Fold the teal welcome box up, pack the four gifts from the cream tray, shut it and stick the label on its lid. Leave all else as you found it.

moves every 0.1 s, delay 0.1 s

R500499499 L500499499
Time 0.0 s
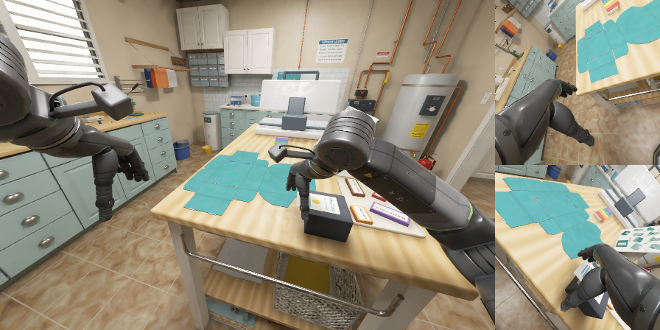C525 R534568340500600500495500600096t515488623i521606624m504606625r487607622l472604602e600559293 L444546317500600500505500400096t515512623i521394624m504394625r487393622l472396602e386545274 E497517

R500496498e500495499 L500496498
R500488498501500500500e503484495 L501489497501500500500e501491498
R501479497e504472491 L501480496e502484496
R501472497e504465489 L501472496e504479496
R501469498e502463490 L500469498e506477498
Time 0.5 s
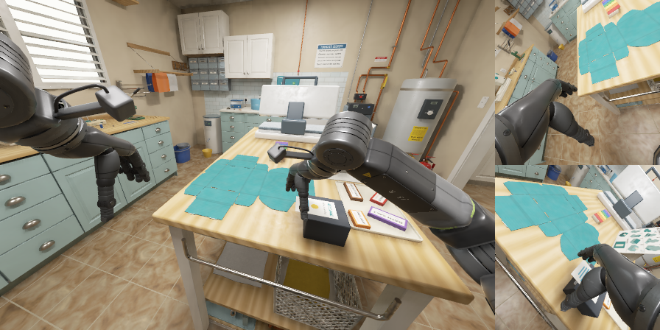C524 R534567342500600501495499600096t515488623i521606624m504606625r487607622l472604602e601558294 L444545318500600501505501400096t515512623i521394624m504394625r487393622l472396602e387547276 E497517

R500474499e501469492 L500474500e506480498
R500479500e500475493 L500479500e504483498
R500480500e500476493 L500480500e503483497
R500479500e500475493 L500479499e503482497
R501479499e501474493 L500479499e503482497
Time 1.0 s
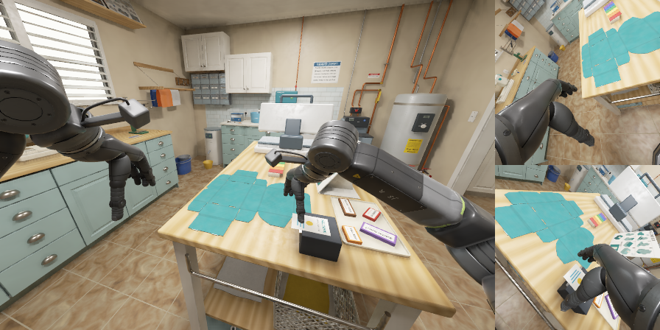C521 R533568349500600500495500600096t515488623i521606624m504606625r487607622l472604602e601556297 L444546326500600501505501400096t515512623i521394624m504394625r487393622l472396602e389550282 E497517

R500482499e500477494 L500482499e502484497
R500482500e500477494 L501482500e503483497
R500482500e500476494 L501482501e502482497
R500485500500500500500e501477494 L500485501500500500500e501484496
R501494500e502487496
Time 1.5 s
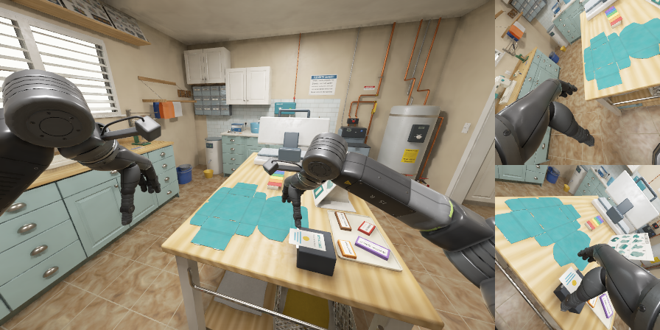C519 R533571355500600501495499600096t515488623i521606624m504606625r487607622l472604602e600556300 L443549332500600501506501400096t515512623i521394624m504394625r487393622l472396602e389553286 E497517

hold
hold
R500496499500500500500 L501497500500500500500
hold
R500498498
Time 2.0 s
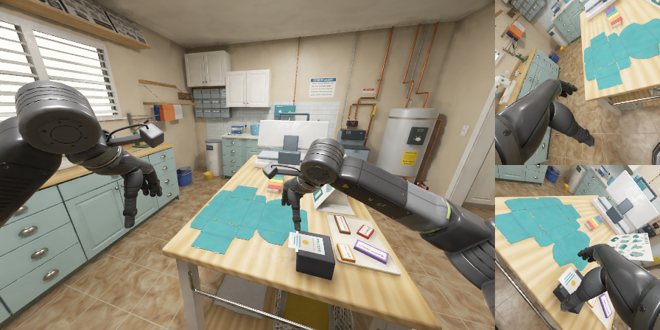C518 R533573356500600500495500600096t515488623i521606624m504606625r487607622l472604602e601554300 L443551333500600500506500400096t515512623i521394624m504394625r487393622l472396602e389554286 E497517

B500501499
B500506496
B501513492
B502520487
B503527482
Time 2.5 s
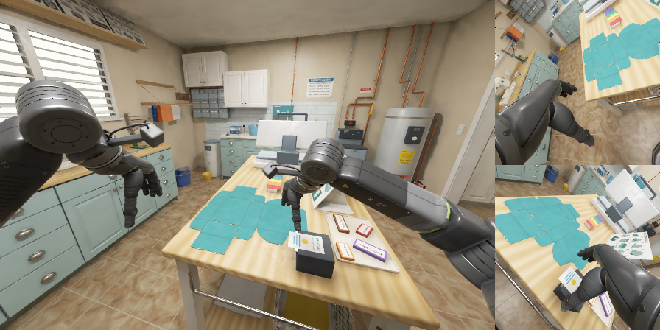C518 R533573356500600500495500600096t515488623i521606624m504606625r487607622l472604602e600554301 L443550333499600500505500400096t515512623i521394624m504394625r487393622l472396602e389554286 E497517

L496500499 B504534478
B505540474
B505546469
B506551466
B507556463
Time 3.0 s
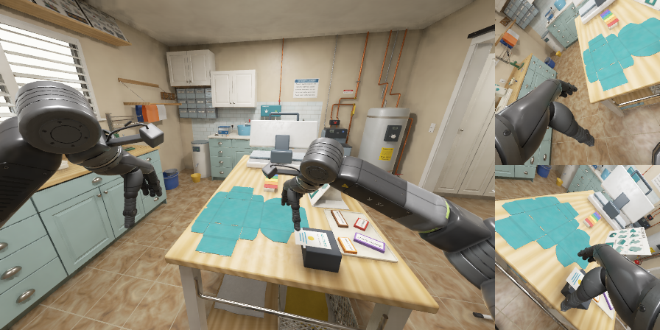C518 R533573356500600500495500600096t515488623i521606624m504606625r487607622l472604602e602554301 L443551333500600500506500400096t515512623i521394624m504394625r487393622l472396602e391554284 E497517

B507559461
B508563459
B508564458
B509567456
B509568455
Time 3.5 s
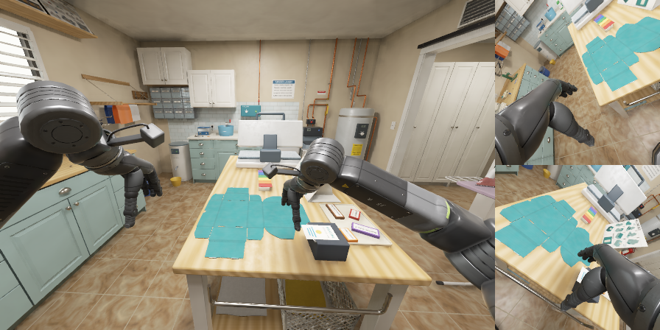C518 R533573356500600500495500600096t515488623i521606624m504606625r487607622l472604602e603554302 L443551333500600500506500400096t515512623i521394624m504394625r487393622l472396602e392554284 E497517

B509568455
B509567455
B508565457
B508563458
B507560460
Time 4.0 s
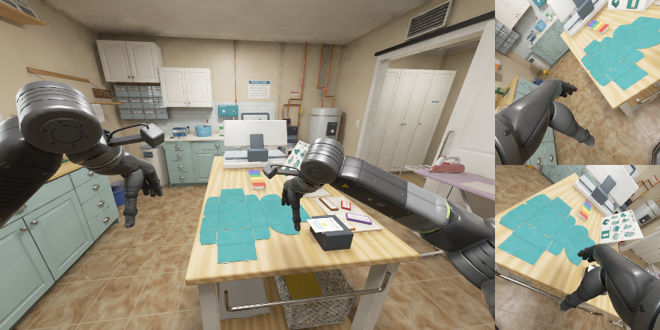C518 R533573356500600500495500600096t515488623i521606624m504606625r487607622l472604602e603554302 L443551333500600500506500400096t515512623i521394624m504394625r487393622l472396602e393554285 E497517

B507557462
B506552466
B506547469
B505542473
B504536476
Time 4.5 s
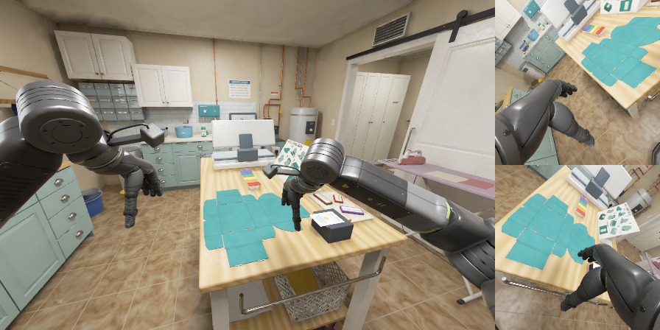C518 R533573356500600500495500600096t515488623i521606624m504606625r487607622l472604602e603554301 L444551333500600500506500400096t515512623i521394624m504394625r487393622l472396602e392554285 E497517

B503529481
B502522485
B501515490
B501507495
B500504497
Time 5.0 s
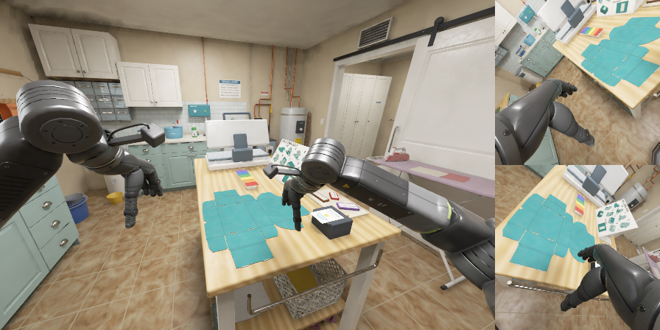C518 R534573356500600500495500600096t515488623i521606624m504606625r487607622l472604602e602554300 L444551333500600500505500400096t515512623i521394624m504394625r487393622l472396602e391553286 E497517

B499508493
B499516484
B498524476
B497532469
B497540463
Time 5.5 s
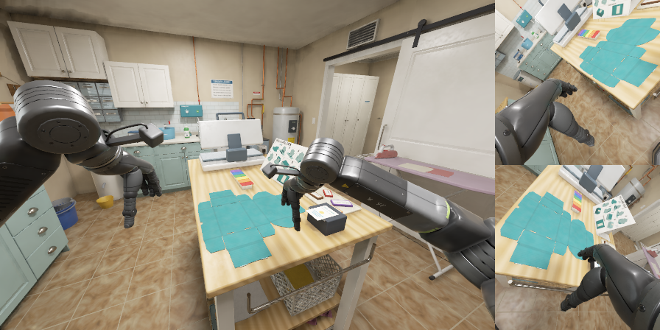C518 R533573356500600500495500600096t515488623i521606624m504606625r487607622l472604602e600554301 L443551333500600500506500400096t515512623i521394624m504394625r487393622l472396602e389554285 E497517

B497546456
B497551450
B497556445
B497560441
B497564439
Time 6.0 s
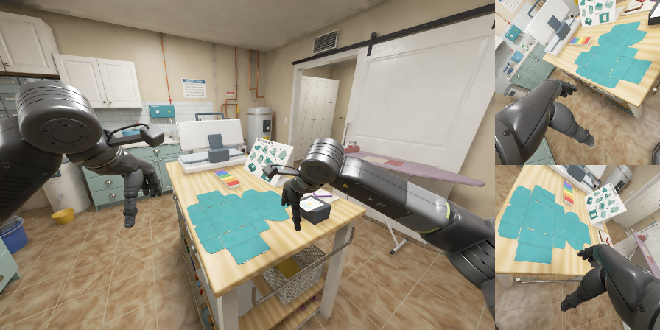C518 R533573356500600500495500600096t515488623i521606624m504606625r487607622l472604602e601554303 L443551333500600500506500400096t515512623i521394624m504394625r487393622l472396602e391554284 E497517

B498566436
B498566436
B497567436
B497565438
B497562439
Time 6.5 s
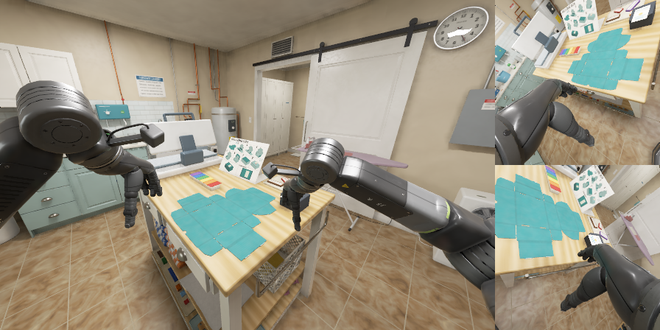C518 R533573356500600500495500600096t515488623i521606624m504606625r487607622l472604602e602554303 L443551333500600500506500400096t515512623i521394624m504394625r487393622l472396602e392554284 E497517

B497559442
B497555447
B497550452
B497544457
B498537464
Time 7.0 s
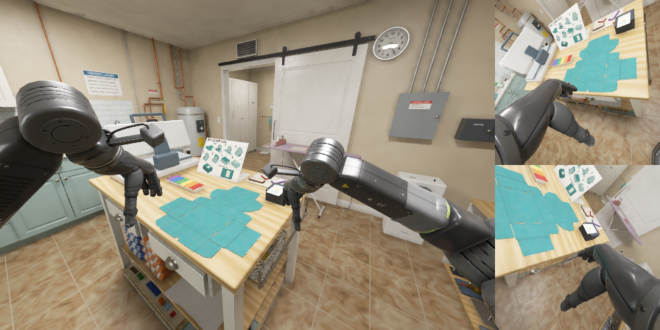C518 R533573356500600500495500600096t515488623i521606624m504606625r487607622l472604602e602554302 L443551333500600500506500400096t515512623i521394624m504394625r487393622l472396602e392554285 E497517

B498530471
B498522479
B499513487
B500506495
B500504497
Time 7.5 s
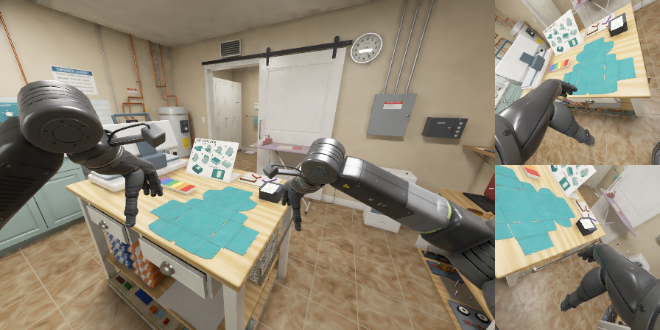C518 R534573356500600500495500600096t515488623i521606624m504606625r487607622l472604602e602554300 L444551333500600500506500400096t515512623i521394624m504394625r487393622l472396602e391553286 E497517

B501508495
B502515491
B503523488
B505530484
B506535481
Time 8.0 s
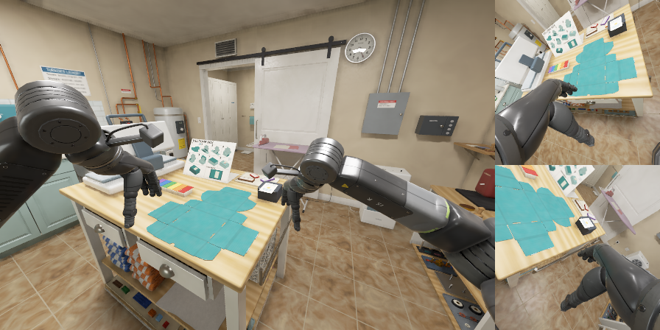C518 R532573356500600500495500600096t515488623i521606624m504606625r487607622l472604602e600554301 L443550333499600500506500400096t515512623i521394624m504394625r487393622l472396602e389554285 E497517

B507540478
B508546474
B509551471
B509554470
B510558468
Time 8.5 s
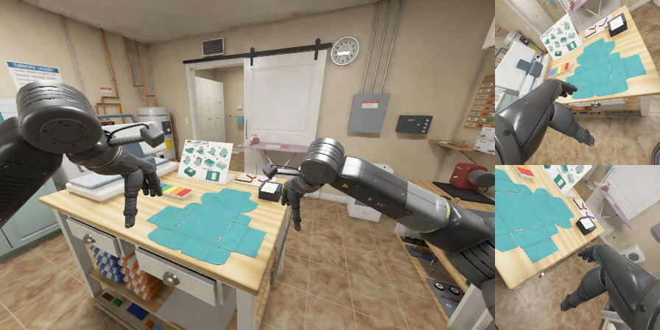C518 R533573356500600500495500600096t515488623i521606624m504606625r487607622l472604602e602554301 L443551333500600500506500400096t515512623i521394624m504394625r487393622l472396602e391554285 E497517

B511561466
B511564464
B512566462
B512567462
B512568462
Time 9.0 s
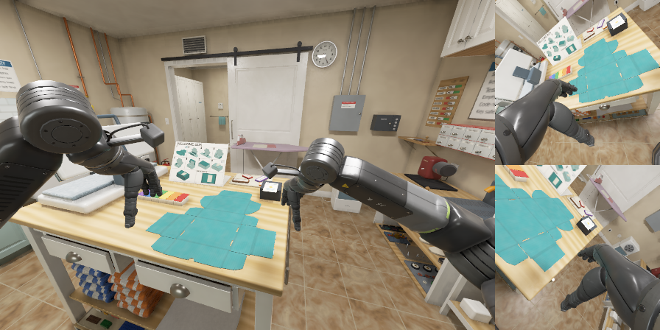C518 R533573356500600500495500600096t515488623i521606624m504606625r487607622l472604602e603554302 L443551333500600500506500400096t515512623i521394624m504394625r487393622l472396602e392554284 E497517

B512568462
B512567462
B512565463
B512564465
B511562466
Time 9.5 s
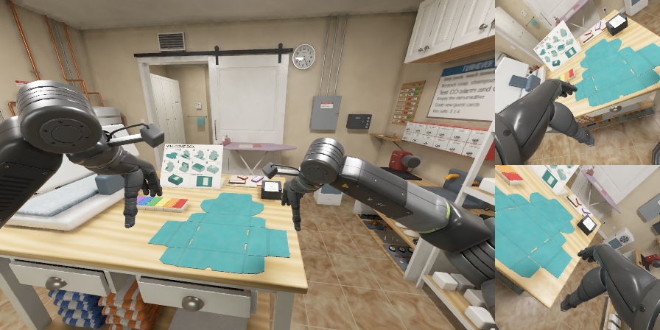C518 R533573356500600500495500600096t515488623i521606624m504606625r487607622l472604602e603554301 L443551333500600500506500400096t515512623i521394624m504394625r487393622l472396602e393554285 E497517

B510558467
B509554469
B509549472
B508545475
B507540478
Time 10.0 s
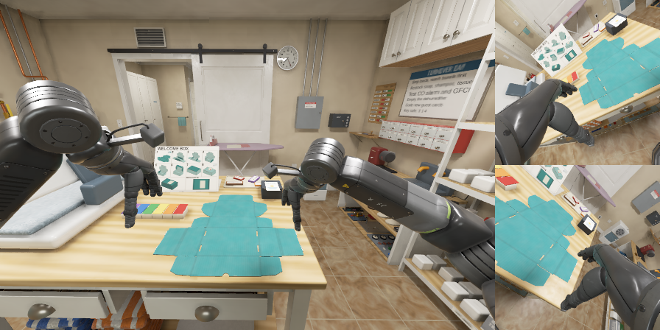C518 R533572356500600500495500600096t515488623i521606624m504606625r487607622l472604602e603554301 L444551333500600500505500400096t515512623i521394624m504394625r487393622l472396602e392554285 E497517

B505534481
B504528484
B503522488
B502515492
B501508496
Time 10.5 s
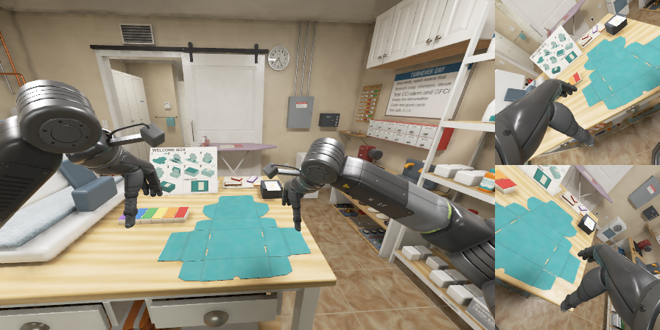C518 R534573356500600500495500600096t515488623i521606624m504606625r487607622l472604602e602554300 L444551333500600500505500400096t515512623i521394624m504394625r487393622l472396602e391553286 E497517

hold
hold
hold
hold
hold
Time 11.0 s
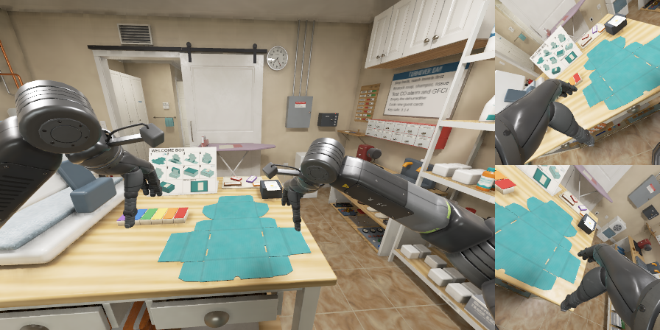C518 R533573356500600500495500600096t515488623i521606624m504606625r487607622l472604602e600554300 L443551333500600500506500400096t515512623i521394624m504394625r487393622l472396602e389554286 E497517

E501507
E504529
E509558
E512579
E513582
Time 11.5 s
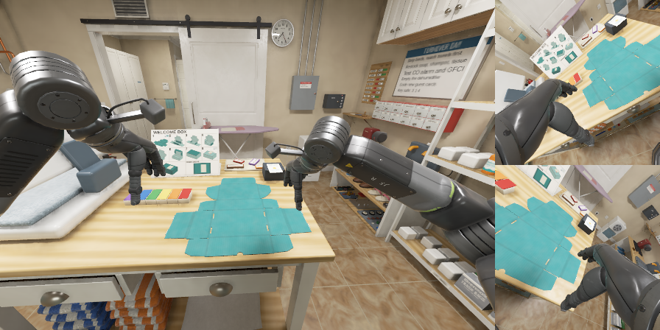C526 R536569356500600500497500600096t515488623i521606624m504606625r487607622l472604602e602551298 L446547335500600500503500400096t515512623i521394624m504394625r487393622l472396602e391550289 E498525

E509561
hold
hold
hold
hold
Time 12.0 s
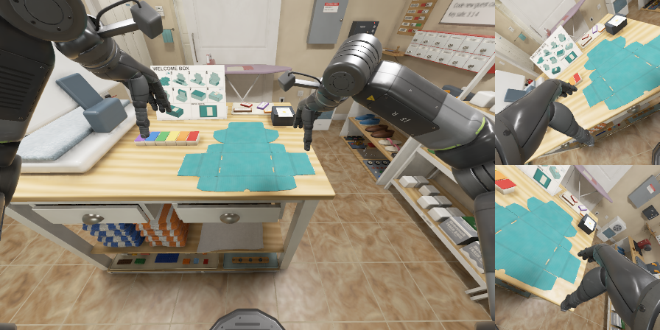C541 R541564357500600500501500600096t515488623i521606624m504606625r487607622l472604602e605546297 L450542339500600500499500400096t515512623i521394624m504394625r487393622l472396602e393545296 E500539

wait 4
R498500498499500502500
R496502497498500504500
R493503496497499506500
R490504494496499509500e503503498
R486505493494500512500e502504499
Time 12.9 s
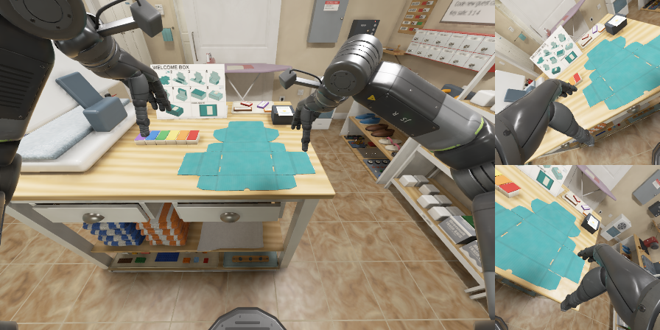C541 R539565356494600497500503600096t515488623i521606624m504606625r487607622l472604602e605547297 L450542339500600500499500400096t515512623i521394624m504394625r487393622l472396602e393545296 E500540

R484506491492500514500e502506499
R481505490491500516500e502507499
R479503488490500519500e503508498
R477502486488501522500e503510498
R475499484485502524500e505512497
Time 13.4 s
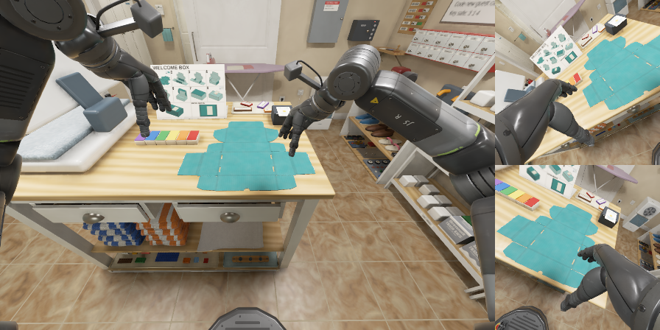C541 R528568351467593483497518598096t515488623i521606624m504606625r487607622l472604602e606550296 L450542339500600500499500400096t515512623i521394624m504394625r487393622l472396602e393545296 E500540

R474494484483503527500e504512497
R474490484481504529500e505514496
R475484484479506530500e506514495
R478480485476507531500e504515496
R481472488474508534500e506514494
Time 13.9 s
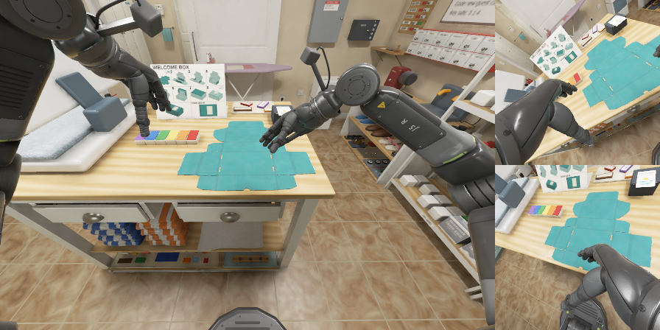C541 R514562343428558462489544589096t515488623i521606624m504606625r487607622l472604602e608555294 L450542339500600500499500400096t515512623i521394624m504394625r487393622l472396602e393545296 E500540

R486466493471509535500e506515493
R492463498469509536500e506517493
R499459505466510536500e505517493
R507458512462511537500e506517492
R516457519460511538500e506517491
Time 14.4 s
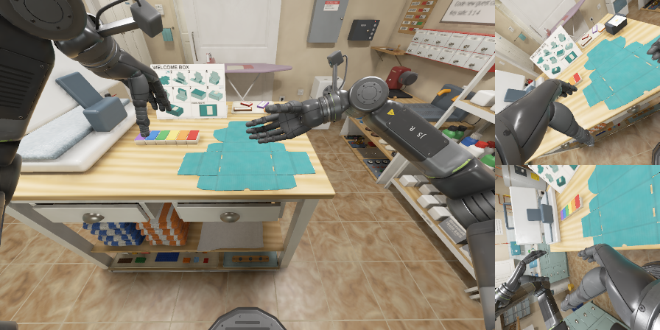C541 R508542342408484465465571561096t515488623i521606624m504606625r487607622l472604602e611563291 L450542339500600500499500400096t515512623i521394624m504394625r487393622l472396602e393545296 E500540

R526461527458511539500e507518489
R534465535454511539500e506515490
R539471542448510541500e506513490
R536480544444508541500
R525490539445505538500
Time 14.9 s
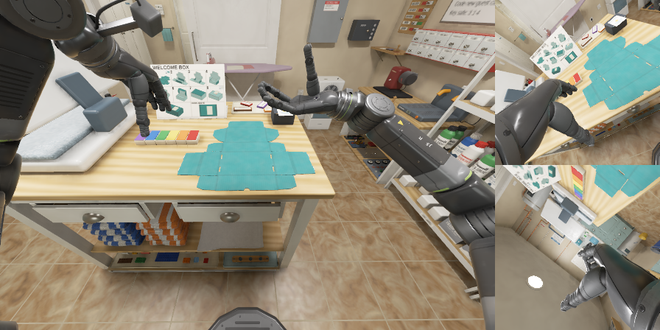C541 R525522361442422523422562513096t515488623i521606624m504606625r487607622l472604602e614570286 L450542339500600500499500400096t515512623i521394624m504394625r487393622l472396602e393545296 E500540

R511497529449502533500
R501501520453499530500
R496502514457498529500
R495505513458499530500
R500506515458501532500e493496508
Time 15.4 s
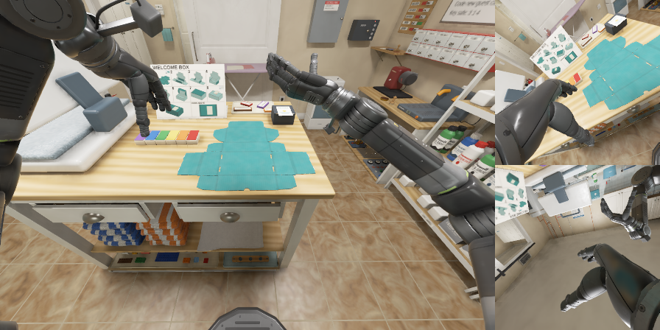C541 R530523377483448584402506483096t515488623i521606624m504606625r487607622l472604602e614570287 L450542339500600500499500400096t515512623i521394624m504394625r487393622l472396602e393545296 E500540

R509507521459506535500e494491508
R522507527461512535500
R535506532464517532500
R543509533466521528500
R547512529468523526500
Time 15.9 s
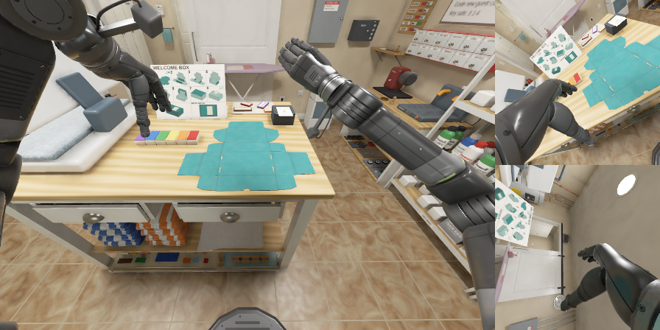C541 R541529390512510599416448516096t515488623i521606624m504606625r487607622l472604602e611565291 L450542339500600500499500400096t515512623i521394624m504394625r487393622l472396602e393545296 E500540

R546515521469523524500
R541517512470522521500e493482508
R535518504470521519500e493479508
R528518495470519518500
R523518488471517517500
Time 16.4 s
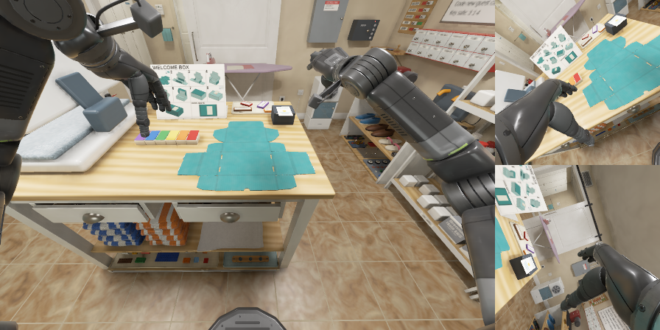C541 R562540397530566569456446571096t515488623i521606624m504606625r487607622l472604602e607557295 L450542339500600500499500400096t515512623i521394624m504394625r487393622l472396602e393545296 E500540

R517516483472515516500
R512517479473514514500
R505519477473512513500
R498530479472510513500
R489542487475507512500e484511510
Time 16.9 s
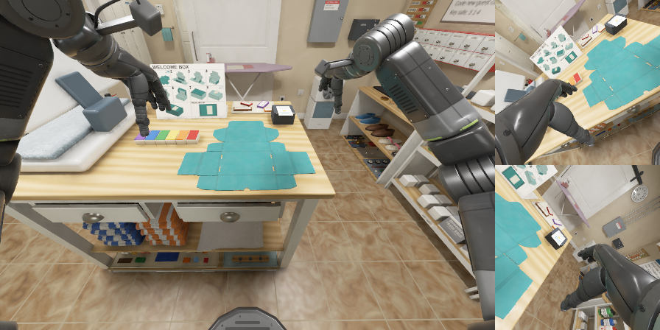C541 R567553385517597518489484598096t515488623i521606624m504606625r487607622l472604602e602551299 L450542339500600500499500400096t515512623i521394624m504394625r487393622l472396602e393545296 E500540

R485549497483504509500e483524510
R485547502490501507500e485529508
R488542503493500505500e487528505
R490536502495500504500e489524503
R491531501496500503500e490521502
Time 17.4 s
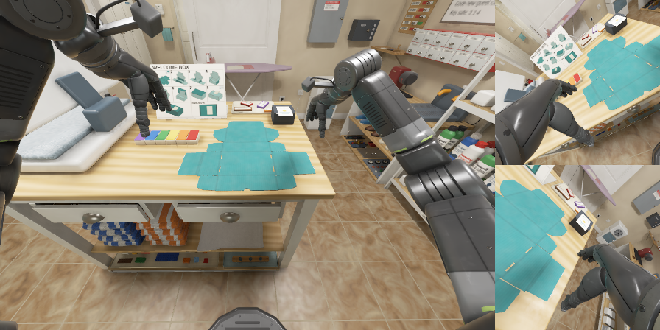C541 R561575384506600498493503600096t515488623i521606624m504606625r487607622l472604602e596562302 L450542339500600500499500400096t515512623i521394624m504394625r487393622l472396602e393545296 E500540

R493527500496500503500e492519501
R494523500497500503500e493516501
R495517500498501502500e495512500
R496513499498501502500e496508500
R498507499499500501500e497505500
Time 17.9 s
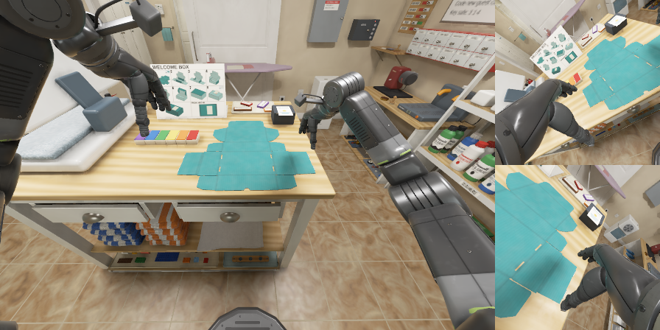C541 R557587384501600492493508599096t515488623i521606624m504606625r487607622l472604602e593570302 L450542339500600500499500400096t515512623i521394624m504394625r487393622l472396602e393545296 E500540

hold
R500500499
hold
hold
hold
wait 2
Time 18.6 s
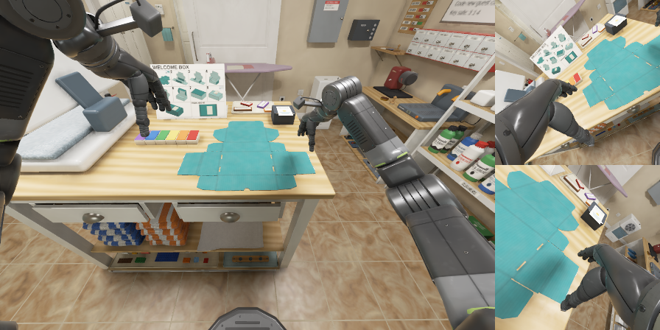C541 R557589384501600491493509599096t515488623i521606624m504606625r487607622l472604602e592572302 L450542339500600500499500400096t515512623i521394624m504394625r487393622l472396602e393545296 E500540

R501497498
R501497497
hold
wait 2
R499507506 L499507506e497499497
R499516515 L498516515499501500500e492499493
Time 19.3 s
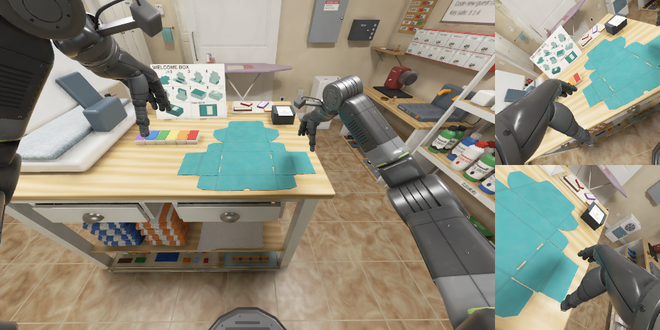C541 R557588384501600491493509599096t515488623i521606624m504606625r487607622l472604602e592572302 L450542339500600500499500400096t515512623i521394624m504394625r487393622l472396602e393545296 E500540

R499528525 L496531530e489503491
R499533529 L494542541498501500500e494512496
R499529525 L493551548498501500500
R500518516 L493554551498502500500
R500508507 L493556551
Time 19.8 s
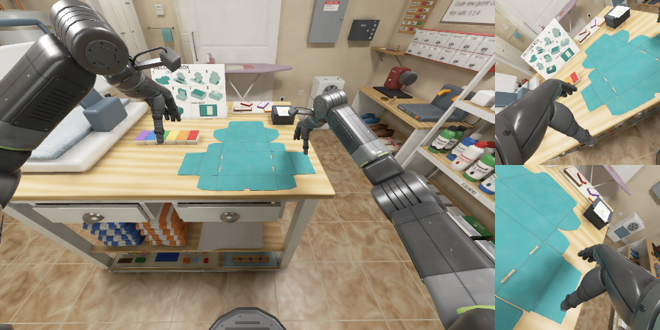C541 R557601395501600491493509599096t515488623i521606624m504606625r487607622l472604602e585573305 L448558355499600497498497400096t515512623i521394624m504394625r487393622l472396602e391549294 E500540

L493555551499501500500
L494554551499501500500
L494554551499502500500
R501499499 L494554550499502500500
L494550547499501500500
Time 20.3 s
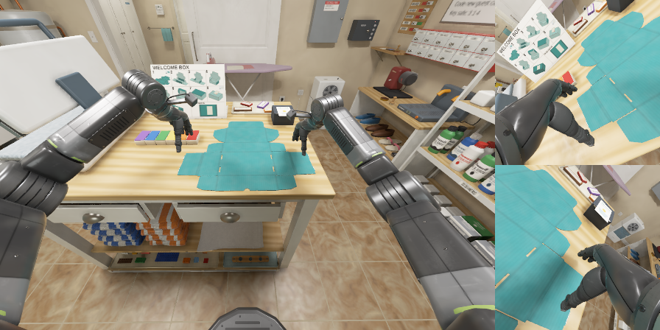C541 R557603397501600491493509599096t515488623i521606624m504606625r487607622l472604602e583573306 L445586381500600493495493400096t515512623i521394624m504394625r487393622l472396602e399561300 E500540

L496539536499501500500
L497526524
L499512511
L499504503
L500499499
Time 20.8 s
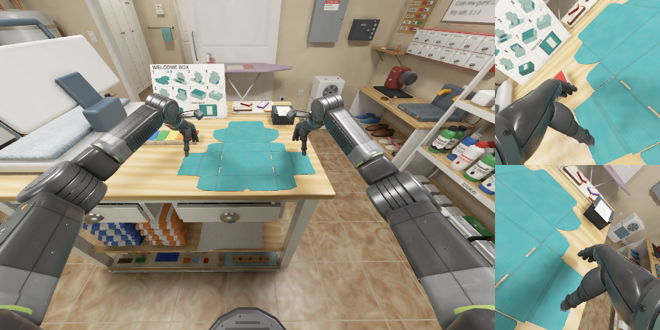C541 R557603397501600491493509599096t515488623i521606624m504606625r487607622l472604602e583573305 L443603397499600491493491401096t515512623i521394624m504394625r487393622l472396602e410565305 E500540

hold
hold
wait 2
L501498498
L501497498
hold
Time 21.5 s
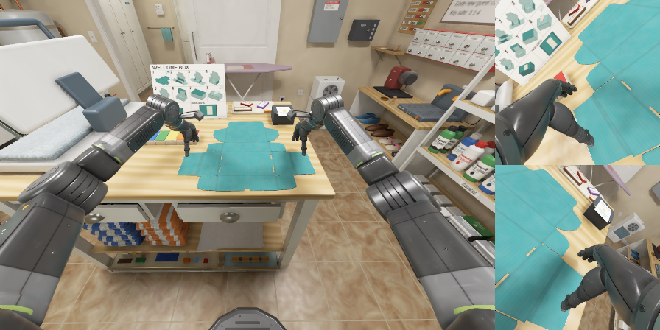C541 R557603397501600491493509599096t515488623i521606624m504606625r487607622l472604602e583573305 L443603397499600491493491401096t515512623i521394624m504394625r487393622l472396602e410566305 E500540

L500498499
hold
hold
R500504499 L500505499
R500511499 L500511499
R500520500 L500520499
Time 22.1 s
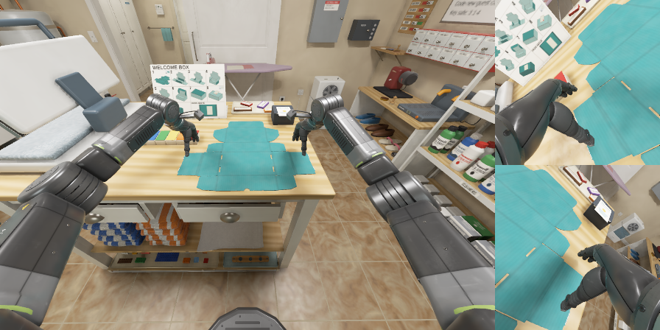C541 R557604397501600491493509599096t515488623i521606624m504606625r487607622l472604602e583574305 L443604397499600492493492401096t515512623i521394624m504394625r487393622l472396602e410566305 E500540

R500525500 L500524500
R500524499 L500524499
R500520498 L500520499
R500515498 L500515498
R500511498 L500510498
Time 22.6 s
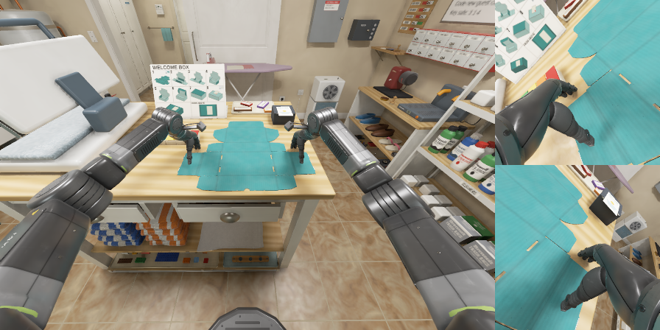C541 R557615397501600491493509599096t515488623i521606624m504606625r487607622l472604602e583579304 L443615397499600491493491401096t515512623i521394624m504394625r487393622l472396602e411571304 E500540

R500509498 L500509497
L500509499
hold
L500508499
Lm501500502
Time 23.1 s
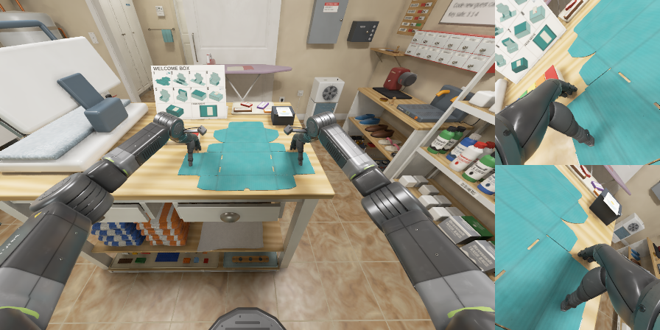C541 R557616399501600494493506600096t515488623i521606624m504607624r487607622l472604602e583580305 L443616399500600494493494400096t515512623i521394624m504394624r487393622l472396602e411573305 E500540

Rm501499502
hold
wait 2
R501506498 L500506498
R501503496 L500503496
R500501492 L500500493
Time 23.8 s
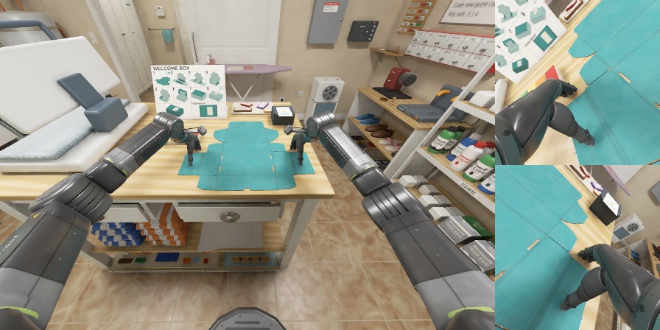C541 R557616399501600494493506600096t515488623i521606624m504607625r487607622l472604602e583580305 L443616398499600495493495400096t515512623i521394624m504393625r487393622l472396602e410573305 E500540

R500499486 L500498488
R500498478 L500497479m501503501
R501498470m501495501 L500497471m501505501e479501489
R501499465 L500498466
R501499464m500496501 L501499465m500503500
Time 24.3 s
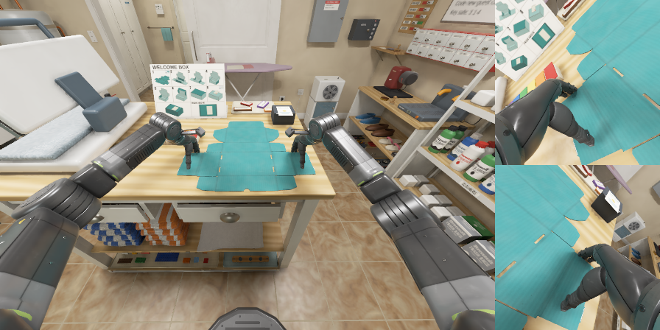C541 R557616390501600493493507599096t515488623i521606624m505608626r487607622l472604602e589584299 L443615390499600492493492401096t515512623i521394624m505393626r487393622l472396602e404573300 E500540

R501499464 L501499464
R501500464e521507482 L501499464
R501500464m500498500e521506482 L500500464m499502500
R501500465e519505483 L500500465
R501500467499501501500m500499499 L500500468m499501500
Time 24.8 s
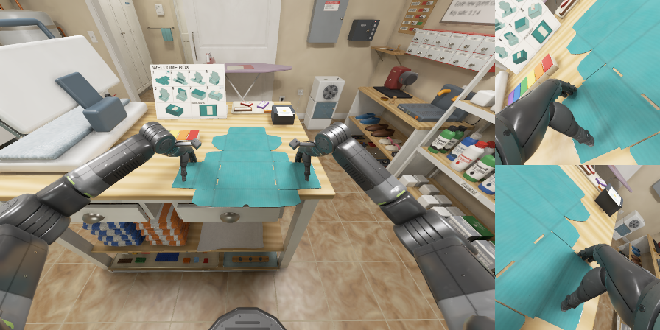C541 R557615373501600492493508599096t515488623i521606624m505605626r487607622l472604602e600589290 L443615373499600492493492401096t515512623i521394624m505394626r487393622l472396602e392575291 E500540

R500500471m499499499 L500499471499501500500
R500500477 L500499477
R500499483m499499500 L501499483
R500499490 L501499491
R501497495m500500501 L500497496
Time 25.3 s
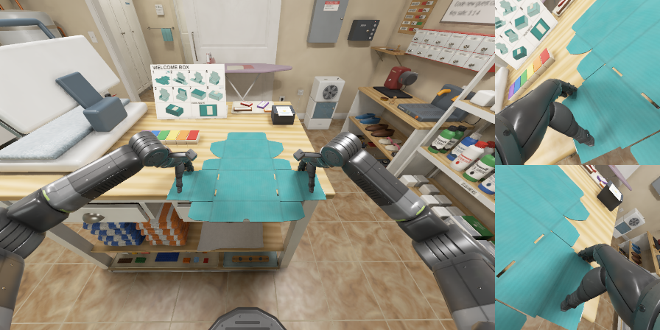C541 R557615360500600492494508600096t515488623i521606624m504606625r487607622l472604602e607591283 L443615361499600492492492401096t515512623i521394624m504394625r487393622l472396602e385575285 E500540

R501491501 L500491501
R500486504 L500486504m501500500
R500484505 L500485504m500499500
R500487503m500501500 L500488503
R500491502 L500492501
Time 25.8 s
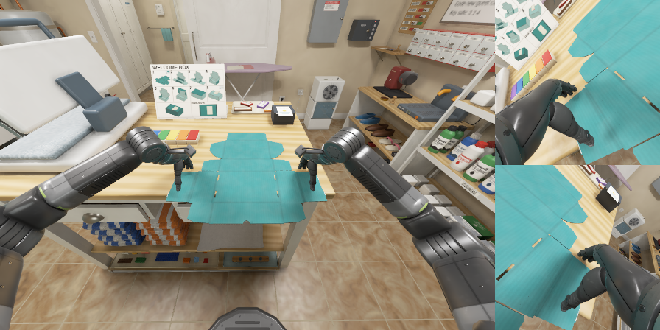C541 R557611360500600491494509599096t515488623i521606624m504606626r487607622l472604602e607589285 L443611361499600491492491401096t515512623i521394624m504395626r487393622l472396602e386574285 E500540

hold
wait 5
R500500499
hold
hold
hold
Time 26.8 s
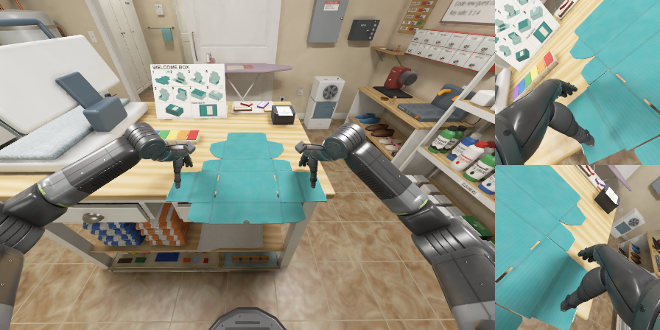C541 R557609361500600491494509599096t515488623i521606624m504606626r487607622l472604602e606589285 L443609361499600491492491401096t515512623i521394624m504394626r487393622l472396602e386573286 E500540

Lm500501500
Li498500500m500517499r500508501l500501501
Li496500500m501545486r500538496l502520507
Li495500500m502557462r502563471l505552498
Li496500500m502541455r502554450l507563471
Lm502518468r502527451l505542452
Lm501504487r501505472
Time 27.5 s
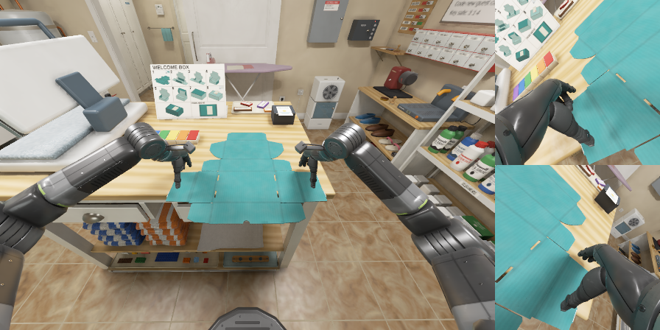C541 R557609361500600491494509599096t515488623i521606624m504606626r487607622l472604602e606589285 L443609361499600491492491401074t515512623i516395624m505453592r489455595l477447600e386573286 E500540

Lm500502493l500500482
Lm500500495
R497498500500497500500t500503501i500499501m500499500r500499500l500499501 L500498496502501499500r500500499l501500498
R493496500500493500500t500507502i500496501m500498500 L499495489506504498500
R485493501500485500500t500504501i500496501m500495499r500495500l500497502 L496490477513509497500e473494468
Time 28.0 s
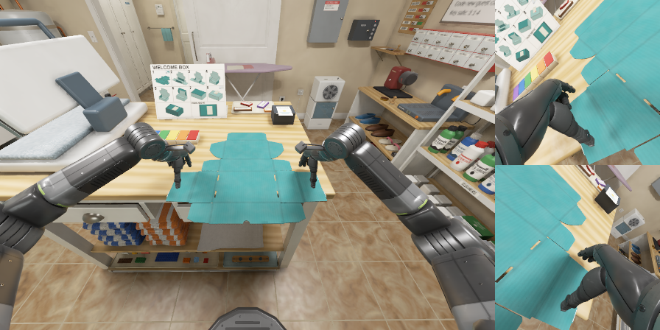C541 R557609361500600491493509599096t515488623i521605624m504606626r487607622l472604602e606589286 L443609361500600492492492401072t515512623i515395624m506456575r490460567l478462561e385573285 E500540

R476490502501477500500 L493486463520514495500e462491447
R470488503501469500500t500504500i500494501m500496500r500495500 L493483453525517493500
R466487503501465501500t500502500i500497500m500499500r500495500l500496502 L495483449527519492500
R466487504501463501500t500510502i500495501m500497501r500494500l500495503 L503488452526518492500
R468488504501465501500t500501500i500500499m500498500r500498500l500499500 L515495460523516491500
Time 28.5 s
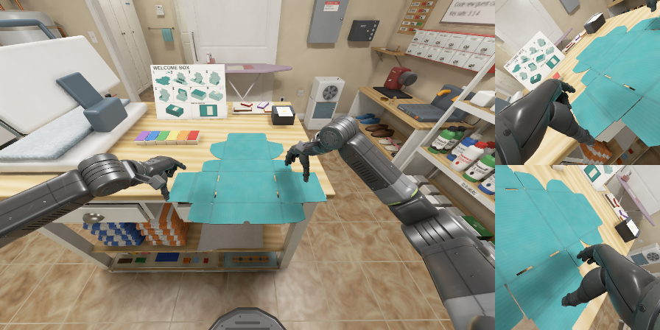C541 R545606363504600492453508588089t515496625i521598626m504601625r488600622l472600604e602586291 L441603345510596525470527408072t515512623i515395624m506456575r490460566l479461560e369568259 E500540

R471489504501466501500t500506500i500494500m500492500r500495500l501497501 L527503468520514490500
R473490504501468501500t500504499i500494500m500494500r500497500l500498501 L536508474516512490500e499514485
R474490504501470501500t500507501i500496501m500498500r500496500l500498501 L540512477514510490500e504531494
R473491503501471501500t500500499i500497500m500497500r500497500l500495502 L544514478515509489500
R472492503501470501500t500502500i500497500m500495500r500495500 L547515477516510488500
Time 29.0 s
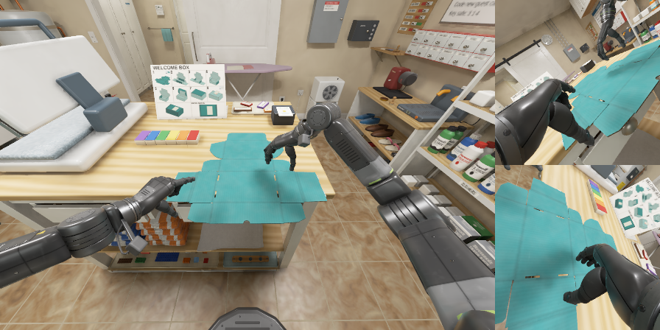C541 R530600366505600496412506548074t515503625i521592626m504594625r488594622l473594608e590581301 L454603330533580550459560431072t515512623i515395624m506456575r490460566l479461560e365569244 E500540

R475500502501473501500t500506499i500492499m500489500r500495500 L549516476517510488500
R482511502501480500500t500504500i500499500m500498500r500495500l500499500 L547516477517510489500
R489523501500488500500t500498500m500499500r500499500l500499500 L545514478516509489500
R496532500500494500500t500501500i500498500m500497500r500496500l500498500 L540513481514508491500
R499537499t500506500m500497500l499499499 L533512485511506493500e581562446
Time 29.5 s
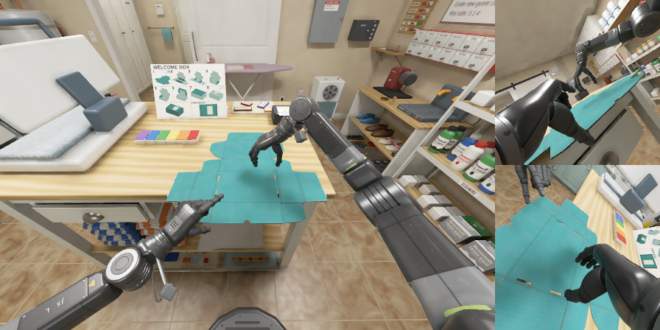C541 R519603367505600499401505510066t515507625i521588626m504588625r488587622l473586610e578578306 L478610319557555561464583458072t515512623i515395624m506456575r490460566l479461560e382606231 E500540

R501533499t500499500i500501500m500499500r500499500l499502499 L521508490507504496500e561537463
R501525499t500502500i500498500m500498500r500498500l499503498 L511504495503502497500e534517481
R501515500t500508500i500495500m500497500r500499500l499503498 Le510505495
R501511500t501521497i500488499m500494499l499503498
Rt502529495i500484499m500492499l499503498 L500499500500500500500
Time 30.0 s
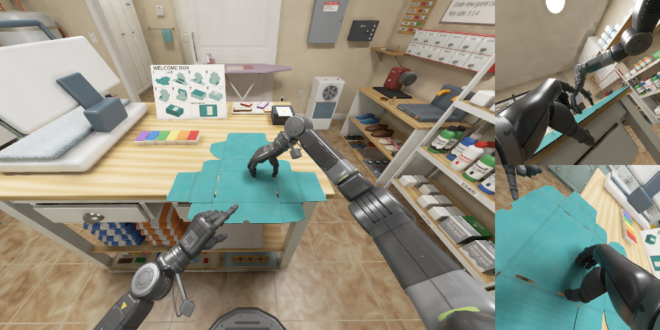C541 R518616368504600500400504508059t515511625i521585625m504584625r488584622l474582611e577584305 L488614316564544563469590469072t515512623i515395624m506456575r490460566l479461560e406624216 E500540

Rt499493500i500499500m500501500
hold
R505510500i500502501
Ri500501501
R503510500m500502501
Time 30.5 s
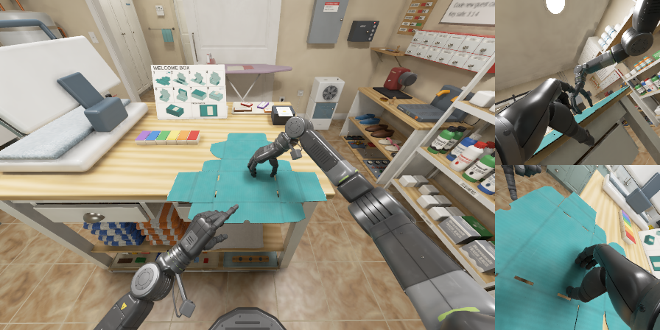C541 R518616368503600500400503508055t515513625i521584625m504582625r488584622l474582611e577585305 L488613315564544563469590469072t515512623i515395624m506456575r490460566l479461560e406624215 E500540

L500500502
L500501504
Ri500499501
hold
hold
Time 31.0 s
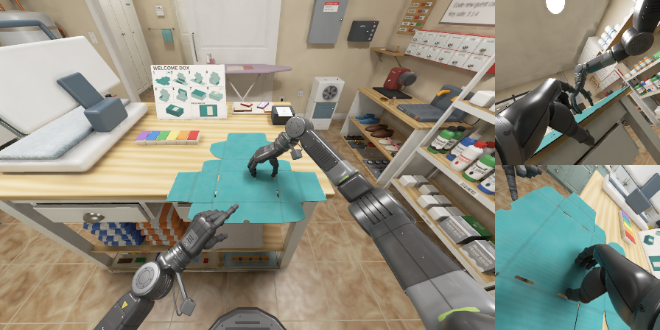C541 R518616368502600500400502508058t514510625i521584626m504583625r488584622l474582611e577585305 L488614316564544563469590470072t515512623i515395624m506456575r490460566l479461560e406624216 E500540

R503511499i500498500 L501500507
R504511499 L501500514
Ri500498500 L501498523
R504511499 L502495527
Rm501501501 L503488524499499502500
R504511499i500497500 L505481516497498503500
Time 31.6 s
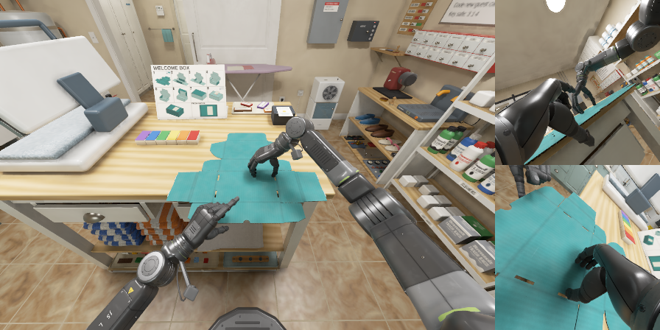C541 R518616368502600500400502508058t514510625i521584625m504583625r488584622l474582611e577585305 L488613323564544563469590469072t515512623i515395624m506456575r490460566l479461560e405624225 E500540

Rm501501501 L504478512495496504500
L502480512494495505500t498496501
Ri500496500 L501483512493494507500
L503483515491492508500t497492502e489467547
L505481521488490510500t496493502e500472550
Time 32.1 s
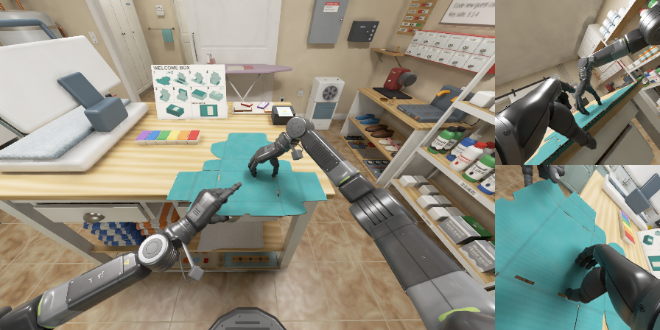C541 R518616368502600501400502509058t514510625i521584625m504583625r488584622l474582611e578585305 L489605329557553563465585460076t518516622i515395624m506456575r490460566l479461560e384604254 E500540

Ri500496501 L505480526486489511500t496493502
L505482530486488511500t497493502
L504487532487488509500
Ri500495501 L503491533488487508500
L501495534491488506500
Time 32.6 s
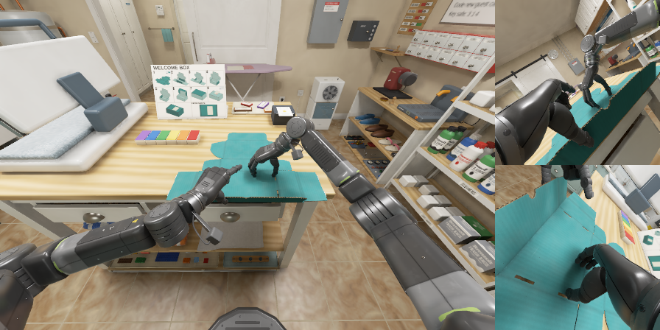C541 R518616368502600500400502509058t514510625i521584625m504583625r488584622l474582611e578585304 L490598341535574558463568436074t514514622i515395624m506456575r490460566l479461560e388592278 E500540

L501500534494488504500t499491503e521496525
R504512498i501494500 L500504532497490502500t499489503e518500517
L500507526499492501500t499488503e514504510
L500508519500495500500t499487504e510506505
L501506512501497500500t499488503e506505502
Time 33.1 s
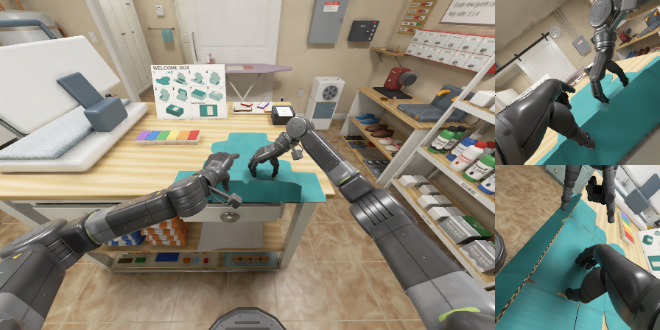C541 R518616368502600501400502509058t514510625i520584626m504583625r488584622l473582611e578585304 L488599356520581555473558423075t515515622i515395624m506456575r490460566l479461560e398591289 E500540

Ri502493500 L501504507
Ri502493499 L501502504501499500500t499491502
Rm500501500
Lt498492502
Ri501494500 Lt498493501
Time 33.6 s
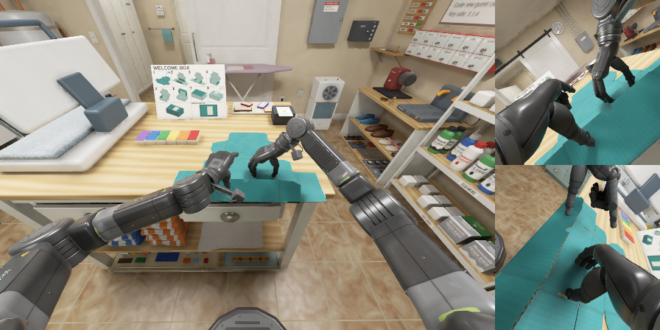C541 R518616368502600501400502509058t514510625i521583625m504583625r488584622l473582611e578585304 L488600358518582555475558422074t515514622i515395624m506456575r490460566l479461560e399591290 E500540

Rm500501501 Lt498494501
L502501501502501500500
L502499498502502500500t498494501
L503496491502504499500
Ri500494501 L504492479503508499500
Rm500501502 L504492467505512498500
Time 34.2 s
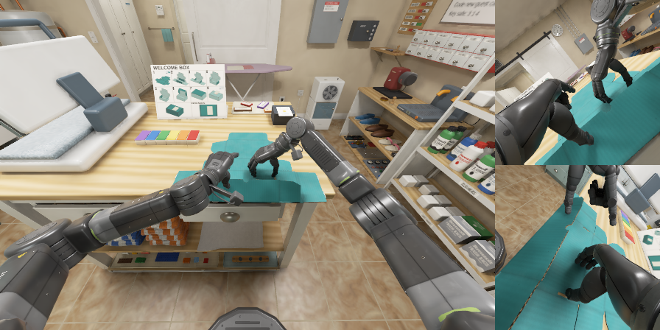C541 R518616368502600500400502509058t514510625i522583625m504583625r488584622l473582611e578585304 L488599356520581555473559424070t514510623i515395624m506456575r490460566l479461560e398591289 E500540

L504495459507515497500
L503500458509516495500e473503468
L503503467509513495500t501499500e478504470
Rm500501501 L502504478506509496500t502503500
L502502489503505498500t502504500
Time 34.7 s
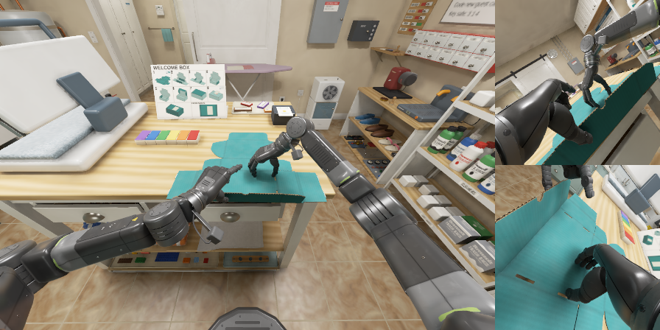C541 R518616368502600501400502509057t514510625i521582626m504583625r488584622l473583611e578585304 L490598338537572559462570439067t514508623i515395624m506456575r490460566l479461560e387592277 E500540

hold
hold
hold
hold
Ri500495500
Rl499503499
hold
Ri500496500
hold
Rm501501501
hold
hold
hold
hold
hold
hold
Ri500497500
Rm501502501
hold
hold
hold
Rm501501501
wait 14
L494502502500498500500
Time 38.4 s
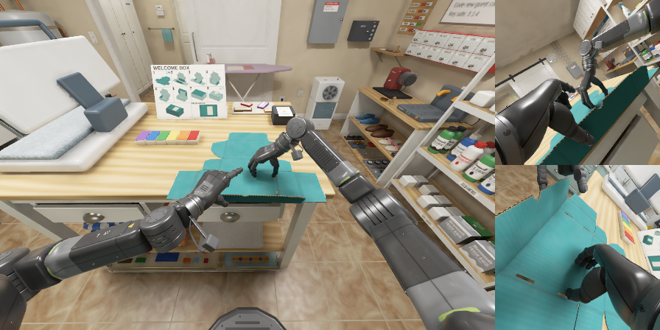C541 R518616368502600501400502509058t514510625i521583625m504583625r488584622l473582611e578585304 L490598337540571559461571441072t515512623i515395624m506456575r490460566l479461560e386592274 E500540

R504511498499501496500 L485504502500495500500
R504511498499502496500m501500501 L471507503500491500500
Ri499497500 L461508504500488500500
L454510505500486500500
L453511507500486500500e481487474
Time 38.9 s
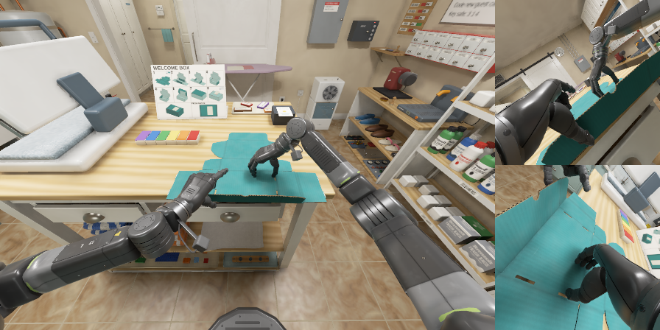C541 R518616368502600501401502510058t514510625i521583625m504583625r488584622l473582611e578586304 L477601338532570563469571437072t515512623i515395624m506456575r490460566l479461560e381592267 E500540

L458509512500489501500e483484481
L467504518e487484488
L483500524499505501500
Ri499498501 L496496529498514501500
L509494530497522501500
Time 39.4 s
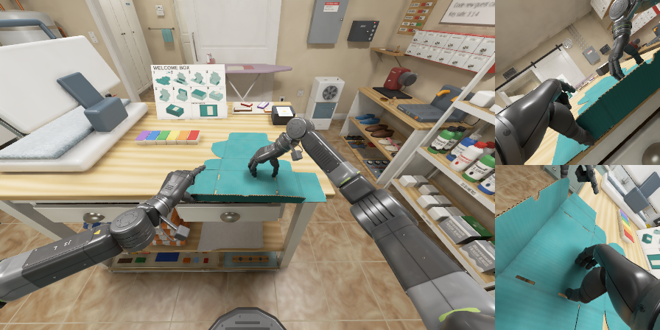C541 R518616368502600501401502510057t514510625i521582625m504583625r488584622l473582611e579586304 L461604346527571565472570434072t516512623i515395624m506456575r490460566l479461560e374585258 E500540

Rm500500501 L517493527497527501500t499497501i500502501
L522494521498528501500
Ri500498500 L524495516499526501500t499495502
L527497511499525501500t500499500i500503501
L530498507499527502500t500497501i500503501
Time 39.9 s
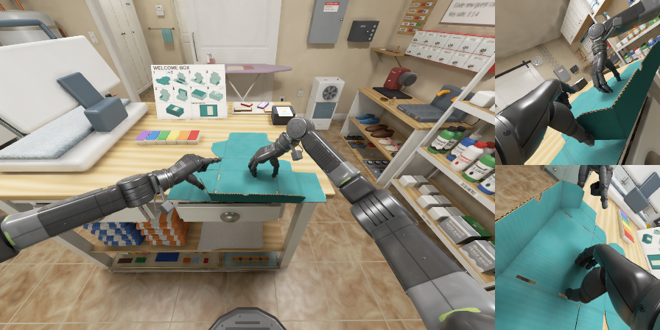C541 R518616368502600501401502510057t514510625i521582626m504583625r488584622l473582611e579586304 L470602356550574545445567450070t515511623i515397625m506456575r490460566l479461560e375571271 E500540

L532501501499529503500t500493502i500507502m500500498r500500498l500499498
L531503494498529503500m500500497r500500497l500500498
L529505487498528503500t500492502i500507501m500500497l500500498
L526506483499526503500t500494502i500504501m500500498r500499498l500500498
L522506481499521502500t500495501i500503500m500500498r500499498l500499498
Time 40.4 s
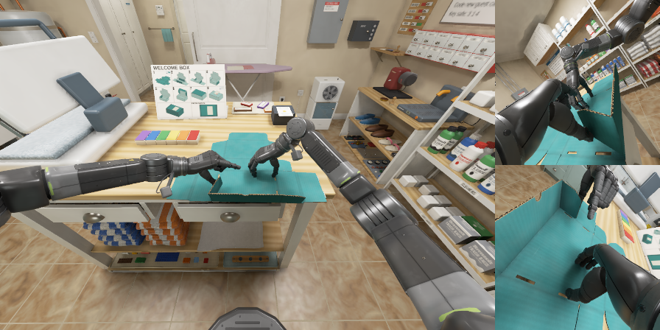C541 R518616367502600501401502510057t514510625i521582625m504583625r488584622l473582611e578586304 L485603353561577517425563480059t515505625i515406627m506456572r490460564l479461558e386554290 E500540

Ri500499500 L519506480499515501500t501494501i500504500
L514504482500510501500t501494501i500505500m500500498r500500498l501499499
L510503486t501494501i500505500l501500499
L506501493t501493500i500505500m500500498r500499498l500500499
L501500500499499500500t501493500i500505500l500500499
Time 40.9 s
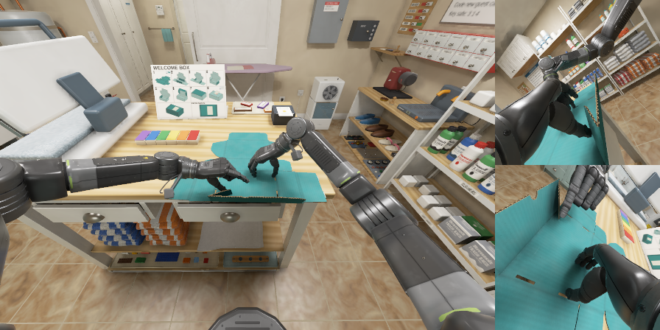C541 R518616367502600501401502510057t514510625i521583625m504583625r488584622l473582611e578586304 L492606344561579504421562496049t514498626i515412627m506456569r490459561l479460556e392553296 E500540

L494497510499495499500t501493500i500506500m500500498l500499499
L485494520500488499500t501492500i500507500r500500499
L476492526501479498500t500495500i500504500l500500499
L469491526501471497500t500504500i500494500m500500503r500500502l500501501
Rm499499501 L463491523501468497500t500514499i500484499m500500506r500502503l500501504
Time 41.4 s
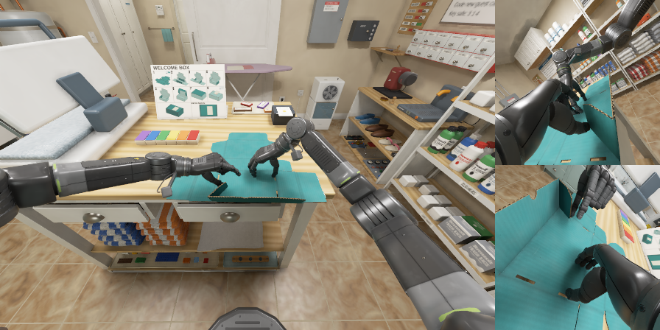C541 R518616367502600501401502510058t514510625i521583625m504583625r488584622l473582611e578586304 L485603352561577517425563480035t515488626i515421627m506456567r490459560l478459554e388554292 E500540

L460490523501472498500t500520498i500478498m500500506r500503504l500500503
L460490526501480499500t500513498i500487498m500500504r500502503l500500503
Ri501499501 L463490533500489501500t500508499i500493499m500500502r500500502
L470495536498498505500t500497500i500504500r500499502l501501502
L480502535495505510500t500493502i500509502r500499501l501501501
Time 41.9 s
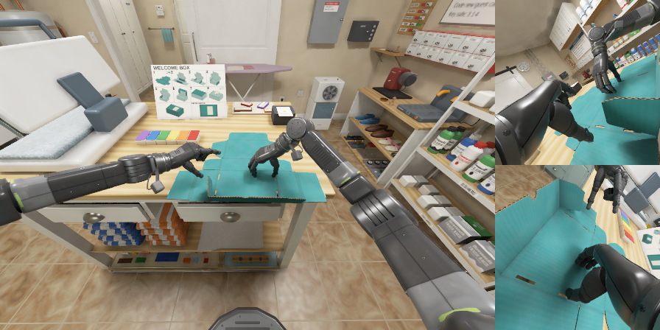C541 R518616368502600501401502510057t514510625i521582625m504583625r488584622l473582611e579586304 L465599367553576538438565456064t515507624i515399625m506456574r490461565l478460559e379557281 E500540

Ri501500500 L487511532492509515500t500499500i500502500r500499501
L492516530490511518500t500496499i500503499
L494519528490512520500t500494499i500506496e546480537
L496521527490512521500i500510492e549497537
L497522525490511520500t500495496i500512484e550510534
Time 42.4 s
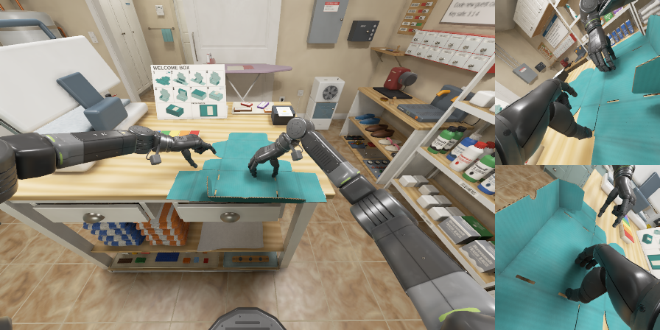C541 R518616367502600501401502510058t514510625i521583625m504583625r488584622l473582611e578586304 L458606381534592518416539461050t515498625i515410624m506456574r490460566l479461559e395543297 E500540

L498523521491509517500t500493491i500510485e548519529
Rm499500501 L498519515494507513500t501489483i500503492e539520521
L499510508t501490485i501502497
Lt500495498i501504498
Lt499502502i500501499
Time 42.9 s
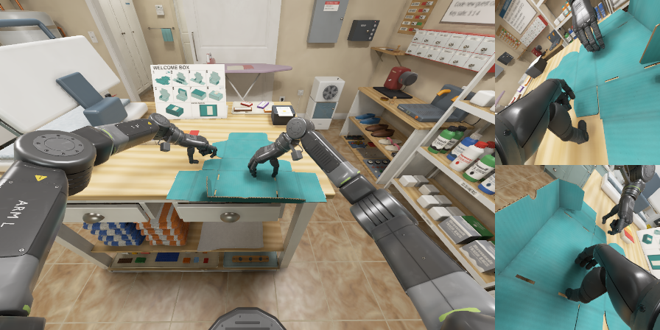C541 R518616367502600501400502510058t514510625i521583625m504583625r488584622l473582611e578586304 L456615388515599505406516469031t516485609i516422608m506456574r490460566l479461559e415550309 E500540

Lt500498498i500502499
Lt500491494i500506499m500500498r500500498l500500498
Lt500498495i500499500m500500501r500500501l500500501
L501499499m500500501r500500501l500500501
Rm498499501 Li499496501m500500501l500500501
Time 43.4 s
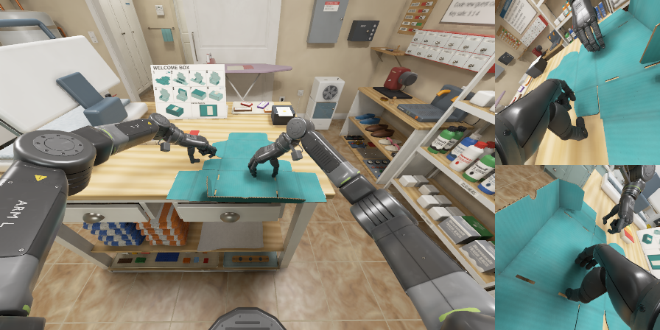C541 R518616367502600501401502510058t514510625i521583625m504583625r488584622l473582611e578586304 L456615388515599505406516469025t516481607i516426607m506456574r490460565l479461559e415550309 E500540

L501499499
hold
Ri501500501
hold
Rm499500501 L501500500t500499500i500501500
L501507500499500501500
Rm500500501 L501515501499501502500e506515503
L501516501
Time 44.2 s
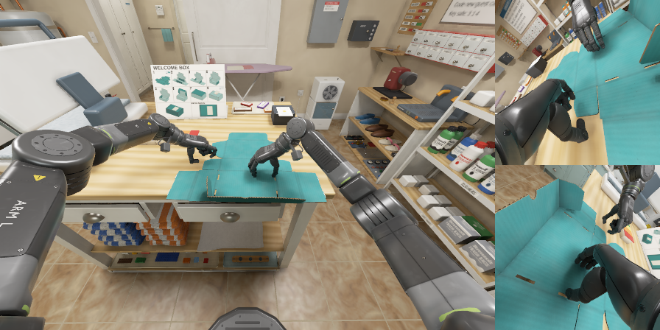C541 R518616367502600501401502510058t514510625i521583626m503583625r488584622l473582611e578586304 L456616388515599505406516469028t516483607i516424608m506456574r490460566l479461560e415550309 E500540

L500512501
L502505500
L505503499
L509503499t500501500
Ri499500500 L511503499
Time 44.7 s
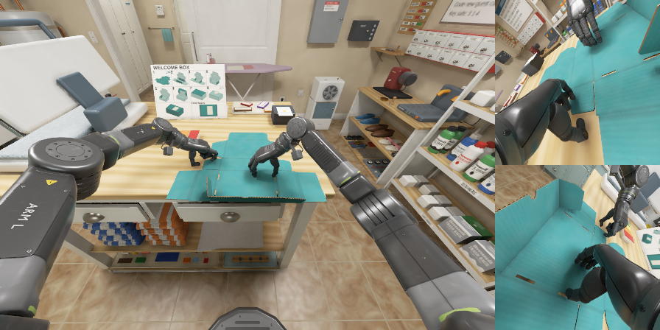C541 R518616368502600501401502510058t514510625i521583626m503583626r488584622l473582611e578586304 L457620389513599505406514469027t516482606i516424608m506456574r490460566l479461560e416554310 E500540

L510502499
Rm501500500 L507502499
L505500499
L504497499t501500500
L504492499
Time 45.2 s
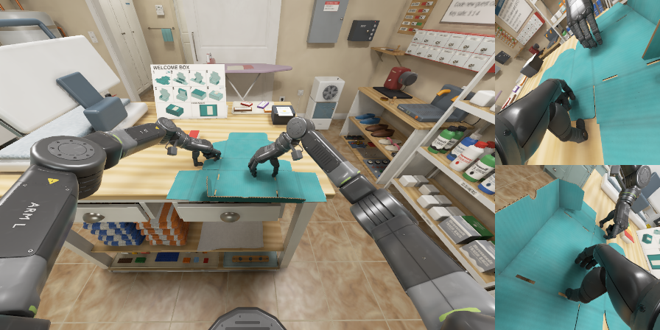C541 R518616367502600501401502510058t514510625i521583625m504583625r488584622l473582611e578586304 L460620388513599505406514469028t515483607i516424608m506456574r490460566l479461560e417553310 E500540

L505486500t502499500
L508481499
Ri499500500 L511478499
Rm501501501 L516477499t502498499
L520477498
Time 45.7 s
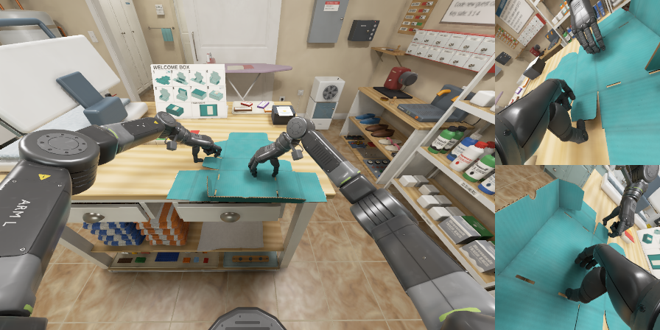C541 R518616367502600500401502510057t514510625i521583625m504582625r488584622l473582611e579585304 L461613388513599505406514469029t516484607i516424608m506456574r490460566l479461560e417549310 E500540

L525481498
Rl499503499 L527485498t502498499
L530492498t502498499
L531499498500500499500
L532507497500500497500
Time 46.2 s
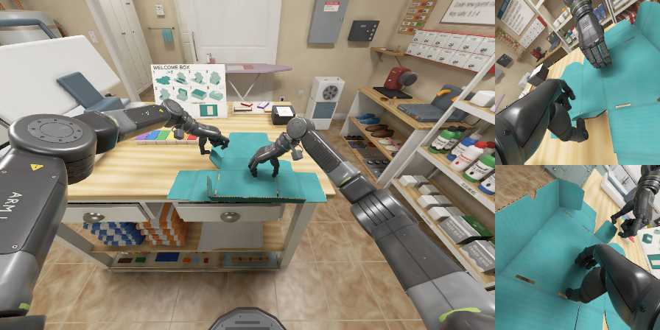C541 R518616368502600501401502510058t514510625i521583625m504583625r488584622l473582611e579586304 L472603388513599505406514469026t517481606i516424608m506456574r490460566l479461560e421542311 E500540

Rm501501501 L530514497501500494500t500500501i500502500
L527521498503500489500i500503499r500500499
R503511499 L523516499505500484500t499496500i501505498m500500498r500500498l500500498
L515516497506500483500t499497500i500503499m500500497r500500497l501500497
L510517496506500484500t500497500i500503500m500500497r500500497
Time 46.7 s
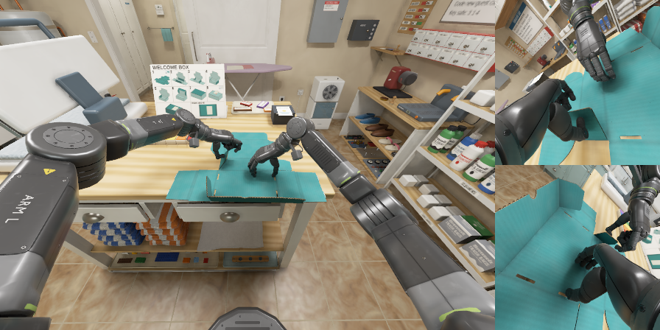C541 R518616367502600501401502510058t514510625i521584625m504583625r488584622l473582611e578586304 L486609387529595509409530471022t516479606i517428606m506456573r490460565l478461559e419552311 E500540

Ri498498501 L505516498504500487500t500497499i500502500m500500497r500499498l500499498
L502513498503500491500t501497500i501503500r500499498
Lt501496499i501504499m500500498l500499498
L500501499t501496500i501504499
Rm500501501 L499494501499500504500t501498500i500502500m500501500l501500500
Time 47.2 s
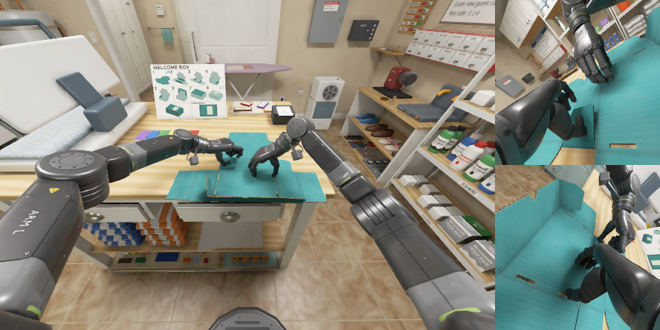C541 R518616367502600500401502510058t514510625i521583626m504583625r488584622l473582611e578586304 L488615387544589514416546473016t516474605i518431606m506456570r490459562l478460556e416561309 E500540

L496488502497500507500t500503501i499497501m500500503r500500502l500501502
L490483503496500510500t498508501i498491502m500500505r500502503l500501504
Ri499499500 L483482503496500512500t499505501i499496501r500501503l500501504
R503512499499501496500 L474480503496500514500t499508501i499494500l500500502
L468478502495500514500t500505500r500500502l500500501
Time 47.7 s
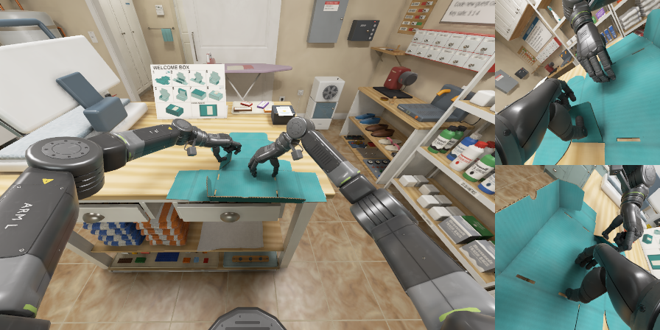C541 R518616367502600500401502510058t514510625i521583626m504583625r488584622l473582611e578585304 L484609387532594510411534471022t516478606i517427608m506456573r491460564l479461559e417552310 E500540

L470471502496500511500t500503500r500500501
L477465501498500507500i500499500
L486466500499500504500
L493473500
Rm499502501 L498484500
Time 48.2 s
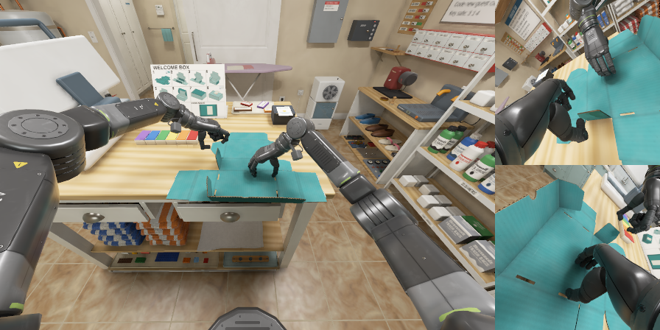C541 R518616367502600500401502510057t514510625i521583625m504582625r488584622l473582611e578586304 L470595388517598506406518470027t516482606i516424607m506456574r491460566l479461560e417539309 E500540

hold
hold
Ri500499500
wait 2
Ri500500501m500503502
Lt501502503i500497505m500500503r500500501
Lt502508512i500489514m499500518r500503509l501501504
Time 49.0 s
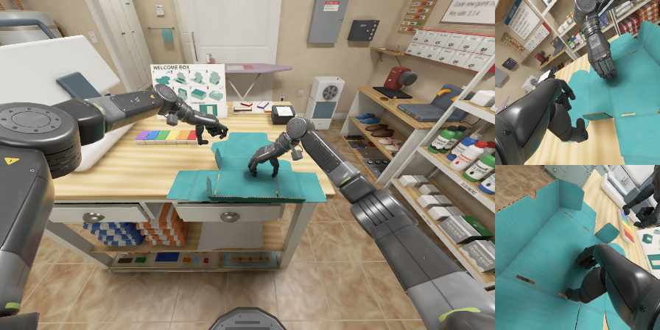C541 R518616367502600500401502510057t514510625i521583625m504582625r488584622l473582611e578586304 L470591388516598505406517470027t516482606i516424607m506456574r491460566l479461560e417537308 E500540

Lt501518516i501478516m498481540r498490538l501501522
Rm499503501 Lt498525513i504476511m498450546r496462553l498480544
Lt498521505i505486504m499440531r496434543l493444541
Lt499511500m500455511r499442519l491440522
Lt500505499i502498499m500479500r501472502l495455499
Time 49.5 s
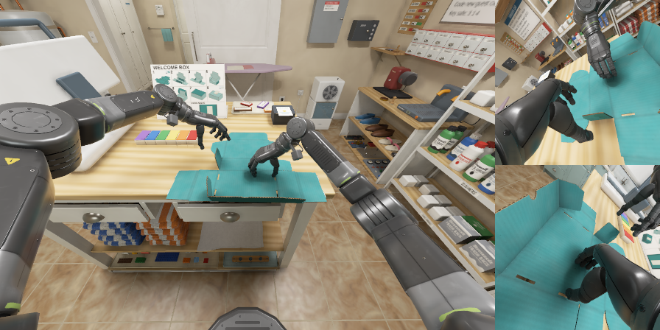C541 R518616367502600500401502510057t514510625i521583626m504583625r488584622l473582611e578586304 L470591388516598505406517470087t516507624i519396625m504414625r487427620l477442605e417537308 E500540

Lr501489498l500483494
Ll501492496
Li500499500
R503511499i500499500 Lt500498500i500502501m500503500r500501500l499499499
R503507499 L503499496500501501500t500496501i500504502m500502500
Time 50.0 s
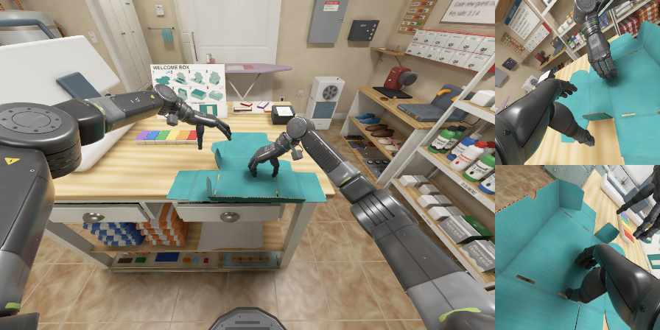C541 R518616367502600500401502510058t514510625i521583626m504583625r488584622l473582611e578586304 L470591388516598505406517470096t515512623i521394624m504394625r488394622l472397603e417537308 E500540

R504500499 L506498491499503502500t499495501i500506501m500502500l500500501
R508486499 L511497482499506504500t499493501i500507501m500506500r500505500l500501501
R513471499i501500500m499503501r500501500l499504499 L516496474499508506500t500492501i500507500m500508500r500507500l500503502e500480495
R521457496501503500500i500501500m500500499 L520494468499510508500t500489500i500510500m500512500r500511500l501508504e503476494
R529455491503506503500t501497500i500503500m501500499r500503500l500505498 L520494465499510509500t500494500i500505500m500512500r500512500l501509504e501484496
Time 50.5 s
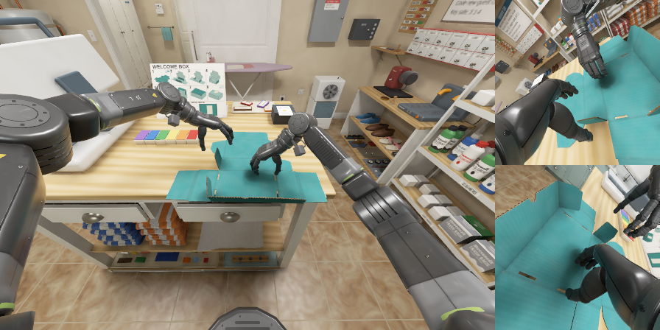C541 R521611366505600499401505511059t514510625i521582626m503586626r488584622l473582611e580583303 L473591381512599503404512476087t515504624i521403626m504401625r488400622l472398604e416532305 E500540

R535464483507514508500t501495500i500505500m501502499r500504500l500506498 L520495466499510509500t500491500i500508500m500512501r500512500l501510504e502488497
R536474476511522513500t500498500i500502500m501500500r500501500l500505499 L519497468498510508500i500511500m500512500r500512500l500509503e506488498
R537485469514530517500t500494500i500506500m500505500r500505500l499509497 L517504473498509506500t500489500i500511500m500510500r500510500l500509501
R536491466516534520500t500493500i500507500m500507500r500507500 L513514479499507505500t500491500i500504500m500505500r500505500
R533495465517535520500t500494500i500506500m500506500r500506500l499507498e559522421 L507524486499504503500t500497500i500504500m500503500r500504500l500504500
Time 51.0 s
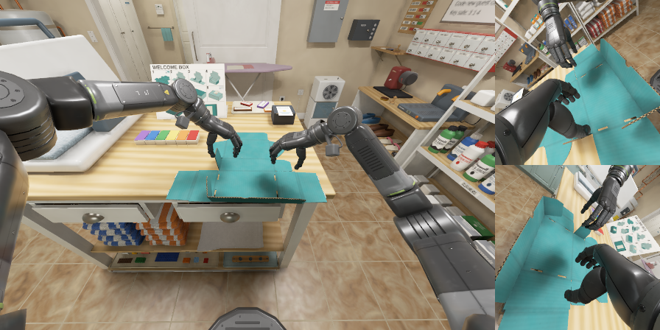C541 R536595359491599515408486538066t515507625i521587626m504587626r488588622l473588610e602588290 L482590365498600500400498493058t515491625i521418626m504419625r488418622l473413609e417525304 E500540

R529495465517535520500t500492500i500508500m500508500r500508500l500507497e549513419 L503533493t500497500r500502500l500504500
R526496467517533519500t500497500i500503500m500503500r500503500l500503499e539504422 L500538497t500497500m500502500
R523499471516530518500t500493500i500507500m500507500r500507500l500506497e524508430 L499538499500500500500t500499500m500501500l500501500
R520502475514527517500t500492499i500507499m500508500r500508500l500507497 L499535499t500496500i500503500m500502500l500501500
R516508479513524515500t500495500i500504500m500505500r500505500l500504498 L499531499t500499500i500501500m499500500
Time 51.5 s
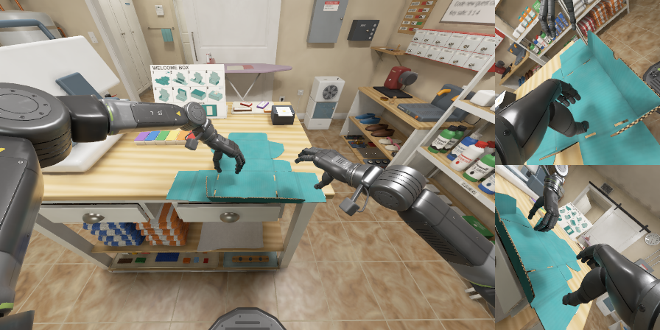C541 R550593344480583552453446569086t515497625i521598626m504597626r488597622l472597606e623594252 L484606362495600499400495497048t515485625i521422626m504422625r488422622l473419609e418531307 E500540

R509520484510520511500t500495499i500504499m500506500r500506500l500505498 L499525500
R500530487507514507500i500503499 L499519499t500501500i500499500m500499500
R491526484503508504500t500497499 L499512499
R488516483 L497513499i500497500
R492506490l500499501 Li500496501
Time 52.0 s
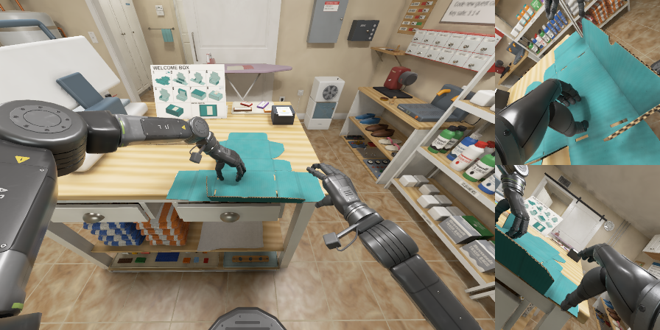C541 R553601337484571569484429569096t515488623i521605624m504606626r487607622l472604602e608616229 L484615363496600500400496496044t515484625i521426625m504424625r488422622l473420609e419537309 E500540

R497503498l500499501 Li500495501m500498501
Rl500500501
Li499494501m500497501
Li499493501
hold
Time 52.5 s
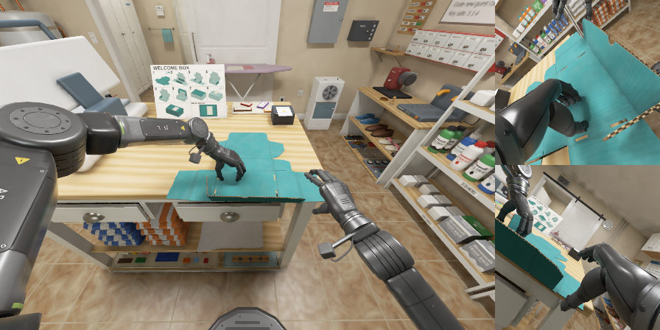C541 R551603334484570569485429569096t515488623i521606624m504606626r488607622l472603603e605618226 L484616363498600500400498496045t515484625i521425625m504423625r488422622l473420609e418538310 E500540

Li499493502m500497502
R499501504 Li499492502
R499502504
Li499491501m501497501
Lm501497501
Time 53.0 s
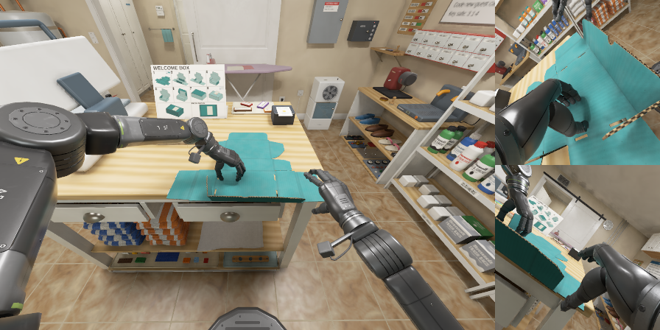C541 R551603334484571569485429569096t515488623i521606624m504606626r488607622l472603603e605618227 L484615363498600500400498496046t515484625i521425625m504423625r488422622l473420609e418538310 E500540

R499500502 Li499491501
Li499490501
hold
Ri498500500m500489500r500496500
Ri496500500m500467492r500475499l501489504 Li499489500
Ri495500500m501446471r501442480l504459503
Ri496500500m502451457r502440455l507439480 Lm500498501
Rm503472462r502462449l505451454
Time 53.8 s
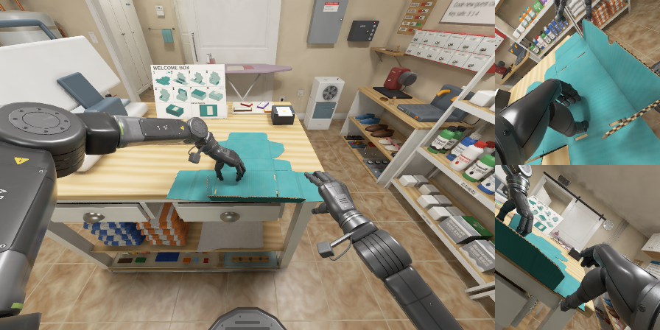C541 R551603334484571569485429569086t515488623i518606624m503571617r487578620l474587610e605619227 L484615363498600500400498496047t515484625i521424625m504422625r488422622l473420609e418538310 E500540

Rm502493478r501489464l503479454 Li499489501
Rm500498490l500498474 Li500488501
Rm500499495r501500495l501500495
Rm500499497l501500498
hold
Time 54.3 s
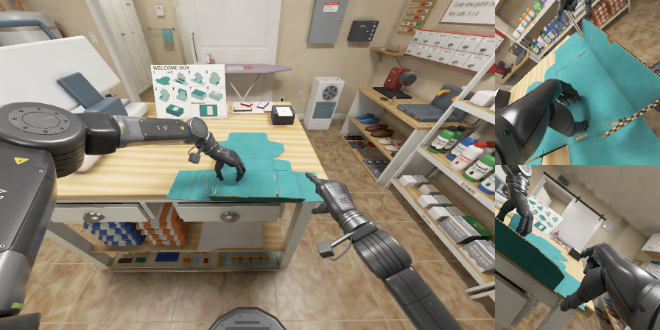C541 R551603334484571569485429569072t515488623i515605624m506544576r490540567l479538561e605619227 L484615363498600500400498497047t515484625i521423625m504422625r488422622l473420609e418538310 E500540

Li499487501
Lm500499502
hold
hold
Lm499500501
Li500487500
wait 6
Li501487500
hold
Li501487500m499500501
hold
hold
R493503506
R485505510
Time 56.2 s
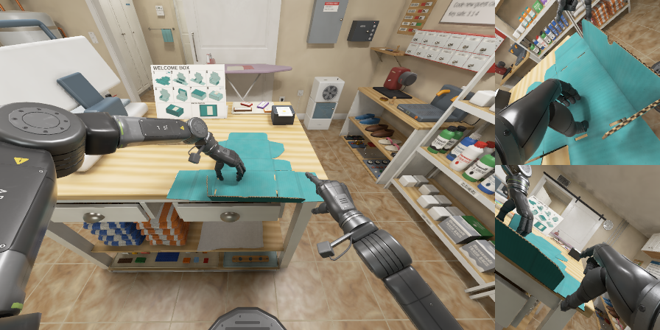C541 R551603334484571569485429569072t515488623i515605624m506544575r490540566l479539560e605619227 L484615363498600500400498497048t515484625i521421625m504422625r488422622l473420609e418538310 E500540

R475505512 Li501489501
R471503513500499499500
R475499518500495499500 Li501490501
R484497524499491499500
R490494529498484500500 Lm500501501
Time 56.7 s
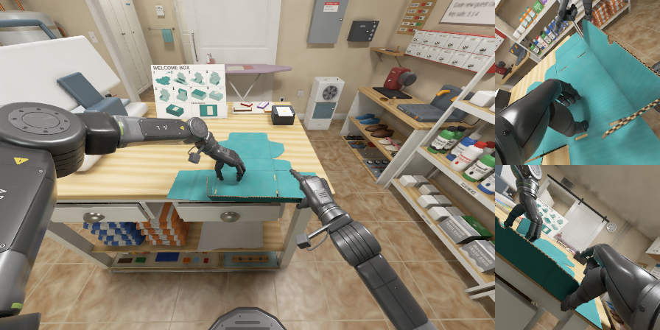C541 R540604341482571568481429568072t515488623i515605624m506544575r490540566l479539560e597625236 L484615363498600500400498497048t515484625i521420626m504422626r488422622l473420609e419538310 E500540

R490493531498477500500t500502501i500498501 Li501491500
R486492529497473499500t501502501i500499500
R482493524497472499500t500506502i500497501 Li500491500
R482495517498476499500t500507502
R484497511499480500500t499508502 Lm499499501
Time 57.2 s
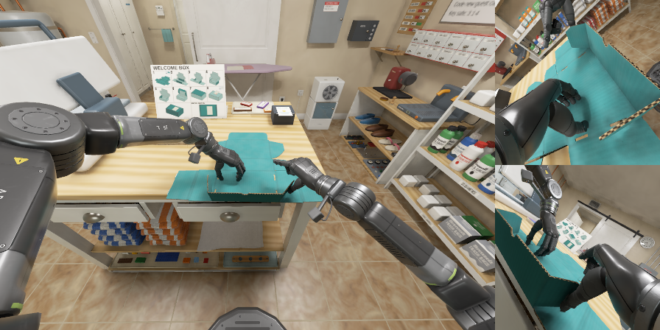C541 R531601353459574553454433558070t516488623i515601625m506544575r490540566l479539560e614604259 L484615363498600500400498497047t515484625i521422625m504423625r488422622l473420609e418538309 E500540

R484498506499483500500 Li500491501
R485499506499484499500t499503501i499499500
R485500505498485499500t500505501i500498500l500500499
R484501503498485499500t500509502i500494502m500500498r500501498l500501498
R482502499499484499500m500500497 Lm499498500
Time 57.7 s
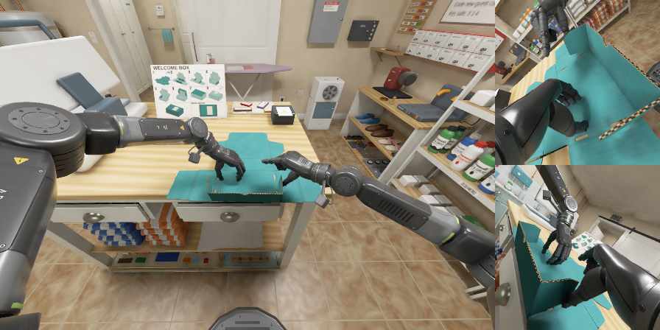C541 R523601355447576538438435544061t515494625i515596627m506544574r490540566l479539560e620583273 L484615363498600500400498497047t515484625i521422626m504423625r488422622l473420609e418538309 E500540

R479502496499481499500m500500497r500500498l500500498 Li500492500
R476504491499477498500m500500498r500500498l500500498
R474505487499476498500t501503500i500499500m500500498 Lm500498501
R476506483500479499500t501504500i500498500r499501498 Li499492501
R481507483500484499500t501505500i500496500m500500498l500501499
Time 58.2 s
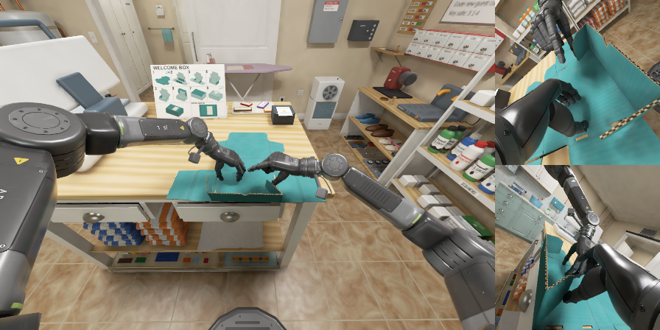C541 R512603350440578516425437520053t515501626i515593627m506544570r491540563l479539557e610590281 L484615363498600500400498497047t515484625i522421625m503422625r488422622l473420609e418538309 E500540

R486507484500490499500t501506501i500495501r500501498l500501499 Li499493501
R490505487499494499500t500507500i500494500 Lm501498501
R494503491t500507500i500494500m500500499r500500499l501500499
R499500499500500500500t501507500i500494500m500500498r500500499l501500498
R506498508500504501500t501507500i500494500r500500499
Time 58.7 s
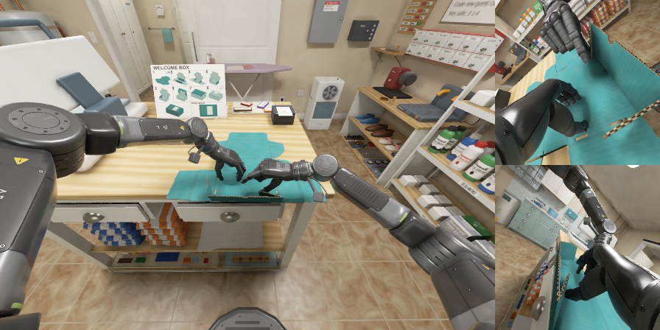C541 R506605343439579508422438510040t514509626i515584627m506544569r490541561l479540555e606593284 L484615363498600500400498497047t515484625i522421625m504422625r488422622l473420609e418538309 E500540

R515494518500511501500t501505500i500496500m500500499l500500499 Li498494501
R524492524500519502500t501496499i500504499m500500502r500500502l500500502
R531490525501526502500t500483499i499516499m500500506l501498503e526484483
R536492522501530502500t500479499i500520498m500500506l501498503e533476479
R538491519501529503500t500489499i500510498m500500505r500500502l500499503e532469480 Li498495501
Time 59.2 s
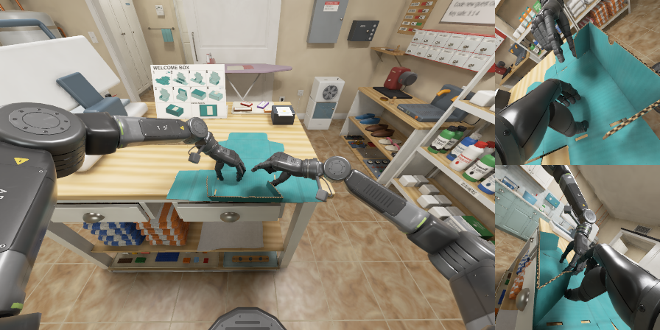C541 R517602353442577526429437531049t515504626i515591627m506544571r490541562l479539556e612590279 L484615363498600500400498497047t515484625i521422625m504422625r488422622l473420609e418538309 E500540

R540490521501523503500t500492498i500507498
R541488527501515501500t500498499i500502499r500500502
R536494534499506497500r500500502l500500501
R530500536496498493500t500505500i500495500r500499502
R519509534492492488500t500506500i500494500 Li500494500
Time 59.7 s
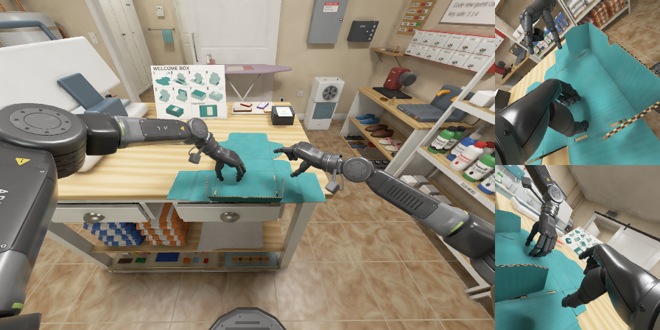C541 R536598366451577541441436549063t515494624i515600625m506544574r490541565l479539559e621581274 L484616363498600500400498497047t515484625i520422626m504422625r488422622l473420609e418538310 E500540

R512515531490490484500t500507501i500493501m500500499
R507520530489489481500t500502500i500499500m499500500
R506522528489488480500t500504500i500495498m499500500
R505522527489488480500t500507495i500490489m500500501
R504523525490489482500t500511488i500487485m501500500 Lm499498502
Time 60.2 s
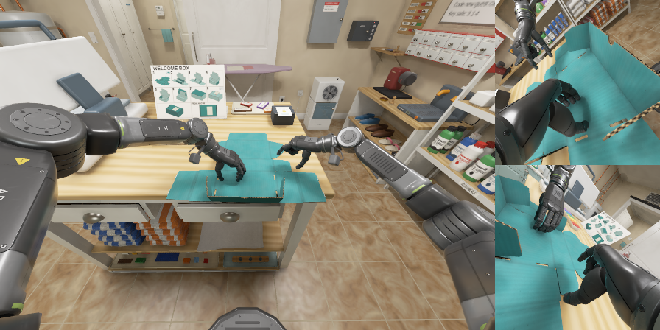C541 R543608380470594518417465544050t515502624i515590624m506544574r490540566l479539559e608579290 L484616363498600500400498497047t515484625i521422625m505422625r488422622l473420609e418538309 E500540

R503523520492492485500t501512483i501489485 Li500494501
R503523513494495490500t501509486i501497492
R502521507497497494500t500504493i501498497
R501518503t499502500i500498500
R500510501t500501499i500500499 Lm498498502
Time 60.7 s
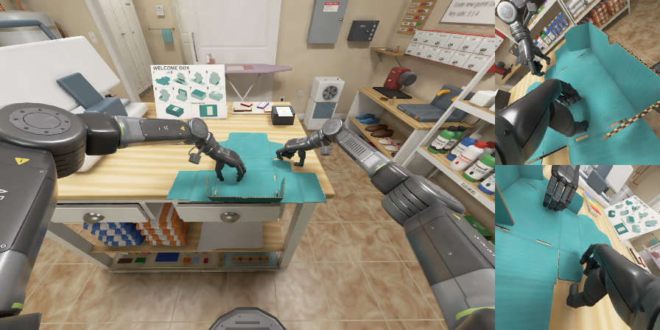C541 R545619386487599505408486537029t516517607i516578608m507544574r490540566l479539559e591574303 L484616363498600500400498497047t515484625i521422625m505422625r488422622l473420609e418538309 E500540

Rt500501499i500499499
hold
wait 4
R500500500 Li500494502m499497502
hold
hold
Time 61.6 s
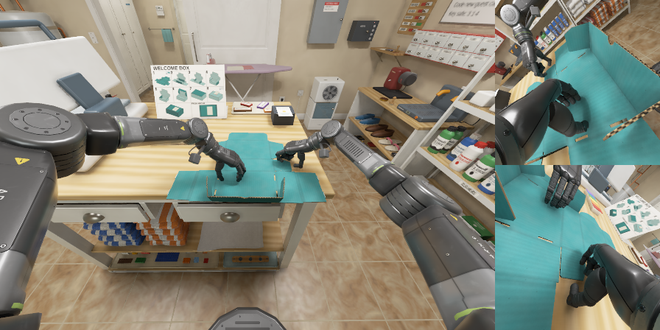C541 R545620386487599505408486537027t516518606i516576607m507544574r490540566l479539559e590575303 L484616363498600500400498497047t515484625i521423626m504423626r488422622l473420609e418538309 E500540

Lm499497501
Li500494500
L498514499500500504500
R500501500
R500503500 Li500494500
R497503501 Lm499497501
R494503501 Li500494500
R491503501e499498502 Lm500497501
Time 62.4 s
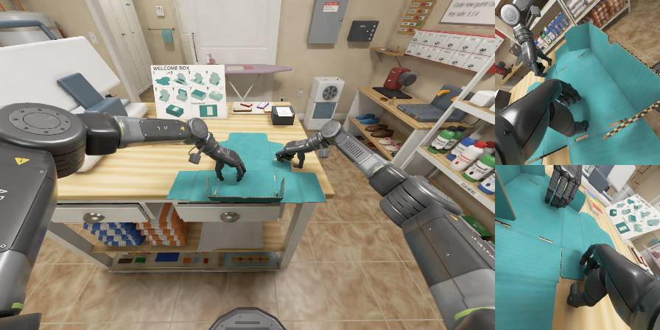C541 R545621386487599505408486537027t516518606i516576607m507544574r490540566l479539559e591575303 L484616363498600501400498497047t515484625i521422625m504422625r488422622l473420609e418538309 E500540

R490503501t501499500e499498501
R492502501e498500501 Lm500497501
R494502500
R495499500
R495496500t501500500
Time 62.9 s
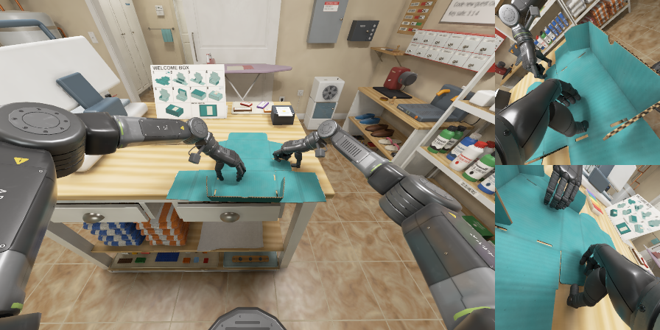C541 R542620386488599505408486537028t515517607i516576607m507544574r490540566l479539559e590574304 L484616363498600500400498497047t515484625i521422625m504422625r488422622l473420609e418538309 E500540

R494490501t502500500
R493484500t502501500 Li499494501
R490480500
R487478500
R482477501t503503498
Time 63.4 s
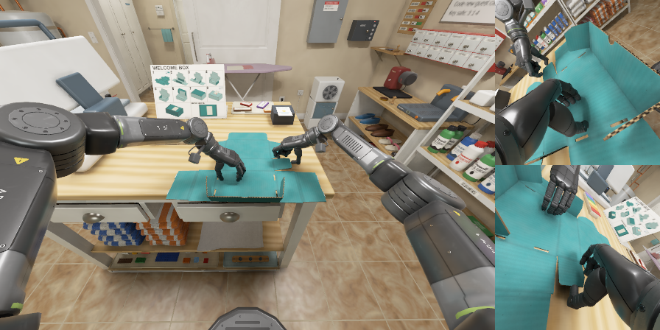C541 R541614386487599505408486537030t515515608i516576607m507544574r490540566l479539559e590572304 L484616363498600500400498497047t515484625i521422625m504423625r488422622l473420609e418538309 E500540

R478478501
R474483500 Li499494501
R470488500t502503499
R469495501 Lm500496502
R468502501500500501500
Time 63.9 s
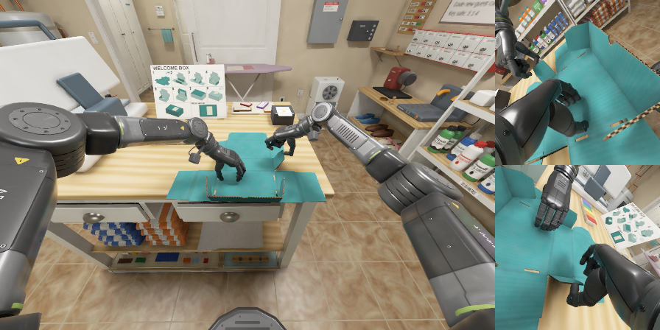C541 R531604387487599505408486537026t516519606i516576607m507544574r490540566l479539559e587567307 L484616363498600500400498497047t515484625i521422625m504422625r488422622l473420609e418538309 E500540

R469510501501500504500e490506502 Li499494501
R471516501502500508500i500499500
R475520501504500512500t499498501
R478515500506500515500t499503500i500496499m500500498r500500499l500501499 L498513499
R485517499507500516500m500500497r500500498l500501498 Li498496501
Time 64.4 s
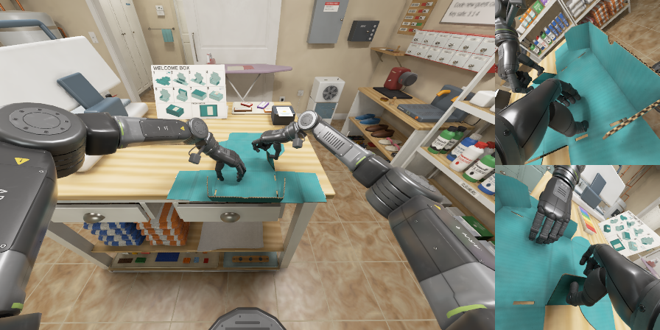C541 R517609387476597509410474536025t517519606i516575607m507544574r490540566l479539559e583571307 L484616363498600500400498497048t515484625i521421625m504422625r488422622l473420609e418538309 E500540

R492518499506501515500t500504500
R497516499504501512500t500504500i500497500m500500497r500500498l501500498
R499513499503500508500t500503500i500497500r500501498 Lm500498501
Rt500504499i500496499m500500497r500501498l500500498
R501501501500500500500t501504499i501496499
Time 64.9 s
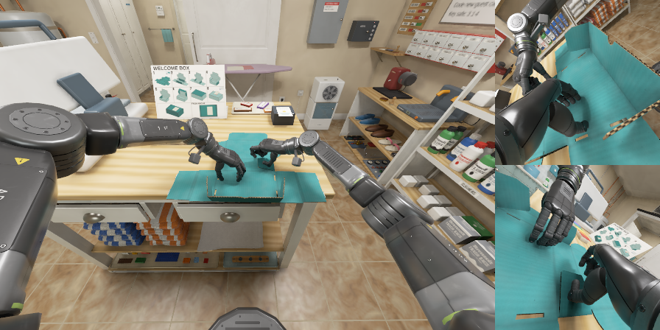C541 R513615386457589517418454533017t517525606i517570606m507544570r491541563l479539556e584584303 L484616363498600500400498497047t515484625i521422626m504422626r488422622l473420609e418538309 E500540

R503492502498500496500t500502500m500500499
R506486503497500492500t500498501i500501501m500500503r499500502l500500502
R512484503496500489500t499492502i499508502m500500505r500499503l501499503 Li499496500
R520483503495500488500t499491502i498509502m500500505
R528481501495500487500t500492501r500500502l500500502
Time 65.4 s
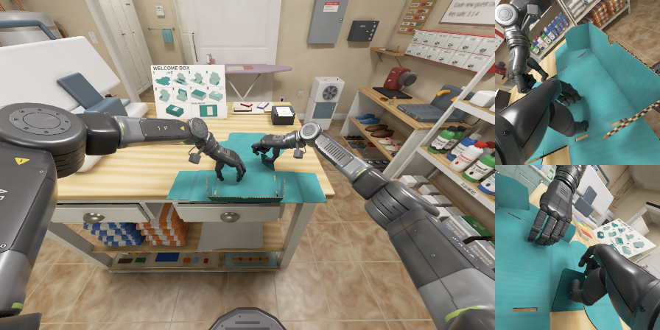C541 R517611387468594513413465535019t516523606i517572607m507544572r490540564l479539558e585579304 L484616363498600500400498497047t515484625i521422626m504422625r488422622l473420609e418538309 E500540

R532478500495500487500t500496500r500500502e510470504 Lm501498501
R528475501497497489500l500500501
R521473502501493491500
R509478503505487491500i500499500 Li498496501
R502487504509481490500t500501500
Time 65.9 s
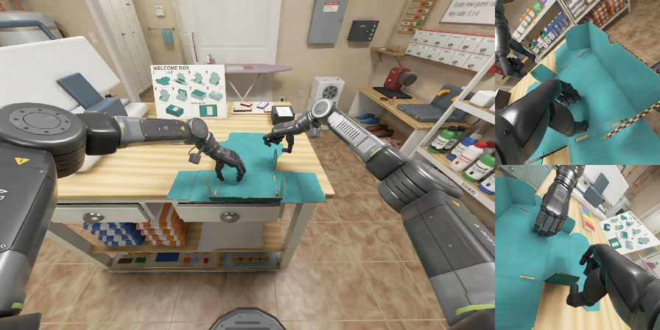C541 R531599387485598509406483531027t516518607i516576608m507544574r490540566l479539559e587566307 L484616363498600500400498497047t515484625i521422625m504422625r488422622l473420609e418538309 E500540

R498496504509480491500
R498501504507484493500 Lm500497501
R498501503504490496500
R499501501
hold
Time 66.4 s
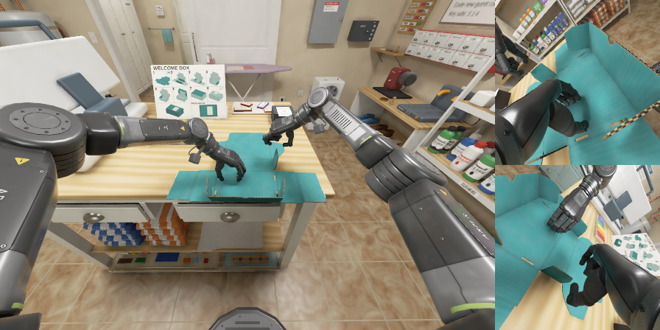C541 R531598389493598518400493504026t516519607i516575608m507544574r490540566l479539559e579561310 L484616363498600500400498497047t515484625i521422625m504422625r488422622l473420609e418538309 E500540

hold
Li498497501
R500502501i500499500 Lm500498501
R500506501t500503499i501497499m500500499r500500499l500500499
R499512501t500503500i500497500m500500501r499500500l500501500
R499520501t500503499i500497499m499500500
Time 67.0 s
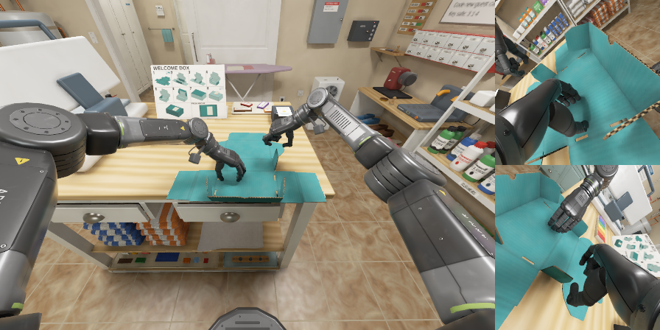C541 R531599389493598518400493504024t516520606i517573607m507544574r490540566l479539559e579562310 L484616363498600500400498497047t515484625i521422626m504422625r488422622l473420609e418538309 E500540

R499524501t500498500i500500501l500500501
R499521501t501502500i501495500
R498516501r501500500
Rt500503500i500495500
Rt500504500 Li499496500
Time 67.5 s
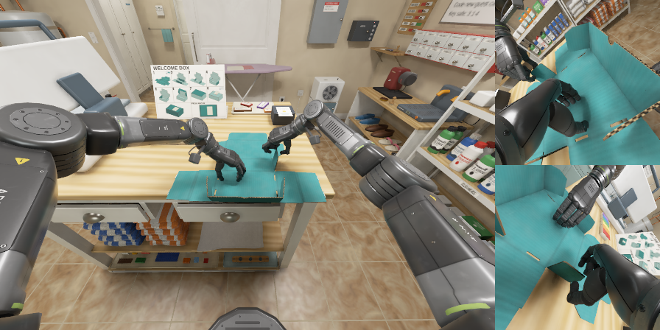C541 R530608389493598518400493504019t517522606i517569608m506544574r490540566l478539560e578566310 L484616363498600500400498497047t515484625i521422626m504422625r488422622l473420609e418538309 E500540

Rt500505500i500498500
Rt501510500i501495500
R500501501
Rt500502500i500495500
Rt500499500
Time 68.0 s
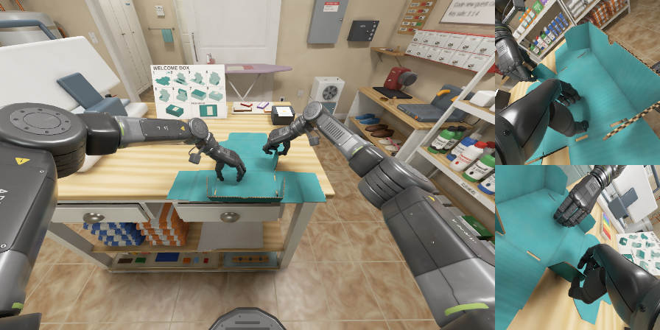C541 R530609389493598518400493504007t518532606i518564608m506543574r490540566l478539560e577567310 L484616363498600500400498497047t515484625i521422625m504422625r488422622l473420609e418538309 E500540

R499500500t500499500 Li499497501
Rt500502500i500498500
Rt500501499i500497499
Rt500499500i500499500
Rt500504500i501495500
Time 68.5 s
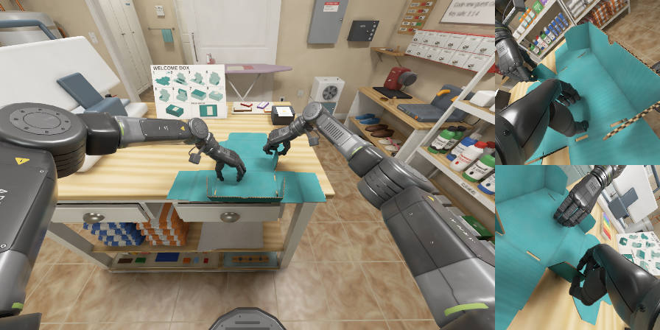C541 R530609389493598518400493504005t517532606i518560608m506543573r490540566l478539560e577567310 L484616363498600500400498497047t515484625i521422625m504422625r488422622l473420609e418538309 E500540

hold
Lm500498502
Rt500502498i500497498l501500499
Rt501508495i501493495m501500497r500500497l501500497
Rt502513492i502489492 Li499496502m500497502
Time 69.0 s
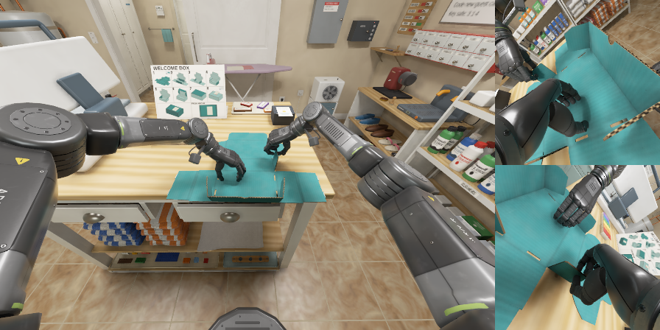C541 R530609389493598518400493504001t517534606i519556607m506544574r490540566l479539559e577567310 L485616363498600500400498497047t515484625i521423625m504423625r488422622l473420609e418538309 E500540

Rm500500497r500500497l501500497
Rt502515493i501492497m500500497r500500497l501500497 Li499496501
Rt502516491i501491495m500500497
Rt502517491i501490495m500500497r499500497l500500498
R499500500t502518489i502489493m500500497r499500497l500500498 Lm500497501
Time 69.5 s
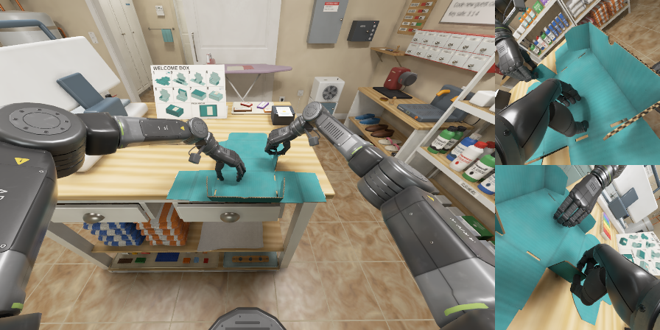C541 R530609389493598518400493504000t517536606i520550605m506546570r491540561l480539555e577567310 L484616363498600500400498497047t515484625i521422626m504422626r488422622l473420609e418538309 E500540

Rm500500497l500500498 Li499496500
R499498497502500499500m500500497r500501497l500501498
R498495492505500498500m500500497e523501493 Lm500497501
R495492485508500498500
R492492478509499498500i503488492m500500497r500501499l500501499
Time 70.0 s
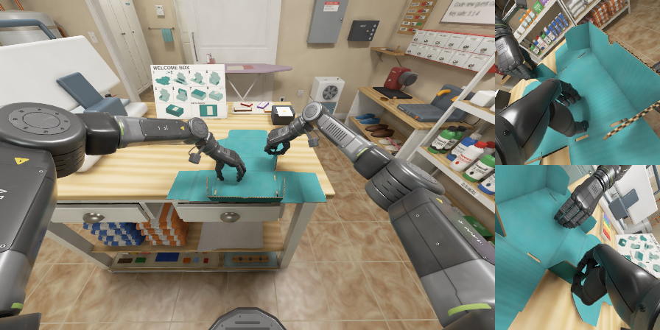C541 R529607387495597522400494504000t517537607i520551606m506546566r490541557l479540552e581567309 L485615363498600500400498497047t515484625i521422625m504422625r488422622l473420609e418538309 E500540

R489494474510496498500 Lm499497501
R488498472511492497500
R487503471512489497500i503487490r500501499l500501499
R486508471512487498500
R487513473512487499500t506516491i504485487r499502499
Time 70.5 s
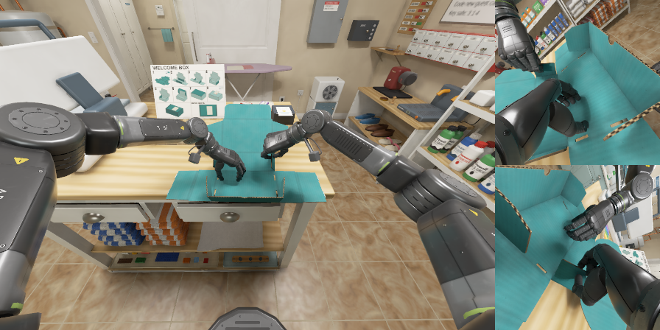C541 R524604377497591541400499493000t514537605i519553608m506546563r490542556l478541551e595569302 L484615363498600500400498497047t515484625i521422625m504422625r488422622l473420609e418538309 E500540

R489517474511489499500
R492518478509493499500t504515494e515510487
R494518484506496500500t502514496e511507490
R496516491503498500500
R497516495501499500500t500513498i505481484
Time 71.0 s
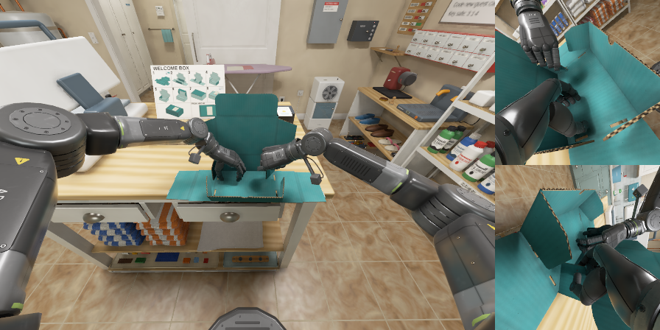C541 R521609368492583555402503482000t520538602i518556610m506546563r490543556l478542550e603573296 L484616363498600500400498497047t515484625i521422625m504422625r488422622l473420609e418538310 E500540

R498514498
R498513500
R498513501t498511498i505481483
Rt499515494i504483487m500499500 Li501496501l498499500
Lm501497501
hold
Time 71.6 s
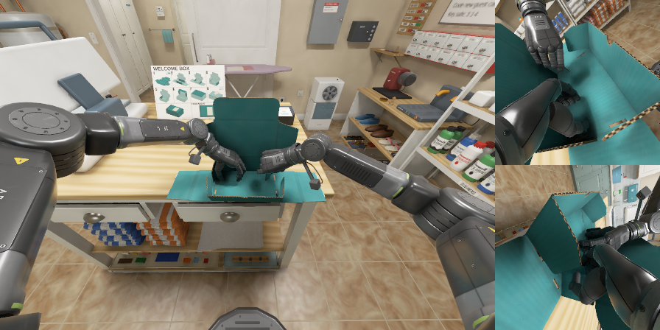C541 R521611367492582557402503482000t522538603i518555609m506546562r490543556l478542550e604575296 L484616364498600502400498497047t515484625i520422625m503422625r488422622l474420609e418538310 E500540

Li502496501
L497511501
L497506501m501497501l497500500
L497497499i502496501
L496481497498498502500
L494463494499496500500i502498501m500499501
L490448488500494498500i500502500m500502500l500500501
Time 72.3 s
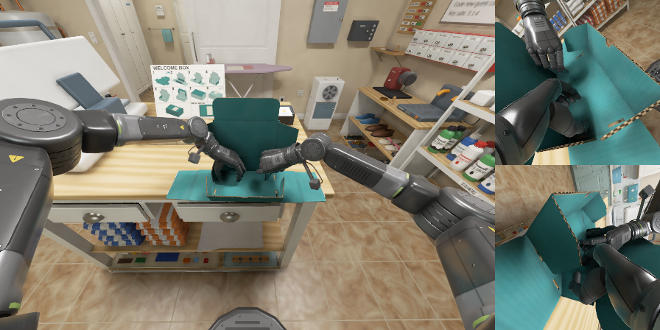C541 R520611366492582556402503482000t522539603i518555609m506546562r490543556l478542550e604574295 L483613362496600500400496496050t515484625i522419626m505419626r488422622l471420609e417535308 E500540

L484446481500492496500i499504499m499503499l501500500e468467473
L475449476501488494500e455474465
L464458472502484491500e444483455
L451469468503480489500e430500442
L442478464504478487500e426515430
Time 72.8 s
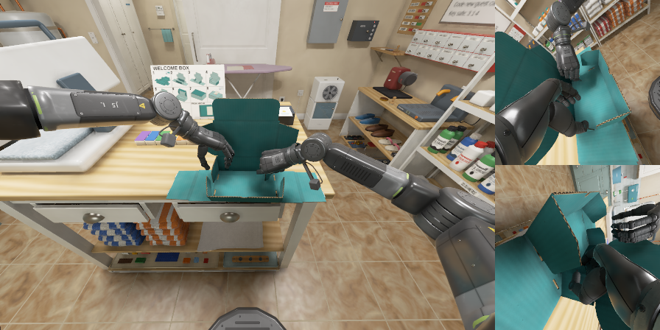C541 R520611366492582557402503482000t522539603i518555609m506546562r490543556l478542550e604574295 L474589353504600503402504479047t515484625i521422625m504422625r488422622l472420609e399521293 E500540

L438482462505476486500e429529420
L440487461506476487500e440538414
L447495463506478489500
L455501466506480490500
L459506468507480491500
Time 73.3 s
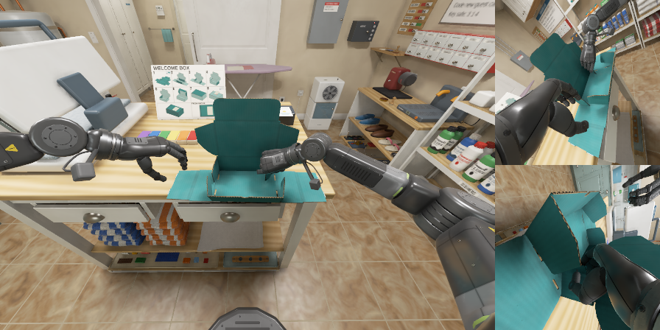C541 R521611367492582557402503482000t522539603i518555609m506546562r490543556l478542550e604574295 L446581335522596518422529445047t515484625i521422625m504422625r488422622l472420609e367536255 E500540

L458509468508479491500e496586421
L458511469508480492500e510571422
L462510474505483495500e515543433
L473506482504487496500
L486504492
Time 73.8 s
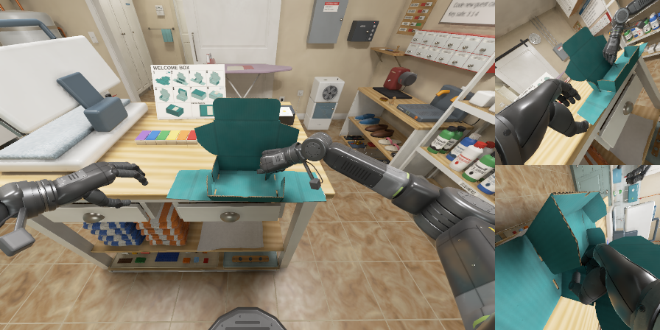C541 R521611367492582557402503482000t522539603i518555609m506546562r490543556l478542550e604574295 L427583319528587540449548429047t515484625i521422625m504422625r488422622l472420609e366571218 E500540

hold
L499501502499500501500
hold
hold
hold
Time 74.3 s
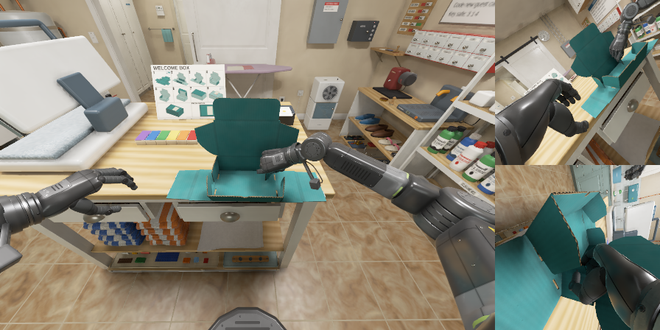C541 R521611367492582557402503482000t522539603i518555609m506546562r490543556l478542550e604574295 L423584317527586543454550427047t515484625i521422625m504422625r488422622l472420609e368574211 E500540

hold
L500500502499500499500
L498500501498499497500
L497499499497499496500
L495498497496498494500
L495497496495498492500
L494497495494498490500
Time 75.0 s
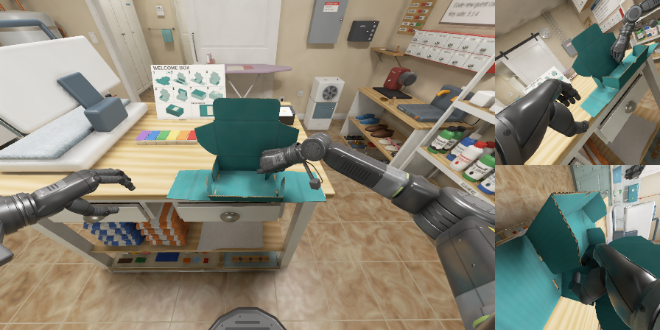C541 R521611367492582557402503482000t522539603i518555609m506546562r490543556l478542550e604574295 L422584316531586540458550424047t515484625i521422625m504422625r488422622l472420609e369575210 E500540

L493495494493498489500
L493494492492499488500
L495493489491501487500
L497493487491503487500e503500492
L501494485491506487500e501494492
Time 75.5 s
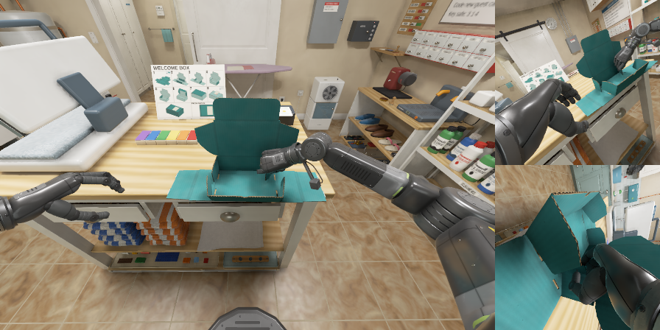C541 R521611367492582557402503482000t522539603i518555609m506546562r490543556l478542550e604574295 L419581311546583530469547417047t515484625i521422625m504422625r488422622l472420609e371577207 E500540

L507495483491510490500e498488496
L515497481491516492500e494481501
L522499479491521494500e491475507
L527500478492525494500e489471513
L529498477493527493500e488469517
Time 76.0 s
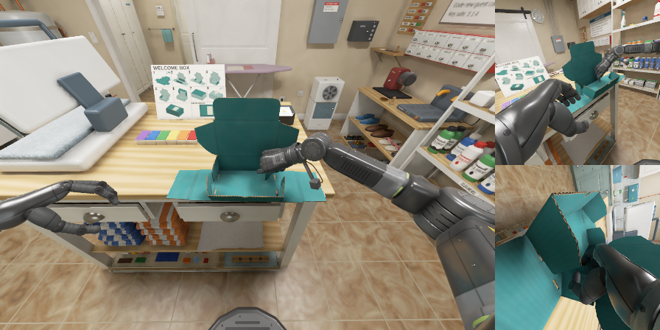C541 R521611367492582557402503482000t522539603i518555609m506546562r490543556l478542550e604574296 L424579300563577506459540418047t515484625i521422625m504422625r488422622l472420609e369570206 E500540

L529494477494528490500e488470523
L529489478495528486500e489474528
L528484480496527481500e491479532
Re498501499 L525480484497525476500e493482534
Re499503500 L522477488498522472500e494486537
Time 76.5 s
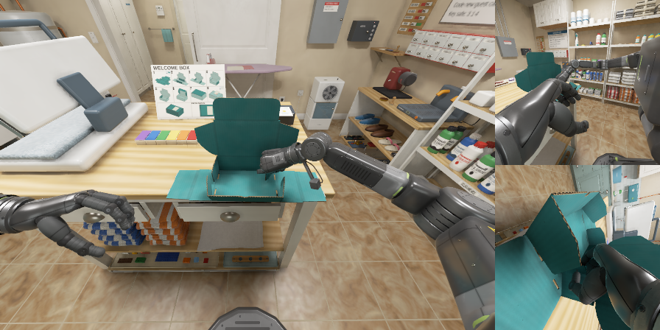C541 R521611367492582556402503482000t522539603i518555609m506546562r490543556l478542550e604575295 L438575287571563468433545441047t515484625i521422625m504422625r488422622l472420609e364557218 E500540

L518475494498518468500e496494539
L514473501497513464500e498500539
L509473509496508461500e500505540
L505476516496502460500e503510540
L503482523494496460500e505516538
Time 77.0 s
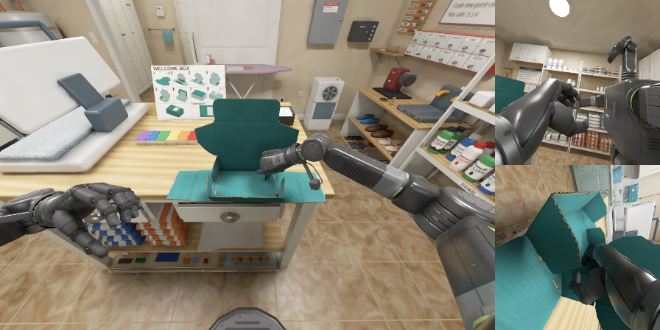C541 R521611367492582557402503482000t522539603i518555609m506546562r490543556l478542550e604574295 L447561283581517444454577456047t515484625i521422625m504422625r488422622l472420609e363555237 E500540

L503488528492491460500e507527536
L503494531490486460500e509535532
L502496534488480460500e513541530
L499498537485475462500e515542525
L495501539482472465500e517542520
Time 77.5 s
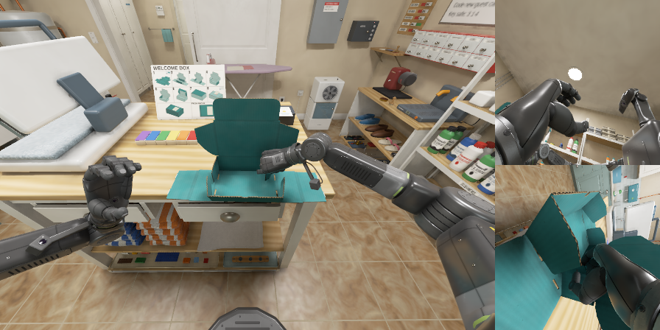C541 R521611367492582556402503482000t522539603i518555609m506546562r490543556l478542550e604574295 L448552296580453461520580444047t515484625i521422625m504422625r488422622l472420609e367568254 E500540

L492508540478471470500e519542515
L490517540474470473500e520542510
L490526537470471478500e521541505
L490535534467473482500e521540500
L491543530465476485500e522538496
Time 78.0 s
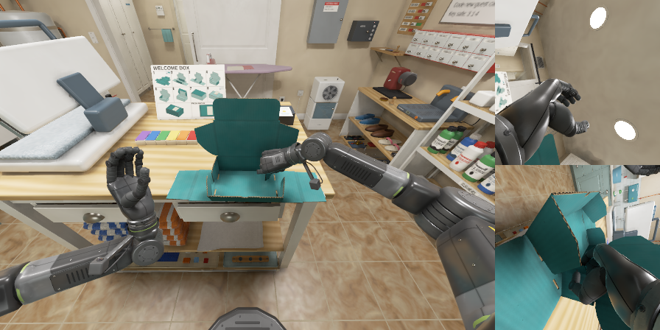C541 R521611367492582556402503482000t522539603i518555609m506546562r490543556l478542550e604574295 L442557318549416523579532448047t515484625i521422625m504422625r488422622l472420609e376589261 E500540

L494548525464479488500e522536493
L497552520463482491500e523534491
L499555514463485493500e522532489
L502555508464488494500e521528487
L505553503465491495500e520525486
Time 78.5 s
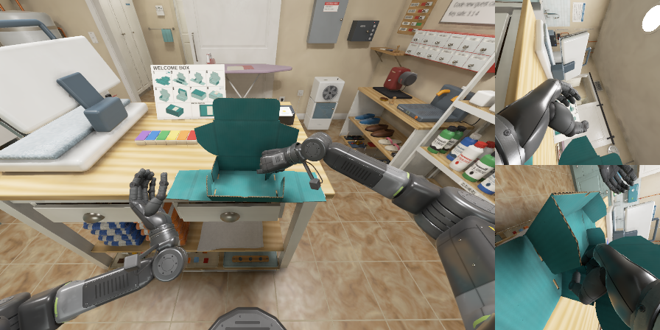C541 R521611367492582556402503482000t522539603i518555609m506546562r490543556l478542550e604574295 L438582331516444581596491474047t515484625i521422625m504422625r488422622l472420609e387606257 E500540

L507550499468494496500e519522485
L508547496471497497500e517519485
L508542494473498498500e515516486
L508537493476499498500e513514488
L508530492480500498500e512511489
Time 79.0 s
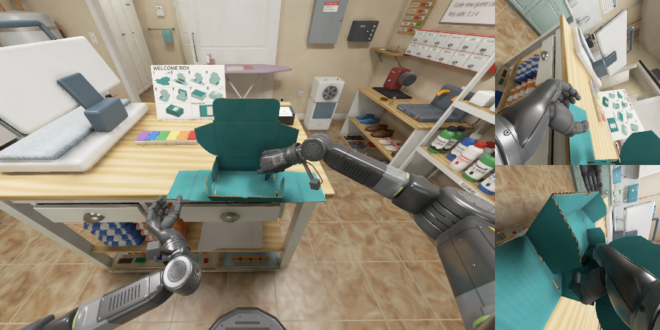C541 R521611367492582556402503482000t522539603i518555609m506546562r490543556l478542550e604574295 L441609331505493600597477493047t515484625i521422625m504422625r488422622l472420609e396617250 E500540

L508525493484501498500e509509491
L506519494488501499500e507506493
L504513496491501499500e505505495
L502507499
hold
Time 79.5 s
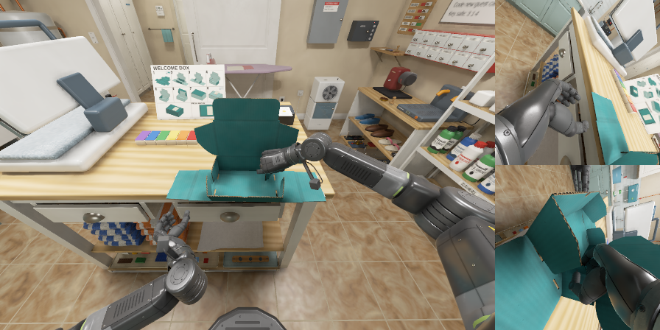C541 R521611367492582556402503482000t522539603i518555609m506546562r490543556l478542550e604574295 L444621327506519598596473499047t515484625i521422625m504422625r488422622l472420609e400621246 E500540

L500501501
hold
hold
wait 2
L499500502
L498501503
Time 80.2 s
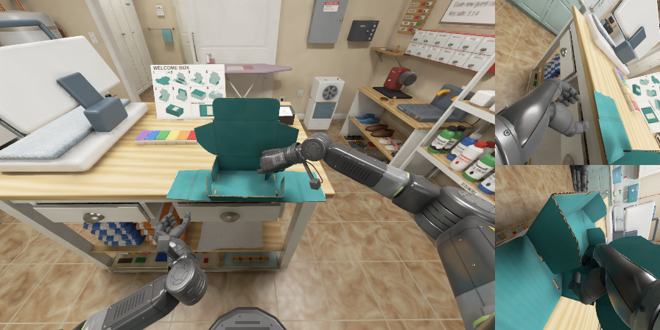C541 R521611367492582556402503482000t522539603i518555609m506546562r490543556l478542550e604574295 L445622326507520598596473499047t515484625i521422625m504422625r488422622l472420609e400622245 E500540

hold
hold
hold
L505496498499500500500t500502500i500498500m500498500r500498500l500498500e508505495
L512491493t500503500i500497500r500497500l500497500e519512490
L522485487t500506500i500494500m500495500r500494500l500495500e535521482
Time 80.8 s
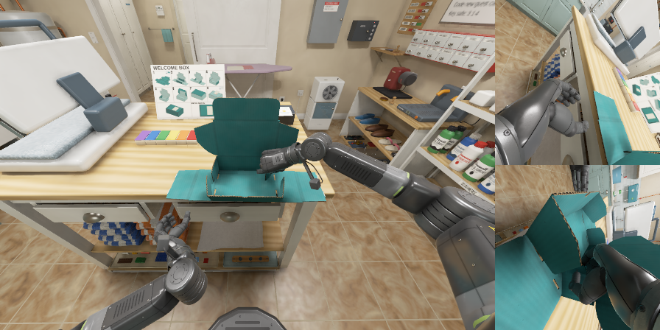C541 R521611367492582556402503482000t522539603i518555609m506546562r490543556l478542550e604574295 L445622326507520598596473499048t515484625i521422625m504422625r488421622l472419609e401622245 E500540

L531480483t500502500i500498500m500498500r500498500l500498500e551526477
L539480485t500505500i500495500m500495500r500495500l500495500e565527476
L545483490500499500500e573522479
L549488498e569514493
L553492503
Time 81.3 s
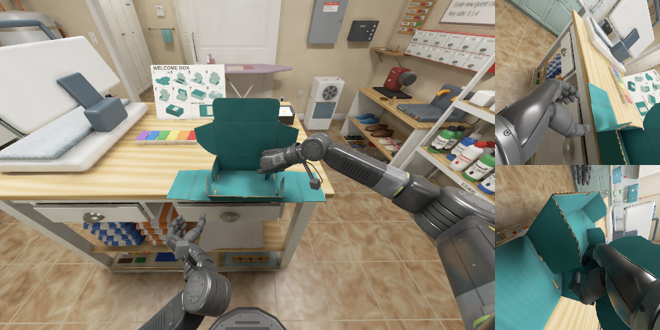C541 R521611367492582556402503482000t522539603i518555609m506546562r490543556l478542550e604574296 L461613319506521597596473500060t515490625i521415625m504416625r488415622l472412609e427633235 E500540

L554495506
L553495507e544499523
L546495508e531495535
L538496511e520493541
L524498516e510492538
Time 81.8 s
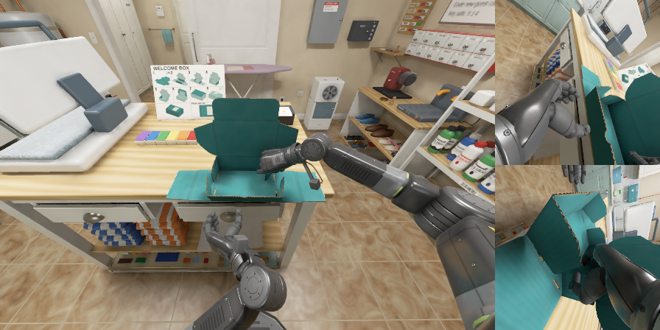C541 R520611367492582556402503482000t522539603i518555609m506546562r490543556l478542550e603574296 L487610320505521598596473500062t515492625i521414625m504415625r488414622l472411609e451634243 E500540

L512499520e503492534
L503499523e497492531
L500499523e494491529
R499511501500499500500 L499499522e494491527
R499511501502499500500 L500499520e496492522
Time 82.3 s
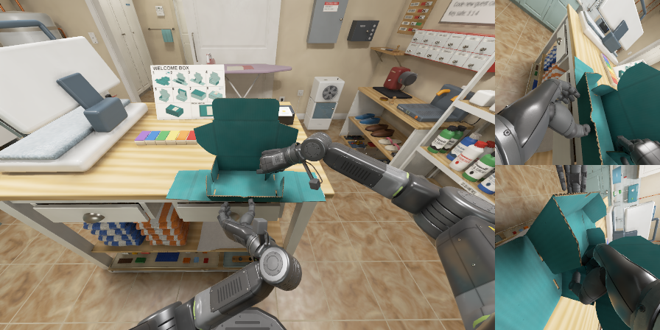C541 R520611367492582556402503482000t522539603i518555609m506546562r490543556l478542550e603574295 L494609329505521598596473500062t515492625i521414625m504415625r488414622l472411609e453630260 E500540

R500511500506499501500 L499500515t500501500e497494515
R500511500510499501500 L499500510e499496509
R499511500513499502500 L499500505
R499511500515499503500 L499500503
R499511500517499503500
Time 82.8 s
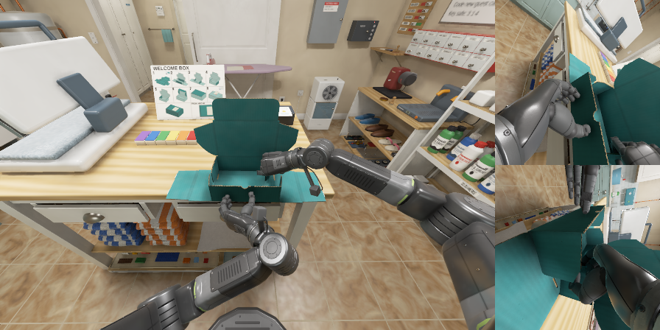C541 R521610367490574567402503482000t522539603i518555609m506545562r490543556l478542550e607576292 L494609335506521598596473500063t515492625i521414625m504415625r488414622l472411609e452628267 E500540

R499511500517499503500
R499511500515499502500 Lt501501499
R499511501512499502500
R498512500508499501500
R499514499506500501500 Lt501500500
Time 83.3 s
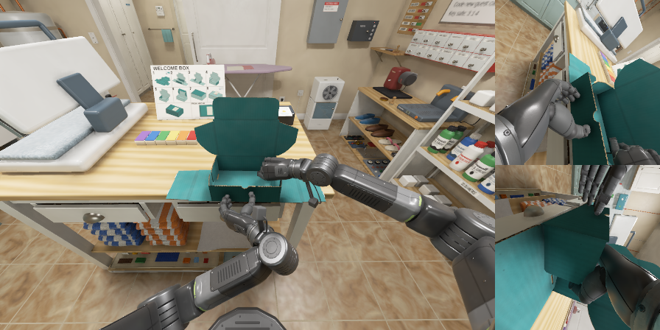C541 R520609367486555583402503481000t523540603i518556610m506545563r490543556l478542550e610581286 L494609335506521598596473500063t515493624i521414625m504415625r488414622l472411609e452628266 E500540

hold
hold
R499514499504500502500 Lt501499501
hold
hold
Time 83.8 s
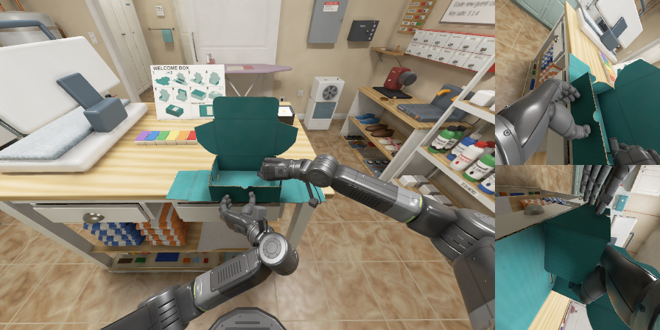C541 R520609367486554583402504481000t523540603i518556610m506545563r490543556l478542550e611580286 L494609335506521598596473500063t515493624i521414625m504415625r488414622l472411609e452628266 E500540

hold
L498500497
L497500490e501504490
L495502481e500508480
L491503474e496511472
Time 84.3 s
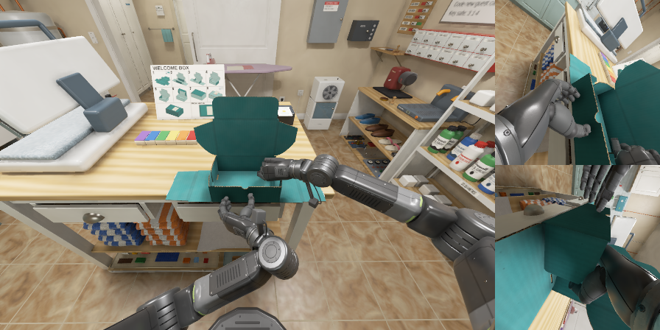C541 R520609367486554583402504480000t523540603i518556610m506545563r490543556l478542550e611580286 L494609332506521598596473500063t516492625i521414625m504415625r488414622l472411609e452628265 E500540

L479504474500501500500t499500500e487513465
L467505478e480513457
L455507483500500500500e474512448
L448508486e467506450
L446509489
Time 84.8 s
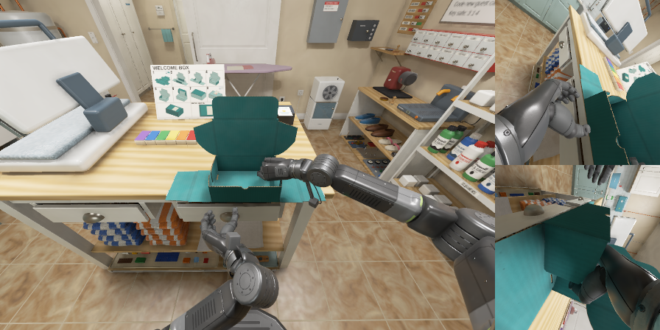C541 R520609367485554583402504480000t522540603i518556610m506545563r490543556l478542550e611580286 L479611321507522597596473499063t515492625i521414625m504415625r488414622l472411609e444634246 E500540

L447510494e456496467
L450515502e460494470
L453520511
L458523519
L463524522
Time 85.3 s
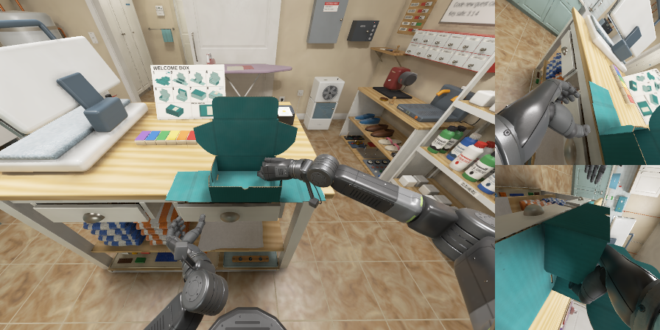C541 R520609367485553583402504480000t522540603i518556610m506545563r490543556l478542550e611580287 L455619321507521598596473499063t515492625i521414625m504415625r488414622l472411609e423632230 E500540

L471520519
L480514514
L490507507
hold
hold
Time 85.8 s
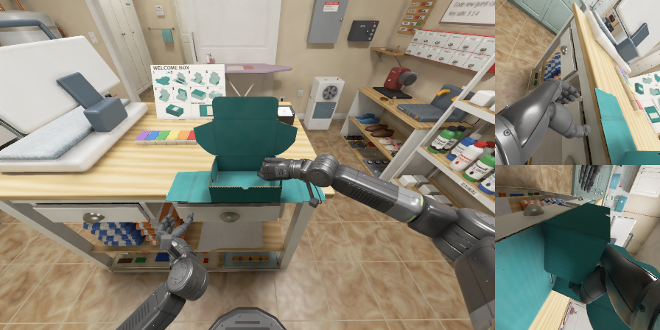C541 R520609367485554583402504480000t522540603i518556610m506545563r490543556l478542550e611580286 L444626328507521598596473499063t515492625i521414625m504415625r488414622l472411609e413629229 E500540

L500500501
hold
L500501505500499500500
L501502511500498500500
L502503519500498501500
L503503527500498501500
L502499529500498505500m500499500
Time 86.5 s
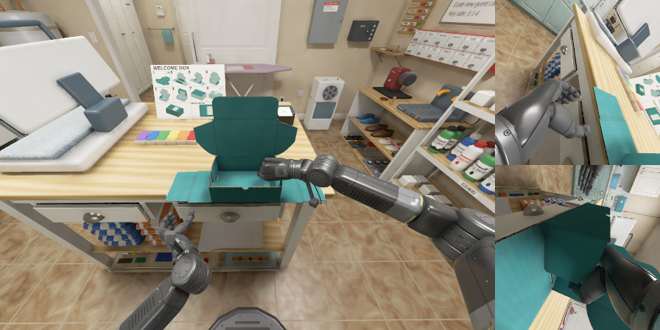C541 R520609367485553583402504480000t522540603i518556610m506545563r490543556l478542550e611580286 L444627332505521598596473501063t515492625i521414625m504415625r488414622l472411609e416630232 E500540

L500491525499499512500e504500526
L499484516500500521500t500501500r500499500e495496523
L498478508501501530500
L500475504503502535500i500499500
L503473502506502537500
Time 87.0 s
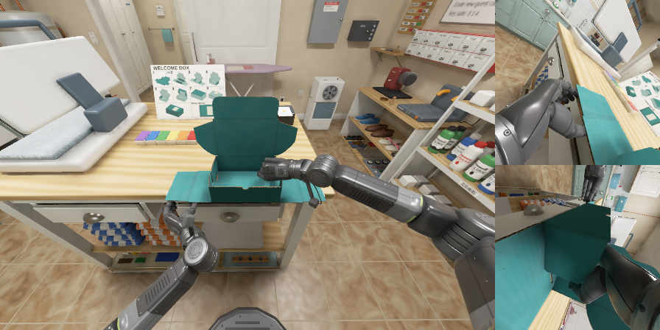C541 R520609367485553583402504480000t522540603i518556610m506545563r490543556l478542550e611580286 L444622341498520598600500502063t514492625i521414625m504414625r488413622l472411609e417630243 E500540

L506474503508504536500t502501500
L508475503510506535500e475487512
L510476504511509535500t501501500m500499500l500499500
L512479506512512534500
L513481507512515533500
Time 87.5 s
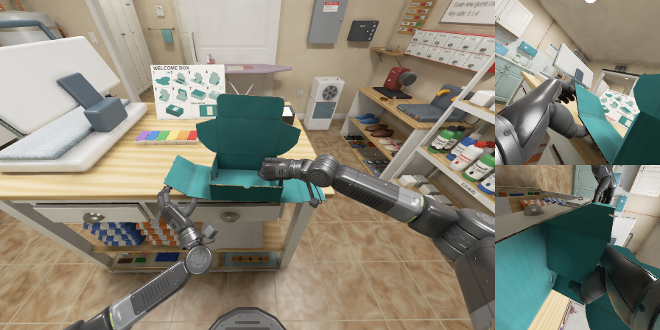C541 R521609367486554583402504480000t523540603i518556610m506545562r490543556l478542550e611580286 L447608342498503600581558500065t515493625i520412625m504414625r488413622l472411609e406624250 E500540

L514483507511518532500i501502501
L515484507510520531500i501503501
L516486508508522530500e464463514
L515487508506523529500i501501500r500499500e466459515
L516488508504524529500
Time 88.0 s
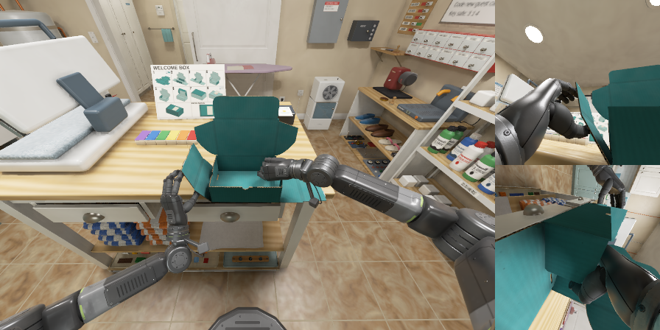C541 R521609367485553583402504480000t522540603i518556610m506545563r490543556l478542550e611580286 L456599345530491595538593497065t515494625i521414626m504413625r488413622l472410609e390610255 E500540

L517490508502525529500
L516492508499526528500
L515493509496527527500i500500499
L515494509494527526500
R501514499 L515495510492527526500i500499499
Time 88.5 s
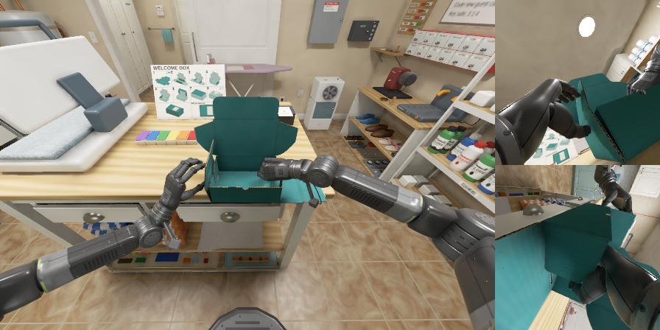C541 R521609367485553583402504480000t522540603i518556610m506545563r490543556l478542550e612580286 L466596348567513573487599494066t515494625i522414626m504413625r488412622l472410609e377589262 E500540

L514497510489526525500
L512498511487525523500t500501500i500498500m500499500l500499500
L512500511485525523500
L511504512484525523500t500503500i500496501m500497500r500497500l500497499e522451545
L509509512484523523500e530456546
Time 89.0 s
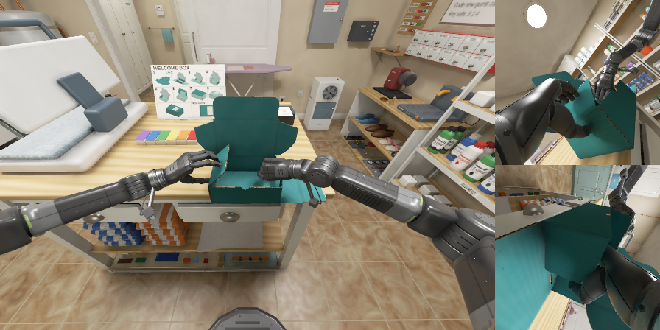C541 R521609367485553583402504480000t522540603i518556610m506545563r490543556l478542550e612580286 L472596351578553534446584493067t515494625i521412625m504412625r488412622l472410609e378568278 E500540

L507512513488517522500t500501500i500499501m500499500r500499500l500499500
L507512513494510522500t500499500i499502500m500501500r500501500
L507509512499504523500t500496500i500504500m500505500r500505500l500504501
L507504510504500524500i500504500l500505501
L506502510507499525500t500496500i500498500m501500500r500505500l500506500
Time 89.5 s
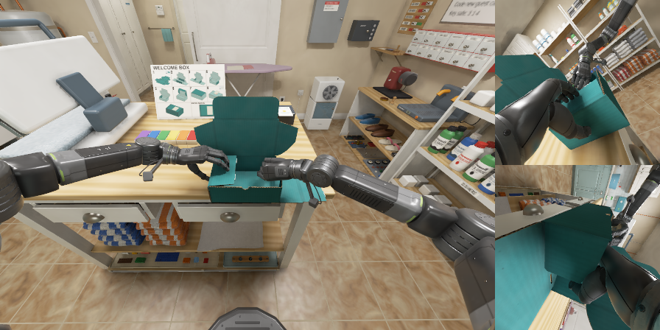C541 R520609367485553583402504480000t522540603i518556610m506545563r490543556l478542550e611580286 L475602356556583505417556498070t515495625i521410625m504410625r488411622l472410609e391550295 E500540

L505503509508498525500t500496500m500498500r500505500l500505500
L503508509506498522500t500492500r500509500l500504500
L500514507504499516500t500499500i500501500m500501500r500499500l500498500
L497520506502500509500t500496500i500505500m500503500
L493522504t500496499i500507500m500505500r500498500l500498500
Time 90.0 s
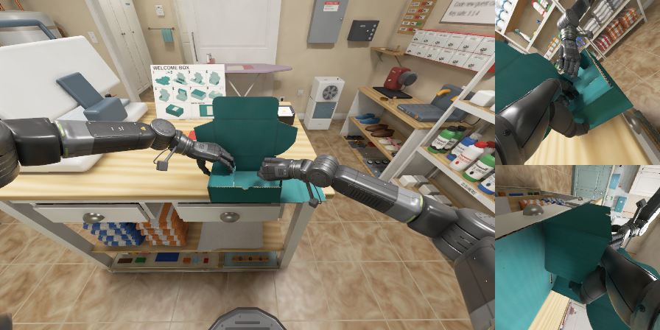C541 R520609367485553583402504480000t522540603i518556610m506545563r490543556l478542550e611580286 L475606361522596516402522500064t515487625i521408625m504410625r488419622l473417609e400535299 E500540

L492520502500500502500l500501500
L492515500500500505500t500495499i500506500m500504500r500501500l500503500
L494510499500500508500t500496500i500505500m500504500r500501500l500504500
L496506498500500508500t500496500i500505500m500505500l500503500e506493502
L498503498500500505500t500494500i500506500m500505500l500503500e502496500
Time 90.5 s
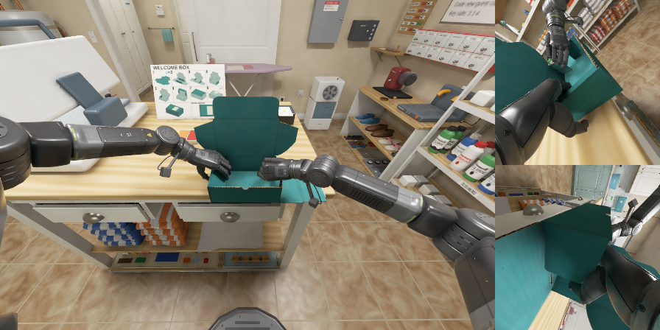C541 R520609367485553583402504480000t522540603i518556610m506545563r490543556l478542550e611580286 L471614362513598517401513500052t516482624i521415625m504415625r488417622l473417609e402536301 E500540

Lt500494500i500506500m500505500r500501500l500503500
L499499500500500501500t500493499i500507500m500505500r500502500l500504500
Lt500492499i500507500m500506500l500504500
Lt500492498i500508499m500506499r500502500l500504500
Lt500492498i500508499m500506499r500502500l500504500
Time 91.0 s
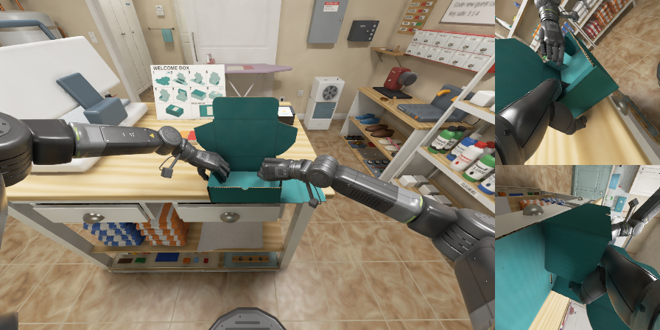C541 R520609367485553583402504480000t522540603i518556610m506545563r490543556l478542550e611580286 L470616362508598517400508500036t516473623i521422625m504422625r488419622l473423609e403535301 E500540

Lt500492498i500508499m500506499r500502500l500504500
Lt501493498i500508499m500505499r500502500l500504500
Lt501493499i500507499m500505500r500503500l500503500
Lt501493499i500508499m500505500l500503500
Lt501492498m500505500r500503499l500503500
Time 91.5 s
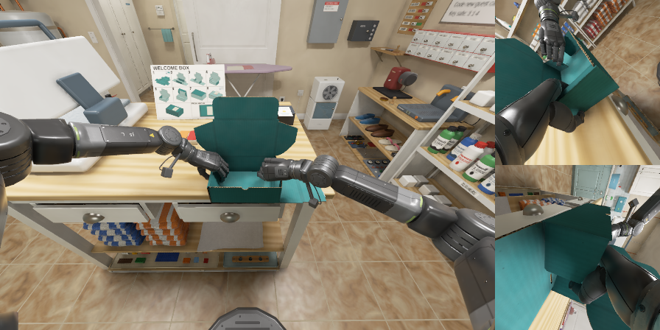C541 R520609367485553583402504480000t522540603i518556610m506545563r490543556l478542550e611580286 L470616362508598517400508500018t516463621i521431625m504430624r488422622l473428609e403535301 E500540

Lt501490497i499508499m500505499r500503499l500504500
Lt501488496i499507498m500505499r500503500l500504500
Lt501487495i499508498m500505499r500502500
Lt501486495i500508498m500505499r500502500l500503500
Lt501485494i500508498r500503500
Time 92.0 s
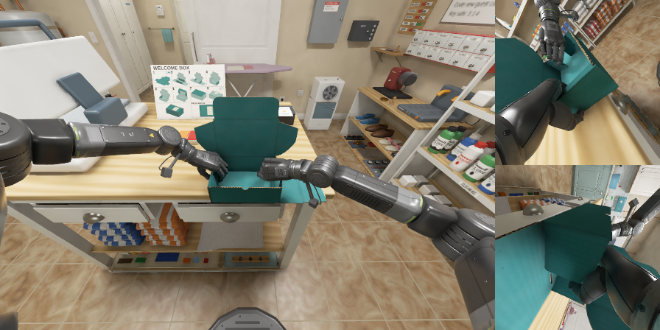C541 R520609367485553583402504480000t522540603i518556610m506545563r490543556l478542550e611580286 L470616362508598517400508500009t516460621i520436624m504435624r488426621l473434609e403535301 E500540

Lt502484493i500507498m500504499l499502500
Lt502483493i500507498m500504499r500503500l499502500
Lt502482492i500508498m500505499r500503500l500502500
L503497499t502481491i500509497r500503499e498504500
L503495499t502479490i500510497m500506498r500503499l501502500
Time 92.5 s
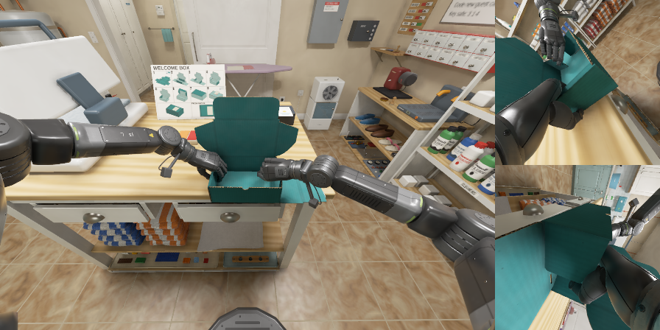C541 R521609367485553583402504480000t522540603i518556610m506545563r490543556l478542550e612580286 L470616362508598517400508500005t516458621i521439624m504438624r488431621l472436609e403535301 E500540

L503494499r500503500
L503493500
L503495500t503478490i499510497l500502499e497501498
Lm501506498r500502500
Lt503478489r500503500
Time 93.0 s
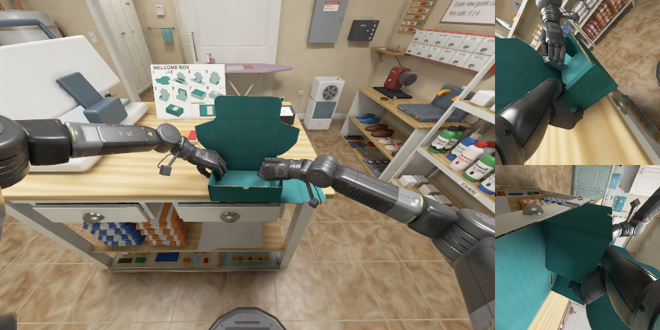C541 R520609367485553583402504480000t523540603i518556610m506545563r490543556l478542550e612581286 L470614362508598517400508501004t516458622i521439624m504438624r488434621l473436609e402536300 E500540

hold
Lr500502500l500502500
Lr500503499
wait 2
L503497500505499498500t502481491i500509497r500501500
L503497501511498497500t501485494i500506498m500504499
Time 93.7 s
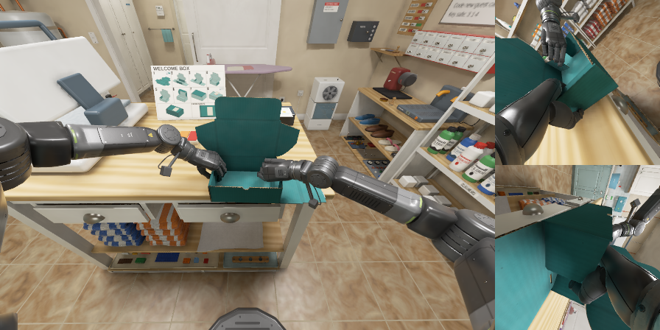C541 R520610367485553584402504480000t523540603i518556610m506545563r490543556l478542550e612581286 L470615362508598517400508501004t516458622i521439625m505438625r488437621l472436609e401537301 E500540

L503498502520498495500t501488495i500504499m500503499
L503499503528497493500t500490496i499503499r500501500
L502500503531497493500t500491496i499501499m500502499
L501500504529497493500t500491497
L501504504521498495500t498491497i500499501m500501500
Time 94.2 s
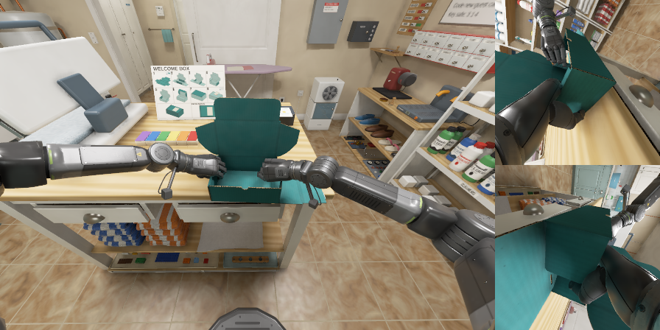C541 R521610367485553584402504480000t522540603i518556610m506545563r490543556l478542550e611581286 L471614365515584552401517502007t517461623i521440624m505439625r488436621l473435610e392541294 E500540

L501510503513498497500
L500515502508499499500t498490496i500502499m499499500l499503499
L499519501505500499500t499491497m500502499
L499519501i500502499
L498519501t499491497l499502500
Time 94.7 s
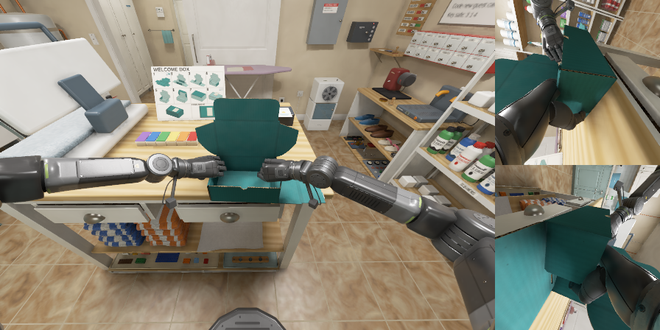C541 R520610368485553583402504480000t523540603i518556610m506545563r490543556l478542550e611581287 L471614367516575564402520500008t517464624i520442623m504439625r488437621l474435609e387547293 E500540

L498519500l499502500
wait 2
Lt500484494i500504499m500503499r500502499
Lt501474489i500509497m500506498r500503499
L499520500t502473488i500509496m500506497l499503499
Li500509496m500506497
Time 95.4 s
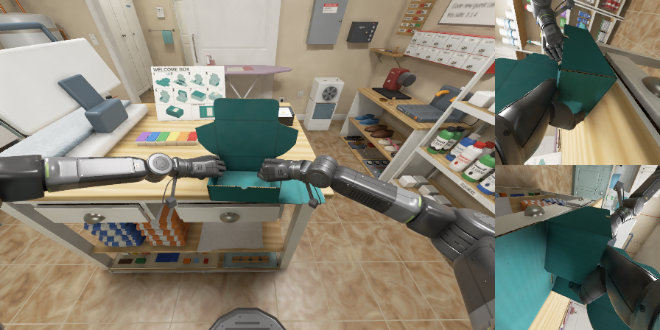C541 R520610368485554583402504480000t523540603i518556610m506545563r490543556l478542550e610580287 L470614367515576563402520500006t517463623i521443623m504440624r488437621l474434609e387547293 E500540

Lt502473488
Ll499502500
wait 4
Lt501486495i499504499m500503499r500502500l499501500
Lt500501500i500501500m500501500r500501500l500501500
L499518499i500499500m500499500r500499500l500499500
L498517499t500501500i500498500m500498500r500498500l500498500
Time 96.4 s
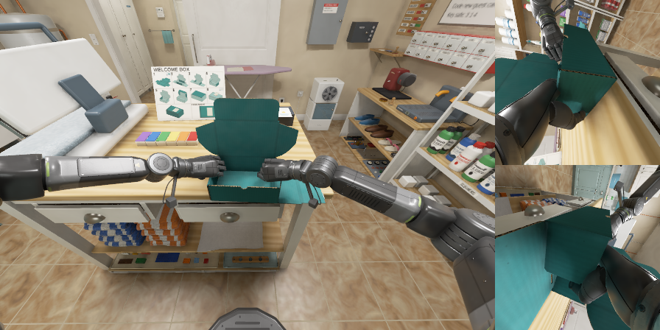C541 R520610368485554583402504480000t523540603i518556610m506545563r490543556l478542550e610580287 L471614367515576563402520500007t517464624i521443624m504440625r487437622l474434609e388546293 E500540

L498513498t500499500i500500499m500500499r500499500l500499500
L498507496t500499500i500499500m500499500r500499500l500499500
L498502495t500506499i500495500m500495500r500495500l499495500
L498498494t499512500i500488502m500491501r500493500l499494500
L498496494t498512500m500493501r500495500l499496500
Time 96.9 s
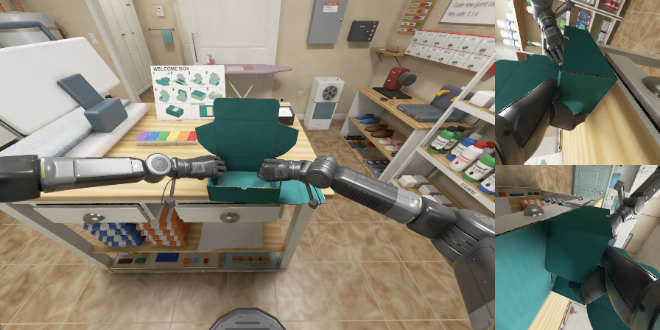C541 R520610367485553583402504480000t523541603i518556610m506545563r490543556l478542550e611581286 L471613366516575564402520501015t517467624i521439623m504436624r487433622l474430609e387546291 E500540

L498496496t499507501i500494502r500499500l499499500
Li500499500
hold
Lt500499500
hold
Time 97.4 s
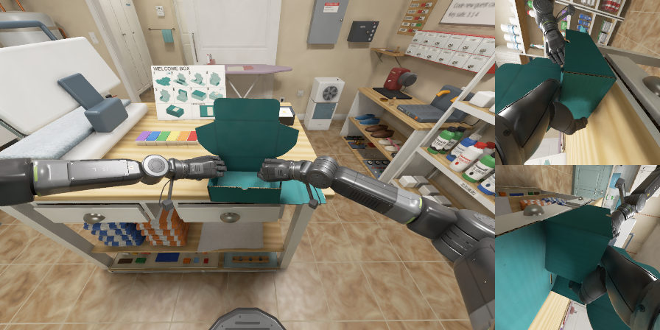C541 R520610367486553583402504480000t523541603i518556610m506545563r490543556l478542550e611581286 L470611364517573566402521503031t515477624i521431625m504431625r487430621l473427609e386547290 E500540

hold
hold
hold
L501500499
hold
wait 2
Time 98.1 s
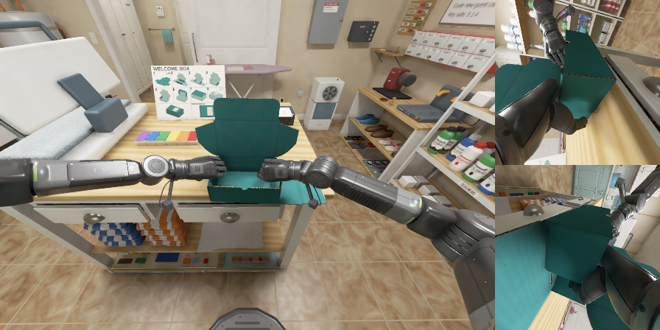C541 R520610367485553583402504480000t523541603i518556610m506545563r490543556l478542550e611581286 L471611364517573566402521503031t516476624i521431625m504431625r487430621l473427609e385547289 E500540

L500496497t499501500i500498500m500498500r500498500l500499500
L499490494t499503500i500497500m500497500r500497500l500497500
L497478489t500504500i500496500m500496500r500496500
L496469487t500503500
L498462487497500501500t500503500i500497500m500497500r500497500l500498500
L502463490493500503500l500497500
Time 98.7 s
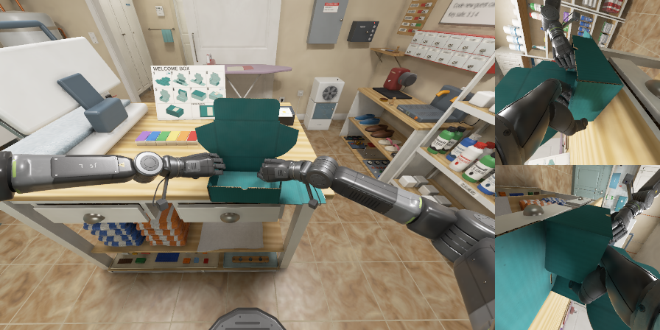C541 R520610367485553583402504480000t523541603i518556610m506545563r490543556l478542550e611581286 L470604360518573566402521503038t515479624i521427625m504427625r487426622l473424609e384539286 E500540

L509471498483501506500t500503500i500498500m500498500r500498500
L516482506473501509500i500498500m500498500r500498500l500497500
L522492515464501512500t500502500m500498500r500498500e558471534
L526500518461500514500t500502500i500498500m500498500r500498500e562497544
L525511515465500512500e554521544
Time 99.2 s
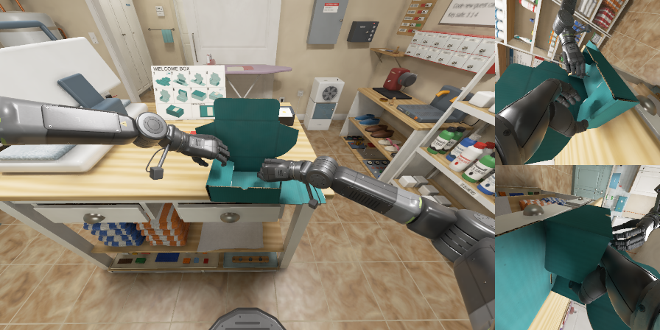C541 R520610367485553583402504480000t523541603i518556610m506545563r490543556l478542550e611581286 L474592359509592538400510499044t515483624i521424625m504423625r487423622l473421609e399518291 E500540

L521517511474500509500e543531537
L514520505485500505500e526527523
L509517502494500503500e514518513
L503511500
L500505500500500500500
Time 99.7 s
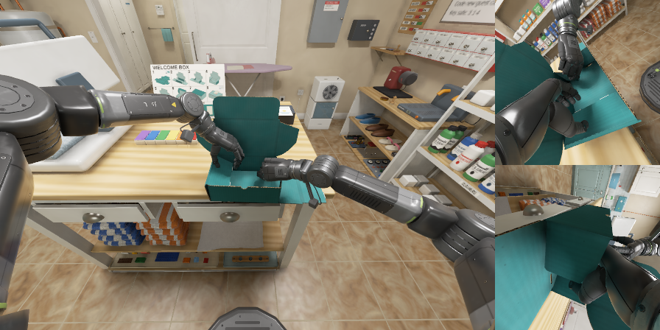C541 R520609367485553583402504480000t523541603i518556610m506545563r490543556l478542550e611581286 L483599362494600499400494498046t515484624i521423625m504422625r487422622l473420609e418527306 E500540

hold
hold
L496497500502501498500t500504500i500497500m500498500r500497500l500497500
L492491499504502496500t500505500
L484487498508503492500t501510500i500494500m500494500r500494500l500494500
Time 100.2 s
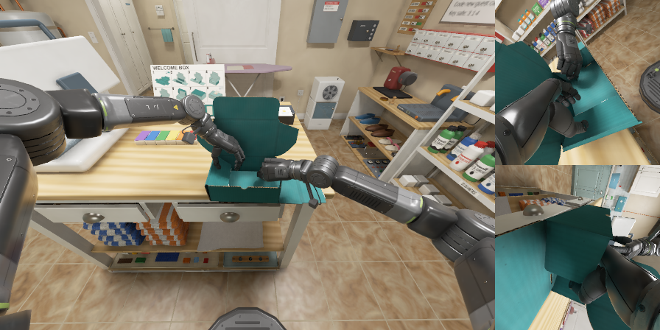C541 R520609367485553583402504480000t523541603i518556610m506545563r490543556l478542550e611581286 L483599362495600500400495499047t515483624i521421625m504421625r487421622l473419610e417528306 E500540

L478488498510503489500t500507500i500499500m500498500r500498500l500499500
L477501500509503487500t500508500i500498500m500497500r500498500l500498500
L479515502507502488500t500500501i500503501m500503500r500503500l500501500
L487530503505501491500t500495500i500502500m500501499r500505500l500504500
L495540503503501494500t500482499i499506500m500503499r500506500l500506500
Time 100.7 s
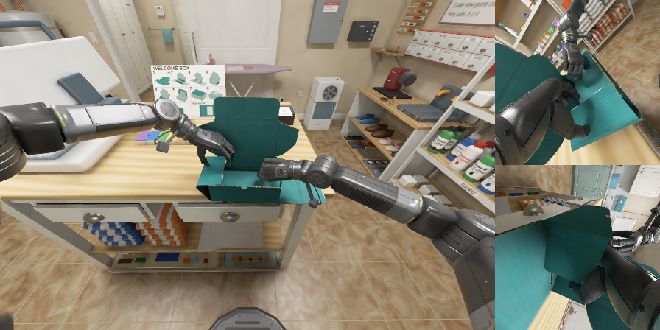C541 R521609367485553584402504480000t523541603i518556610m506545563r490543556l478542550e611581286 L475596363513598515401513503060t515494624i521419626m504419625r487418622l473416610e402532300 E500540

L500546504500501495500t501468497i499510499m500504499
L502542504499501494500t504463496i499510499m500505500
Rt497507499 L499527503t504470493i500512498m500508499r500502500l500503500
L494516500500500498500t502483495i500511498m500509499r500507500l500507500
L495510499500500503500t502489497i500509498m500508499r500507500l500507500
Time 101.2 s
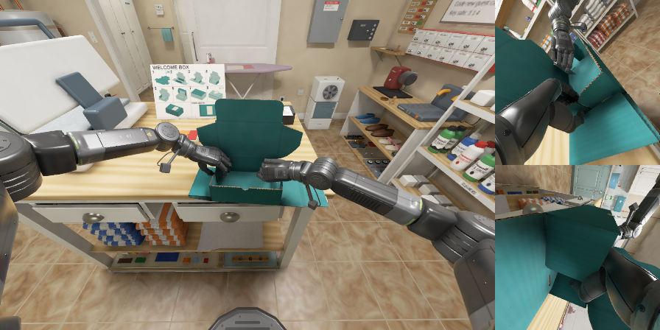C541 R520609366485552584402503480000t523545599i518556611m506545563r490543556l478542550e611581285 L473612363519597516402518504016t516461619i520433624m504427624r487424622l473422610e399544300 E500540

L496508499500500507500t501497500i500504499
L498504499501500507500t501495500i500506499m500507500r500505500l500505500
L497504499501500506500t501494498i500508498m500506499r500505500l500505500
Lt501492498i500510498m500507499r500505500l500505500
Lt501492497i500512497m500505499r500506500l500506500
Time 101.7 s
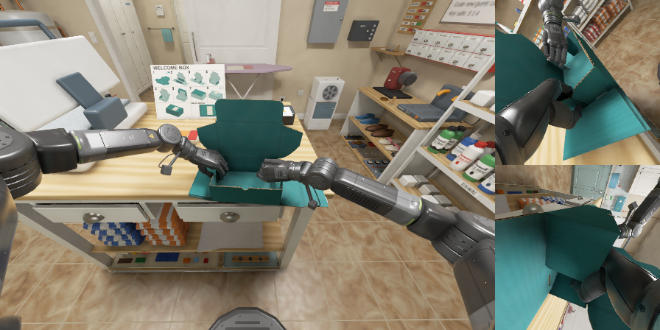C541 R520610367485552584402503480000t523546599i518557611m506545563r490543556l478542550e611582285 L471615363510598517401510504000t517451617i521438623m504437623r487434622l473432610e400542301 E500540

L499501500t501492497m500505499
L499500500t501491496i499514496m500506499r500505500l500505500
L499498500t501489495m500506498r501505498l500502499
L498497500t502488494i499514495m500507498l500503499
L498496501500500501500t502486494i500514495r501505498
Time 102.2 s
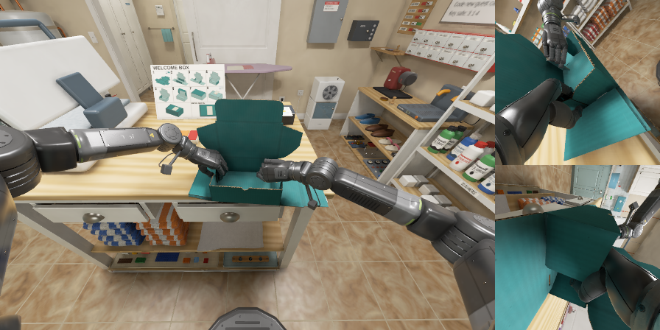C541 R520610367485552584402503480000t523546599i518557611m506545563r490543556l478542550e611582285 L471614363510598517401509504000t516452619i520440624m504439624r488438622l473437609e400542301 E500540

Lr500503499l500501500
hold
Lt502484492i499515495m501507498
hold
hold
Lt502482491i500516494m500508497
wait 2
Lt502484492r500503499
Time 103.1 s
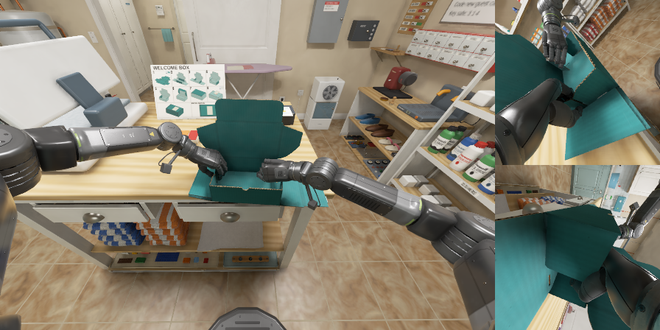C541 R520610367485551584402503480000t523546599i518557611m506545563r490543556l478542550e611582285 L471614363509598516400508505000t516453620i520441625m504439626r487438622l472436609e401541301 E500540

Lt502486493i499514495
Lt501493497i500507498m500504499r500501500l500501500
Lt500499500i501500500m500499500r501500500l500499500
L499497501t500501500i500499500r500499500
Lt500501500i500498500m500498500r500498500l500498500
Lt500502500m500498500r500498500l500498500
Lt500502500i500498500r500498500l500498500
hold
L501500500r500500499
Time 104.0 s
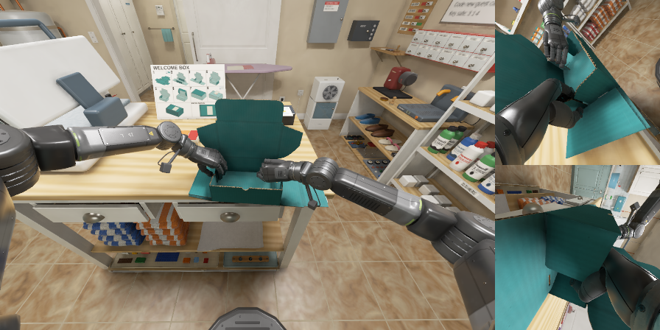C541 R520610367485551584402503480000t523546599i518556611m506545563r490543556l478542550e611582285 L471613363509598517400508504004t516455621i521437626m504436626r488435622l473433610e401541301 E500540

L501497500t499509502i500496500m500497500r500497499l500497500
L500492500t499514503
L499484500t499514503r500498500
L499477500t500512502i500497500m500497500r500498500l500497500
L499472499t500508501i500497500m500497499r500498500
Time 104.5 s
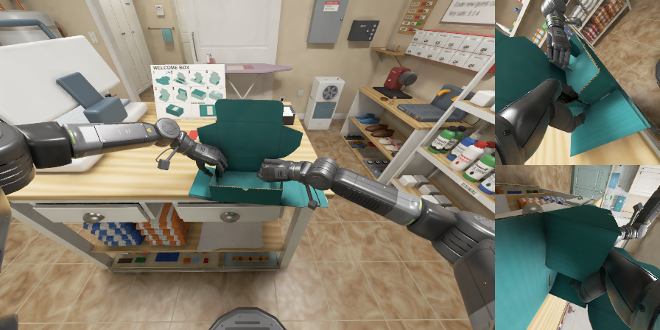C541 R520610367485551584402503480000t523546599i518556611m506545563r490543556l478542550e611582285 L470609363509598517400508504022t515469624i521433626m504433626r488432621l473430610e400539300 E500540

L500469498t500506501i500496500m500496500r500497500l500497500
L500470498t500504501r500497500l500497500
L500474498t500504500i500497500m500498500r500497500
L500481498t500502500
L500488499
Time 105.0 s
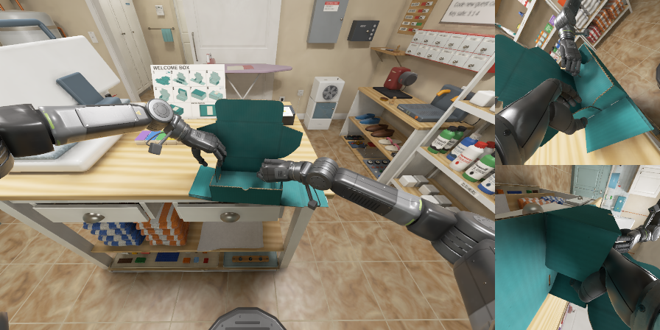C541 R520610367485551584402503480000t523546599i518556611m506545563r490543556l478542550e611582285 L470596362509598517400508504035t515478625i521428626m503428626r487427621l473426610e399532298 E500540

hold
hold
hold
hold
L494502499
L486504498500501500500t500499500i500502500m501501500r500502500l499501500
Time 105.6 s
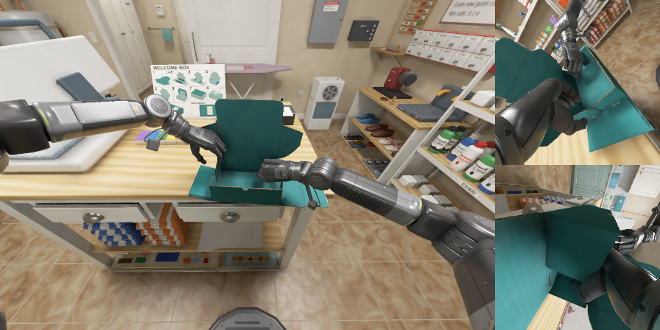C541 R520610367485551584402503480000t523546599i518556611m506545563r490543556l478542550e611582285 L470594362509598517400508504036t515478625i521427626m503428625r487427621l473426610e399531297 E500540

L474508496500502500500
L465511495500503500500t500498500i500501500r500502500
L460516494i500501500m500501500l500501500
L463519495499502500500e484510488
L472524496499502500500
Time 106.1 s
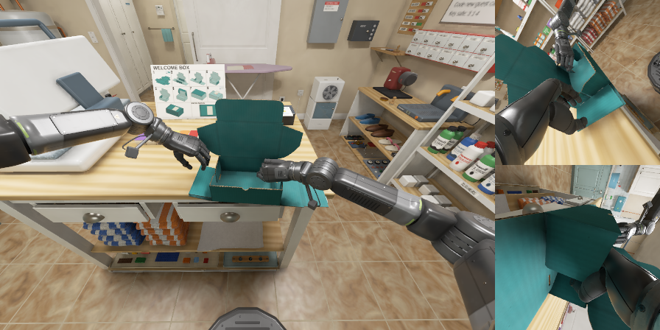C541 R520610367485551584402503480000t523546599i518556611m506545563r490543556l478542550e612582285 L455599360510598517401509507032t515477625i521429626m504429625r488429621l472427610e392535293 E500540

L481526498
L490526500
L495522501
L498518500
L499515500
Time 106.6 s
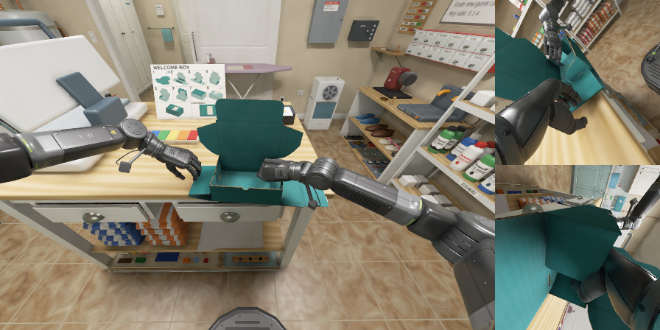C541 R520609367485551584402503480000t523546599i518556611m506545563r490543556l478542550e612582285 L447611359510598516401509509031t515476625i521431625m504430625r488429621l472427610e388541291 E500540

L500511500
L500507500
L498504500i500496501
L495501500i500495501
L490496501i500494501
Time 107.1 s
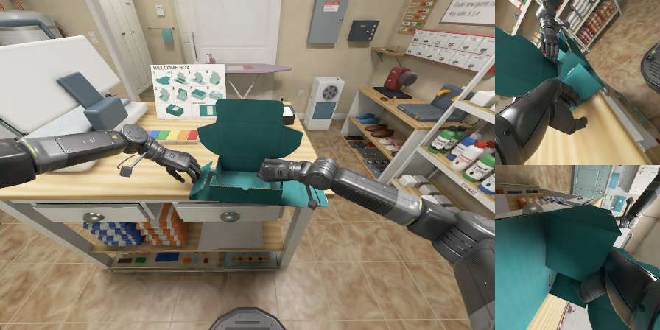C541 R520609367485551584402503480000t523546599i518556611m506545563r489543556l478542550e612582285 L446614359511598516401509509030t515477625i521433625m504430625r488429621l472427610e388543292 E500540

L487490502
L485483502i500499500
L485478501i500502500
L487476502
L490479502
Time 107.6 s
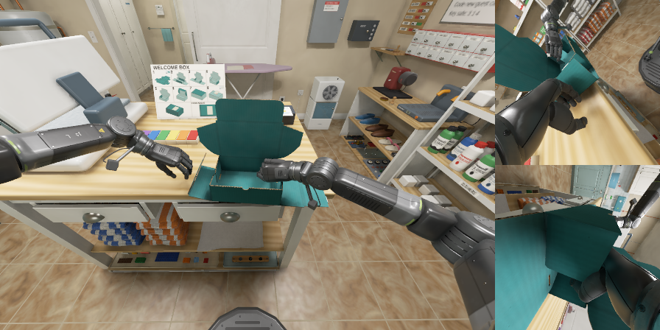C541 R520609367485551584402503481000t523546599i518556611m506545563r490543556l478542550e612582285 L439607360510598516401509509032t515476625i521429626m504430625r488429621l472427610e386542289 E500540

L494486501
L497493500
L500497500
hold
hold
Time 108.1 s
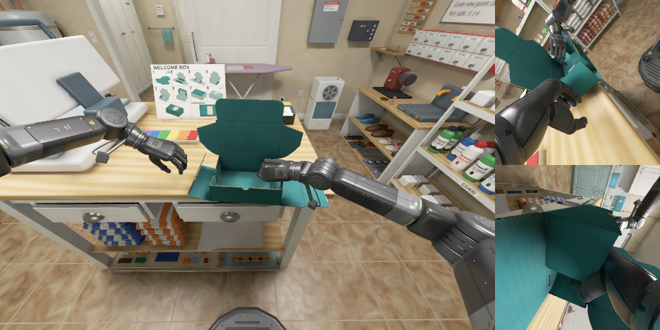C541 R520609367485551584402503480000t523546599i518556611m506545563r489543556l478542550e612582285 L436603360510598516401509509032t515476625i521430626m504430625r488429621l472427610e385540288 E500540

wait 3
L501499500
hold
hold
L502499500500499497500t500502500i500498500m500497500r500498500l500498500
L503498499499498493500m500498500
L504498498498497488500t500507500i500493500m500493500r500493500l500493500
L505498497498496483500t500502500i500499500m500499500r500499500l500499500
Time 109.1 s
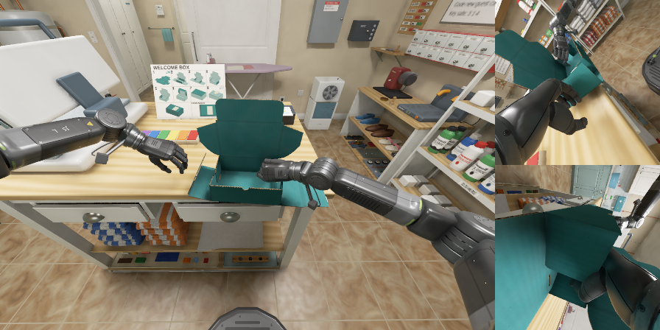C541 R520609367485551584402503481000t523546599i518556611m506545563r490543556l478542550e612582285 L437602360516598515401515507035t515478625i521428626m504428625r487427621l472425610e384541287 E500540

L506499497497495479500t500506500i500495500m500494500r500495500l500495500
L506499496497495477500t500501500i500499500m500499500r500499500l500499500
L507499496497495477500t500507500i500493500m500493500r500493500l500493500
L507499496497495477500t500501500i500499500m500499500r500499500l500499499
L508499496497494477500t500506500i500494500m500494500r500494500l500495499
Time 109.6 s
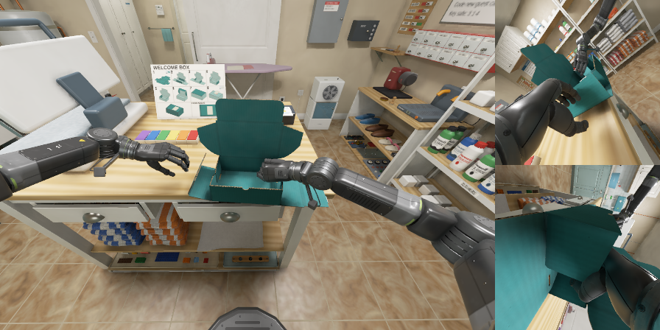C541 R520609367485551584402503481000t523546599i518556611m506545563r490543556l478542550e612582285 L441601358549586513413550498049t515485625i521421626m504421625r487421622l472418610e380551283 E500540

L508500496497494478500t500501500i500499500m500499500r500499500l500499500e496518494
L511502495497494479500t500507500i500493500m500494500r500493500l500493500e497519494
L515505495499494480500t500502500i500498500m500499500r500498500l500499500
L521508495500494483500t500507500i500493500m500494500r500493500l501497500
L525509496501494487500t500511500i500490500m500490500r500490500l501495499
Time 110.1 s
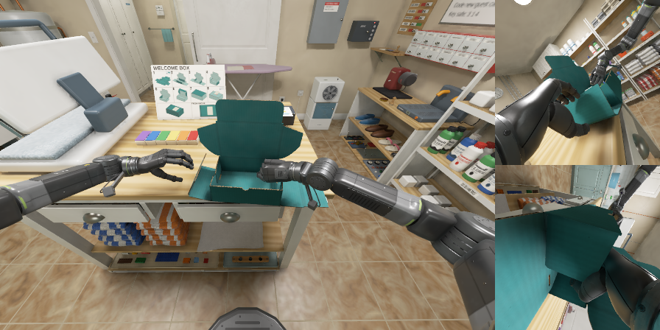C541 R520610367485551585402503481000t523546599i518556611m506545563r490543556l478542550e612582285 L447602356575564516438577487059t515490625i521416626m504416625r487415622l473414609e378561280 E500540

L527507496501496493500t500516500i500485500m500484500r500485500l500490497
L527505497501498497500t500505500i500495500m500497500r500498500l499497499
L526497499500501501500t500502499i500498499m500497499r500498500l499495498
L525492500499504504500t500504499i500497499m500496499r500496500l499493497
L522486502498507508500t500506499i500494499m500493500r500493500l500493497
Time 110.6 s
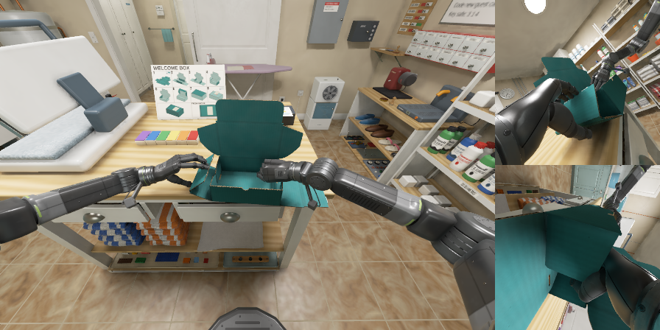C541 R520610367485551584402503481000t523546599i518556611m506545563r490543556l478542550e612582285 L460603354580557519445582486081t515501625i521405626m504406625r487405622l473406608e379567280 E500540

L522485504498510511500t500501500i500502500m500502500r500502500l500501500
L522487505498511515500t501491501m500504500r500508500l500505502
L522492506498512518500t501481502i500510501m500507500l500505502
L520496508500511520500t501473501i500512501m500507500e524470527
L519499510502510520500t501474500i500511501e526471525
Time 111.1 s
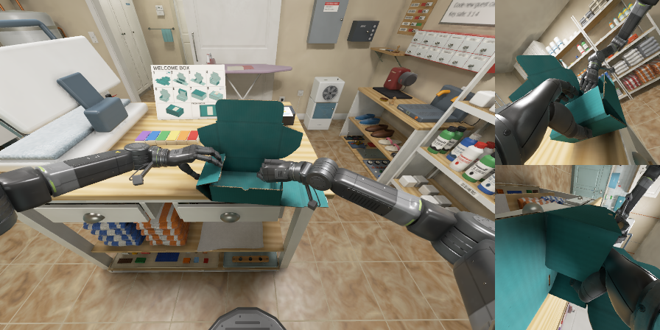C541 R520610367485551585402503481000t523546599i518556611m506545563r490543556l478542550e612582285 L470599355566575504425566495075t516497625i521408626m504406625r487408622l473406607e386558289 E500540

L515501511505507517500t500479499i500508501m500505500e523476520
L512500511506505513500t499487499i500503500m500502500e518482513
L508500509505503508500t499488499i500502500e512490508
L505499505503501504500
L503500502502500502500t498497499m500502500
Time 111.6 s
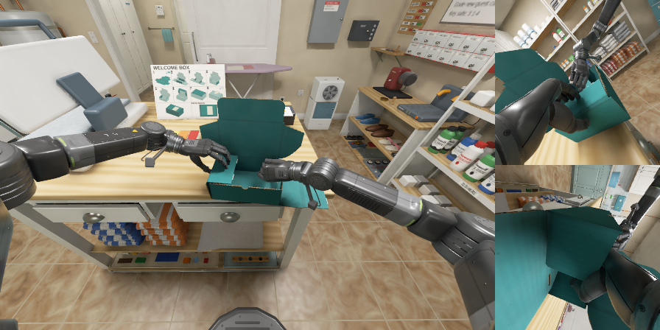C541 R521610367485551585402503481000t523546599i518556611m507545563r490543556l478542550e612582285 L474600360547588505412547507051t519481626i521418627m504412625r487408622l473407608e396547298 E500540

L502499501501500500500t497492497i500509498m500513500r500506500l500505502
Lt497498498i500506499m500511500r500512500l500511502
Lt497496499i500505499m500509500r500516500l500516501
Lt498498499i500501500r500514500l500514500
Lm500502500r500509500l500508499
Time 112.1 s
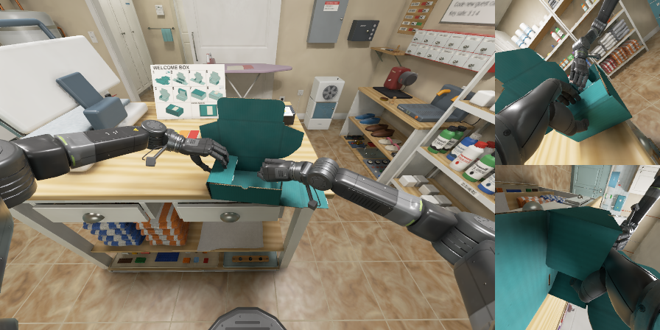C541 R521609367485551585402503481000t523546599i518556611m507545563r490543556l478542550e612582285 L474600360546589506411546508043t517482625i521423626m504423625r487422622l473421610e396546299 E500540

Lt499499500i500499500
L502501501501500502500t500499500i500499500m500501500r500499500l499500500
L503503503503501505500t500499500i500499500m500499500r500496500l500497500
L505506505505501510500t501500500
L507511506506501515500t500501500i500499500m500498500r500496500l500496500
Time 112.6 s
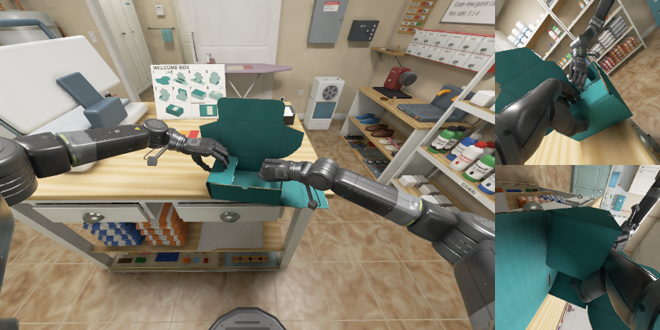C541 R521609367485551585402503481000t523546599i518556611m507545563r490543556l478542550e612582285 L475600361542590508410542509045t517483625i521423626m504424625r487425622l473424609e397545299 E500540

L507517506505501517500t498496500i500502500m500501500r500503500l500502500
L505522504504501514500t498491499i500505500m500503500r500505500l500504500
L501523503502501509500
L497522502501500504500t500491498i500505499
L495519501500500503500t501491499i500505499m500503500r500502500l500502500
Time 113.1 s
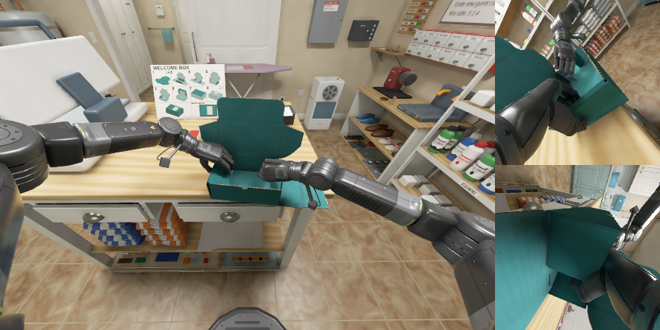C541 R520609367485551585402503481000t523546599i518556611m507545563r490543556l478542550e611582285 L476609364522597514403521513039t515479624i521425626m504425625r487428622l473427609e403541303 E500540

L495513500501500505500t502492499i500506499m500503499r500502500
L495508500501500507500t501493499i500506499m500503499r500504499l499502500
L496505500501500507500t501494499i500507499m500504499r500505499l499503500
L497504501501500506500t500492498r500503500
L498502501501500504500t500492499i500505500m500504500r500502500l500503500
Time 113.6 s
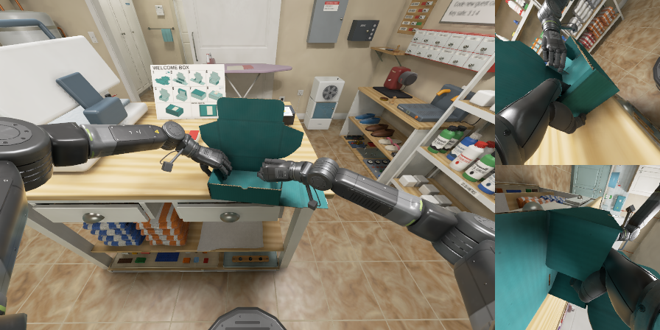C541 R520609367485551585402503481000t523546599i518556611m507545563r490543556l478542550e611582285 L473615364513598515402511513023t517468622i521432624m504430624r487433621l472430609e405540304 E500540

L498501500t500492498i500505499m500504500r500502500l500503500
Lt500493498i500507499m500504500r500503500l500503500
L500499500t500492497i500508498m500504499r500504500l500504500
L501498500t501491497m500504499
L501496500t501490497i499506498r500502500
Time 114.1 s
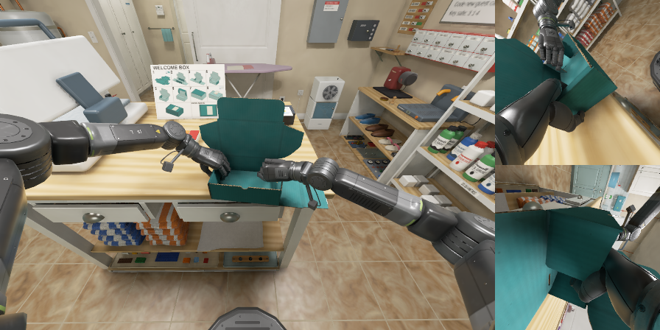C541 R520609367485551585402503481000t523546599i518556611m507545563r490543556l478542550e612582285 L473615364511598516401509513011t516463621i521438624m504436624r487437622l472434609e406539304 E500540

L501494500t501489497i499506499m500503500l500501500
L501493500t501487496i500506499m500503500r500502500l500502500
L502493500500500500500t501486495i500507499m500503500r500502500
Lt501484494i500508498m500504499r500503500l500503500
Lt501483493i500509497m500504499r500503500l500503500
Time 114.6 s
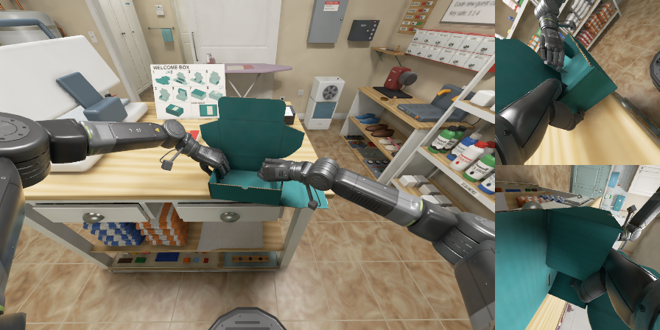C541 R521609367485550585402503481000t523546599i518556611m507545563r490543556l478542550e612582285 L472614364510598516401508513006t517461622i521441624m504440624r487439622l472437609e406538304 E500540

Lt502481492i500509497m500504499r500503500l500503500
Lt502479491i499510497m500505499r501504499
Lt502478490i499511496r501505498
Lt502476489i499512496m500506498
Lt502475489l501502500
Lt502477490i499511496r500503499
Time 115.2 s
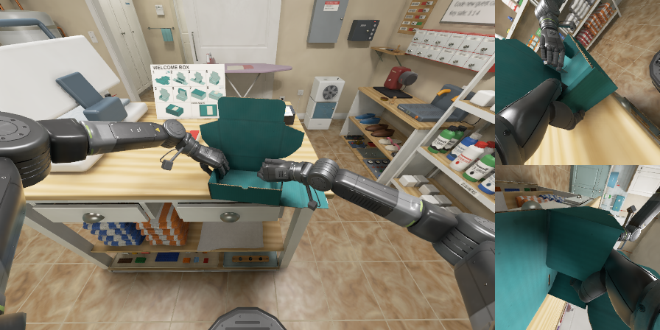C541 R520609367484550585402502481000t523547598i518556611m507545562r490543556l478542550e612582284 L473614364510598515401508513004t517461623i521442624m504442624r488441622l472440609e406538304 E500540

L501496500504499498500t501481492i500509497m500504499
L501496500510498496500t501483493i500508497r500502499
Rt497505501i504481485 L501496501518497493500t501485494i500507498m501503499l500502499
L501497501525496491500t501486495i499506498
L501499501528496490500t500486495i499505498l500502499
L500499502527496490500t499486495i500503499m500502499r500502499
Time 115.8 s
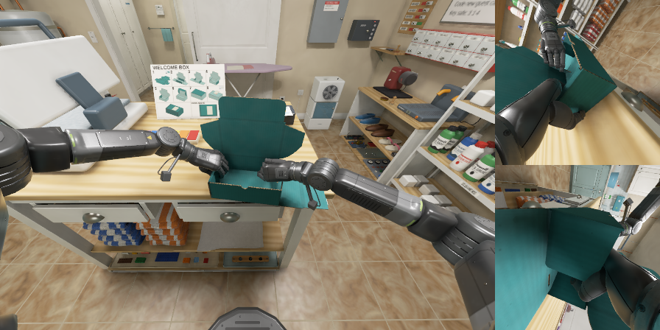C541 R520609367484550585402502481000t522548597i518555611m507545562r490543556l478542550e612582284 L473614365517592536402513513005t517462623i521443625m504441625r487440622l472439610e398540299 E500540

L500502503521496492500t499486495i500502499
R500511498 L499505502515497494500l501503499
L499510502509499497500t497485494
L499513501t496484494i499500500m500501499l499503499
L499514500t498485495i500503499m500502499l499502499
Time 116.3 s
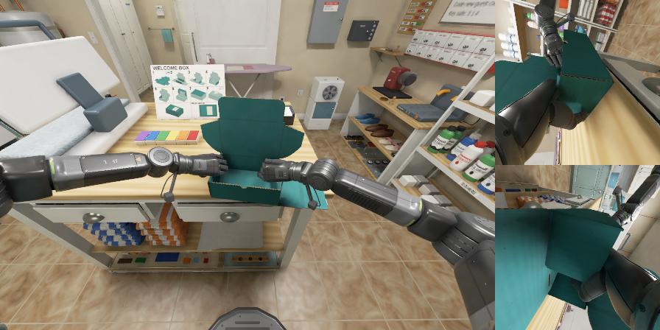C541 R520610367484550585402503481000t522548597i518555611m507545562r490543556l478542550e611582285 L473613367523575562403520512007t519465624i521444624m504442625r487440622l474437610e388550293 E500540

L499515500t498485495
Ll499502500
Ll499501500
hold
Ll499502500
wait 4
L498515500t499492498i500501500m500501500r500501500l499501500
L498516500t500499500i500501500m500501500r500501500l500500499
L498517500t500501500i500499500m500499500r500499500l500499500
L498518500t500501500i500498500m500498500r500498500l500498500
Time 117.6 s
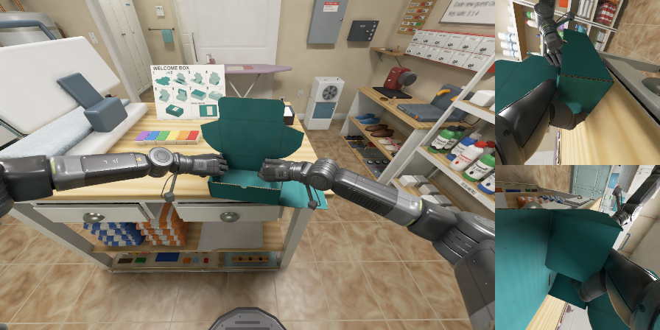C541 R520610368484550585402503480000t522548597i518555611m507545562r490543556l478542550e611582286 L473613368523576562403520512008t519466624i521444624m504442625r487439622l474436610e388550293 E500540

Lt500499500i500499500m500499500r500500499l499500500
L498519500t500500499m500499500r500499500l500499500
Lt500503500i500497500m500497500r500497500l500497500
Lt500503499i500497500
hold
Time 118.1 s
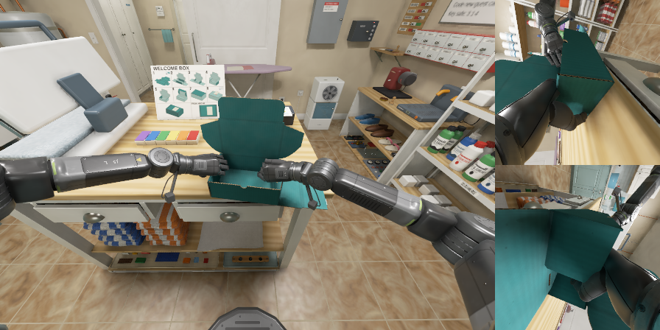C541 R520610368484550585402503480000t522548597i518555611m507545562r490543556l478542550e611582286 L473613368523575562403520511012t519468624i521443624m504439625r487437622l474434609e388551294 E500540

Lt499501500i500497501m500498500r500499500l499499500
Lt497501501i500497501l499500500
Li500496501l499501500
hold
Lt499500500m500499501
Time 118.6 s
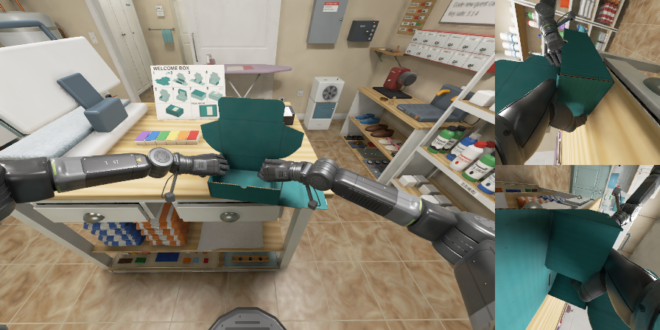C541 R520610368484550585402503480000t522548597i518555611m507545562r489543556l478542550e611582286 L474613368523575562403521512020t516471625i521437625m504436625r487435622l473432610e388551294 E500540

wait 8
Lt499501500i500499500
L499519500t499502500i500497500m500498500r500498500l499498500
L500519500
L502519501t500502500
L503519501t500502500i500498500m500498500r500498500l500498500
L503519502
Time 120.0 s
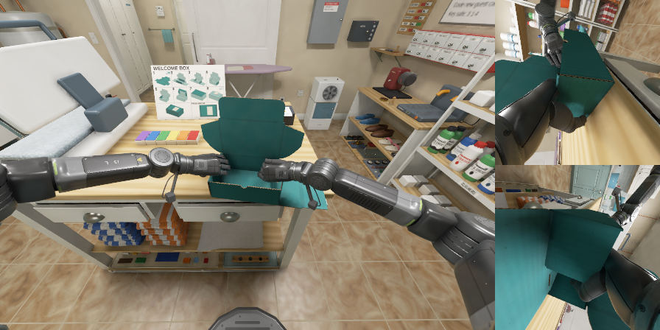C541 R521610368484550585402503480000t522548597i518555611m507545562r490543556l478542550e611582286 L474613368524575562403521512025t515473625i521433625m504433626r487433622l472431610e389551294 E500540

hold
L501518501
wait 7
L500517501i500501500l500501500
L500515501t500499500i500502500m500502500r500502500l500502500
L499513500
L499510500t500498500i500502500
L499508500
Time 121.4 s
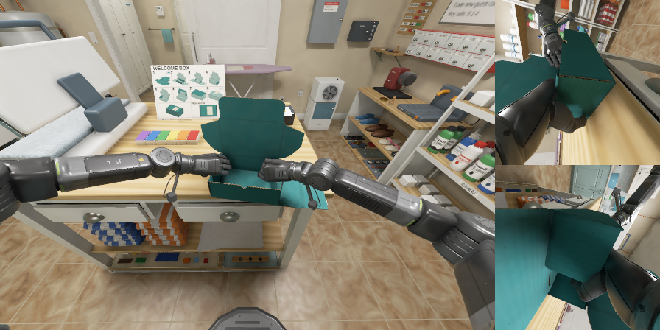C541 R520610368484550585402503480000t522548597i518555611m507545562r490543556l478542550e611582286 L475613368524575562403521513026t515474625i521433625m504433626r487433622l473431610e389551294 E500540

L499507500
L498507500
L498506500
hold
L499505500
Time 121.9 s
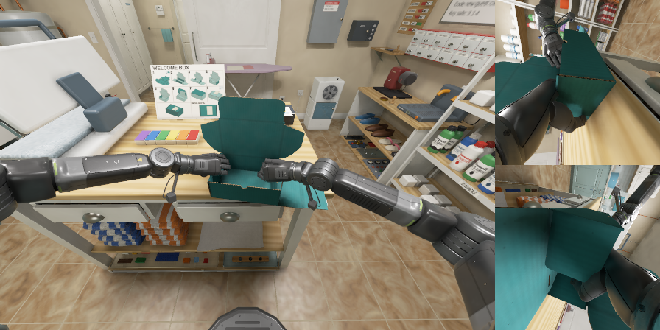C541 R520609367484550585402503481000t522548597i518555611m506545562r490543556l478542550e611582285 L475612368524574563403520513023t515472625i521434625m504434626r487433622l473431610e389551293 E500540

hold
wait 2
L498505500t500497499m500501499r500502500l500503500
L498505500500501500500t501492498i500503499m500503499r500506500l500506500
L497505500t500495500i500504500m500505500
L497506500500502499500t500501500r500506499l500506500
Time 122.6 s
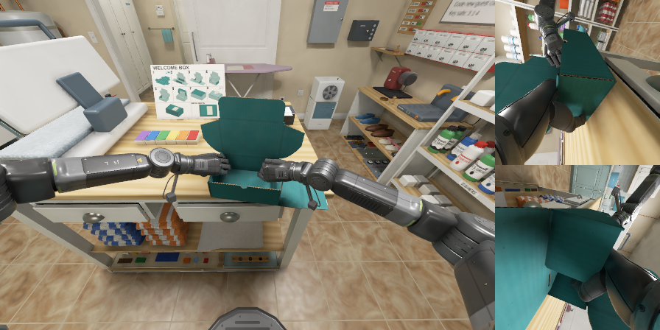C541 R520610367485550585402503481000t522548597i518555611m506545562r490543556l478542550e611582285 L475612368524573564403520513019t515470624i521436625m504436625r487437622l473435610e388551293 E500540

L497506501i500503500m500504500r500506499l500506500
L496506501500502500500t500502500i500504500m500505500r500506500l500506500
L496506501500502500500i500504500m500505500l500503500
Li500504500m500505500r501500500l500500499
L496506501i500504500m500505500
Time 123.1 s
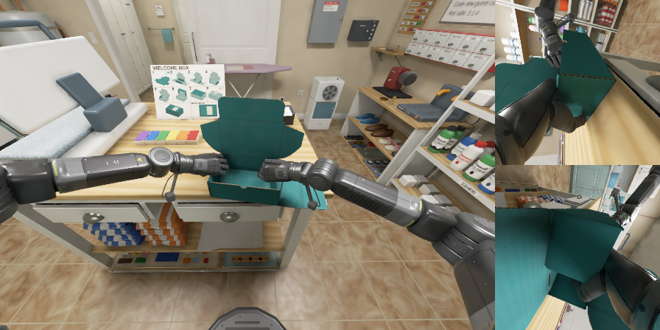C541 R520610367484550585402502481000t522548597i518555611m506545562r490543556l478542550e611582285 L474612368525573563403520515015t515472624i521442625m504443625r487444622l472441610e388552293 E500540

Li500504500m500505500
Li500504500m500505500
Li500505500m500500499
Lt501492498i500502499m500503498r500501500
Lt502480495i499507497m500506497r500502499
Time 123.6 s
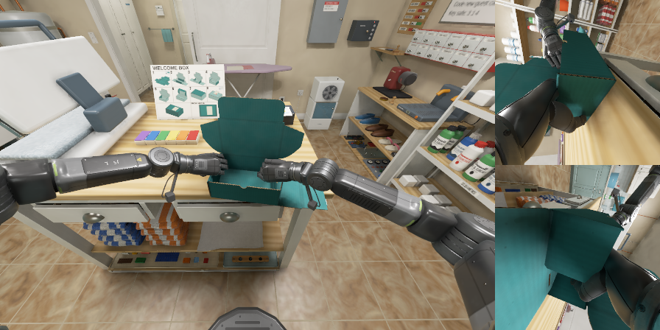C541 R520610367484550585402502481000t522548597i518555611m506545562r490543556l478542550e611582285 L474612368525573563403520515010t515472625i521447625m504446626r488442622l472440609e388552293 E500540

Lt503471489i499512494m500509496r500504499l500501500
Lt503470488i499513494m501510495r500504498l500502500
Lt503470488i499513494m501511495
Lt503475491i499510496m501510496
Lt502480493i499508497m500508497r500503499l500503499
L497505501t501490497i499504498m500504498r500501500l500501500
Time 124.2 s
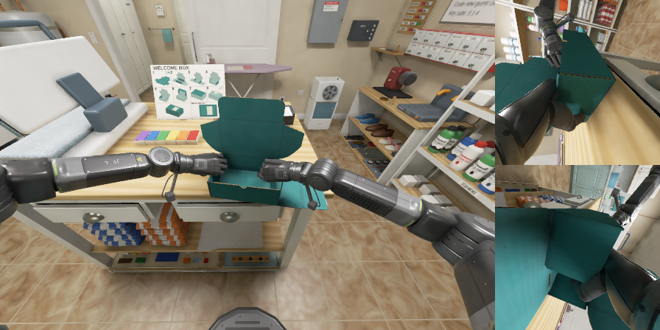C541 R520610367484550585402502481000t522548597i518555611m506545562r490543556l478542550e611582285 L474612368525573563403520515005t515468624i522449625m504447626r487443621l472440609e388552293 E500540

L497504501t500499500i500500499m500500499r501500500l500499500
Lt500499500r501500500
L497503501t500500499i500499500m500499500r500499500l500499500
L498503501t500499499
L498502501t500500499m500499500r499499500l500499500
Lt500504500i500493500m501493500r500495499l500495500
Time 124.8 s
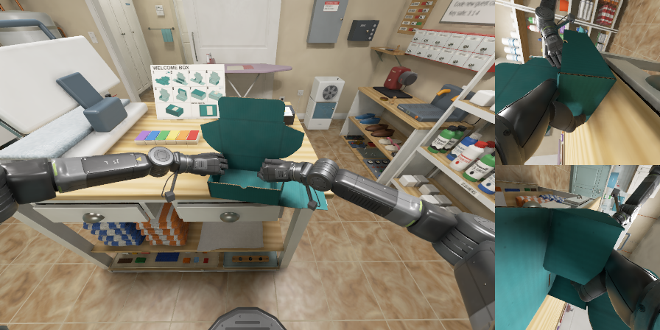C541 R520610367484550585402502481000t522548597i518555611m507545562r490543556l478542550e611582285 L474612368525573563403520515009t515470624i521447625m504445626r488442622l473439609e388552293 E500540

L498501501i500490500m501491499r500495500l500496500
Li500489500
Lt500499500i499492500m499497499
Lt500496501m499501500
Li500501501
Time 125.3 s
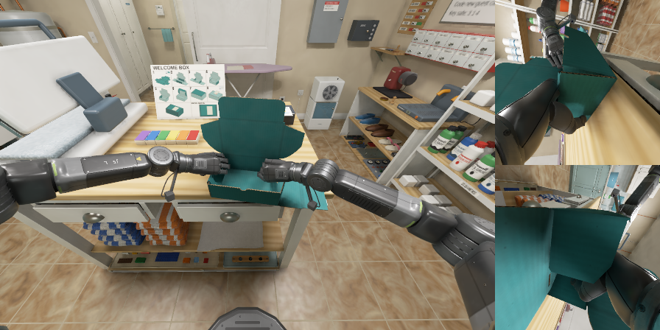C541 R520610367484549586402502481000t522548597i518555611m507545563r490543556l478542550e611582285 L474612368526573563403521515023t515472624i521434625m504436625r487436622l473434609e388552293 E500540

Lt500497500i500504501
hold
Lr500501499
hold
Lm500502499
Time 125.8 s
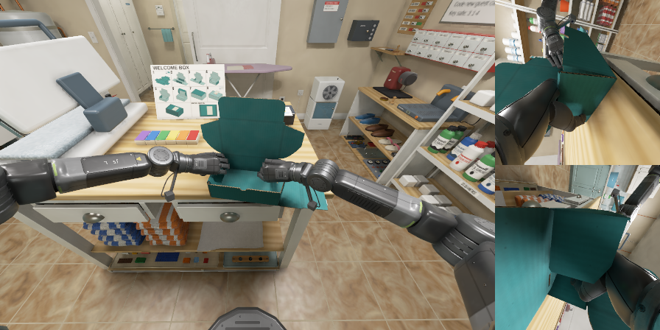C541 R520610367484549586402502481000t522548597i518555611m507545563r490543556l478542550e611582285 L474612368526573563403521515018t515469624i521437626m504437626r487436621l473434609e388552293 E500540

L499502500i500501499r500501500
L499503500t500499500m500502499r500502500l500501500
L499505500
L499506500m500501500r500501500l500502500
L499507500t501494499i500502500l500505500
L499508500t501489497i500505499m500502499
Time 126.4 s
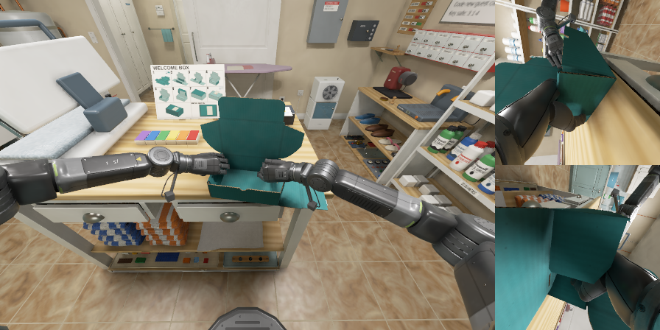C541 R520610367484549586402502481000t522548597i518555611m507545563r490543556l478542550e611582285 L474612369526573563403521515017t515469624i521438625m504438625r487437621l473436609e388553293 E500540

Lt502483494i500508497m500504498r500502499l500503500
L499508500t503481493i500508497m500505498
Lt503481493l500503499
Lt504477491i499506498m500504499r501502500l500504499
Lt504473488i499508497m500504498
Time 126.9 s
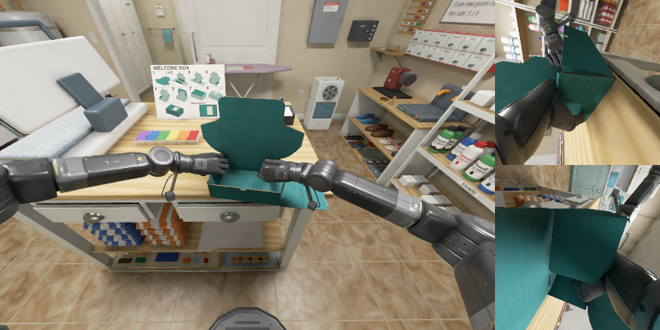C541 R520610367484549586402502481000t522548597i518555611m507545562r490543556l478542550e611582285 L474612369525574563403520514010t514466624i521443623m504441624r487438621l472438610e388552293 E500540

Lr501503499l501504499
Lt505472488i500510497m501506498r500503499
hold
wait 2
Li499508497
hold
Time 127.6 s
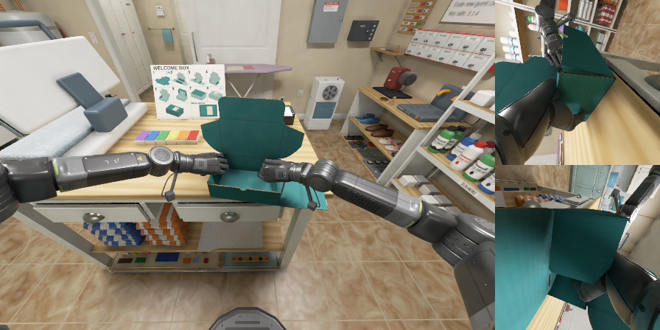C541 R520610367484549586402502481000t522548597i518555611m507545562r490543556l478542550e611582285 L474612369524574563403520515008t514466624i521444624m505442624r488439621l473438609e389552293 E500540

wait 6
L500506500501501497500t506472488
L499505500500501496500
L499503500500502495500
L500501500501502495500l501504499
L500500500501502494500i500505498
L500500500r500502499
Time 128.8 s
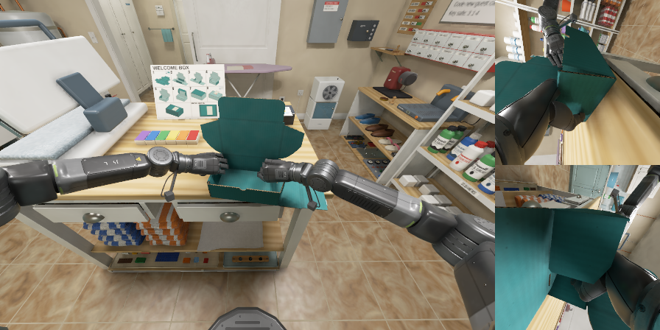C541 R520610367484549586402502481000t522548597i518555611m507545562r490543556l478542550e611582285 L474612369527573562404523515007t515466624i520446623m505443624r488440621l473438609e388554293 E500540

L500500500500502495500t505471487l500504499
L500501500
L500503500
L500506500i500504498
L500510500i500503499
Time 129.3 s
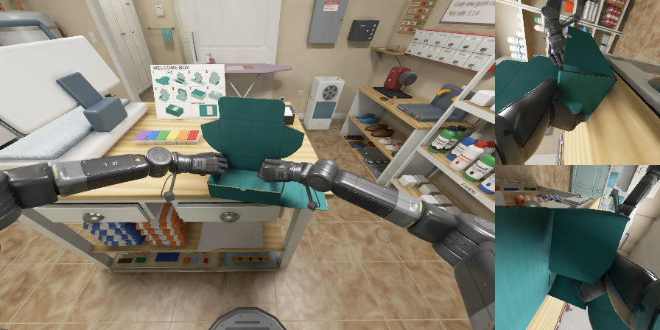C541 R520610367484549586402502481000t522548597i518555611m507545563r490543556l478542550e611582285 L474612369528573562404525514006t515466624i521446623m505443624r488440621l474437609e387555292 E500540

L500513500
L500515500l499505499
L500516500t504472487i499508496l499503499
Lr500502500
L500516500
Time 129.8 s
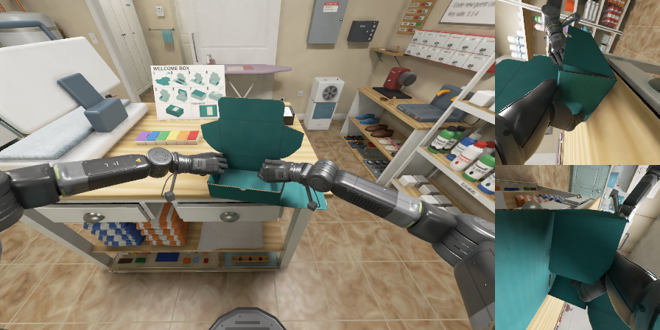C541 R520610368484549586402502481000t522548597i518555611m507545562r490543556l478542550e611583285 L474612369528574562404525513005t514465624i521447623m505443624r488440621l473436609e387556293 E500540

Li500507497l499502500
Lr500503499
Lt505472488
hold
Ll500503499
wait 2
L501516501l499502500
L502517501t502485495i500503498m500502499r500501500l500501500
L502518501t500499500i500500501m500500501r500500501l500501500
L503519501t500501500i500499500m500499500r500499500l500499500
L503519501t501501500i500498500m500498500r500498500l500498500
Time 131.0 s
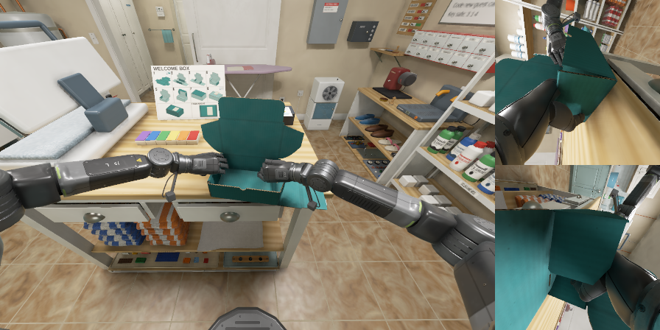C541 R520610368484549586402502481000t522548597i518555611m507545562r490543556l478542550e611583286 L474613370528574561404526513008t513468624i521446623m505443624r487440622l473436609e388556294 E500540

L503519501t501498499i500499499r500499499l500499500
Lt501498499i500498500m500498500r500498500l500498500
Lt501500499i500497500m500497500r500497500l500498500
L502519502t502500499
hold
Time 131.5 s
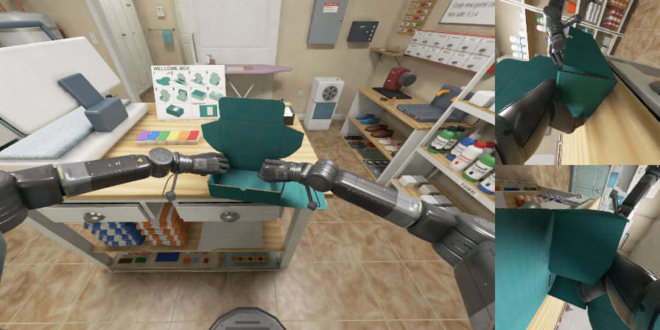C541 R520610368484549586402502481000t522548597i518555611m507545562r490543556l478542550e611583286 L475613370530574560405527514014t512471623i521444622m505440624r487437621l474433609e388557294 E500540

hold
Lt502498500
Lt502497500
hold
hold
Lt503497499
Lt503496499
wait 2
L501517501t502497500i500494502m499498501r500505500l499505500
L501516501504501501500t502491499i500497502m499500501l499506500
L500513501504501502500t503482495i500503500m500502500
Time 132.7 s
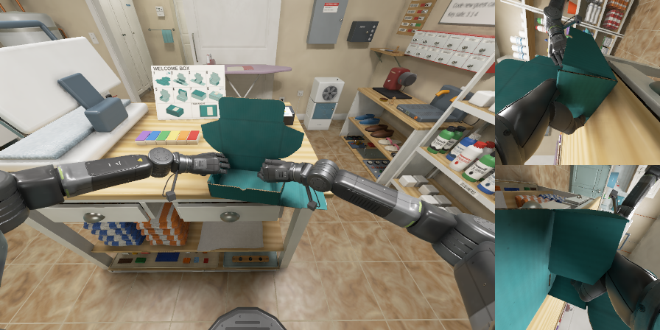C541 R520610368484549586402502481000t522548597i518555611m507545562r490543556l478542550e611583286 L475613370531574560405528514018t514472623i521440624m504438624r487438621l473435609e388558294 E500540

L500509501504501502500t503480494i499507498m500504499
L500506500504501502500t504475491i499509497m500505498
L500503500504501502500t504475490l500502500
L500500500503501502500t504474490i500507498m500505499r500503500
L500499499503502501500t503476490r501504499
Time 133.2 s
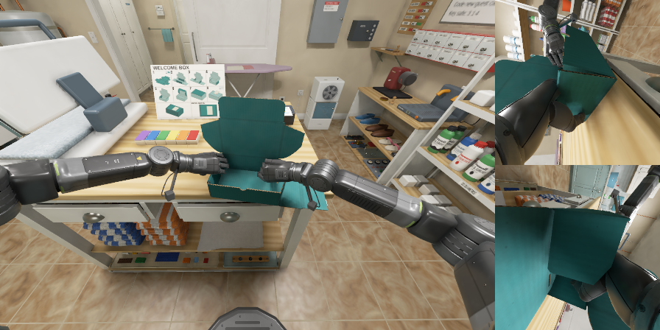C541 R520609367484549586402502481000t522548597i518555611m507545562r490543556l478542550e612582285 L474612369526574562403522514007t515466623i520446622m504443623r487440621l473437610e389553293 E500540

L501498499t502479492i500506498l500503499
L501499499502501499500t501485495i500503499m500502499
Lt500492498i500498501m500500501r500502499l499502500
L500501499t500495499r500501500l499501500
L500504499t500498499i500499500m501500500r500501500l500501500
L500506500t500500501i500497502m500498501r500499500
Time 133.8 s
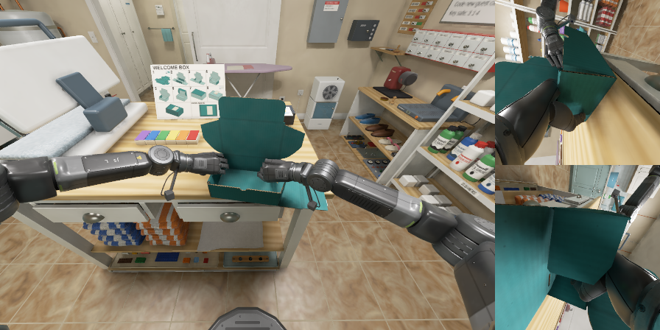C541 R520609367484549586402502481000t522548597i518555611m507545563r490543556l478542550e612582284 L474612368526574562403520516008t515467624i521445624m504443625r488441622l473438610e389552293 E500540

L500508500t500494499i500497501m500500501r500501500
Lt501484496i500503499m500503499r500502499
L500508500t503474490i500510496m500507497r500503499l500502499
L500508500t504469486i499513495m500507496r500504498
Li499509496
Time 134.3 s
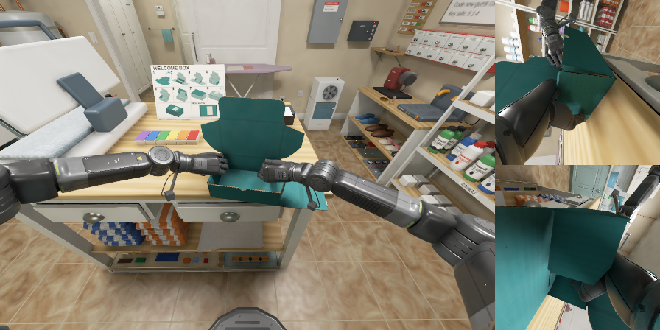C541 R520610367484549586402502481000t522548597i518555611m507545562r490543556l478542550e611583285 L474612369526574562403521515006t515466624i521446623m504444625r487441622l473438609e389552294 E500540

Lm501507497
Lt504470487r501504499
hold
L501507500
hold
L501506500
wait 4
Lt504473489i500507498m500505498
Lt504475490i500506498
Lt502487496i500503499m500502499r500502499l500501500
Lt500499500i500500499m500501500r500501500l499500500
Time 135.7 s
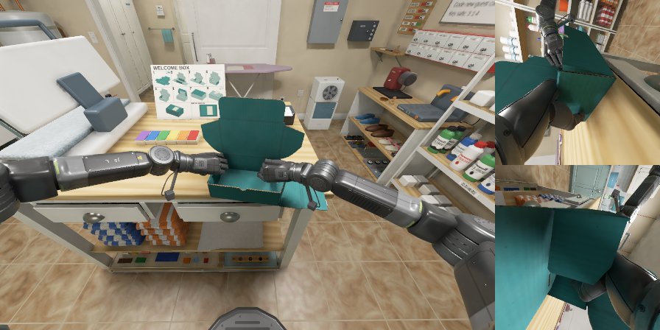C541 R520610367484549586402502481000t522548597i518555611m507545562r490543556l478542550e612582285 L474612369525574562403520515005t515465624i520447624m504444625r488441622l473438609e389552294 E500540

L500506500t500501500i500499500m500499500r500499500l500499500
L500506500i500498500m500498500r500498500l500498500
Li499500500m500499500r500499500l500499500
Lt500499500i500499500m500499500r500499500l500499500
Lt500502499i500497500m500497500r500497500l500498500
Ll500499500
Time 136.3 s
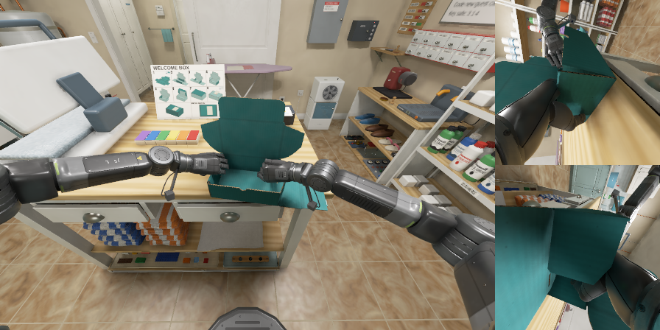C541 R520610367484549586402502481000t522548597i518555611m507545562r490543556l478542550e612583285 L474612369526574562403521515010t514468625i520445623m504443625r488440622l473436609e389552293 E500540

Li500499500l500499500
Li500501500
Li500498501m500498500r500499500
Li501496501
Lt501500501i501495501m500498500
L499505500
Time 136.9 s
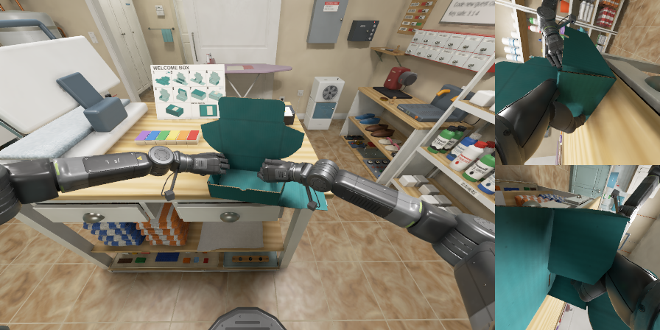C541 R520610367484549586402502481000t522548597i518555611m507545562r490543556l478542550e611583285 L474612369526574562403521516016t514470623i520441624m504438625r488436622l473435609e389553293 E500540

Lt501499501i500498501
Lm500499500
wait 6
L500506500
L500508500t500501500i500499500m500499500r500499500l500499500
L500510500
L501513500t500501500i500498500r500499500l500498500
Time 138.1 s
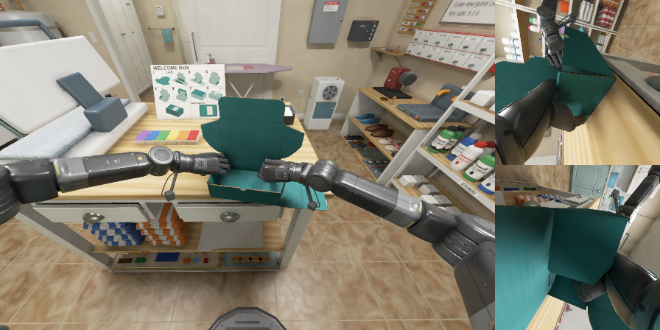C541 R520610367484549586402502481000t522548597i518555611m507545562r490543556l478542550e611583285 L474612369526574562403521515018t515470625i521437625m504436625r487436622l473435609e389553293 E500540

L501515500i500499500
L501517500
L501518500
hold
L500518500
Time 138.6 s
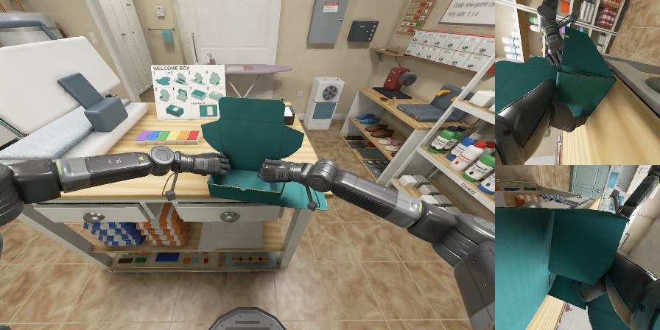C541 R520610368484549586402502481000t522548597i518555611m507545562r490543556l478542550e611583285 L475613369526575561404522515021t515471625i521436625m504436625r487435622l473433609e389553294 E500540

hold
hold
Lt501500499
hold
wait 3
L500516501504501499500t500499500i500501500l500501500
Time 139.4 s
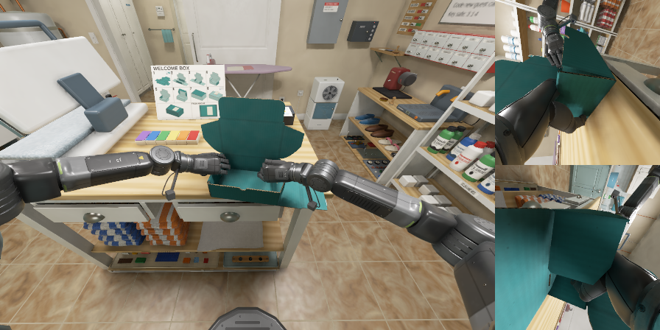C541 R520610368484549586402502481000t522548597i518555611m507545562r490543556l478542550e611583285 L475613369526576560404522515021t515471624i521436625m504436625r487435622l473433609e389553295 E500540

L500515501504500498500t500494499i500504499m500501500r500502500l500502500
L500513501504500496500t501486497i500508498m500503499r500506500l500506500
L500510501504500494500t501483495i500508497m500504498
L500507501503501492500t502476491i500510496m500505498
L500505501503501492500
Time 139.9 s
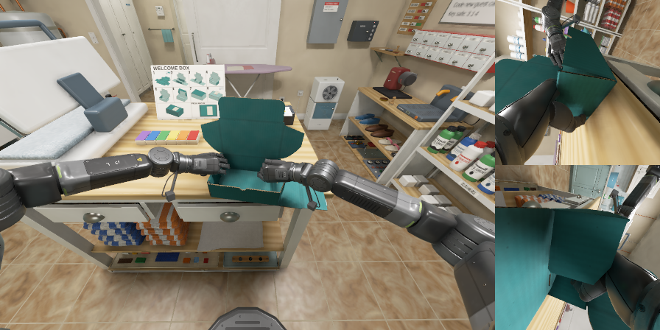C541 R520610367484549586402502481000t522548597i518555611m507545562r490543556l478542550e611583285 L475613369530574560405527514014t515470624i521444623m504439624r487440622l473438609e388556293 E500540

L500504501503501493500t503472488i499506498m500504499l500502500
L500504501503502494500
hold
Li500502499
L500506501r500503499l499504499
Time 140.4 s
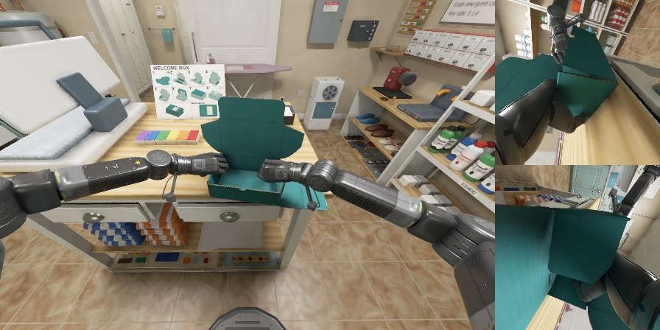C541 R520610367484549586402502481000t522548597i518555611m507545563r490543556l478542550e611583285 L475612369532573561406531512009t515470624i520449621m504444622r487441622l473437610e387559292 E500540

L500508501t503472489
L500511500
L500515500r500501499
L499517501503504497500
L499518501503504499500r501502499
L499518501504504501500r501504499
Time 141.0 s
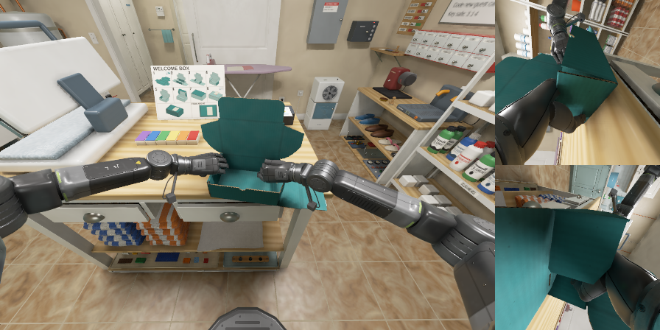C541 R520610367484549586402502481000t522548597i518555611m507545562r490543556l478542550e611583286 L474613369530574561405530512008t515469623i520449621m504444622r487441621l473437610e387558293 E500540

L498518501504504502500r501503499
L498518501504504502500
L498518501504504502500t503470488i500507498m500504499r500504499
L498518501505503503500r500503499
L497518501505503504500
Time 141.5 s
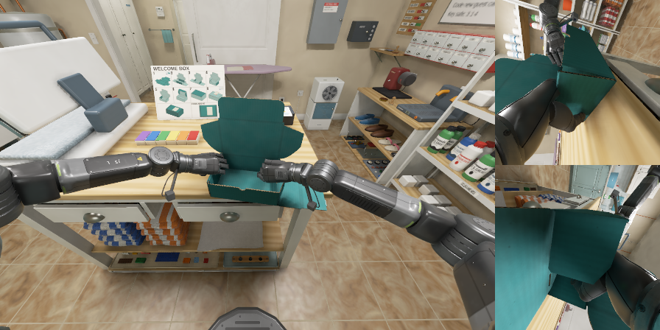C541 R520610368484549586402502481000t522548597i518555611m507545562r490543556l478542550e611583286 L474613370526575561403522513006t515466623i520447622m504444623r488441622l472437609e388554294 E500540

L497519501505502503500t503472488m500504499r500504499
L497519501505502502500i499509497
L497519501504501502500
L497519501504501501500t503472488i499511496m501506499
Li500512495m501506498
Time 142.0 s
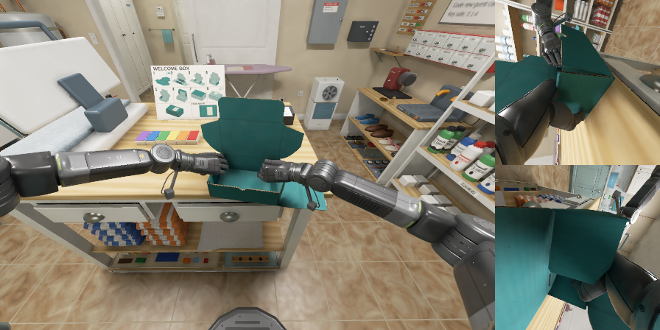C541 R520610368484549586402502481000t522548597i518555611m507545562r490543556l478542550e611583286 L473613370521576561402516515005t516464623i520445624m504443623r487441622l472438609e390549296 E500540

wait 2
L497518501
L498516501504501499500t502479492i500509497m500504499l501502500
L498514501504501498500t501493498i500503499m500502500r500501500l500501500
L499512501504500497500t500501500i500499500m500499500r500499500l500499500
L500509501504500496500i499498500r500498500l500498500
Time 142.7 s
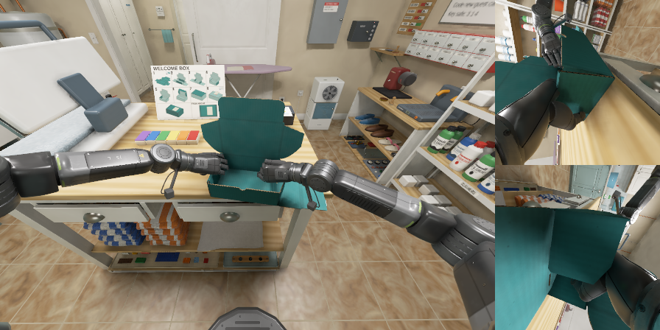C541 R520610368484549586402502481000t522548597i518555611m507545562r490543556l478542550e611583285 L474613369523576561403516516005t516465624i521446624m505443624r487441622l472438609e390550295 E500540

L500507501503500496500t500498500i499500500r500500499l500500499
L500505501t500498500i500500499r500499500l499500500
L500504501503501498500t500500499i500498500m500498500r500498500l499498500
hold
L500504500i500499500l500498500
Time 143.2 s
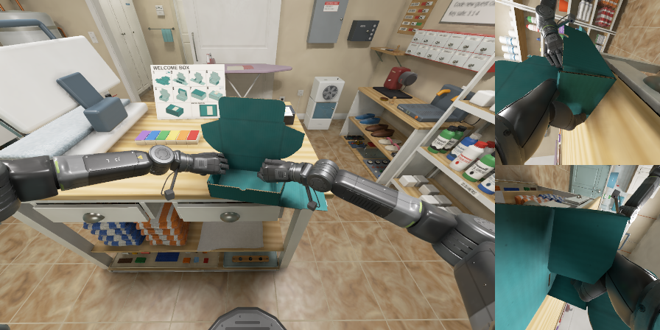C541 R520610367484549586402502481000t522548597i518555611m507545563r490543556l478542550e611583285 L474612369525575561403520515010t516468625i520444623m505442624r487439622l472437609e389552294 E500540

Lt499498499
L500504500502500499500t499498499
hold
Lt500497499
Lt500497499
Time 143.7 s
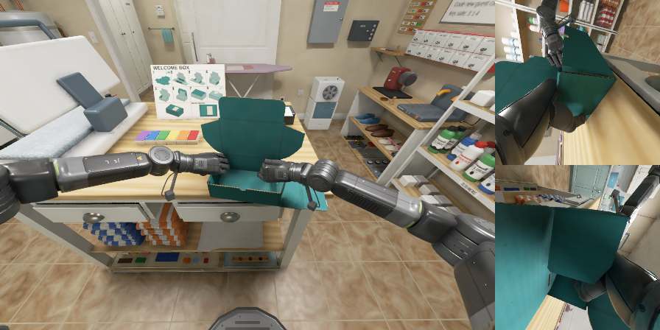C541 R520610367484549586402502481000t522548597i518555611m507545563r490543556l478542550e612583285 L474612369526574562403521515012t516469623i520443623m505440624r487438622l472435609e389553293 E500540

hold
hold
L500503500t500497499
hold
Lt500496499
L500503500
Lt500495499
hold
L500502500t500494499
hold
Lt500494498
Lt500494498
Lt500493498
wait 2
Lt500493498
hold
Lt501492497
hold
L501501500
hold
Lt500492497
hold
Lt500491497
hold
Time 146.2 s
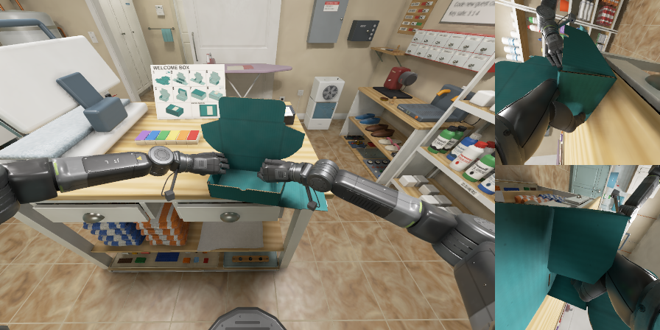C541 R520610367484549586402502481000t522548597i518555611m507545563r490543556l478542550e612583284 L474612369525574563403521515010t516467623i520443623m505440624r487438622l472435609e389552293 E500540

hold
L501500499t499494499i501494502m499497501r500499500l501500500
Lt499494500
Lt499496500i500494502m499496501r500498500l500499500
L501499500t499497500l500499500
L501498500t499499500i500497500m500497500r500497500l500498500
L501497500t499499500
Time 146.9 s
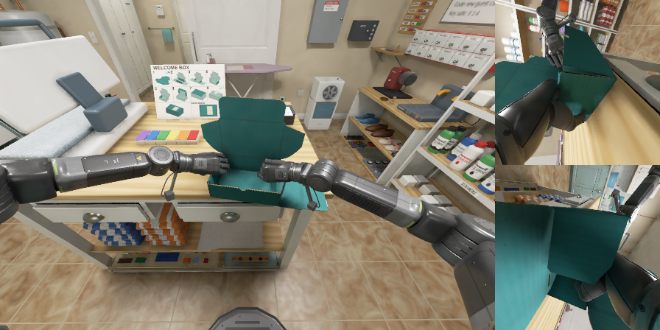C541 R520610367484549586402502481000t522548597i519554611m507545562r490543556l478542550e612582284 L474612369526574563403521515016t515467624i521436626m504436625r487436622l472434609e389552293 E500540

L500497499t499500500l500498500
L500497500t499500499
Lt499501499
Lt500502500
Lt500503500
Lt501503501
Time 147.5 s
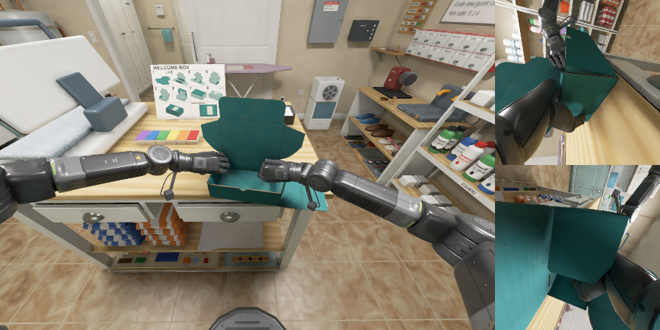C541 R520610367484549586402502481000t522549597i519553611m507545562r490543556l478542550e612582284 L474611368526573563404521516021t514470624i521434625m504434625r487434622l473432609e388552292 E500540

hold
hold
hold
hold
hold
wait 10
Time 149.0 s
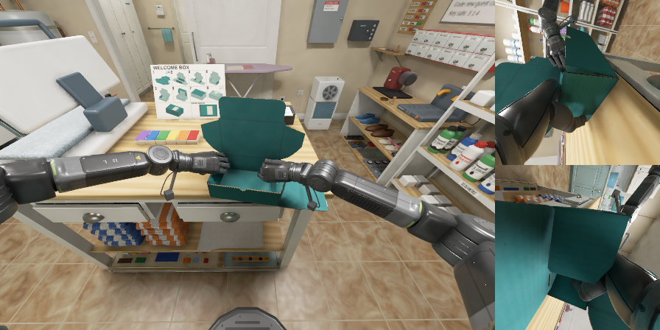C541 R520610367484549586402502481000t522549597i519554611m507546562r489543556l478542550e612583284 L474611368526573563404521516023t515472625i521434625m504434625r487434622l473432609e388552292 E500540

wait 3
L499500500
hold
hold
Lm501501500
Li499501500
hold
Lt500496499i500502499r500506500l500506500
Lt500491498i500504499m500502499
Lt501484496i500508498m500504499r501504499
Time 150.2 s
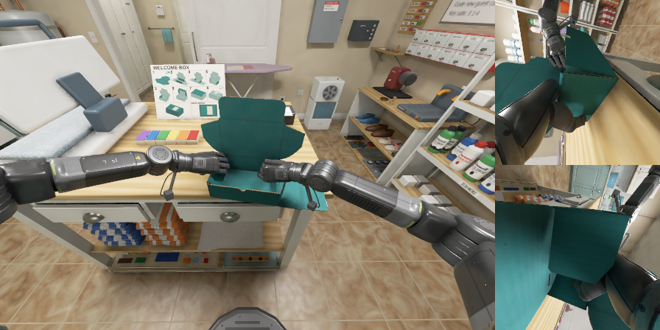C541 R520610367484549586402502481000t522549597i519554611m507546562r490543556l478542550e612583284 L474611368526573563404521516021t515470624i521434625m505434625r487436622l473435609e388552292 E500540

Lt502478492i500512497m500506498r501505498
L500501500t503473488i500513495m500507497r501506498l500502500
L501500500t503476489i500509496l500503499
Lt503476490i500506498m500504499l500505499
hold
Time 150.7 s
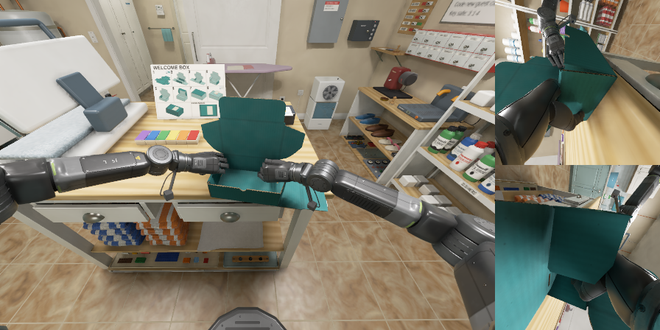C541 R520610367484549586402502481000t522549597i519554611m507546562r490543556l478542550e612583284 L474611369526573563403520516006t515463622i521444622m505441623r488439621l473436609e388552292 E500540

L502500499
Lm500503499r500505498
Li499505498
hold
L502502500r501504499
L502504500
L502507499
L502510499500500498500m500504498
L503512499499500497500t502488495i500502499m500502499r500502499l500503500
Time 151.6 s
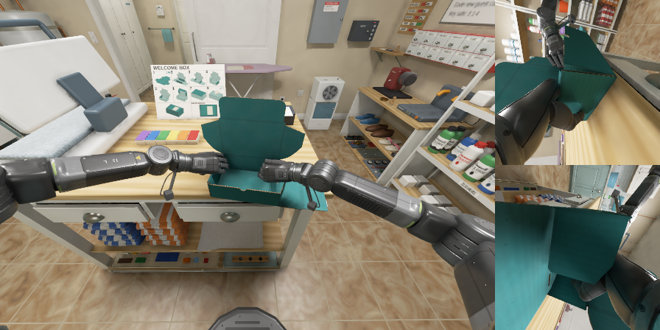C541 R520610367484549586402502481000t522549597i519554611m507546562r490543556l478542550e612583285 L474611369526573563403520516005t515463623i520444623m505441623r488439622l472436609e388552293 E500540

L503513499499501496500t501500500i500499500m500500501r499500500l501500500
L504514500499501494500t501501500m500499500r500499500l500499500
Rt498505502i504482484 L504514500499501493500t502500500i500497500m500497500r500498500l500498500
L503513500500501492500i500499500
L503513500500501492500t503497499i500498500m500498500r500498500l500498500
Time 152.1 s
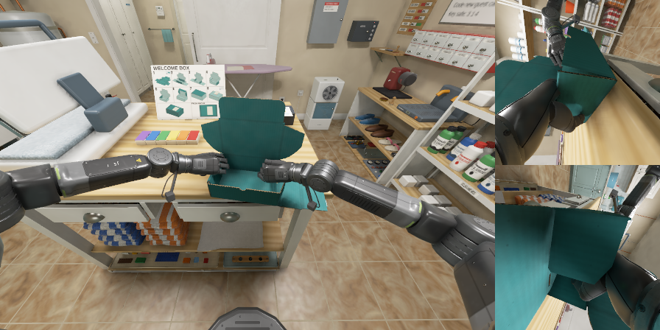C541 R520610367484549586402502481000t522549597i519554611m507545562r490543556l478542550e612583285 L475612369530573561405527515012t512469624i520443623m504441623r487438622l472435610e388557293 E500540

L504513500501501492500t504502500i500493502m500493501r500493500l500493500
L504514500501501491500t505509500i500485502m500487501r500488500l501490500
L504514500501501490500t505504500i500490502m500492501r500493500l500494500
L504515500501501491500t505508500i500488501m500491501r500492500l500493499
L503515500502501492500t504503500i500495500m500496501r500497500l499497500
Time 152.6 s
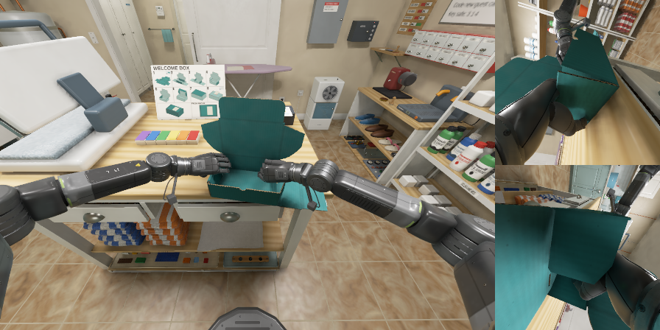C541 R520610367484549586402502481000t522551596i518553612m507545562r490543556l478542550e612583285 L477612369539570559409540514035t514479624i521430625m504429624r487428621l473426610e387566291 E500540

L502515500502500494500t504508500i500490500m500491501r500492500l500492500
Lt503512500i500489500m500489500r500490500l500492500
L501516501503501498500t502511500i500492500m500492500
L501515501504501498500t499507500l500496500
Ll500497500
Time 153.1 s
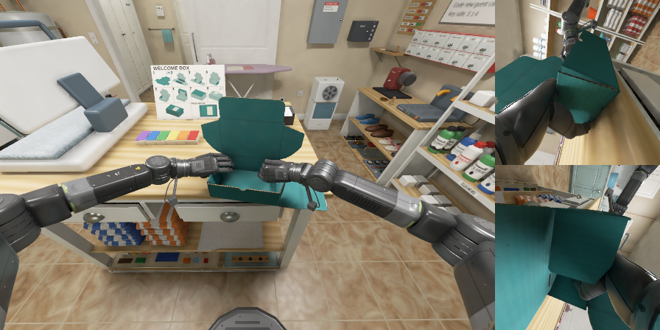C541 R520610367484549586402502481000t522551596i518553612m507545562r490543556l478542550e611583285 L477612368544569558412546513058t517489624i521416625m504416625r487416622l473416609e387570290 E500540

Lt499506500
Lt500503500i500501500m500501500r500502500l500501500
L500515501504500501500t500503500
L499513501504500503500t500498500i500503500m500503500r500503500l500502500
L498511501504501505500t500495500i500505500m500505500r500505500l500504500
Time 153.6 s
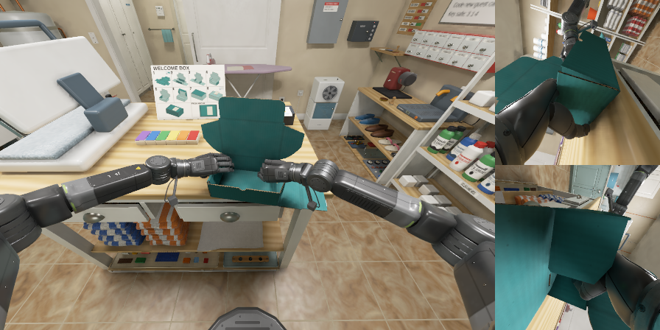C541 R520610367484549586402502481000t522551596i518553612m507545562r490543556l478542550e611583285 L477612368544569558412545513060t515491624i521417625m504417625r487417622l473414609e387570290 E500540

L498508502505501507500t500492500i500508500m500507500r500505500l500507500
L498506502505501508500t500489500i500505500r500505500l500509500
L497504502505500509500t500494500i500506500m500507500r500507500l500505500
L497502501505500509500t500491500i500509500m500510500r500511500l500508500
L497501501504500509500t500490500i500511500m500512500r500512500
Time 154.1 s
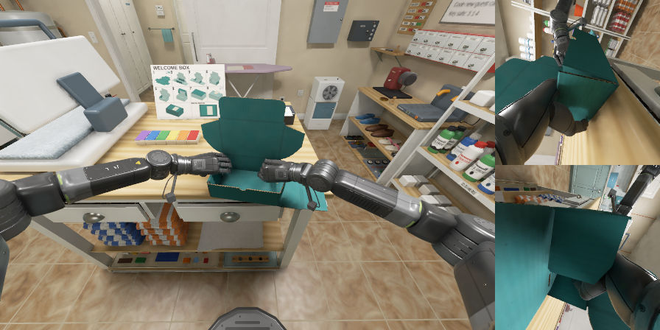C541 R520610367484549586402502481000t522551596i518553611m507545562r490543556l478542550e612582285 L476612368534572560406532515040t515481624i521426625m504426625r487425622l473424609e387562291 E500540

L497500501503501508500t500490500i500512500m500512500r500512500l500511500
L498499501503500506500t500497500i500505500m500505500r500505500l500505500
L498498501502500504500t500497500i500505500m500498499r500501500l500505500
Lt500497500i500505500l500506500
Li500501500
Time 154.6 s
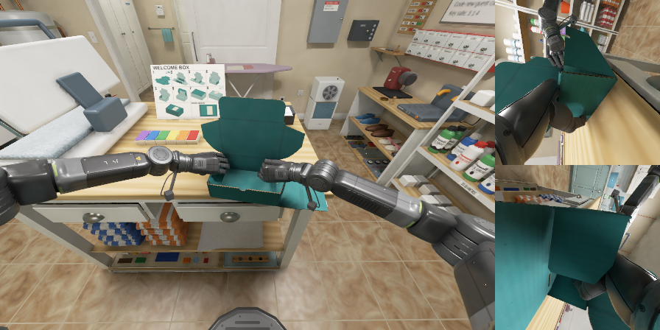C541 R520610367484549586402502481000t522551596i518553611m507545562r490543556l478542550e612583284 L474611368527573562404521516021t515471624i521437626m504435625r487436622l473434610e388553292 E500540

L499499500t500496500l500506500
Lt499496500l500500499
Lt499500500i500502500r500501500l500502499
Lt501489497i500509498m500502500r500502499
Lt502478492i500515495m500505499r500504499
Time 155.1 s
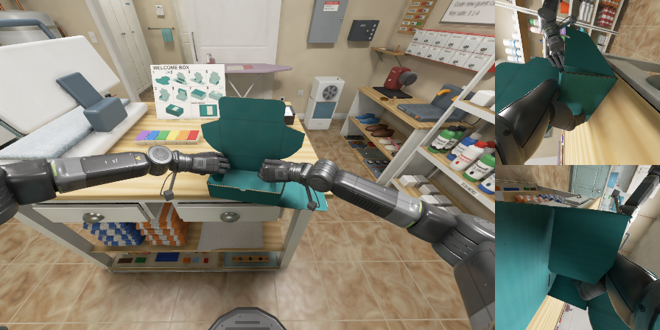C541 R520610367484549586402502481000t522551596i518553611m507545562r489543556l478542550e612583284 L474611368527573563404521516019t515468625i521437626m504433625r487436622l472437609e388553292 E500540

Lt503471487i499517493m500507497r501504499
Li499512495l500504499
Lt503473488m500505498r500503499l500505499
Lt503474488m500503500
hold
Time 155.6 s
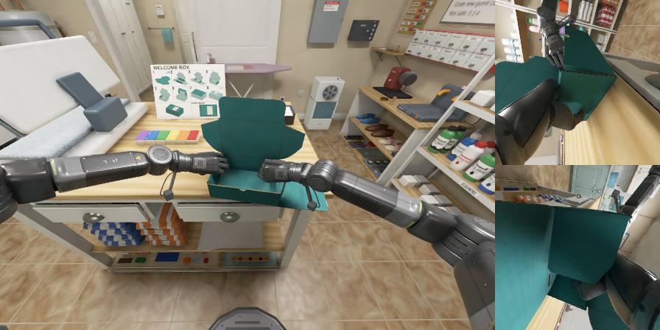C541 R520610367484549586402502481000t522551596i518553611m507545562r490543556l478542550e612583284 L474611369526574563403520516006t515463623i520445624m504441622r488439621l473436609e388552292 E500540

Lt504474488m500501500
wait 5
Lt503476490i500508498
L501499500t503480492i500506498
L501500500t503483493i500504498m500499500
L501502500t502484494i500503498r500502500
L501505500t502486495i500502499
L501507500t502487495i500502500m500498501r500501500
L501511500t502487496i500501500r501502499
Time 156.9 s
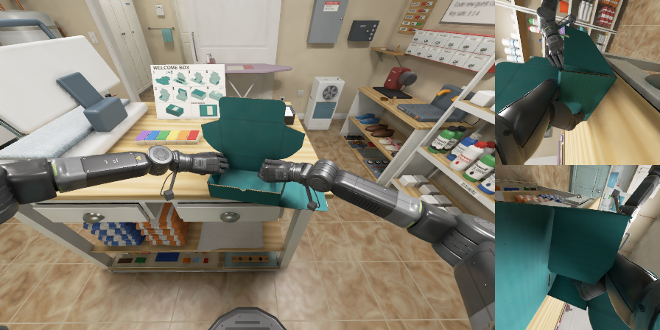C541 R520610367484549586402502481000t522551596i518553611m507545562r490543556l478542550e612583285 L474612369526573563403520516007t515464623i521445624m504440623r487439621l473437609e389553293 E500540

L501514500t503488496i500501500m500498501l500504499
L500515500
L500517500t502490497i500503499r500501500l500501500
L500517500500501499500t501497499i500501500r499500500
L501517500500501497500t501501500i500499500r500499500l500499500
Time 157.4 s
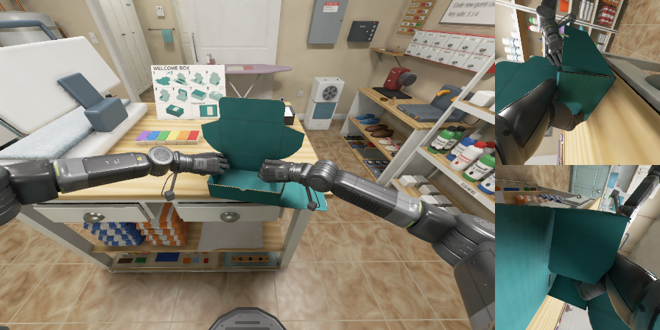C541 R520610367484549586402502481000t522551596i518553612m507545562r490543556l478542550e611583285 L474612369526573563403521515008t514465623i521445624m504438624r488440621l472437609e389553294 E500540

L502517500500501494500t501502500i500498500m500499500r500498500l500499500
L503516500500501492500t501499500i500499500r500499500
L503516500501501491500t502499500i500498500m500499500r500499500l500499500
L503516500502501490500t502500500i500497500m500497500r500497500l500497500
L503516500502501490500t504506500i500487501m500490501r500491500l501491500
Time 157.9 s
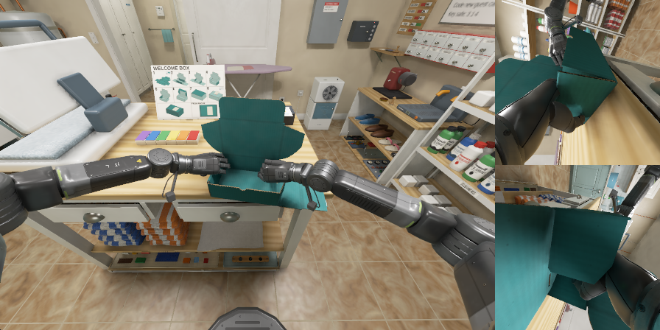C541 R520610367484549586402502481000t522551596i518553612m507545562r490543556l478542550e612583285 L475613369532573560406530514016t512471624i521444624m504437624r487438621l472436609e388559293 E500540

L503517500501501490500t504500500i500493501m500495501r500496500l500496500
L503517500502501491500t505504500i500490501m500492501r500493500l500493500
L503517500502501493500t505500499r500497500l500498500
L503518500503501495500t506505499i500490500m500491500r500492500l500492500
L503518500t506510499i500487500m500488500r500488500l500489500
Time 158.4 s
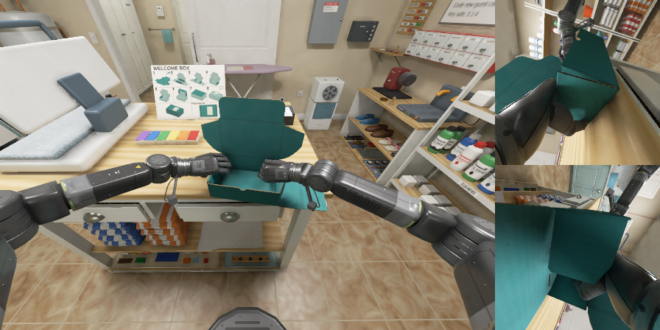C541 R520610367484549586402502481000t522551596i518553612m507545562r490543556l478542550e611583285 L477612369542570559411543512037t513481624i521431625m504427625r488429621l472427609e387568290 E500540

L503519500503501498500t506512499i500488500m500489500r500488500l501491500
Lt503510499m500494500l501494500
Lt499504500m500499500l500497500
Lt499504501m500501500
hold
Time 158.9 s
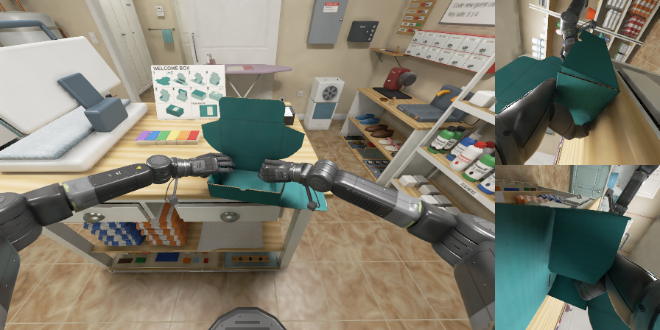C541 R520610368484549586402502481000t522551596i518553612m507545562r490543556l478542550e612583285 L478612369544569557412545513058t517490623i521417625m504415625r487416621l473415610e387569290 E500540

L502519501t499503501
Lt500503501
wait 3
L501517501505500501500t501500500i500501500r500502500l500502500
L500515501505500503500t501494500i500503500m500501500r500506500l500505500
L499512501505500506500t501489499i500506500m500503500
L497508501506500508500l500504500
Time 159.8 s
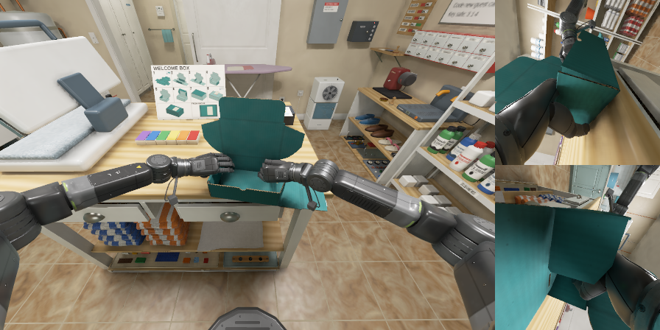C541 R520610368484549586402502481000t522551596i518553612m507545562r490543556l478542550e612583285 L477612369543570558411543513057t515489625i521418625m504416625r487418621l473417610e387568291 E500540

L496506502506500511500t500488498i500508499m500506499r500504500l500504500
L495505502506501512500t499500500i500503500m500504500r500504500l500502500
L496504501505501511500t499499501i500507500m500508501r500509500l500507500
L496505501504500509500t500500501i500504501m500511501r500510500l500510500
L497505501i500504500m500511500r500504500
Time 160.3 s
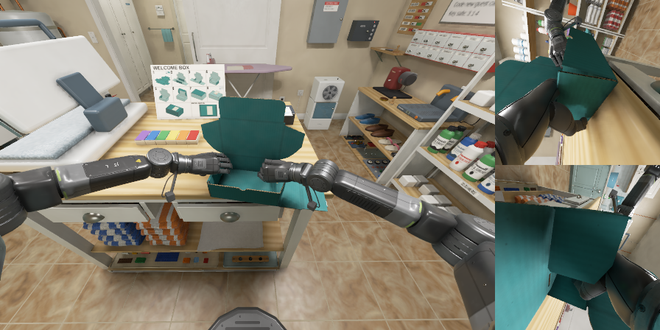C541 R520610367484549586402502481000t522551596i518553611m507545562r490543556l478542550e612583285 L475612369531573561405526516039t515479624i521426625m504423625r487426621l473423610e388557292 E500540

L498505500502500503500t500496500i500505500m500506500r500503500l500504500
Lm500503500
Lt500496500
Lt500498500m500502500
Lt500493498i500504499m500502499
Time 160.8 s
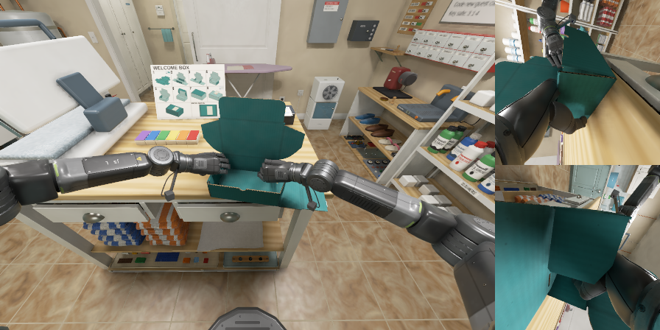C541 R520610367484549586402502481000t522551596i518553611m507545562r490543556l478542550e612583285 L474612369526573563404521516026t515474624i521434625m504434625r487433621l473431610e388553293 E500540

Lt500499500i500501500m500501500
Lm500499500
hold
Lm499500500r500503500l500503500
Lt500495499i500503499m500502499
Lt500498500i500501500m500502500r500501500
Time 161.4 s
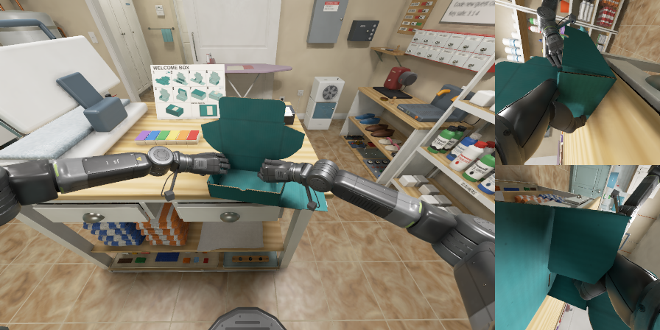C541 R520610367484549586402502481000t522551596i518553611m507545562r490543556l478542550e612583285 L474612369526573563404521516023t515472624i521435625m504434625r487435621l473433610e388553293 E500540

Lt500495499i500503500m500501500r500501500
Lt501490497i500505499m500502499
Lt500499500i500501500m500501500
L499504500t501493498i500503499m500502499r500505500l500505499
Lt502483495i500507498m500504499
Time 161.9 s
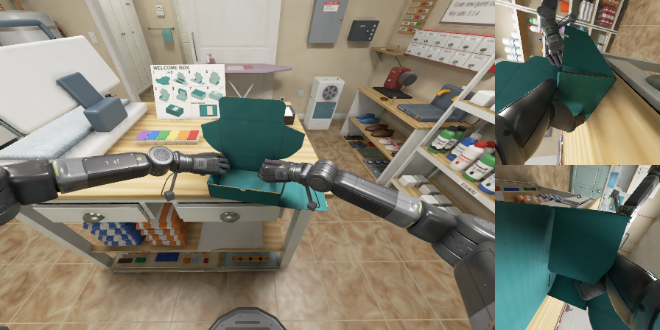C541 R520610367484549586402502481000t522551596i518553611m507545562r490543556l478542550e612583285 L474612369526574563403521516015t515468623i521439625m504437625r487436621l473434610e388553293 E500540

Lt503473489i500513495m500507497l500504500
Ll500501500
L500503500t503474489i499508497m500505499r500504499l500502500
R501509500 L500502500l500503499
R501507501498500499500 L500501500t503474489
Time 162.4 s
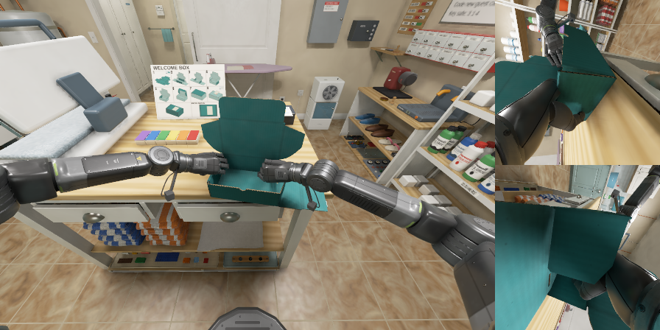C541 R520610367484549586402502481000t522551596i518553611m507545562r490543556l478542550e612583285 L474612369525574563403520515006t515464623i521446623m504442623r487440622l473437609e389552293 E500540

R500504502497500500500 L500501500r501504498
R500502502497500500500 Lt503474488
R500500502
R500499502498500500500 Lr500503499
hold
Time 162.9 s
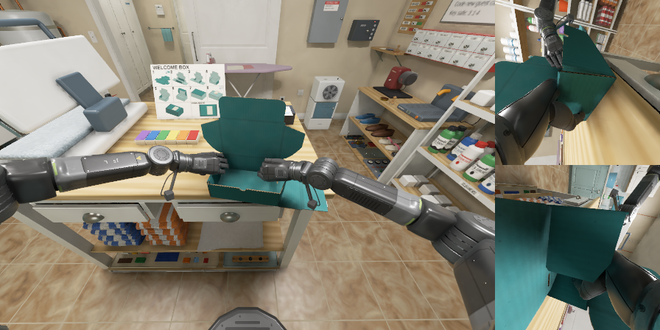C541 R520609367484552584402501480000t522552596i518553611m506545563r490543556l478542550e611582285 L474612369525574563403520516005t515464623i520446623m504443623r488440621l473437609e389552293 E500540

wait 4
L500502499t502479492i500505498m501502499l500502500
L500503499t502483494i500503499r500503499
L500506500t501486495i500502500m500501500r500502499
L500510500t501487496i500501500m499500500
L500512500t501488496
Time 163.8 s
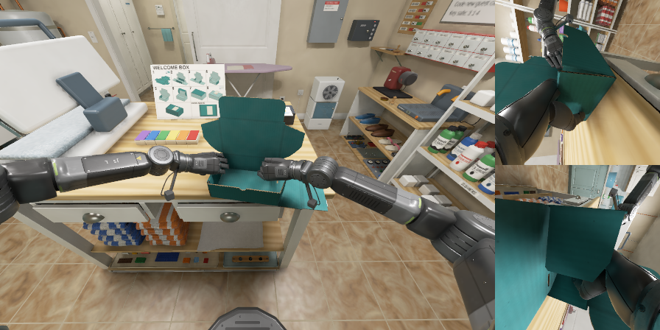C541 R520609368484552584402501480000t523552596i518553611m506545563r490543556l478542550e611581285 L474612369525574563403520515006t515465623i520445623m505442623r487440621l473437609e389552293 E500540

L500514501t501489497i501500500r501501500
Lt502490497m501500500
R499500501 L500514501t502491497
hold
hold
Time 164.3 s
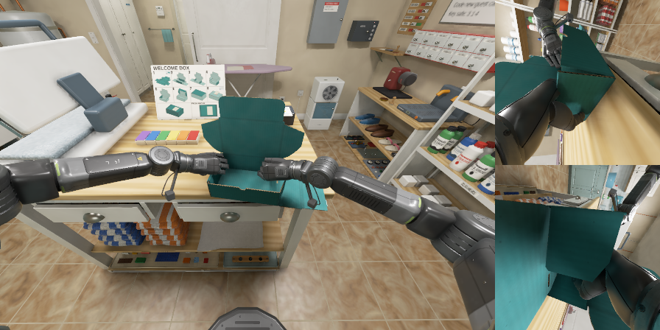C541 R520609368483552584402501480000t523552596i518553611m506545563r490543556l478542550e611581286 L474613370525574563403520515007t514465623i521445624m504442624r488440622l473437609e389553294 E500540

hold
L500514501t502492498i499500500
L500515501m500499501
L500516501
L499517501
hold
hold
L500517501
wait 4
L499516501t502493498i500499500l500501500
Lt502497500i501497501m500499500r500499500l500500499
L499513501t502504501i501492501m499495500r500495500l500497500
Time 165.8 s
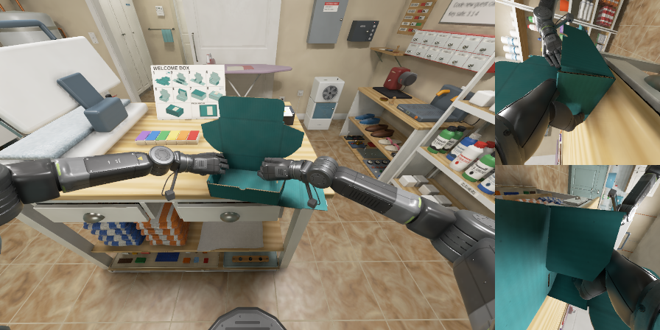C541 R520609368483552584402500480000t523552596i518553611m506545563r490543556l478542550e611581286 L474613370525574562403521515008t514465623i520444624m505441625r488440622l472437609e389553294 E500540

L499510500t502506501i501491501m499494500
L499505500t501506501i500493501m500495501r500495500l500495500
L499500500l500497500
L499497499t500502500
L499495499
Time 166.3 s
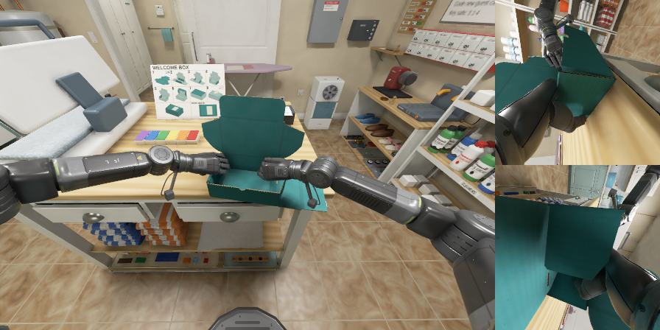C541 R520609367483552583402500480000t523552596i518553611m506545563r490543556l478542550e611581285 L474612369526574562403520516023t515472625i521434626m504435626r488434622l472432609e388552293 E500540

L499495499
hold
hold
L500500499500500500500
hold
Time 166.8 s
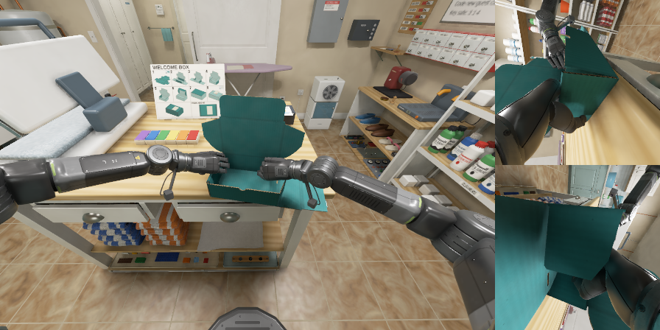C541 R520609367483553583402500480000t523552596i518553611m506545563r490543556l478542550e611581285 L474611368526573563404521516023t515473624i521434626m504434626r488434622l472432609e388552292 E500540

L500499499
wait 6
L500499498
hold
hold
hold
R500499499498500500500t497501504i504483485m500500501r500500501l500500501 L500499499500500501500t500498500i500502500m500501500r500501500l500501500
R500498499496500499500t497496507i503490490m500500502r500499502l501498502 L500500500500501502500t500497500i500504500m500504500r500503500l500503500
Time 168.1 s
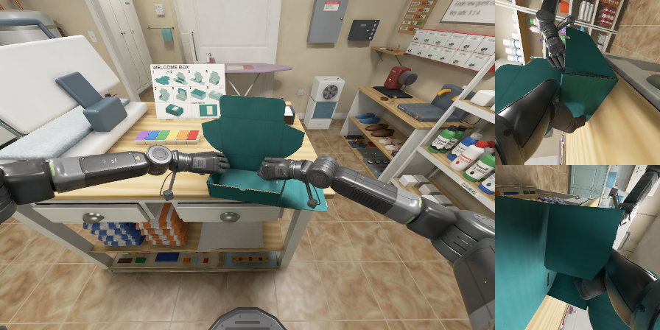C541 R520609367483553583402500480000t523552596i518553611m506545563r490543556l478542550e611581285 L474611368526573563403521516023t515473624i521434626m504434626r488434622l472432609e388552292 E500540

R500495500494500498500t495486509i500503495m500499506r500498505l501497505 L501500500501501504500i500502499m500501499r500505500l500505500
R500493500492500498500t495487510i500502496m500499507r500498508l501498508 L501501500501501506500t501492498i500504499m500503499r500507500l500507500
R500491499490500498500t494480510i500507496m500499507 L500500500502501507500t500496500i500505500m500505500r500504500l500504500
R499489499488501498500t494482510i501500495m500500506r500499505 L500501500501501507500t500501500i500503500m500504500r500505500l500505500
R499484500487501497500t494476510i501504494m499500506r500500502 L501501500501501506500i500504500m500504500r500505500l500505500
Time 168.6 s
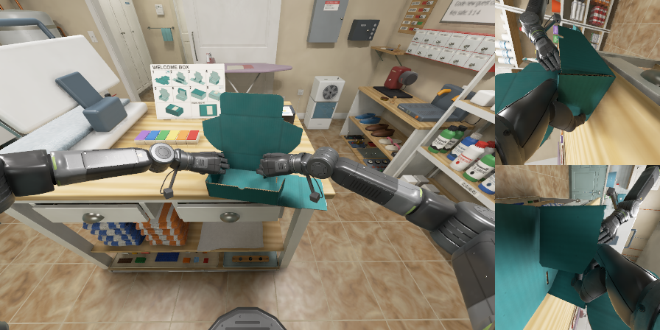C541 R520607367485564576402500480000t520542601i517562611m507544569r490541564l479539559e610578288 L474612369521574564402512518014t515469624i521440625m504440625r488440622l473439609e390548293 E500540

R500479500486500497500t496486505 L500500501501501505500i500505500m500505500l500505500
R502473499485501497500t500492500i499508500m500500502r500500501 L499500500501500504500i500504500r500505500l500506500
R504470496484503499500t502500498i499505502m500500501 L499500498i500505500m500505500r500505500
R511469488480507502500t501497498i498509502 L499500496500498501500i500505500m500505500
R521472479477512505500t501499499i499504501 L499500493500495500500t500496499i500502499m500500499
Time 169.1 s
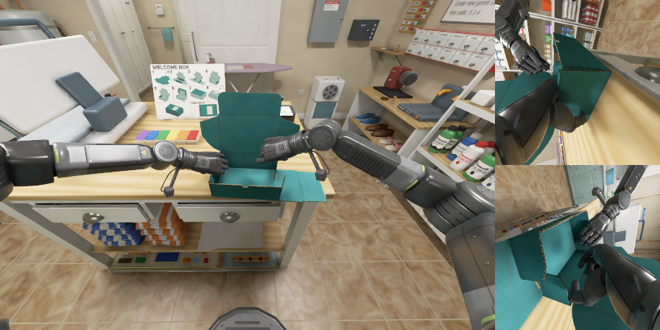C541 R521597366489581557401498483016t516524607i518567607m506544574r490540566l479539559e606569294 L474612369516575564402505518010t515471624i521446626m504446625r488447622l472446609e393542295 E500540

R532473470473518508500t500494500i499507500 L499500490500493500500t501489498i500503498m500501499r500502499l500501500
R538476464471522510500t500498500i500502500e530484475 L499500488501492500500t502482495i499506497m500502498r500503499
R542478461472525511500t499495500i499505500 L499499487501492500500t502480493i499508496m500503498r500503498l500501500
R544482459476526512500t500498500i500502500 L499499488500492500500t502480493i499510496m500505498r501505498l500502499
R547488456485527513500t499497500i499504500 L498499491500493500500t502481494
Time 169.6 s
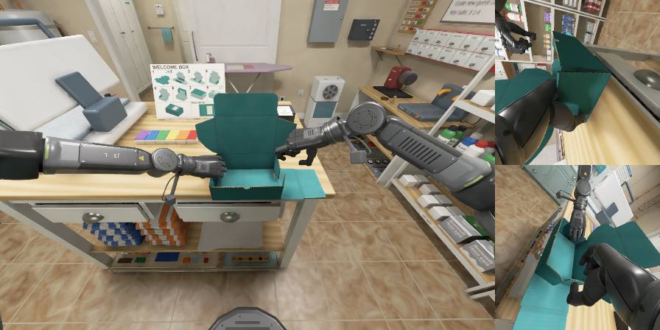C541 R538585348487597520404483522026t516519607i516575608m506544574r490540566l479539559e618561284 L472612364508575566400505506005t515467624i521448624m504447624r487448622l472447610e394534294 E500540

R548495454495528514500t500498500 L498499494500495500500
R550500452503529513500 L499499496l501501500
R549502452507529513500
R548504454509529512500
R546504457509527511500
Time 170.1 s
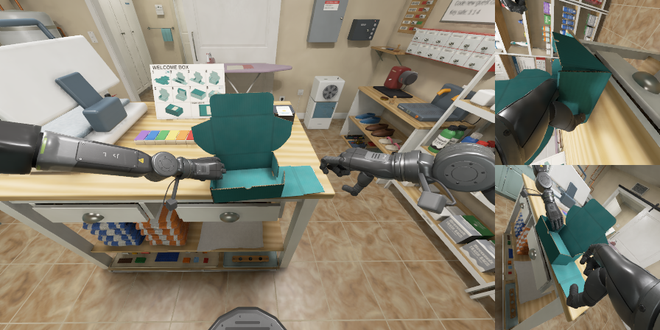C541 R561584326475593528432463564030t516516607i516578608m506544574r490540566l479539559e637555243 L471612362504575566400505500005t515467624i521448625m504448625r488449622l473448609e396528295 E500540

R536502465507522508500e488467420
R523501475505515506500e487478447
R510500487502508503500e492490473
hold
R500500500
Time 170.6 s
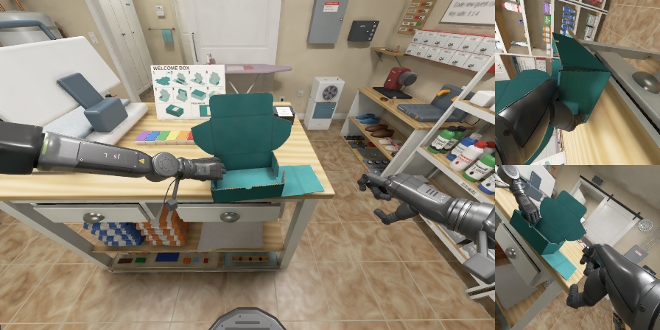C541 R575585313475586544458450575030t516516607i516578608m506544574r490540566l479539559e633541208 L472612363504575566400505500005t515467624i521448625m504448625r488449622l473448609e397529295 E500540

hold
hold
Li499508497l499501500
hold
hold
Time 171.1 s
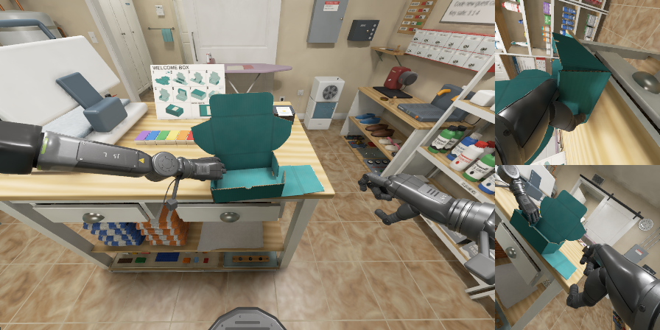C541 R575585313475587543457450576030t516516607i516578608m506544574r490540566l479539559e633541207 L471612363504575566400505500005t515467624i520448625m504448625r488449622l472448609e397528295 E500540

R499499500 L499500501m500505498l501502499
L498500501
hold
hold
hold
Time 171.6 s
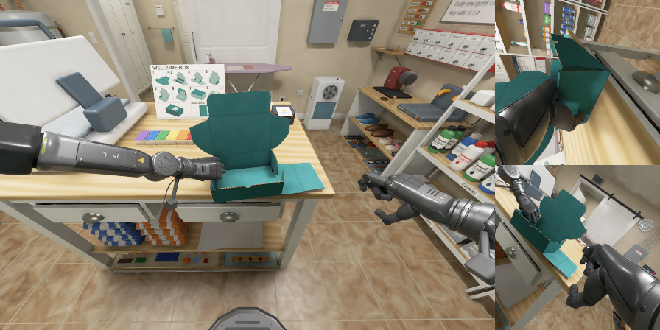C541 R575585313475587543457450576030t516516607i516578608m506544574r490540566l479539559e633541207 L471612363504575566400505500005t515467624i520448625m504448625r488449622l472449609e397529295 E500540

L500500500501501500500
L500500500501502500500
L500500499501504499500
L499500499500506499500
R498499500 L498500499500506499500
L499500499500506500500
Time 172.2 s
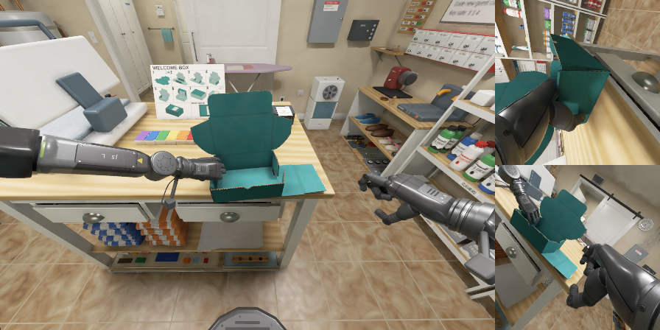C541 R575585313475587543457450576030t516516607i516578608m506544574r490540566l479539559e633541207 L472612363507575566400505505004t515467624i520447625m504448625r488449622l472450609e394532294 E500540

L499500499t501481493m501505497l499500500
L499500499501502500500
L499500499501501499500l501500500
hold
L499500500
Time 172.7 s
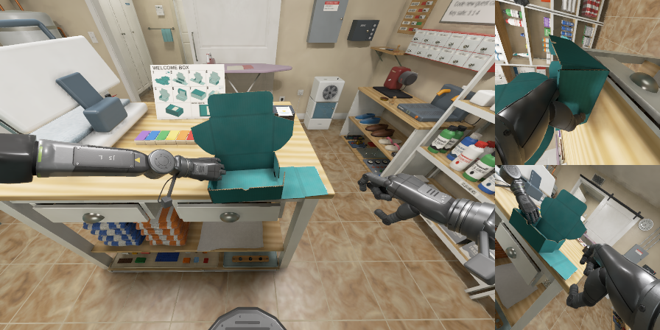C541 R575585313475587543457450576030t516516607i516578608m506544574r490540566l479539559e633541207 L472612362511575565401505511004t515467624i520447625m504448624r488450622l472450609e392535293 E500540

hold
hold
Lt500490497i500504498m500502498r500501499
Lt500499500i500501500m500501500r500501500
Lt500501500i500499500m500499500r500499500l500499500
Lt500501500i500498500m500498500r500498500l500498500
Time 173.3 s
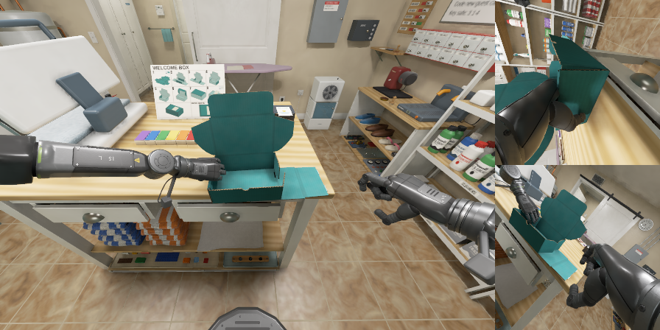C541 R575585313475587543457450576030t516516607i516578608m506544574r490540566l479539559e633541207 L472612362511575565401505511006t515468624i520446625m504448624r488449622l473449609e392535293 E500540

Lt500502500i500498500m500497500r500497500l500497500
Lt500502500i500497500m500497500r500497500
Lt500503499i500497500m500497500r500497500l500497500
hold
Lt500499500i500496500m500495500r500494500l500494500
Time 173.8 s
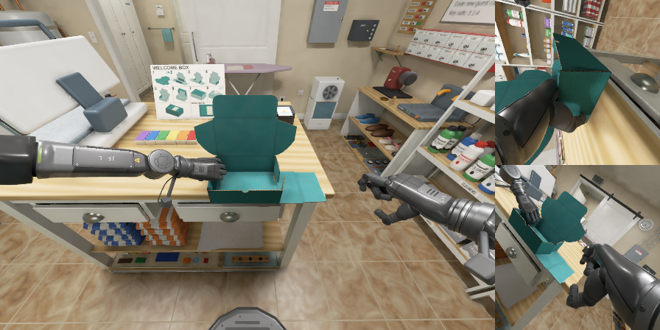C541 R575585313475587543457450576030t516516607i516578608m506544574r490540566l479539559e633541207 L472612362511575565401505511013t515471624i520443625m504444625r488445622l473446609e392535293 E500540

Lt500497500i500496500r500493500l500494500
Lt500502501i501492501m500491501r500492499l499488500
Lt500502500i501493500r500492500l499489500
hold
Lt500501500
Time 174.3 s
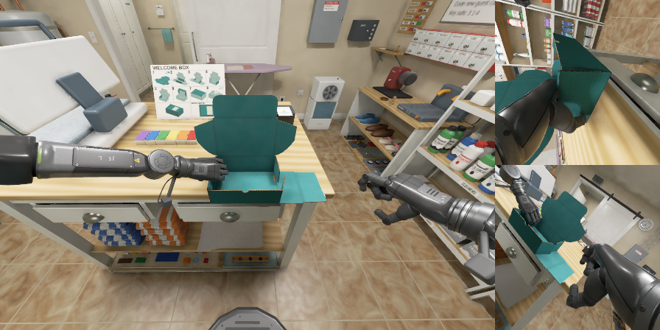C541 R575585313475587543457450576030t516516607i516578608m506544574r490540566l479539559e633541207 L472612362511575565401505511023t515472624i521435626m504435625r488436621l473434609e392535293 E500540

hold
hold
Lt500502500i500498500m500498500r500498500l500498500
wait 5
L498496497t500501500i500499500m500498499r500499500l500499500
L498492493t500503500i500497500m500497499r500497500l500497500
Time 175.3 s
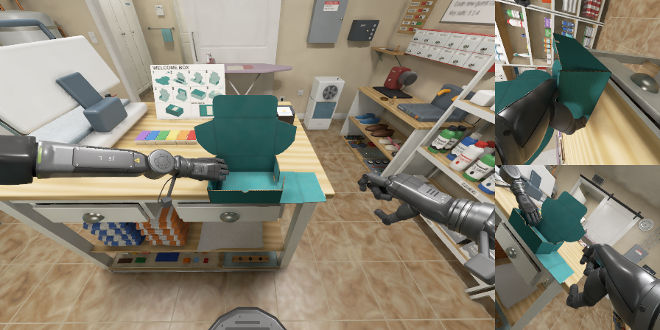C541 R575585313475587543457450576030t516516607i516578608m506544574r490540566l479539559e633541207 L472612362511575565401505511029t515475624i521431625m504431626r488431622l472428609e392535293 E500540

L497482489t500504500i500496500m500496500r500496500l500497500
L497473485l500497500
L497464484500500500500t500503500i500497500m500497500r500497500l500497500
L498461486498500501500t500503500i500497500m500497500r500497500l500497500
L502464492492498501500t500503500
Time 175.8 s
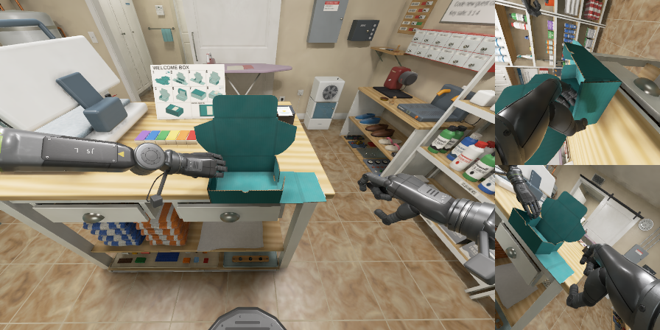C541 R575585313475587543457450576030t516516607i516578608m506544574r490540566l479539559e633541207 L471600356512575566401505511038t515479624i521427625m504427625r488426622l472424609e390526288 E500540

L507472500484497502500t500503500i500498500m500497500r500498500l500498500e520468499
L513483509474494504500i500498500r500498500l500498500e535476515
L518493516466492506500t500502500i500498500m500498500r500498500l500498500e542492529
L520503519462491507500l500498500e544511539
L519511519464492506500m500499500r500499500e540527540
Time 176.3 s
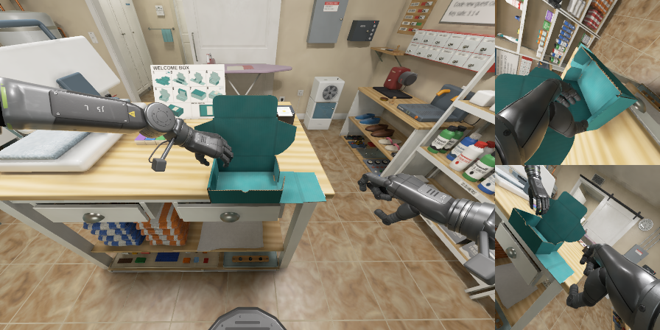C541 R575585313475587543457450576030t516516607i516578608m506544574r490540566l479539559e633541207 L476591357501594533400501501045t515483624i521423625m504423625r488423622l473421609e402513291 E500540

L516522513473494504500e531536535
L512532507484496502500e520535525
L508539503493498501500
L506541500
L505539499t500501500
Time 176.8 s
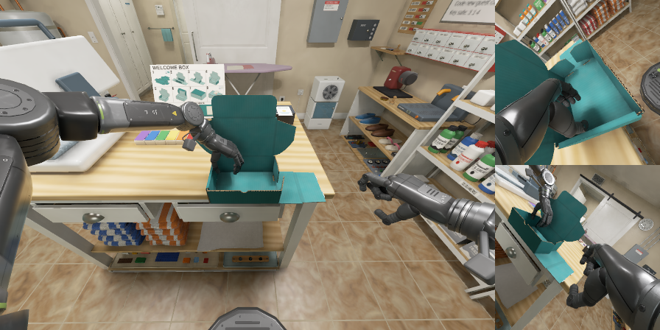C541 R574585313475587543457450576030t516516607i516578608m506544574r490540566l479539559e633540207 L483605360494600499400494494046t515483624i521423625m504422625r488422622l473420609e416528305 E500540

R499499500 L503533499
L501523500
L500516500
L498514499i500497501
L497514499m500497501
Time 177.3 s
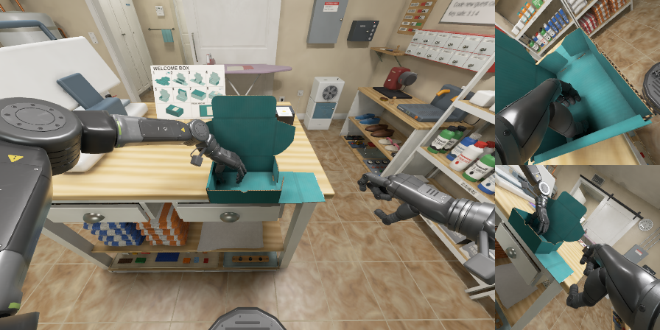C541 R575585313475587543457450575030t516516607i516578608m506544574r490540566l479539559e633541208 L485616361497600500400497494043t514484624i521426624m504425624r488422622l473420609e417536309 E500540

Li500495502m500496502
L496514500i499494502
Li499493502m500495502
Li499492502m500494502
Li499491502
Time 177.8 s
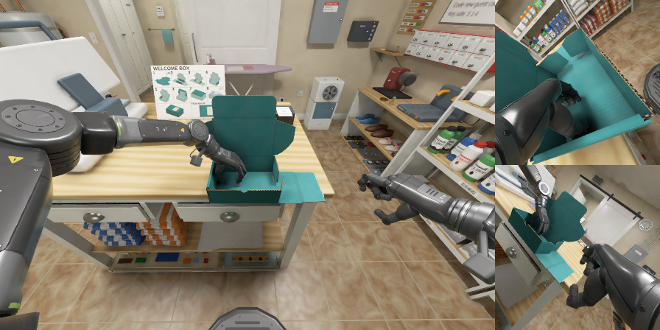C541 R575585313475587543457450575030t516516607i516578608m506544574r490540566l479539559e633541208 L485616361497600500400497494044t514484624i521426625m504425625r488422622l473420609e417536309 E500540

Li499490502m500494502
Lm500493502
Rt500499501i500501502 Li499489501
Rt501496508i500506510m500501511r500500503l500499501 Li499489501
Rt502487515i502517516m499511532r500501525l502497513 Li499488501m500493502
Rt499478515i504523513m498539547r497527550l499509538
Rt498478509m498559538r497559550l495541547 Li499488501m500493502
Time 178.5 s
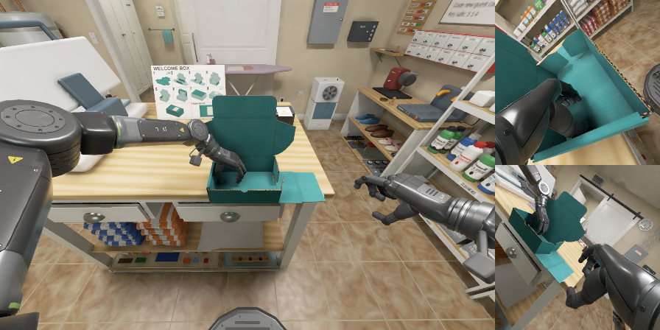C541 R575585313475587543457450575047t518508619i516591622m505547597r490539581l480536567e633541209 L485616361498600500400498494045t514484624i521425625m504423625r488422622l473420609e417537309 E500540

Rt499484501i504507501m499551518r497559530l492567528 Li499487501
Rt499493499i502502500m500524502r500542506l494552507 Lm500492502
Ri501503499m500510499r501515498l499526495 Li499486501
Ri500502500r501508498l500509496
Rl500505497 Li499486500
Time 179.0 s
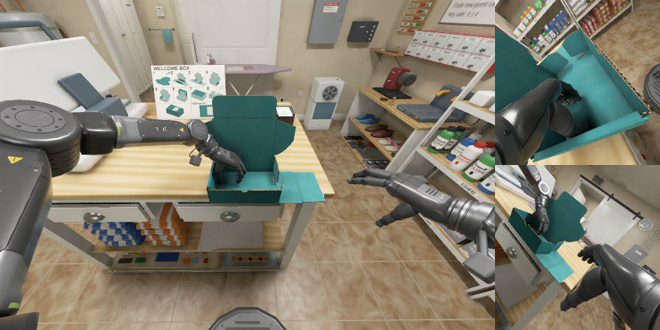C541 R575585313475587543457450575096t515488623i521605624m504604625r487604622l472600605e633541209 L485616361498600500400498494046t514484624i521424625m504423625r488422622l473420609e417537309 E500540

Rm500501500 Li499485500
R499500503
R496500504501499501500 Lm499493502
R491499506502498503500
R484498509502496506500 Li498485501
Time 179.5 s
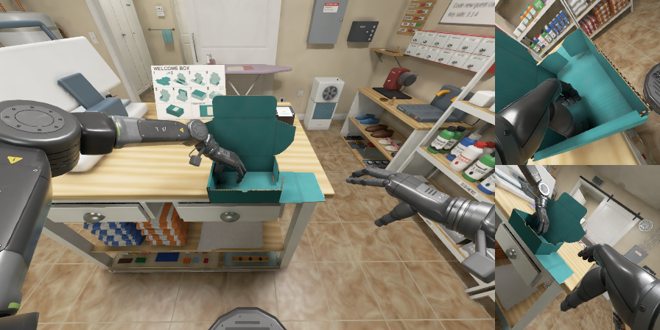C541 R574585314474586544457449575096t515488623i521605624m504606625r488607621l473602604e633541209 L485616361498600500400498494046t514484624i521424625m504422625r488422622l473420609e417537309 E500540

R477497511503495509500e505503520
R471495513504494512500e506504525 Li499484500
R466494514505493516500e506508529 Li499484500
R461492515505493519500e507515535
R459490515505494522500e505520539 L500515500i499484500
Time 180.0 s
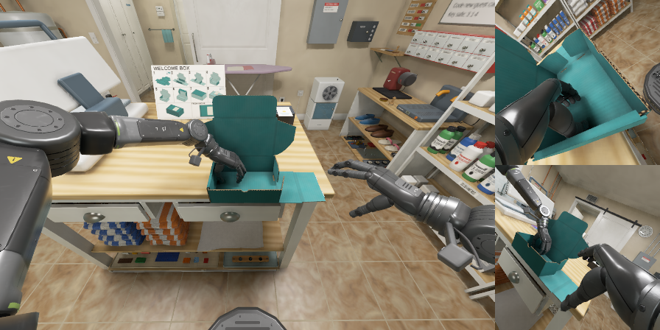C541 R560582319453575546462436566096t515488623i521605624m504606625r488607621l473602604e636544220 L485616361498600500400498494047t514484624i521423625m504422625r488422622l473420609e417537309 E500540

R460488515505495525500
R462487515505497528500
R465486514504500532500
R471488515502503534500e492545539
R478491516500506536500e488553534
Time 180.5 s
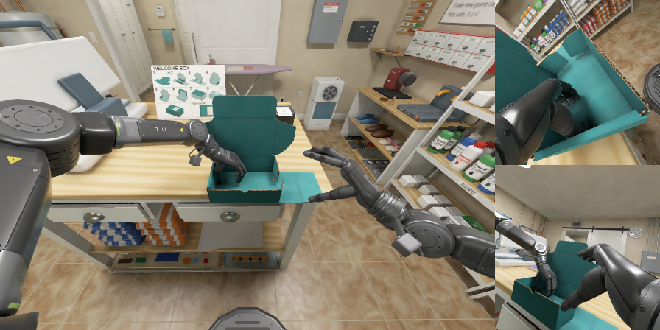C541 R539574325423541548494419559096t515488623i521605624m504606625r488607621l473602604e638558240 L485616361498600500400498494047t514484624i520422625m504422625r488422622l473420609e417536309 E500540

R487495517497510537500e483558528 Li500486500m500494502
R496500518495514537500e478559522
R504509518492517536500e473561515
R511519517489519535500e469562507
R516528513487521533500e465561499
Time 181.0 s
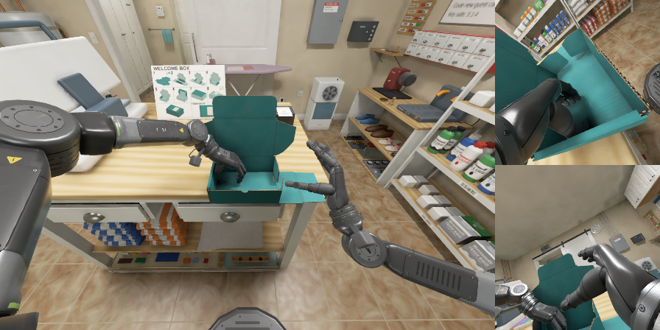C541 R536572333424495565553438558096t515488623i521605624m504606625r488607621l473602604e629586253 L485616361498600500400498494047t514484624i521422625m504422625r488422622l473420609e417536309 E500540

R519537509484523531500e462557493 Li500486501
R519545504482524529500e459553488
R519550498480524526500e458547483 Li500487501m499494502
R517553493479524522500e459542480
R515552488479522519500e460535478
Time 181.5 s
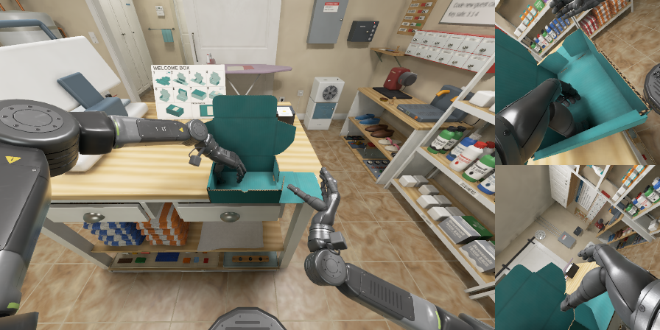C541 R547592336461488591592490538096t515488623i521605624m504606625r488607621l473602604e610613249 L485615361498600500400498494048t514484624i521421626m504421625r488422622l473420609e417536309 E500540

R511550484481520516500 Lm499495502
R508545481482518514500
R505539481484515511500 Li500488500
R503531483486512509500
R502524487489509506500
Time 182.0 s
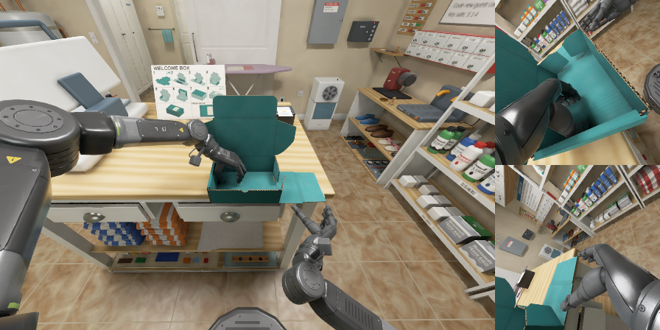C541 R552616326492512599598521505096t515488623i521605624m504606625r488607621l473602604e593626238 L485615361498600500400498494048t514484624i521421626m504421626r488422622l473420609e417536309 E500540

R502517491492506504500 Li501488500
R501508497496503502500 Lm499496501
R501503500 Li501489500
hold
hold
hold
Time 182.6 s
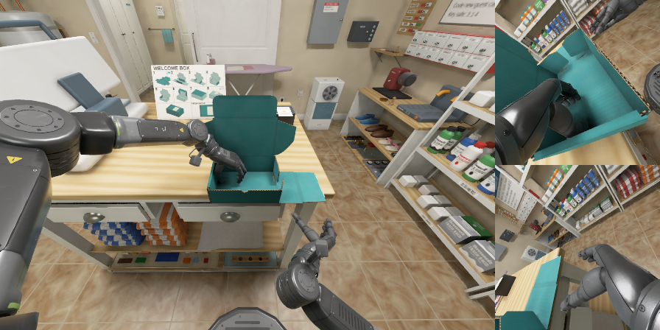C541 R553622322499520598596527496096t515488623i521605624m504606625r488607621l473602604e588629235 L485616361498600500400498494047t514484624i521422625m504422625r488422622l473420609e417536309 E500540

Lm499496502
R502501503
Li500489501
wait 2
R500502504t500501500i500498501m500499500r500497500l499501500
R500503506t500506502i500495502m500498501r500492500l500497502 Lm499496502
R500506510t500502500i500499500m500497500r500498500
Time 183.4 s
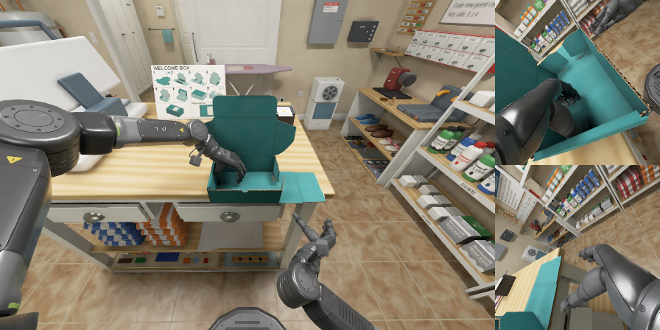C541 R553622323499520598596526496096t515488623i521605624m504606625r488606621l472602604e588629235 L485616361498600500400498494047t514484624i521422625m504422625r488422622l473420609e417536309 E500540

R500508512t500506501i500495500m500492500r500495500l500495503 Li500489501
R499509514t500509500i500491500m500489500r500491500l500493503
R499508515t500514500i500487500m500488500r500488500l500491504
R499507519499500501500t500512500i500489500m500488500r500489500l500495502
R500506522499500500500t500506501i500497500m500498500r500494500l500498501
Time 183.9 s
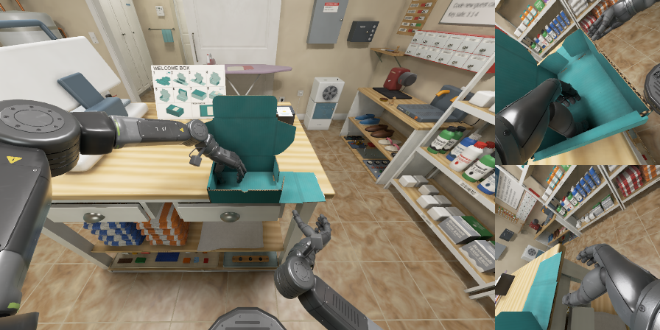C541 R553626328499520598596527496079t515500624i521593625m504594625r488594621l473592608e586629237 L485616361498600500400498494047t514484624i521422626m504422626r488422622l473420609e417536309 E500540

R500502526500500498500t500503500i500499500m500499500r500498500l500498500
R501497526500500493500t500503500i500499500m500499500r500498500
R501489520500500485500t500514499i500492500m500495500e500497522 Li501489500
R502482513500500476500t500499500i500498500m500498500r500499500l500501500
R502477507501499469500m500498500
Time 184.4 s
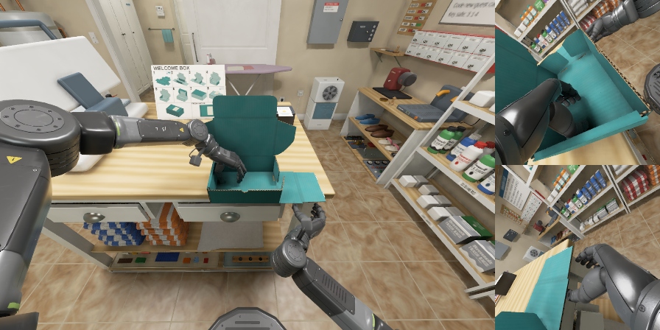C541 R553625339501520598598517496062t515510624i521586625m504588625r488587621l473588609e584629246 L485615361498600500400498494047t514484624i521422626m504422626r488422622l473420609e417536309 E500540

R500475504503499465500t500492500
R497475503506498465500t501494500
R494475503509496465500t502495500i500501500e519487514
R491477504510493466500
R490478505511491466500t503497500i501501500m500501500
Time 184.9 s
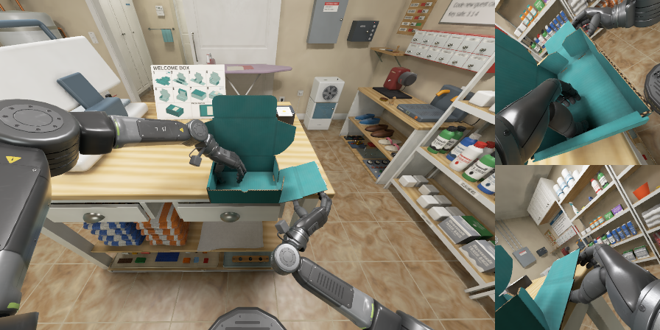C541 R552612340507511599592460497065t513507625i520586625m504586625r488587621l473589609e590625253 L485616361498600500400498494047t514484624i521422625m504422625r488422622l473420609e417536309 E500540

R488479506512488467500
R486480507512485469500t505498500
R486484507510483470500t502503500i500498500m500499500e533472511
R486486508509481470500t501508500i500496500m500498500r500501500l500501500e534468512 Li500489501
R485487508508479471500t501512500i500494500m500497500e533464511
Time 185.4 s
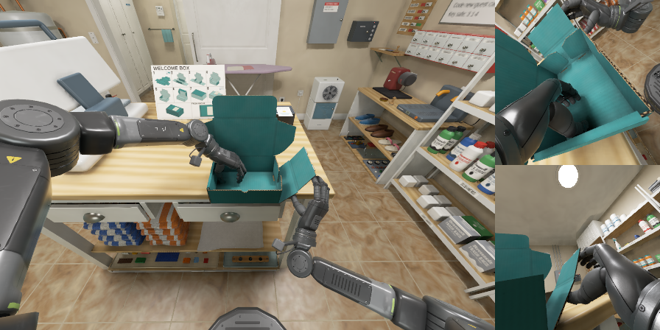C541 R544601342483491598551414501067t515505624i521586625m504587625r488587621l473589609e608611259 L485616361498600500400498494047t514484624i521422625m504423625r488422622l473420609e417536309 E500540

R485488509506477471500t500509500i500496500
R484489509504476472500t500503500i500499500m500500499
R484491510502475472500t500498500i500502500m500501500 Lm499495501
R484493510499475473500t500495500m500500501r500497500l500499500
R485494510496475473500t500493500i500505500m500502500r499500500
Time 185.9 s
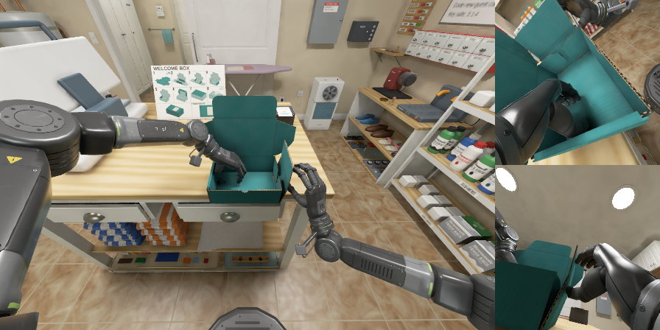C541 R536596345447500585508400504055t515514624i521583625m504585625r488588621l472590609e619596263 L485616361498600500400498494047t514484624i521422625m504423625r488422622l473420609e417536309 E500540

R486495510494474474500i501505500m500502500r500501500
R486496511492473474500l500501500
R487498512489474475500i501503500r500501500
R488499512487475476500t500498500i501503500m500501500r500501500l500501500e494447535
R488501513485475477500t500498500m500501500l500501500
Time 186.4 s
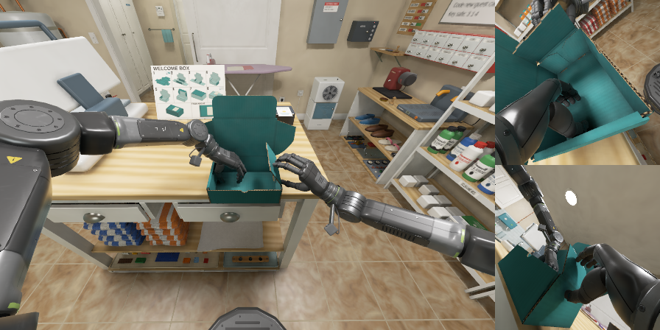C541 R528595348423537553461408507066t515507624i521589625m504587625r488588621l472590609e624575272 L485616361498600500400498494047t514484624i521423625m504422625r488422622l473420609e417536309 E500540

R489504513484475477500t500496500i500503500m500503500r500503500l500502499 Li500488500
R490510513484477477500l500502499 Lm500495501
R492513513487482478500t500499500i500498500m500499500r500499500l500501500
R493513513493489479500t500507500i499495500m500497500r500498500 Lm500495502
R494511513499495478500t501512500i499493501m500495500r500494500l500497500 Lm500496502
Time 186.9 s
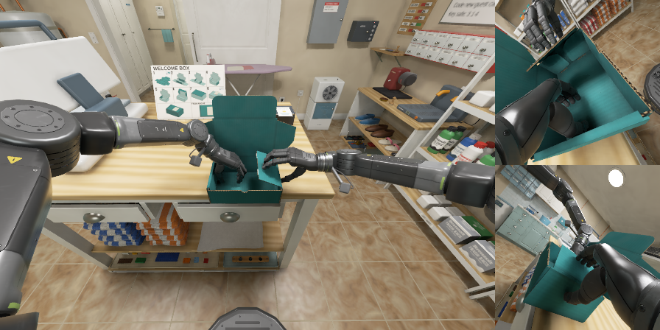C541 R524599353432573511427432506073t515503624i521592625m504591625r487590621l473589609e613552291 L485616361498600500400498494047t514484624i521422625m504422625r488422622l473420609e417536309 E500540

R494506512504499477500t501512500 Li500489501
R494502511507501475500t500506500i500496500m500496500r500494500l500495500
R495502510507502475500t499504500i500496500m500496500r500496500l500497500e480466507
R496506510506502477500t498504500i500496500m500496500r500496500l500497500e481474506
R499514510504501483500t499505500i500495500m500496500r500497500l500497500e486490506 Lm500496502
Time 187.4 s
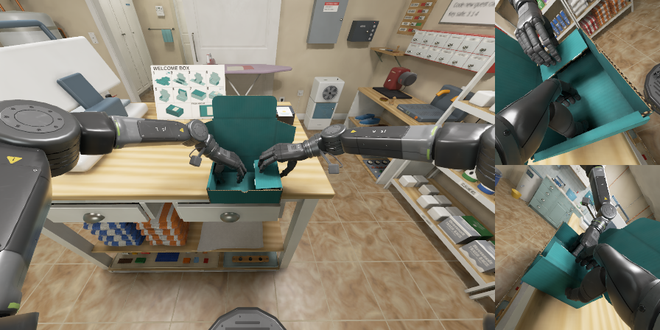C541 R523603358466593513406465501059t516512625i521586626m504585625r487583621l473584609e602535298 L485616361498600500400498494047t514484624i521422625m504422625r488422622l473420609e417536309 E500540

R502519509503501490500i500495500m500496500r500497500l500497500e491503507
R506524505t500505500i500495500r500497500l500497500 Li499489501m500497502
R508522503500500499500t500505500i500495500m500496500r500496500l500496500
R508517501500500497500t500505499i500495499m500496499r500496500l500496500 Li499489501
R507513500500500493500t500505499i500495499m500496499r500496500l500496500e496498502 Li499489501m500497502
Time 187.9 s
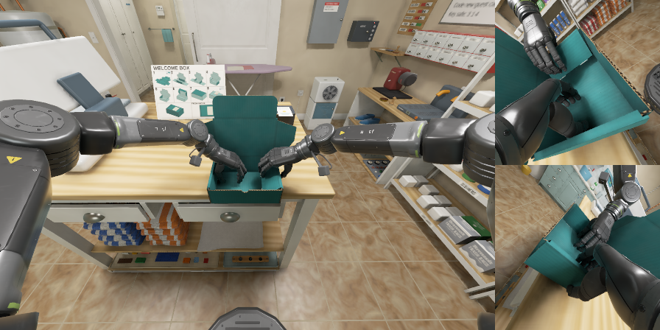C541 R525611361481597518402481502048t515518625i521581626m504580625r488578622l473579609e599536300 L485616361498600500400498494047t514484624i521422625m504422625r488422622l473420609e417536309 E500540

R505508500500500492500t500505499i500495500m500495500r500496500l500496500e494496503
R504505500499500494500t500505499i500495500m500496500r500496500e495496502
R502503501500500496500t500506499i500495500m500496500r500499500l500497500e497497501
Rt500506499i500494499m500496500r500499500l500497500
R501501501t501507499i500494499m500495500r500498500l500497500
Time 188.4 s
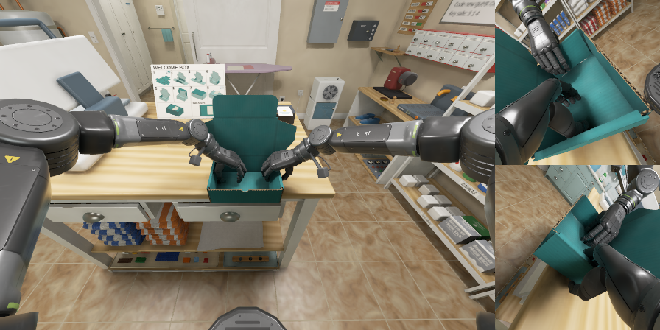C541 R528615361491598517400491502034t515526623i521575625m504574625r487573622l473574609e597535301 L485615361498600500400498494047t514484624i521422626m504422626r488422622l473420609e417536309 E500540

Rt501507499i500494499m500495500l500497500 Li498489500m500498502
Rt501507498i500493499m500495499l500497500
Rt500507498i500493499m500495499r500498500l500497500
Rt500507498i500492499m500494499l500497500
Rt500508498i500492499r500498500 Li499490500
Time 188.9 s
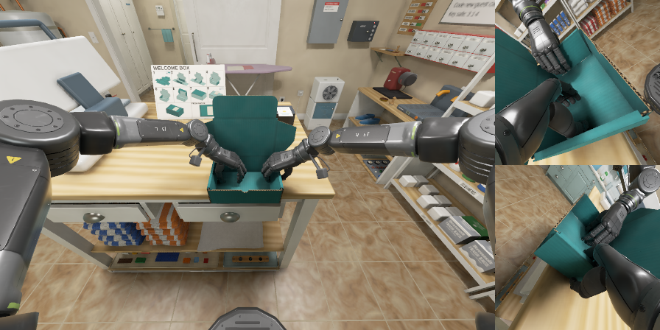C541 R528615361492598518400491502022t516533622i521570625m504570625r487571622l473569609e597535301 L485616361498600500400498494047t514484624i521422626m504422626r488422622l473420609e417536309 E500540

Rt501510498i500491499m500494499r500498499l500498500 Lm501497501
Rt501511497i500490498m500493498r500497499
Rt501513496i499489497m500493498l500498500
Rt501515495i499488497m500492498r500499500l500498500
Rt501516494r500499500 Li499492500
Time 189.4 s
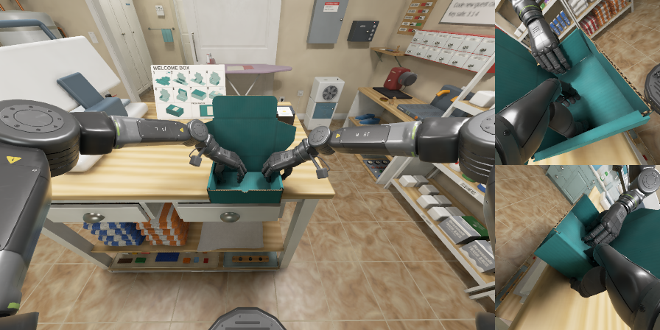C541 R528615361492598518400491502019t516534622i521568625m504568625r487568621l472566609e597535301 L485616361498600500400498494048t514484624i521421625m504422625r488422622l473420609e417536309 E500540

Rt501514496i500490498r500499500
Rt501514495l500498500
R499500500i500491498m500494499r500499500 Lm500497502
Rt501515495l500498500 Li500492501
hold
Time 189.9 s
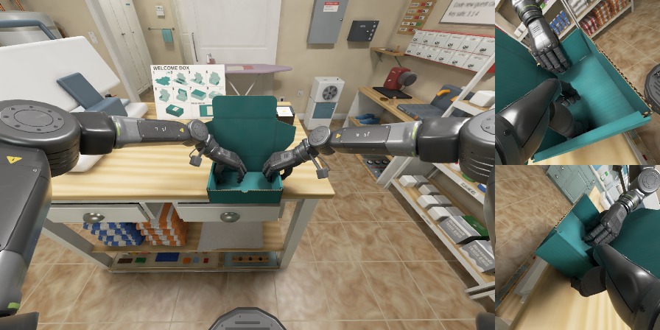C541 R528615361492598518400491502014t516536622i521565625m504565625r487567621l472564609e597535301 L485616361498600500400498494047t514484624i521421625m504423625r488422622l473420609e417536309 E500540

R499501500t502518493i500490497m501493498r500499500 Li500493501
Rt502521491i500488496r500498500l501498500 Lm499496502
Rt503524490i499487496m501493498
Rr500498500
Rt503524490m500494498r500498500l500498499
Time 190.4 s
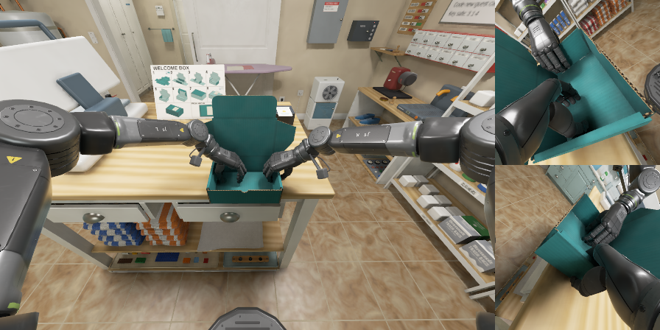C541 R528615361492598518400491502009t516537622i521561624m504562625r487565621l473563610e597535300 L485616361498600500400498494046t514484624i521422625m504423625r488422622l473420609e417536308 E500540

Rt503523490i500490497m500494498r500498500
Rm500494498r500498500 Lm499494502
Rr500498500
R496499500t503523489r500498500
R496497500r500498500 Li500492501m499494502
R496495500r500498500 Li500492502m499493503
R496494500
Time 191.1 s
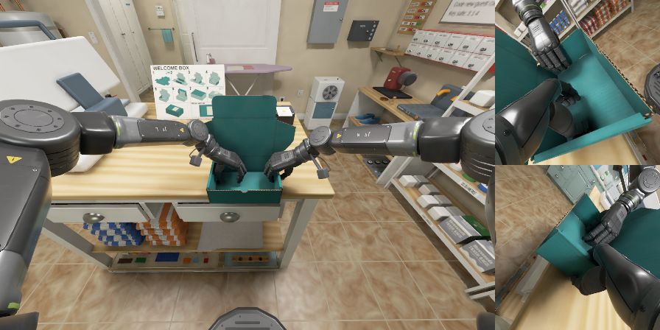C541 R528615360492598518400492502004t515539622i521558624m504559624r487561621l473561609e597535300 L485616361498600500400498494046t514484624i521422625m504424625r488422622l473420609e417536308 E500540

R496493500i500492497r500498499
Rt504525488i500490496m500493497r500498499 Lm499493502
hold
R496494501500500501500t504526488i499490497 Lm499493501
hold
Li500492500
R496494500
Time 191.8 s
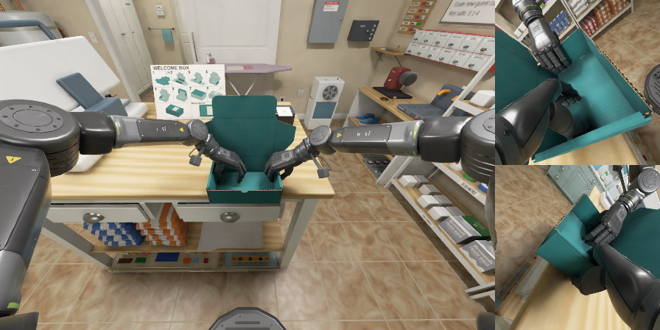C541 R528615360492598517400491502004t516539623i520558624m504559624r487560621l473561609e597534300 L485615361498600500400498494047t514484624i521422626m504422626r488422622l473420609e417536308 E500540

Lm500494501
Li500492500
R496494500503500501500t503522490i500492497m500494498r500499500
R496494500508501502500t502519492i500494498m500495498 Lm500495501
R497494500517503504500t502517493i500495498
R498494499526504506500t502517493i500496498m500496498 Lm500495502
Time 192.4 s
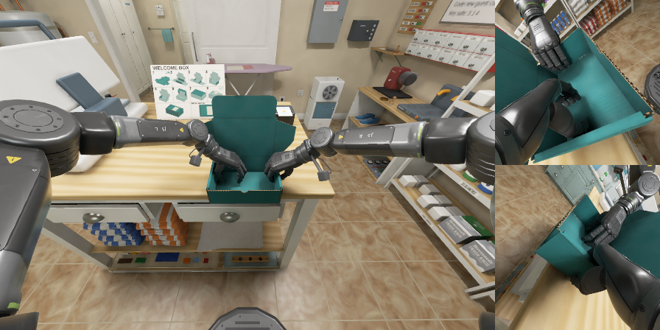C541 R528615360491597523400490502005t516538623i521558625m504558625r487560621l473561609e598534299 L485616361498600500400498494047t514484624i521422625m504421625r488422622l473420609e417536308 E500540

R498494499530504507500t501516494i500497499l500501500
R498494500530504507500t500516494i500498499 Lm500496502
R498494501525504506500t499516494m500497499r500499500
R498495502517503504500t498516494i500499500
R498498502509501502500
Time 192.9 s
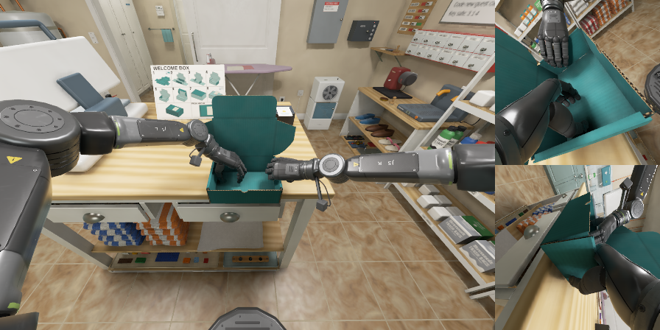C541 R528613361486577562402480502007t518536624i521557624m504558625r487561622l473564609e610540292 L485616361498600500400498494048t514484624i521422625m504421625r488422622l473420609e417536309 E500540

R499499501505500501500i500500501 Li499493501m500497502
Rt497516494
Rt496518493
Rt495512495i500498498m501499499l499499500
hold
Rt496511496i500498499r501499500 Lm500498502
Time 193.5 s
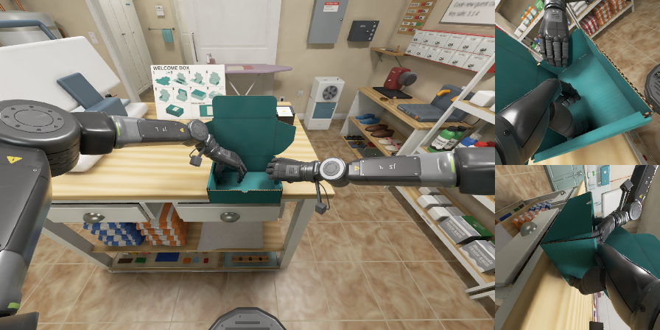C541 R528612361487575565402480502007t517536624i521557624m504559625r487561622l473564609e611541291 L485616361498600500400498494048t514484624i521422625m504421625r488422622l473420609e417536309 E500540

R499500501i500499500
Li499494501
R498500501t498512496
Rr500498499
Lm501498502
Rt499514495
Rt499516494i500498499m500498499
Rt500518493 Li499493501
Rt499516494
R498502501t499514495i500499500 Li499492501
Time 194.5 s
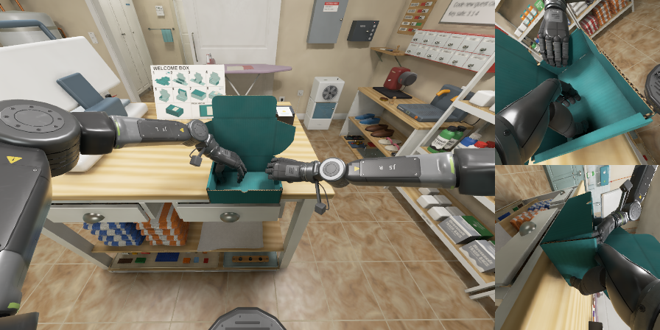C541 R528612362486574566402480502006t516536624i521556624m505558625r488561622l473564609e611541291 L485616361498600500400498494047t514484624i521423625m504422625r488422622l473420609e417536309 E500540

R498504501t499513495i499500500
R499507501t499513496m500499500
R499510501t499512496i500501500r500499500
R499513502t500512496
R500516502i500499500
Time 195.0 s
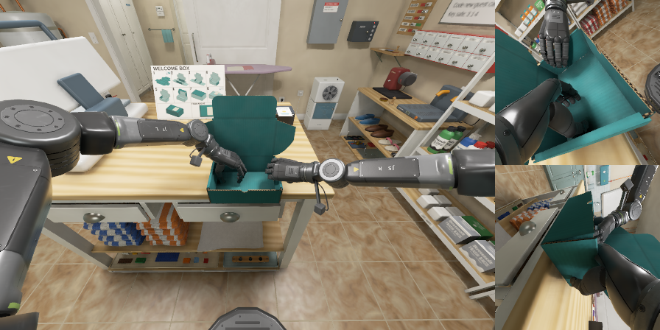C541 R528613362487574566402480503007t515536624i521557624m505558625r488561622l472564609e612542292 L485616361498600501400498494047t514484624i521422626m504421626r488422622l473420609e417536309 E500540

R500516502t502510497m500498499r500498499l500499500
R500517502 Li500493500m502499501
hold
Lm501500501
Li500494500
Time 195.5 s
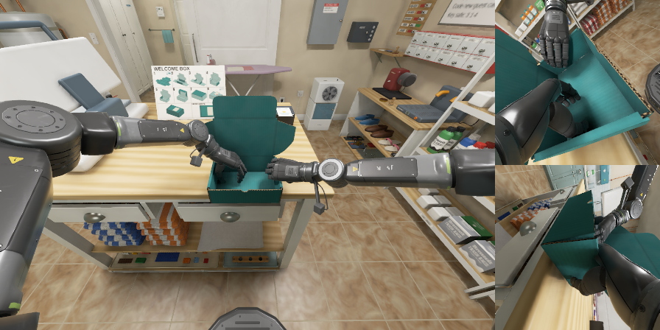C541 R528613363487574566402480503007t514536623i520556624m505558624r488561621l472564609e611542293 L485616362498600501400498493048t514484624i521421625m504421625r488422622l473420609e418537310 E500540

Lm501501501
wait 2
Li500494501
hold
R500515502t501505499m500499500r500499500 Li501495501m500501501
Rt500501500m500499500r500499500l500500501
R499513501t500499500i500501500m500501500r500501500l500501500
R500509501502498498500t500499500i500502500m500502500r500502500l500502500 Lm500501501
R499505501502499496500t500501499i500501500m500501500r500501500l500501499 Lm500501501
R498500501503499494500t501500500i500501500m500501500r500501500l500501500
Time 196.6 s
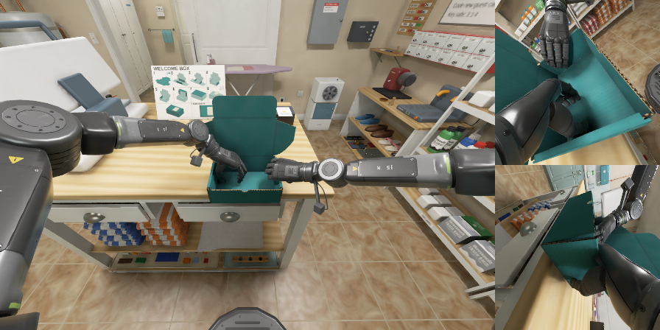C541 R528613362487575565402481503010t514533624i520557624m505559625r488561622l472565610e611541293 L485616362498600501400498494047t514484624i521422625m504422625r488422622l473420609e417537309 E500540

R498497501503500494500t501497500i500504500m500504500r500504500l500503500
R499495501502500495500t500496500
R500495501501500497500
Ri500503501m500502500 Li500493501m499500501
Rt501499500i500503501m500502500
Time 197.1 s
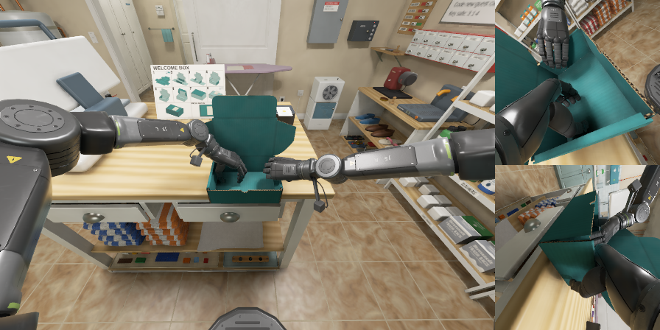C541 R527611362493574566401489502017t514530624i520561624m505563625r488566622l473568609e606532293 L485616361498600500400498494046t514484624i521423625m505422625r488422622l473420609e417536309 E500540

Ri500503501
Rt501499501i501502501m500502501
hold
Ri500501500
Ri500501500 Lm499500501
hold
hold
Li501492501
hold
R500501500
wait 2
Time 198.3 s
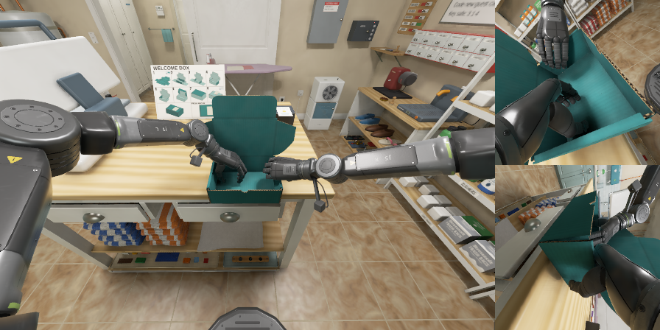C541 R528611362493574567401489501023t515528625i521566626m504566626r488566622l472568609e606532294 L485616361498600500400498494047t514484624i521423625m504422625r488422622l473420609e417536309 E500540

hold
Rt500501500i500499500m500499500r500499500l500499500 L497509498
R500500501500500499500t500504500i500497500m500497500r500497500l500497500 L498501498i502492501
R500500501500500498500t500504499i500498499m500499499r500496500l500495500 L500485498m499500501
R499500500500500498500t501510498i500495499m500497499r500494500l500493500 L502467499
R499500498500500498500t500504500i500495500m499495500r500496500l500496500 L501450498i499503500
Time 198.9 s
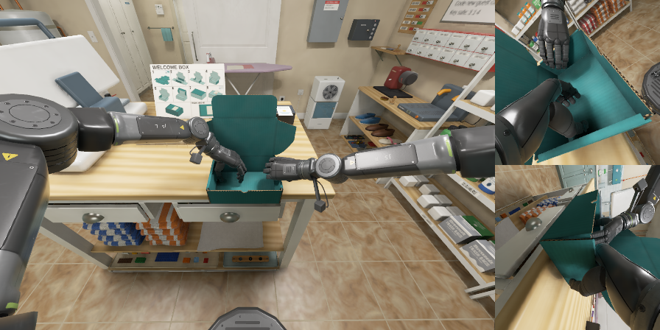C541 R528612361494574566400491501015t515533624i521563625m505564625r488562622l473564609e605530292 L485610360495600499400495494051t514484624i523415626m503422626r488422622l473420609e418531306 E500540

R500500497500500498500i500497501m499496501r500495500l500494500 L497445496i499506499m501500499
R500500498500500497500t500496501i500497501m500496501r500499500l500494500 L484450492i499507499
R499501499i500495500m500495500 L469459489
R497500501i500494500m500494500l500499500 L452470485499498499500e459492475
R494500502i500493500m500494500 L442478482499495499500e450500470
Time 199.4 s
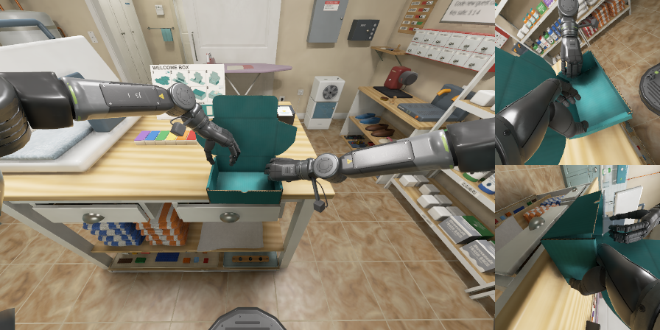C541 R528612361496575566400494501010t515532625i521557626m504557626r487559622l472557610e602527294 L477589357495600500400495494047t515484624i521422625m504422625r488422622l473420609e412521301 E500540

R488499505500499499500t500502500r500499500l500500499 L436485482499490498500e444508464
R482498508501498500500t501512497i499495498m500499499r500498499l500499500 L436487485499484496500e447511461
R477498511501498500500t502522493i499493496m500498498r500497499l500499500 L436491487498479494500e450516458
R476499512500498500500t503526490i499490494m501496496r500497499 L438492489498476494500e454521456
R474498513500497500500t502523491m501494496l500498499 L439493489499475494500e459524455
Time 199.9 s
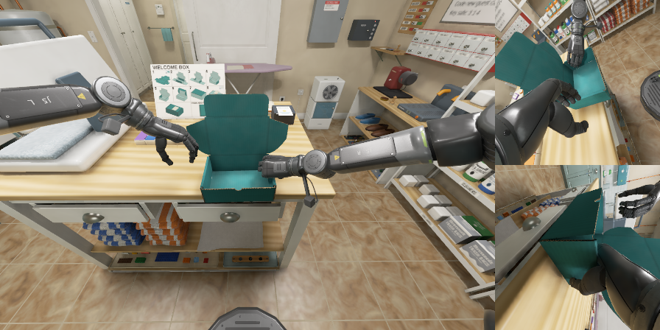C541 R520612365495574567400495499005t515534624i521554626m504555626r487557621l472557609e597528298 L447582350502600497405501469047t515484624i521422625m504422625r488422622l473420609e386524282 E500540

R475498513500497500500t502522492i499486494m501491496 L441493489499476494500
R478498511 L450494490499479495500
R482497509500498501500m500492497 L462495493499484497500
R489499505l501499500 L479497496499491499500
R496499503 L492498498
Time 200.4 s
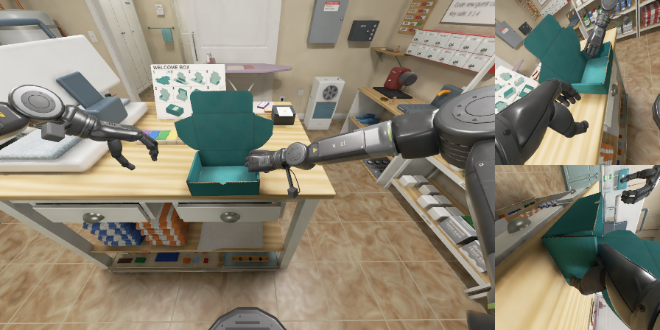C541 R509611371493575566400495495004t515535624i521554625m504554626r487556621l472556609e588530304 L422580346512599498422509438047t515484624i521422625m504422625r488422622l473420609e371534262 E500540

R500499501 L500499499500499500500
L501499499
hold
hold
hold
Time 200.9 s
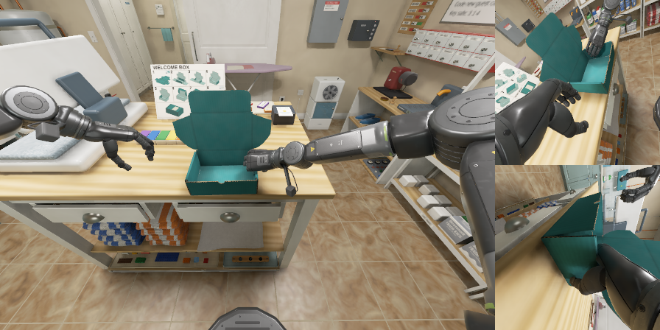C541 R508611372492575566400495495004t515535624i521554625m504554626r487556621l473556609e586531304 L421580346512599498423509437047t515484624i521422625m504422625r488422622l473420609e370535260 E500540

hold
R502498498 L503498498
R502498497
hold
hold
R501498499
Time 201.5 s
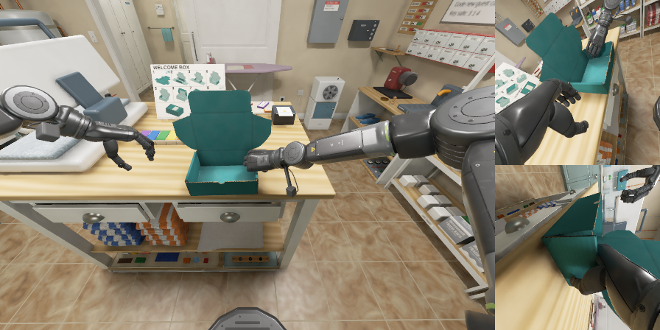C541 R508611371492575566400495495004t515535624i521554625m504554626r487556621l473556609e587530304 L421580346512599498423508437047t515484624i521422625m504422625r488422622l473420609e370535260 E500540

hold
B500499500
B499494501
Ri499487495r501498499l499499500 B498486504
B498476507
B497466509
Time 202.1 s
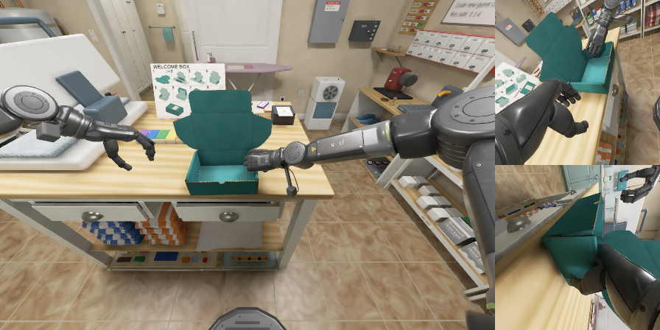C541 R509611371493575566400495495004t515535624i521554626m504555626r488556621l472556609e588530303 L422580346513599498423509437047t515484624i521422625m504422625r488422622l473420609e371535261 E500540

Rr500499500l500498499 B496457511
B495449513
B495443515
B494437517
B494434518
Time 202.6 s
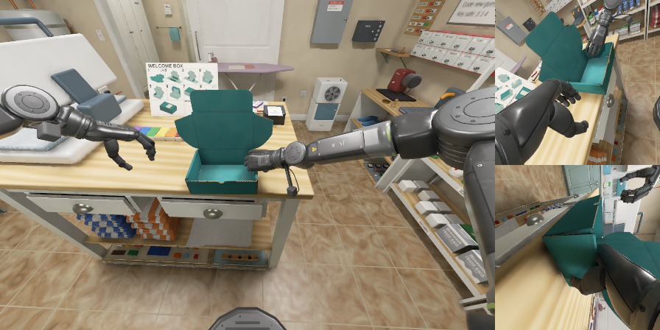C541 R509611371492575566400495495004t516535624i521554626m504554626r488556621l472555609e585530304 L422580346512599498423509437047t515484624i521422625m504422625r488422622l473420609e368535262 E500540

B494431518
B494430518
B493430519
B494431519
B494434518
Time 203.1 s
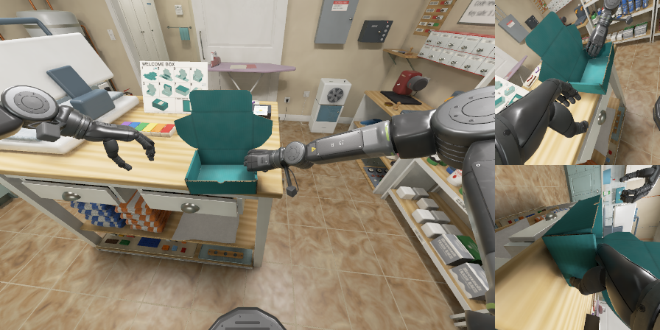C541 R508611372492575566400494495004t516535624i521554626m504554626r488556621l472555609e584530304 L421580346512599498423508437047t515484624i521422625m504422625r488422622l473420609e366535262 E500540

Rt501522492r500498499l501499500 B494439516
B495445514
B496452513
B496459511
B497468508
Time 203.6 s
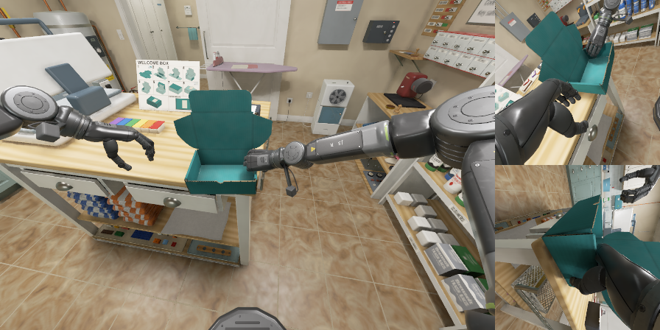C541 R508611372492575566400494495004t515535624i521554626m504554626r488555621l473556609e584530304 L421580346512599498423508437047t515484624i521422625m504422625r488422622l473420609e367535261 E500540

B498478506
B499488504
B500494503
B502491507
B504482516
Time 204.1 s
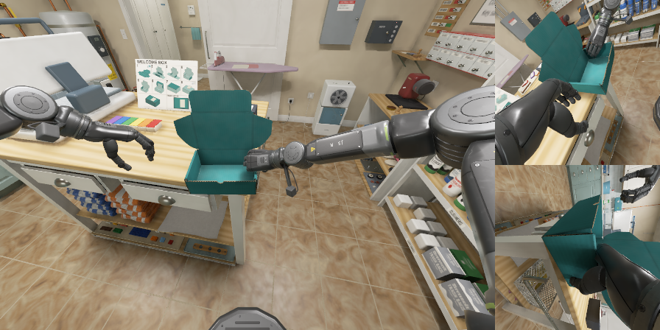C541 R508611372492575566400495495004t515535624i521554626m504554626r488555621l473556609e586530304 L421580346512599498423509437047t515484624i521422625m504422625r488422622l473420609e370535261 E500540

B507471526
B511461535
B514452543
B516444549
B517440554
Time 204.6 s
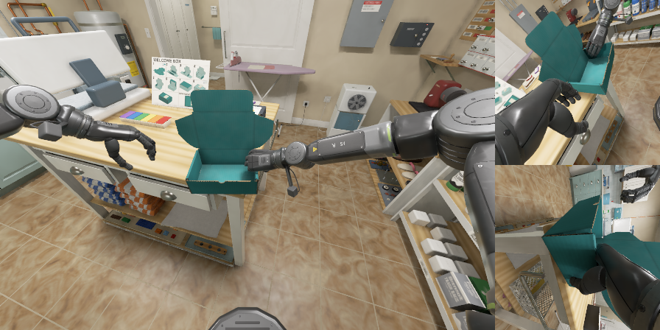C541 R509611372492575566400494495004t515535624i521554626m504554626r488555621l473556609e587531302 L422580346512599498423509437047t515484624i521422625m504422625r488422622l473420609e368534263 E500540

B518437557
B519435559
B519434559
Rm501492496r500499500 B519435558
B518438556
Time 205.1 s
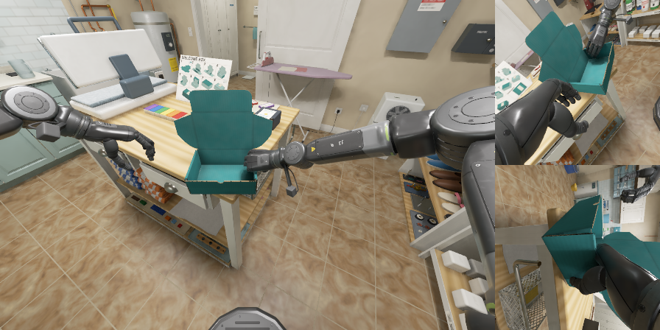C541 R509611372492575566400495495004t515535624i521554626m504554626r488555621l473556609e585530302 L421580346512599498423509437047t515484624i521422625m504422625r488422622l473420609e367535263 E500540

B516444551
B514451545
B512459537
B509468529
B506477520
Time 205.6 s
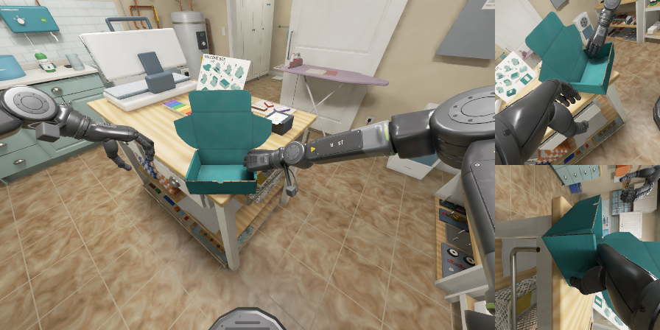C541 R508611372492575566400494495004t516535624i521554626m505554626r488556621l473556609e585530303 L421580346512599498423508437047t515484624i521422625m504422625r488422622l473420609e368535261 E500540

R499498498501500500500 B502488510
B501494505
R498498498 B503491510
B506481520
B510469530
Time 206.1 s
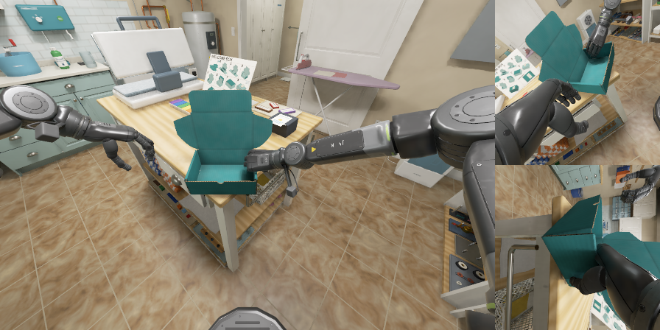C541 R509611372493574567400495494004t515535624i521554626m505554626r488555621l473556609e588530303 L421580346513599499423509437047t515484624i521422625m504422625r488422622l473420609e371535262 E500540

B513459539
Ri499487495r500498499 B516452547
B519445555
B521441560
B522438563
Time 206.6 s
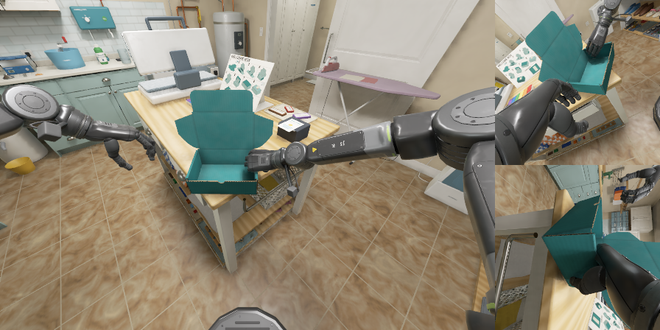C541 R509611372492574567400494495004t516535624i521554626m505554626r488555621l473556609e586531301 L422580346512599498423508437047t515484624i521422625m504422625r488422622l473420609e368535263 E500540

B523435566
B523434567
B523435565
B522439561
B520443557
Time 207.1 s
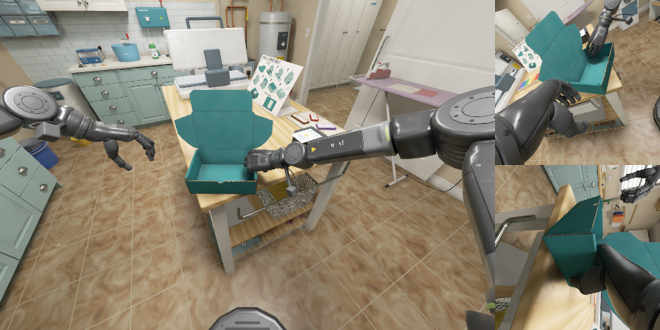C541 R508611372492574566400494495004t516535624i521554626m505554626r487555621l473556609e585530301 L421580346512599498423508437047t515484624i521422625m504422625r488422622l473420609e367535263 E500540

B517449551
B514457543
B512466534
B508474526
B505484516
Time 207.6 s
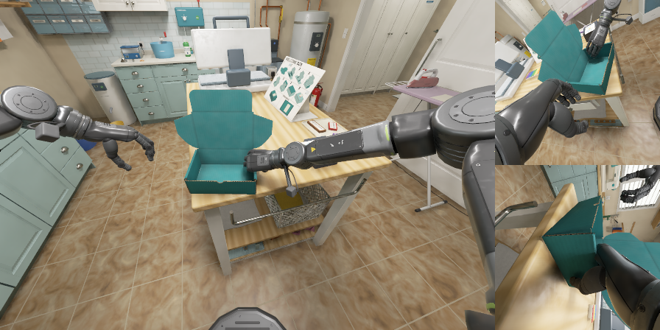C541 R508611371492574566400494495004t516535624i521554626m505554626r487555621l473555609e585530303 L421580346512599498423508437047t515484624i521422625m504422625r488422622l473420609e368535261 E500540

B502493507
B502493507
B503484515
B506471527
B509460537
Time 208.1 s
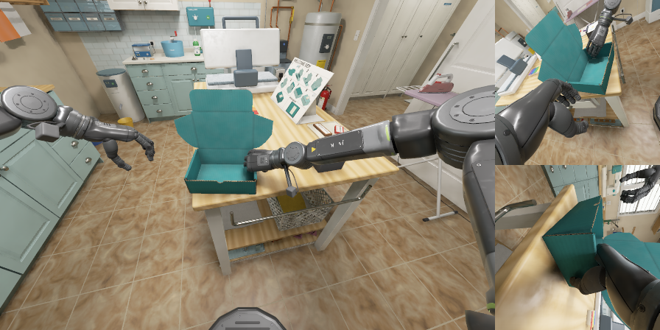C541 R509611372493574567400495495004t516535624i521554626m505554626r487555621l473555609e589530303 L422580346513599498423509437047t515484624i521422625m504422625r488422622l473420609e371535262 E500540

B512452545
B514444552
B515440557
B517436561
B518435562
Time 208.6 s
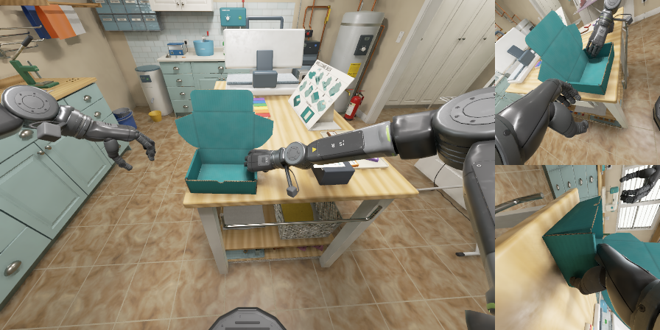C541 R509611372492574566400494495004t516535624i521554626m505554626r487555621l473555609e586531302 L421580346512599498423508437047t515484624i521422625m504422625r488422622l473420609e367535263 E500540

B517435562
Rt500521492m500491496 B516438559
B515441556
B514446551
B511455543
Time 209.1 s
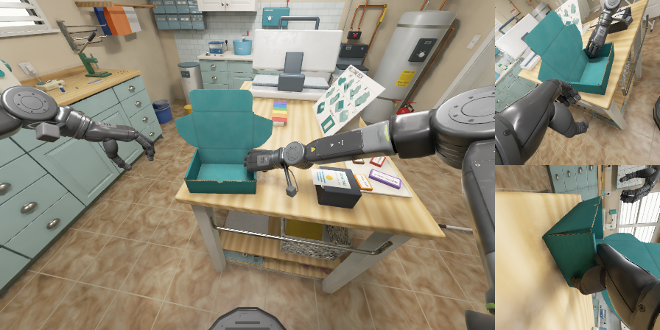C541 R508611372492574566400494495004t515535624i521554626m505554626r487555621l473555609e585530302 L421580346512599498423508437047t515484624i521422625m504422625r488422622l473420609e367535263 E500540

B508465533
B506475524
B503486514
hold
hold
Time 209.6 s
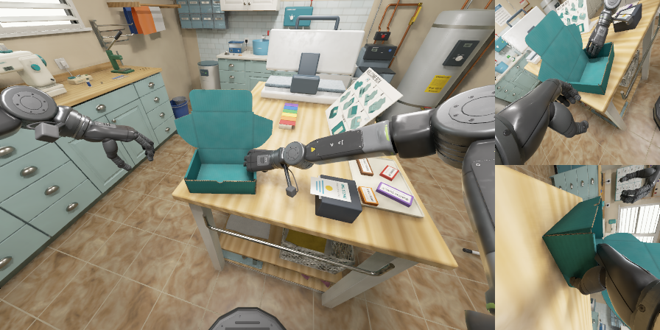C541 R508611371492574566400494495004t515535624i521554626m505554626r487555621l473555609e585530303 L421580346512599498423508437047t515484624i521422625m504422625r488422622l473420609e369535260 E500540

hold
hold
hold
hold
hold
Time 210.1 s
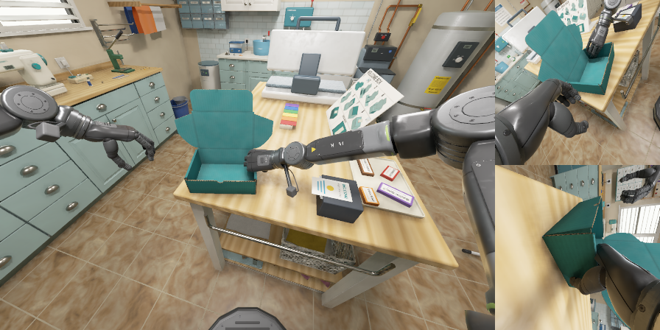C541 R509611372492574566400495495004t515535624i521554626m505554626r488555621l473555609e587530304 L421580346512599498423509437047t515484624i521422625m504422625r488422622l473420609e370535260 E500540

hold
hold
R501500499t500512496i500493497m500495497
Rt500501500i500499500m500499500r500499500l500499500
R502501499t500499500i500501500m500501500r500501500l500501500
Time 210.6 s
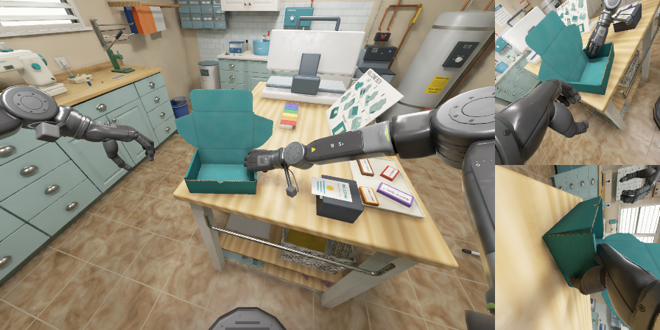C541 R509611372492574566400495495005t515535624i521554626m505554626r488555621l473555609e587530304 L421580346512599498423509437047t515484624i521422625m504422625r488422622l473420609e370535260 E500540

R501501499
R501500498t500500499i500501500m500501500r500502500l500502500
R501497497t500501500i500499500r500501500l500501500
R502491492t500496500i500506500m500505500r500505500l500506500
R504484488t499498499i500505499r500504500l500505500
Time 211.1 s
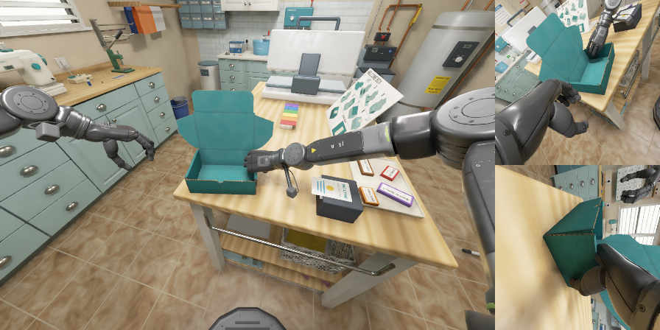C541 R509611371492574566400494495009t516532625i521556627m505556626r487557621l473557609e587531304 L421580346512599498423509437047t515484624i521422625m504422625r488422622l473420609e370535260 E500540

R507474484t499493499i500512499m500509499r500509501l499510500
R510466482t499499500i500502499m500502499r500503501l500503500
R514458483t500495501i500505500m500506500r500507501l500507500
R518454484499501500500
R522455483495504500500t500491500i500509500m500509500r500510500l500510500
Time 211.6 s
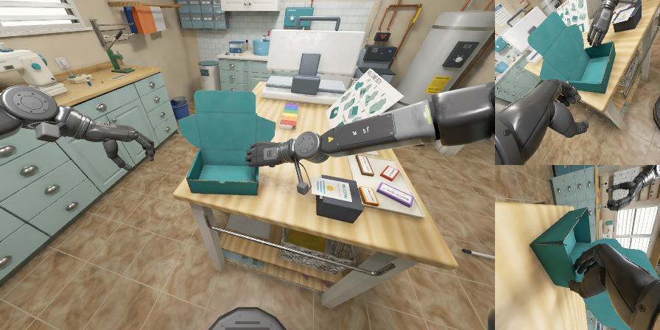C541 R513596363492574567400494495023t515527625i521565625m504564626r487566622l473567609e591518297 L421580346512599498423509437047t515484624i521422625m504422625r488422622l473420609e370535260 E500540

R523460482490507501500t500498500i500502500m500502500r500502500l500502500
R524468482484511502500t500494500i500505500m500505500r500506500l500505500
R525476483479514503500t500491500i500508500m500509500r500509500l500508500e506477475
R527480483476517504500t500495500i500505500m500506500r500506500l500505500e511486478
R530481483473520504500t500492500i500508500m500508500r500508500l500507500e515493480
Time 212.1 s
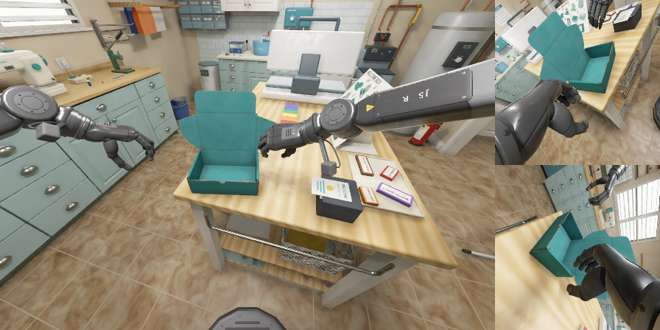C541 R524580354499588548401491513043t515517625i521575626m504575626r487577622l473578609e595502282 L421580346513599498423509437047t515484624i521422625m504422625r488422622l473420609e370535261 E500540

R527484484475518503500t500498500i500502500m500502500r500502500l500502500e512496484
R521488488482514502500t500493500i500506500m500506500r500506500l500507500e509498489
R512492492489508501500t500497500r500503500
R505496496495504501500t500498500
hold
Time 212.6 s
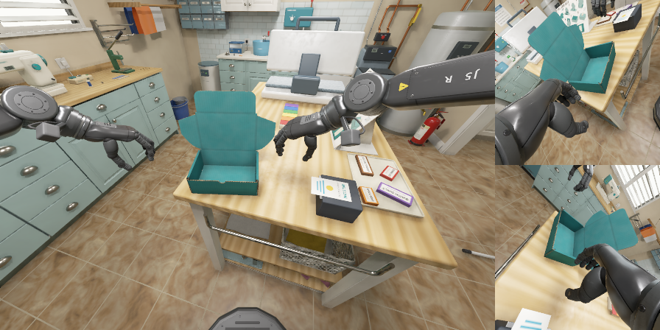C541 R534575347502598518407495538057t515510625i521582626m504582626r487583622l473585609e601500275 L421580346512599498423509437047t515484624i521422625m504422625r488422622l473420609e370535261 E500540

Ri500501500
hold
R502500499
R509506502501499499500
R519514505502499499500l500499500e514515503
R533525511503499499500t500501500e529532504
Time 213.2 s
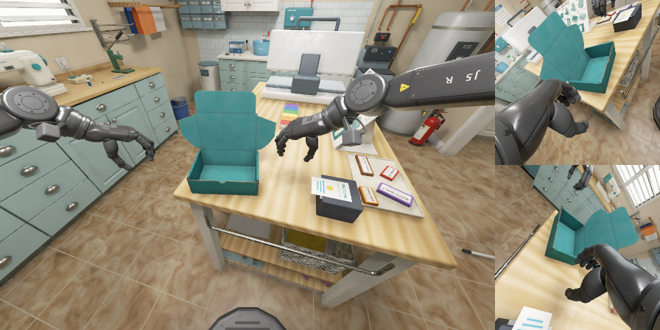C541 R536576348502598518407495538057t515510625i521583626m504583626r487583622l473586609e601500275 L421580346512599498423509437047t515484624i521422625m504422625r488422622l473420609e370535261 E500540

R546531515504498498500t500500499m500499500r500499500e540548502
R558530519505498497500t501504500i500498500m500498500e544558498
R565522522506498497500t500501500i500499500m500499500e542560491
R570511524507498497500e535556487
R573505524507498497500l500499500e525545487
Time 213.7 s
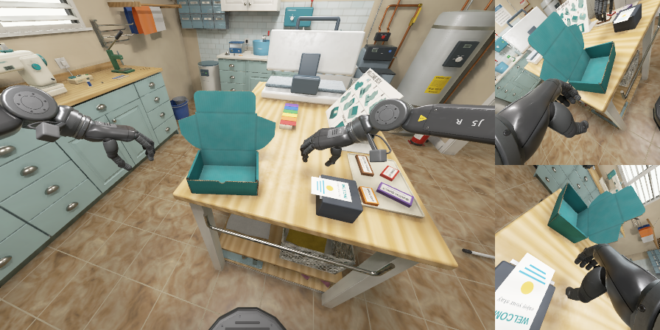C541 R562589357505596526406496534054t515513625i521582626m504581626r487583622l473585609e619523274 L421580346512599498423509437047t515484624i521422625m504422625r488422622l473420609e370535260 E500540

R573500524507498496500e514530493
R573500525507497496500m500499500r500499500e507520497 L500499499
R571501525506497496500i500499500e501515504
R570504525506498496500t500501500l499499500e497513509
R566507523506498496500e494514514
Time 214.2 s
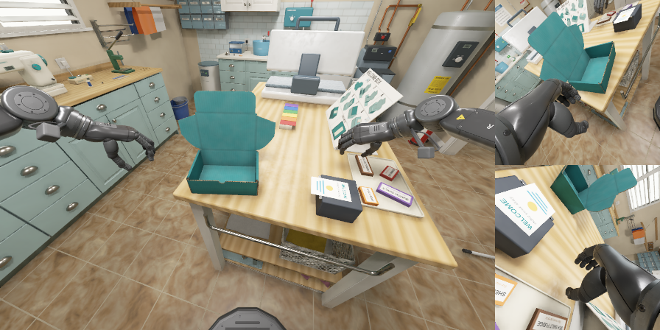C541 R599591370510593537405498530054t515512625i521581626m504581626r487582622l473584609e626539272 L421580346512599498423509437047t515484624i521422625m504422625r488422622l473420609e370535261 E500540

R560510521506498497500e490513519
R546509515505498498500
R531506510504499498500
R515502505
hold
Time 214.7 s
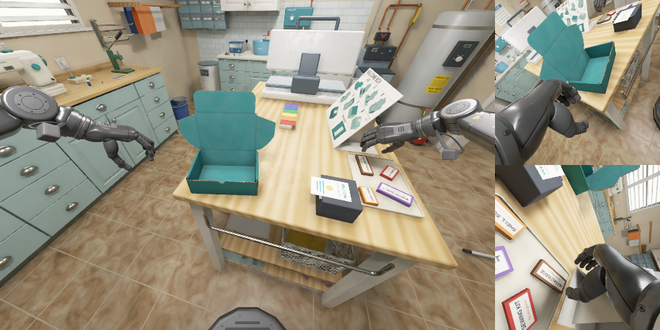C541 R623595378512589544404499527053t515513625i521581626m504581626r487582622l472583609e622545279 L421580346512599498423508437047t515484624i521422625m504422625r488422622l473420609e369535260 E500540

R500498500
hold
hold
R500507499
R500516498500499500500
R500528497500498500500
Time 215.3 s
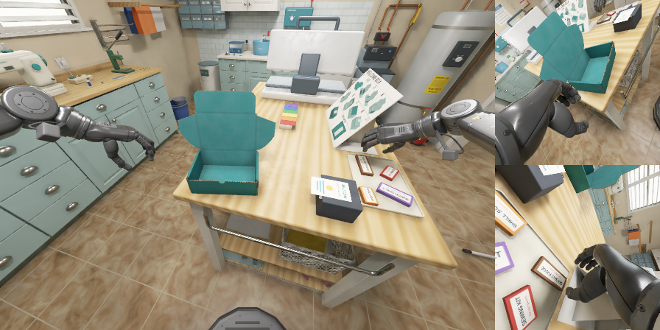C541 R623596379512589544404500527053t515513625i521581626m504581626r487582622l472583609e621546280 L421580346512599498423508437047t515484624i521422625m504422625r488422622l473420609e370535261 E500540

R499535497500497500500
R499535498
R500529498
R500520498
R500512498
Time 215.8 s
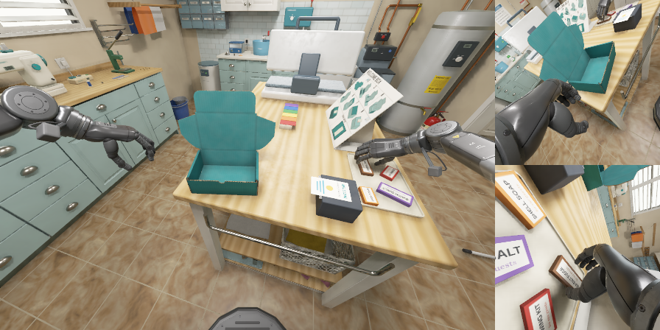C541 R623612378511589544403500524053t515513625i521581626m504581626r487582622l472583609e620553282 L421580346512599498423508437047t515484624i521422625m504422625r488422622l473420609e369535261 E500540

hold
hold
hold
Rt500502500i500498500m500498500r500497500l500498500
Rt500504500
Rt501510499i500495499m500497499
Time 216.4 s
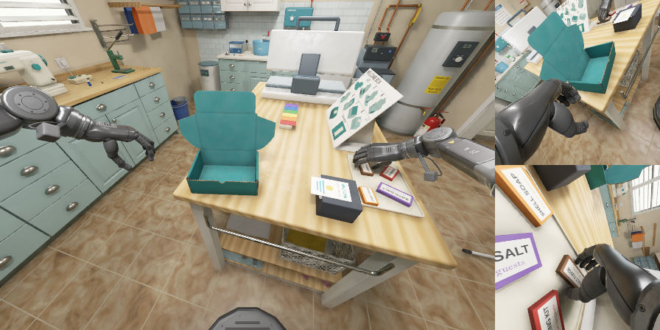C541 R623615378511589545403500524052t515514625i521581626m504580626r487580622l472582609e620555282 L421580346512599498423508437047t515484624i521422625m504422625r488422622l473420609e370535261 E500540

Rt501516498i500491499m500495499
Rt500501500i500498500m500497500r500497500l500497500
Rt499497500m499500500r500494500l500495500
Rt500503500i500497500m499500500l500494500
Rt500512498i500494499m500498499r500498500l500498500
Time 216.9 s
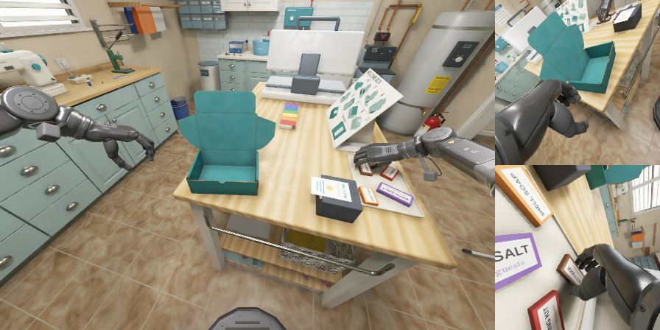C541 R623615378511589545403500524042t515520624i521577625m504576625r487577622l472578609e620555282 L421580346512599498423508437047t515484624i521422625m504422625r488422622l473420609e370535261 E500540

Rt501517497i500491499m500496499
Rt501513497r500498500l500498500
Ri500490498m500495499r500496500l500497500
Rt501513497i500489498
R500498500i500488498m501495499l500498500
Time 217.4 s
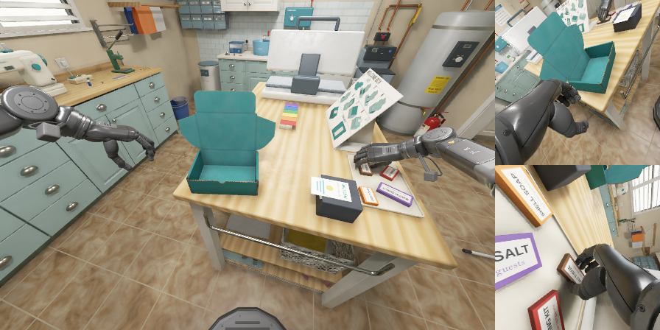C541 R623615378511589545403500524037t515525624i521577625m504576625r487572622l472574609e620555282 L421580346512599498423508437047t515484624i521422625m504422625r488422622l473420609e370535261 E500540

R500492499
R500484499t501511498i500490499m500496500
R500471499t501509498i499492499m500498500
R500461499
R500461499
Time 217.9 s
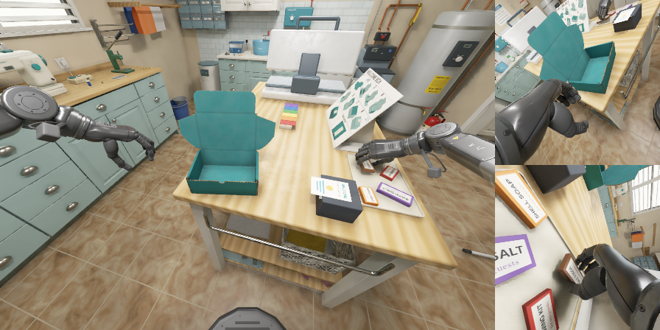C541 R623609378511589545403500524036t515524624i521577625m504573625r487570622l472572609e621552281 L421580346512599498423508437047t515484624i521422625m504422625r488422622l473420609e369535260 E500540

R499469499
R499483500500499500500
R499493500
hold
Rt501511498i500491499
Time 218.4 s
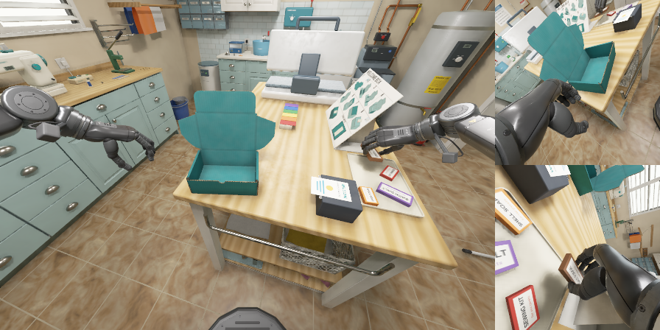C541 R623598378511589545403500523036t515524624i521577625m504573625r487570622l472572609e621547281 L421580346512599498423508437047t515484624i521422625m504422625r488422622l473420609e370535261 E500540

Rt501513497i500490499m500498500
Rt502514496i500489498
hold
R499498499t502515496i499487498m500496499r500498500l500498500
hold
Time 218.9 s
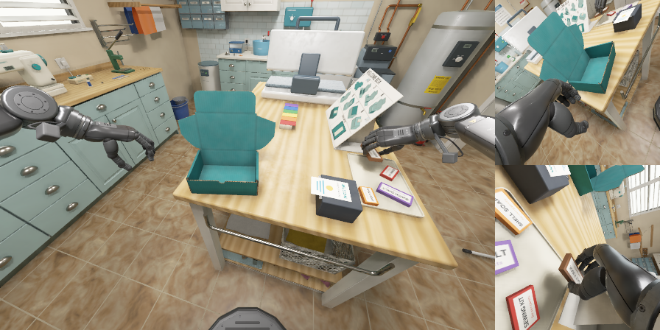C541 R623598378511589545403500524035t516525624i522577625m504574625r487570622l472572609e621547281 L421580346512599498423508437047t515484624i521422625m504422625r488422622l473420609e369535261 E500540

R499498499
hold
hold
R498491499
R494484498
R482479497
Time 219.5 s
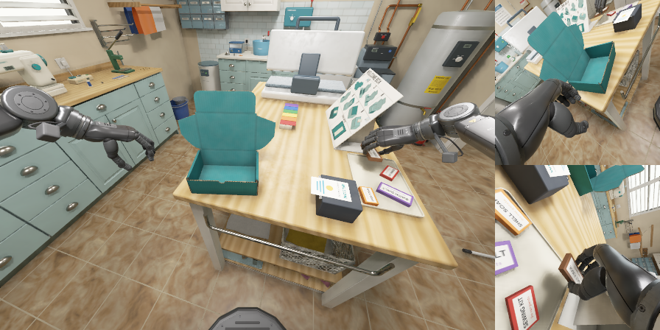C541 R623597378511589545403500524035t516525624i521577626m504573625r487568622l472571609e621547281 L421580346512599498423508437047t515484624i521422625m504422625r488422622l473420609e369535260 E500540

R467480495
R446486492500498500500e507484486 Le500500500
R432494490
R424499489500498500500t501509498i499490498m500498499
R422500489501498500500t501511498i499489498m500497499
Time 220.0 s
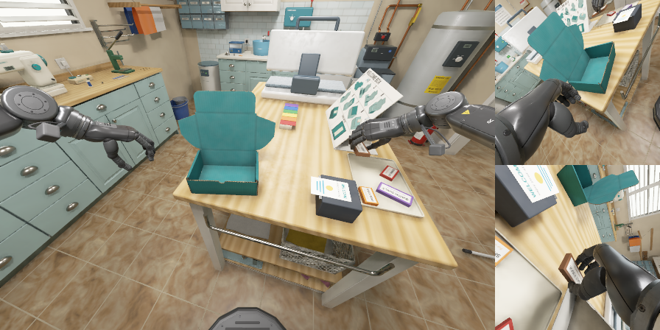C541 R603590376510589545402500522035t516525624i521577626m504573625r487568622l472571609e624540276 L421580346512599498423508437047t515484624i521422625m504422625r488422622l473420609e369535261 E500540

R422499486501497500500t501513497i499488498
R424498482t501516496i500488498
R428498474500498501500e489477506
R431498468500498501500e487474506
R433498467500498501500t501514497e485479509
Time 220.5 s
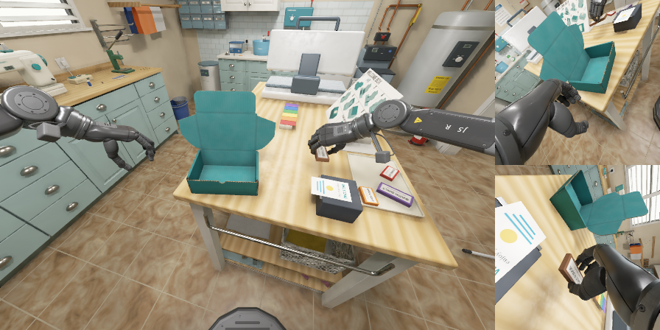C541 R565590369509589546402501519035t515524624i521576625m504573625r487568622l472571609e620533278 L421580346512599498423508437047t515484624i521422625m504422625r488422622l473420609e370535261 E500540

R431499472500498500500t502515496e477480517
R427500483500498500500t501510498i499490499m500498500e463475527
R424499493500498501500e449472533
R422499499500497501500t502512498e439473534
R423499502t502514497i500488498m500497499e435479531
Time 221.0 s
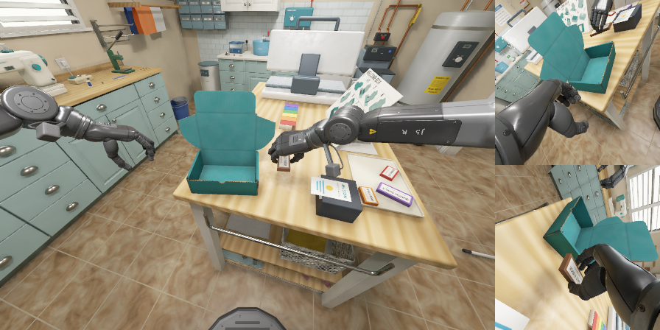C541 R529590358507588546401500515036t515524624i521576626m504573625r487568622l472571609e605520288 L421580346512599498423509437047t515484624i521422625m504422625r488422622l473420609e370535261 E500540

R422498503500498500500t502516496e431484527
R424500502500498501500
R428502502500498501500
R433506502501498501500i499487497
R446515502
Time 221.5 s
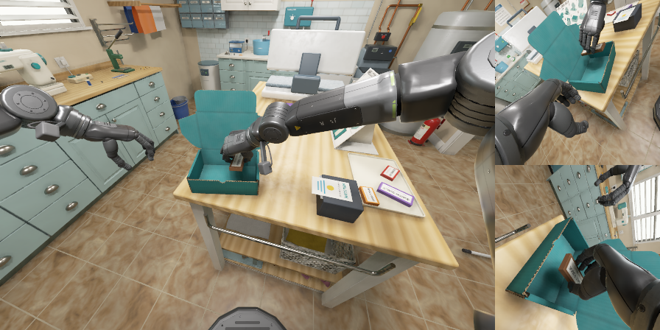C541 R491590360506589545401501511035t516525624i521576626m504573625r487568622l472571609e573513301 L421580346512599498423508437047t515484624i521422625m504422625r488422622l473420609e370535260 E500540

R461525503501499501500
R479535504e463513507
R493541504e461505502
R501537503e461500497
R502529502e467500497
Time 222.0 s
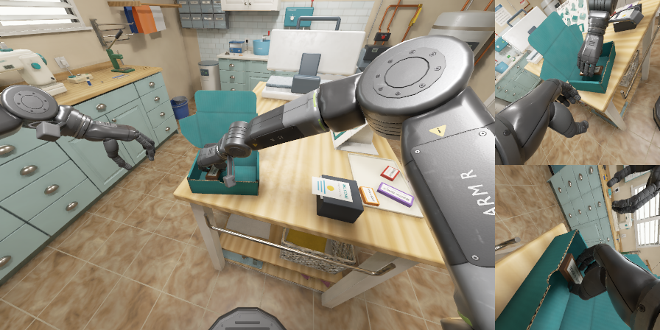C541 R473605361505589546400500510035t516525624i521576625m504573625r487568622l472571609e550518305 L422580346512599498423509437047t515484624i521422625m504422625r488422622l473420609e370535260 E500540

R502519501e478502499
R501511500t501510498i500490499m501498500
hold
hold
R502500499t500511498i499490498m500498500
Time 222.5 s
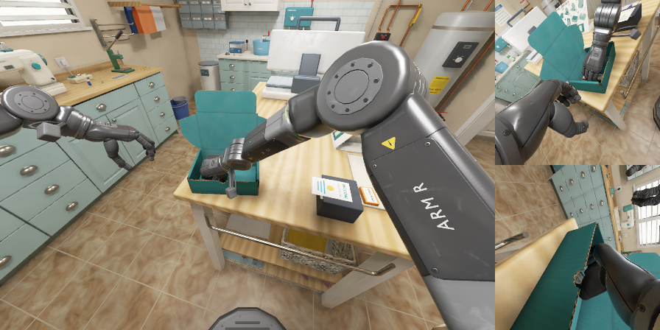C541 R473615362504588546400500510036t516524624i521576626m504573625r487568622l472571609e539518303 L422580346512599498423509437047t515484624i521422625m504422625r488422622l473420609e370535261 E500540

hold
Rt500513497i499489498
Rt500507499i500495499m500499500
Rt501500500i501500500m501500500
Rt500499500i500501500m500501500r500501500l500501500
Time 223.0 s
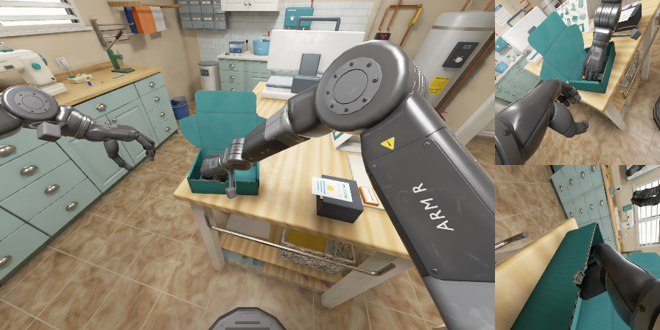C541 R473615362504588546400500510036t516523624i521576626m504573625r487568622l472571609e539518303 L422580346512599498423509437047t515484624i521422625m504422625r488422622l473420609e370535261 E500540

Rt500499500i500502500m500502500r500502500l500502500
R501500499t500498500i500502500m500503501r500503500l500503500
Rt500497500i500503500m500504501r500504500l500504500
Rm500505501
Ri500501500
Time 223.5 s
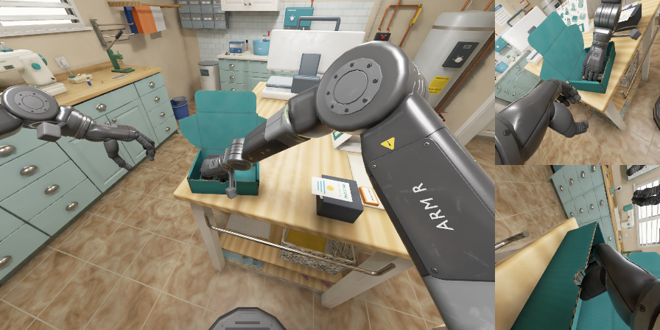C541 R473615362504589546400500510043t516520624i522579626m504576625r487572622l473574609e539518303 L422580346512599498423509437047t515484624i521422625m504422625r488422622l473420609e370535261 E500540

Rm500501500
Rm500499500
R501496499t500494500i500504500m500502500r500508500l500507500
R501491498t499494500i500505500r500509500
R501480496t499494500i500503500m500503500l500507500
R501465494i500499500e528492502
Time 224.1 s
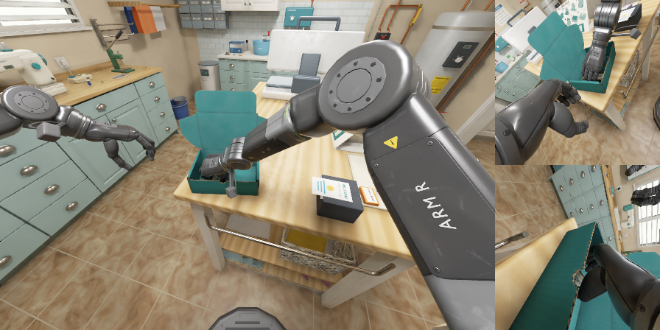C541 R473614362504589546400500510051t516515624i521583626m504580625r487579622l473581609e540518303 L422580346512599498423509437047t515484624i521422625m504422625r488422622l473420609e370535260 E500540

R505454491499500500500l500502500e539489500
R514449488498501500500e544485496
R527453485496503501500t500499500m500501500r500501500l500501500e545481491
R542462484495505501500e552483488
R555471485493506501500t500499500m500501500e559489486
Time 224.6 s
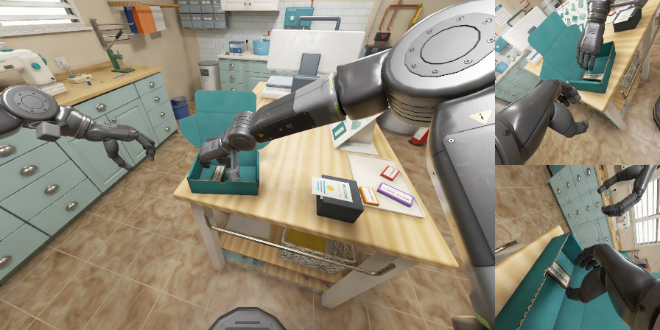C541 R478593358505590544401500512054t515512624i521582626m504581625r487582622l473584609e558510301 L422580346512599498423509437047t515484624i521422625m504422625r488422622l473420609e370535260 E500540

R563476485492506501500
R566477486491506501500t500499500i500501500m500501500r500501500l500501500
R566477486492507502500t500499500
R566477487493507503500t500498500i500502500m500502500r500502500l500501500
R565476487494507503500
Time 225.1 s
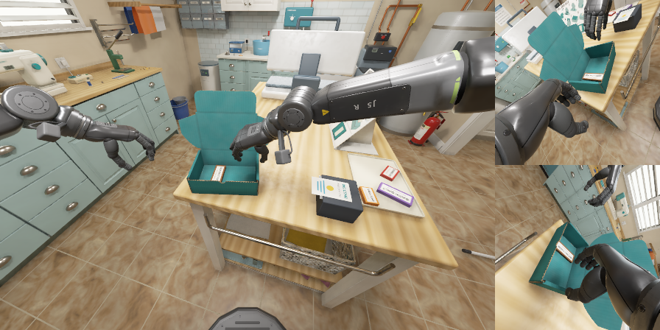C541 R507580350506594533402499522056t515511624i521583626m504582625r487583622l473586609e589507291 L421580346512599498423509437047t515484624i521422625m504422625r488422622l473420609e370535261 E500540

R565475488495507504500t500498500l500501500
R565475489496507504500
R565476490496507504500i500501500m500501500r500501500l500501500
R563476490496507504500t500499500l500501500
R553480491497506504500i500501500m500501500
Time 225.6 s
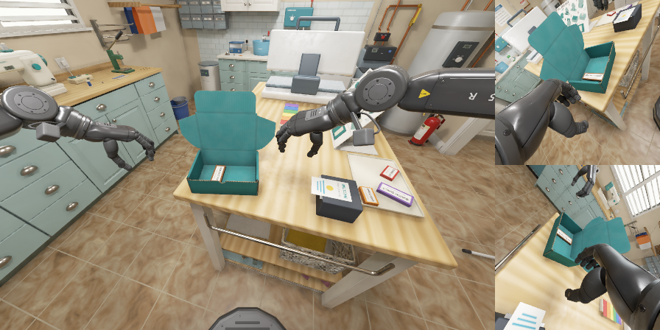C541 R538569344503597525406494533060t515509624i521584626m504584625r487585622l473587609e616514273 L421580346512599498423509437047t515484624i521422625m504422625r488422622l473420609e370535261 E500540

R539485493498505503500
R523491496498503501500
hold
R502499500
hold
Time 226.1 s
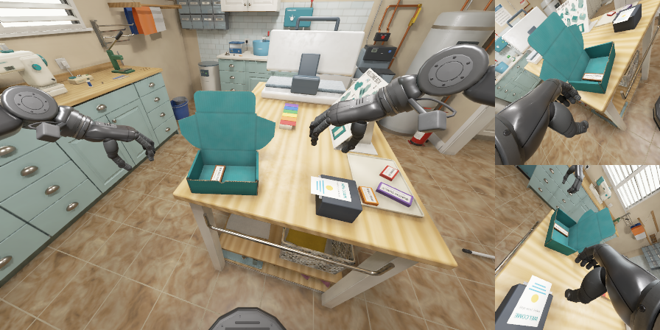C541 R555562341500598522409491540061t515509625i522585626m504585625r487585622l473588609e625521263 L421580346512599498423509437047t515484624i521422625m504422625r488422622l473420609e369535261 E500540

hold
hold
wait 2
R501500500
hold
hold
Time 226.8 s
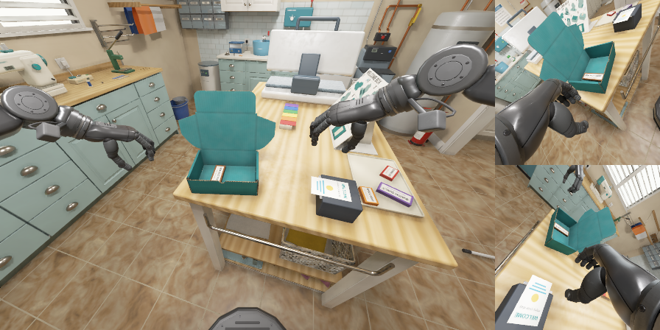C541 R555562342501598522409492540061t515509625i522585626m504585625r487585622l473588609e625521263 L421580346512599498423509437047t515484624i521422625m504422625r488422622l473420609e370535261 E500540

hold
R500498499
R497497499501499502500
R491495499502498506500
R484492499504496511500
R479486499505494515500
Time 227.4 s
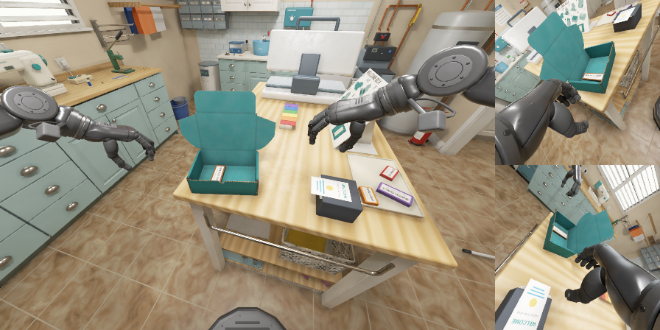C541 R553561342495597523409486538061t515509625i522585626m504585625r487585622l473588609e625521263 L421580346512599498423509437047t515484624i521422625m504422625r488422622l473420609e370535261 E500540

R476481500507494519500
R474474501509495523500
R476467502511497526500
R482460504511500528500e508520497
R491455507512503531500e509523495
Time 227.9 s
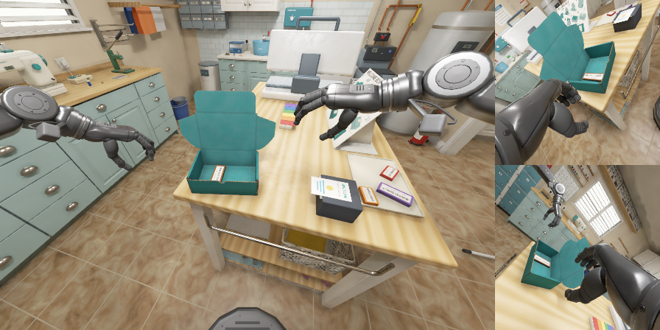C541 R539549343460584535418450526061t515509625i522585626m504585625r487585622l473588609e628529263 L421580346512599498423509437047t515484624i521422625m504422625r488422622l473420609e370535261 E500540

R502451510513508532500e509524493
R516451514512514532500e510527490
R530454518510519530500e510526487
R545462521506524527500
R556472521502528523500
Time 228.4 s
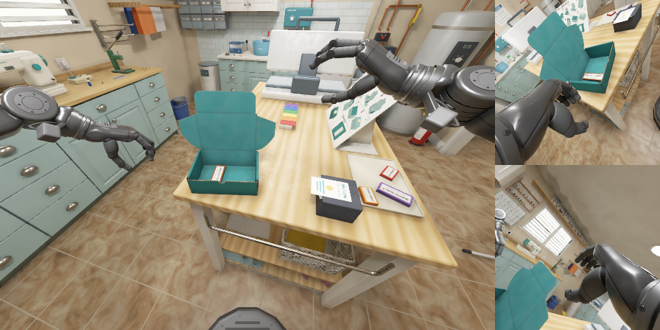C541 R545524351436546561460412525061t515509625i522585626m504585625r487585622l473588609e632541259 L421580346512599498423509437047t515484624i521422625m504422625r488422622l473420609e370535261 E500540

R564484519498530519500e509522479 Le500500500
R569498515493531514500e508519477 Le500499500
R568513509487530509500e507514474
R565524502482528505500e506510474 Le500500501
R557533494479525501500e505506474
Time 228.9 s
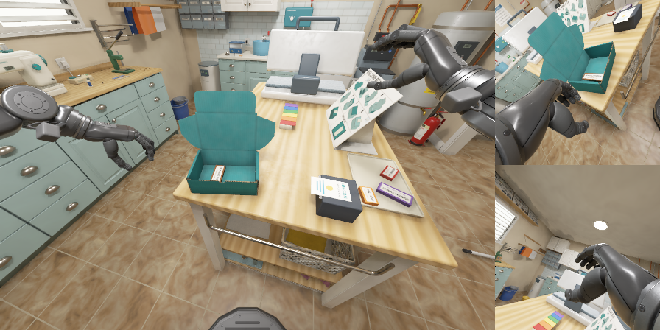C541 R578522359463541583501410544061t515509625i521585626m504585625r487585622l473588609e636550248 L421580346512599498423509437047t515484624i521422625m504422625r488422622l473420609e370535261 E500540

R550538487476521498500e504502474
R540540479474516496500
R531540474473511494500
R522538470473507493500e501496482
R515534468475504492500e500496484
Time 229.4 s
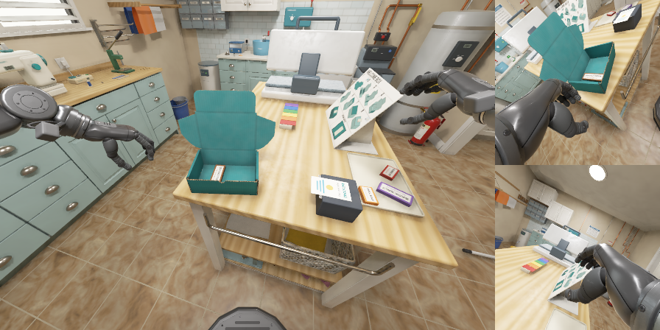C541 R600543349489575566515436575061t515509625i521585626m504585625r487585622l473588609e638551236 L421579346512599498423509437047t515484624i521422625m504422625r488422622l473420609e370535261 E500540

R510530467476501492500
R506526468478499493500
R503519472482498494500
R501515477485497495500
R500510482489497496500
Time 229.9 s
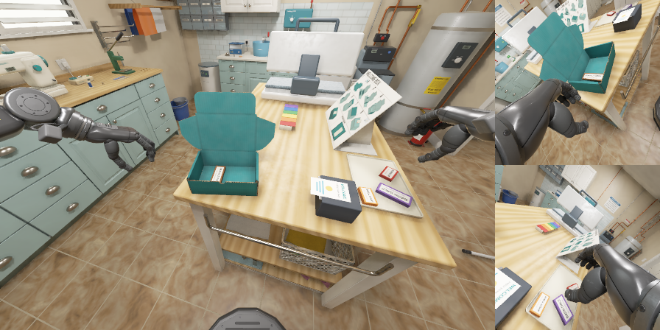C541 R605558333500594535509466593061t515509625i521585626m504585625r487585622l473588609e638551230 L421580346512599498423509437047t515484624i521422625m504422625r488422622l473420609e370535261 E500540

R500506488493498498500
R500502494496499499500
R500500499
hold
hold
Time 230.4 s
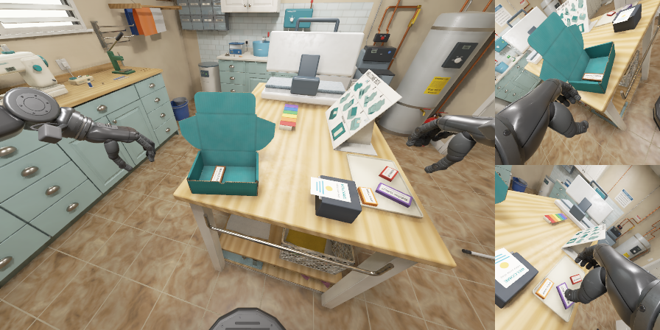C541 R605561328502597526506474596061t515509625i521585626m504585625r487585622l473588609e638551229 L421580346512599498423509437047t515484624i521422625m504422625r488422622l473420609e370535261 E500540

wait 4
R499499501
hold
hold
hold
R505506503499504501500
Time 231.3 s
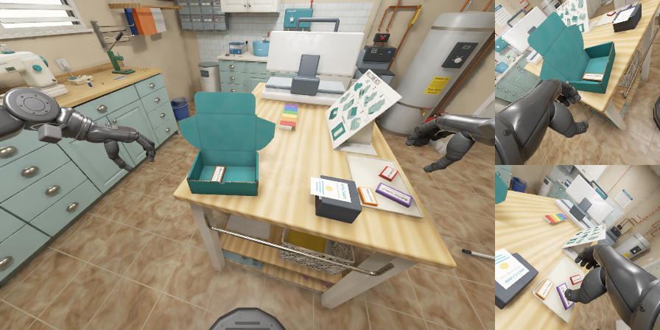C541 R604560329502597526506474596061t515509625i521585626m504585625r487585622l473588609e638551230 L421580346512599498423509437047t515484624i521422625m504422625r488422622l473420609e370535261 E500540

R511515507497509501500t500501500l500499500
R520528514494516502500i500499500m500499500
R527538519492522503500t500502500r500499500l500498500
R533546523491527504500t500504500i499498500l500499500
R536550525490530504500t500502500m500498500r500498500l500499500
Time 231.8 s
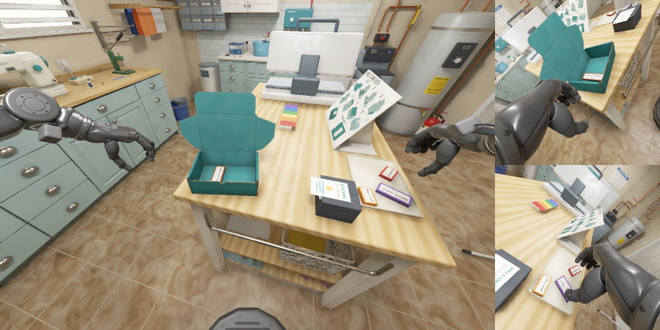C541 R612570333503598519525481595060t515509625i521584626m504584625r487585622l473587609e638551234 L421580346512599498423509437047t515484624i521422625m504422625r488422622l473420609e370535261 E500540

R536549524490529504500t500503500
R533545522491527503500t500507500i500496500m500497500l500499500
R526534516493520502500t500499500i500499500m500499500
R517522511496514501500t500498500
R509510505
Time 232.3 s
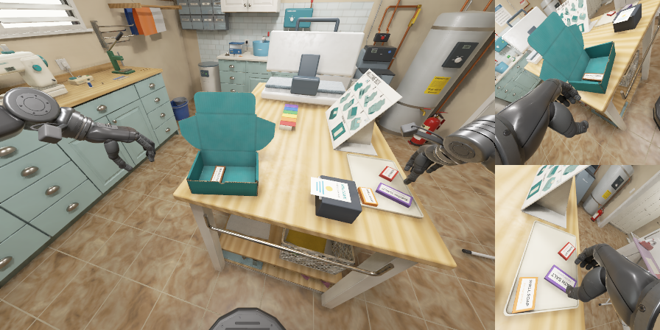C541 R628593343500600502565499576051t515515625i521581626m504582625r487584622l473585609e636555248 L421580346512599498423508437047t515484624i521422625m504422625r488422622l473420609e369535261 E500540

R503503501500503500500
hold
hold
hold
R499506500
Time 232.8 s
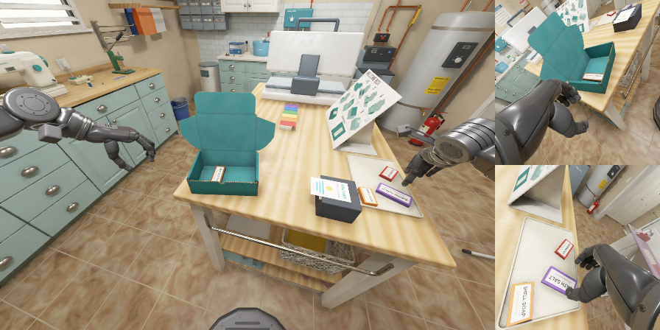C541 R630596344500600500570500571055t515512625i521582626m504582625r487583622l473585609e636556251 L421580346512599498423509437047t515484624i521422625m504422625r488422622l473420609e370535261 E500540

R499515501500501500500
R499528501
R499536502500502500500
R499537501
R499530500
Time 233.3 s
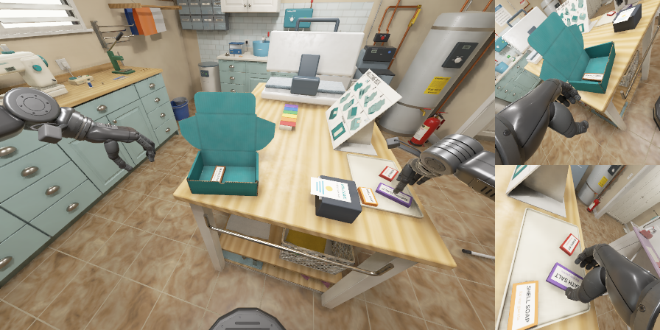C541 R630608345500600500572500570055t515512625i521582626m504582625r487583622l473585609e635558251 L421580346512599498423508437047t515484624i521422625m504422625r488422622l473420609e370535261 E500540

R500520499
R500512499
Re500497501
hold
hold
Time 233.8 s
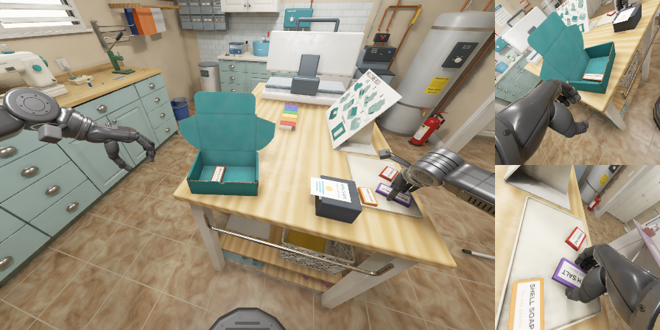C541 R630616345500600500572500570055t515512625i521582626m504582625r487583622l473585609e635560252 L421580346512599498423508437047t515484624i521422625m504422625r488422622l473420609e369535261 E500540

Rr500497500l500498500
Rt500505500i500497500m500499500
Rt500502500i500498500m500498500r500498500
Rt500505500i500495500m500495500r500495500l500496500
Rt500498500i500496500m500495500
Rt500505500m500499500r500494500l499494500
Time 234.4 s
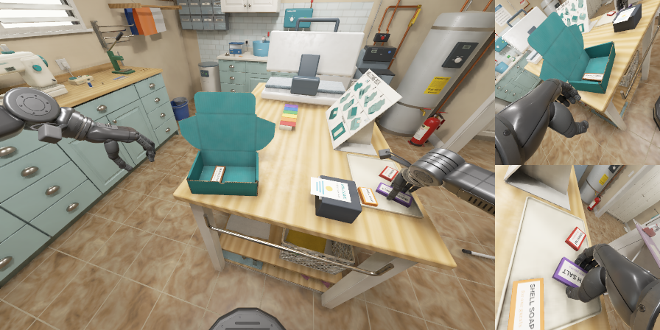C541 R630616345500600500572500570049t515515625i521578626m504579625r487579622l473581609e635559252 L421580346512599498423508437047t515484624i521422625m504422625r488422622l473420609e370535261 E500540

Rt500512498i500495499m500499499
Rt501520497i500492499m500497499r500497499
Rt501518497r500497499l500499500
Rt500518497i500489498m501495499l500498500
R499498500t500517497
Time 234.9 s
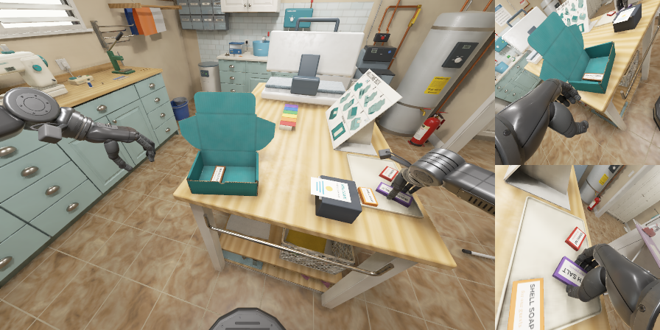C541 R630616345500600500572500570045t516517624i521577626m504578625r487577622l472576609e635559252 L421580346512599498423508437047t515484624i521422625m504422625r488422622l473420609e370535261 E500540

R499492500
R499483500
R500470499
R500461499
R500463499
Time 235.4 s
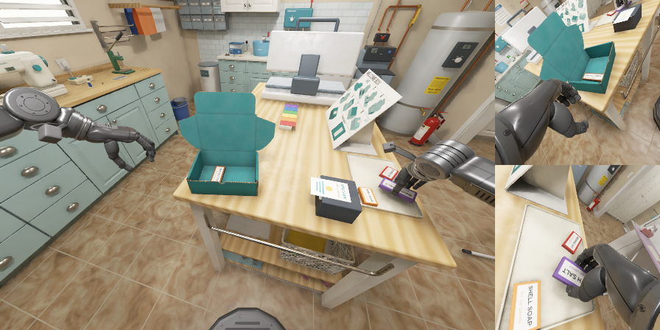C541 R630608345500600500572500570045t516517624i521577625m504577625r487577622l472574609e635558252 L421580346512599498423508437047t515484624i521422625m504422625r488422622l473420609e369535261 E500540

R500471499
R500483500
hold
hold
hold
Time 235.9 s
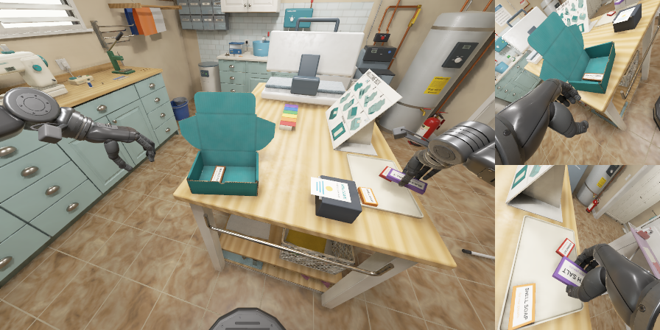C541 R630598345500600500572500570045t516517624i521577625m504577625r487577622l472574609e635556252 L421580346512599498423508437047t515484624i521422625m504422625r488422622l473420609e369535261 E500540

R498492500
R494484500500498500500
R481478502500491500500
R465480503500484500500
R445486506500475500500t499518497r501497499
R432494508500468500500
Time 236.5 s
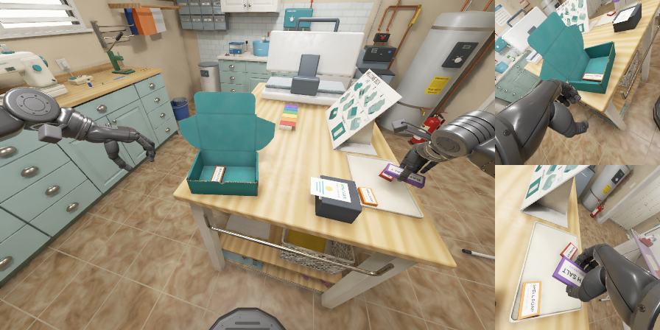C541 R623592346500600500564500577045t516517624i521577625m504577625r487577622l472574609e635555253 L421580346512599498423508437047t515484624i521422625m504422625r488422622l473420609e369535261 E500540

R423499509500464500500e494500519
R421499509500463500500
R421498509500463500500
R421499508500463501500
R421500508500463501500
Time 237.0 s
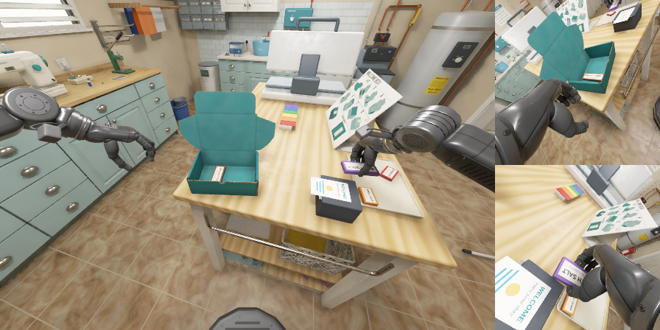C541 R587590351501600500510500600045t515517625i521576625m504577625r488577621l472574609e631556264 L421580346512599498423508437047t515484624i521422625m504422625r488422622l473420609e370535261 E500540

R421500509500463501500e475503541
R421499509500463500500
R421498509500463500500
R422499508500463501500
R422499508501463501500
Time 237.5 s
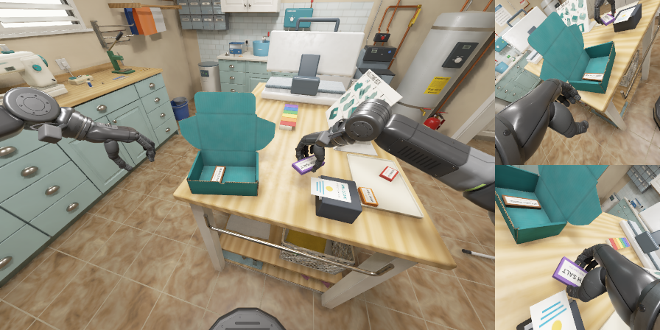C541 R543591356501600499442501582045t515517625i521576625m504577625r488577621l472574609e613559290 L421581346512599498423508437047t515484624i521422625m504422625r488422622l473420609e370535261 E500540

R423499507501463501500e447502541
R423500506501464501500
R427502507501466500500
R432507507500468500500
R447516508500474500500
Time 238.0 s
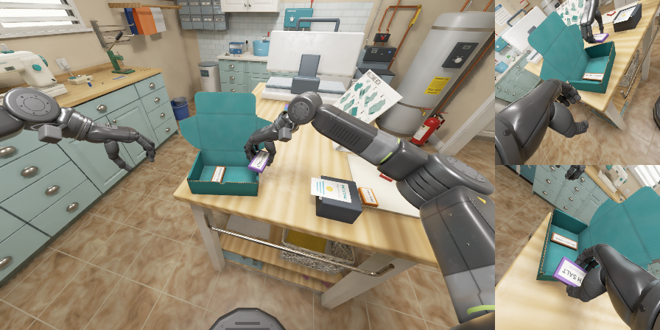C541 R508591360500600500407501538045t515517625i521576625m504577625r488577621l472574609e590560306 L421581346512599498423508437047t515484624i521422625m504422625r488422622l473420609e370535261 E500540

R463527507501481501500
R481537506501490501500
R494542504501496501500e488519499
R501539502
R501531501
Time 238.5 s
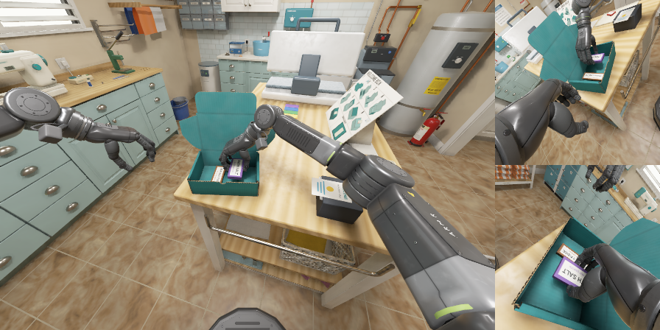C541 R491606364500600499400500510045t515517625i521576625m504577625r488577621l472574609e570567311 L422581346512599498423509437047t515484624i521422625m504422625r488422622l473420609e370535260 E500540

R501520500
R500512500
hold
Rt501518497i500490499m499496500r500498500
hold
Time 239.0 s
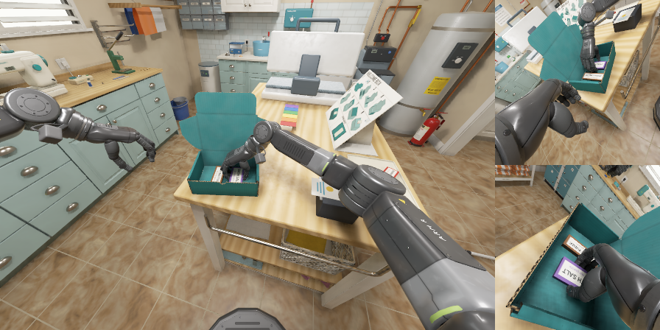C541 R491617365500600500400500510045t515517625i521576625m504577625r488577621l472574609e569572310 L421581346512599498423509437047t515484624i521422625m504422625r488422622l473420609e370535261 E500540

hold
hold
hold
R503498498
hold
hold
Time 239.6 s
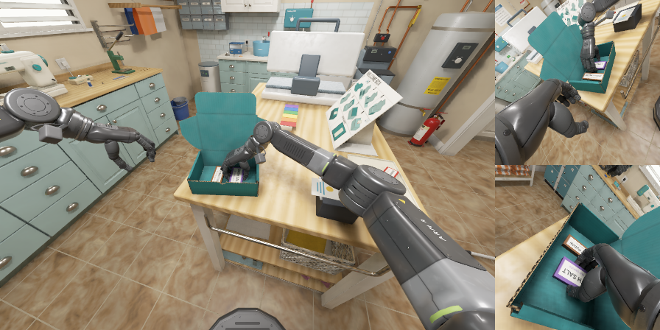C541 R491616365500600500400500510045t515517625i521577626m503577625r488577622l472574609e569572310 L421581346512599498423509437047t515484624i521422625m504422625r488422622l473420609e370535261 E500540

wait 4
Rt500509498i500495499m500498499r500499500
Rt500501500i500499500m500499500r500499500
Rt500499500i500501500m500501500r500501500l500501500
Rt500499500i500502500m500502500r500502500l500502500
Rt500499500i500502500m500503500r500503500l500503500
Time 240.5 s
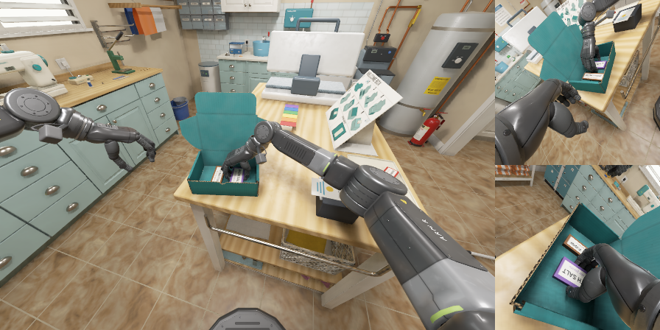C541 R492616365500600500400500510048t516515625i521578626m503578625r488578622l472575609e570572310 L421581346512599498423509437047t515484624i521422625m504422625r488422622l473420609e370535261 E500540

Ri500502500
R501496498t500495500i500504500m500504500r500505500l500506500
R501490498t500496500r500503500l500508500
R501478497i500503500r500503500l501505500
R501462494l500504500
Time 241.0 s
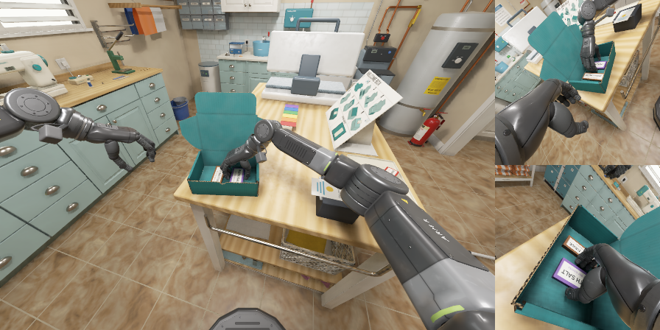C541 R492614364500600500400500510057t515511625i521583626m503583625r488583622l472583609e570572310 L421581346512599498423509437047t515484624i521422625m504422625r488422622l473420609e370535261 E500540

R507452490501501500500
R518450488501502499500m501500500e522474500
R537459489502505499500i500499500
R556472492503508498500
R571485494504511498500t500501500m500499500r500499500l500499500
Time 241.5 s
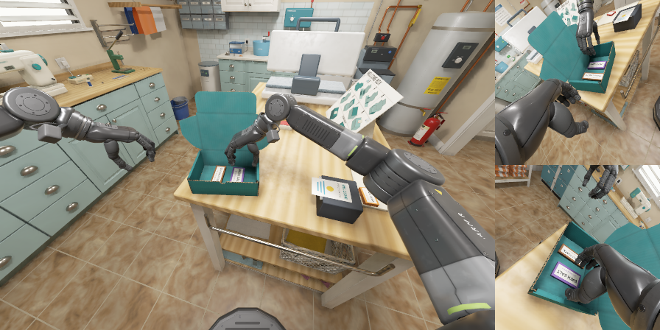C541 R501593360501600503401501514058t515510624i521583626m504583625r488584622l472586609e579562310 L422581346513599498423509437047t515484624i521422625m504422625r488422622l473420609e370535261 E500540

R579493495504512498500e561496471
R581497496504512498500t500503500i500499500
R581498498504512497500t500507500i500497500m500498500
R580499503504512497500t500502500i500499500m500499500r500499500l500499500
R578499509504512497500t499499500
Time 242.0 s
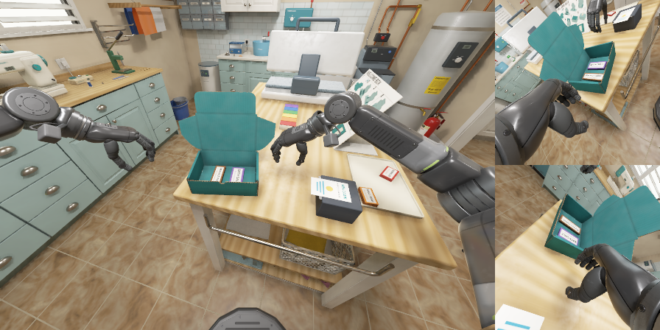C541 R540590359506599510406503535052t515515625i521581626m504582625r488583622l472585609e608560295 L421580346512599498423509437047t515484624i521422625m504422625r488422622l473420609e370535261 E500540

R579500513504512497500e529496470
R579500514504512497500e524495473
R579499512505511497500r500499500e522496473
R580499508505512497500e520498473
R581499505505512497500t500501500i500499500m500499500l500499500e518498473
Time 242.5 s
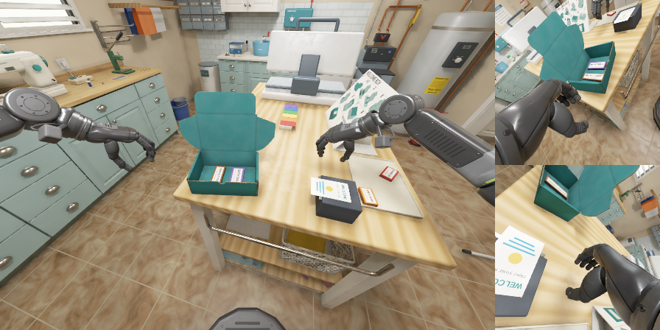C541 R579590365513598515415503553054t515512625i521581626m504581625r488582622l472584609e622559280 L421581346512599498423508437047t515484624i521422625m504422625r488422622l473420609e370535261 E500540

R581499504505512497500e515498475
R580500504505512497500t500503500r500499500e511498481
R579502504505512497500t500501500m500499500e509498483
R576505504505512497500i500499500l500499500
R571509504505511497500
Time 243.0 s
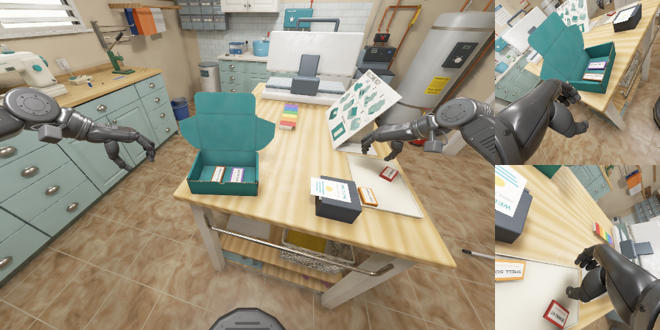C541 R620591367521596520428502570051t515514625i521580626m504580625r488581622l473583610e629558269 L421580346512599498423508437047t515484624i521422625m504422625r488422622l473420609e370535261 E500540

R559510503504509498500
R543509501503507498500
R524505501
R509501500
R501499500
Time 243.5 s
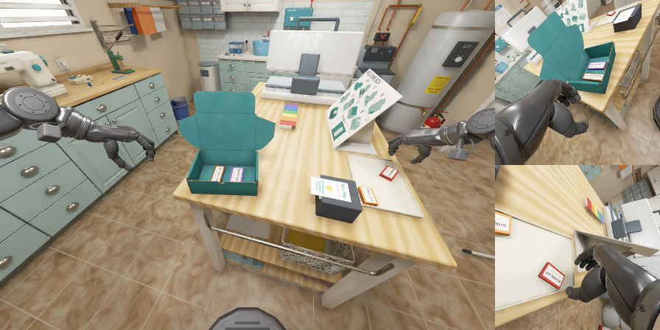C541 R643595368526594521437500578051t515514625i521580626m504580625r488581622l473582610e629559267 L421580346512599498423508437047t515484624i521422625m504422625r488422622l473420609e369535261 E500540

hold
hold
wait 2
R499499499
R498499499
hold
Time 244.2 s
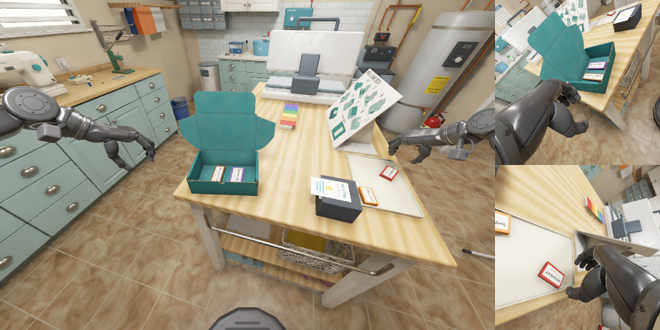C541 R643595368526594521437500578051t515514625i521580626m504580625r488581622l473582610e629559268 L421580346512599498423508437047t515484624i521422625m504422625r488422622l473420609e369535261 E500540

hold
hold
R499506499
R498515499
R497527499
R497535500
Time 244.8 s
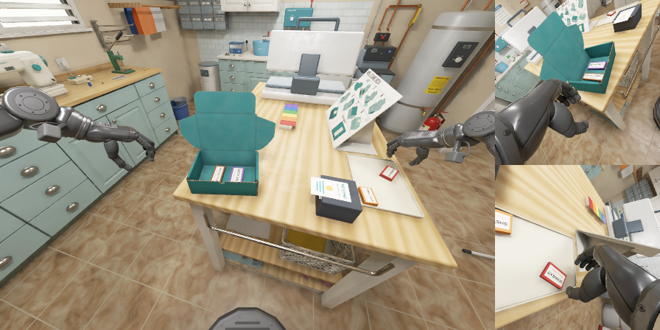C541 R642598368526594521437500578051t515514625i521580626m504580625r488581622l473582610e629560267 L421580346512599498423508437047t515484624i521422625m504422625r488422622l473420609e370535261 E500540

R497536500500499500500
R498530500
R499520499
R499511499
R499504499
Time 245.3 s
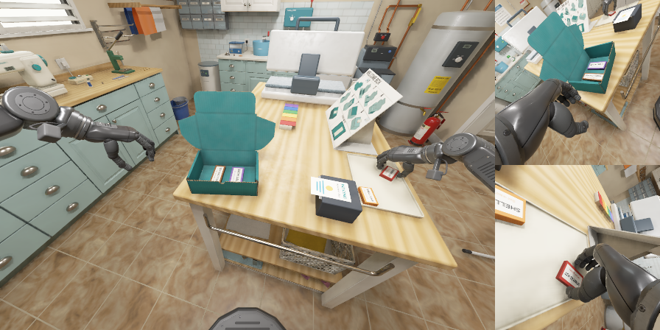C541 R641614369526594521437500577051t515514625i521580626m504580625r488581622l473582610e629566267 L421580346512599498423508437047t515484624i521422625m504422625r488422622l473420609e369535261 E500540

hold
hold
Rt500502500i500498500m500498500r500498500l500499500
Rt500505500i500497500l500498500
Rt501511498i500494499m500497499r500498500
Rt501516497i500490499m500496499
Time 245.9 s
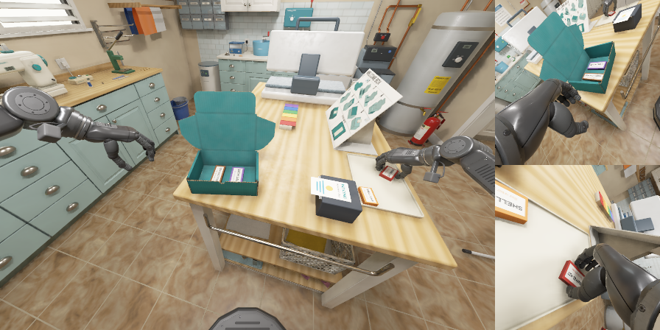C541 R641615369526594522437500577047t515517625i520579626m504578625r488579622l473581609e629567267 L421580346512599498423508437047t515484624i521422625m504422625r488422622l473420609e370535261 E500540

Rt500501500i501498500m500497500r500497500l500499500
Rt500499500m500500501r500494500l500494500
Rt500506500i501495500m500499500
Rt501514497i500492499m500498499
Rt501516497i500491499m500496499
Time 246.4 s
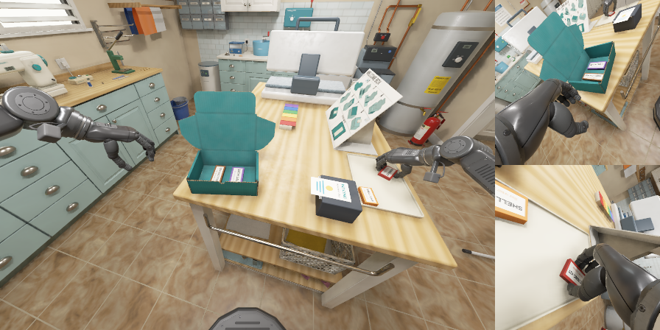C541 R641615369526594522437500577041t515521624i521577626m504577625r488573622l473575609e629567267 L421580346512599498423508437047t515484624i521422625m504422625r488422622l473420609e370535261 E500540

R500499499t501515497i500489498m500494499r500498500l500499500
R500498499i500488498l500498500
R500492499r500498500
R500484499
R500470499e502487499
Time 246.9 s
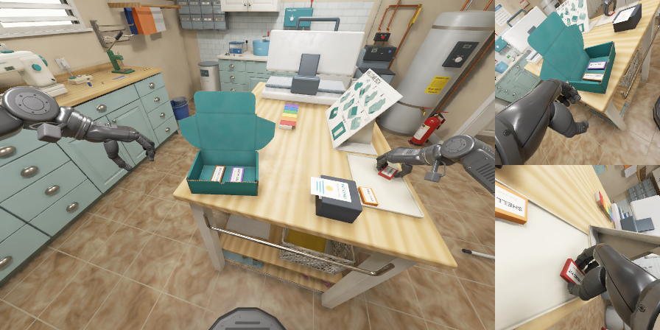C541 R641614368526594521437500577038t515523624i521577625m504575625r488571622l473573609e629566267 L421580346512599498423508437047t515484624i521422625m504422625r488422622l473420609e369535261 E500540

R500461499
R500461499
R499470499
R499483500
R499493500
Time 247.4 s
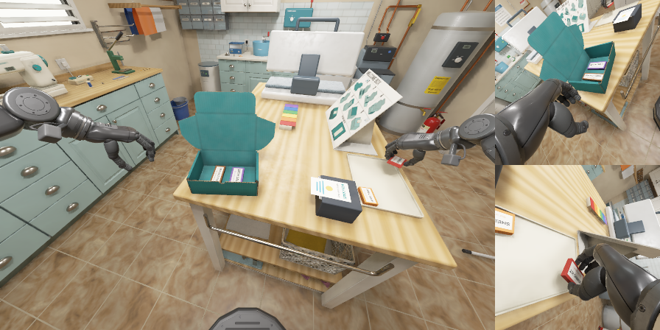C541 R641598368526594521437500577037t515523624i521577625m504574625r488571622l473573609e629561267 L421580346512599498423508437047t515484624i521422625m504422625r488422622l473420609e370535261 E500540

hold
hold
R498491499
R493484499500499500500t502515496m500498499
R479478498501497500500
R462480497501495500500
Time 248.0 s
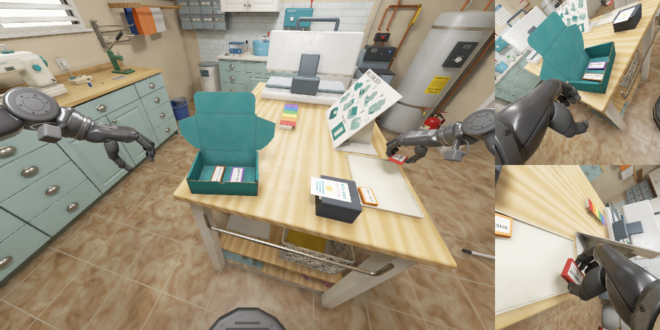C541 R639594369526594522436500577037t515523624i521577625m504574625r488571622l473573609e629559267 L421580346512599498423508437047t515484624i521422625m504422625r488422622l473420609e369535261 E500540

R442487497500492500500t502512498i499490499m500499500
R427495496500490500500t502509499i499491499e500499500
R420499496500489500500e498499504
R419499495500489500500t501511498i499489498
R417500495500489500500t501512497
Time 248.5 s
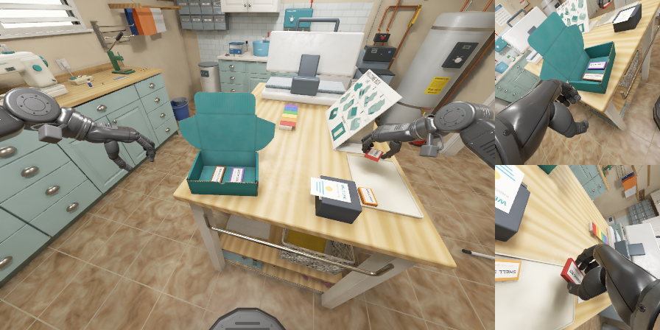C541 R612591368523594525427500568038t516523624i521577626m504574625r488571622l473573609e630559267 L421581346512599498423508437047t515484624i521422625m504422625r488422622l473420609e370535261 E500540

R418499495500489501500t501514497i500488498m500498500r500499500l500499500
R419499493500489501500
R420498490500489500500e483501526
R422499483500489500500e483500524
R422498478500489500500e481500525
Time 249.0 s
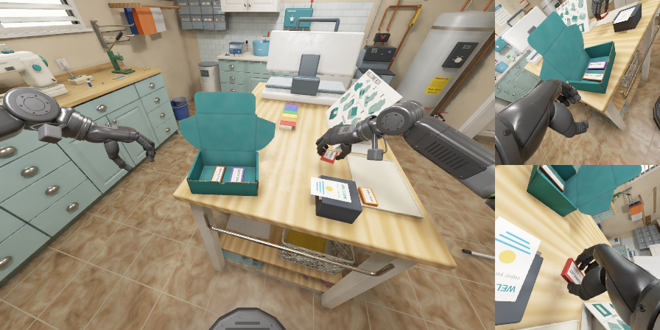C541 R571591366518594529415500553037t516523624i521577626m504574625r488570622l473572609e624561277 L421581346512599498423508437047t515484624i521422625m504422625r488422622l473420609e370535261 E500540

R423499479500490501500e475503529
R421499485500489501500e467502535
R421498493500489501500e458502539
R420499499500489500500e451500540
R419499502500489500500t501511498i499489499m501498500e444499539
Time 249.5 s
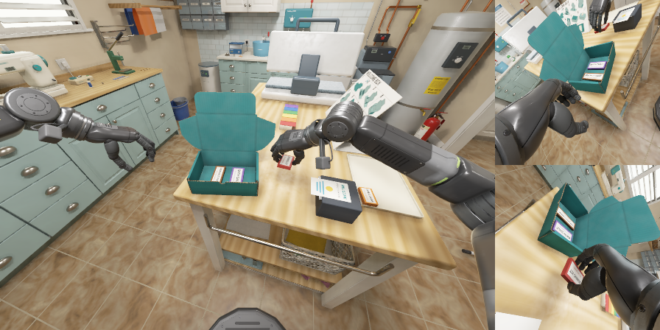C541 R531590359512594532407500536037t516523624i521577626m504574625r488570622l473572609e610561293 L421581346512599498423508437047t515484624i521422625m504422625r488422622l473420609e370535261 E500540

R420499503500489500500t501512498e441497534
R422500503500489501500t501514497i499488498
R425502505501490501500t501516496i499487497
R433509507501491501500m500497499
R444516508501492501500
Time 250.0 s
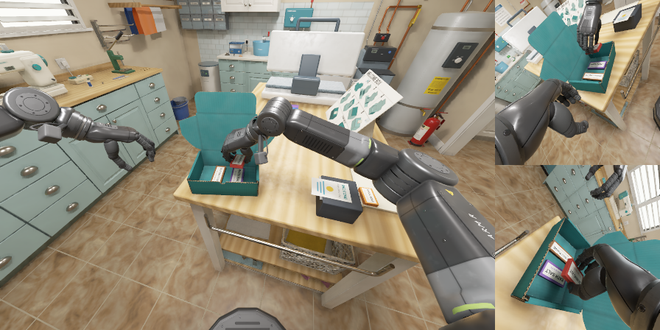C541 R491591361507594533402501518037t515523624i521577626m505574625r488570622l473572609e580561310 L421581346512599498423508437047t515484624i521422625m504422625r488422622l473420609e370535261 E500540

R464528508501494500500
R481536507
R495538505501499501500
R500532503e499515497
R502522502
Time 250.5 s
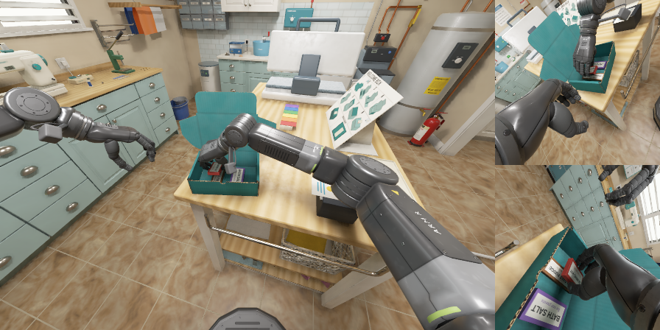C541 R473605365504594534400501510037t515523624i520577625m504574625r488570622l473572609e563568312 L422581346512599498423509437047t515484624i521422625m504422625r488422622l473420609e371535261 E500540

R502512500
R501505499
hold
hold
hold
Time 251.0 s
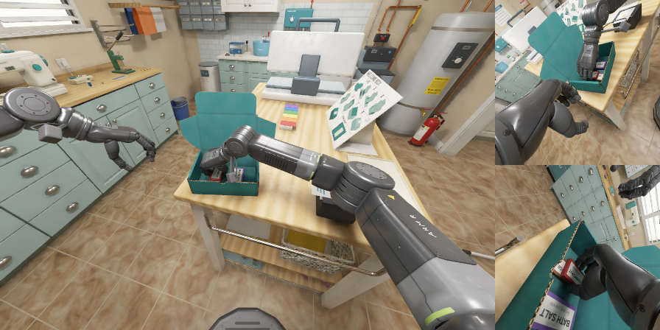C541 R473612365503594535400500510037t515523624i520577625m504574624r488570622l473572609e564570311 L422581346512599498423509437047t515484624i521422625m504422625r488422622l473420609e370535261 E500540

hold
Rt501513497i500490498m500498500
Rt500504499i500497500m500499500
Rt500499500i500501500m500501500r500501500l500501500
Rt500499500i500501500m500502500r500502500l500502500
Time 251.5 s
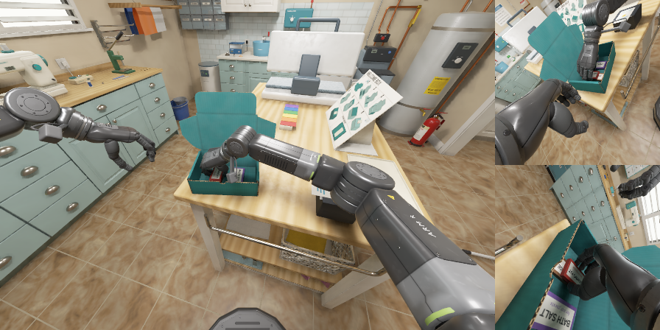C541 R473612365503594534400500510038t515522624i521577626m504574624r488570622l473572609e564571311 L422581346512599498423509437047t515484624i521422625m504422625r488422622l473420609e370535261 E500540

Rt500498500i500502500m500502500r500503500l500503500
Rt500499500m500502500r500502500l500502500
Rt500498500i500502500m500503500r500503500l500503500
R501493498t500494500i500503500m500504500r500508500l500508500
R501486498t500495500i500501500m500502501r500507500l500506500
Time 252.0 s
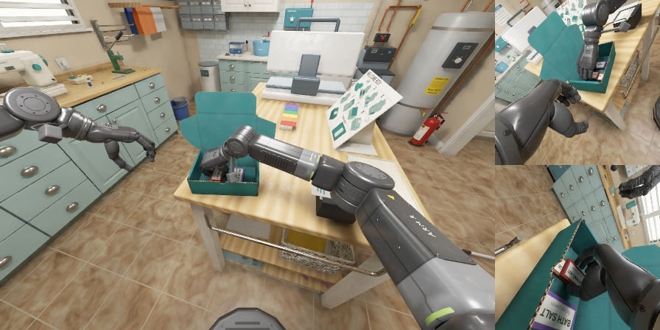C541 R473612365503594534400500510044t515520624i521580626m504577624r488574622l473576610e564571311 L422581346512599498423509437047t515484624i521422625m504422625r488422622l473420609e370535261 E500540

R502473495t500494500i500501500m500502501r500506500l500506500
R505462491t500497500i500499500
R516457488499500500500m500501500
R531460486497501501500
R551471486496502501500
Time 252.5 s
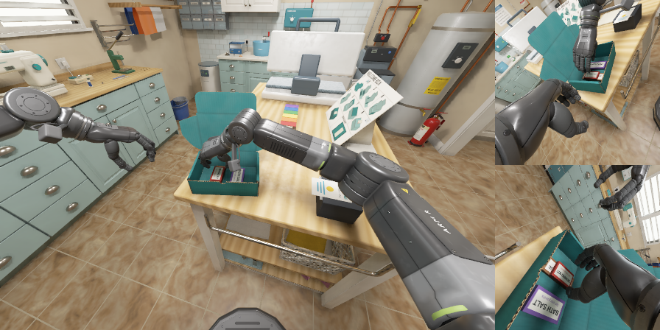C541 R477597362503594534400500510052t515513624i521581626m504580625r488581622l473583610e567564312 L422581346513599498423509437047t515484624i521422625m504422625r488422622l473420609e371535261 E500540

R567482488495502502500e557496486
R578492489494502502500e563501479
R580496489494502502500i500499500l500499500e562503473
R580499489494502502500e558505468
R580500489493502502500e553505465
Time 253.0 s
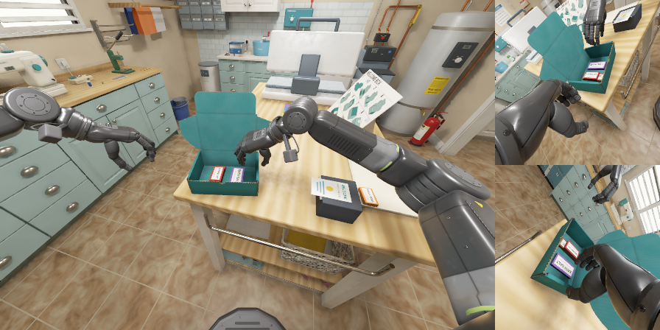C541 R510590356501597526401497513052t515513624i521580626m504580625r488581622l473583610e594563304 L421581346512599498423509437047t515484624i521422625m504422625r488422622l473420609e370535261 E500540

R581500489493502502500e550502462
R581500489493502501500t500501500r500499500
R581500489494502501500m500499500
R581500489494502502500
R581500489494502502500
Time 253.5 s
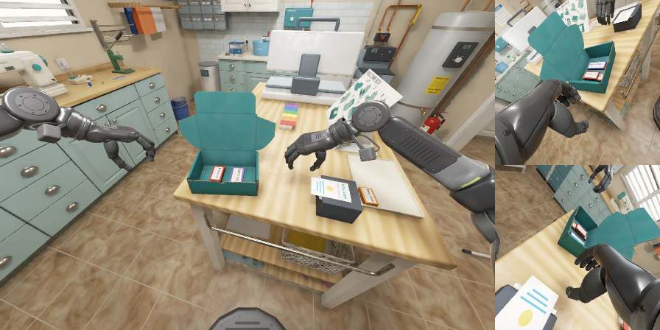C541 R549590350498599516402495517051t515514624i521580626m504580625r488580622l473582610e618564284 L421580346512599498423509437047t515484624i521422625m504422625r488422622l473420609e370535261 E500540

R581500489494502502500t500501500i500499500l499499500e524494465
R579502489494502502500e519493470
R578505490494502502500e514495476
R572509490494502501500e510497481
R564512491495501501500e506498488
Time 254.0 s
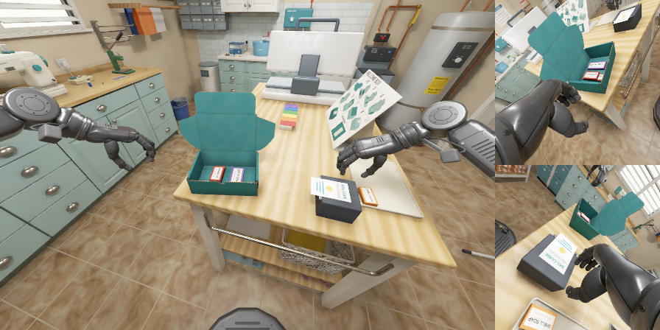C541 R588592344494600507402493521050t515515624i521579626m504579625r488580622l472581610e629562267 L421580346512599498423509437047t515484624i521422625m504422625r488422622l473420609e370535261 E500540

R549512493496501501500
R533508496497501500500
R516504498
R505501499
hold
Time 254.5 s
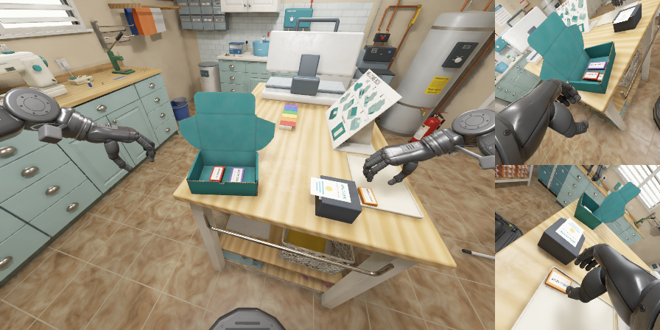C541 R607596341493600502403493523049t515515624i521579626m504579625r488580622l472581610e631562264 L421581346512599498423508437047t515484624i521422625m504422625r488422622l473420609e369535261 E500540

hold
hold
R500505499
R500513499
R499524499
R498531499
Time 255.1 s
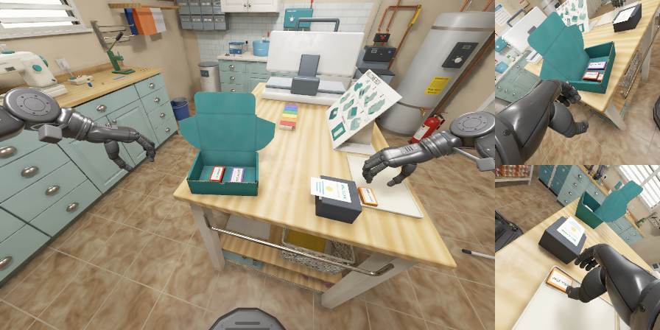C541 R607599341493600501403493523049t515515624i521579626m504579625r488580622l472581610e631563264 L421581346512599498423508437047t515484624i521422625m504422625r488422622l473420609e370535261 E500540

R498534498
R499530498
R500522499
R500515500i500499500r500499500l500499500
R500508500t500501500m500499500
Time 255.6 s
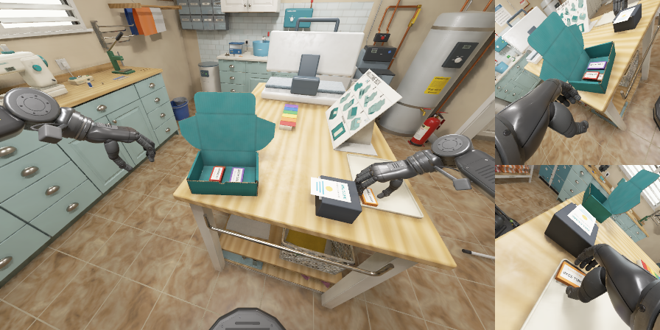C541 R606614341493600501403493523049t515515624i521579626m504579625r488580622l472581610e631567262 L421581346512599498423508437047t515484624i521422625m504422625r488422622l473420609e369535261 E500540

R500504499
R500504499
hold
Rt500501500i500499500r500497500l500497500
Rt500506500i500497500m500499500
Rt500512498i500494499m500497499
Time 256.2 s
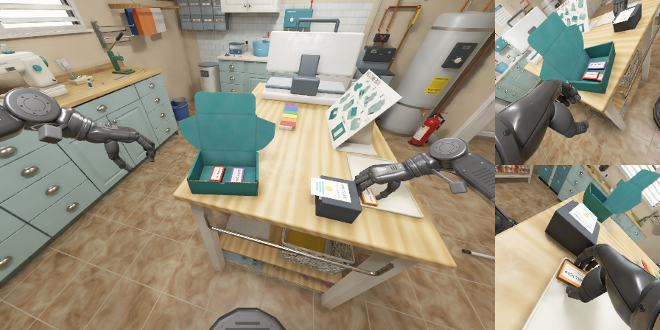C541 R606615341492600502403492523046t515517624i521577625m504578625r488577622l472578610e631568263 L421581346512599498423509437047t515484624i521422625m504422625r488422622l473420609e370535261 E500540

Rt501517497i500490499m500495499
Rt501514497m500495499
Rt499495501i500499500m500498501
Rt500502500i500498500m500499500r500495500l500496500
Rt500509499i500494500m500498500
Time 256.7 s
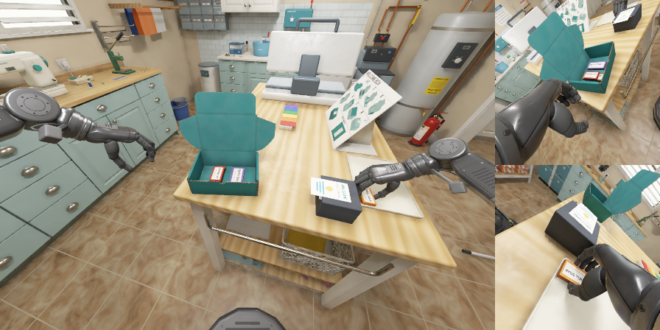C541 R606615341492600502403492523040t515521624i521576625m504576625r488576622l472578610e631568263 L421581346512599498423509437047t515484624i521422625m504422625r488422622l473420609e370535261 E500540

Rt501518496i500492499m500497499r500497500
Rr500497499
R502503499i500490498m500495499l500499500
R502502499
R503495499
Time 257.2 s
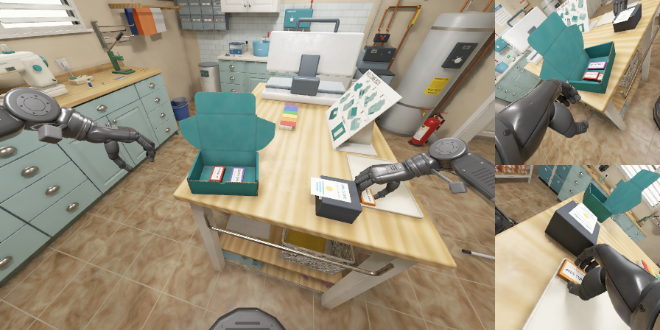C541 R606615341492600502403492523037t516524624i521576625m504576625r487575622l472573610e631568263 L421581346512599498423509437047t515484624i521422625m504422625r488422622l473420609e370535261 E500540

R504486499
R505471499
R505460499e502485502
R504457499
R503465499
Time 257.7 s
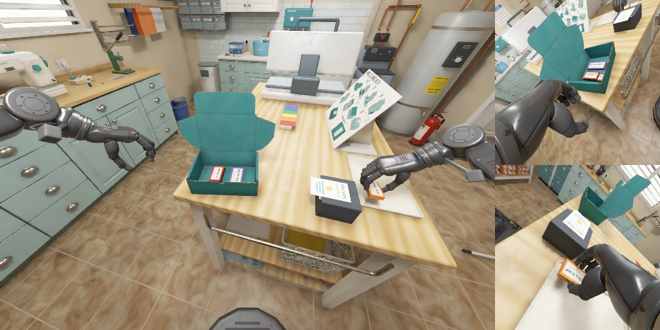C541 R608603341493600502403493523037t516524624i521576625m504576625r488573621l472573610e631565263 L421580346512599498423508437047t515484624i521422625m504422625r488422622l473420609e369535261 E500540

R502478499
R501490499
hold
hold
R497493500
R491486501500499500500
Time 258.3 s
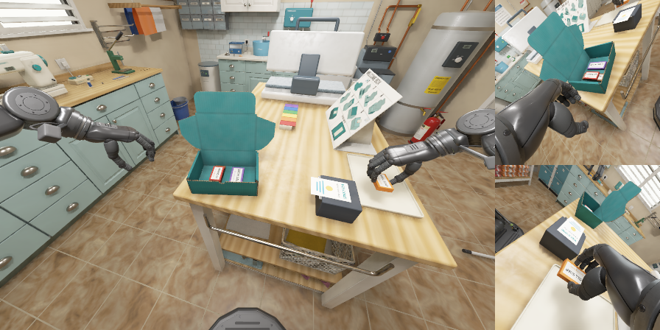C541 R609596341493600502403493523037t516524624i521576625m504576625r488573621l472573610e631561263 L421580346512599498423508437047t515484624i521422625m504422625r488422622l473420609e369535261 E500540

R475483504
R458485506500498500500
R439491510
R427497512500498500500t499515496i500490499r500499500e487504523
R420500513500497500500e483503528
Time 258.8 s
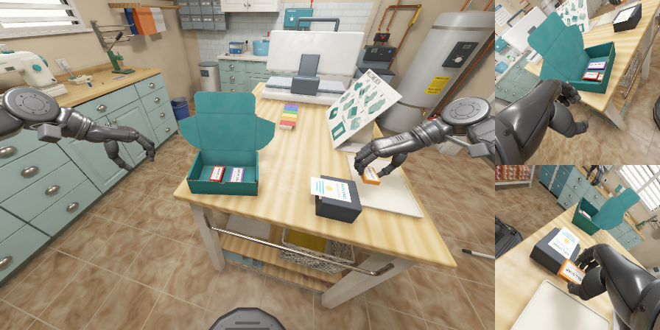C541 R594590344494600501402493521037t516524624i521576625m504576625r488573621l472573610e629562268 L421580346512599498423508437047t515484624i521422625m504422625r488422622l473420609e369535261 E500540

R420500513
R419499513501498501500
R420499513501498501500
R420498513500497501500
R420498513500497500500e457499540
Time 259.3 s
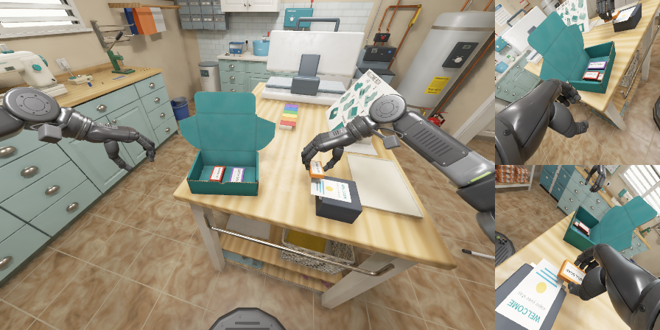C541 R554591351493600501402493517037t515524624i521576625m504576625r488573622l472573610e617564285 L421581346512599498423508437047t515484624i521422625m504422625r488422622l473420609e370535261 E500540

R421498513501498500500e453497538
R422500512501498500500e449497535
R424501512501498501500e447496531
R428503512501498501500
R437510511501498501500
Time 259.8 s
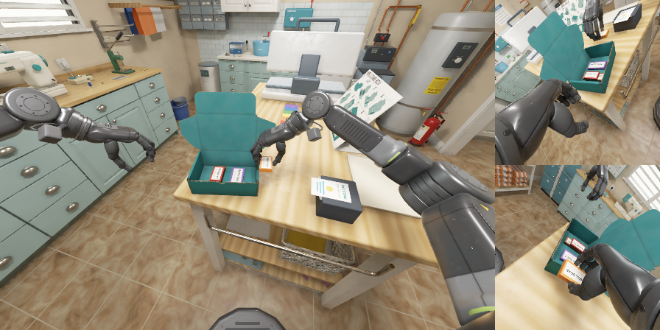C541 R514591358493600500401494512037t515524624i521576625m504576625r488573622l472573610e593563304 L421581346512599498423508437047t515484624i521422625m504422625r488422622l473420609e370535261 E500540

R449519510501498500500
R467530509
R483537507t502515497m501494499
R496538504500500501500
R501531502
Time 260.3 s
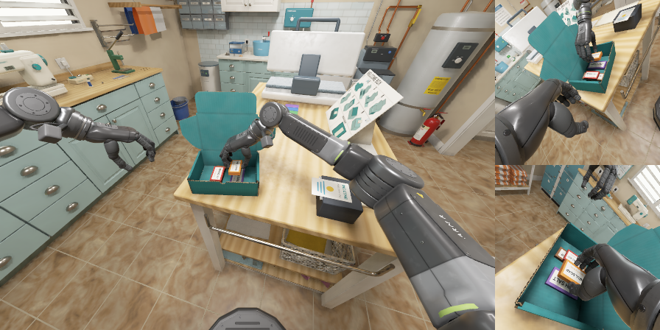C541 R491602363494600500401494510037t515524624i521576625m504576625r488573622l472573610e573567310 L422581346512599498423509437047t515484624i521422625m504422625r488422622l473420609e370535261 E500540

R502521501
R501512499
R501505499
hold
hold
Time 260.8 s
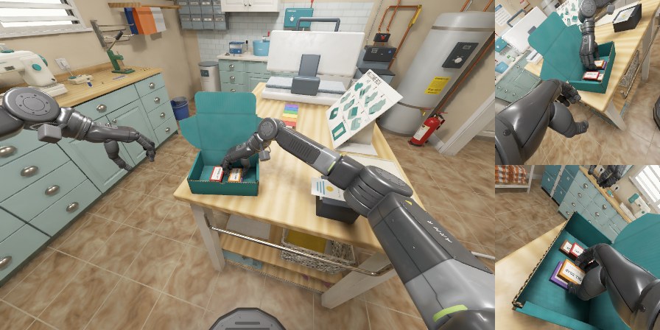C541 R491612364493600501401493510037t516523624i521576625m504576625r488572621l472573610e572573310 L421580346512599498423509437047t515484624i521422625m504422625r488422622l473420609e370535261 E500540

hold
L496497501
Rt500512497i500493499m500496499r500501501 L490494502
R503501499t500504500i500498500m500499500r500500501 L481489504
R504500499t500499500i500501500m500501500r500501500l500501500 L474486506
R504494499t500499500i500501500m500501500l500502500e502493501 L469484508
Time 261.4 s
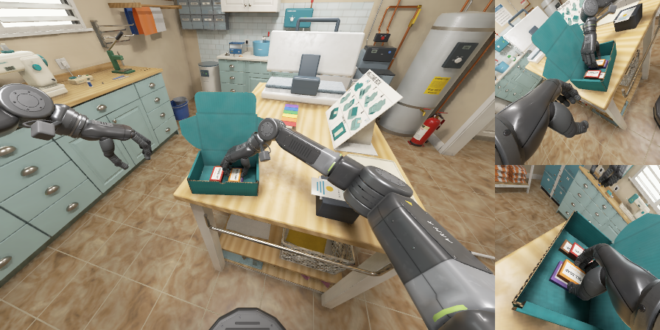C541 R491612365492600501401492509038t516523624i521576626m504576625r488572621l472573610e572573310 L417579347512599498423508437047t515484624i521422625m504422625r488422622l473420609e370535261 E500540

R504485497t500501500l500501500 L468484509
R504468493500501500500t501500500r500501500l500501500 L470484508
R506455487500504501500t500495500i500503500m500503500r500504500l500505500 L475486506
R516448479501512503500t499492500i500504500m500504500r500507500l500508500 L483490503
R527450472502522505500t499495500i500501500m500501500r500503500l500504500 L491494501
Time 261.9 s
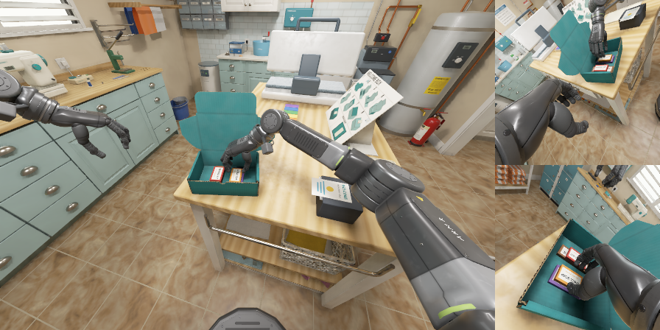C541 R493601362492600501401492512041t516521624i521577626m504577625r488574621l472576610e576567309 L402572351513599498423509437047t515484624i521422625m504422625r488422622l473420609e371534263 E500540

R540457468503532507500t499497500r500502500l500502500e568481474
R546463467505539510500i500498500m500498500l500499500e568484466 L501497499
R547470469508543511500e557499464
R542473474511544512500e540508469
R537476481513545512500
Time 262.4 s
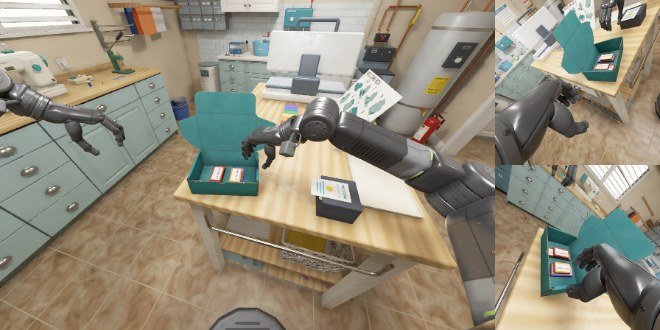C541 R510581349484597517423478560048t515516624i521578626m504578625r488579621l472580610e606561296 L399570352512599498423509437047t515484624i521422625m504422625r488422622l473420609e371534264 E500540

R531478487515543512500
R524482491513535509500
R517487494510525507500
R509493497505513503500
R504498499
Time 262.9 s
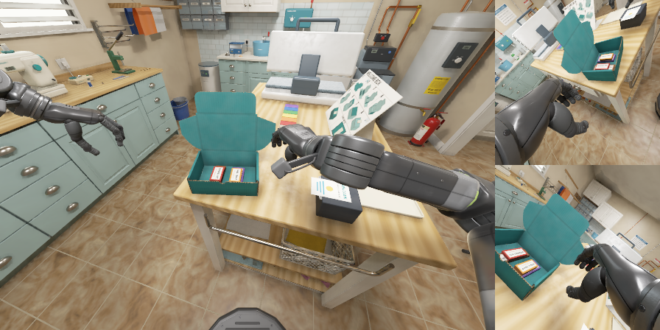C541 R525571343488587548479451584048t515515624i521578626m504578625r488579621l472580610e612564291 L399571352512599498423509437047t515484624i521422625m504422625r488422622l473420609e372534264 E500540

hold
hold
R501500499
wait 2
R503500499
hold
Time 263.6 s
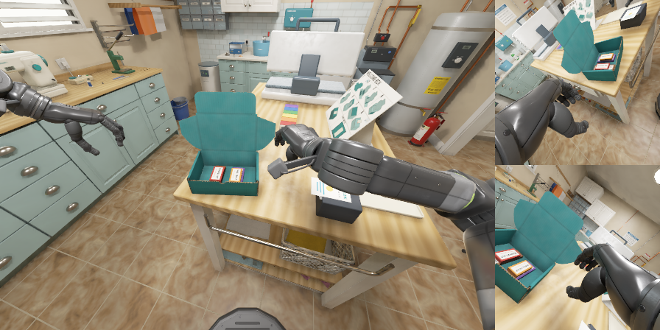C541 R526571343490587549482450585048t515515624i521578626m504578625r488579621l472580610e611564292 L399571352512599498423509437047t515484624i521422625m504422625r488422622l473420609e372534264 E500540

R502500498
hold
hold
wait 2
L505497501502501499500
L511495505505502497500
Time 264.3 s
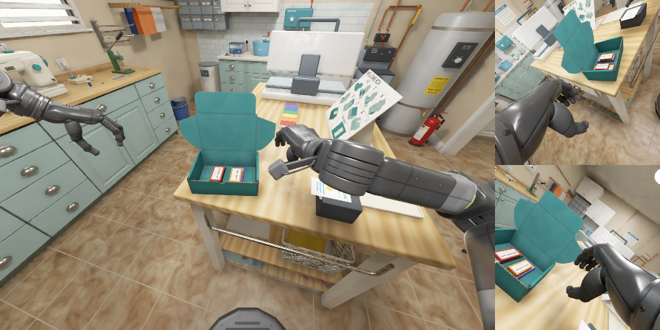C541 R526571343490587549482450585048t515515624i521578626m504578625r488579621l472580610e611564291 L399571352512599498423509437047t515484624i521422625m504422625r488422622l473420609e372534264 E500540

L518492511508503494500
L525488515511503490500
L531482520515503487500
L535477522518502485500
L537472524520501483500
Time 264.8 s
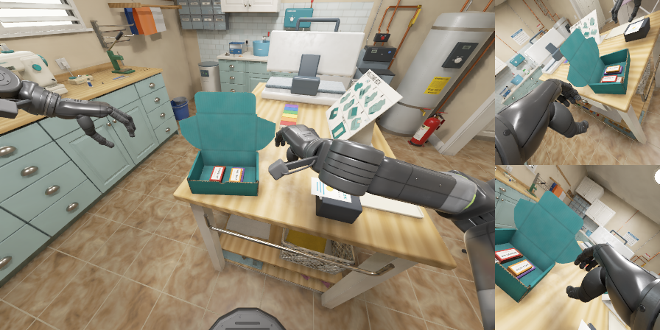C541 R526571343490587549482450585048t515515624i521578626m504578625r488579621l472580610e611564291 L409566359525596512423528443047t515484624i521422625m504422625r488422622l473420609e372536266 E500540

L538467526522499480500
L534462527523495478500
L528459528522491476500
L519458528519487476500
L509462527516484476500
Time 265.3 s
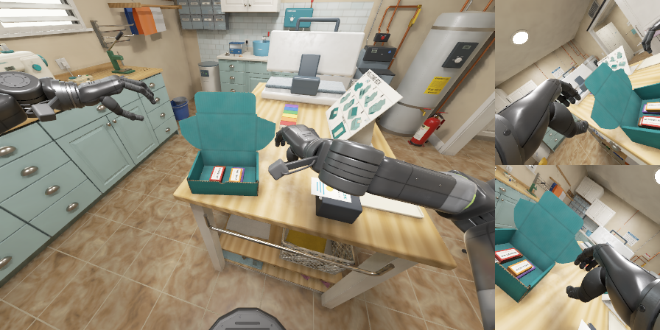C541 R526571343490587549482450585048t515515624i521578626m504578625r488579621l472580610e611564291 L427549374553572546442570458047t515484624i521422625m504422625r488422622l473420609e372541269 E500540

L499469527511480476500e500518503
L489480526505477477500e500518502
R501499499 L482492523498475480500
L478508519491475483500
L478522514485477485500e500525500
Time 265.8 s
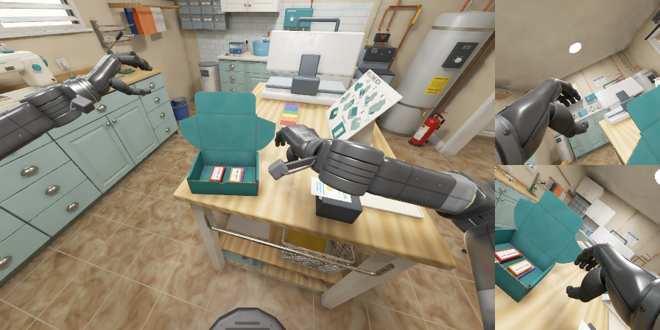C541 R526571343490587549482450585048t515515624i521578626m504578625r488579621l472580610e611564291 L425535389554542573488589457047t515484624i521422625m504422625r488422622l473420609e373550272 E500540

L481535507479481488500e500525498
L485545499475486492500e500523497
L481543492475490497500e498517493
L477536487476493501500e497511492
L478531482478497503500e496508490
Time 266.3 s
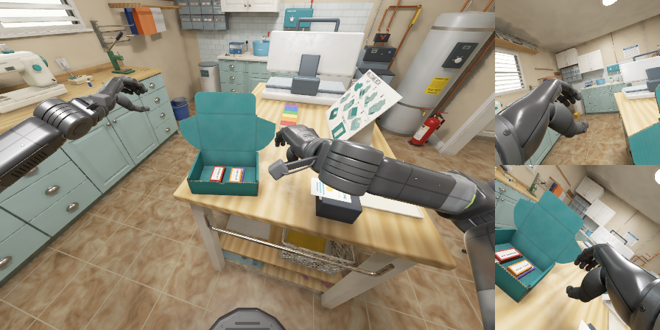C541 R526571343490587549482450585048t515515624i521578626m504578625r488579621l472580610e611564291 L415553392540560570520568430047t515484624i521422625m504422625r488422622l473420609e372561270 E500540

L486528477479502503500e497507492
L493524474481506503500e497506492
L498519473483510502500e497504492
L501515474486511502500e498504494
L503511475488511501500e498503494
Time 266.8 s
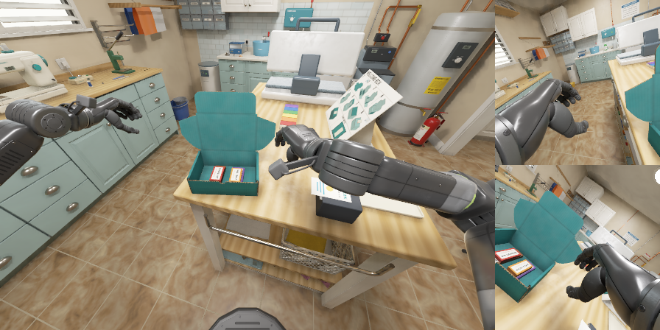C541 R526571343490587549482450585048t515515624i521578626m504578625r488579621l472580610e611564291 L408568380538582543513541410047t515484624i521422625m504422625r488422622l473420609e371564266 E500540

L505507477491511501500e498502494
L505504480493510500500e499502497
L505502485495508500500
L504500490497505500500
L502499494
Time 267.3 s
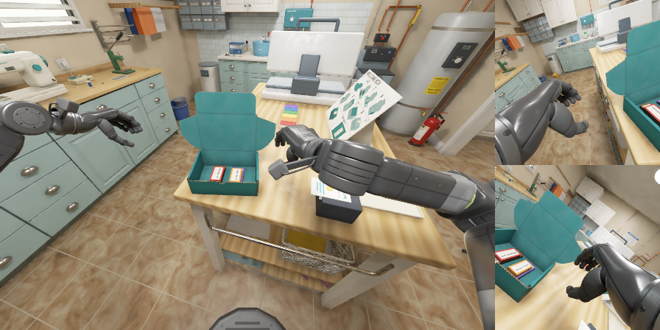C541 R526571343490587549482450585048t515515624i521578626m504578625r488579621l472580610e611564291 L409573369543587523497527404047t515484624i521422625m504422625r488422622l473420609e370566264 E500540

hold
L501499499
hold
hold
R495496503500502500500 L505500506497501498500
R487492509501503500500 L510503515492501496500
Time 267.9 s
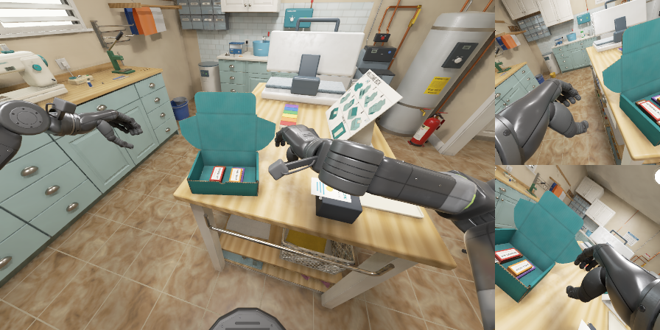C541 R526571343490587549482450585048t515515624i521578626m504578625r488579621l472580610e611564291 L409573368544588521495526404047t515484624i521422625m504422625r488422622l473420609e370566263 E500540

R475487518501504499500 L518508529486501492500
R467483525502505499500e457487531 L524511539482501490500r500501500l500501500
R459479529502506499500e449482532 L531512542481501489500t501496500i500502500m500501500
R457477530503507499500 L535510539483501490500t500498500m500502500r500502500l500503500
R455475529503507498500 L539506529488501493500t501497500m500501500r500503500l500503500
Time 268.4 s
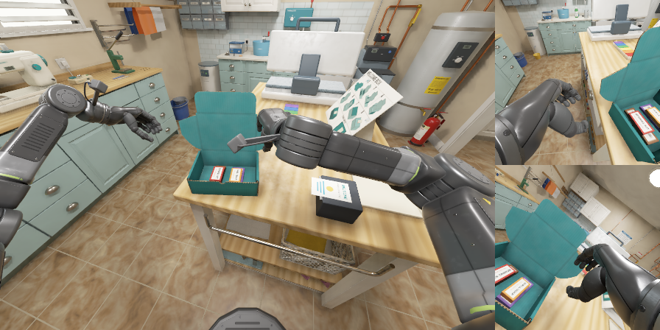C541 R511564354496586551489449585048t515515624i521578626m504578625r488579621l472580610e595560303 L421578383557582497494500400045t515482624i521423625m504422625r488423622l473421609e383567284 E500540

R455476528503508498500 L541503519493500497500t501491499i499505499m500503499r500506500l500506500
R455475529503508499500 L541500511497500499500t500496500i500505500m500505500
R454476530503507499500e440478509 L539499507t500495500i500507500m500507500r500506500l500506500
R454476531503507499500e441476503 L535498504i500503501m500510501r500505500l500505500
R456477532503507499500e440472498 L528498502t500495500i500506500m500506500r500508500l500508500
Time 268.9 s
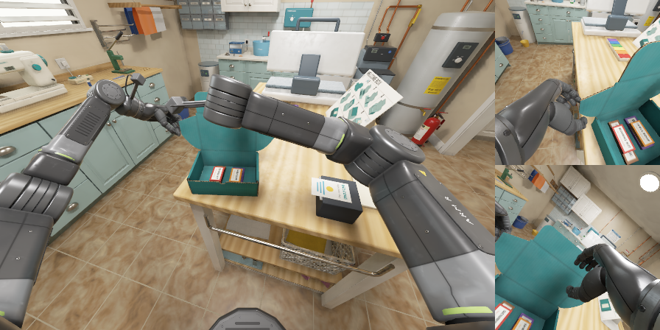C541 R488552370505584554498446584048t515515624i521578626m504578625r488579621l472580610e565550313 L440579391561578488493490401032t515476624i521430625m504429625r488430622l473428609e398565298 E500540

R459479532503506499500e444464492 L519497500t500491500i500509500m500509500r500506500l500505500
R466486532503505499500e450465487 L510500498t500497501i500506500r500506500l500505500e503503502
R477494530503504500500e461474487 L505497498t500497500i500505500m500505500r500506500l500505500e500499500
R488506526e472490492 Lt500497500i500505500m500505500r500506500
R496517517e488502497 Lt500495500i500505500m500505500r500506500l500504500
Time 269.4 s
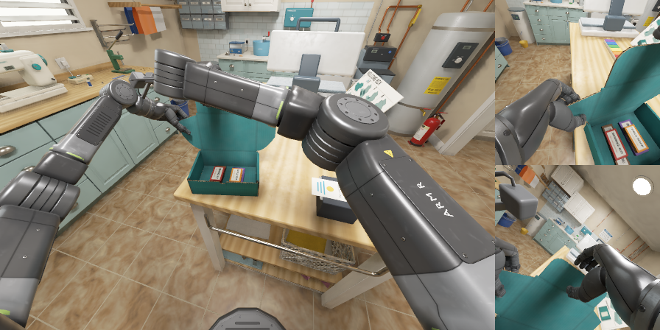C541 R471546386513582556505443582048t515515624i521578626m504578625r488579621l472580610e539534309 L447579391561578489493491401016t515470624i521439625m504439625r488440622l473437609e401565300 E500540

R501521507e497509502 Li500505500m500505500r500506500l500504500
R503521500500500500500 Lt499496500i500506500m500505500r500506500l500504500
R502514497 Lt500495500i500506500m500505500l500505500
Lt500495500i500506500m500505500l500505500
R501502498 Lt500496499i500502499m500501499r500504499l500507500
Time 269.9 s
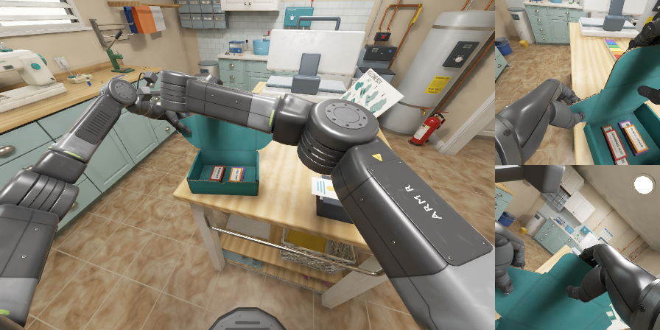C541 R470554389513582556505443582048t515515624i521578626m504578625r488579621l472581610e536536309 L447579391561578489493491401002t515465625i521447626m504447626r488448622l472444609e400565299 E500540

Rl500500499 Lt501488495i499505497m500501498
Lt502480491i499508495m500503497
Lt502478490i499509495m500504497r501504498
Rl500499500 Li499510496m500505498l500501500
R501498498 Lt502480492
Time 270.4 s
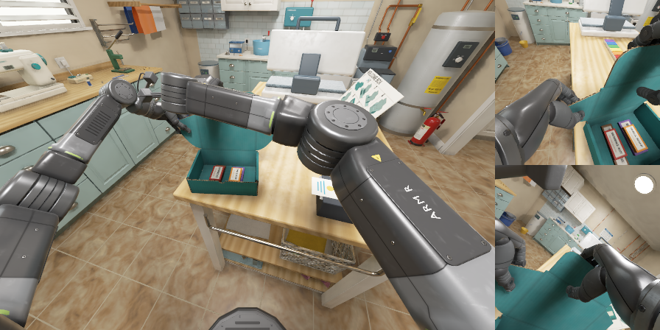C541 R470555389513582556505443582048t515515624i521578626m504578625r488579621l472581609e536537309 L447579391561578489493491401000t515462623i521449624m504449624r487449622l473450609e400565299 E500540

R501497498
hold
Rl500499501 Lt502479492
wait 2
R501501494505500500500i500501500m500501500l500499500 L501499499
R501504489511500500500t500498500i500502500m500502500r500502501l500501500
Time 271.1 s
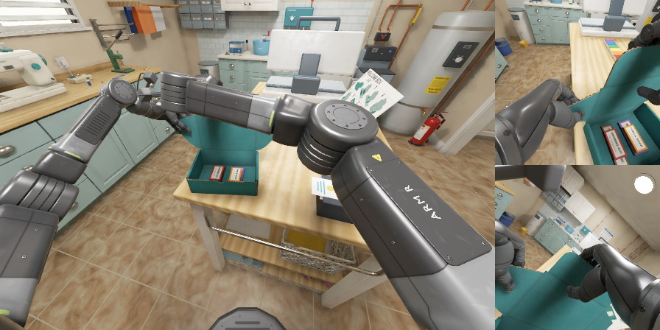C541 R470554389512582556505443582048t515515624i521578626m504578625r488579621l473581609e536537309 L447579391561578489493491401000t515462624i520449625m504449624r488450622l473450609e400565299 E500540

R501509482520500499500l500502500
R500513478527500499500e507520505
R500519477532500498500e504536505
R499524479534500499500e499551503 Li500507497
R500531483531500499500l499495501e495557500
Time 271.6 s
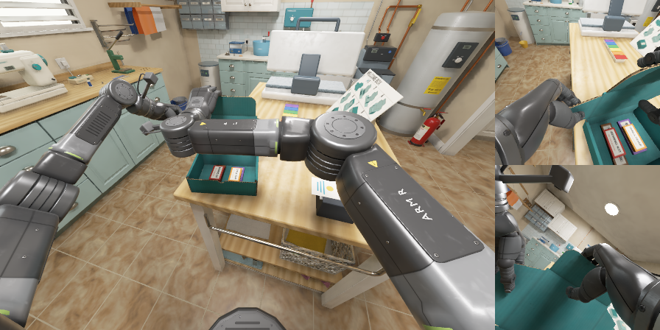C541 R470557382514556582503417556052t515514624i521582626m504580625r488581622l473587609e540545312 L447579391561578489493491401000t514463624i520451624m504449624r487448622l473450609e400565300 E500540

R500536487526500499500t500498500i499498500m500502500r500501500l499495501e493557496
R501537492516500500500l499494501e495551494
R501536495t500497500i499500500m500502500r500502499l500496501e497546492
R501533500496500501500l500499501e500537492
R502529505489500501500t500499500i500497500l500502500e501528493
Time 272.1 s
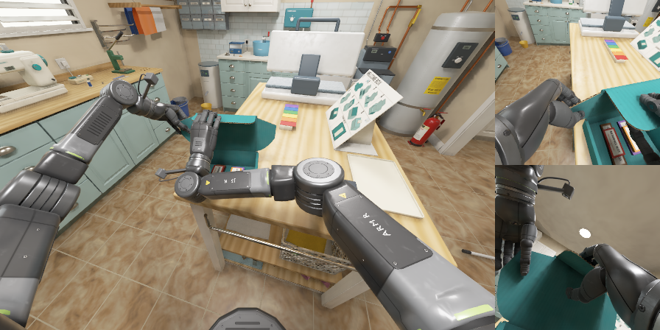C541 R469571377515523596501403523058t515512624i521585625m504585626r487584622l472582609e539569310 L447579392561578489493491401000t515462624i521449625m504449624r488449622l473450609e400565300 E500540

R502521507488500501500i501495500l500503500e501516496
R502514506491500500500i501494500m500493499e500508498
R502503502496500500500i500494500m499492499e500505499 Lt500481492i499511495m501505497
R502492497501500500500t500499500i500496500m499495499r500501500l500501500e501503499
R502479492504500500500
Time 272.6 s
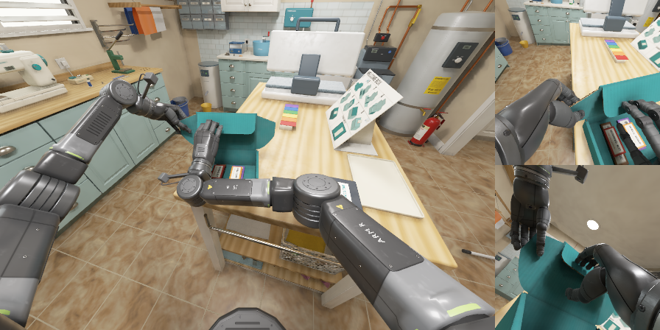C541 R469580379514535593502406535058t515511624i521584625m504583625r487583621l472586610e539577308 L447579392561578489493491401000t516461624i520448625m504449624r488451621l473450609e400565300 E500540

R502468489505501500500t500498500i500499500m500501500r500502501l500502500
R501463485501501500500t500498500i500501500m500503500
R502465478495500500500m501503501r500501500
R509473471491498501500i500502500m501503501e513487506
R519482467489496502500t500501500m500500501r500499500l500499500
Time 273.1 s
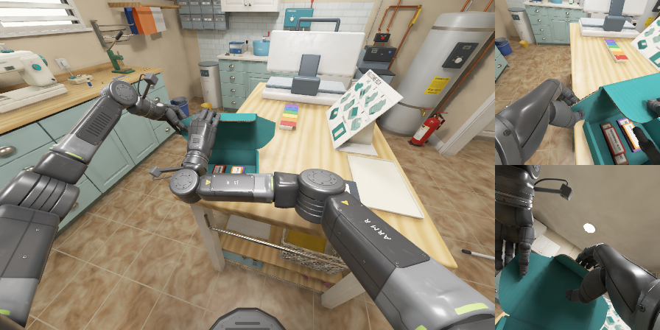C541 R470567372515533593502406533059t515509624i521582625m504584625r487585622l472588610e541573309 L447579391561578489493491401000t515461624i520448625m505449624r488451621l473450609e400565300 E500540

R535492473488493504500r500499500
R550498480487490506500t500502500i500499500m500498500r500498500e561505502
R561501486486487507500t500505500i500497500l500498500e576507496
R564502488486486508500t500502500i500498500m500498500r500498500l500499500e582507487
R565503489486486508500t500504500i500498500r500498500l500497500e584506478
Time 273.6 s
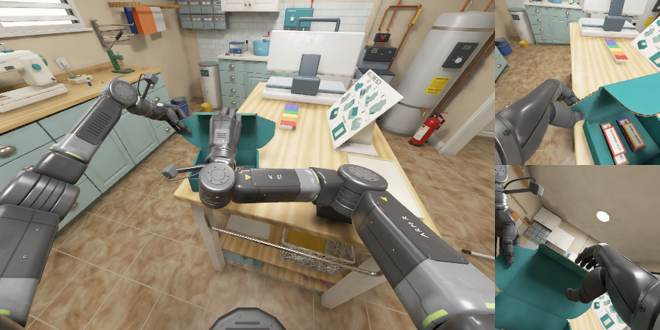C541 R487563360499553585503415553057t515511624i521582625m504583626r487584621l473586610e565573310 L447579391561578489493491401000t515461624i520448625m505449624r488451621l473450609e400565300 E500540

R565504490486487508500t501509499i500495499m500496499r500497500l500497500e584502469
R560505497484489509500t500502500i500499500m500499500r500498500e576497464
R555507508480491510500t500506500i500496500m500497500r500498500e565492462
R549511522474493512500t500497500i500501500m500499500e549488468
R545514533470495515500t500498500i500499500r500499500l500499500e534486476
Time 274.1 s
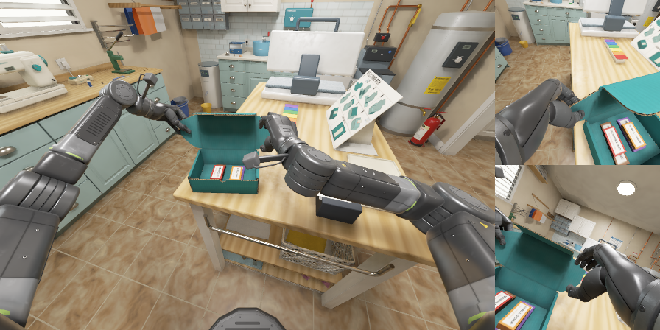C541 R515567357473571565501433574048t515517624i521579625m504580625r487581622l473582610e603573295 L446579391561578489493491401000t515461624i520448625m505449624r488451621l473450609e399565300 E500540

R540515540467497516500i500501500r500499500
R539516543466498516500t500499500i500499500m500499500r500499500l500498500
R537517543467498516500r500499500
R535516539469498515500t500501500i500499500m501500500r500499500
R526512529476498512500m500499500
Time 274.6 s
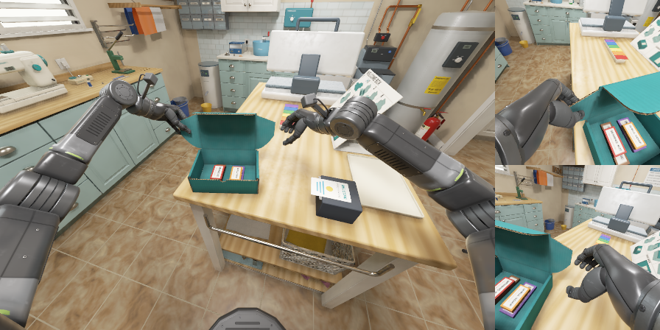C541 R535576375449584519508483598048t515515624i521578625m504578625r488579622l473581610e612567290 L447579391561578489493491401000t515461624i520448625m505449624r488451621l473450609e400565300 E500540

R517507519484499508500
R508504509492500504500
hold
hold
hold
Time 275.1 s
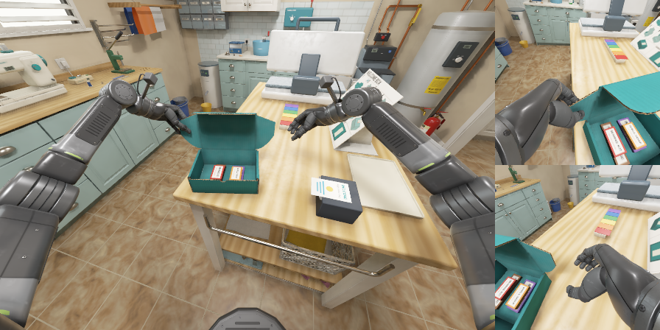C541 R543579383438578497506509599046t515516624i521577625m504577625r488579622l473580610e607566294 L447579391561578489493491401000t515461624i520448625m505449624r488451621l473450609e399565299 E500540

Lt499481492r500502499
hold
hold
R499499499
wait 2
R500499499
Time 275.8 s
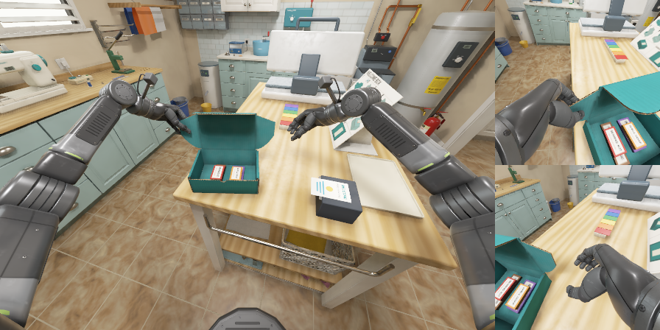C541 R543579383438578497506509599046t515516624i521577625m504577625r488579622l473580610e607566294 L447579391561578489493491401000t515461624i520448625m505449624r487451621l473450609e399565299 E500540

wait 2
R493499501t500502500i500499500r500498500l500498500
R485499504500499500500t500507500i500497500m500498500r500494500l500495500
R473499508t500504500i500496500m500495500r500495500l500497500
R464499511501498500500i500499500m500499500r500495500l500495500
R459499511t500509498i500495499m500497499r500495500l500495500
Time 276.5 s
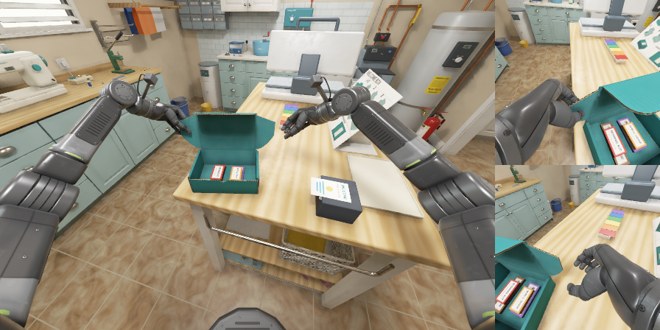C541 R535580386438578496505509599039t515521624i521574625m504574625r488574622l473577610e603566297 L446579391561578489493491401000t515461624i520448625m505449624r487450621l473450609e399565300 E500540

R461498509t500503500i500496500m500496500l500497500
R470498505t500508500i500491500m500490500r500495500l500494500e479494513
R480499502t500506501i500490501m500489501r500495500l500496500
R491499500500500500500t500503500i500499500m500500499r500497500l500496500
Rt501511497i500495499m500498499r500495500l500495500
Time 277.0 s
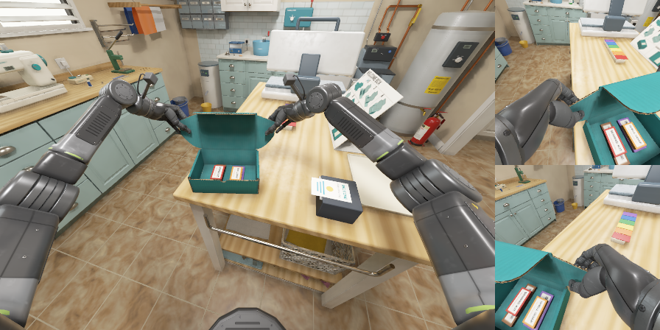C541 R520580389438578496504508600020t515530624i521564626m504564625r488566622l473569610e592564304 L447579391561578489493491401000t515461624i520448625m505449624r487450621l473450609e400565299 E500540

Rt500502500i500497500m500497500
Rt500503499i500496499m500497500r500494500l500494500
Rt499495502i500500501m500500501r500498500l500497500
R500499499t499501501i500496500m500496500r500495500l500495500
Rt499501501i500497500
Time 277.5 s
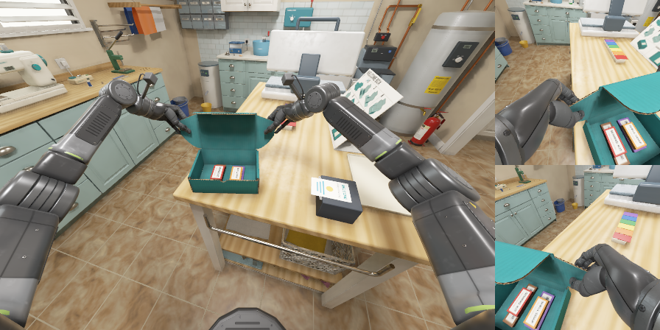C541 R520579389438578496504509600016t515532624i521562625m504564625r488561622l473563610e591564304 L447579391561578489493491401000t515461624i520448625m505449624r487450621l473450609e399565299 E500540

Rt500504500i500495500m500495500
Ri500499500m500499500
Rt501510497i500495499m500498499
Rt500501500i500499500m500498500
Rt500504499i500498500m500499500r500496500l500496500
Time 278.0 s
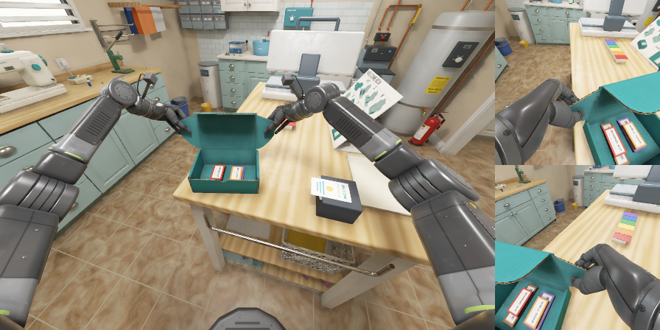C541 R520579389438578496504509600004t515539623i521556625m504558625r488557622l473559610e591564304 L447579391561578489493491401000t515461624i520448625m505449624r487450621l473450609e399565299 E500540

Rt501509497i500495498m500498499
Rt502518493i499490496m500495498r500496500l500495499
Rt502519492i499490496m500495498r500496498
Rt502517493r501495498
Rt502517493
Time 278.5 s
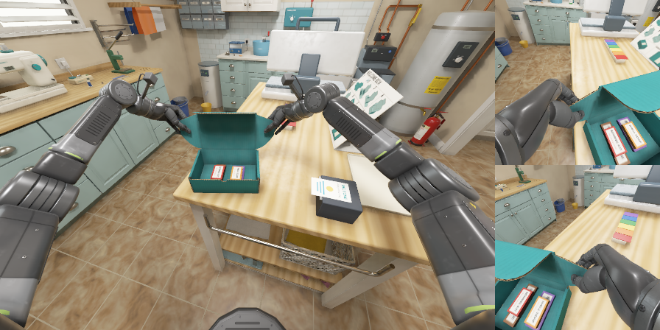C541 R519579389438578496504508600000t515541623i521554624m504555624r487554622l473554609e591564304 L447579391561578489493491401000t515461624i520448625m505449624r487451621l473450609e400565299 E500540

Ri500490496m501497499
Rt502518493m501496499
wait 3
R500498496500504499500 L501499497500495500500
R499498494500510499500 L501498495500490501500
R498498490500518498500 L501498491500482502500
R497498487500524498500 L501498488500476502500
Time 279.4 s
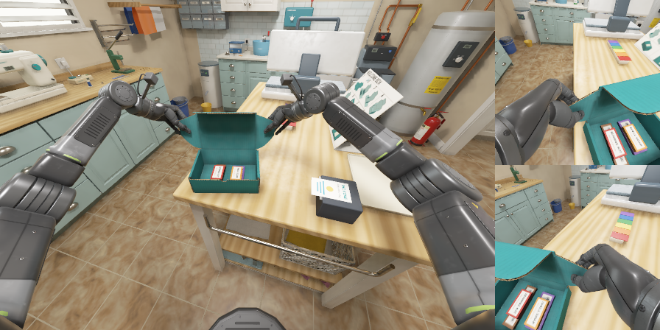C541 R520579389439579499510508599000t516541623i522554625m505555625r488554622l473554609e592564304 L447579391561579492500491400000t515461624i520448625m505449624r487450621l473450609e397566298 E500540

R495498485500528498500 L503498486501472502500t499482493m500506497
R494498485500530498500 L505498486500470502500
R491498486500531498500 L508498487500469503500
R489498487500531498500 L510498488500469503500
R487498488500531498500e466491514 L513498488500469502500
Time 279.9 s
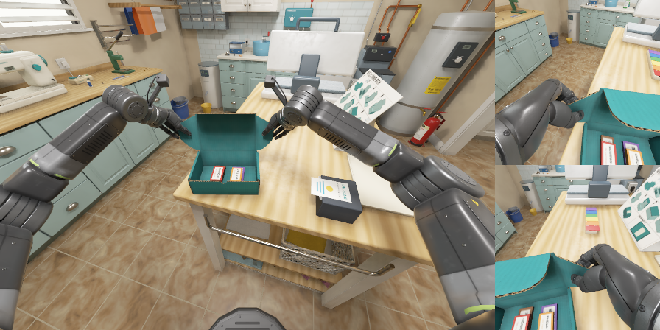C541 R518579384448581527554507584000t515541623i522554625m505555625r488555622l473554609e591562305 L447579386554581521545493411000t514461624i520449625m504448624r487449622l473450609e390567292 E500540

R484499489500531498500e458491515 L516499488500469502500
R482500488502529498500e456493513 L519500488502471502500
R480502486505526499500e457499510 L521502487504473501500
R481507482508519499500i498487495m500496498r500498499e468505506 L521506484507479500500
R483512479510512500500 L519511480509486500500
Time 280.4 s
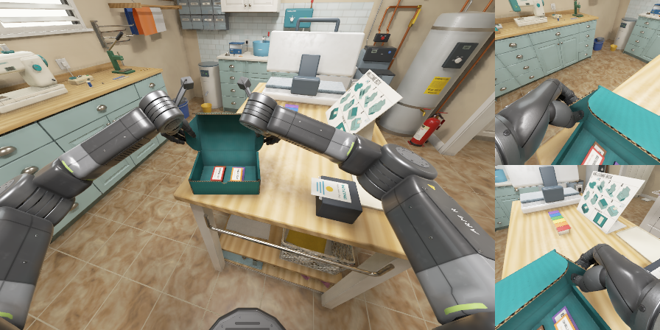C541 R512579380471581551588502547000t516543623i522557625m505555624r488552621l473554609e573559311 L452579381534581547583497445000t514460624i520447625m504449624r488451621l473450609e399566299 E500540

R489518476511505500500 L513516477510494500500
R493523475510501500500 L510521476511498500500
R496526478509499499500t499515493i500486495 L507525479510501500500e489517487
R497526482508499499500 L506526482508502500500e490515487
R497522488506499500500 L505523487506502500500e493513490
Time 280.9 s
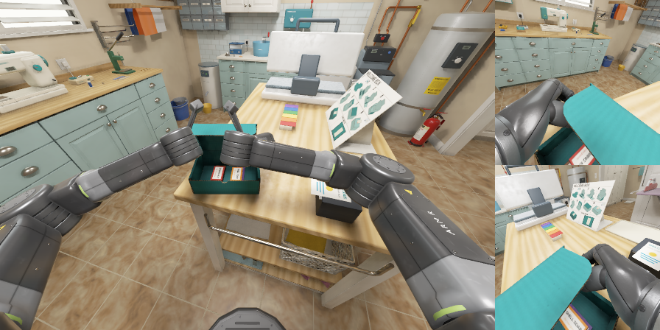C541 R508585370478569569593494536000t518543623i520558626m505554624r488550620l473554609e570566312 L456584372526569567590506458000t515460624i519445626m504449624r488453620l473450609e398574297 E500540

R497516493503498500500 L505519492503502500500
R498510498501498500500
Rt497515493m500498499 L505506500499501500500t497484493i501514495
hold
hold
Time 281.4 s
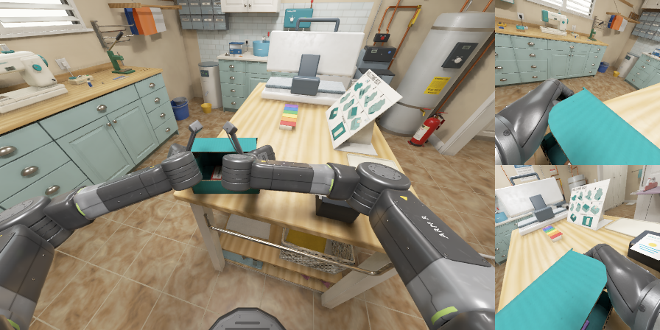C541 R508590367478563574593491535000t518543623i521559626m505553624r488550620l473554609e571570311 L456590368527564572590509458000t515460624i520444626m504449624r488453620l473450609e395577294 E500540

hold
R498502500 Li498513495m500504498
Rt498507497i500492498m500499500 Lt495488495i498512496m500503499
Rt500501500i500499500m500499500 Lt495491496i499511496m500502499
Rt500499500i500501500m500501500r500501500l500501500 Lt495492497i499510497m500501500r500499500
R499502500499497500500t500498500i500501500m500502500r500502500l500502500 Lt496493498
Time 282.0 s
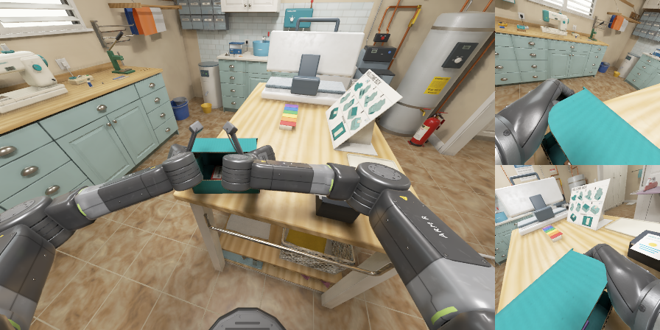C541 R508591366478564574593491535000t518542623i521560627m505553624r488551620l473554609e571570311 L456590368527564572590509458000t516460624i521444626m504450624r488453620l473450609e395578294 E500540

R500500496499495500500t499500500i500498500m500501500r500501500l500501500 Lt496494498i499509497m501500500r500499501
R501498489499492499500t499499500i500498499m500501500r500501500l500501500e512496498 Lr500499501
R503495479499490499500t499495500i500502499m500505500r500506500l500506500e518495497 Lt497495498
R506492468499487500500t498485501i500509499m500512501r500511500l500510500e525497494 Lm500501500
R514489463499484500500t498491501i500498498m500505501r500508501l500507500e538496490 Li500507498
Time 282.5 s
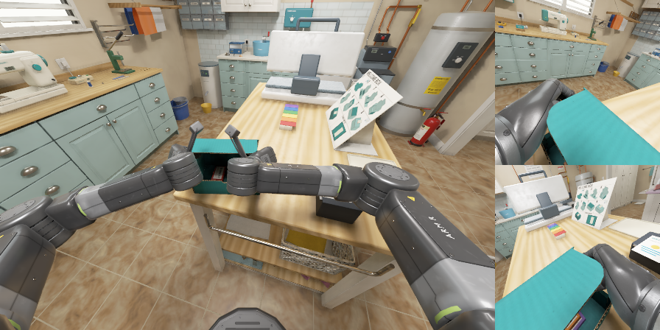C541 R508590362472564571589491544006t518540623i521566627m504556624r488553620l473556609e575570309 L456590368527564572590509458000t516461624i521445626m505449624r488451621l473450609e396578293 E500540

R526486463500480500500t498487501i500500497m500508501r500510501l500509500e556491481 Li499508497
R538484472498476499500t499495500i500497497m500503500l499506500e573485468
R545481484495473498500t499491500i500507500m500510500r500510500l499511500e584479453
R538477497489470495500t500497500i500503501m500505500r500505500l500505500e571471452
R518472510482469491500t500493500i500508501m500508500r500509500l500508500
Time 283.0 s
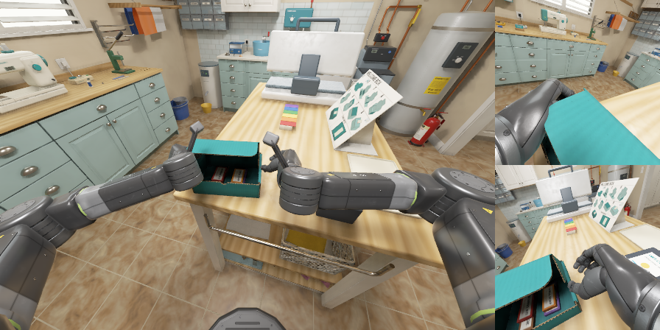C541 R520584348450567555569492572028t515525624i521569624m504568625r488568621l472570609e604564297 L457590368528564572590509457000t515462624i521446626m504449625r488451621l473450609e396578293 E500540

R498469521476469487500t500496500i500504500r500505500 Lt498495498
R483468527473470486500t500491500i500509500m500509500r500510500l500507500
R476470528472471485500t500498500i500502500m500502500r500502500l500502500
R473475524475475486500t500494500i500506500m500506500r500506500l500504500
R473479521478478487500t500490500i500509500m500509500r500509500l500510500
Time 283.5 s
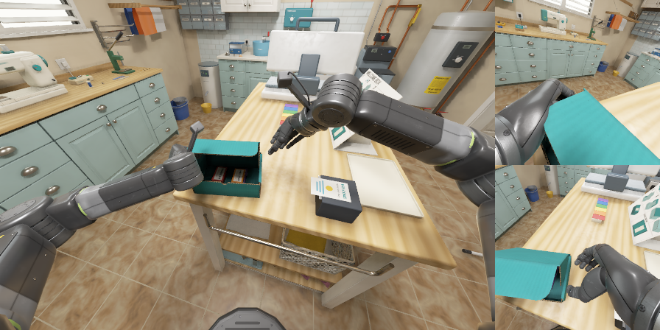C541 R520571355451587496525518595048t515516624i521579625m504579625r488579621l473580609e604547297 L457590368528564572590509457000t515463624i521446625m504449624r488451621l473450609e395578293 E500540

R470484520482481489500t500496500i500504500m500504500r500504500l500505500
R463491518487486492500t500493500i500506500m500506500r500506500l500506500
R456499516492492495500t500498500i500502500m500502500r500502500l500502500
R453504514t500492500i500508500m500508500r500508500l500504499
R458506512t500497500i500502500m500502500r500502500
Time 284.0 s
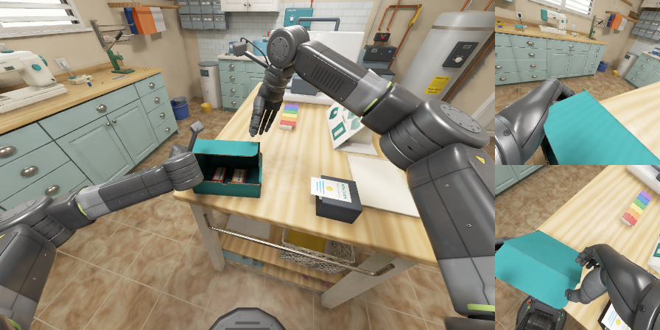C541 R503565363472586458502544590064t515508624i521587625m504586625r488587621l472589609e572537310 L457590367528564572590509457000t515463624i521447625m504449624r488451621l473450609e395578293 E500540

R468505508t500493500i500506500m500507500r500507500l500506498
R480503505t500492500i500507500m500508500r500508500l499510496
R492501502
hold
R502499499500500500500
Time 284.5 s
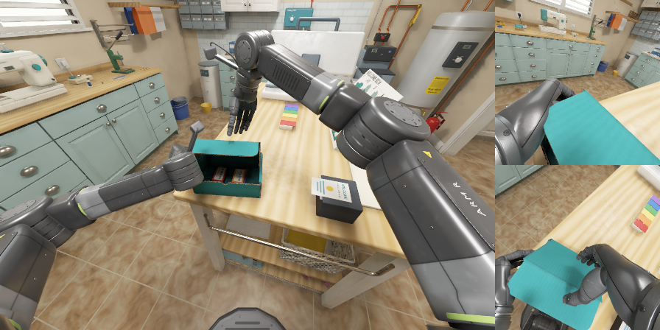C541 R489567368473587458502544590084t515497624i521597625m504597625r488597622l473595607e556537312 L457590367528564572590509457000t515463624i521447625m504450624r488451621l473450609e396578293 E500540

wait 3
R501499499
hold
R502499499
hold
hold
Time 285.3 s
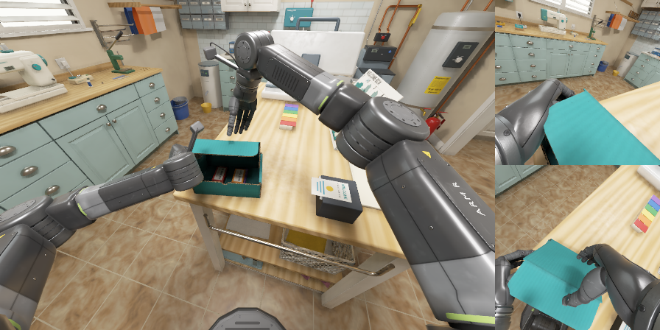C541 R489567368473587458502544590087t515496624i521597625m504598625r488598621l473596606e556537312 L457590367528564572590509457000t515463624i521447625m504450624r488451621l473450609e396578293 E500540

hold
R501501497500501500500t500501500i500499500m500499500r500499500l500501499e504498500 L500502500499501501500t499496499i500504499
R502504494t500503500i500497500m500497500r500497500l500499500 Lt500499500i500501500
R503507490500503500500t500505501m500499500r500496500 L500502500499502501500t500501500i500499500m500499500r500499500l500499500
R503511487500504500500t500513501i500493501m500496500r500495500l499499501 L499501498499503501500i500500499
R503512486500504500500t500504500i500497500m500495500 L498498493499505500500i500500499r500499500
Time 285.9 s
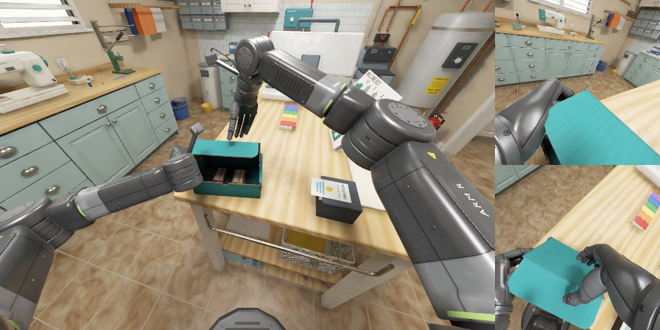C541 R490570365472587459505544589080t515500625i521594625m504596625r488595621l474592608e559537312 L457591368529564571589509455002t516464624i521446626m504449624r488451621l473450609e395578293 E500540

R503510486500503500500t500505500i500496500m500498500r500497500 L497495485500507500500
R502506489500502500500t500513499i500492500m500495500 L494493474500510500500t499504500i500495500m500495500r500495500l500495500
R501503493t500511500i500493500r500494500l500496501 L492491466500514501500t499503499m500494500r500494500
R501501497500501500500t500504500i500497500r499493500l500494501 L492493460501520504500t499509499i500490500m500489500r500487501l499486500
Rt500502500i500497500m499493500r500490500l500491501 L495496458502528509500t500504500i500497501m500495501r500492500l500494500e458479450
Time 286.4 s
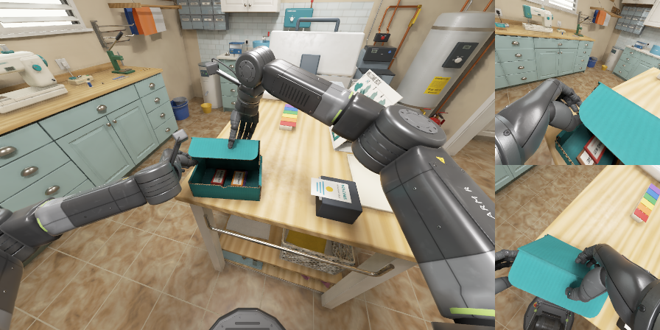C541 R490574361470587460509544589060t515513625i521584626m505591625r488590621l473590609e565540312 L454589356540565565580509441011t515469624i521441625m504444624r488445621l473445609e386576284 E500540

Rr500491500 L501501462503537515500t500507500i500494500m500491501r500490500l500491500e459472444
Rt500501500i500498500l500496500 L506504466504544519500t500503501l500493500
Rm500498500r500494500l500498500 L509505466504546521500t500507500i500491500m500490500r500490500l499488500
Ri500499500m500498500r500495500l500498500 L511505464504546521500t500504500l500493500
Rl500498500 L511504466504542519500t500503500l500494500e489478470
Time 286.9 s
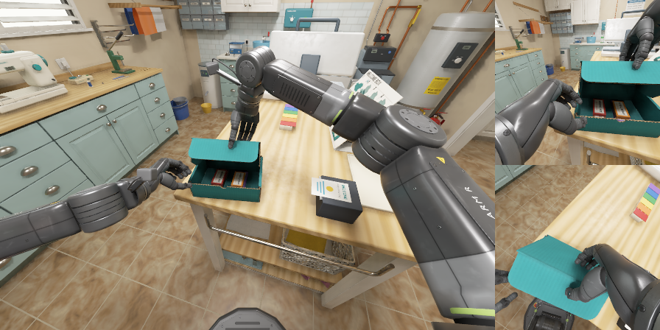C541 R491574361470587460509544589057t515511625i521582626m504585625r488582621l473582609e565540312 L456591337554577535521529406031t515477624i521431625m504431625r488431621l472429609e368564259 E500540

Rm500499500 L511503472505537516500t500506500i500493500m500493500r500493500l501493500e493481482
Rt500500499 L510503477504533514500t500501500i500498500m500498500r500498500l500498500e497489492
Ri500501499 L514510480504529512500t500504500i500496500m500496500r500496500l500495500e502496504
Ri500501500 L520518484503525511500i500497500m500497500r500497500
Rt500493500i500509500m500507500r500511500l500508500 L527529491502517508500l500496500
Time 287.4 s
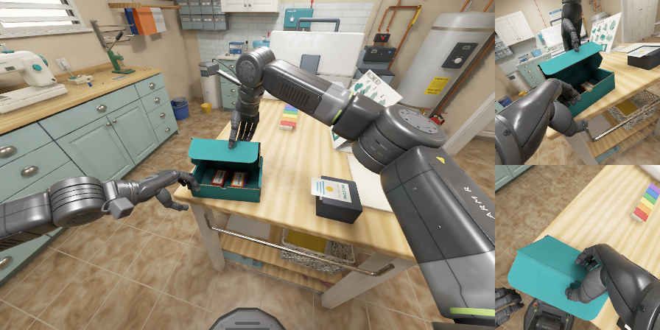C541 R491574361470587460509544589057t515511624i521582625m504584625r488580621l473580609e565540312 L462596324546588511458532415042t515482624i521425626m504425625r488424621l472422609e365557252 E500540

Rl500512499 L531535499501509504500
L531537505
L526531510
L519521512
Rt500499500 L511510514
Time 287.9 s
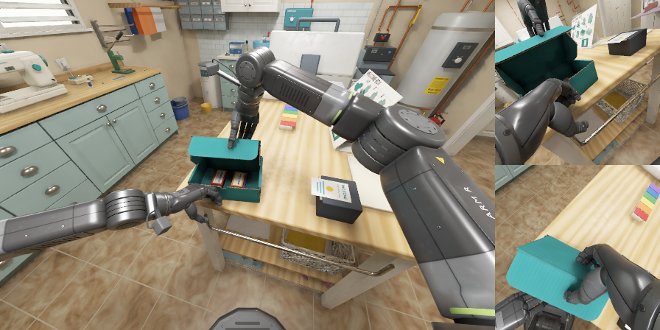C541 R490574361470587460509544589072t515504624i521590626m504591625r488591621l473592608e565540312 L475612325542590507447531421046t515483624i521422626m504422625r488422621l472420609e371565266 E500540

L505503513
L503500511
R500500498m501496500 L502499506
Lr499498500
Rm501495500 L502499500
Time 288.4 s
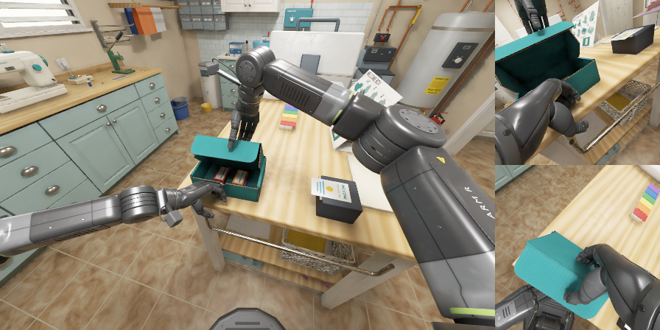C541 R491574361470587461509544589074t515503624i521590626m504594625r488591621l473592608e565540312 L477614330542590507447531421046t515483624i521422626m504422625r488423621l472420609e374568271 E500540

hold
Rm500494501
Lr500497500
Rt500501500i500499500m500495500r500499500
R500502496504500500500t500505500m500499500
R500505493510500499500t500511500i500496500m500498499r500497500l500497501 L501499499
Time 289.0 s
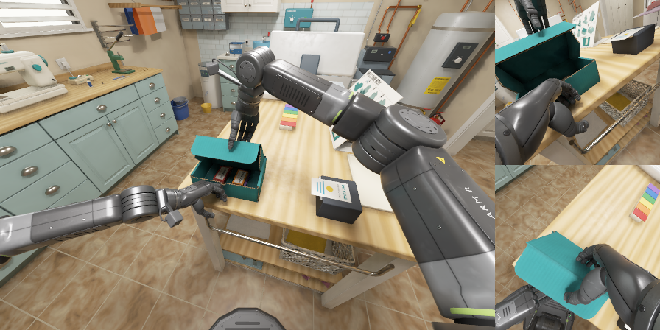C541 R491574361470587461509544589073t515503624i521590626m504592626r488591621l473592608e565540312 L477614330542590508447531421046t515484624i521422626m504422625r487422622l472420609e374568271 E500540

R500509490518500499500t501521499i500490500m500495500
R500513488524500498500t501519499i500489500m500493500r500495500l500495501e524499496
R500516487528500498500t500513499m500493500r500494500l500495500e522500496
R501518487529500497500t499506499i500492499m500491499r500494500l500495500
R501519489530500497500t499499500i500494500m500493500r500492500l499493500
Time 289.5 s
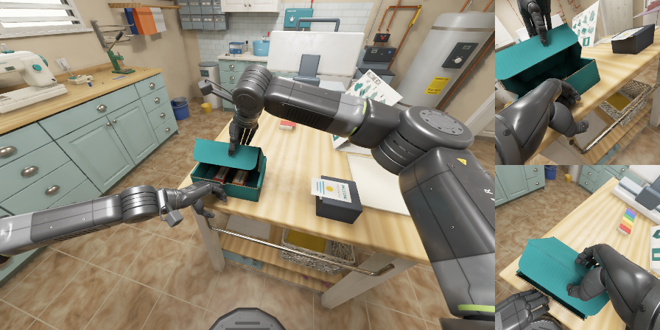C541 R490578359473596491511512599050t516520624i521583626m504587625r488586621l473587609e574540311 L477614330542590507447531421046t515484624i521422626m504422625r487421622l472420609e374568272 E500540

R501519491530500497500t499501500i500494500m500494500r500492500l499492500
R501520492526500497500t499503500i500496500r500493500l500493500
R500521491521500497500t499506499m500498500r500495500 Lr500501500
R499520490512501496500t499506499m500498500r499500500l500497500
R498519489504502494500t499504500l500499500
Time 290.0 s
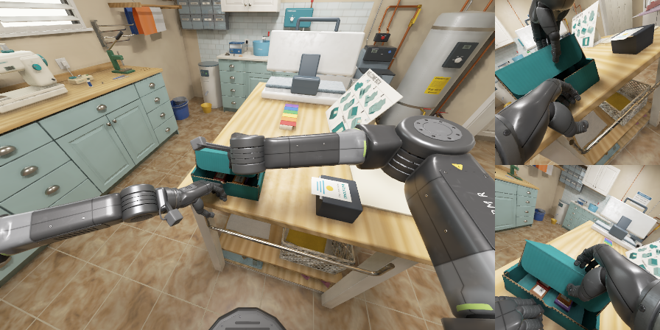C541 R490587356479591535510466594043t516520624i521576625m504579625r488576622l473577609e577544311 L477614330542590507447531421046t515484624i521422626m504422625r487420621l472420609e374568272 E500540

R497514487497504490500t500501500i500499500m500499500r500499500l500501500e478496504 Lr500501500
R496511483494505487500t501499500i500501500m500499500r501499500e472492504
R495508480493505487500t501498500m500500499r501500500l500503500e470491503
R496509479493504489500t500499500i500499500m500498500r500499500l500501500 L499498497
R498511482493503493500t500499500i500499500m500499500r500501500l500501500 L495495493
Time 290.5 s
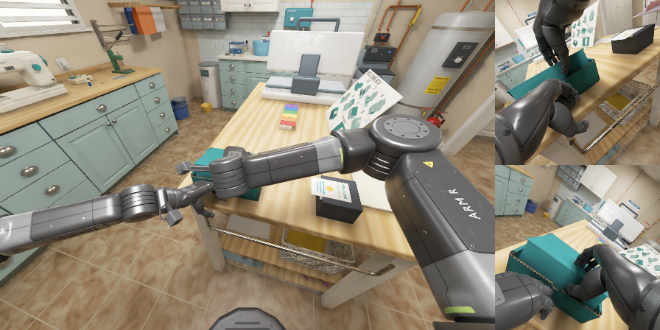C541 R488594349496594534509466594045t516520624i521578625m504582625r488577622l473577609e566544312 L477614330542590507447531421046t515484624i521422626m504422625r487422622l472420609e374568272 E500540

R499514484494501497500t500496500i500502500m500503500r500504500l500504500 L490491489
R500513489496500500500t499488500i500510500m500510500r500511500l500512500 L480484487
R501510493t499485500i500514499m500515499r500513500l500512499 L471478488
R501506497499500500500i500513499m500514500 L460472492
R501502499i500505500m500510500l500503499 L454468497
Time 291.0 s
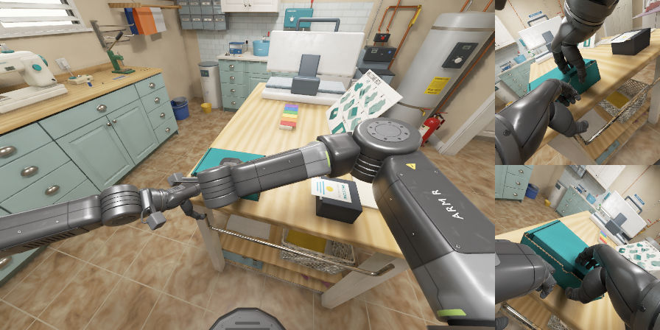C541 R487600342502596526510473596064t515509624i521588625m504590625r488586622l472590609e562546313 L469609326542590507447531421046t515484624i521422626m504422625r487422622l472420609e369562263 E500540

R501492499i500499500m500505500 L451464503
R501483499 L452465508501501501500i500501500r500502500l500502500
R501477498i500497500m500495500 L455466517503503503500t501495500i500503500m500501500
R501477497m500492500 L460469526506506505500t500497500m500503500r500502500l500502500
R501483498m500492500e500489499 L465472537509508507500t501495500i500503500m500502500r500503500l500503500
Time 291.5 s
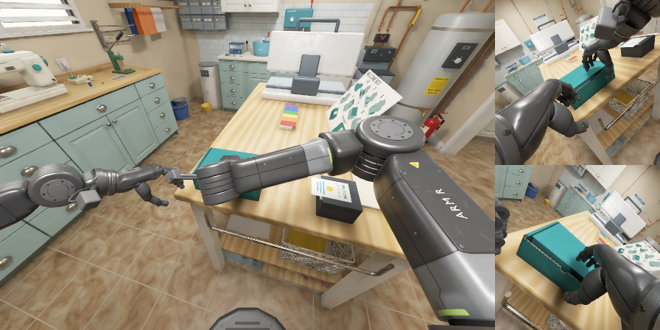C541 R488596342503597526510474596077t515503624i521591625m504599625r488591622l472592608e562544313 L445593329541591509446532422045t515483624i521423626m504422625r487423622l472421609e364554246 E500540

R501491499e499492499 L468475543511509508500t501487497i500508498m500504499r500505500l500505500e504498523
L469477546512509508500t500497500i500504500m500504500e506496527
Rm500499501 L472478542511508507500t500497500i500503500m500502500r500504500l500504500
L480485531508506506500t500491498i500506499m500504499l500502500
L487488520506504504500t500502500i500501500m499500500
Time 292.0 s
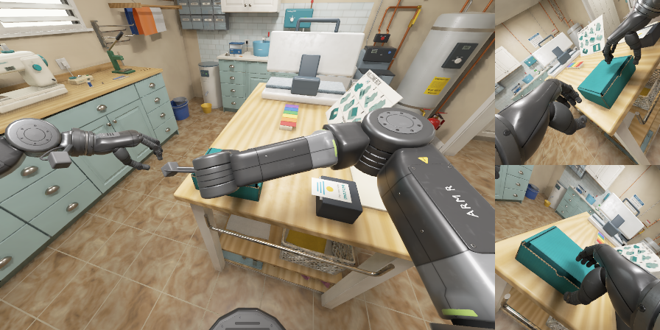C541 R488591341503597526510474596072t515503624i521590625m504591625r488591622l472592608e562541312 L428581350532593519432537437031t515475624i521430625m504428625r487428622l472426609e366553256 E500540

L494493509t500494499i500504499m500502500
Lt499507502i500497501m500501501
L501499499
Li500497501
Rt500502500i500498500l500499500
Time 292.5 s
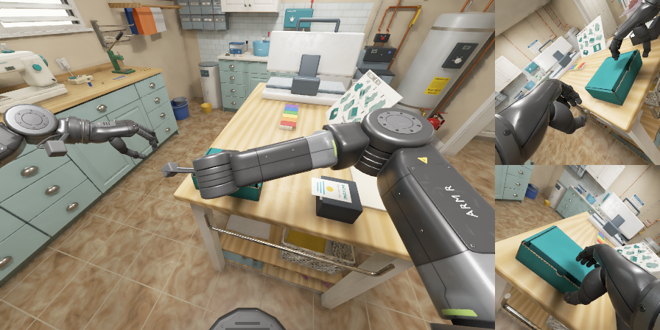C541 R488591341503597526510474596072t515503624i521590625m504590626r488591622l472592608e562541312 L424578356530593523428538442028t515474624i521432625m504430625r488430622l473427609e368553260 E500540

R505496500500498500500m500499500r499499500
R512490500500494500500r499500500l500498501
R524480500500488500500t500505500i500495500m500495500r500495500l500495501
R536471501500482500500t500505500i500495500r500495500
R547466498500480501500t500506500i500494500m500495500r500495500l500494500e572486477 Le500500501
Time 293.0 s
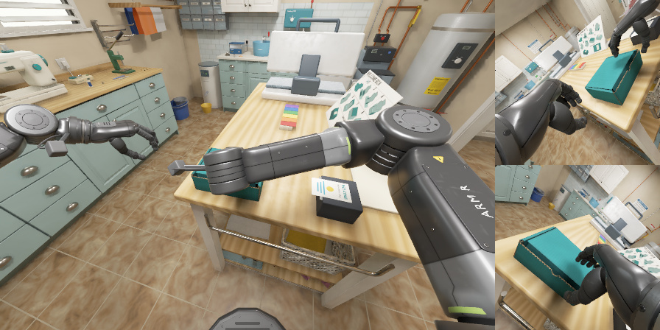C541 R492588341501597526502474597068t515506624i521588625m504589626r487590622l473590609e570540311 L424578356530593523428538441031t514476625i521431626m504430625r488430622l473427609e368553260 E500540

R553466493500482501500t500505500i500494500m500495500r500495500l500496500e576487468
R557471485500488500500t500505500i500495500m500495500r500495500l500496500 L507498499501501500500i500499500
R560476477t500504500i500496500m500495500r500495500l500496500 L515497498501504499500i500499500
R563480472500500500500t500504500i500496500m500495499r500495500l500496500 L531497498501510498500t501501500m500499500r500499500l500499500
R564481471500503500500t500501500i500499500m500499499r500494500l500496500e557500446 L547495497502515496500t501500500m499500500r500499500l500500499
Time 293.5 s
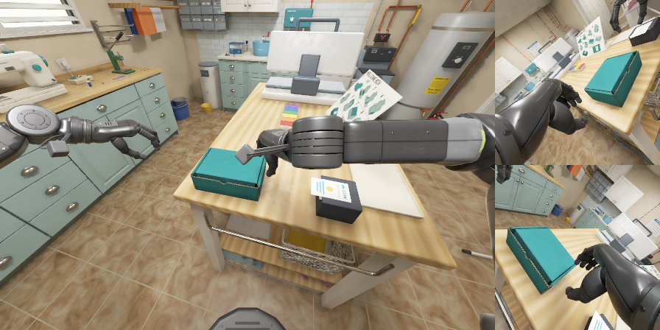C541 R517573337494597526478474594051t515514624i521579625m504581626r487581622l473582609e605535295 L426578356531592523427538443031t514476625i521430626m504430625r488430622l473427609e368553261 E500540

R567481476499503500500t500509499i500495499m500498499 L561494497502518495500t500502500i500499500m500499500r500498500l500499500
R570480483t500502500i500498500m500498500r500498500 L567493496503520494500t500500499i500500499r500500501e518504536
R573486484498498499500t500504500i500497500m500496500r500498500l500498500 L569493496503521494500t500502500i500498500m500498500r500499500l500498500e522505539
R576494479497495499500i500498501m500496501r500498500l500498500 L569493497503521494500t500501500i500499500m500499500l500499500e526506540
R574504472496492499500t500503500i500497500m500496500r500497500l500497500 L568496496502520493500t500502500i500498500m500499500r500499499l500499500e531510542
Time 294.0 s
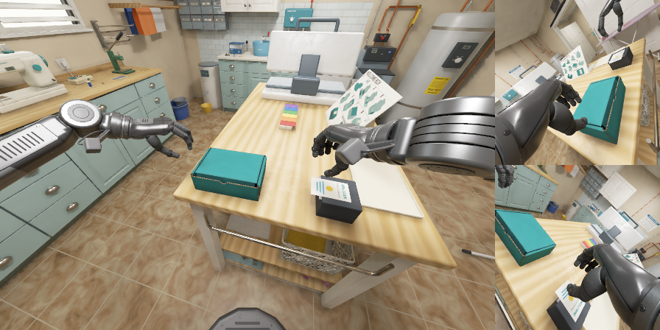C541 R550564325495597525479474594042t515519624i521575625m504576625r488576622l473577609e631540263 L455575354544588515417547469033t515477624i521429625m504429625r487428622l473426609e375555276 E500540

R571508467496490499500t500503500i500499500m500499500r500496500l500496500 L568498497502519493500t500501500r500499500e536512542
R566509469497489498500t500512498i500494499m500498499 L567505497501518493500e540516540
R564506476497490498500t500499500i500501500m500500501 L567509497500518492500e546519539
R553503485497491499500t500506499i500496500m500497500 L567513497500518491500e552527536
R537502491497494499500t500497501i500500501m500499500 L566514499500517491500e558530532
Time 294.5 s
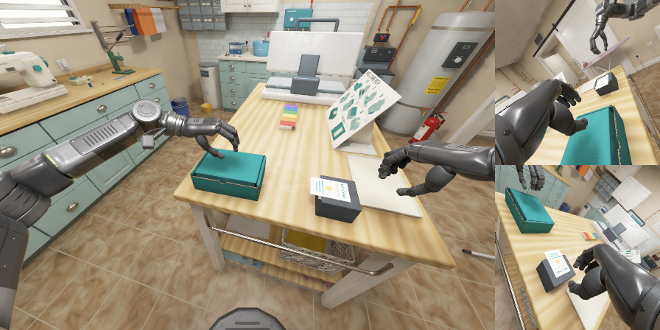C541 R584567311493598519464480591029t515527623i521570625m504573625r488571622l473573609e637556222 L490576352557582499418557498036t515479624i521427625m504428625r487427622l473425609e394562297 E500540

R520501496498496499500t500503500i500498500 L565516499499516492500
R508500498t501511498i500494499m500497500 L563516497499514493500e565526522
Rt500498501i500501500m500499501 L557518494500511494500
Ri500502500 L550522492500507496500
L543524491500504498500
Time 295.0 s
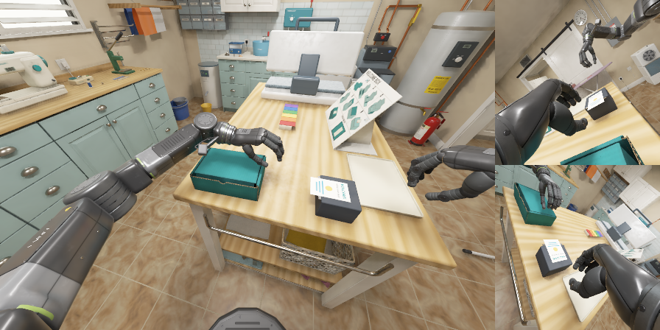C541 R595568308492598516458482589021t516532623i521566625m504570625r488571622l473573609e635559215 L522583349565574482428567518037t515479624i521427625m504428625r487427622l473425609e423575309 E500540

L538525490
L529520491
L521515493
L511508496
hold
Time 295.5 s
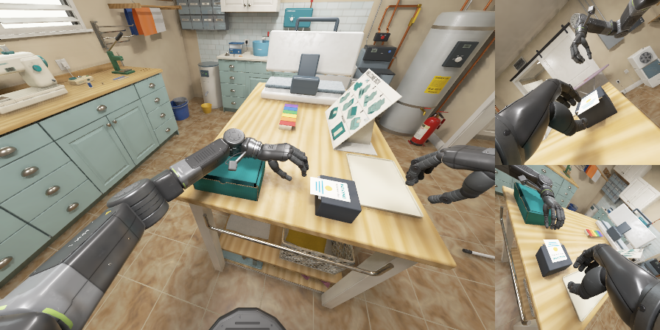C541 R595568308492598516458483589031t515524625i521570625m504570626r488571622l473573609e635559216 L540594345565573480430568521037t515479624i521427625m504428625r487427622l473425609e438582309 E500540

hold
hold
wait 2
R498499500 L498499500
L497499500
R497498500
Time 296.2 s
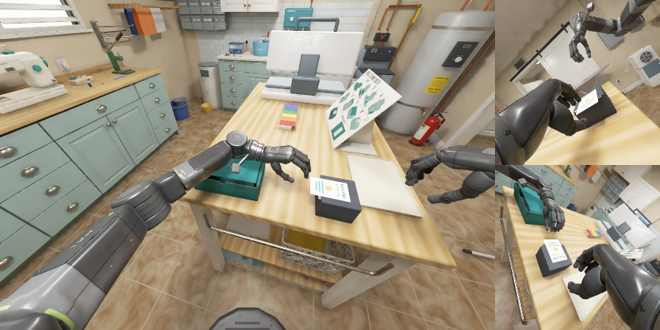C541 R595568308492598516458483589031t515524625i521570625m504570626r488571622l473573609e635559216 L541596345565573480430568521037t515479624i521427625m504428625r487427622l473425609e439583309 E500540

hold
hold
hold
L504502498i500501500e504498501
L510506496t500499500r500501500l500501500e509500501
L519509494t500495500m500501500e516502500
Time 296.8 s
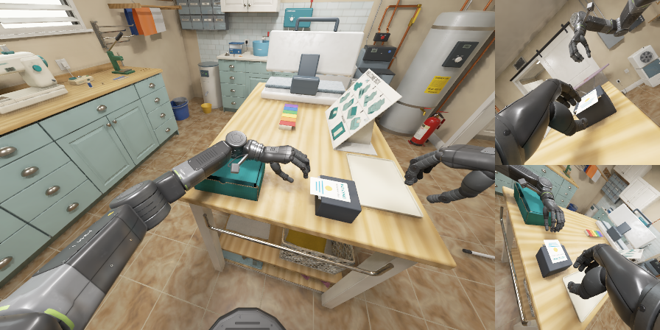C541 R594568308492598516458483589031t515524625i521570625m504570626r488571622l473573609e636559216 L541596345565573480430568521036t515479624i521427625m504428625r487427622l473425609e439582309 E500540

L524511492t500498500r500502500e520504499
L524508492t500497500i500501500r500501500l500501500
L521505492500501500500t501492498i500505499m500503499r500505500l500505500
L515501495t500497500i500504500m500505500r500504500
L509500496m500504500
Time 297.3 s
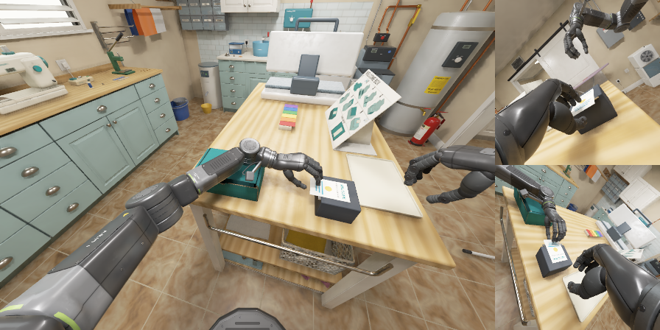C541 R594568308492598515458483589031t515524625i521570625m504570626r488571622l473573609e635559216 L552601341565573479430568521030t515474624i521430625m504429625r487430622l473427609e447584309 E500540

L503499499i500498501m500499501
Lt501490498i500504499m500502499
Lt500501500i500501500m500501500
L499499499t500497500i500502500r500505500l500504500
Lt500491497i500505499m500504499l500505500
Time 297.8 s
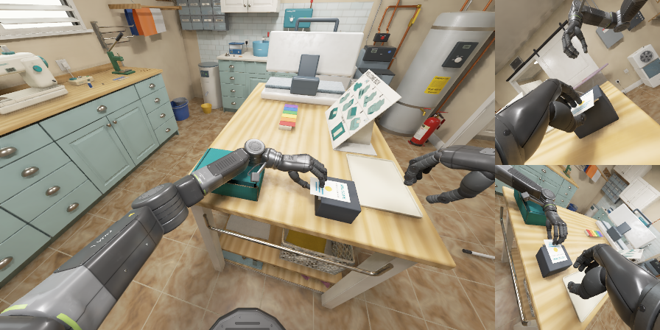C541 R594568308492598516458483589031t515524625i521570625m504570626r488571622l473573609e635559216 L555601341565573479430568522019t516468623i521434625m504433625r487433622l473431609e450584309 E500540

Lt500498500i500503500m500504500
Lt500500501i500503501m500504501r500502500l500503500
Li500501501m500503501
Lt500501500i500499500m500501500r500501500
Lt501489497i500506498m500504498r500505500l500505500
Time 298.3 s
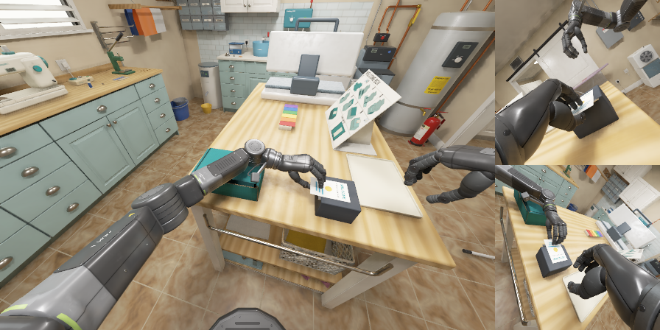C541 R594568308492598516458483589031t515524625i521570625m504570626r488571622l473573609e635559216 L555601340565573479430568522015t515467624i521437626m504438626r487438622l473436609e449584308 E500540

Lt500499500i500502500m500503500r500502500l500502500
Lt499499501i500503500m500504500r500504500l500504500
Lt499501502i500502501m500499501
L499499500t499498501i500503501m500498500r500505500l500505500
Lt500496500i500504500r500505500l500505500
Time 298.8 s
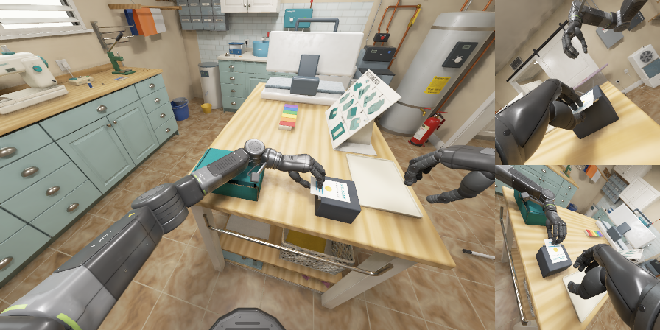C541 R594568309492598516458483589031t515524625i521570625m504570626r488571622l473573609e635559216 L555601340565573479430568521009t515465624i521441625m504441625r487442622l473441609e449584309 E500540

L499498500t500494500i500501500r500505500l500505500
L499496500500500499500t501490496i500505498m500503499r500502499l500501500
L498493500500500498500t502480492i499511496m500506498r501504498
L497487500499500497500t503475487i499515493m500508497r501505498
L494481501499499497500t503479490i499515494r501506497
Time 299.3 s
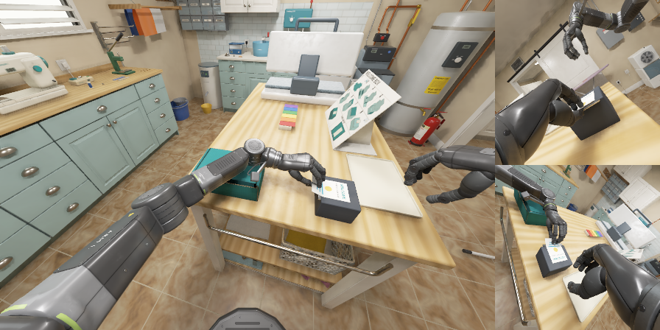C541 R594568308492598516458483589031t515524625i521570625m504570626r488571622l473573609e635559216 L555599340566572479431569522000t515457623i521444625m504442624r487445622l473445609e449584309 E500540

L494475501499499495500i499515493m501506498
L495470501498500493500t502484492m501507497r500502499l500501500e496494503
L495465501497501492500i499516493r500499501
L495462501497500491500
L496469500498500492500
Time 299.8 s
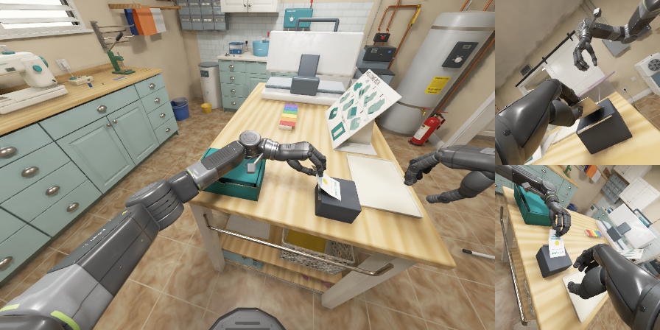C541 R594568308492598516458483589031t515524625i521570625m504570626r488571622l473573609e636559216 L553587341572565477438576519000t515454622i520445625m504443624r488450620l473446609e447582309 E500540

L497479500498500495500
L498489499499500497500
hold
L499499500
L499499500
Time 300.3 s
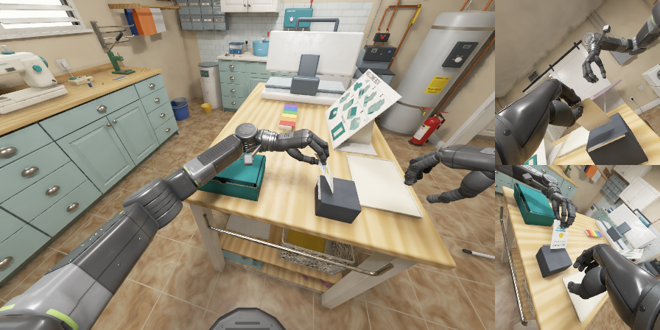C541 R594568308492598516458483589031t515524625i521570625m504570626r488571622l473573609e636559216 L552577341577559476444581517000t515454622i521445625m504443624r488450620l473446609e446582310 E500540

hold
L498496500
L495491502499500498500
L488485504499500496500t502484493m500508496r500501500
L478481507499499495500e487497501
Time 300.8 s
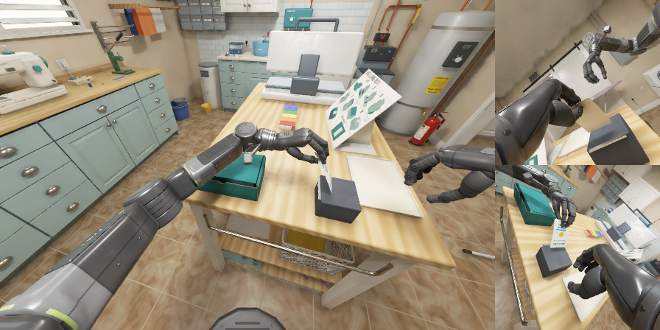C541 R594568308492598516458483589031t515524625i521570625m504570626r488571622l473573609e635559216 L552575342578558476445582517000t515454622i521445625m504443624r488450620l473446609e446581310 E500540

L467481510499499496500e479496501
L458484513499498497500e473496500
L457489512500494498500
L461493510500487499500e461511490
R495500503500499499500 L470497507500479500500e457519484
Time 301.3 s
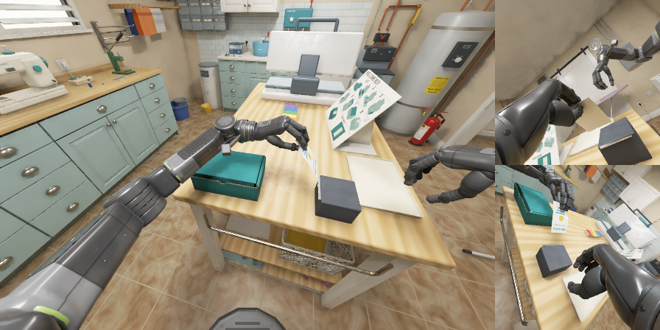C541 R594568308492598516458483589031t515524625i521570625m504570626r488571622l473573609e636559216 L536568347582553478449585513000t515454622i521445625m504444624r488451620l473446609e434581309 E500540

R489502508500496499500 L478497505501471499500e452516480
R482503513499494498500m500499500r500499500 L484497502501469499500
R480504515499493498500 L488498500501474499500
R479504516499493498500 L492499500501479499500
R479504517499492499500 L495499501501481499500
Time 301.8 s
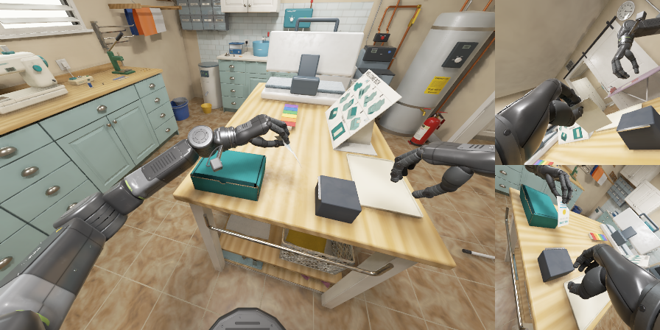C541 R589569313493599514452485586031t515524625i521570625m504570626r488570622l473573609e637556223 L526567351584552516448585491000t515455622i521445625m504444624r488451620l473446609e412585302 E500540

R478504517499492499500t500501500i500499501l499499500 L496497500501483498500
R479504516499493499500 L494497500501484498500
R480504515499493498500i500499500l500499500 L493497500500484498500t503485493m501508495e490426506
R481503514499493498500 L491498502500484499500e500437505
R481503514499493499500 L493500502500484500500e504457503
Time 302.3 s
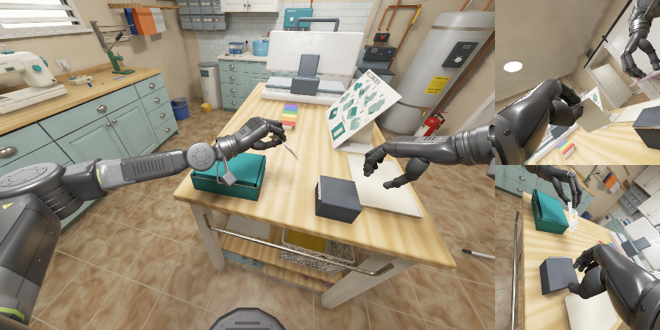C541 R579572321494599511441488580030t515525625i521569626m504569626r488570622l472572609e637551236 L524566352577550540456587478000t515455622i521445625m504444624r488451620l473446609e402559303 E500540

R478504516499493499500m500499500r500499500 L494500502500482500500
R469506524498489498500 L493498502501475499500
R460508531498485497500t500501500i500499500l500499500 L490499503501468499500
R462507529498486497500 L490500503500471500500
R471505522499490498500e484491537 L492501503500478501500
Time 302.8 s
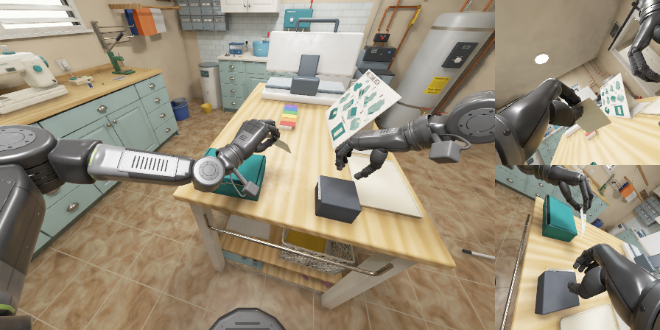C541 R566575332496600506427492568029t515525625i521569625m504569626r488569622l473571609e634547256 L519566355557548567469588464000t516455622i521445625m505444623r488451620l473446609e408544306 E500540

R477504517499492498500e487492528 L496499500501483500500e514525509
R479503515500493498500 L496498499501485500500e510548507
R474504518499491498500m500499500 L489500502500485499500e508545504
R464507527498487498500 L479502506500484499500e505526501
R456509534497484497500r500499500l500499500 L470505508501485499500
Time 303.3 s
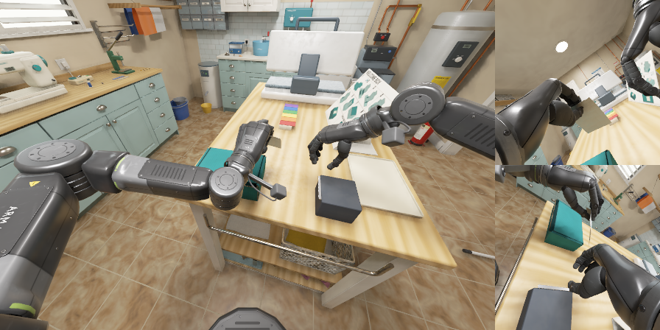C541 R554578342499600503417497556028t515526625i521568625m504568626r488569622l473571609e626543272 L515566356533548581481588456000t516455622i521446625m505444623r488451620l473446609e415555309 E500540

R454510535498484497500 L461509510501491500500
R459508530498486497500 L457511510
R470505521499490498500 L460510508
R483502511500494499500 L470507505t502485494m500508496
R494500504 L482503503e486497491
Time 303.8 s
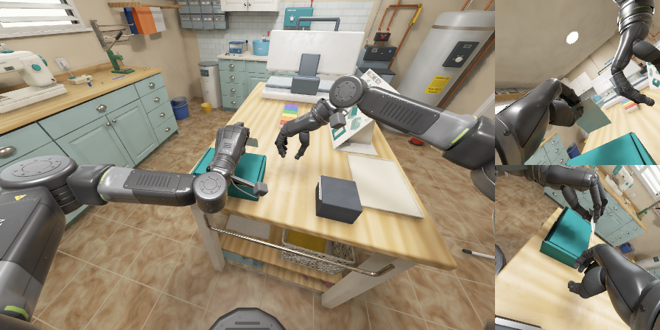C541 R535583357503600498406503534027t515526625i521568625m504568626r488568622l473570609e607543294 L497570361522547585488588454000t516455622i521446625m505444623r488451620l473446609e405560303 E500540

L493501501e494497496
hold
hold
hold
hold
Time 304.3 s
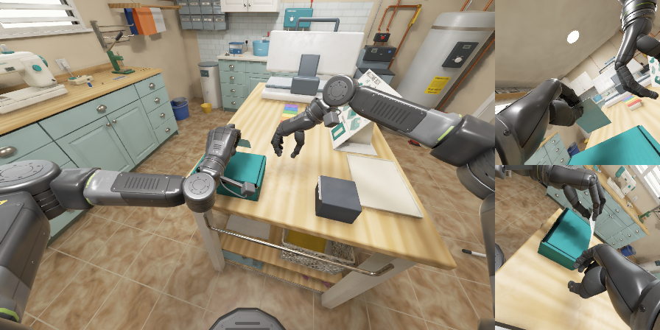C541 R533583359503600499405503532027t515526625i521568625m504568626r488568622l473570609e605543296 L493572362522547585488588454000t515455622i521446625m505444624r488451620l473446609e400560301 E500540

hold
hold
R500499499
hold
R500499499 L500499498
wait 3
R495500500 L499504499
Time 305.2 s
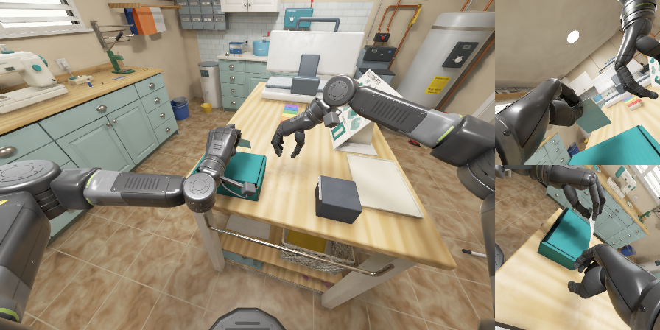C541 R533583359503600499405503532027t515526625i521568625m504568626r488568622l473570609e605543296 L493572362522547585488588454000t515455622i521446625m505444624r488451620l473446609e401560301 E500540

R488501502 L498510499
R477502505e483495511 L497518499t502486494m500509495
R469502507e478497514 L497522499500501500500
R465502508e473496516 L497522497499501500500
R466505507500501499500e473500515 L496521494497500500500
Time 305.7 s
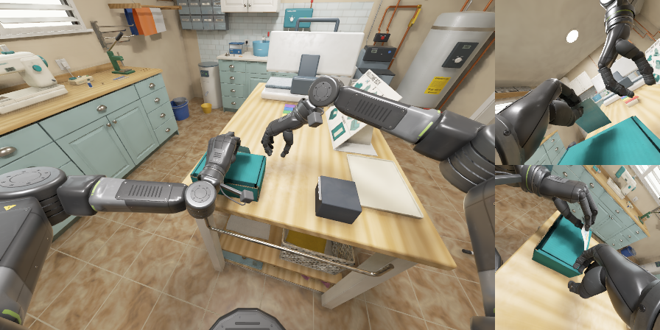C541 R524584362503600499405503532027t515526625i521568625m504568626r488568622l473570609e599542300 L492579362523547585487588454000t515455623i521446625m504445623r488451620l473446609e400563301 E500540

R471501507 L496515491496500501500
R476505505 L496519488495500501500
R476504506 L496517488497500501500
R471507506 L496518488498500501500
R465510508 L497518491
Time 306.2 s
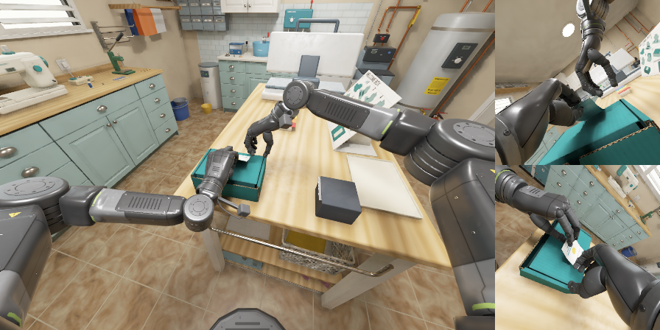C541 R510588366504600499406504533027t515526625i521568625m504568626r488568622l473570609e588543306 L490590358522553582486585449000t515455623i521446625m504445623r488451620l473446609e399568299 E500540

R462512509 L497516493
R465513508e466504510 L498511495
R472514506 L499505497
R484515503 L500502498
R493515501 Lt501486494r500503499
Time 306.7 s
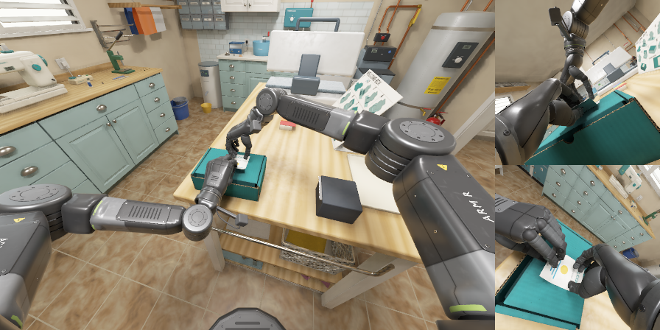C541 R494594370504600499406504533027t515526625i521568625m504568626r488568622l473570609e572545311 L489595355522553582486585449000t516455623i521446625m504445623r488449621l473446609e398572297 E500540

R499515499
R500513499
R501511499500500500500 Lt501484493i499515493r500500499
R502512499
hold
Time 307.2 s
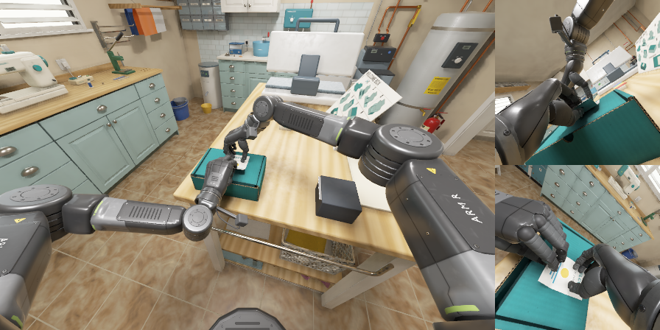C541 R492598371502600500406502533026t515525625i521565624m504566625r488568622l473570609e570548312 L489596356522553582486585448000t516456623i522446624m504446623r488450620l473446609e398572298 E500540

Rt500501499
Ri500504502m499502501
Rt499502500
Ri500505502m499503501
Ri500507502
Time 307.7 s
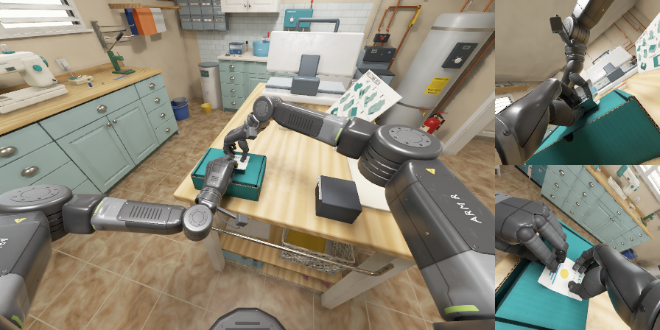C541 R492598371502600500406502533024t515526624i521564624m504566625r488568622l473570609e570549312 L489596356522554582486584448000t516456623i523446624m504446623r488450620l473446609e398572298 E500540

Rt500502500m500504501
Rt500501500i500508502 Lt500491497i498507497m500503498
L501497500t500499500i500499500m500500501
Ri501509503m501503501 L501495501t500501500m500499500r500499500l500499500
L501494502t500501500i501498500m500498500r500498500l500498500
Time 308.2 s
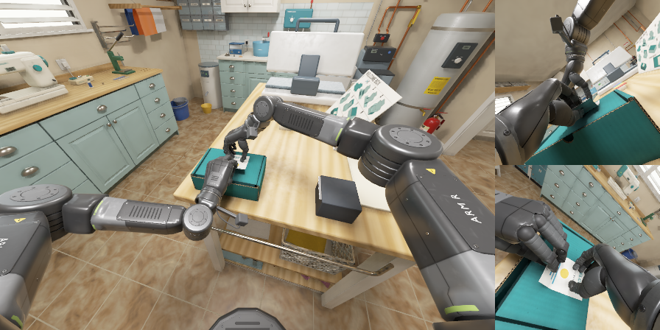C541 R492598371502600500406502533024t515527624i521565625m504567625r488568622l473570609e570549313 L489596356522553582486585449000t515458624i522446624m504446623r488450620l473446609e398572298 E500540

Ri501510502 L501494502t501499499i501500500m500500499r500499500l500499500
Rt500499500i500511502 L501494501t501498499i500499500m500499500r500499500l500499500
L500495500t501502498i500495500m500495500r500494500l500495500
Ri500512502 Lt501507499i499492501m500491502r500492500l500492500
Rm500501501 L499497496t501508499i499492501r500491501l500492500e499497500
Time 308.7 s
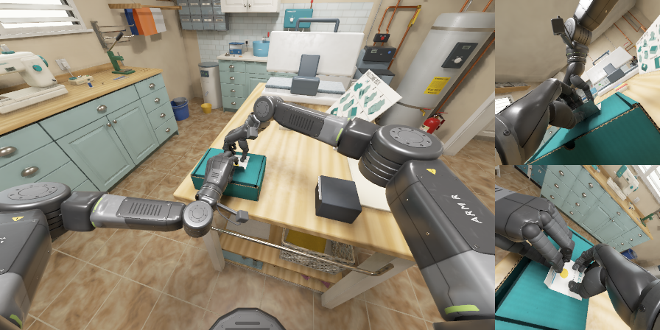C541 R492598371501600500406501533025t515526624i521565625m504568625r488568622l473570609e570549312 L489594357522553582486585449008t515465624i523443624m504442623r488446620l473442609e398571298 E500540

Ri500513502 L498497491t500507499i498495501r500491501l500493500e498497499
L497497487r500494501l500495500e496498498
Ri500513502m499501501 L496496482t500500499i499499500m500499501e494499496
Ri499512501 L495495478t501497499
L495494476
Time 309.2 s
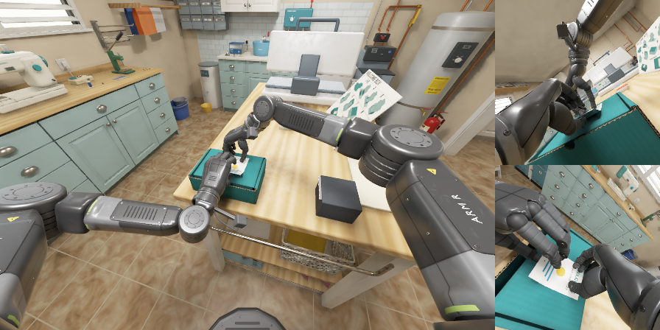C541 R491598370501600499405501532028t515526624i522570626m504567625r488568622l473570609e571549312 L487593351522553582486585449026t514477624i521436625m504435625r488435621l473433609e396570297 E500540

L495495476t502495499
Ri498506501 L496495476t503493499
Ri498505501 L497495479t504492499
Rt498501500m500501501 L499495485t504491499
Rt499505499i499498500m500499500 L501495490
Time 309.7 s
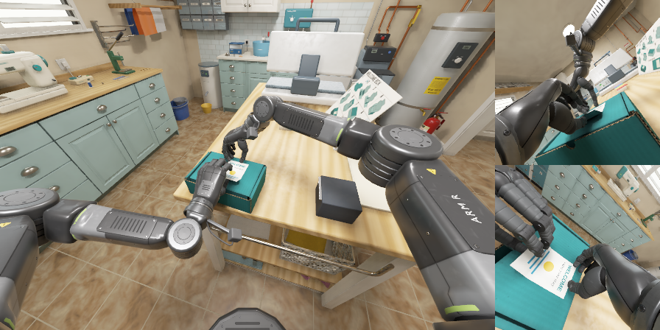C541 R491597370501600499405501532029t517526624i521573626m504567625r488568622l473570609e571549312 L485592344522553582486585449024t515475625i521436625m504435625r488435621l473433609e394571295 E500540

Rt499509498i500494499m500498499 Lt502494499
Rt499498500m501500500 Lt500498500
Ri500493500 L500501501
Rt500494501m500502501 Lt499501500
Rt500498501i499499500 L501500500t499502500
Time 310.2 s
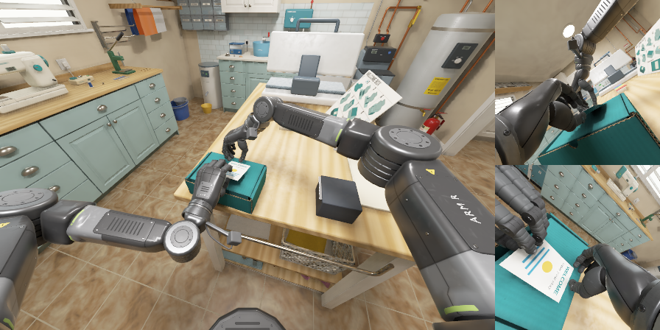C541 R491598371500600500406500533026t515528624i521571625m504566625r488568622l473570609e571549313 L485591342522553582486585449017t517467624i521436625m504435625r488435621l473432609e394571295 E500540

Rt501505499i499498499m499500500
Rt500499500i500495499m500501500 Lt499503501
Ri500494500
Ri500493500 L502500502t499502501
Ri500492500m500501501 L503500502t499501500
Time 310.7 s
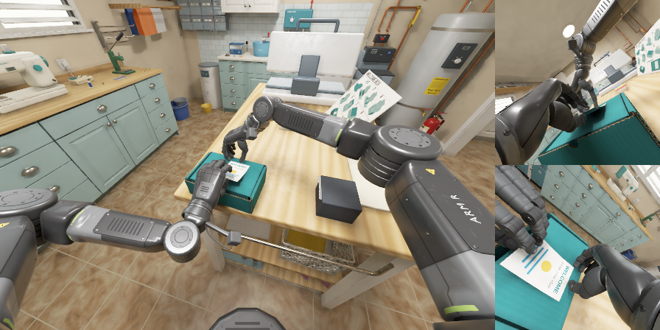C541 R491598371501600500406501533027t515527624i521571625m504567625r488568622l473570609e571549313 L485591342522553582486585449020t516471624i521436625m504435625r488435621l473433609e394571295 E500540

Ri499492500 L503500502t499501500
R507512499i499491499
Ri499491499
Ri499490498
hold
R507510499i499489498
R507506499
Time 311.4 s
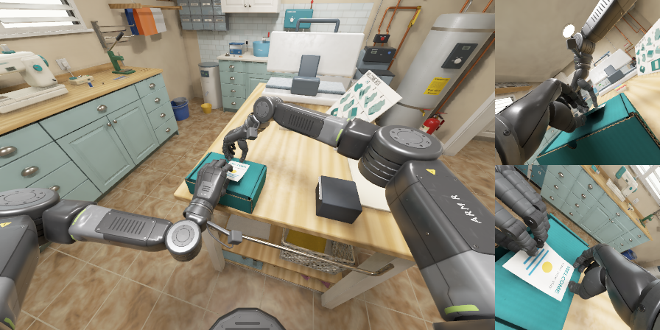C541 R491597371500600500406500533028t515526624i521570626m504568625r488568622l473570609e571549313 L486591343522553582486585449021t515472624i521436625m504435625r488435621l473432609e395571295 E500540

R507500499i500489498
R505492498m500498500
R502487492499503498500i501505500 L501499499
R498484484500505499500i500507501
R496489476500506500500i500507501e514483495
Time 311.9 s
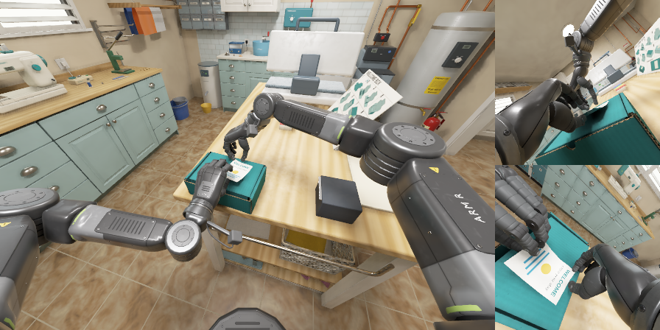C541 R492595369503600499406503534023t515526624i521560624m504567625r488568622l473570609e571547311 L486591343522553582486584448021t515472624i521436625m504435625r488435621l473432609e394571294 E500540

R495496473500507500500i500505501
R496504476500507500500 Lt499500500
R497509484500505500500i500501500 Lt500500501
R499512492i500499500 Lt501500500
R500514496
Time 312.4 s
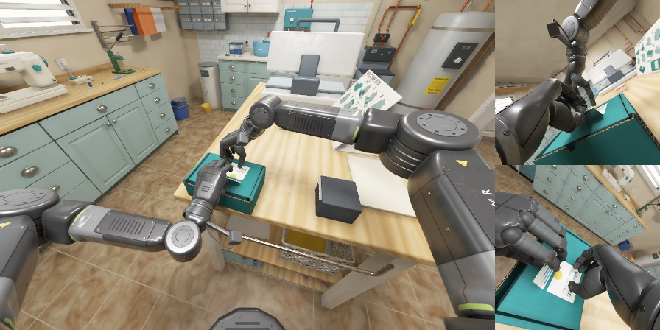C541 R490595359503600499410503544027t515526624i521568625m504567625r488568622l473570609e577541310 L486591343522553582486585449020t514471624i521436625m504435625r488435621l473432609e394571294 E500540

R500513498 Lt500501500
R500510499 Lt500501500
R502510498m500502501
R502510498i500502501 L500500498
Rt500501500i501503501m500503501 L499499496t501500500
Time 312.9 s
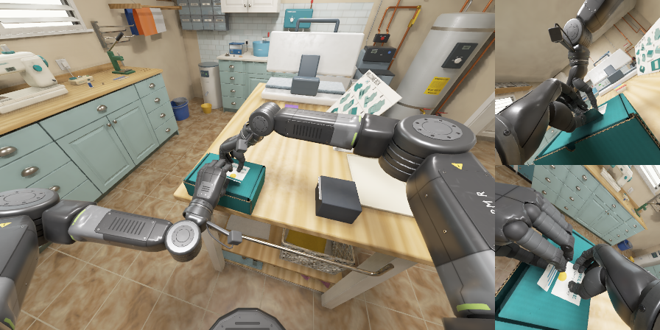C541 R489598359502600499410502545025t515526624i521565625m504565624r488568622l473570609e577543311 L486592343522553582486585449021t514471624i521436625m504435625r488435621l473432609e394571295 E500540

Rm500504501 L498499493
Rm500504502 L498498492
R502510498i500504502m500504502 L497498492t501497499
Rm499504502 L498497493t501496499
Ri500505501m499505502 L499497494t500495499
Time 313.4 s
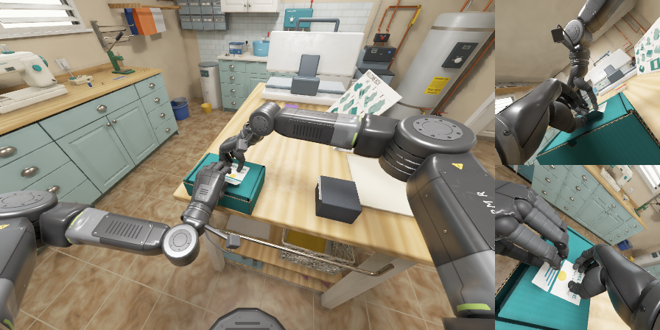C541 R489598359501600499410502545025t515526624i521565625m504566624r488568622l473570609e577543310 L485592341522553582486585449024t515475625i521436625m504435625r488435621l473432609e393572293 E500540

Ri500506501 Lt500494498
Rm500505502 L500497496
Ri501506502 Lt499500500
Rt500499501i501506502 Lt499502501
Rm500505503
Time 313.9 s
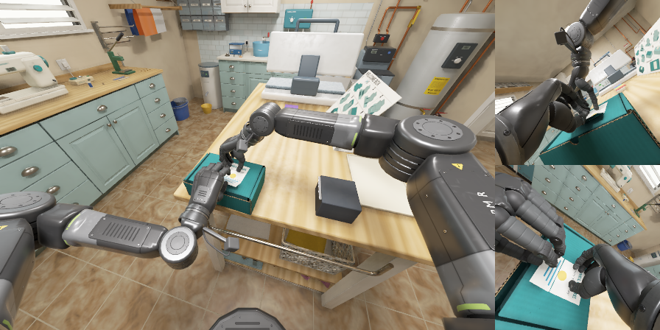C541 R489598359501600500410501544024t515527624i521566625m504567625r488568622l473570609e577544311 L484592340522553582486585449019t516469624i521436625m504435625r488435621l473432609e393572294 E500540

Ri501507502
R501511499499500498500
Rt500498500
Ri500508501
hold
hold
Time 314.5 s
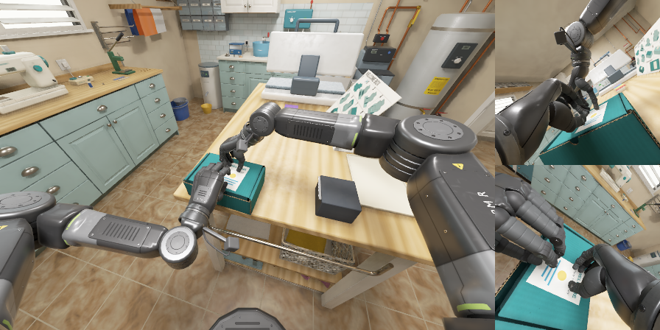C541 R489598359501600500411501545026t515526625i521566625m504567625r488568622l473570609e577543311 L484591340522553582486585449021t515471625i521436625m504435625r488435621l473432609e392572294 E500540

Ri500508502 L499500500
hold
Ri500508502m500506503
hold
Rt500501500i500509501
Rm500506502
R501511499 L499499500
R501509499 L496496498
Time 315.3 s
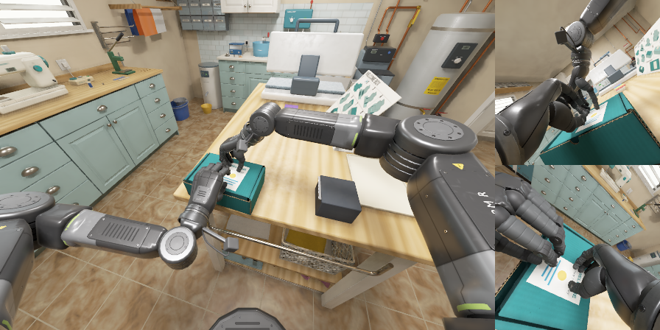C541 R489598359501600500411501545026t515526625i521567625m504567625r488568622l473570609e577543311 L484592339522553582486585449021t515471625i521436625m504435625r488435621l473433609e392572293 E500540

R501506499i501508501 L492493497
R500501499 L486493501e487489491
R499496499 L478494507
R499491499i500504501 L465494511
R498487497i500497500m500503501 L452491511
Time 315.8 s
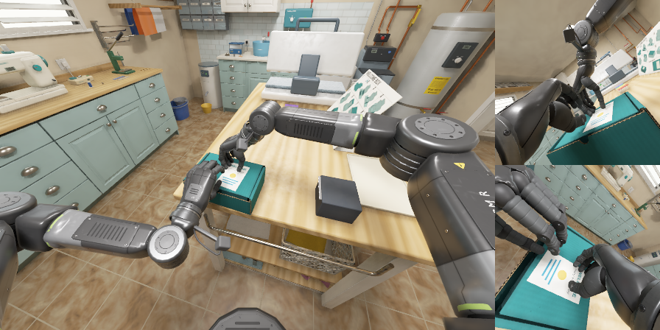C541 R489597358502600499411503545030t515527625i522574626m504570626r488568622l473570609e577543310 L479589339522553582486585449021t515471625i521436625m504435625r488435621l473432609e387568289 E500540

R497486492i499493499m500497499e500489498 L441487508
R496489486500499500500m500495498e499490499 L435483504
R494493479i500496499e500491499 L434481499
R492498475i500498500e502492499 L438480494
R492501476 L446479489
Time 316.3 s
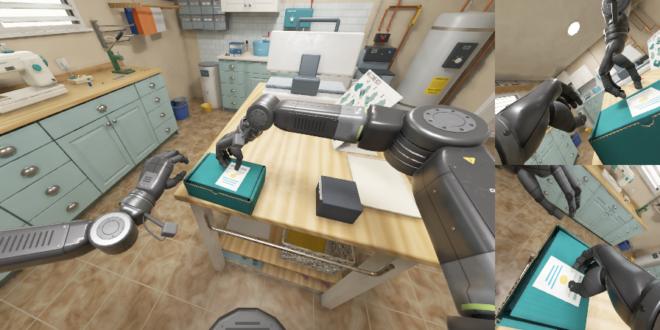C541 R487592354503600499410503544027t515527625i521568625m504568626r488568622l473570609e578538309 L450583343522553582486585448021t515471625i521436625m504435625r488435621l473432609e367558258 E500540

R494505480 L454480487
R497511487 L468484489
R499513493 L480489492
R500514498
R500513500 L498498499
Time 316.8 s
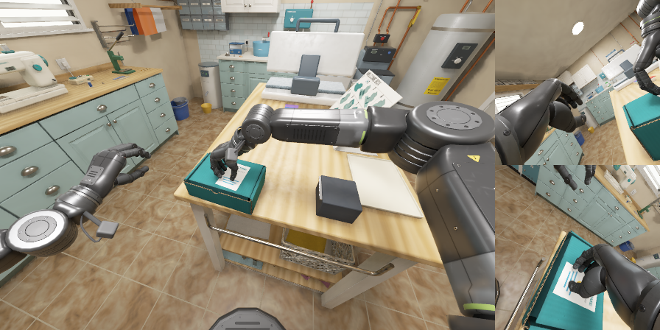C541 R484596346503600499410503544026t515526625i521567626m504568625r488568622l473570609e578538310 L430575339522553582486585448021t515471625i521436625m504435625r488435621l473432609e363554231 E500540

R501508500
R502505500
R502499500
R503490499i500502501
R506480498i500502500
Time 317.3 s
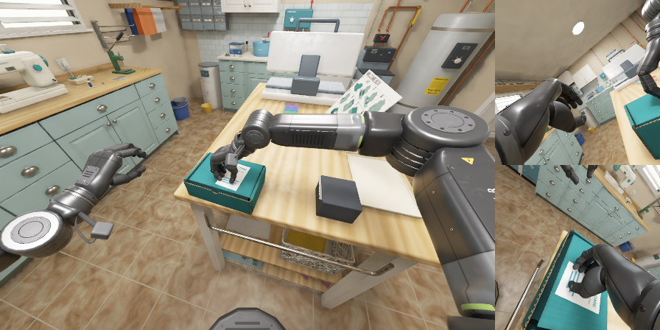C541 R484598346503600499410503544026t515526625i521567625m504567625r488568622l473570609e578539310 L429574339522553582486585448021t515471625i521436625m504435625r488435621l473432609e363554230 E500540

R513472495i500501500e512484493
R526472490e523484489
R540476486i500499500e535487484
R550480482i500499500e546492478
R555482480e550495473
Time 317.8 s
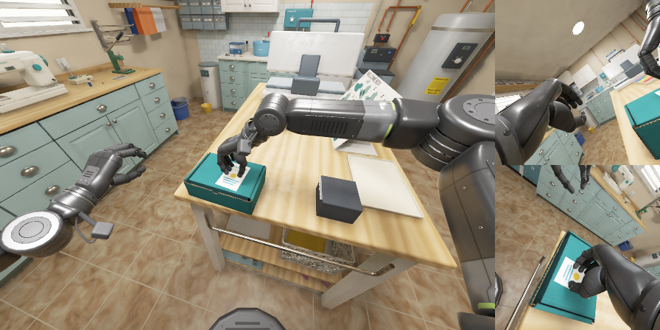C541 R493587342503600499410503544026t515527625i521568626m504568625r488568622l473570609e587533305 L429575339522553582486585449021t515471625i521436625m504435625r488435621l473432609e363554230 E500540

R557483478e550498469
R557483478e548501466
R554484479e543503465
R548485482 L501499499
R537489487 L503498497
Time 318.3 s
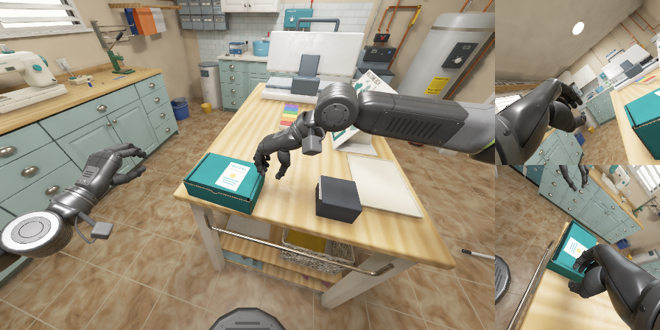C541 R520579332502600499410502544026t515527625i521567626m504568625r488568622l473570609e611532289 L428574339522553582486585449021t515471625i521436625m504435625r488435621l473432609e363554230 E500540

R525492492 L503497496
R512497496
hold
L501500500
hold
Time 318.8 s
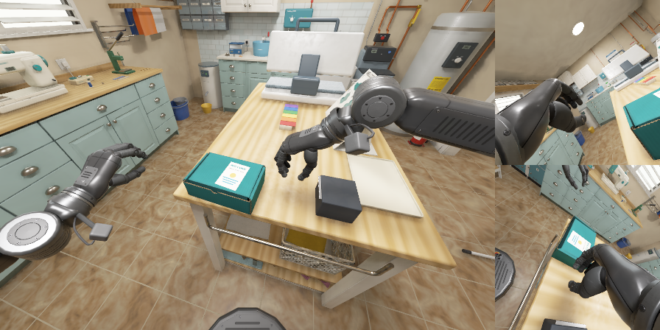C541 R531575328503600499410503544026t515527625i521567626m504568625r488568622l473570609e619534281 L429574337522553582486585449021t515471625i521436625m504435625r488435621l473432609e363554229 E500540

hold
R501499500
hold
R502499501 L501499499
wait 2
L501499500
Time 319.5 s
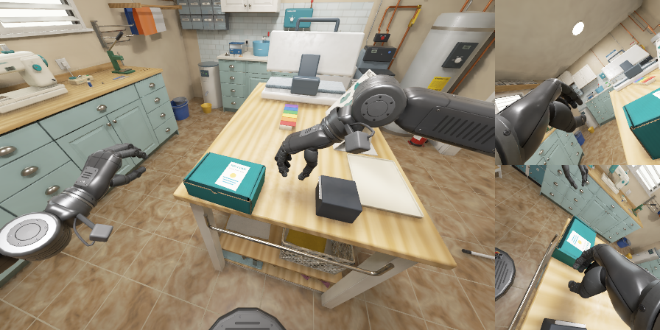C541 R531575328503600499410503544026t515527625i521567626m504568625r488568622l473570609e619534281 L429574337522553582486585449021t515471625i521436625m504435625r488435621l473432609e363554229 E500540

hold
Rt500499500i500501500 Li500499500m500499500r500499500
R502498499t500497500i500503500m500502500r500503500l500503500 L499499502t500503500i500497500m500497500r500497500l500497500
R504496498t500499500i500501500m500501500r500501500l500501500 L496499505t500501500i500499500m500499500r500499500l500499500
R508492497t500495500i500505500m500505500r500506500l500506500 L494497505t500506500i500494500m500495500r500494500l500494500
R512489496t500499500i500501500m500502500r500501500l499500500 L494495501t500501500i500498500m500498500r500498500l499500500
R515487495t500495500i500505500m500505500r500505500l500505500 L493494500t500505500i500494500m500495500r500494500l500495500
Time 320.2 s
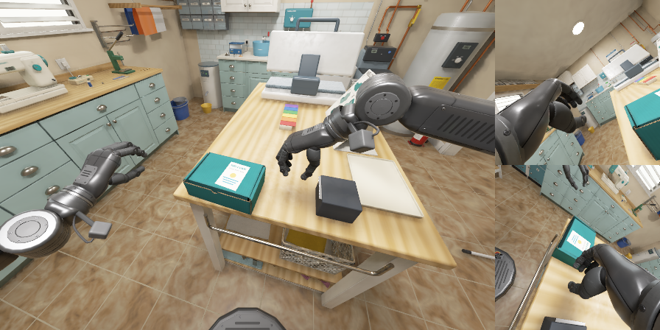C541 R532574327503600499410503544030t515524625i521570626m504570625r488570622l473572609e620534280 L428573338522553582486585448026t515474625i521433625m504433626r488433621l473430609e363554229 E500540

R516485494t501500500i500501500m500501500r500501500l499500500 L492494501t500501500i500499500m500498500r500499500l500500499
R517485493t500494500i500505500m500505500r500505500l500506500 L491494504t500506500i500495500m500495500r500495500l500494500
R517485494t500499500i500501500m500501500r500501500l500502500 L490495504t500501500i500499500m500498500r500499500l500499500
R516485494t500494500i500505500m500505500r500505500l500505500 L489495505t500505500i500495500m500495500r500495500l500494500
R516485495t500500499i500500499m500501500r500501500l501500500e506496488 L490495504t501500500i500499500m500499500r500499500l500499500
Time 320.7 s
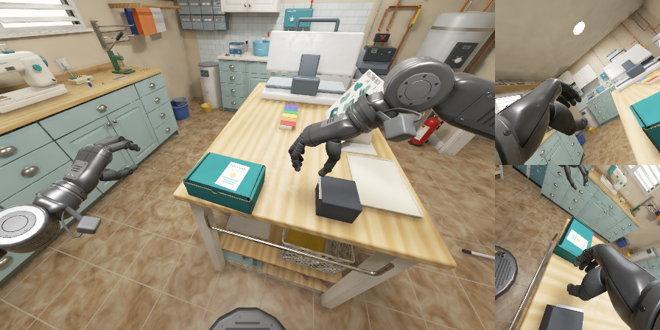C541 R540567324503600499410503544041t515519625i521575626m504575625r488576622l472578609e624534274 L424571340522553582486585449037t515479625i521427625m504427626r488427621l472425609e363554226 E500540

R515486495t500494500i500505500m500505500r500505500l500505500 L491495504t500506500i500495500m500495500r500495500l500494500
R514488495t500499500i500501500m500501500r500499500 L491495504t500501500i500499500m500499500r500499500l500498500
R510491496t500494500i500506500m500505500r500505500l500505500 L492496504t500506500i500495500m500495500r500495500l500495500
R506494498t500490500i500510500m500509500r500510500l500508499 L495497503t500510500i500491500m500491500r500491500l500491500
R503497500t500485500i500515500m500514500r500515500l500511498 L497498502t500515500i500486500m500486500r500486500l500488499
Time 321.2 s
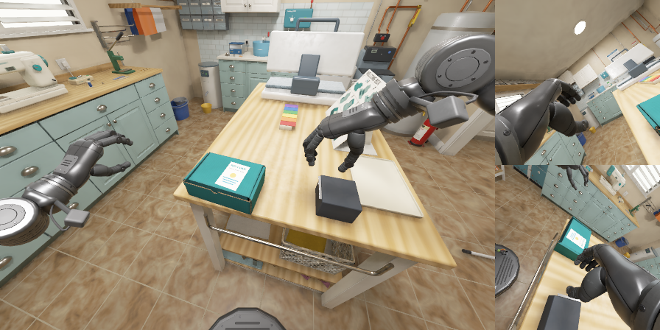C541 R546561322503600499410503544049t515515624i521579625m504579625r488579622l473583609e627533269 L419569342522553582486585449045t515483625i521423625m504423626r487423621l473420609e363554225 E500540

Rt500482500i500516500m500517500r500517500l500513496 Lt500517500i500483500m500483500r500483500l500487497
Rt501484499i500514500m500518500r500517500l500513494 Lt501516500i500483500m500483500r500486500l500487495
Rt500487498i500510499m500514499r500511500 Lt500516498i500488499m500484499r500488500l500488494
Ri500506499m500508500r500507500l499507497 Lt500510498i500494499l500493496
Rt500496499i500503499r500504500 Li500496499r500494500l499495497
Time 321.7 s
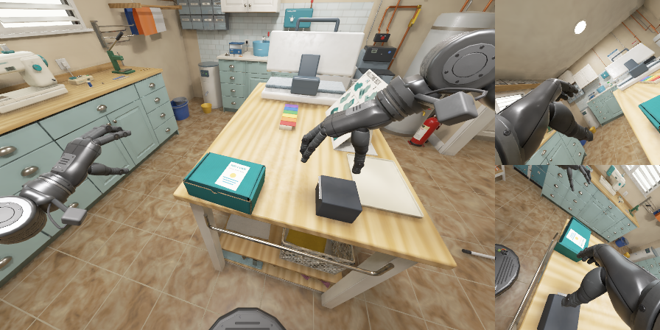C541 R547560322503600499410503544096t515492624i521602625m504604625r487603622l473599605e627533269 L418568342522553582486585449094t515507625i521398625m504398626r487401622l473400605e363554225 E500540

Rl499504498 L501500500m500499500r500495500
Ri500503499
R500500500
hold
hold
R501500501
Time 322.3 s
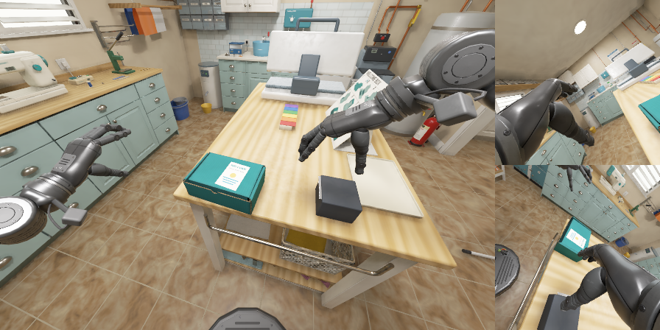C541 R547560322503600499410503544096t515488623i521606624m504607626r487607622l472605602e627533269 L418569342522553582486585449096t515512623i521396625m504394625r487393622l472398604e363554225 E500540

hold
hold
hold
hold
hold
hold
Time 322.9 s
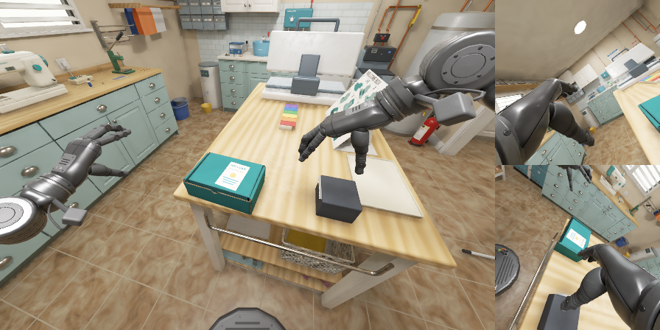C541 R547560322503600499410503544096t515488623i521606624m504607626r487607622l472604602e627533269 L418569342522553582486585449096t515512623i521396625m504394625r487393622l472398604e363554225 E500540

hold
hold
hold
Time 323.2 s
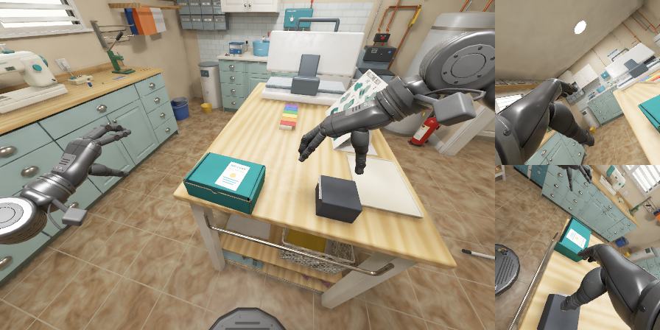C541 R547560322503600499410503544096t515488623i521606624m504607626r487607622l472604602e627533269 L418569342522553582486585449096t515512623i521396625m504394625r487393622l472398604e363554225 E500540

hold
hold
hold
hold
hold
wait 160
done
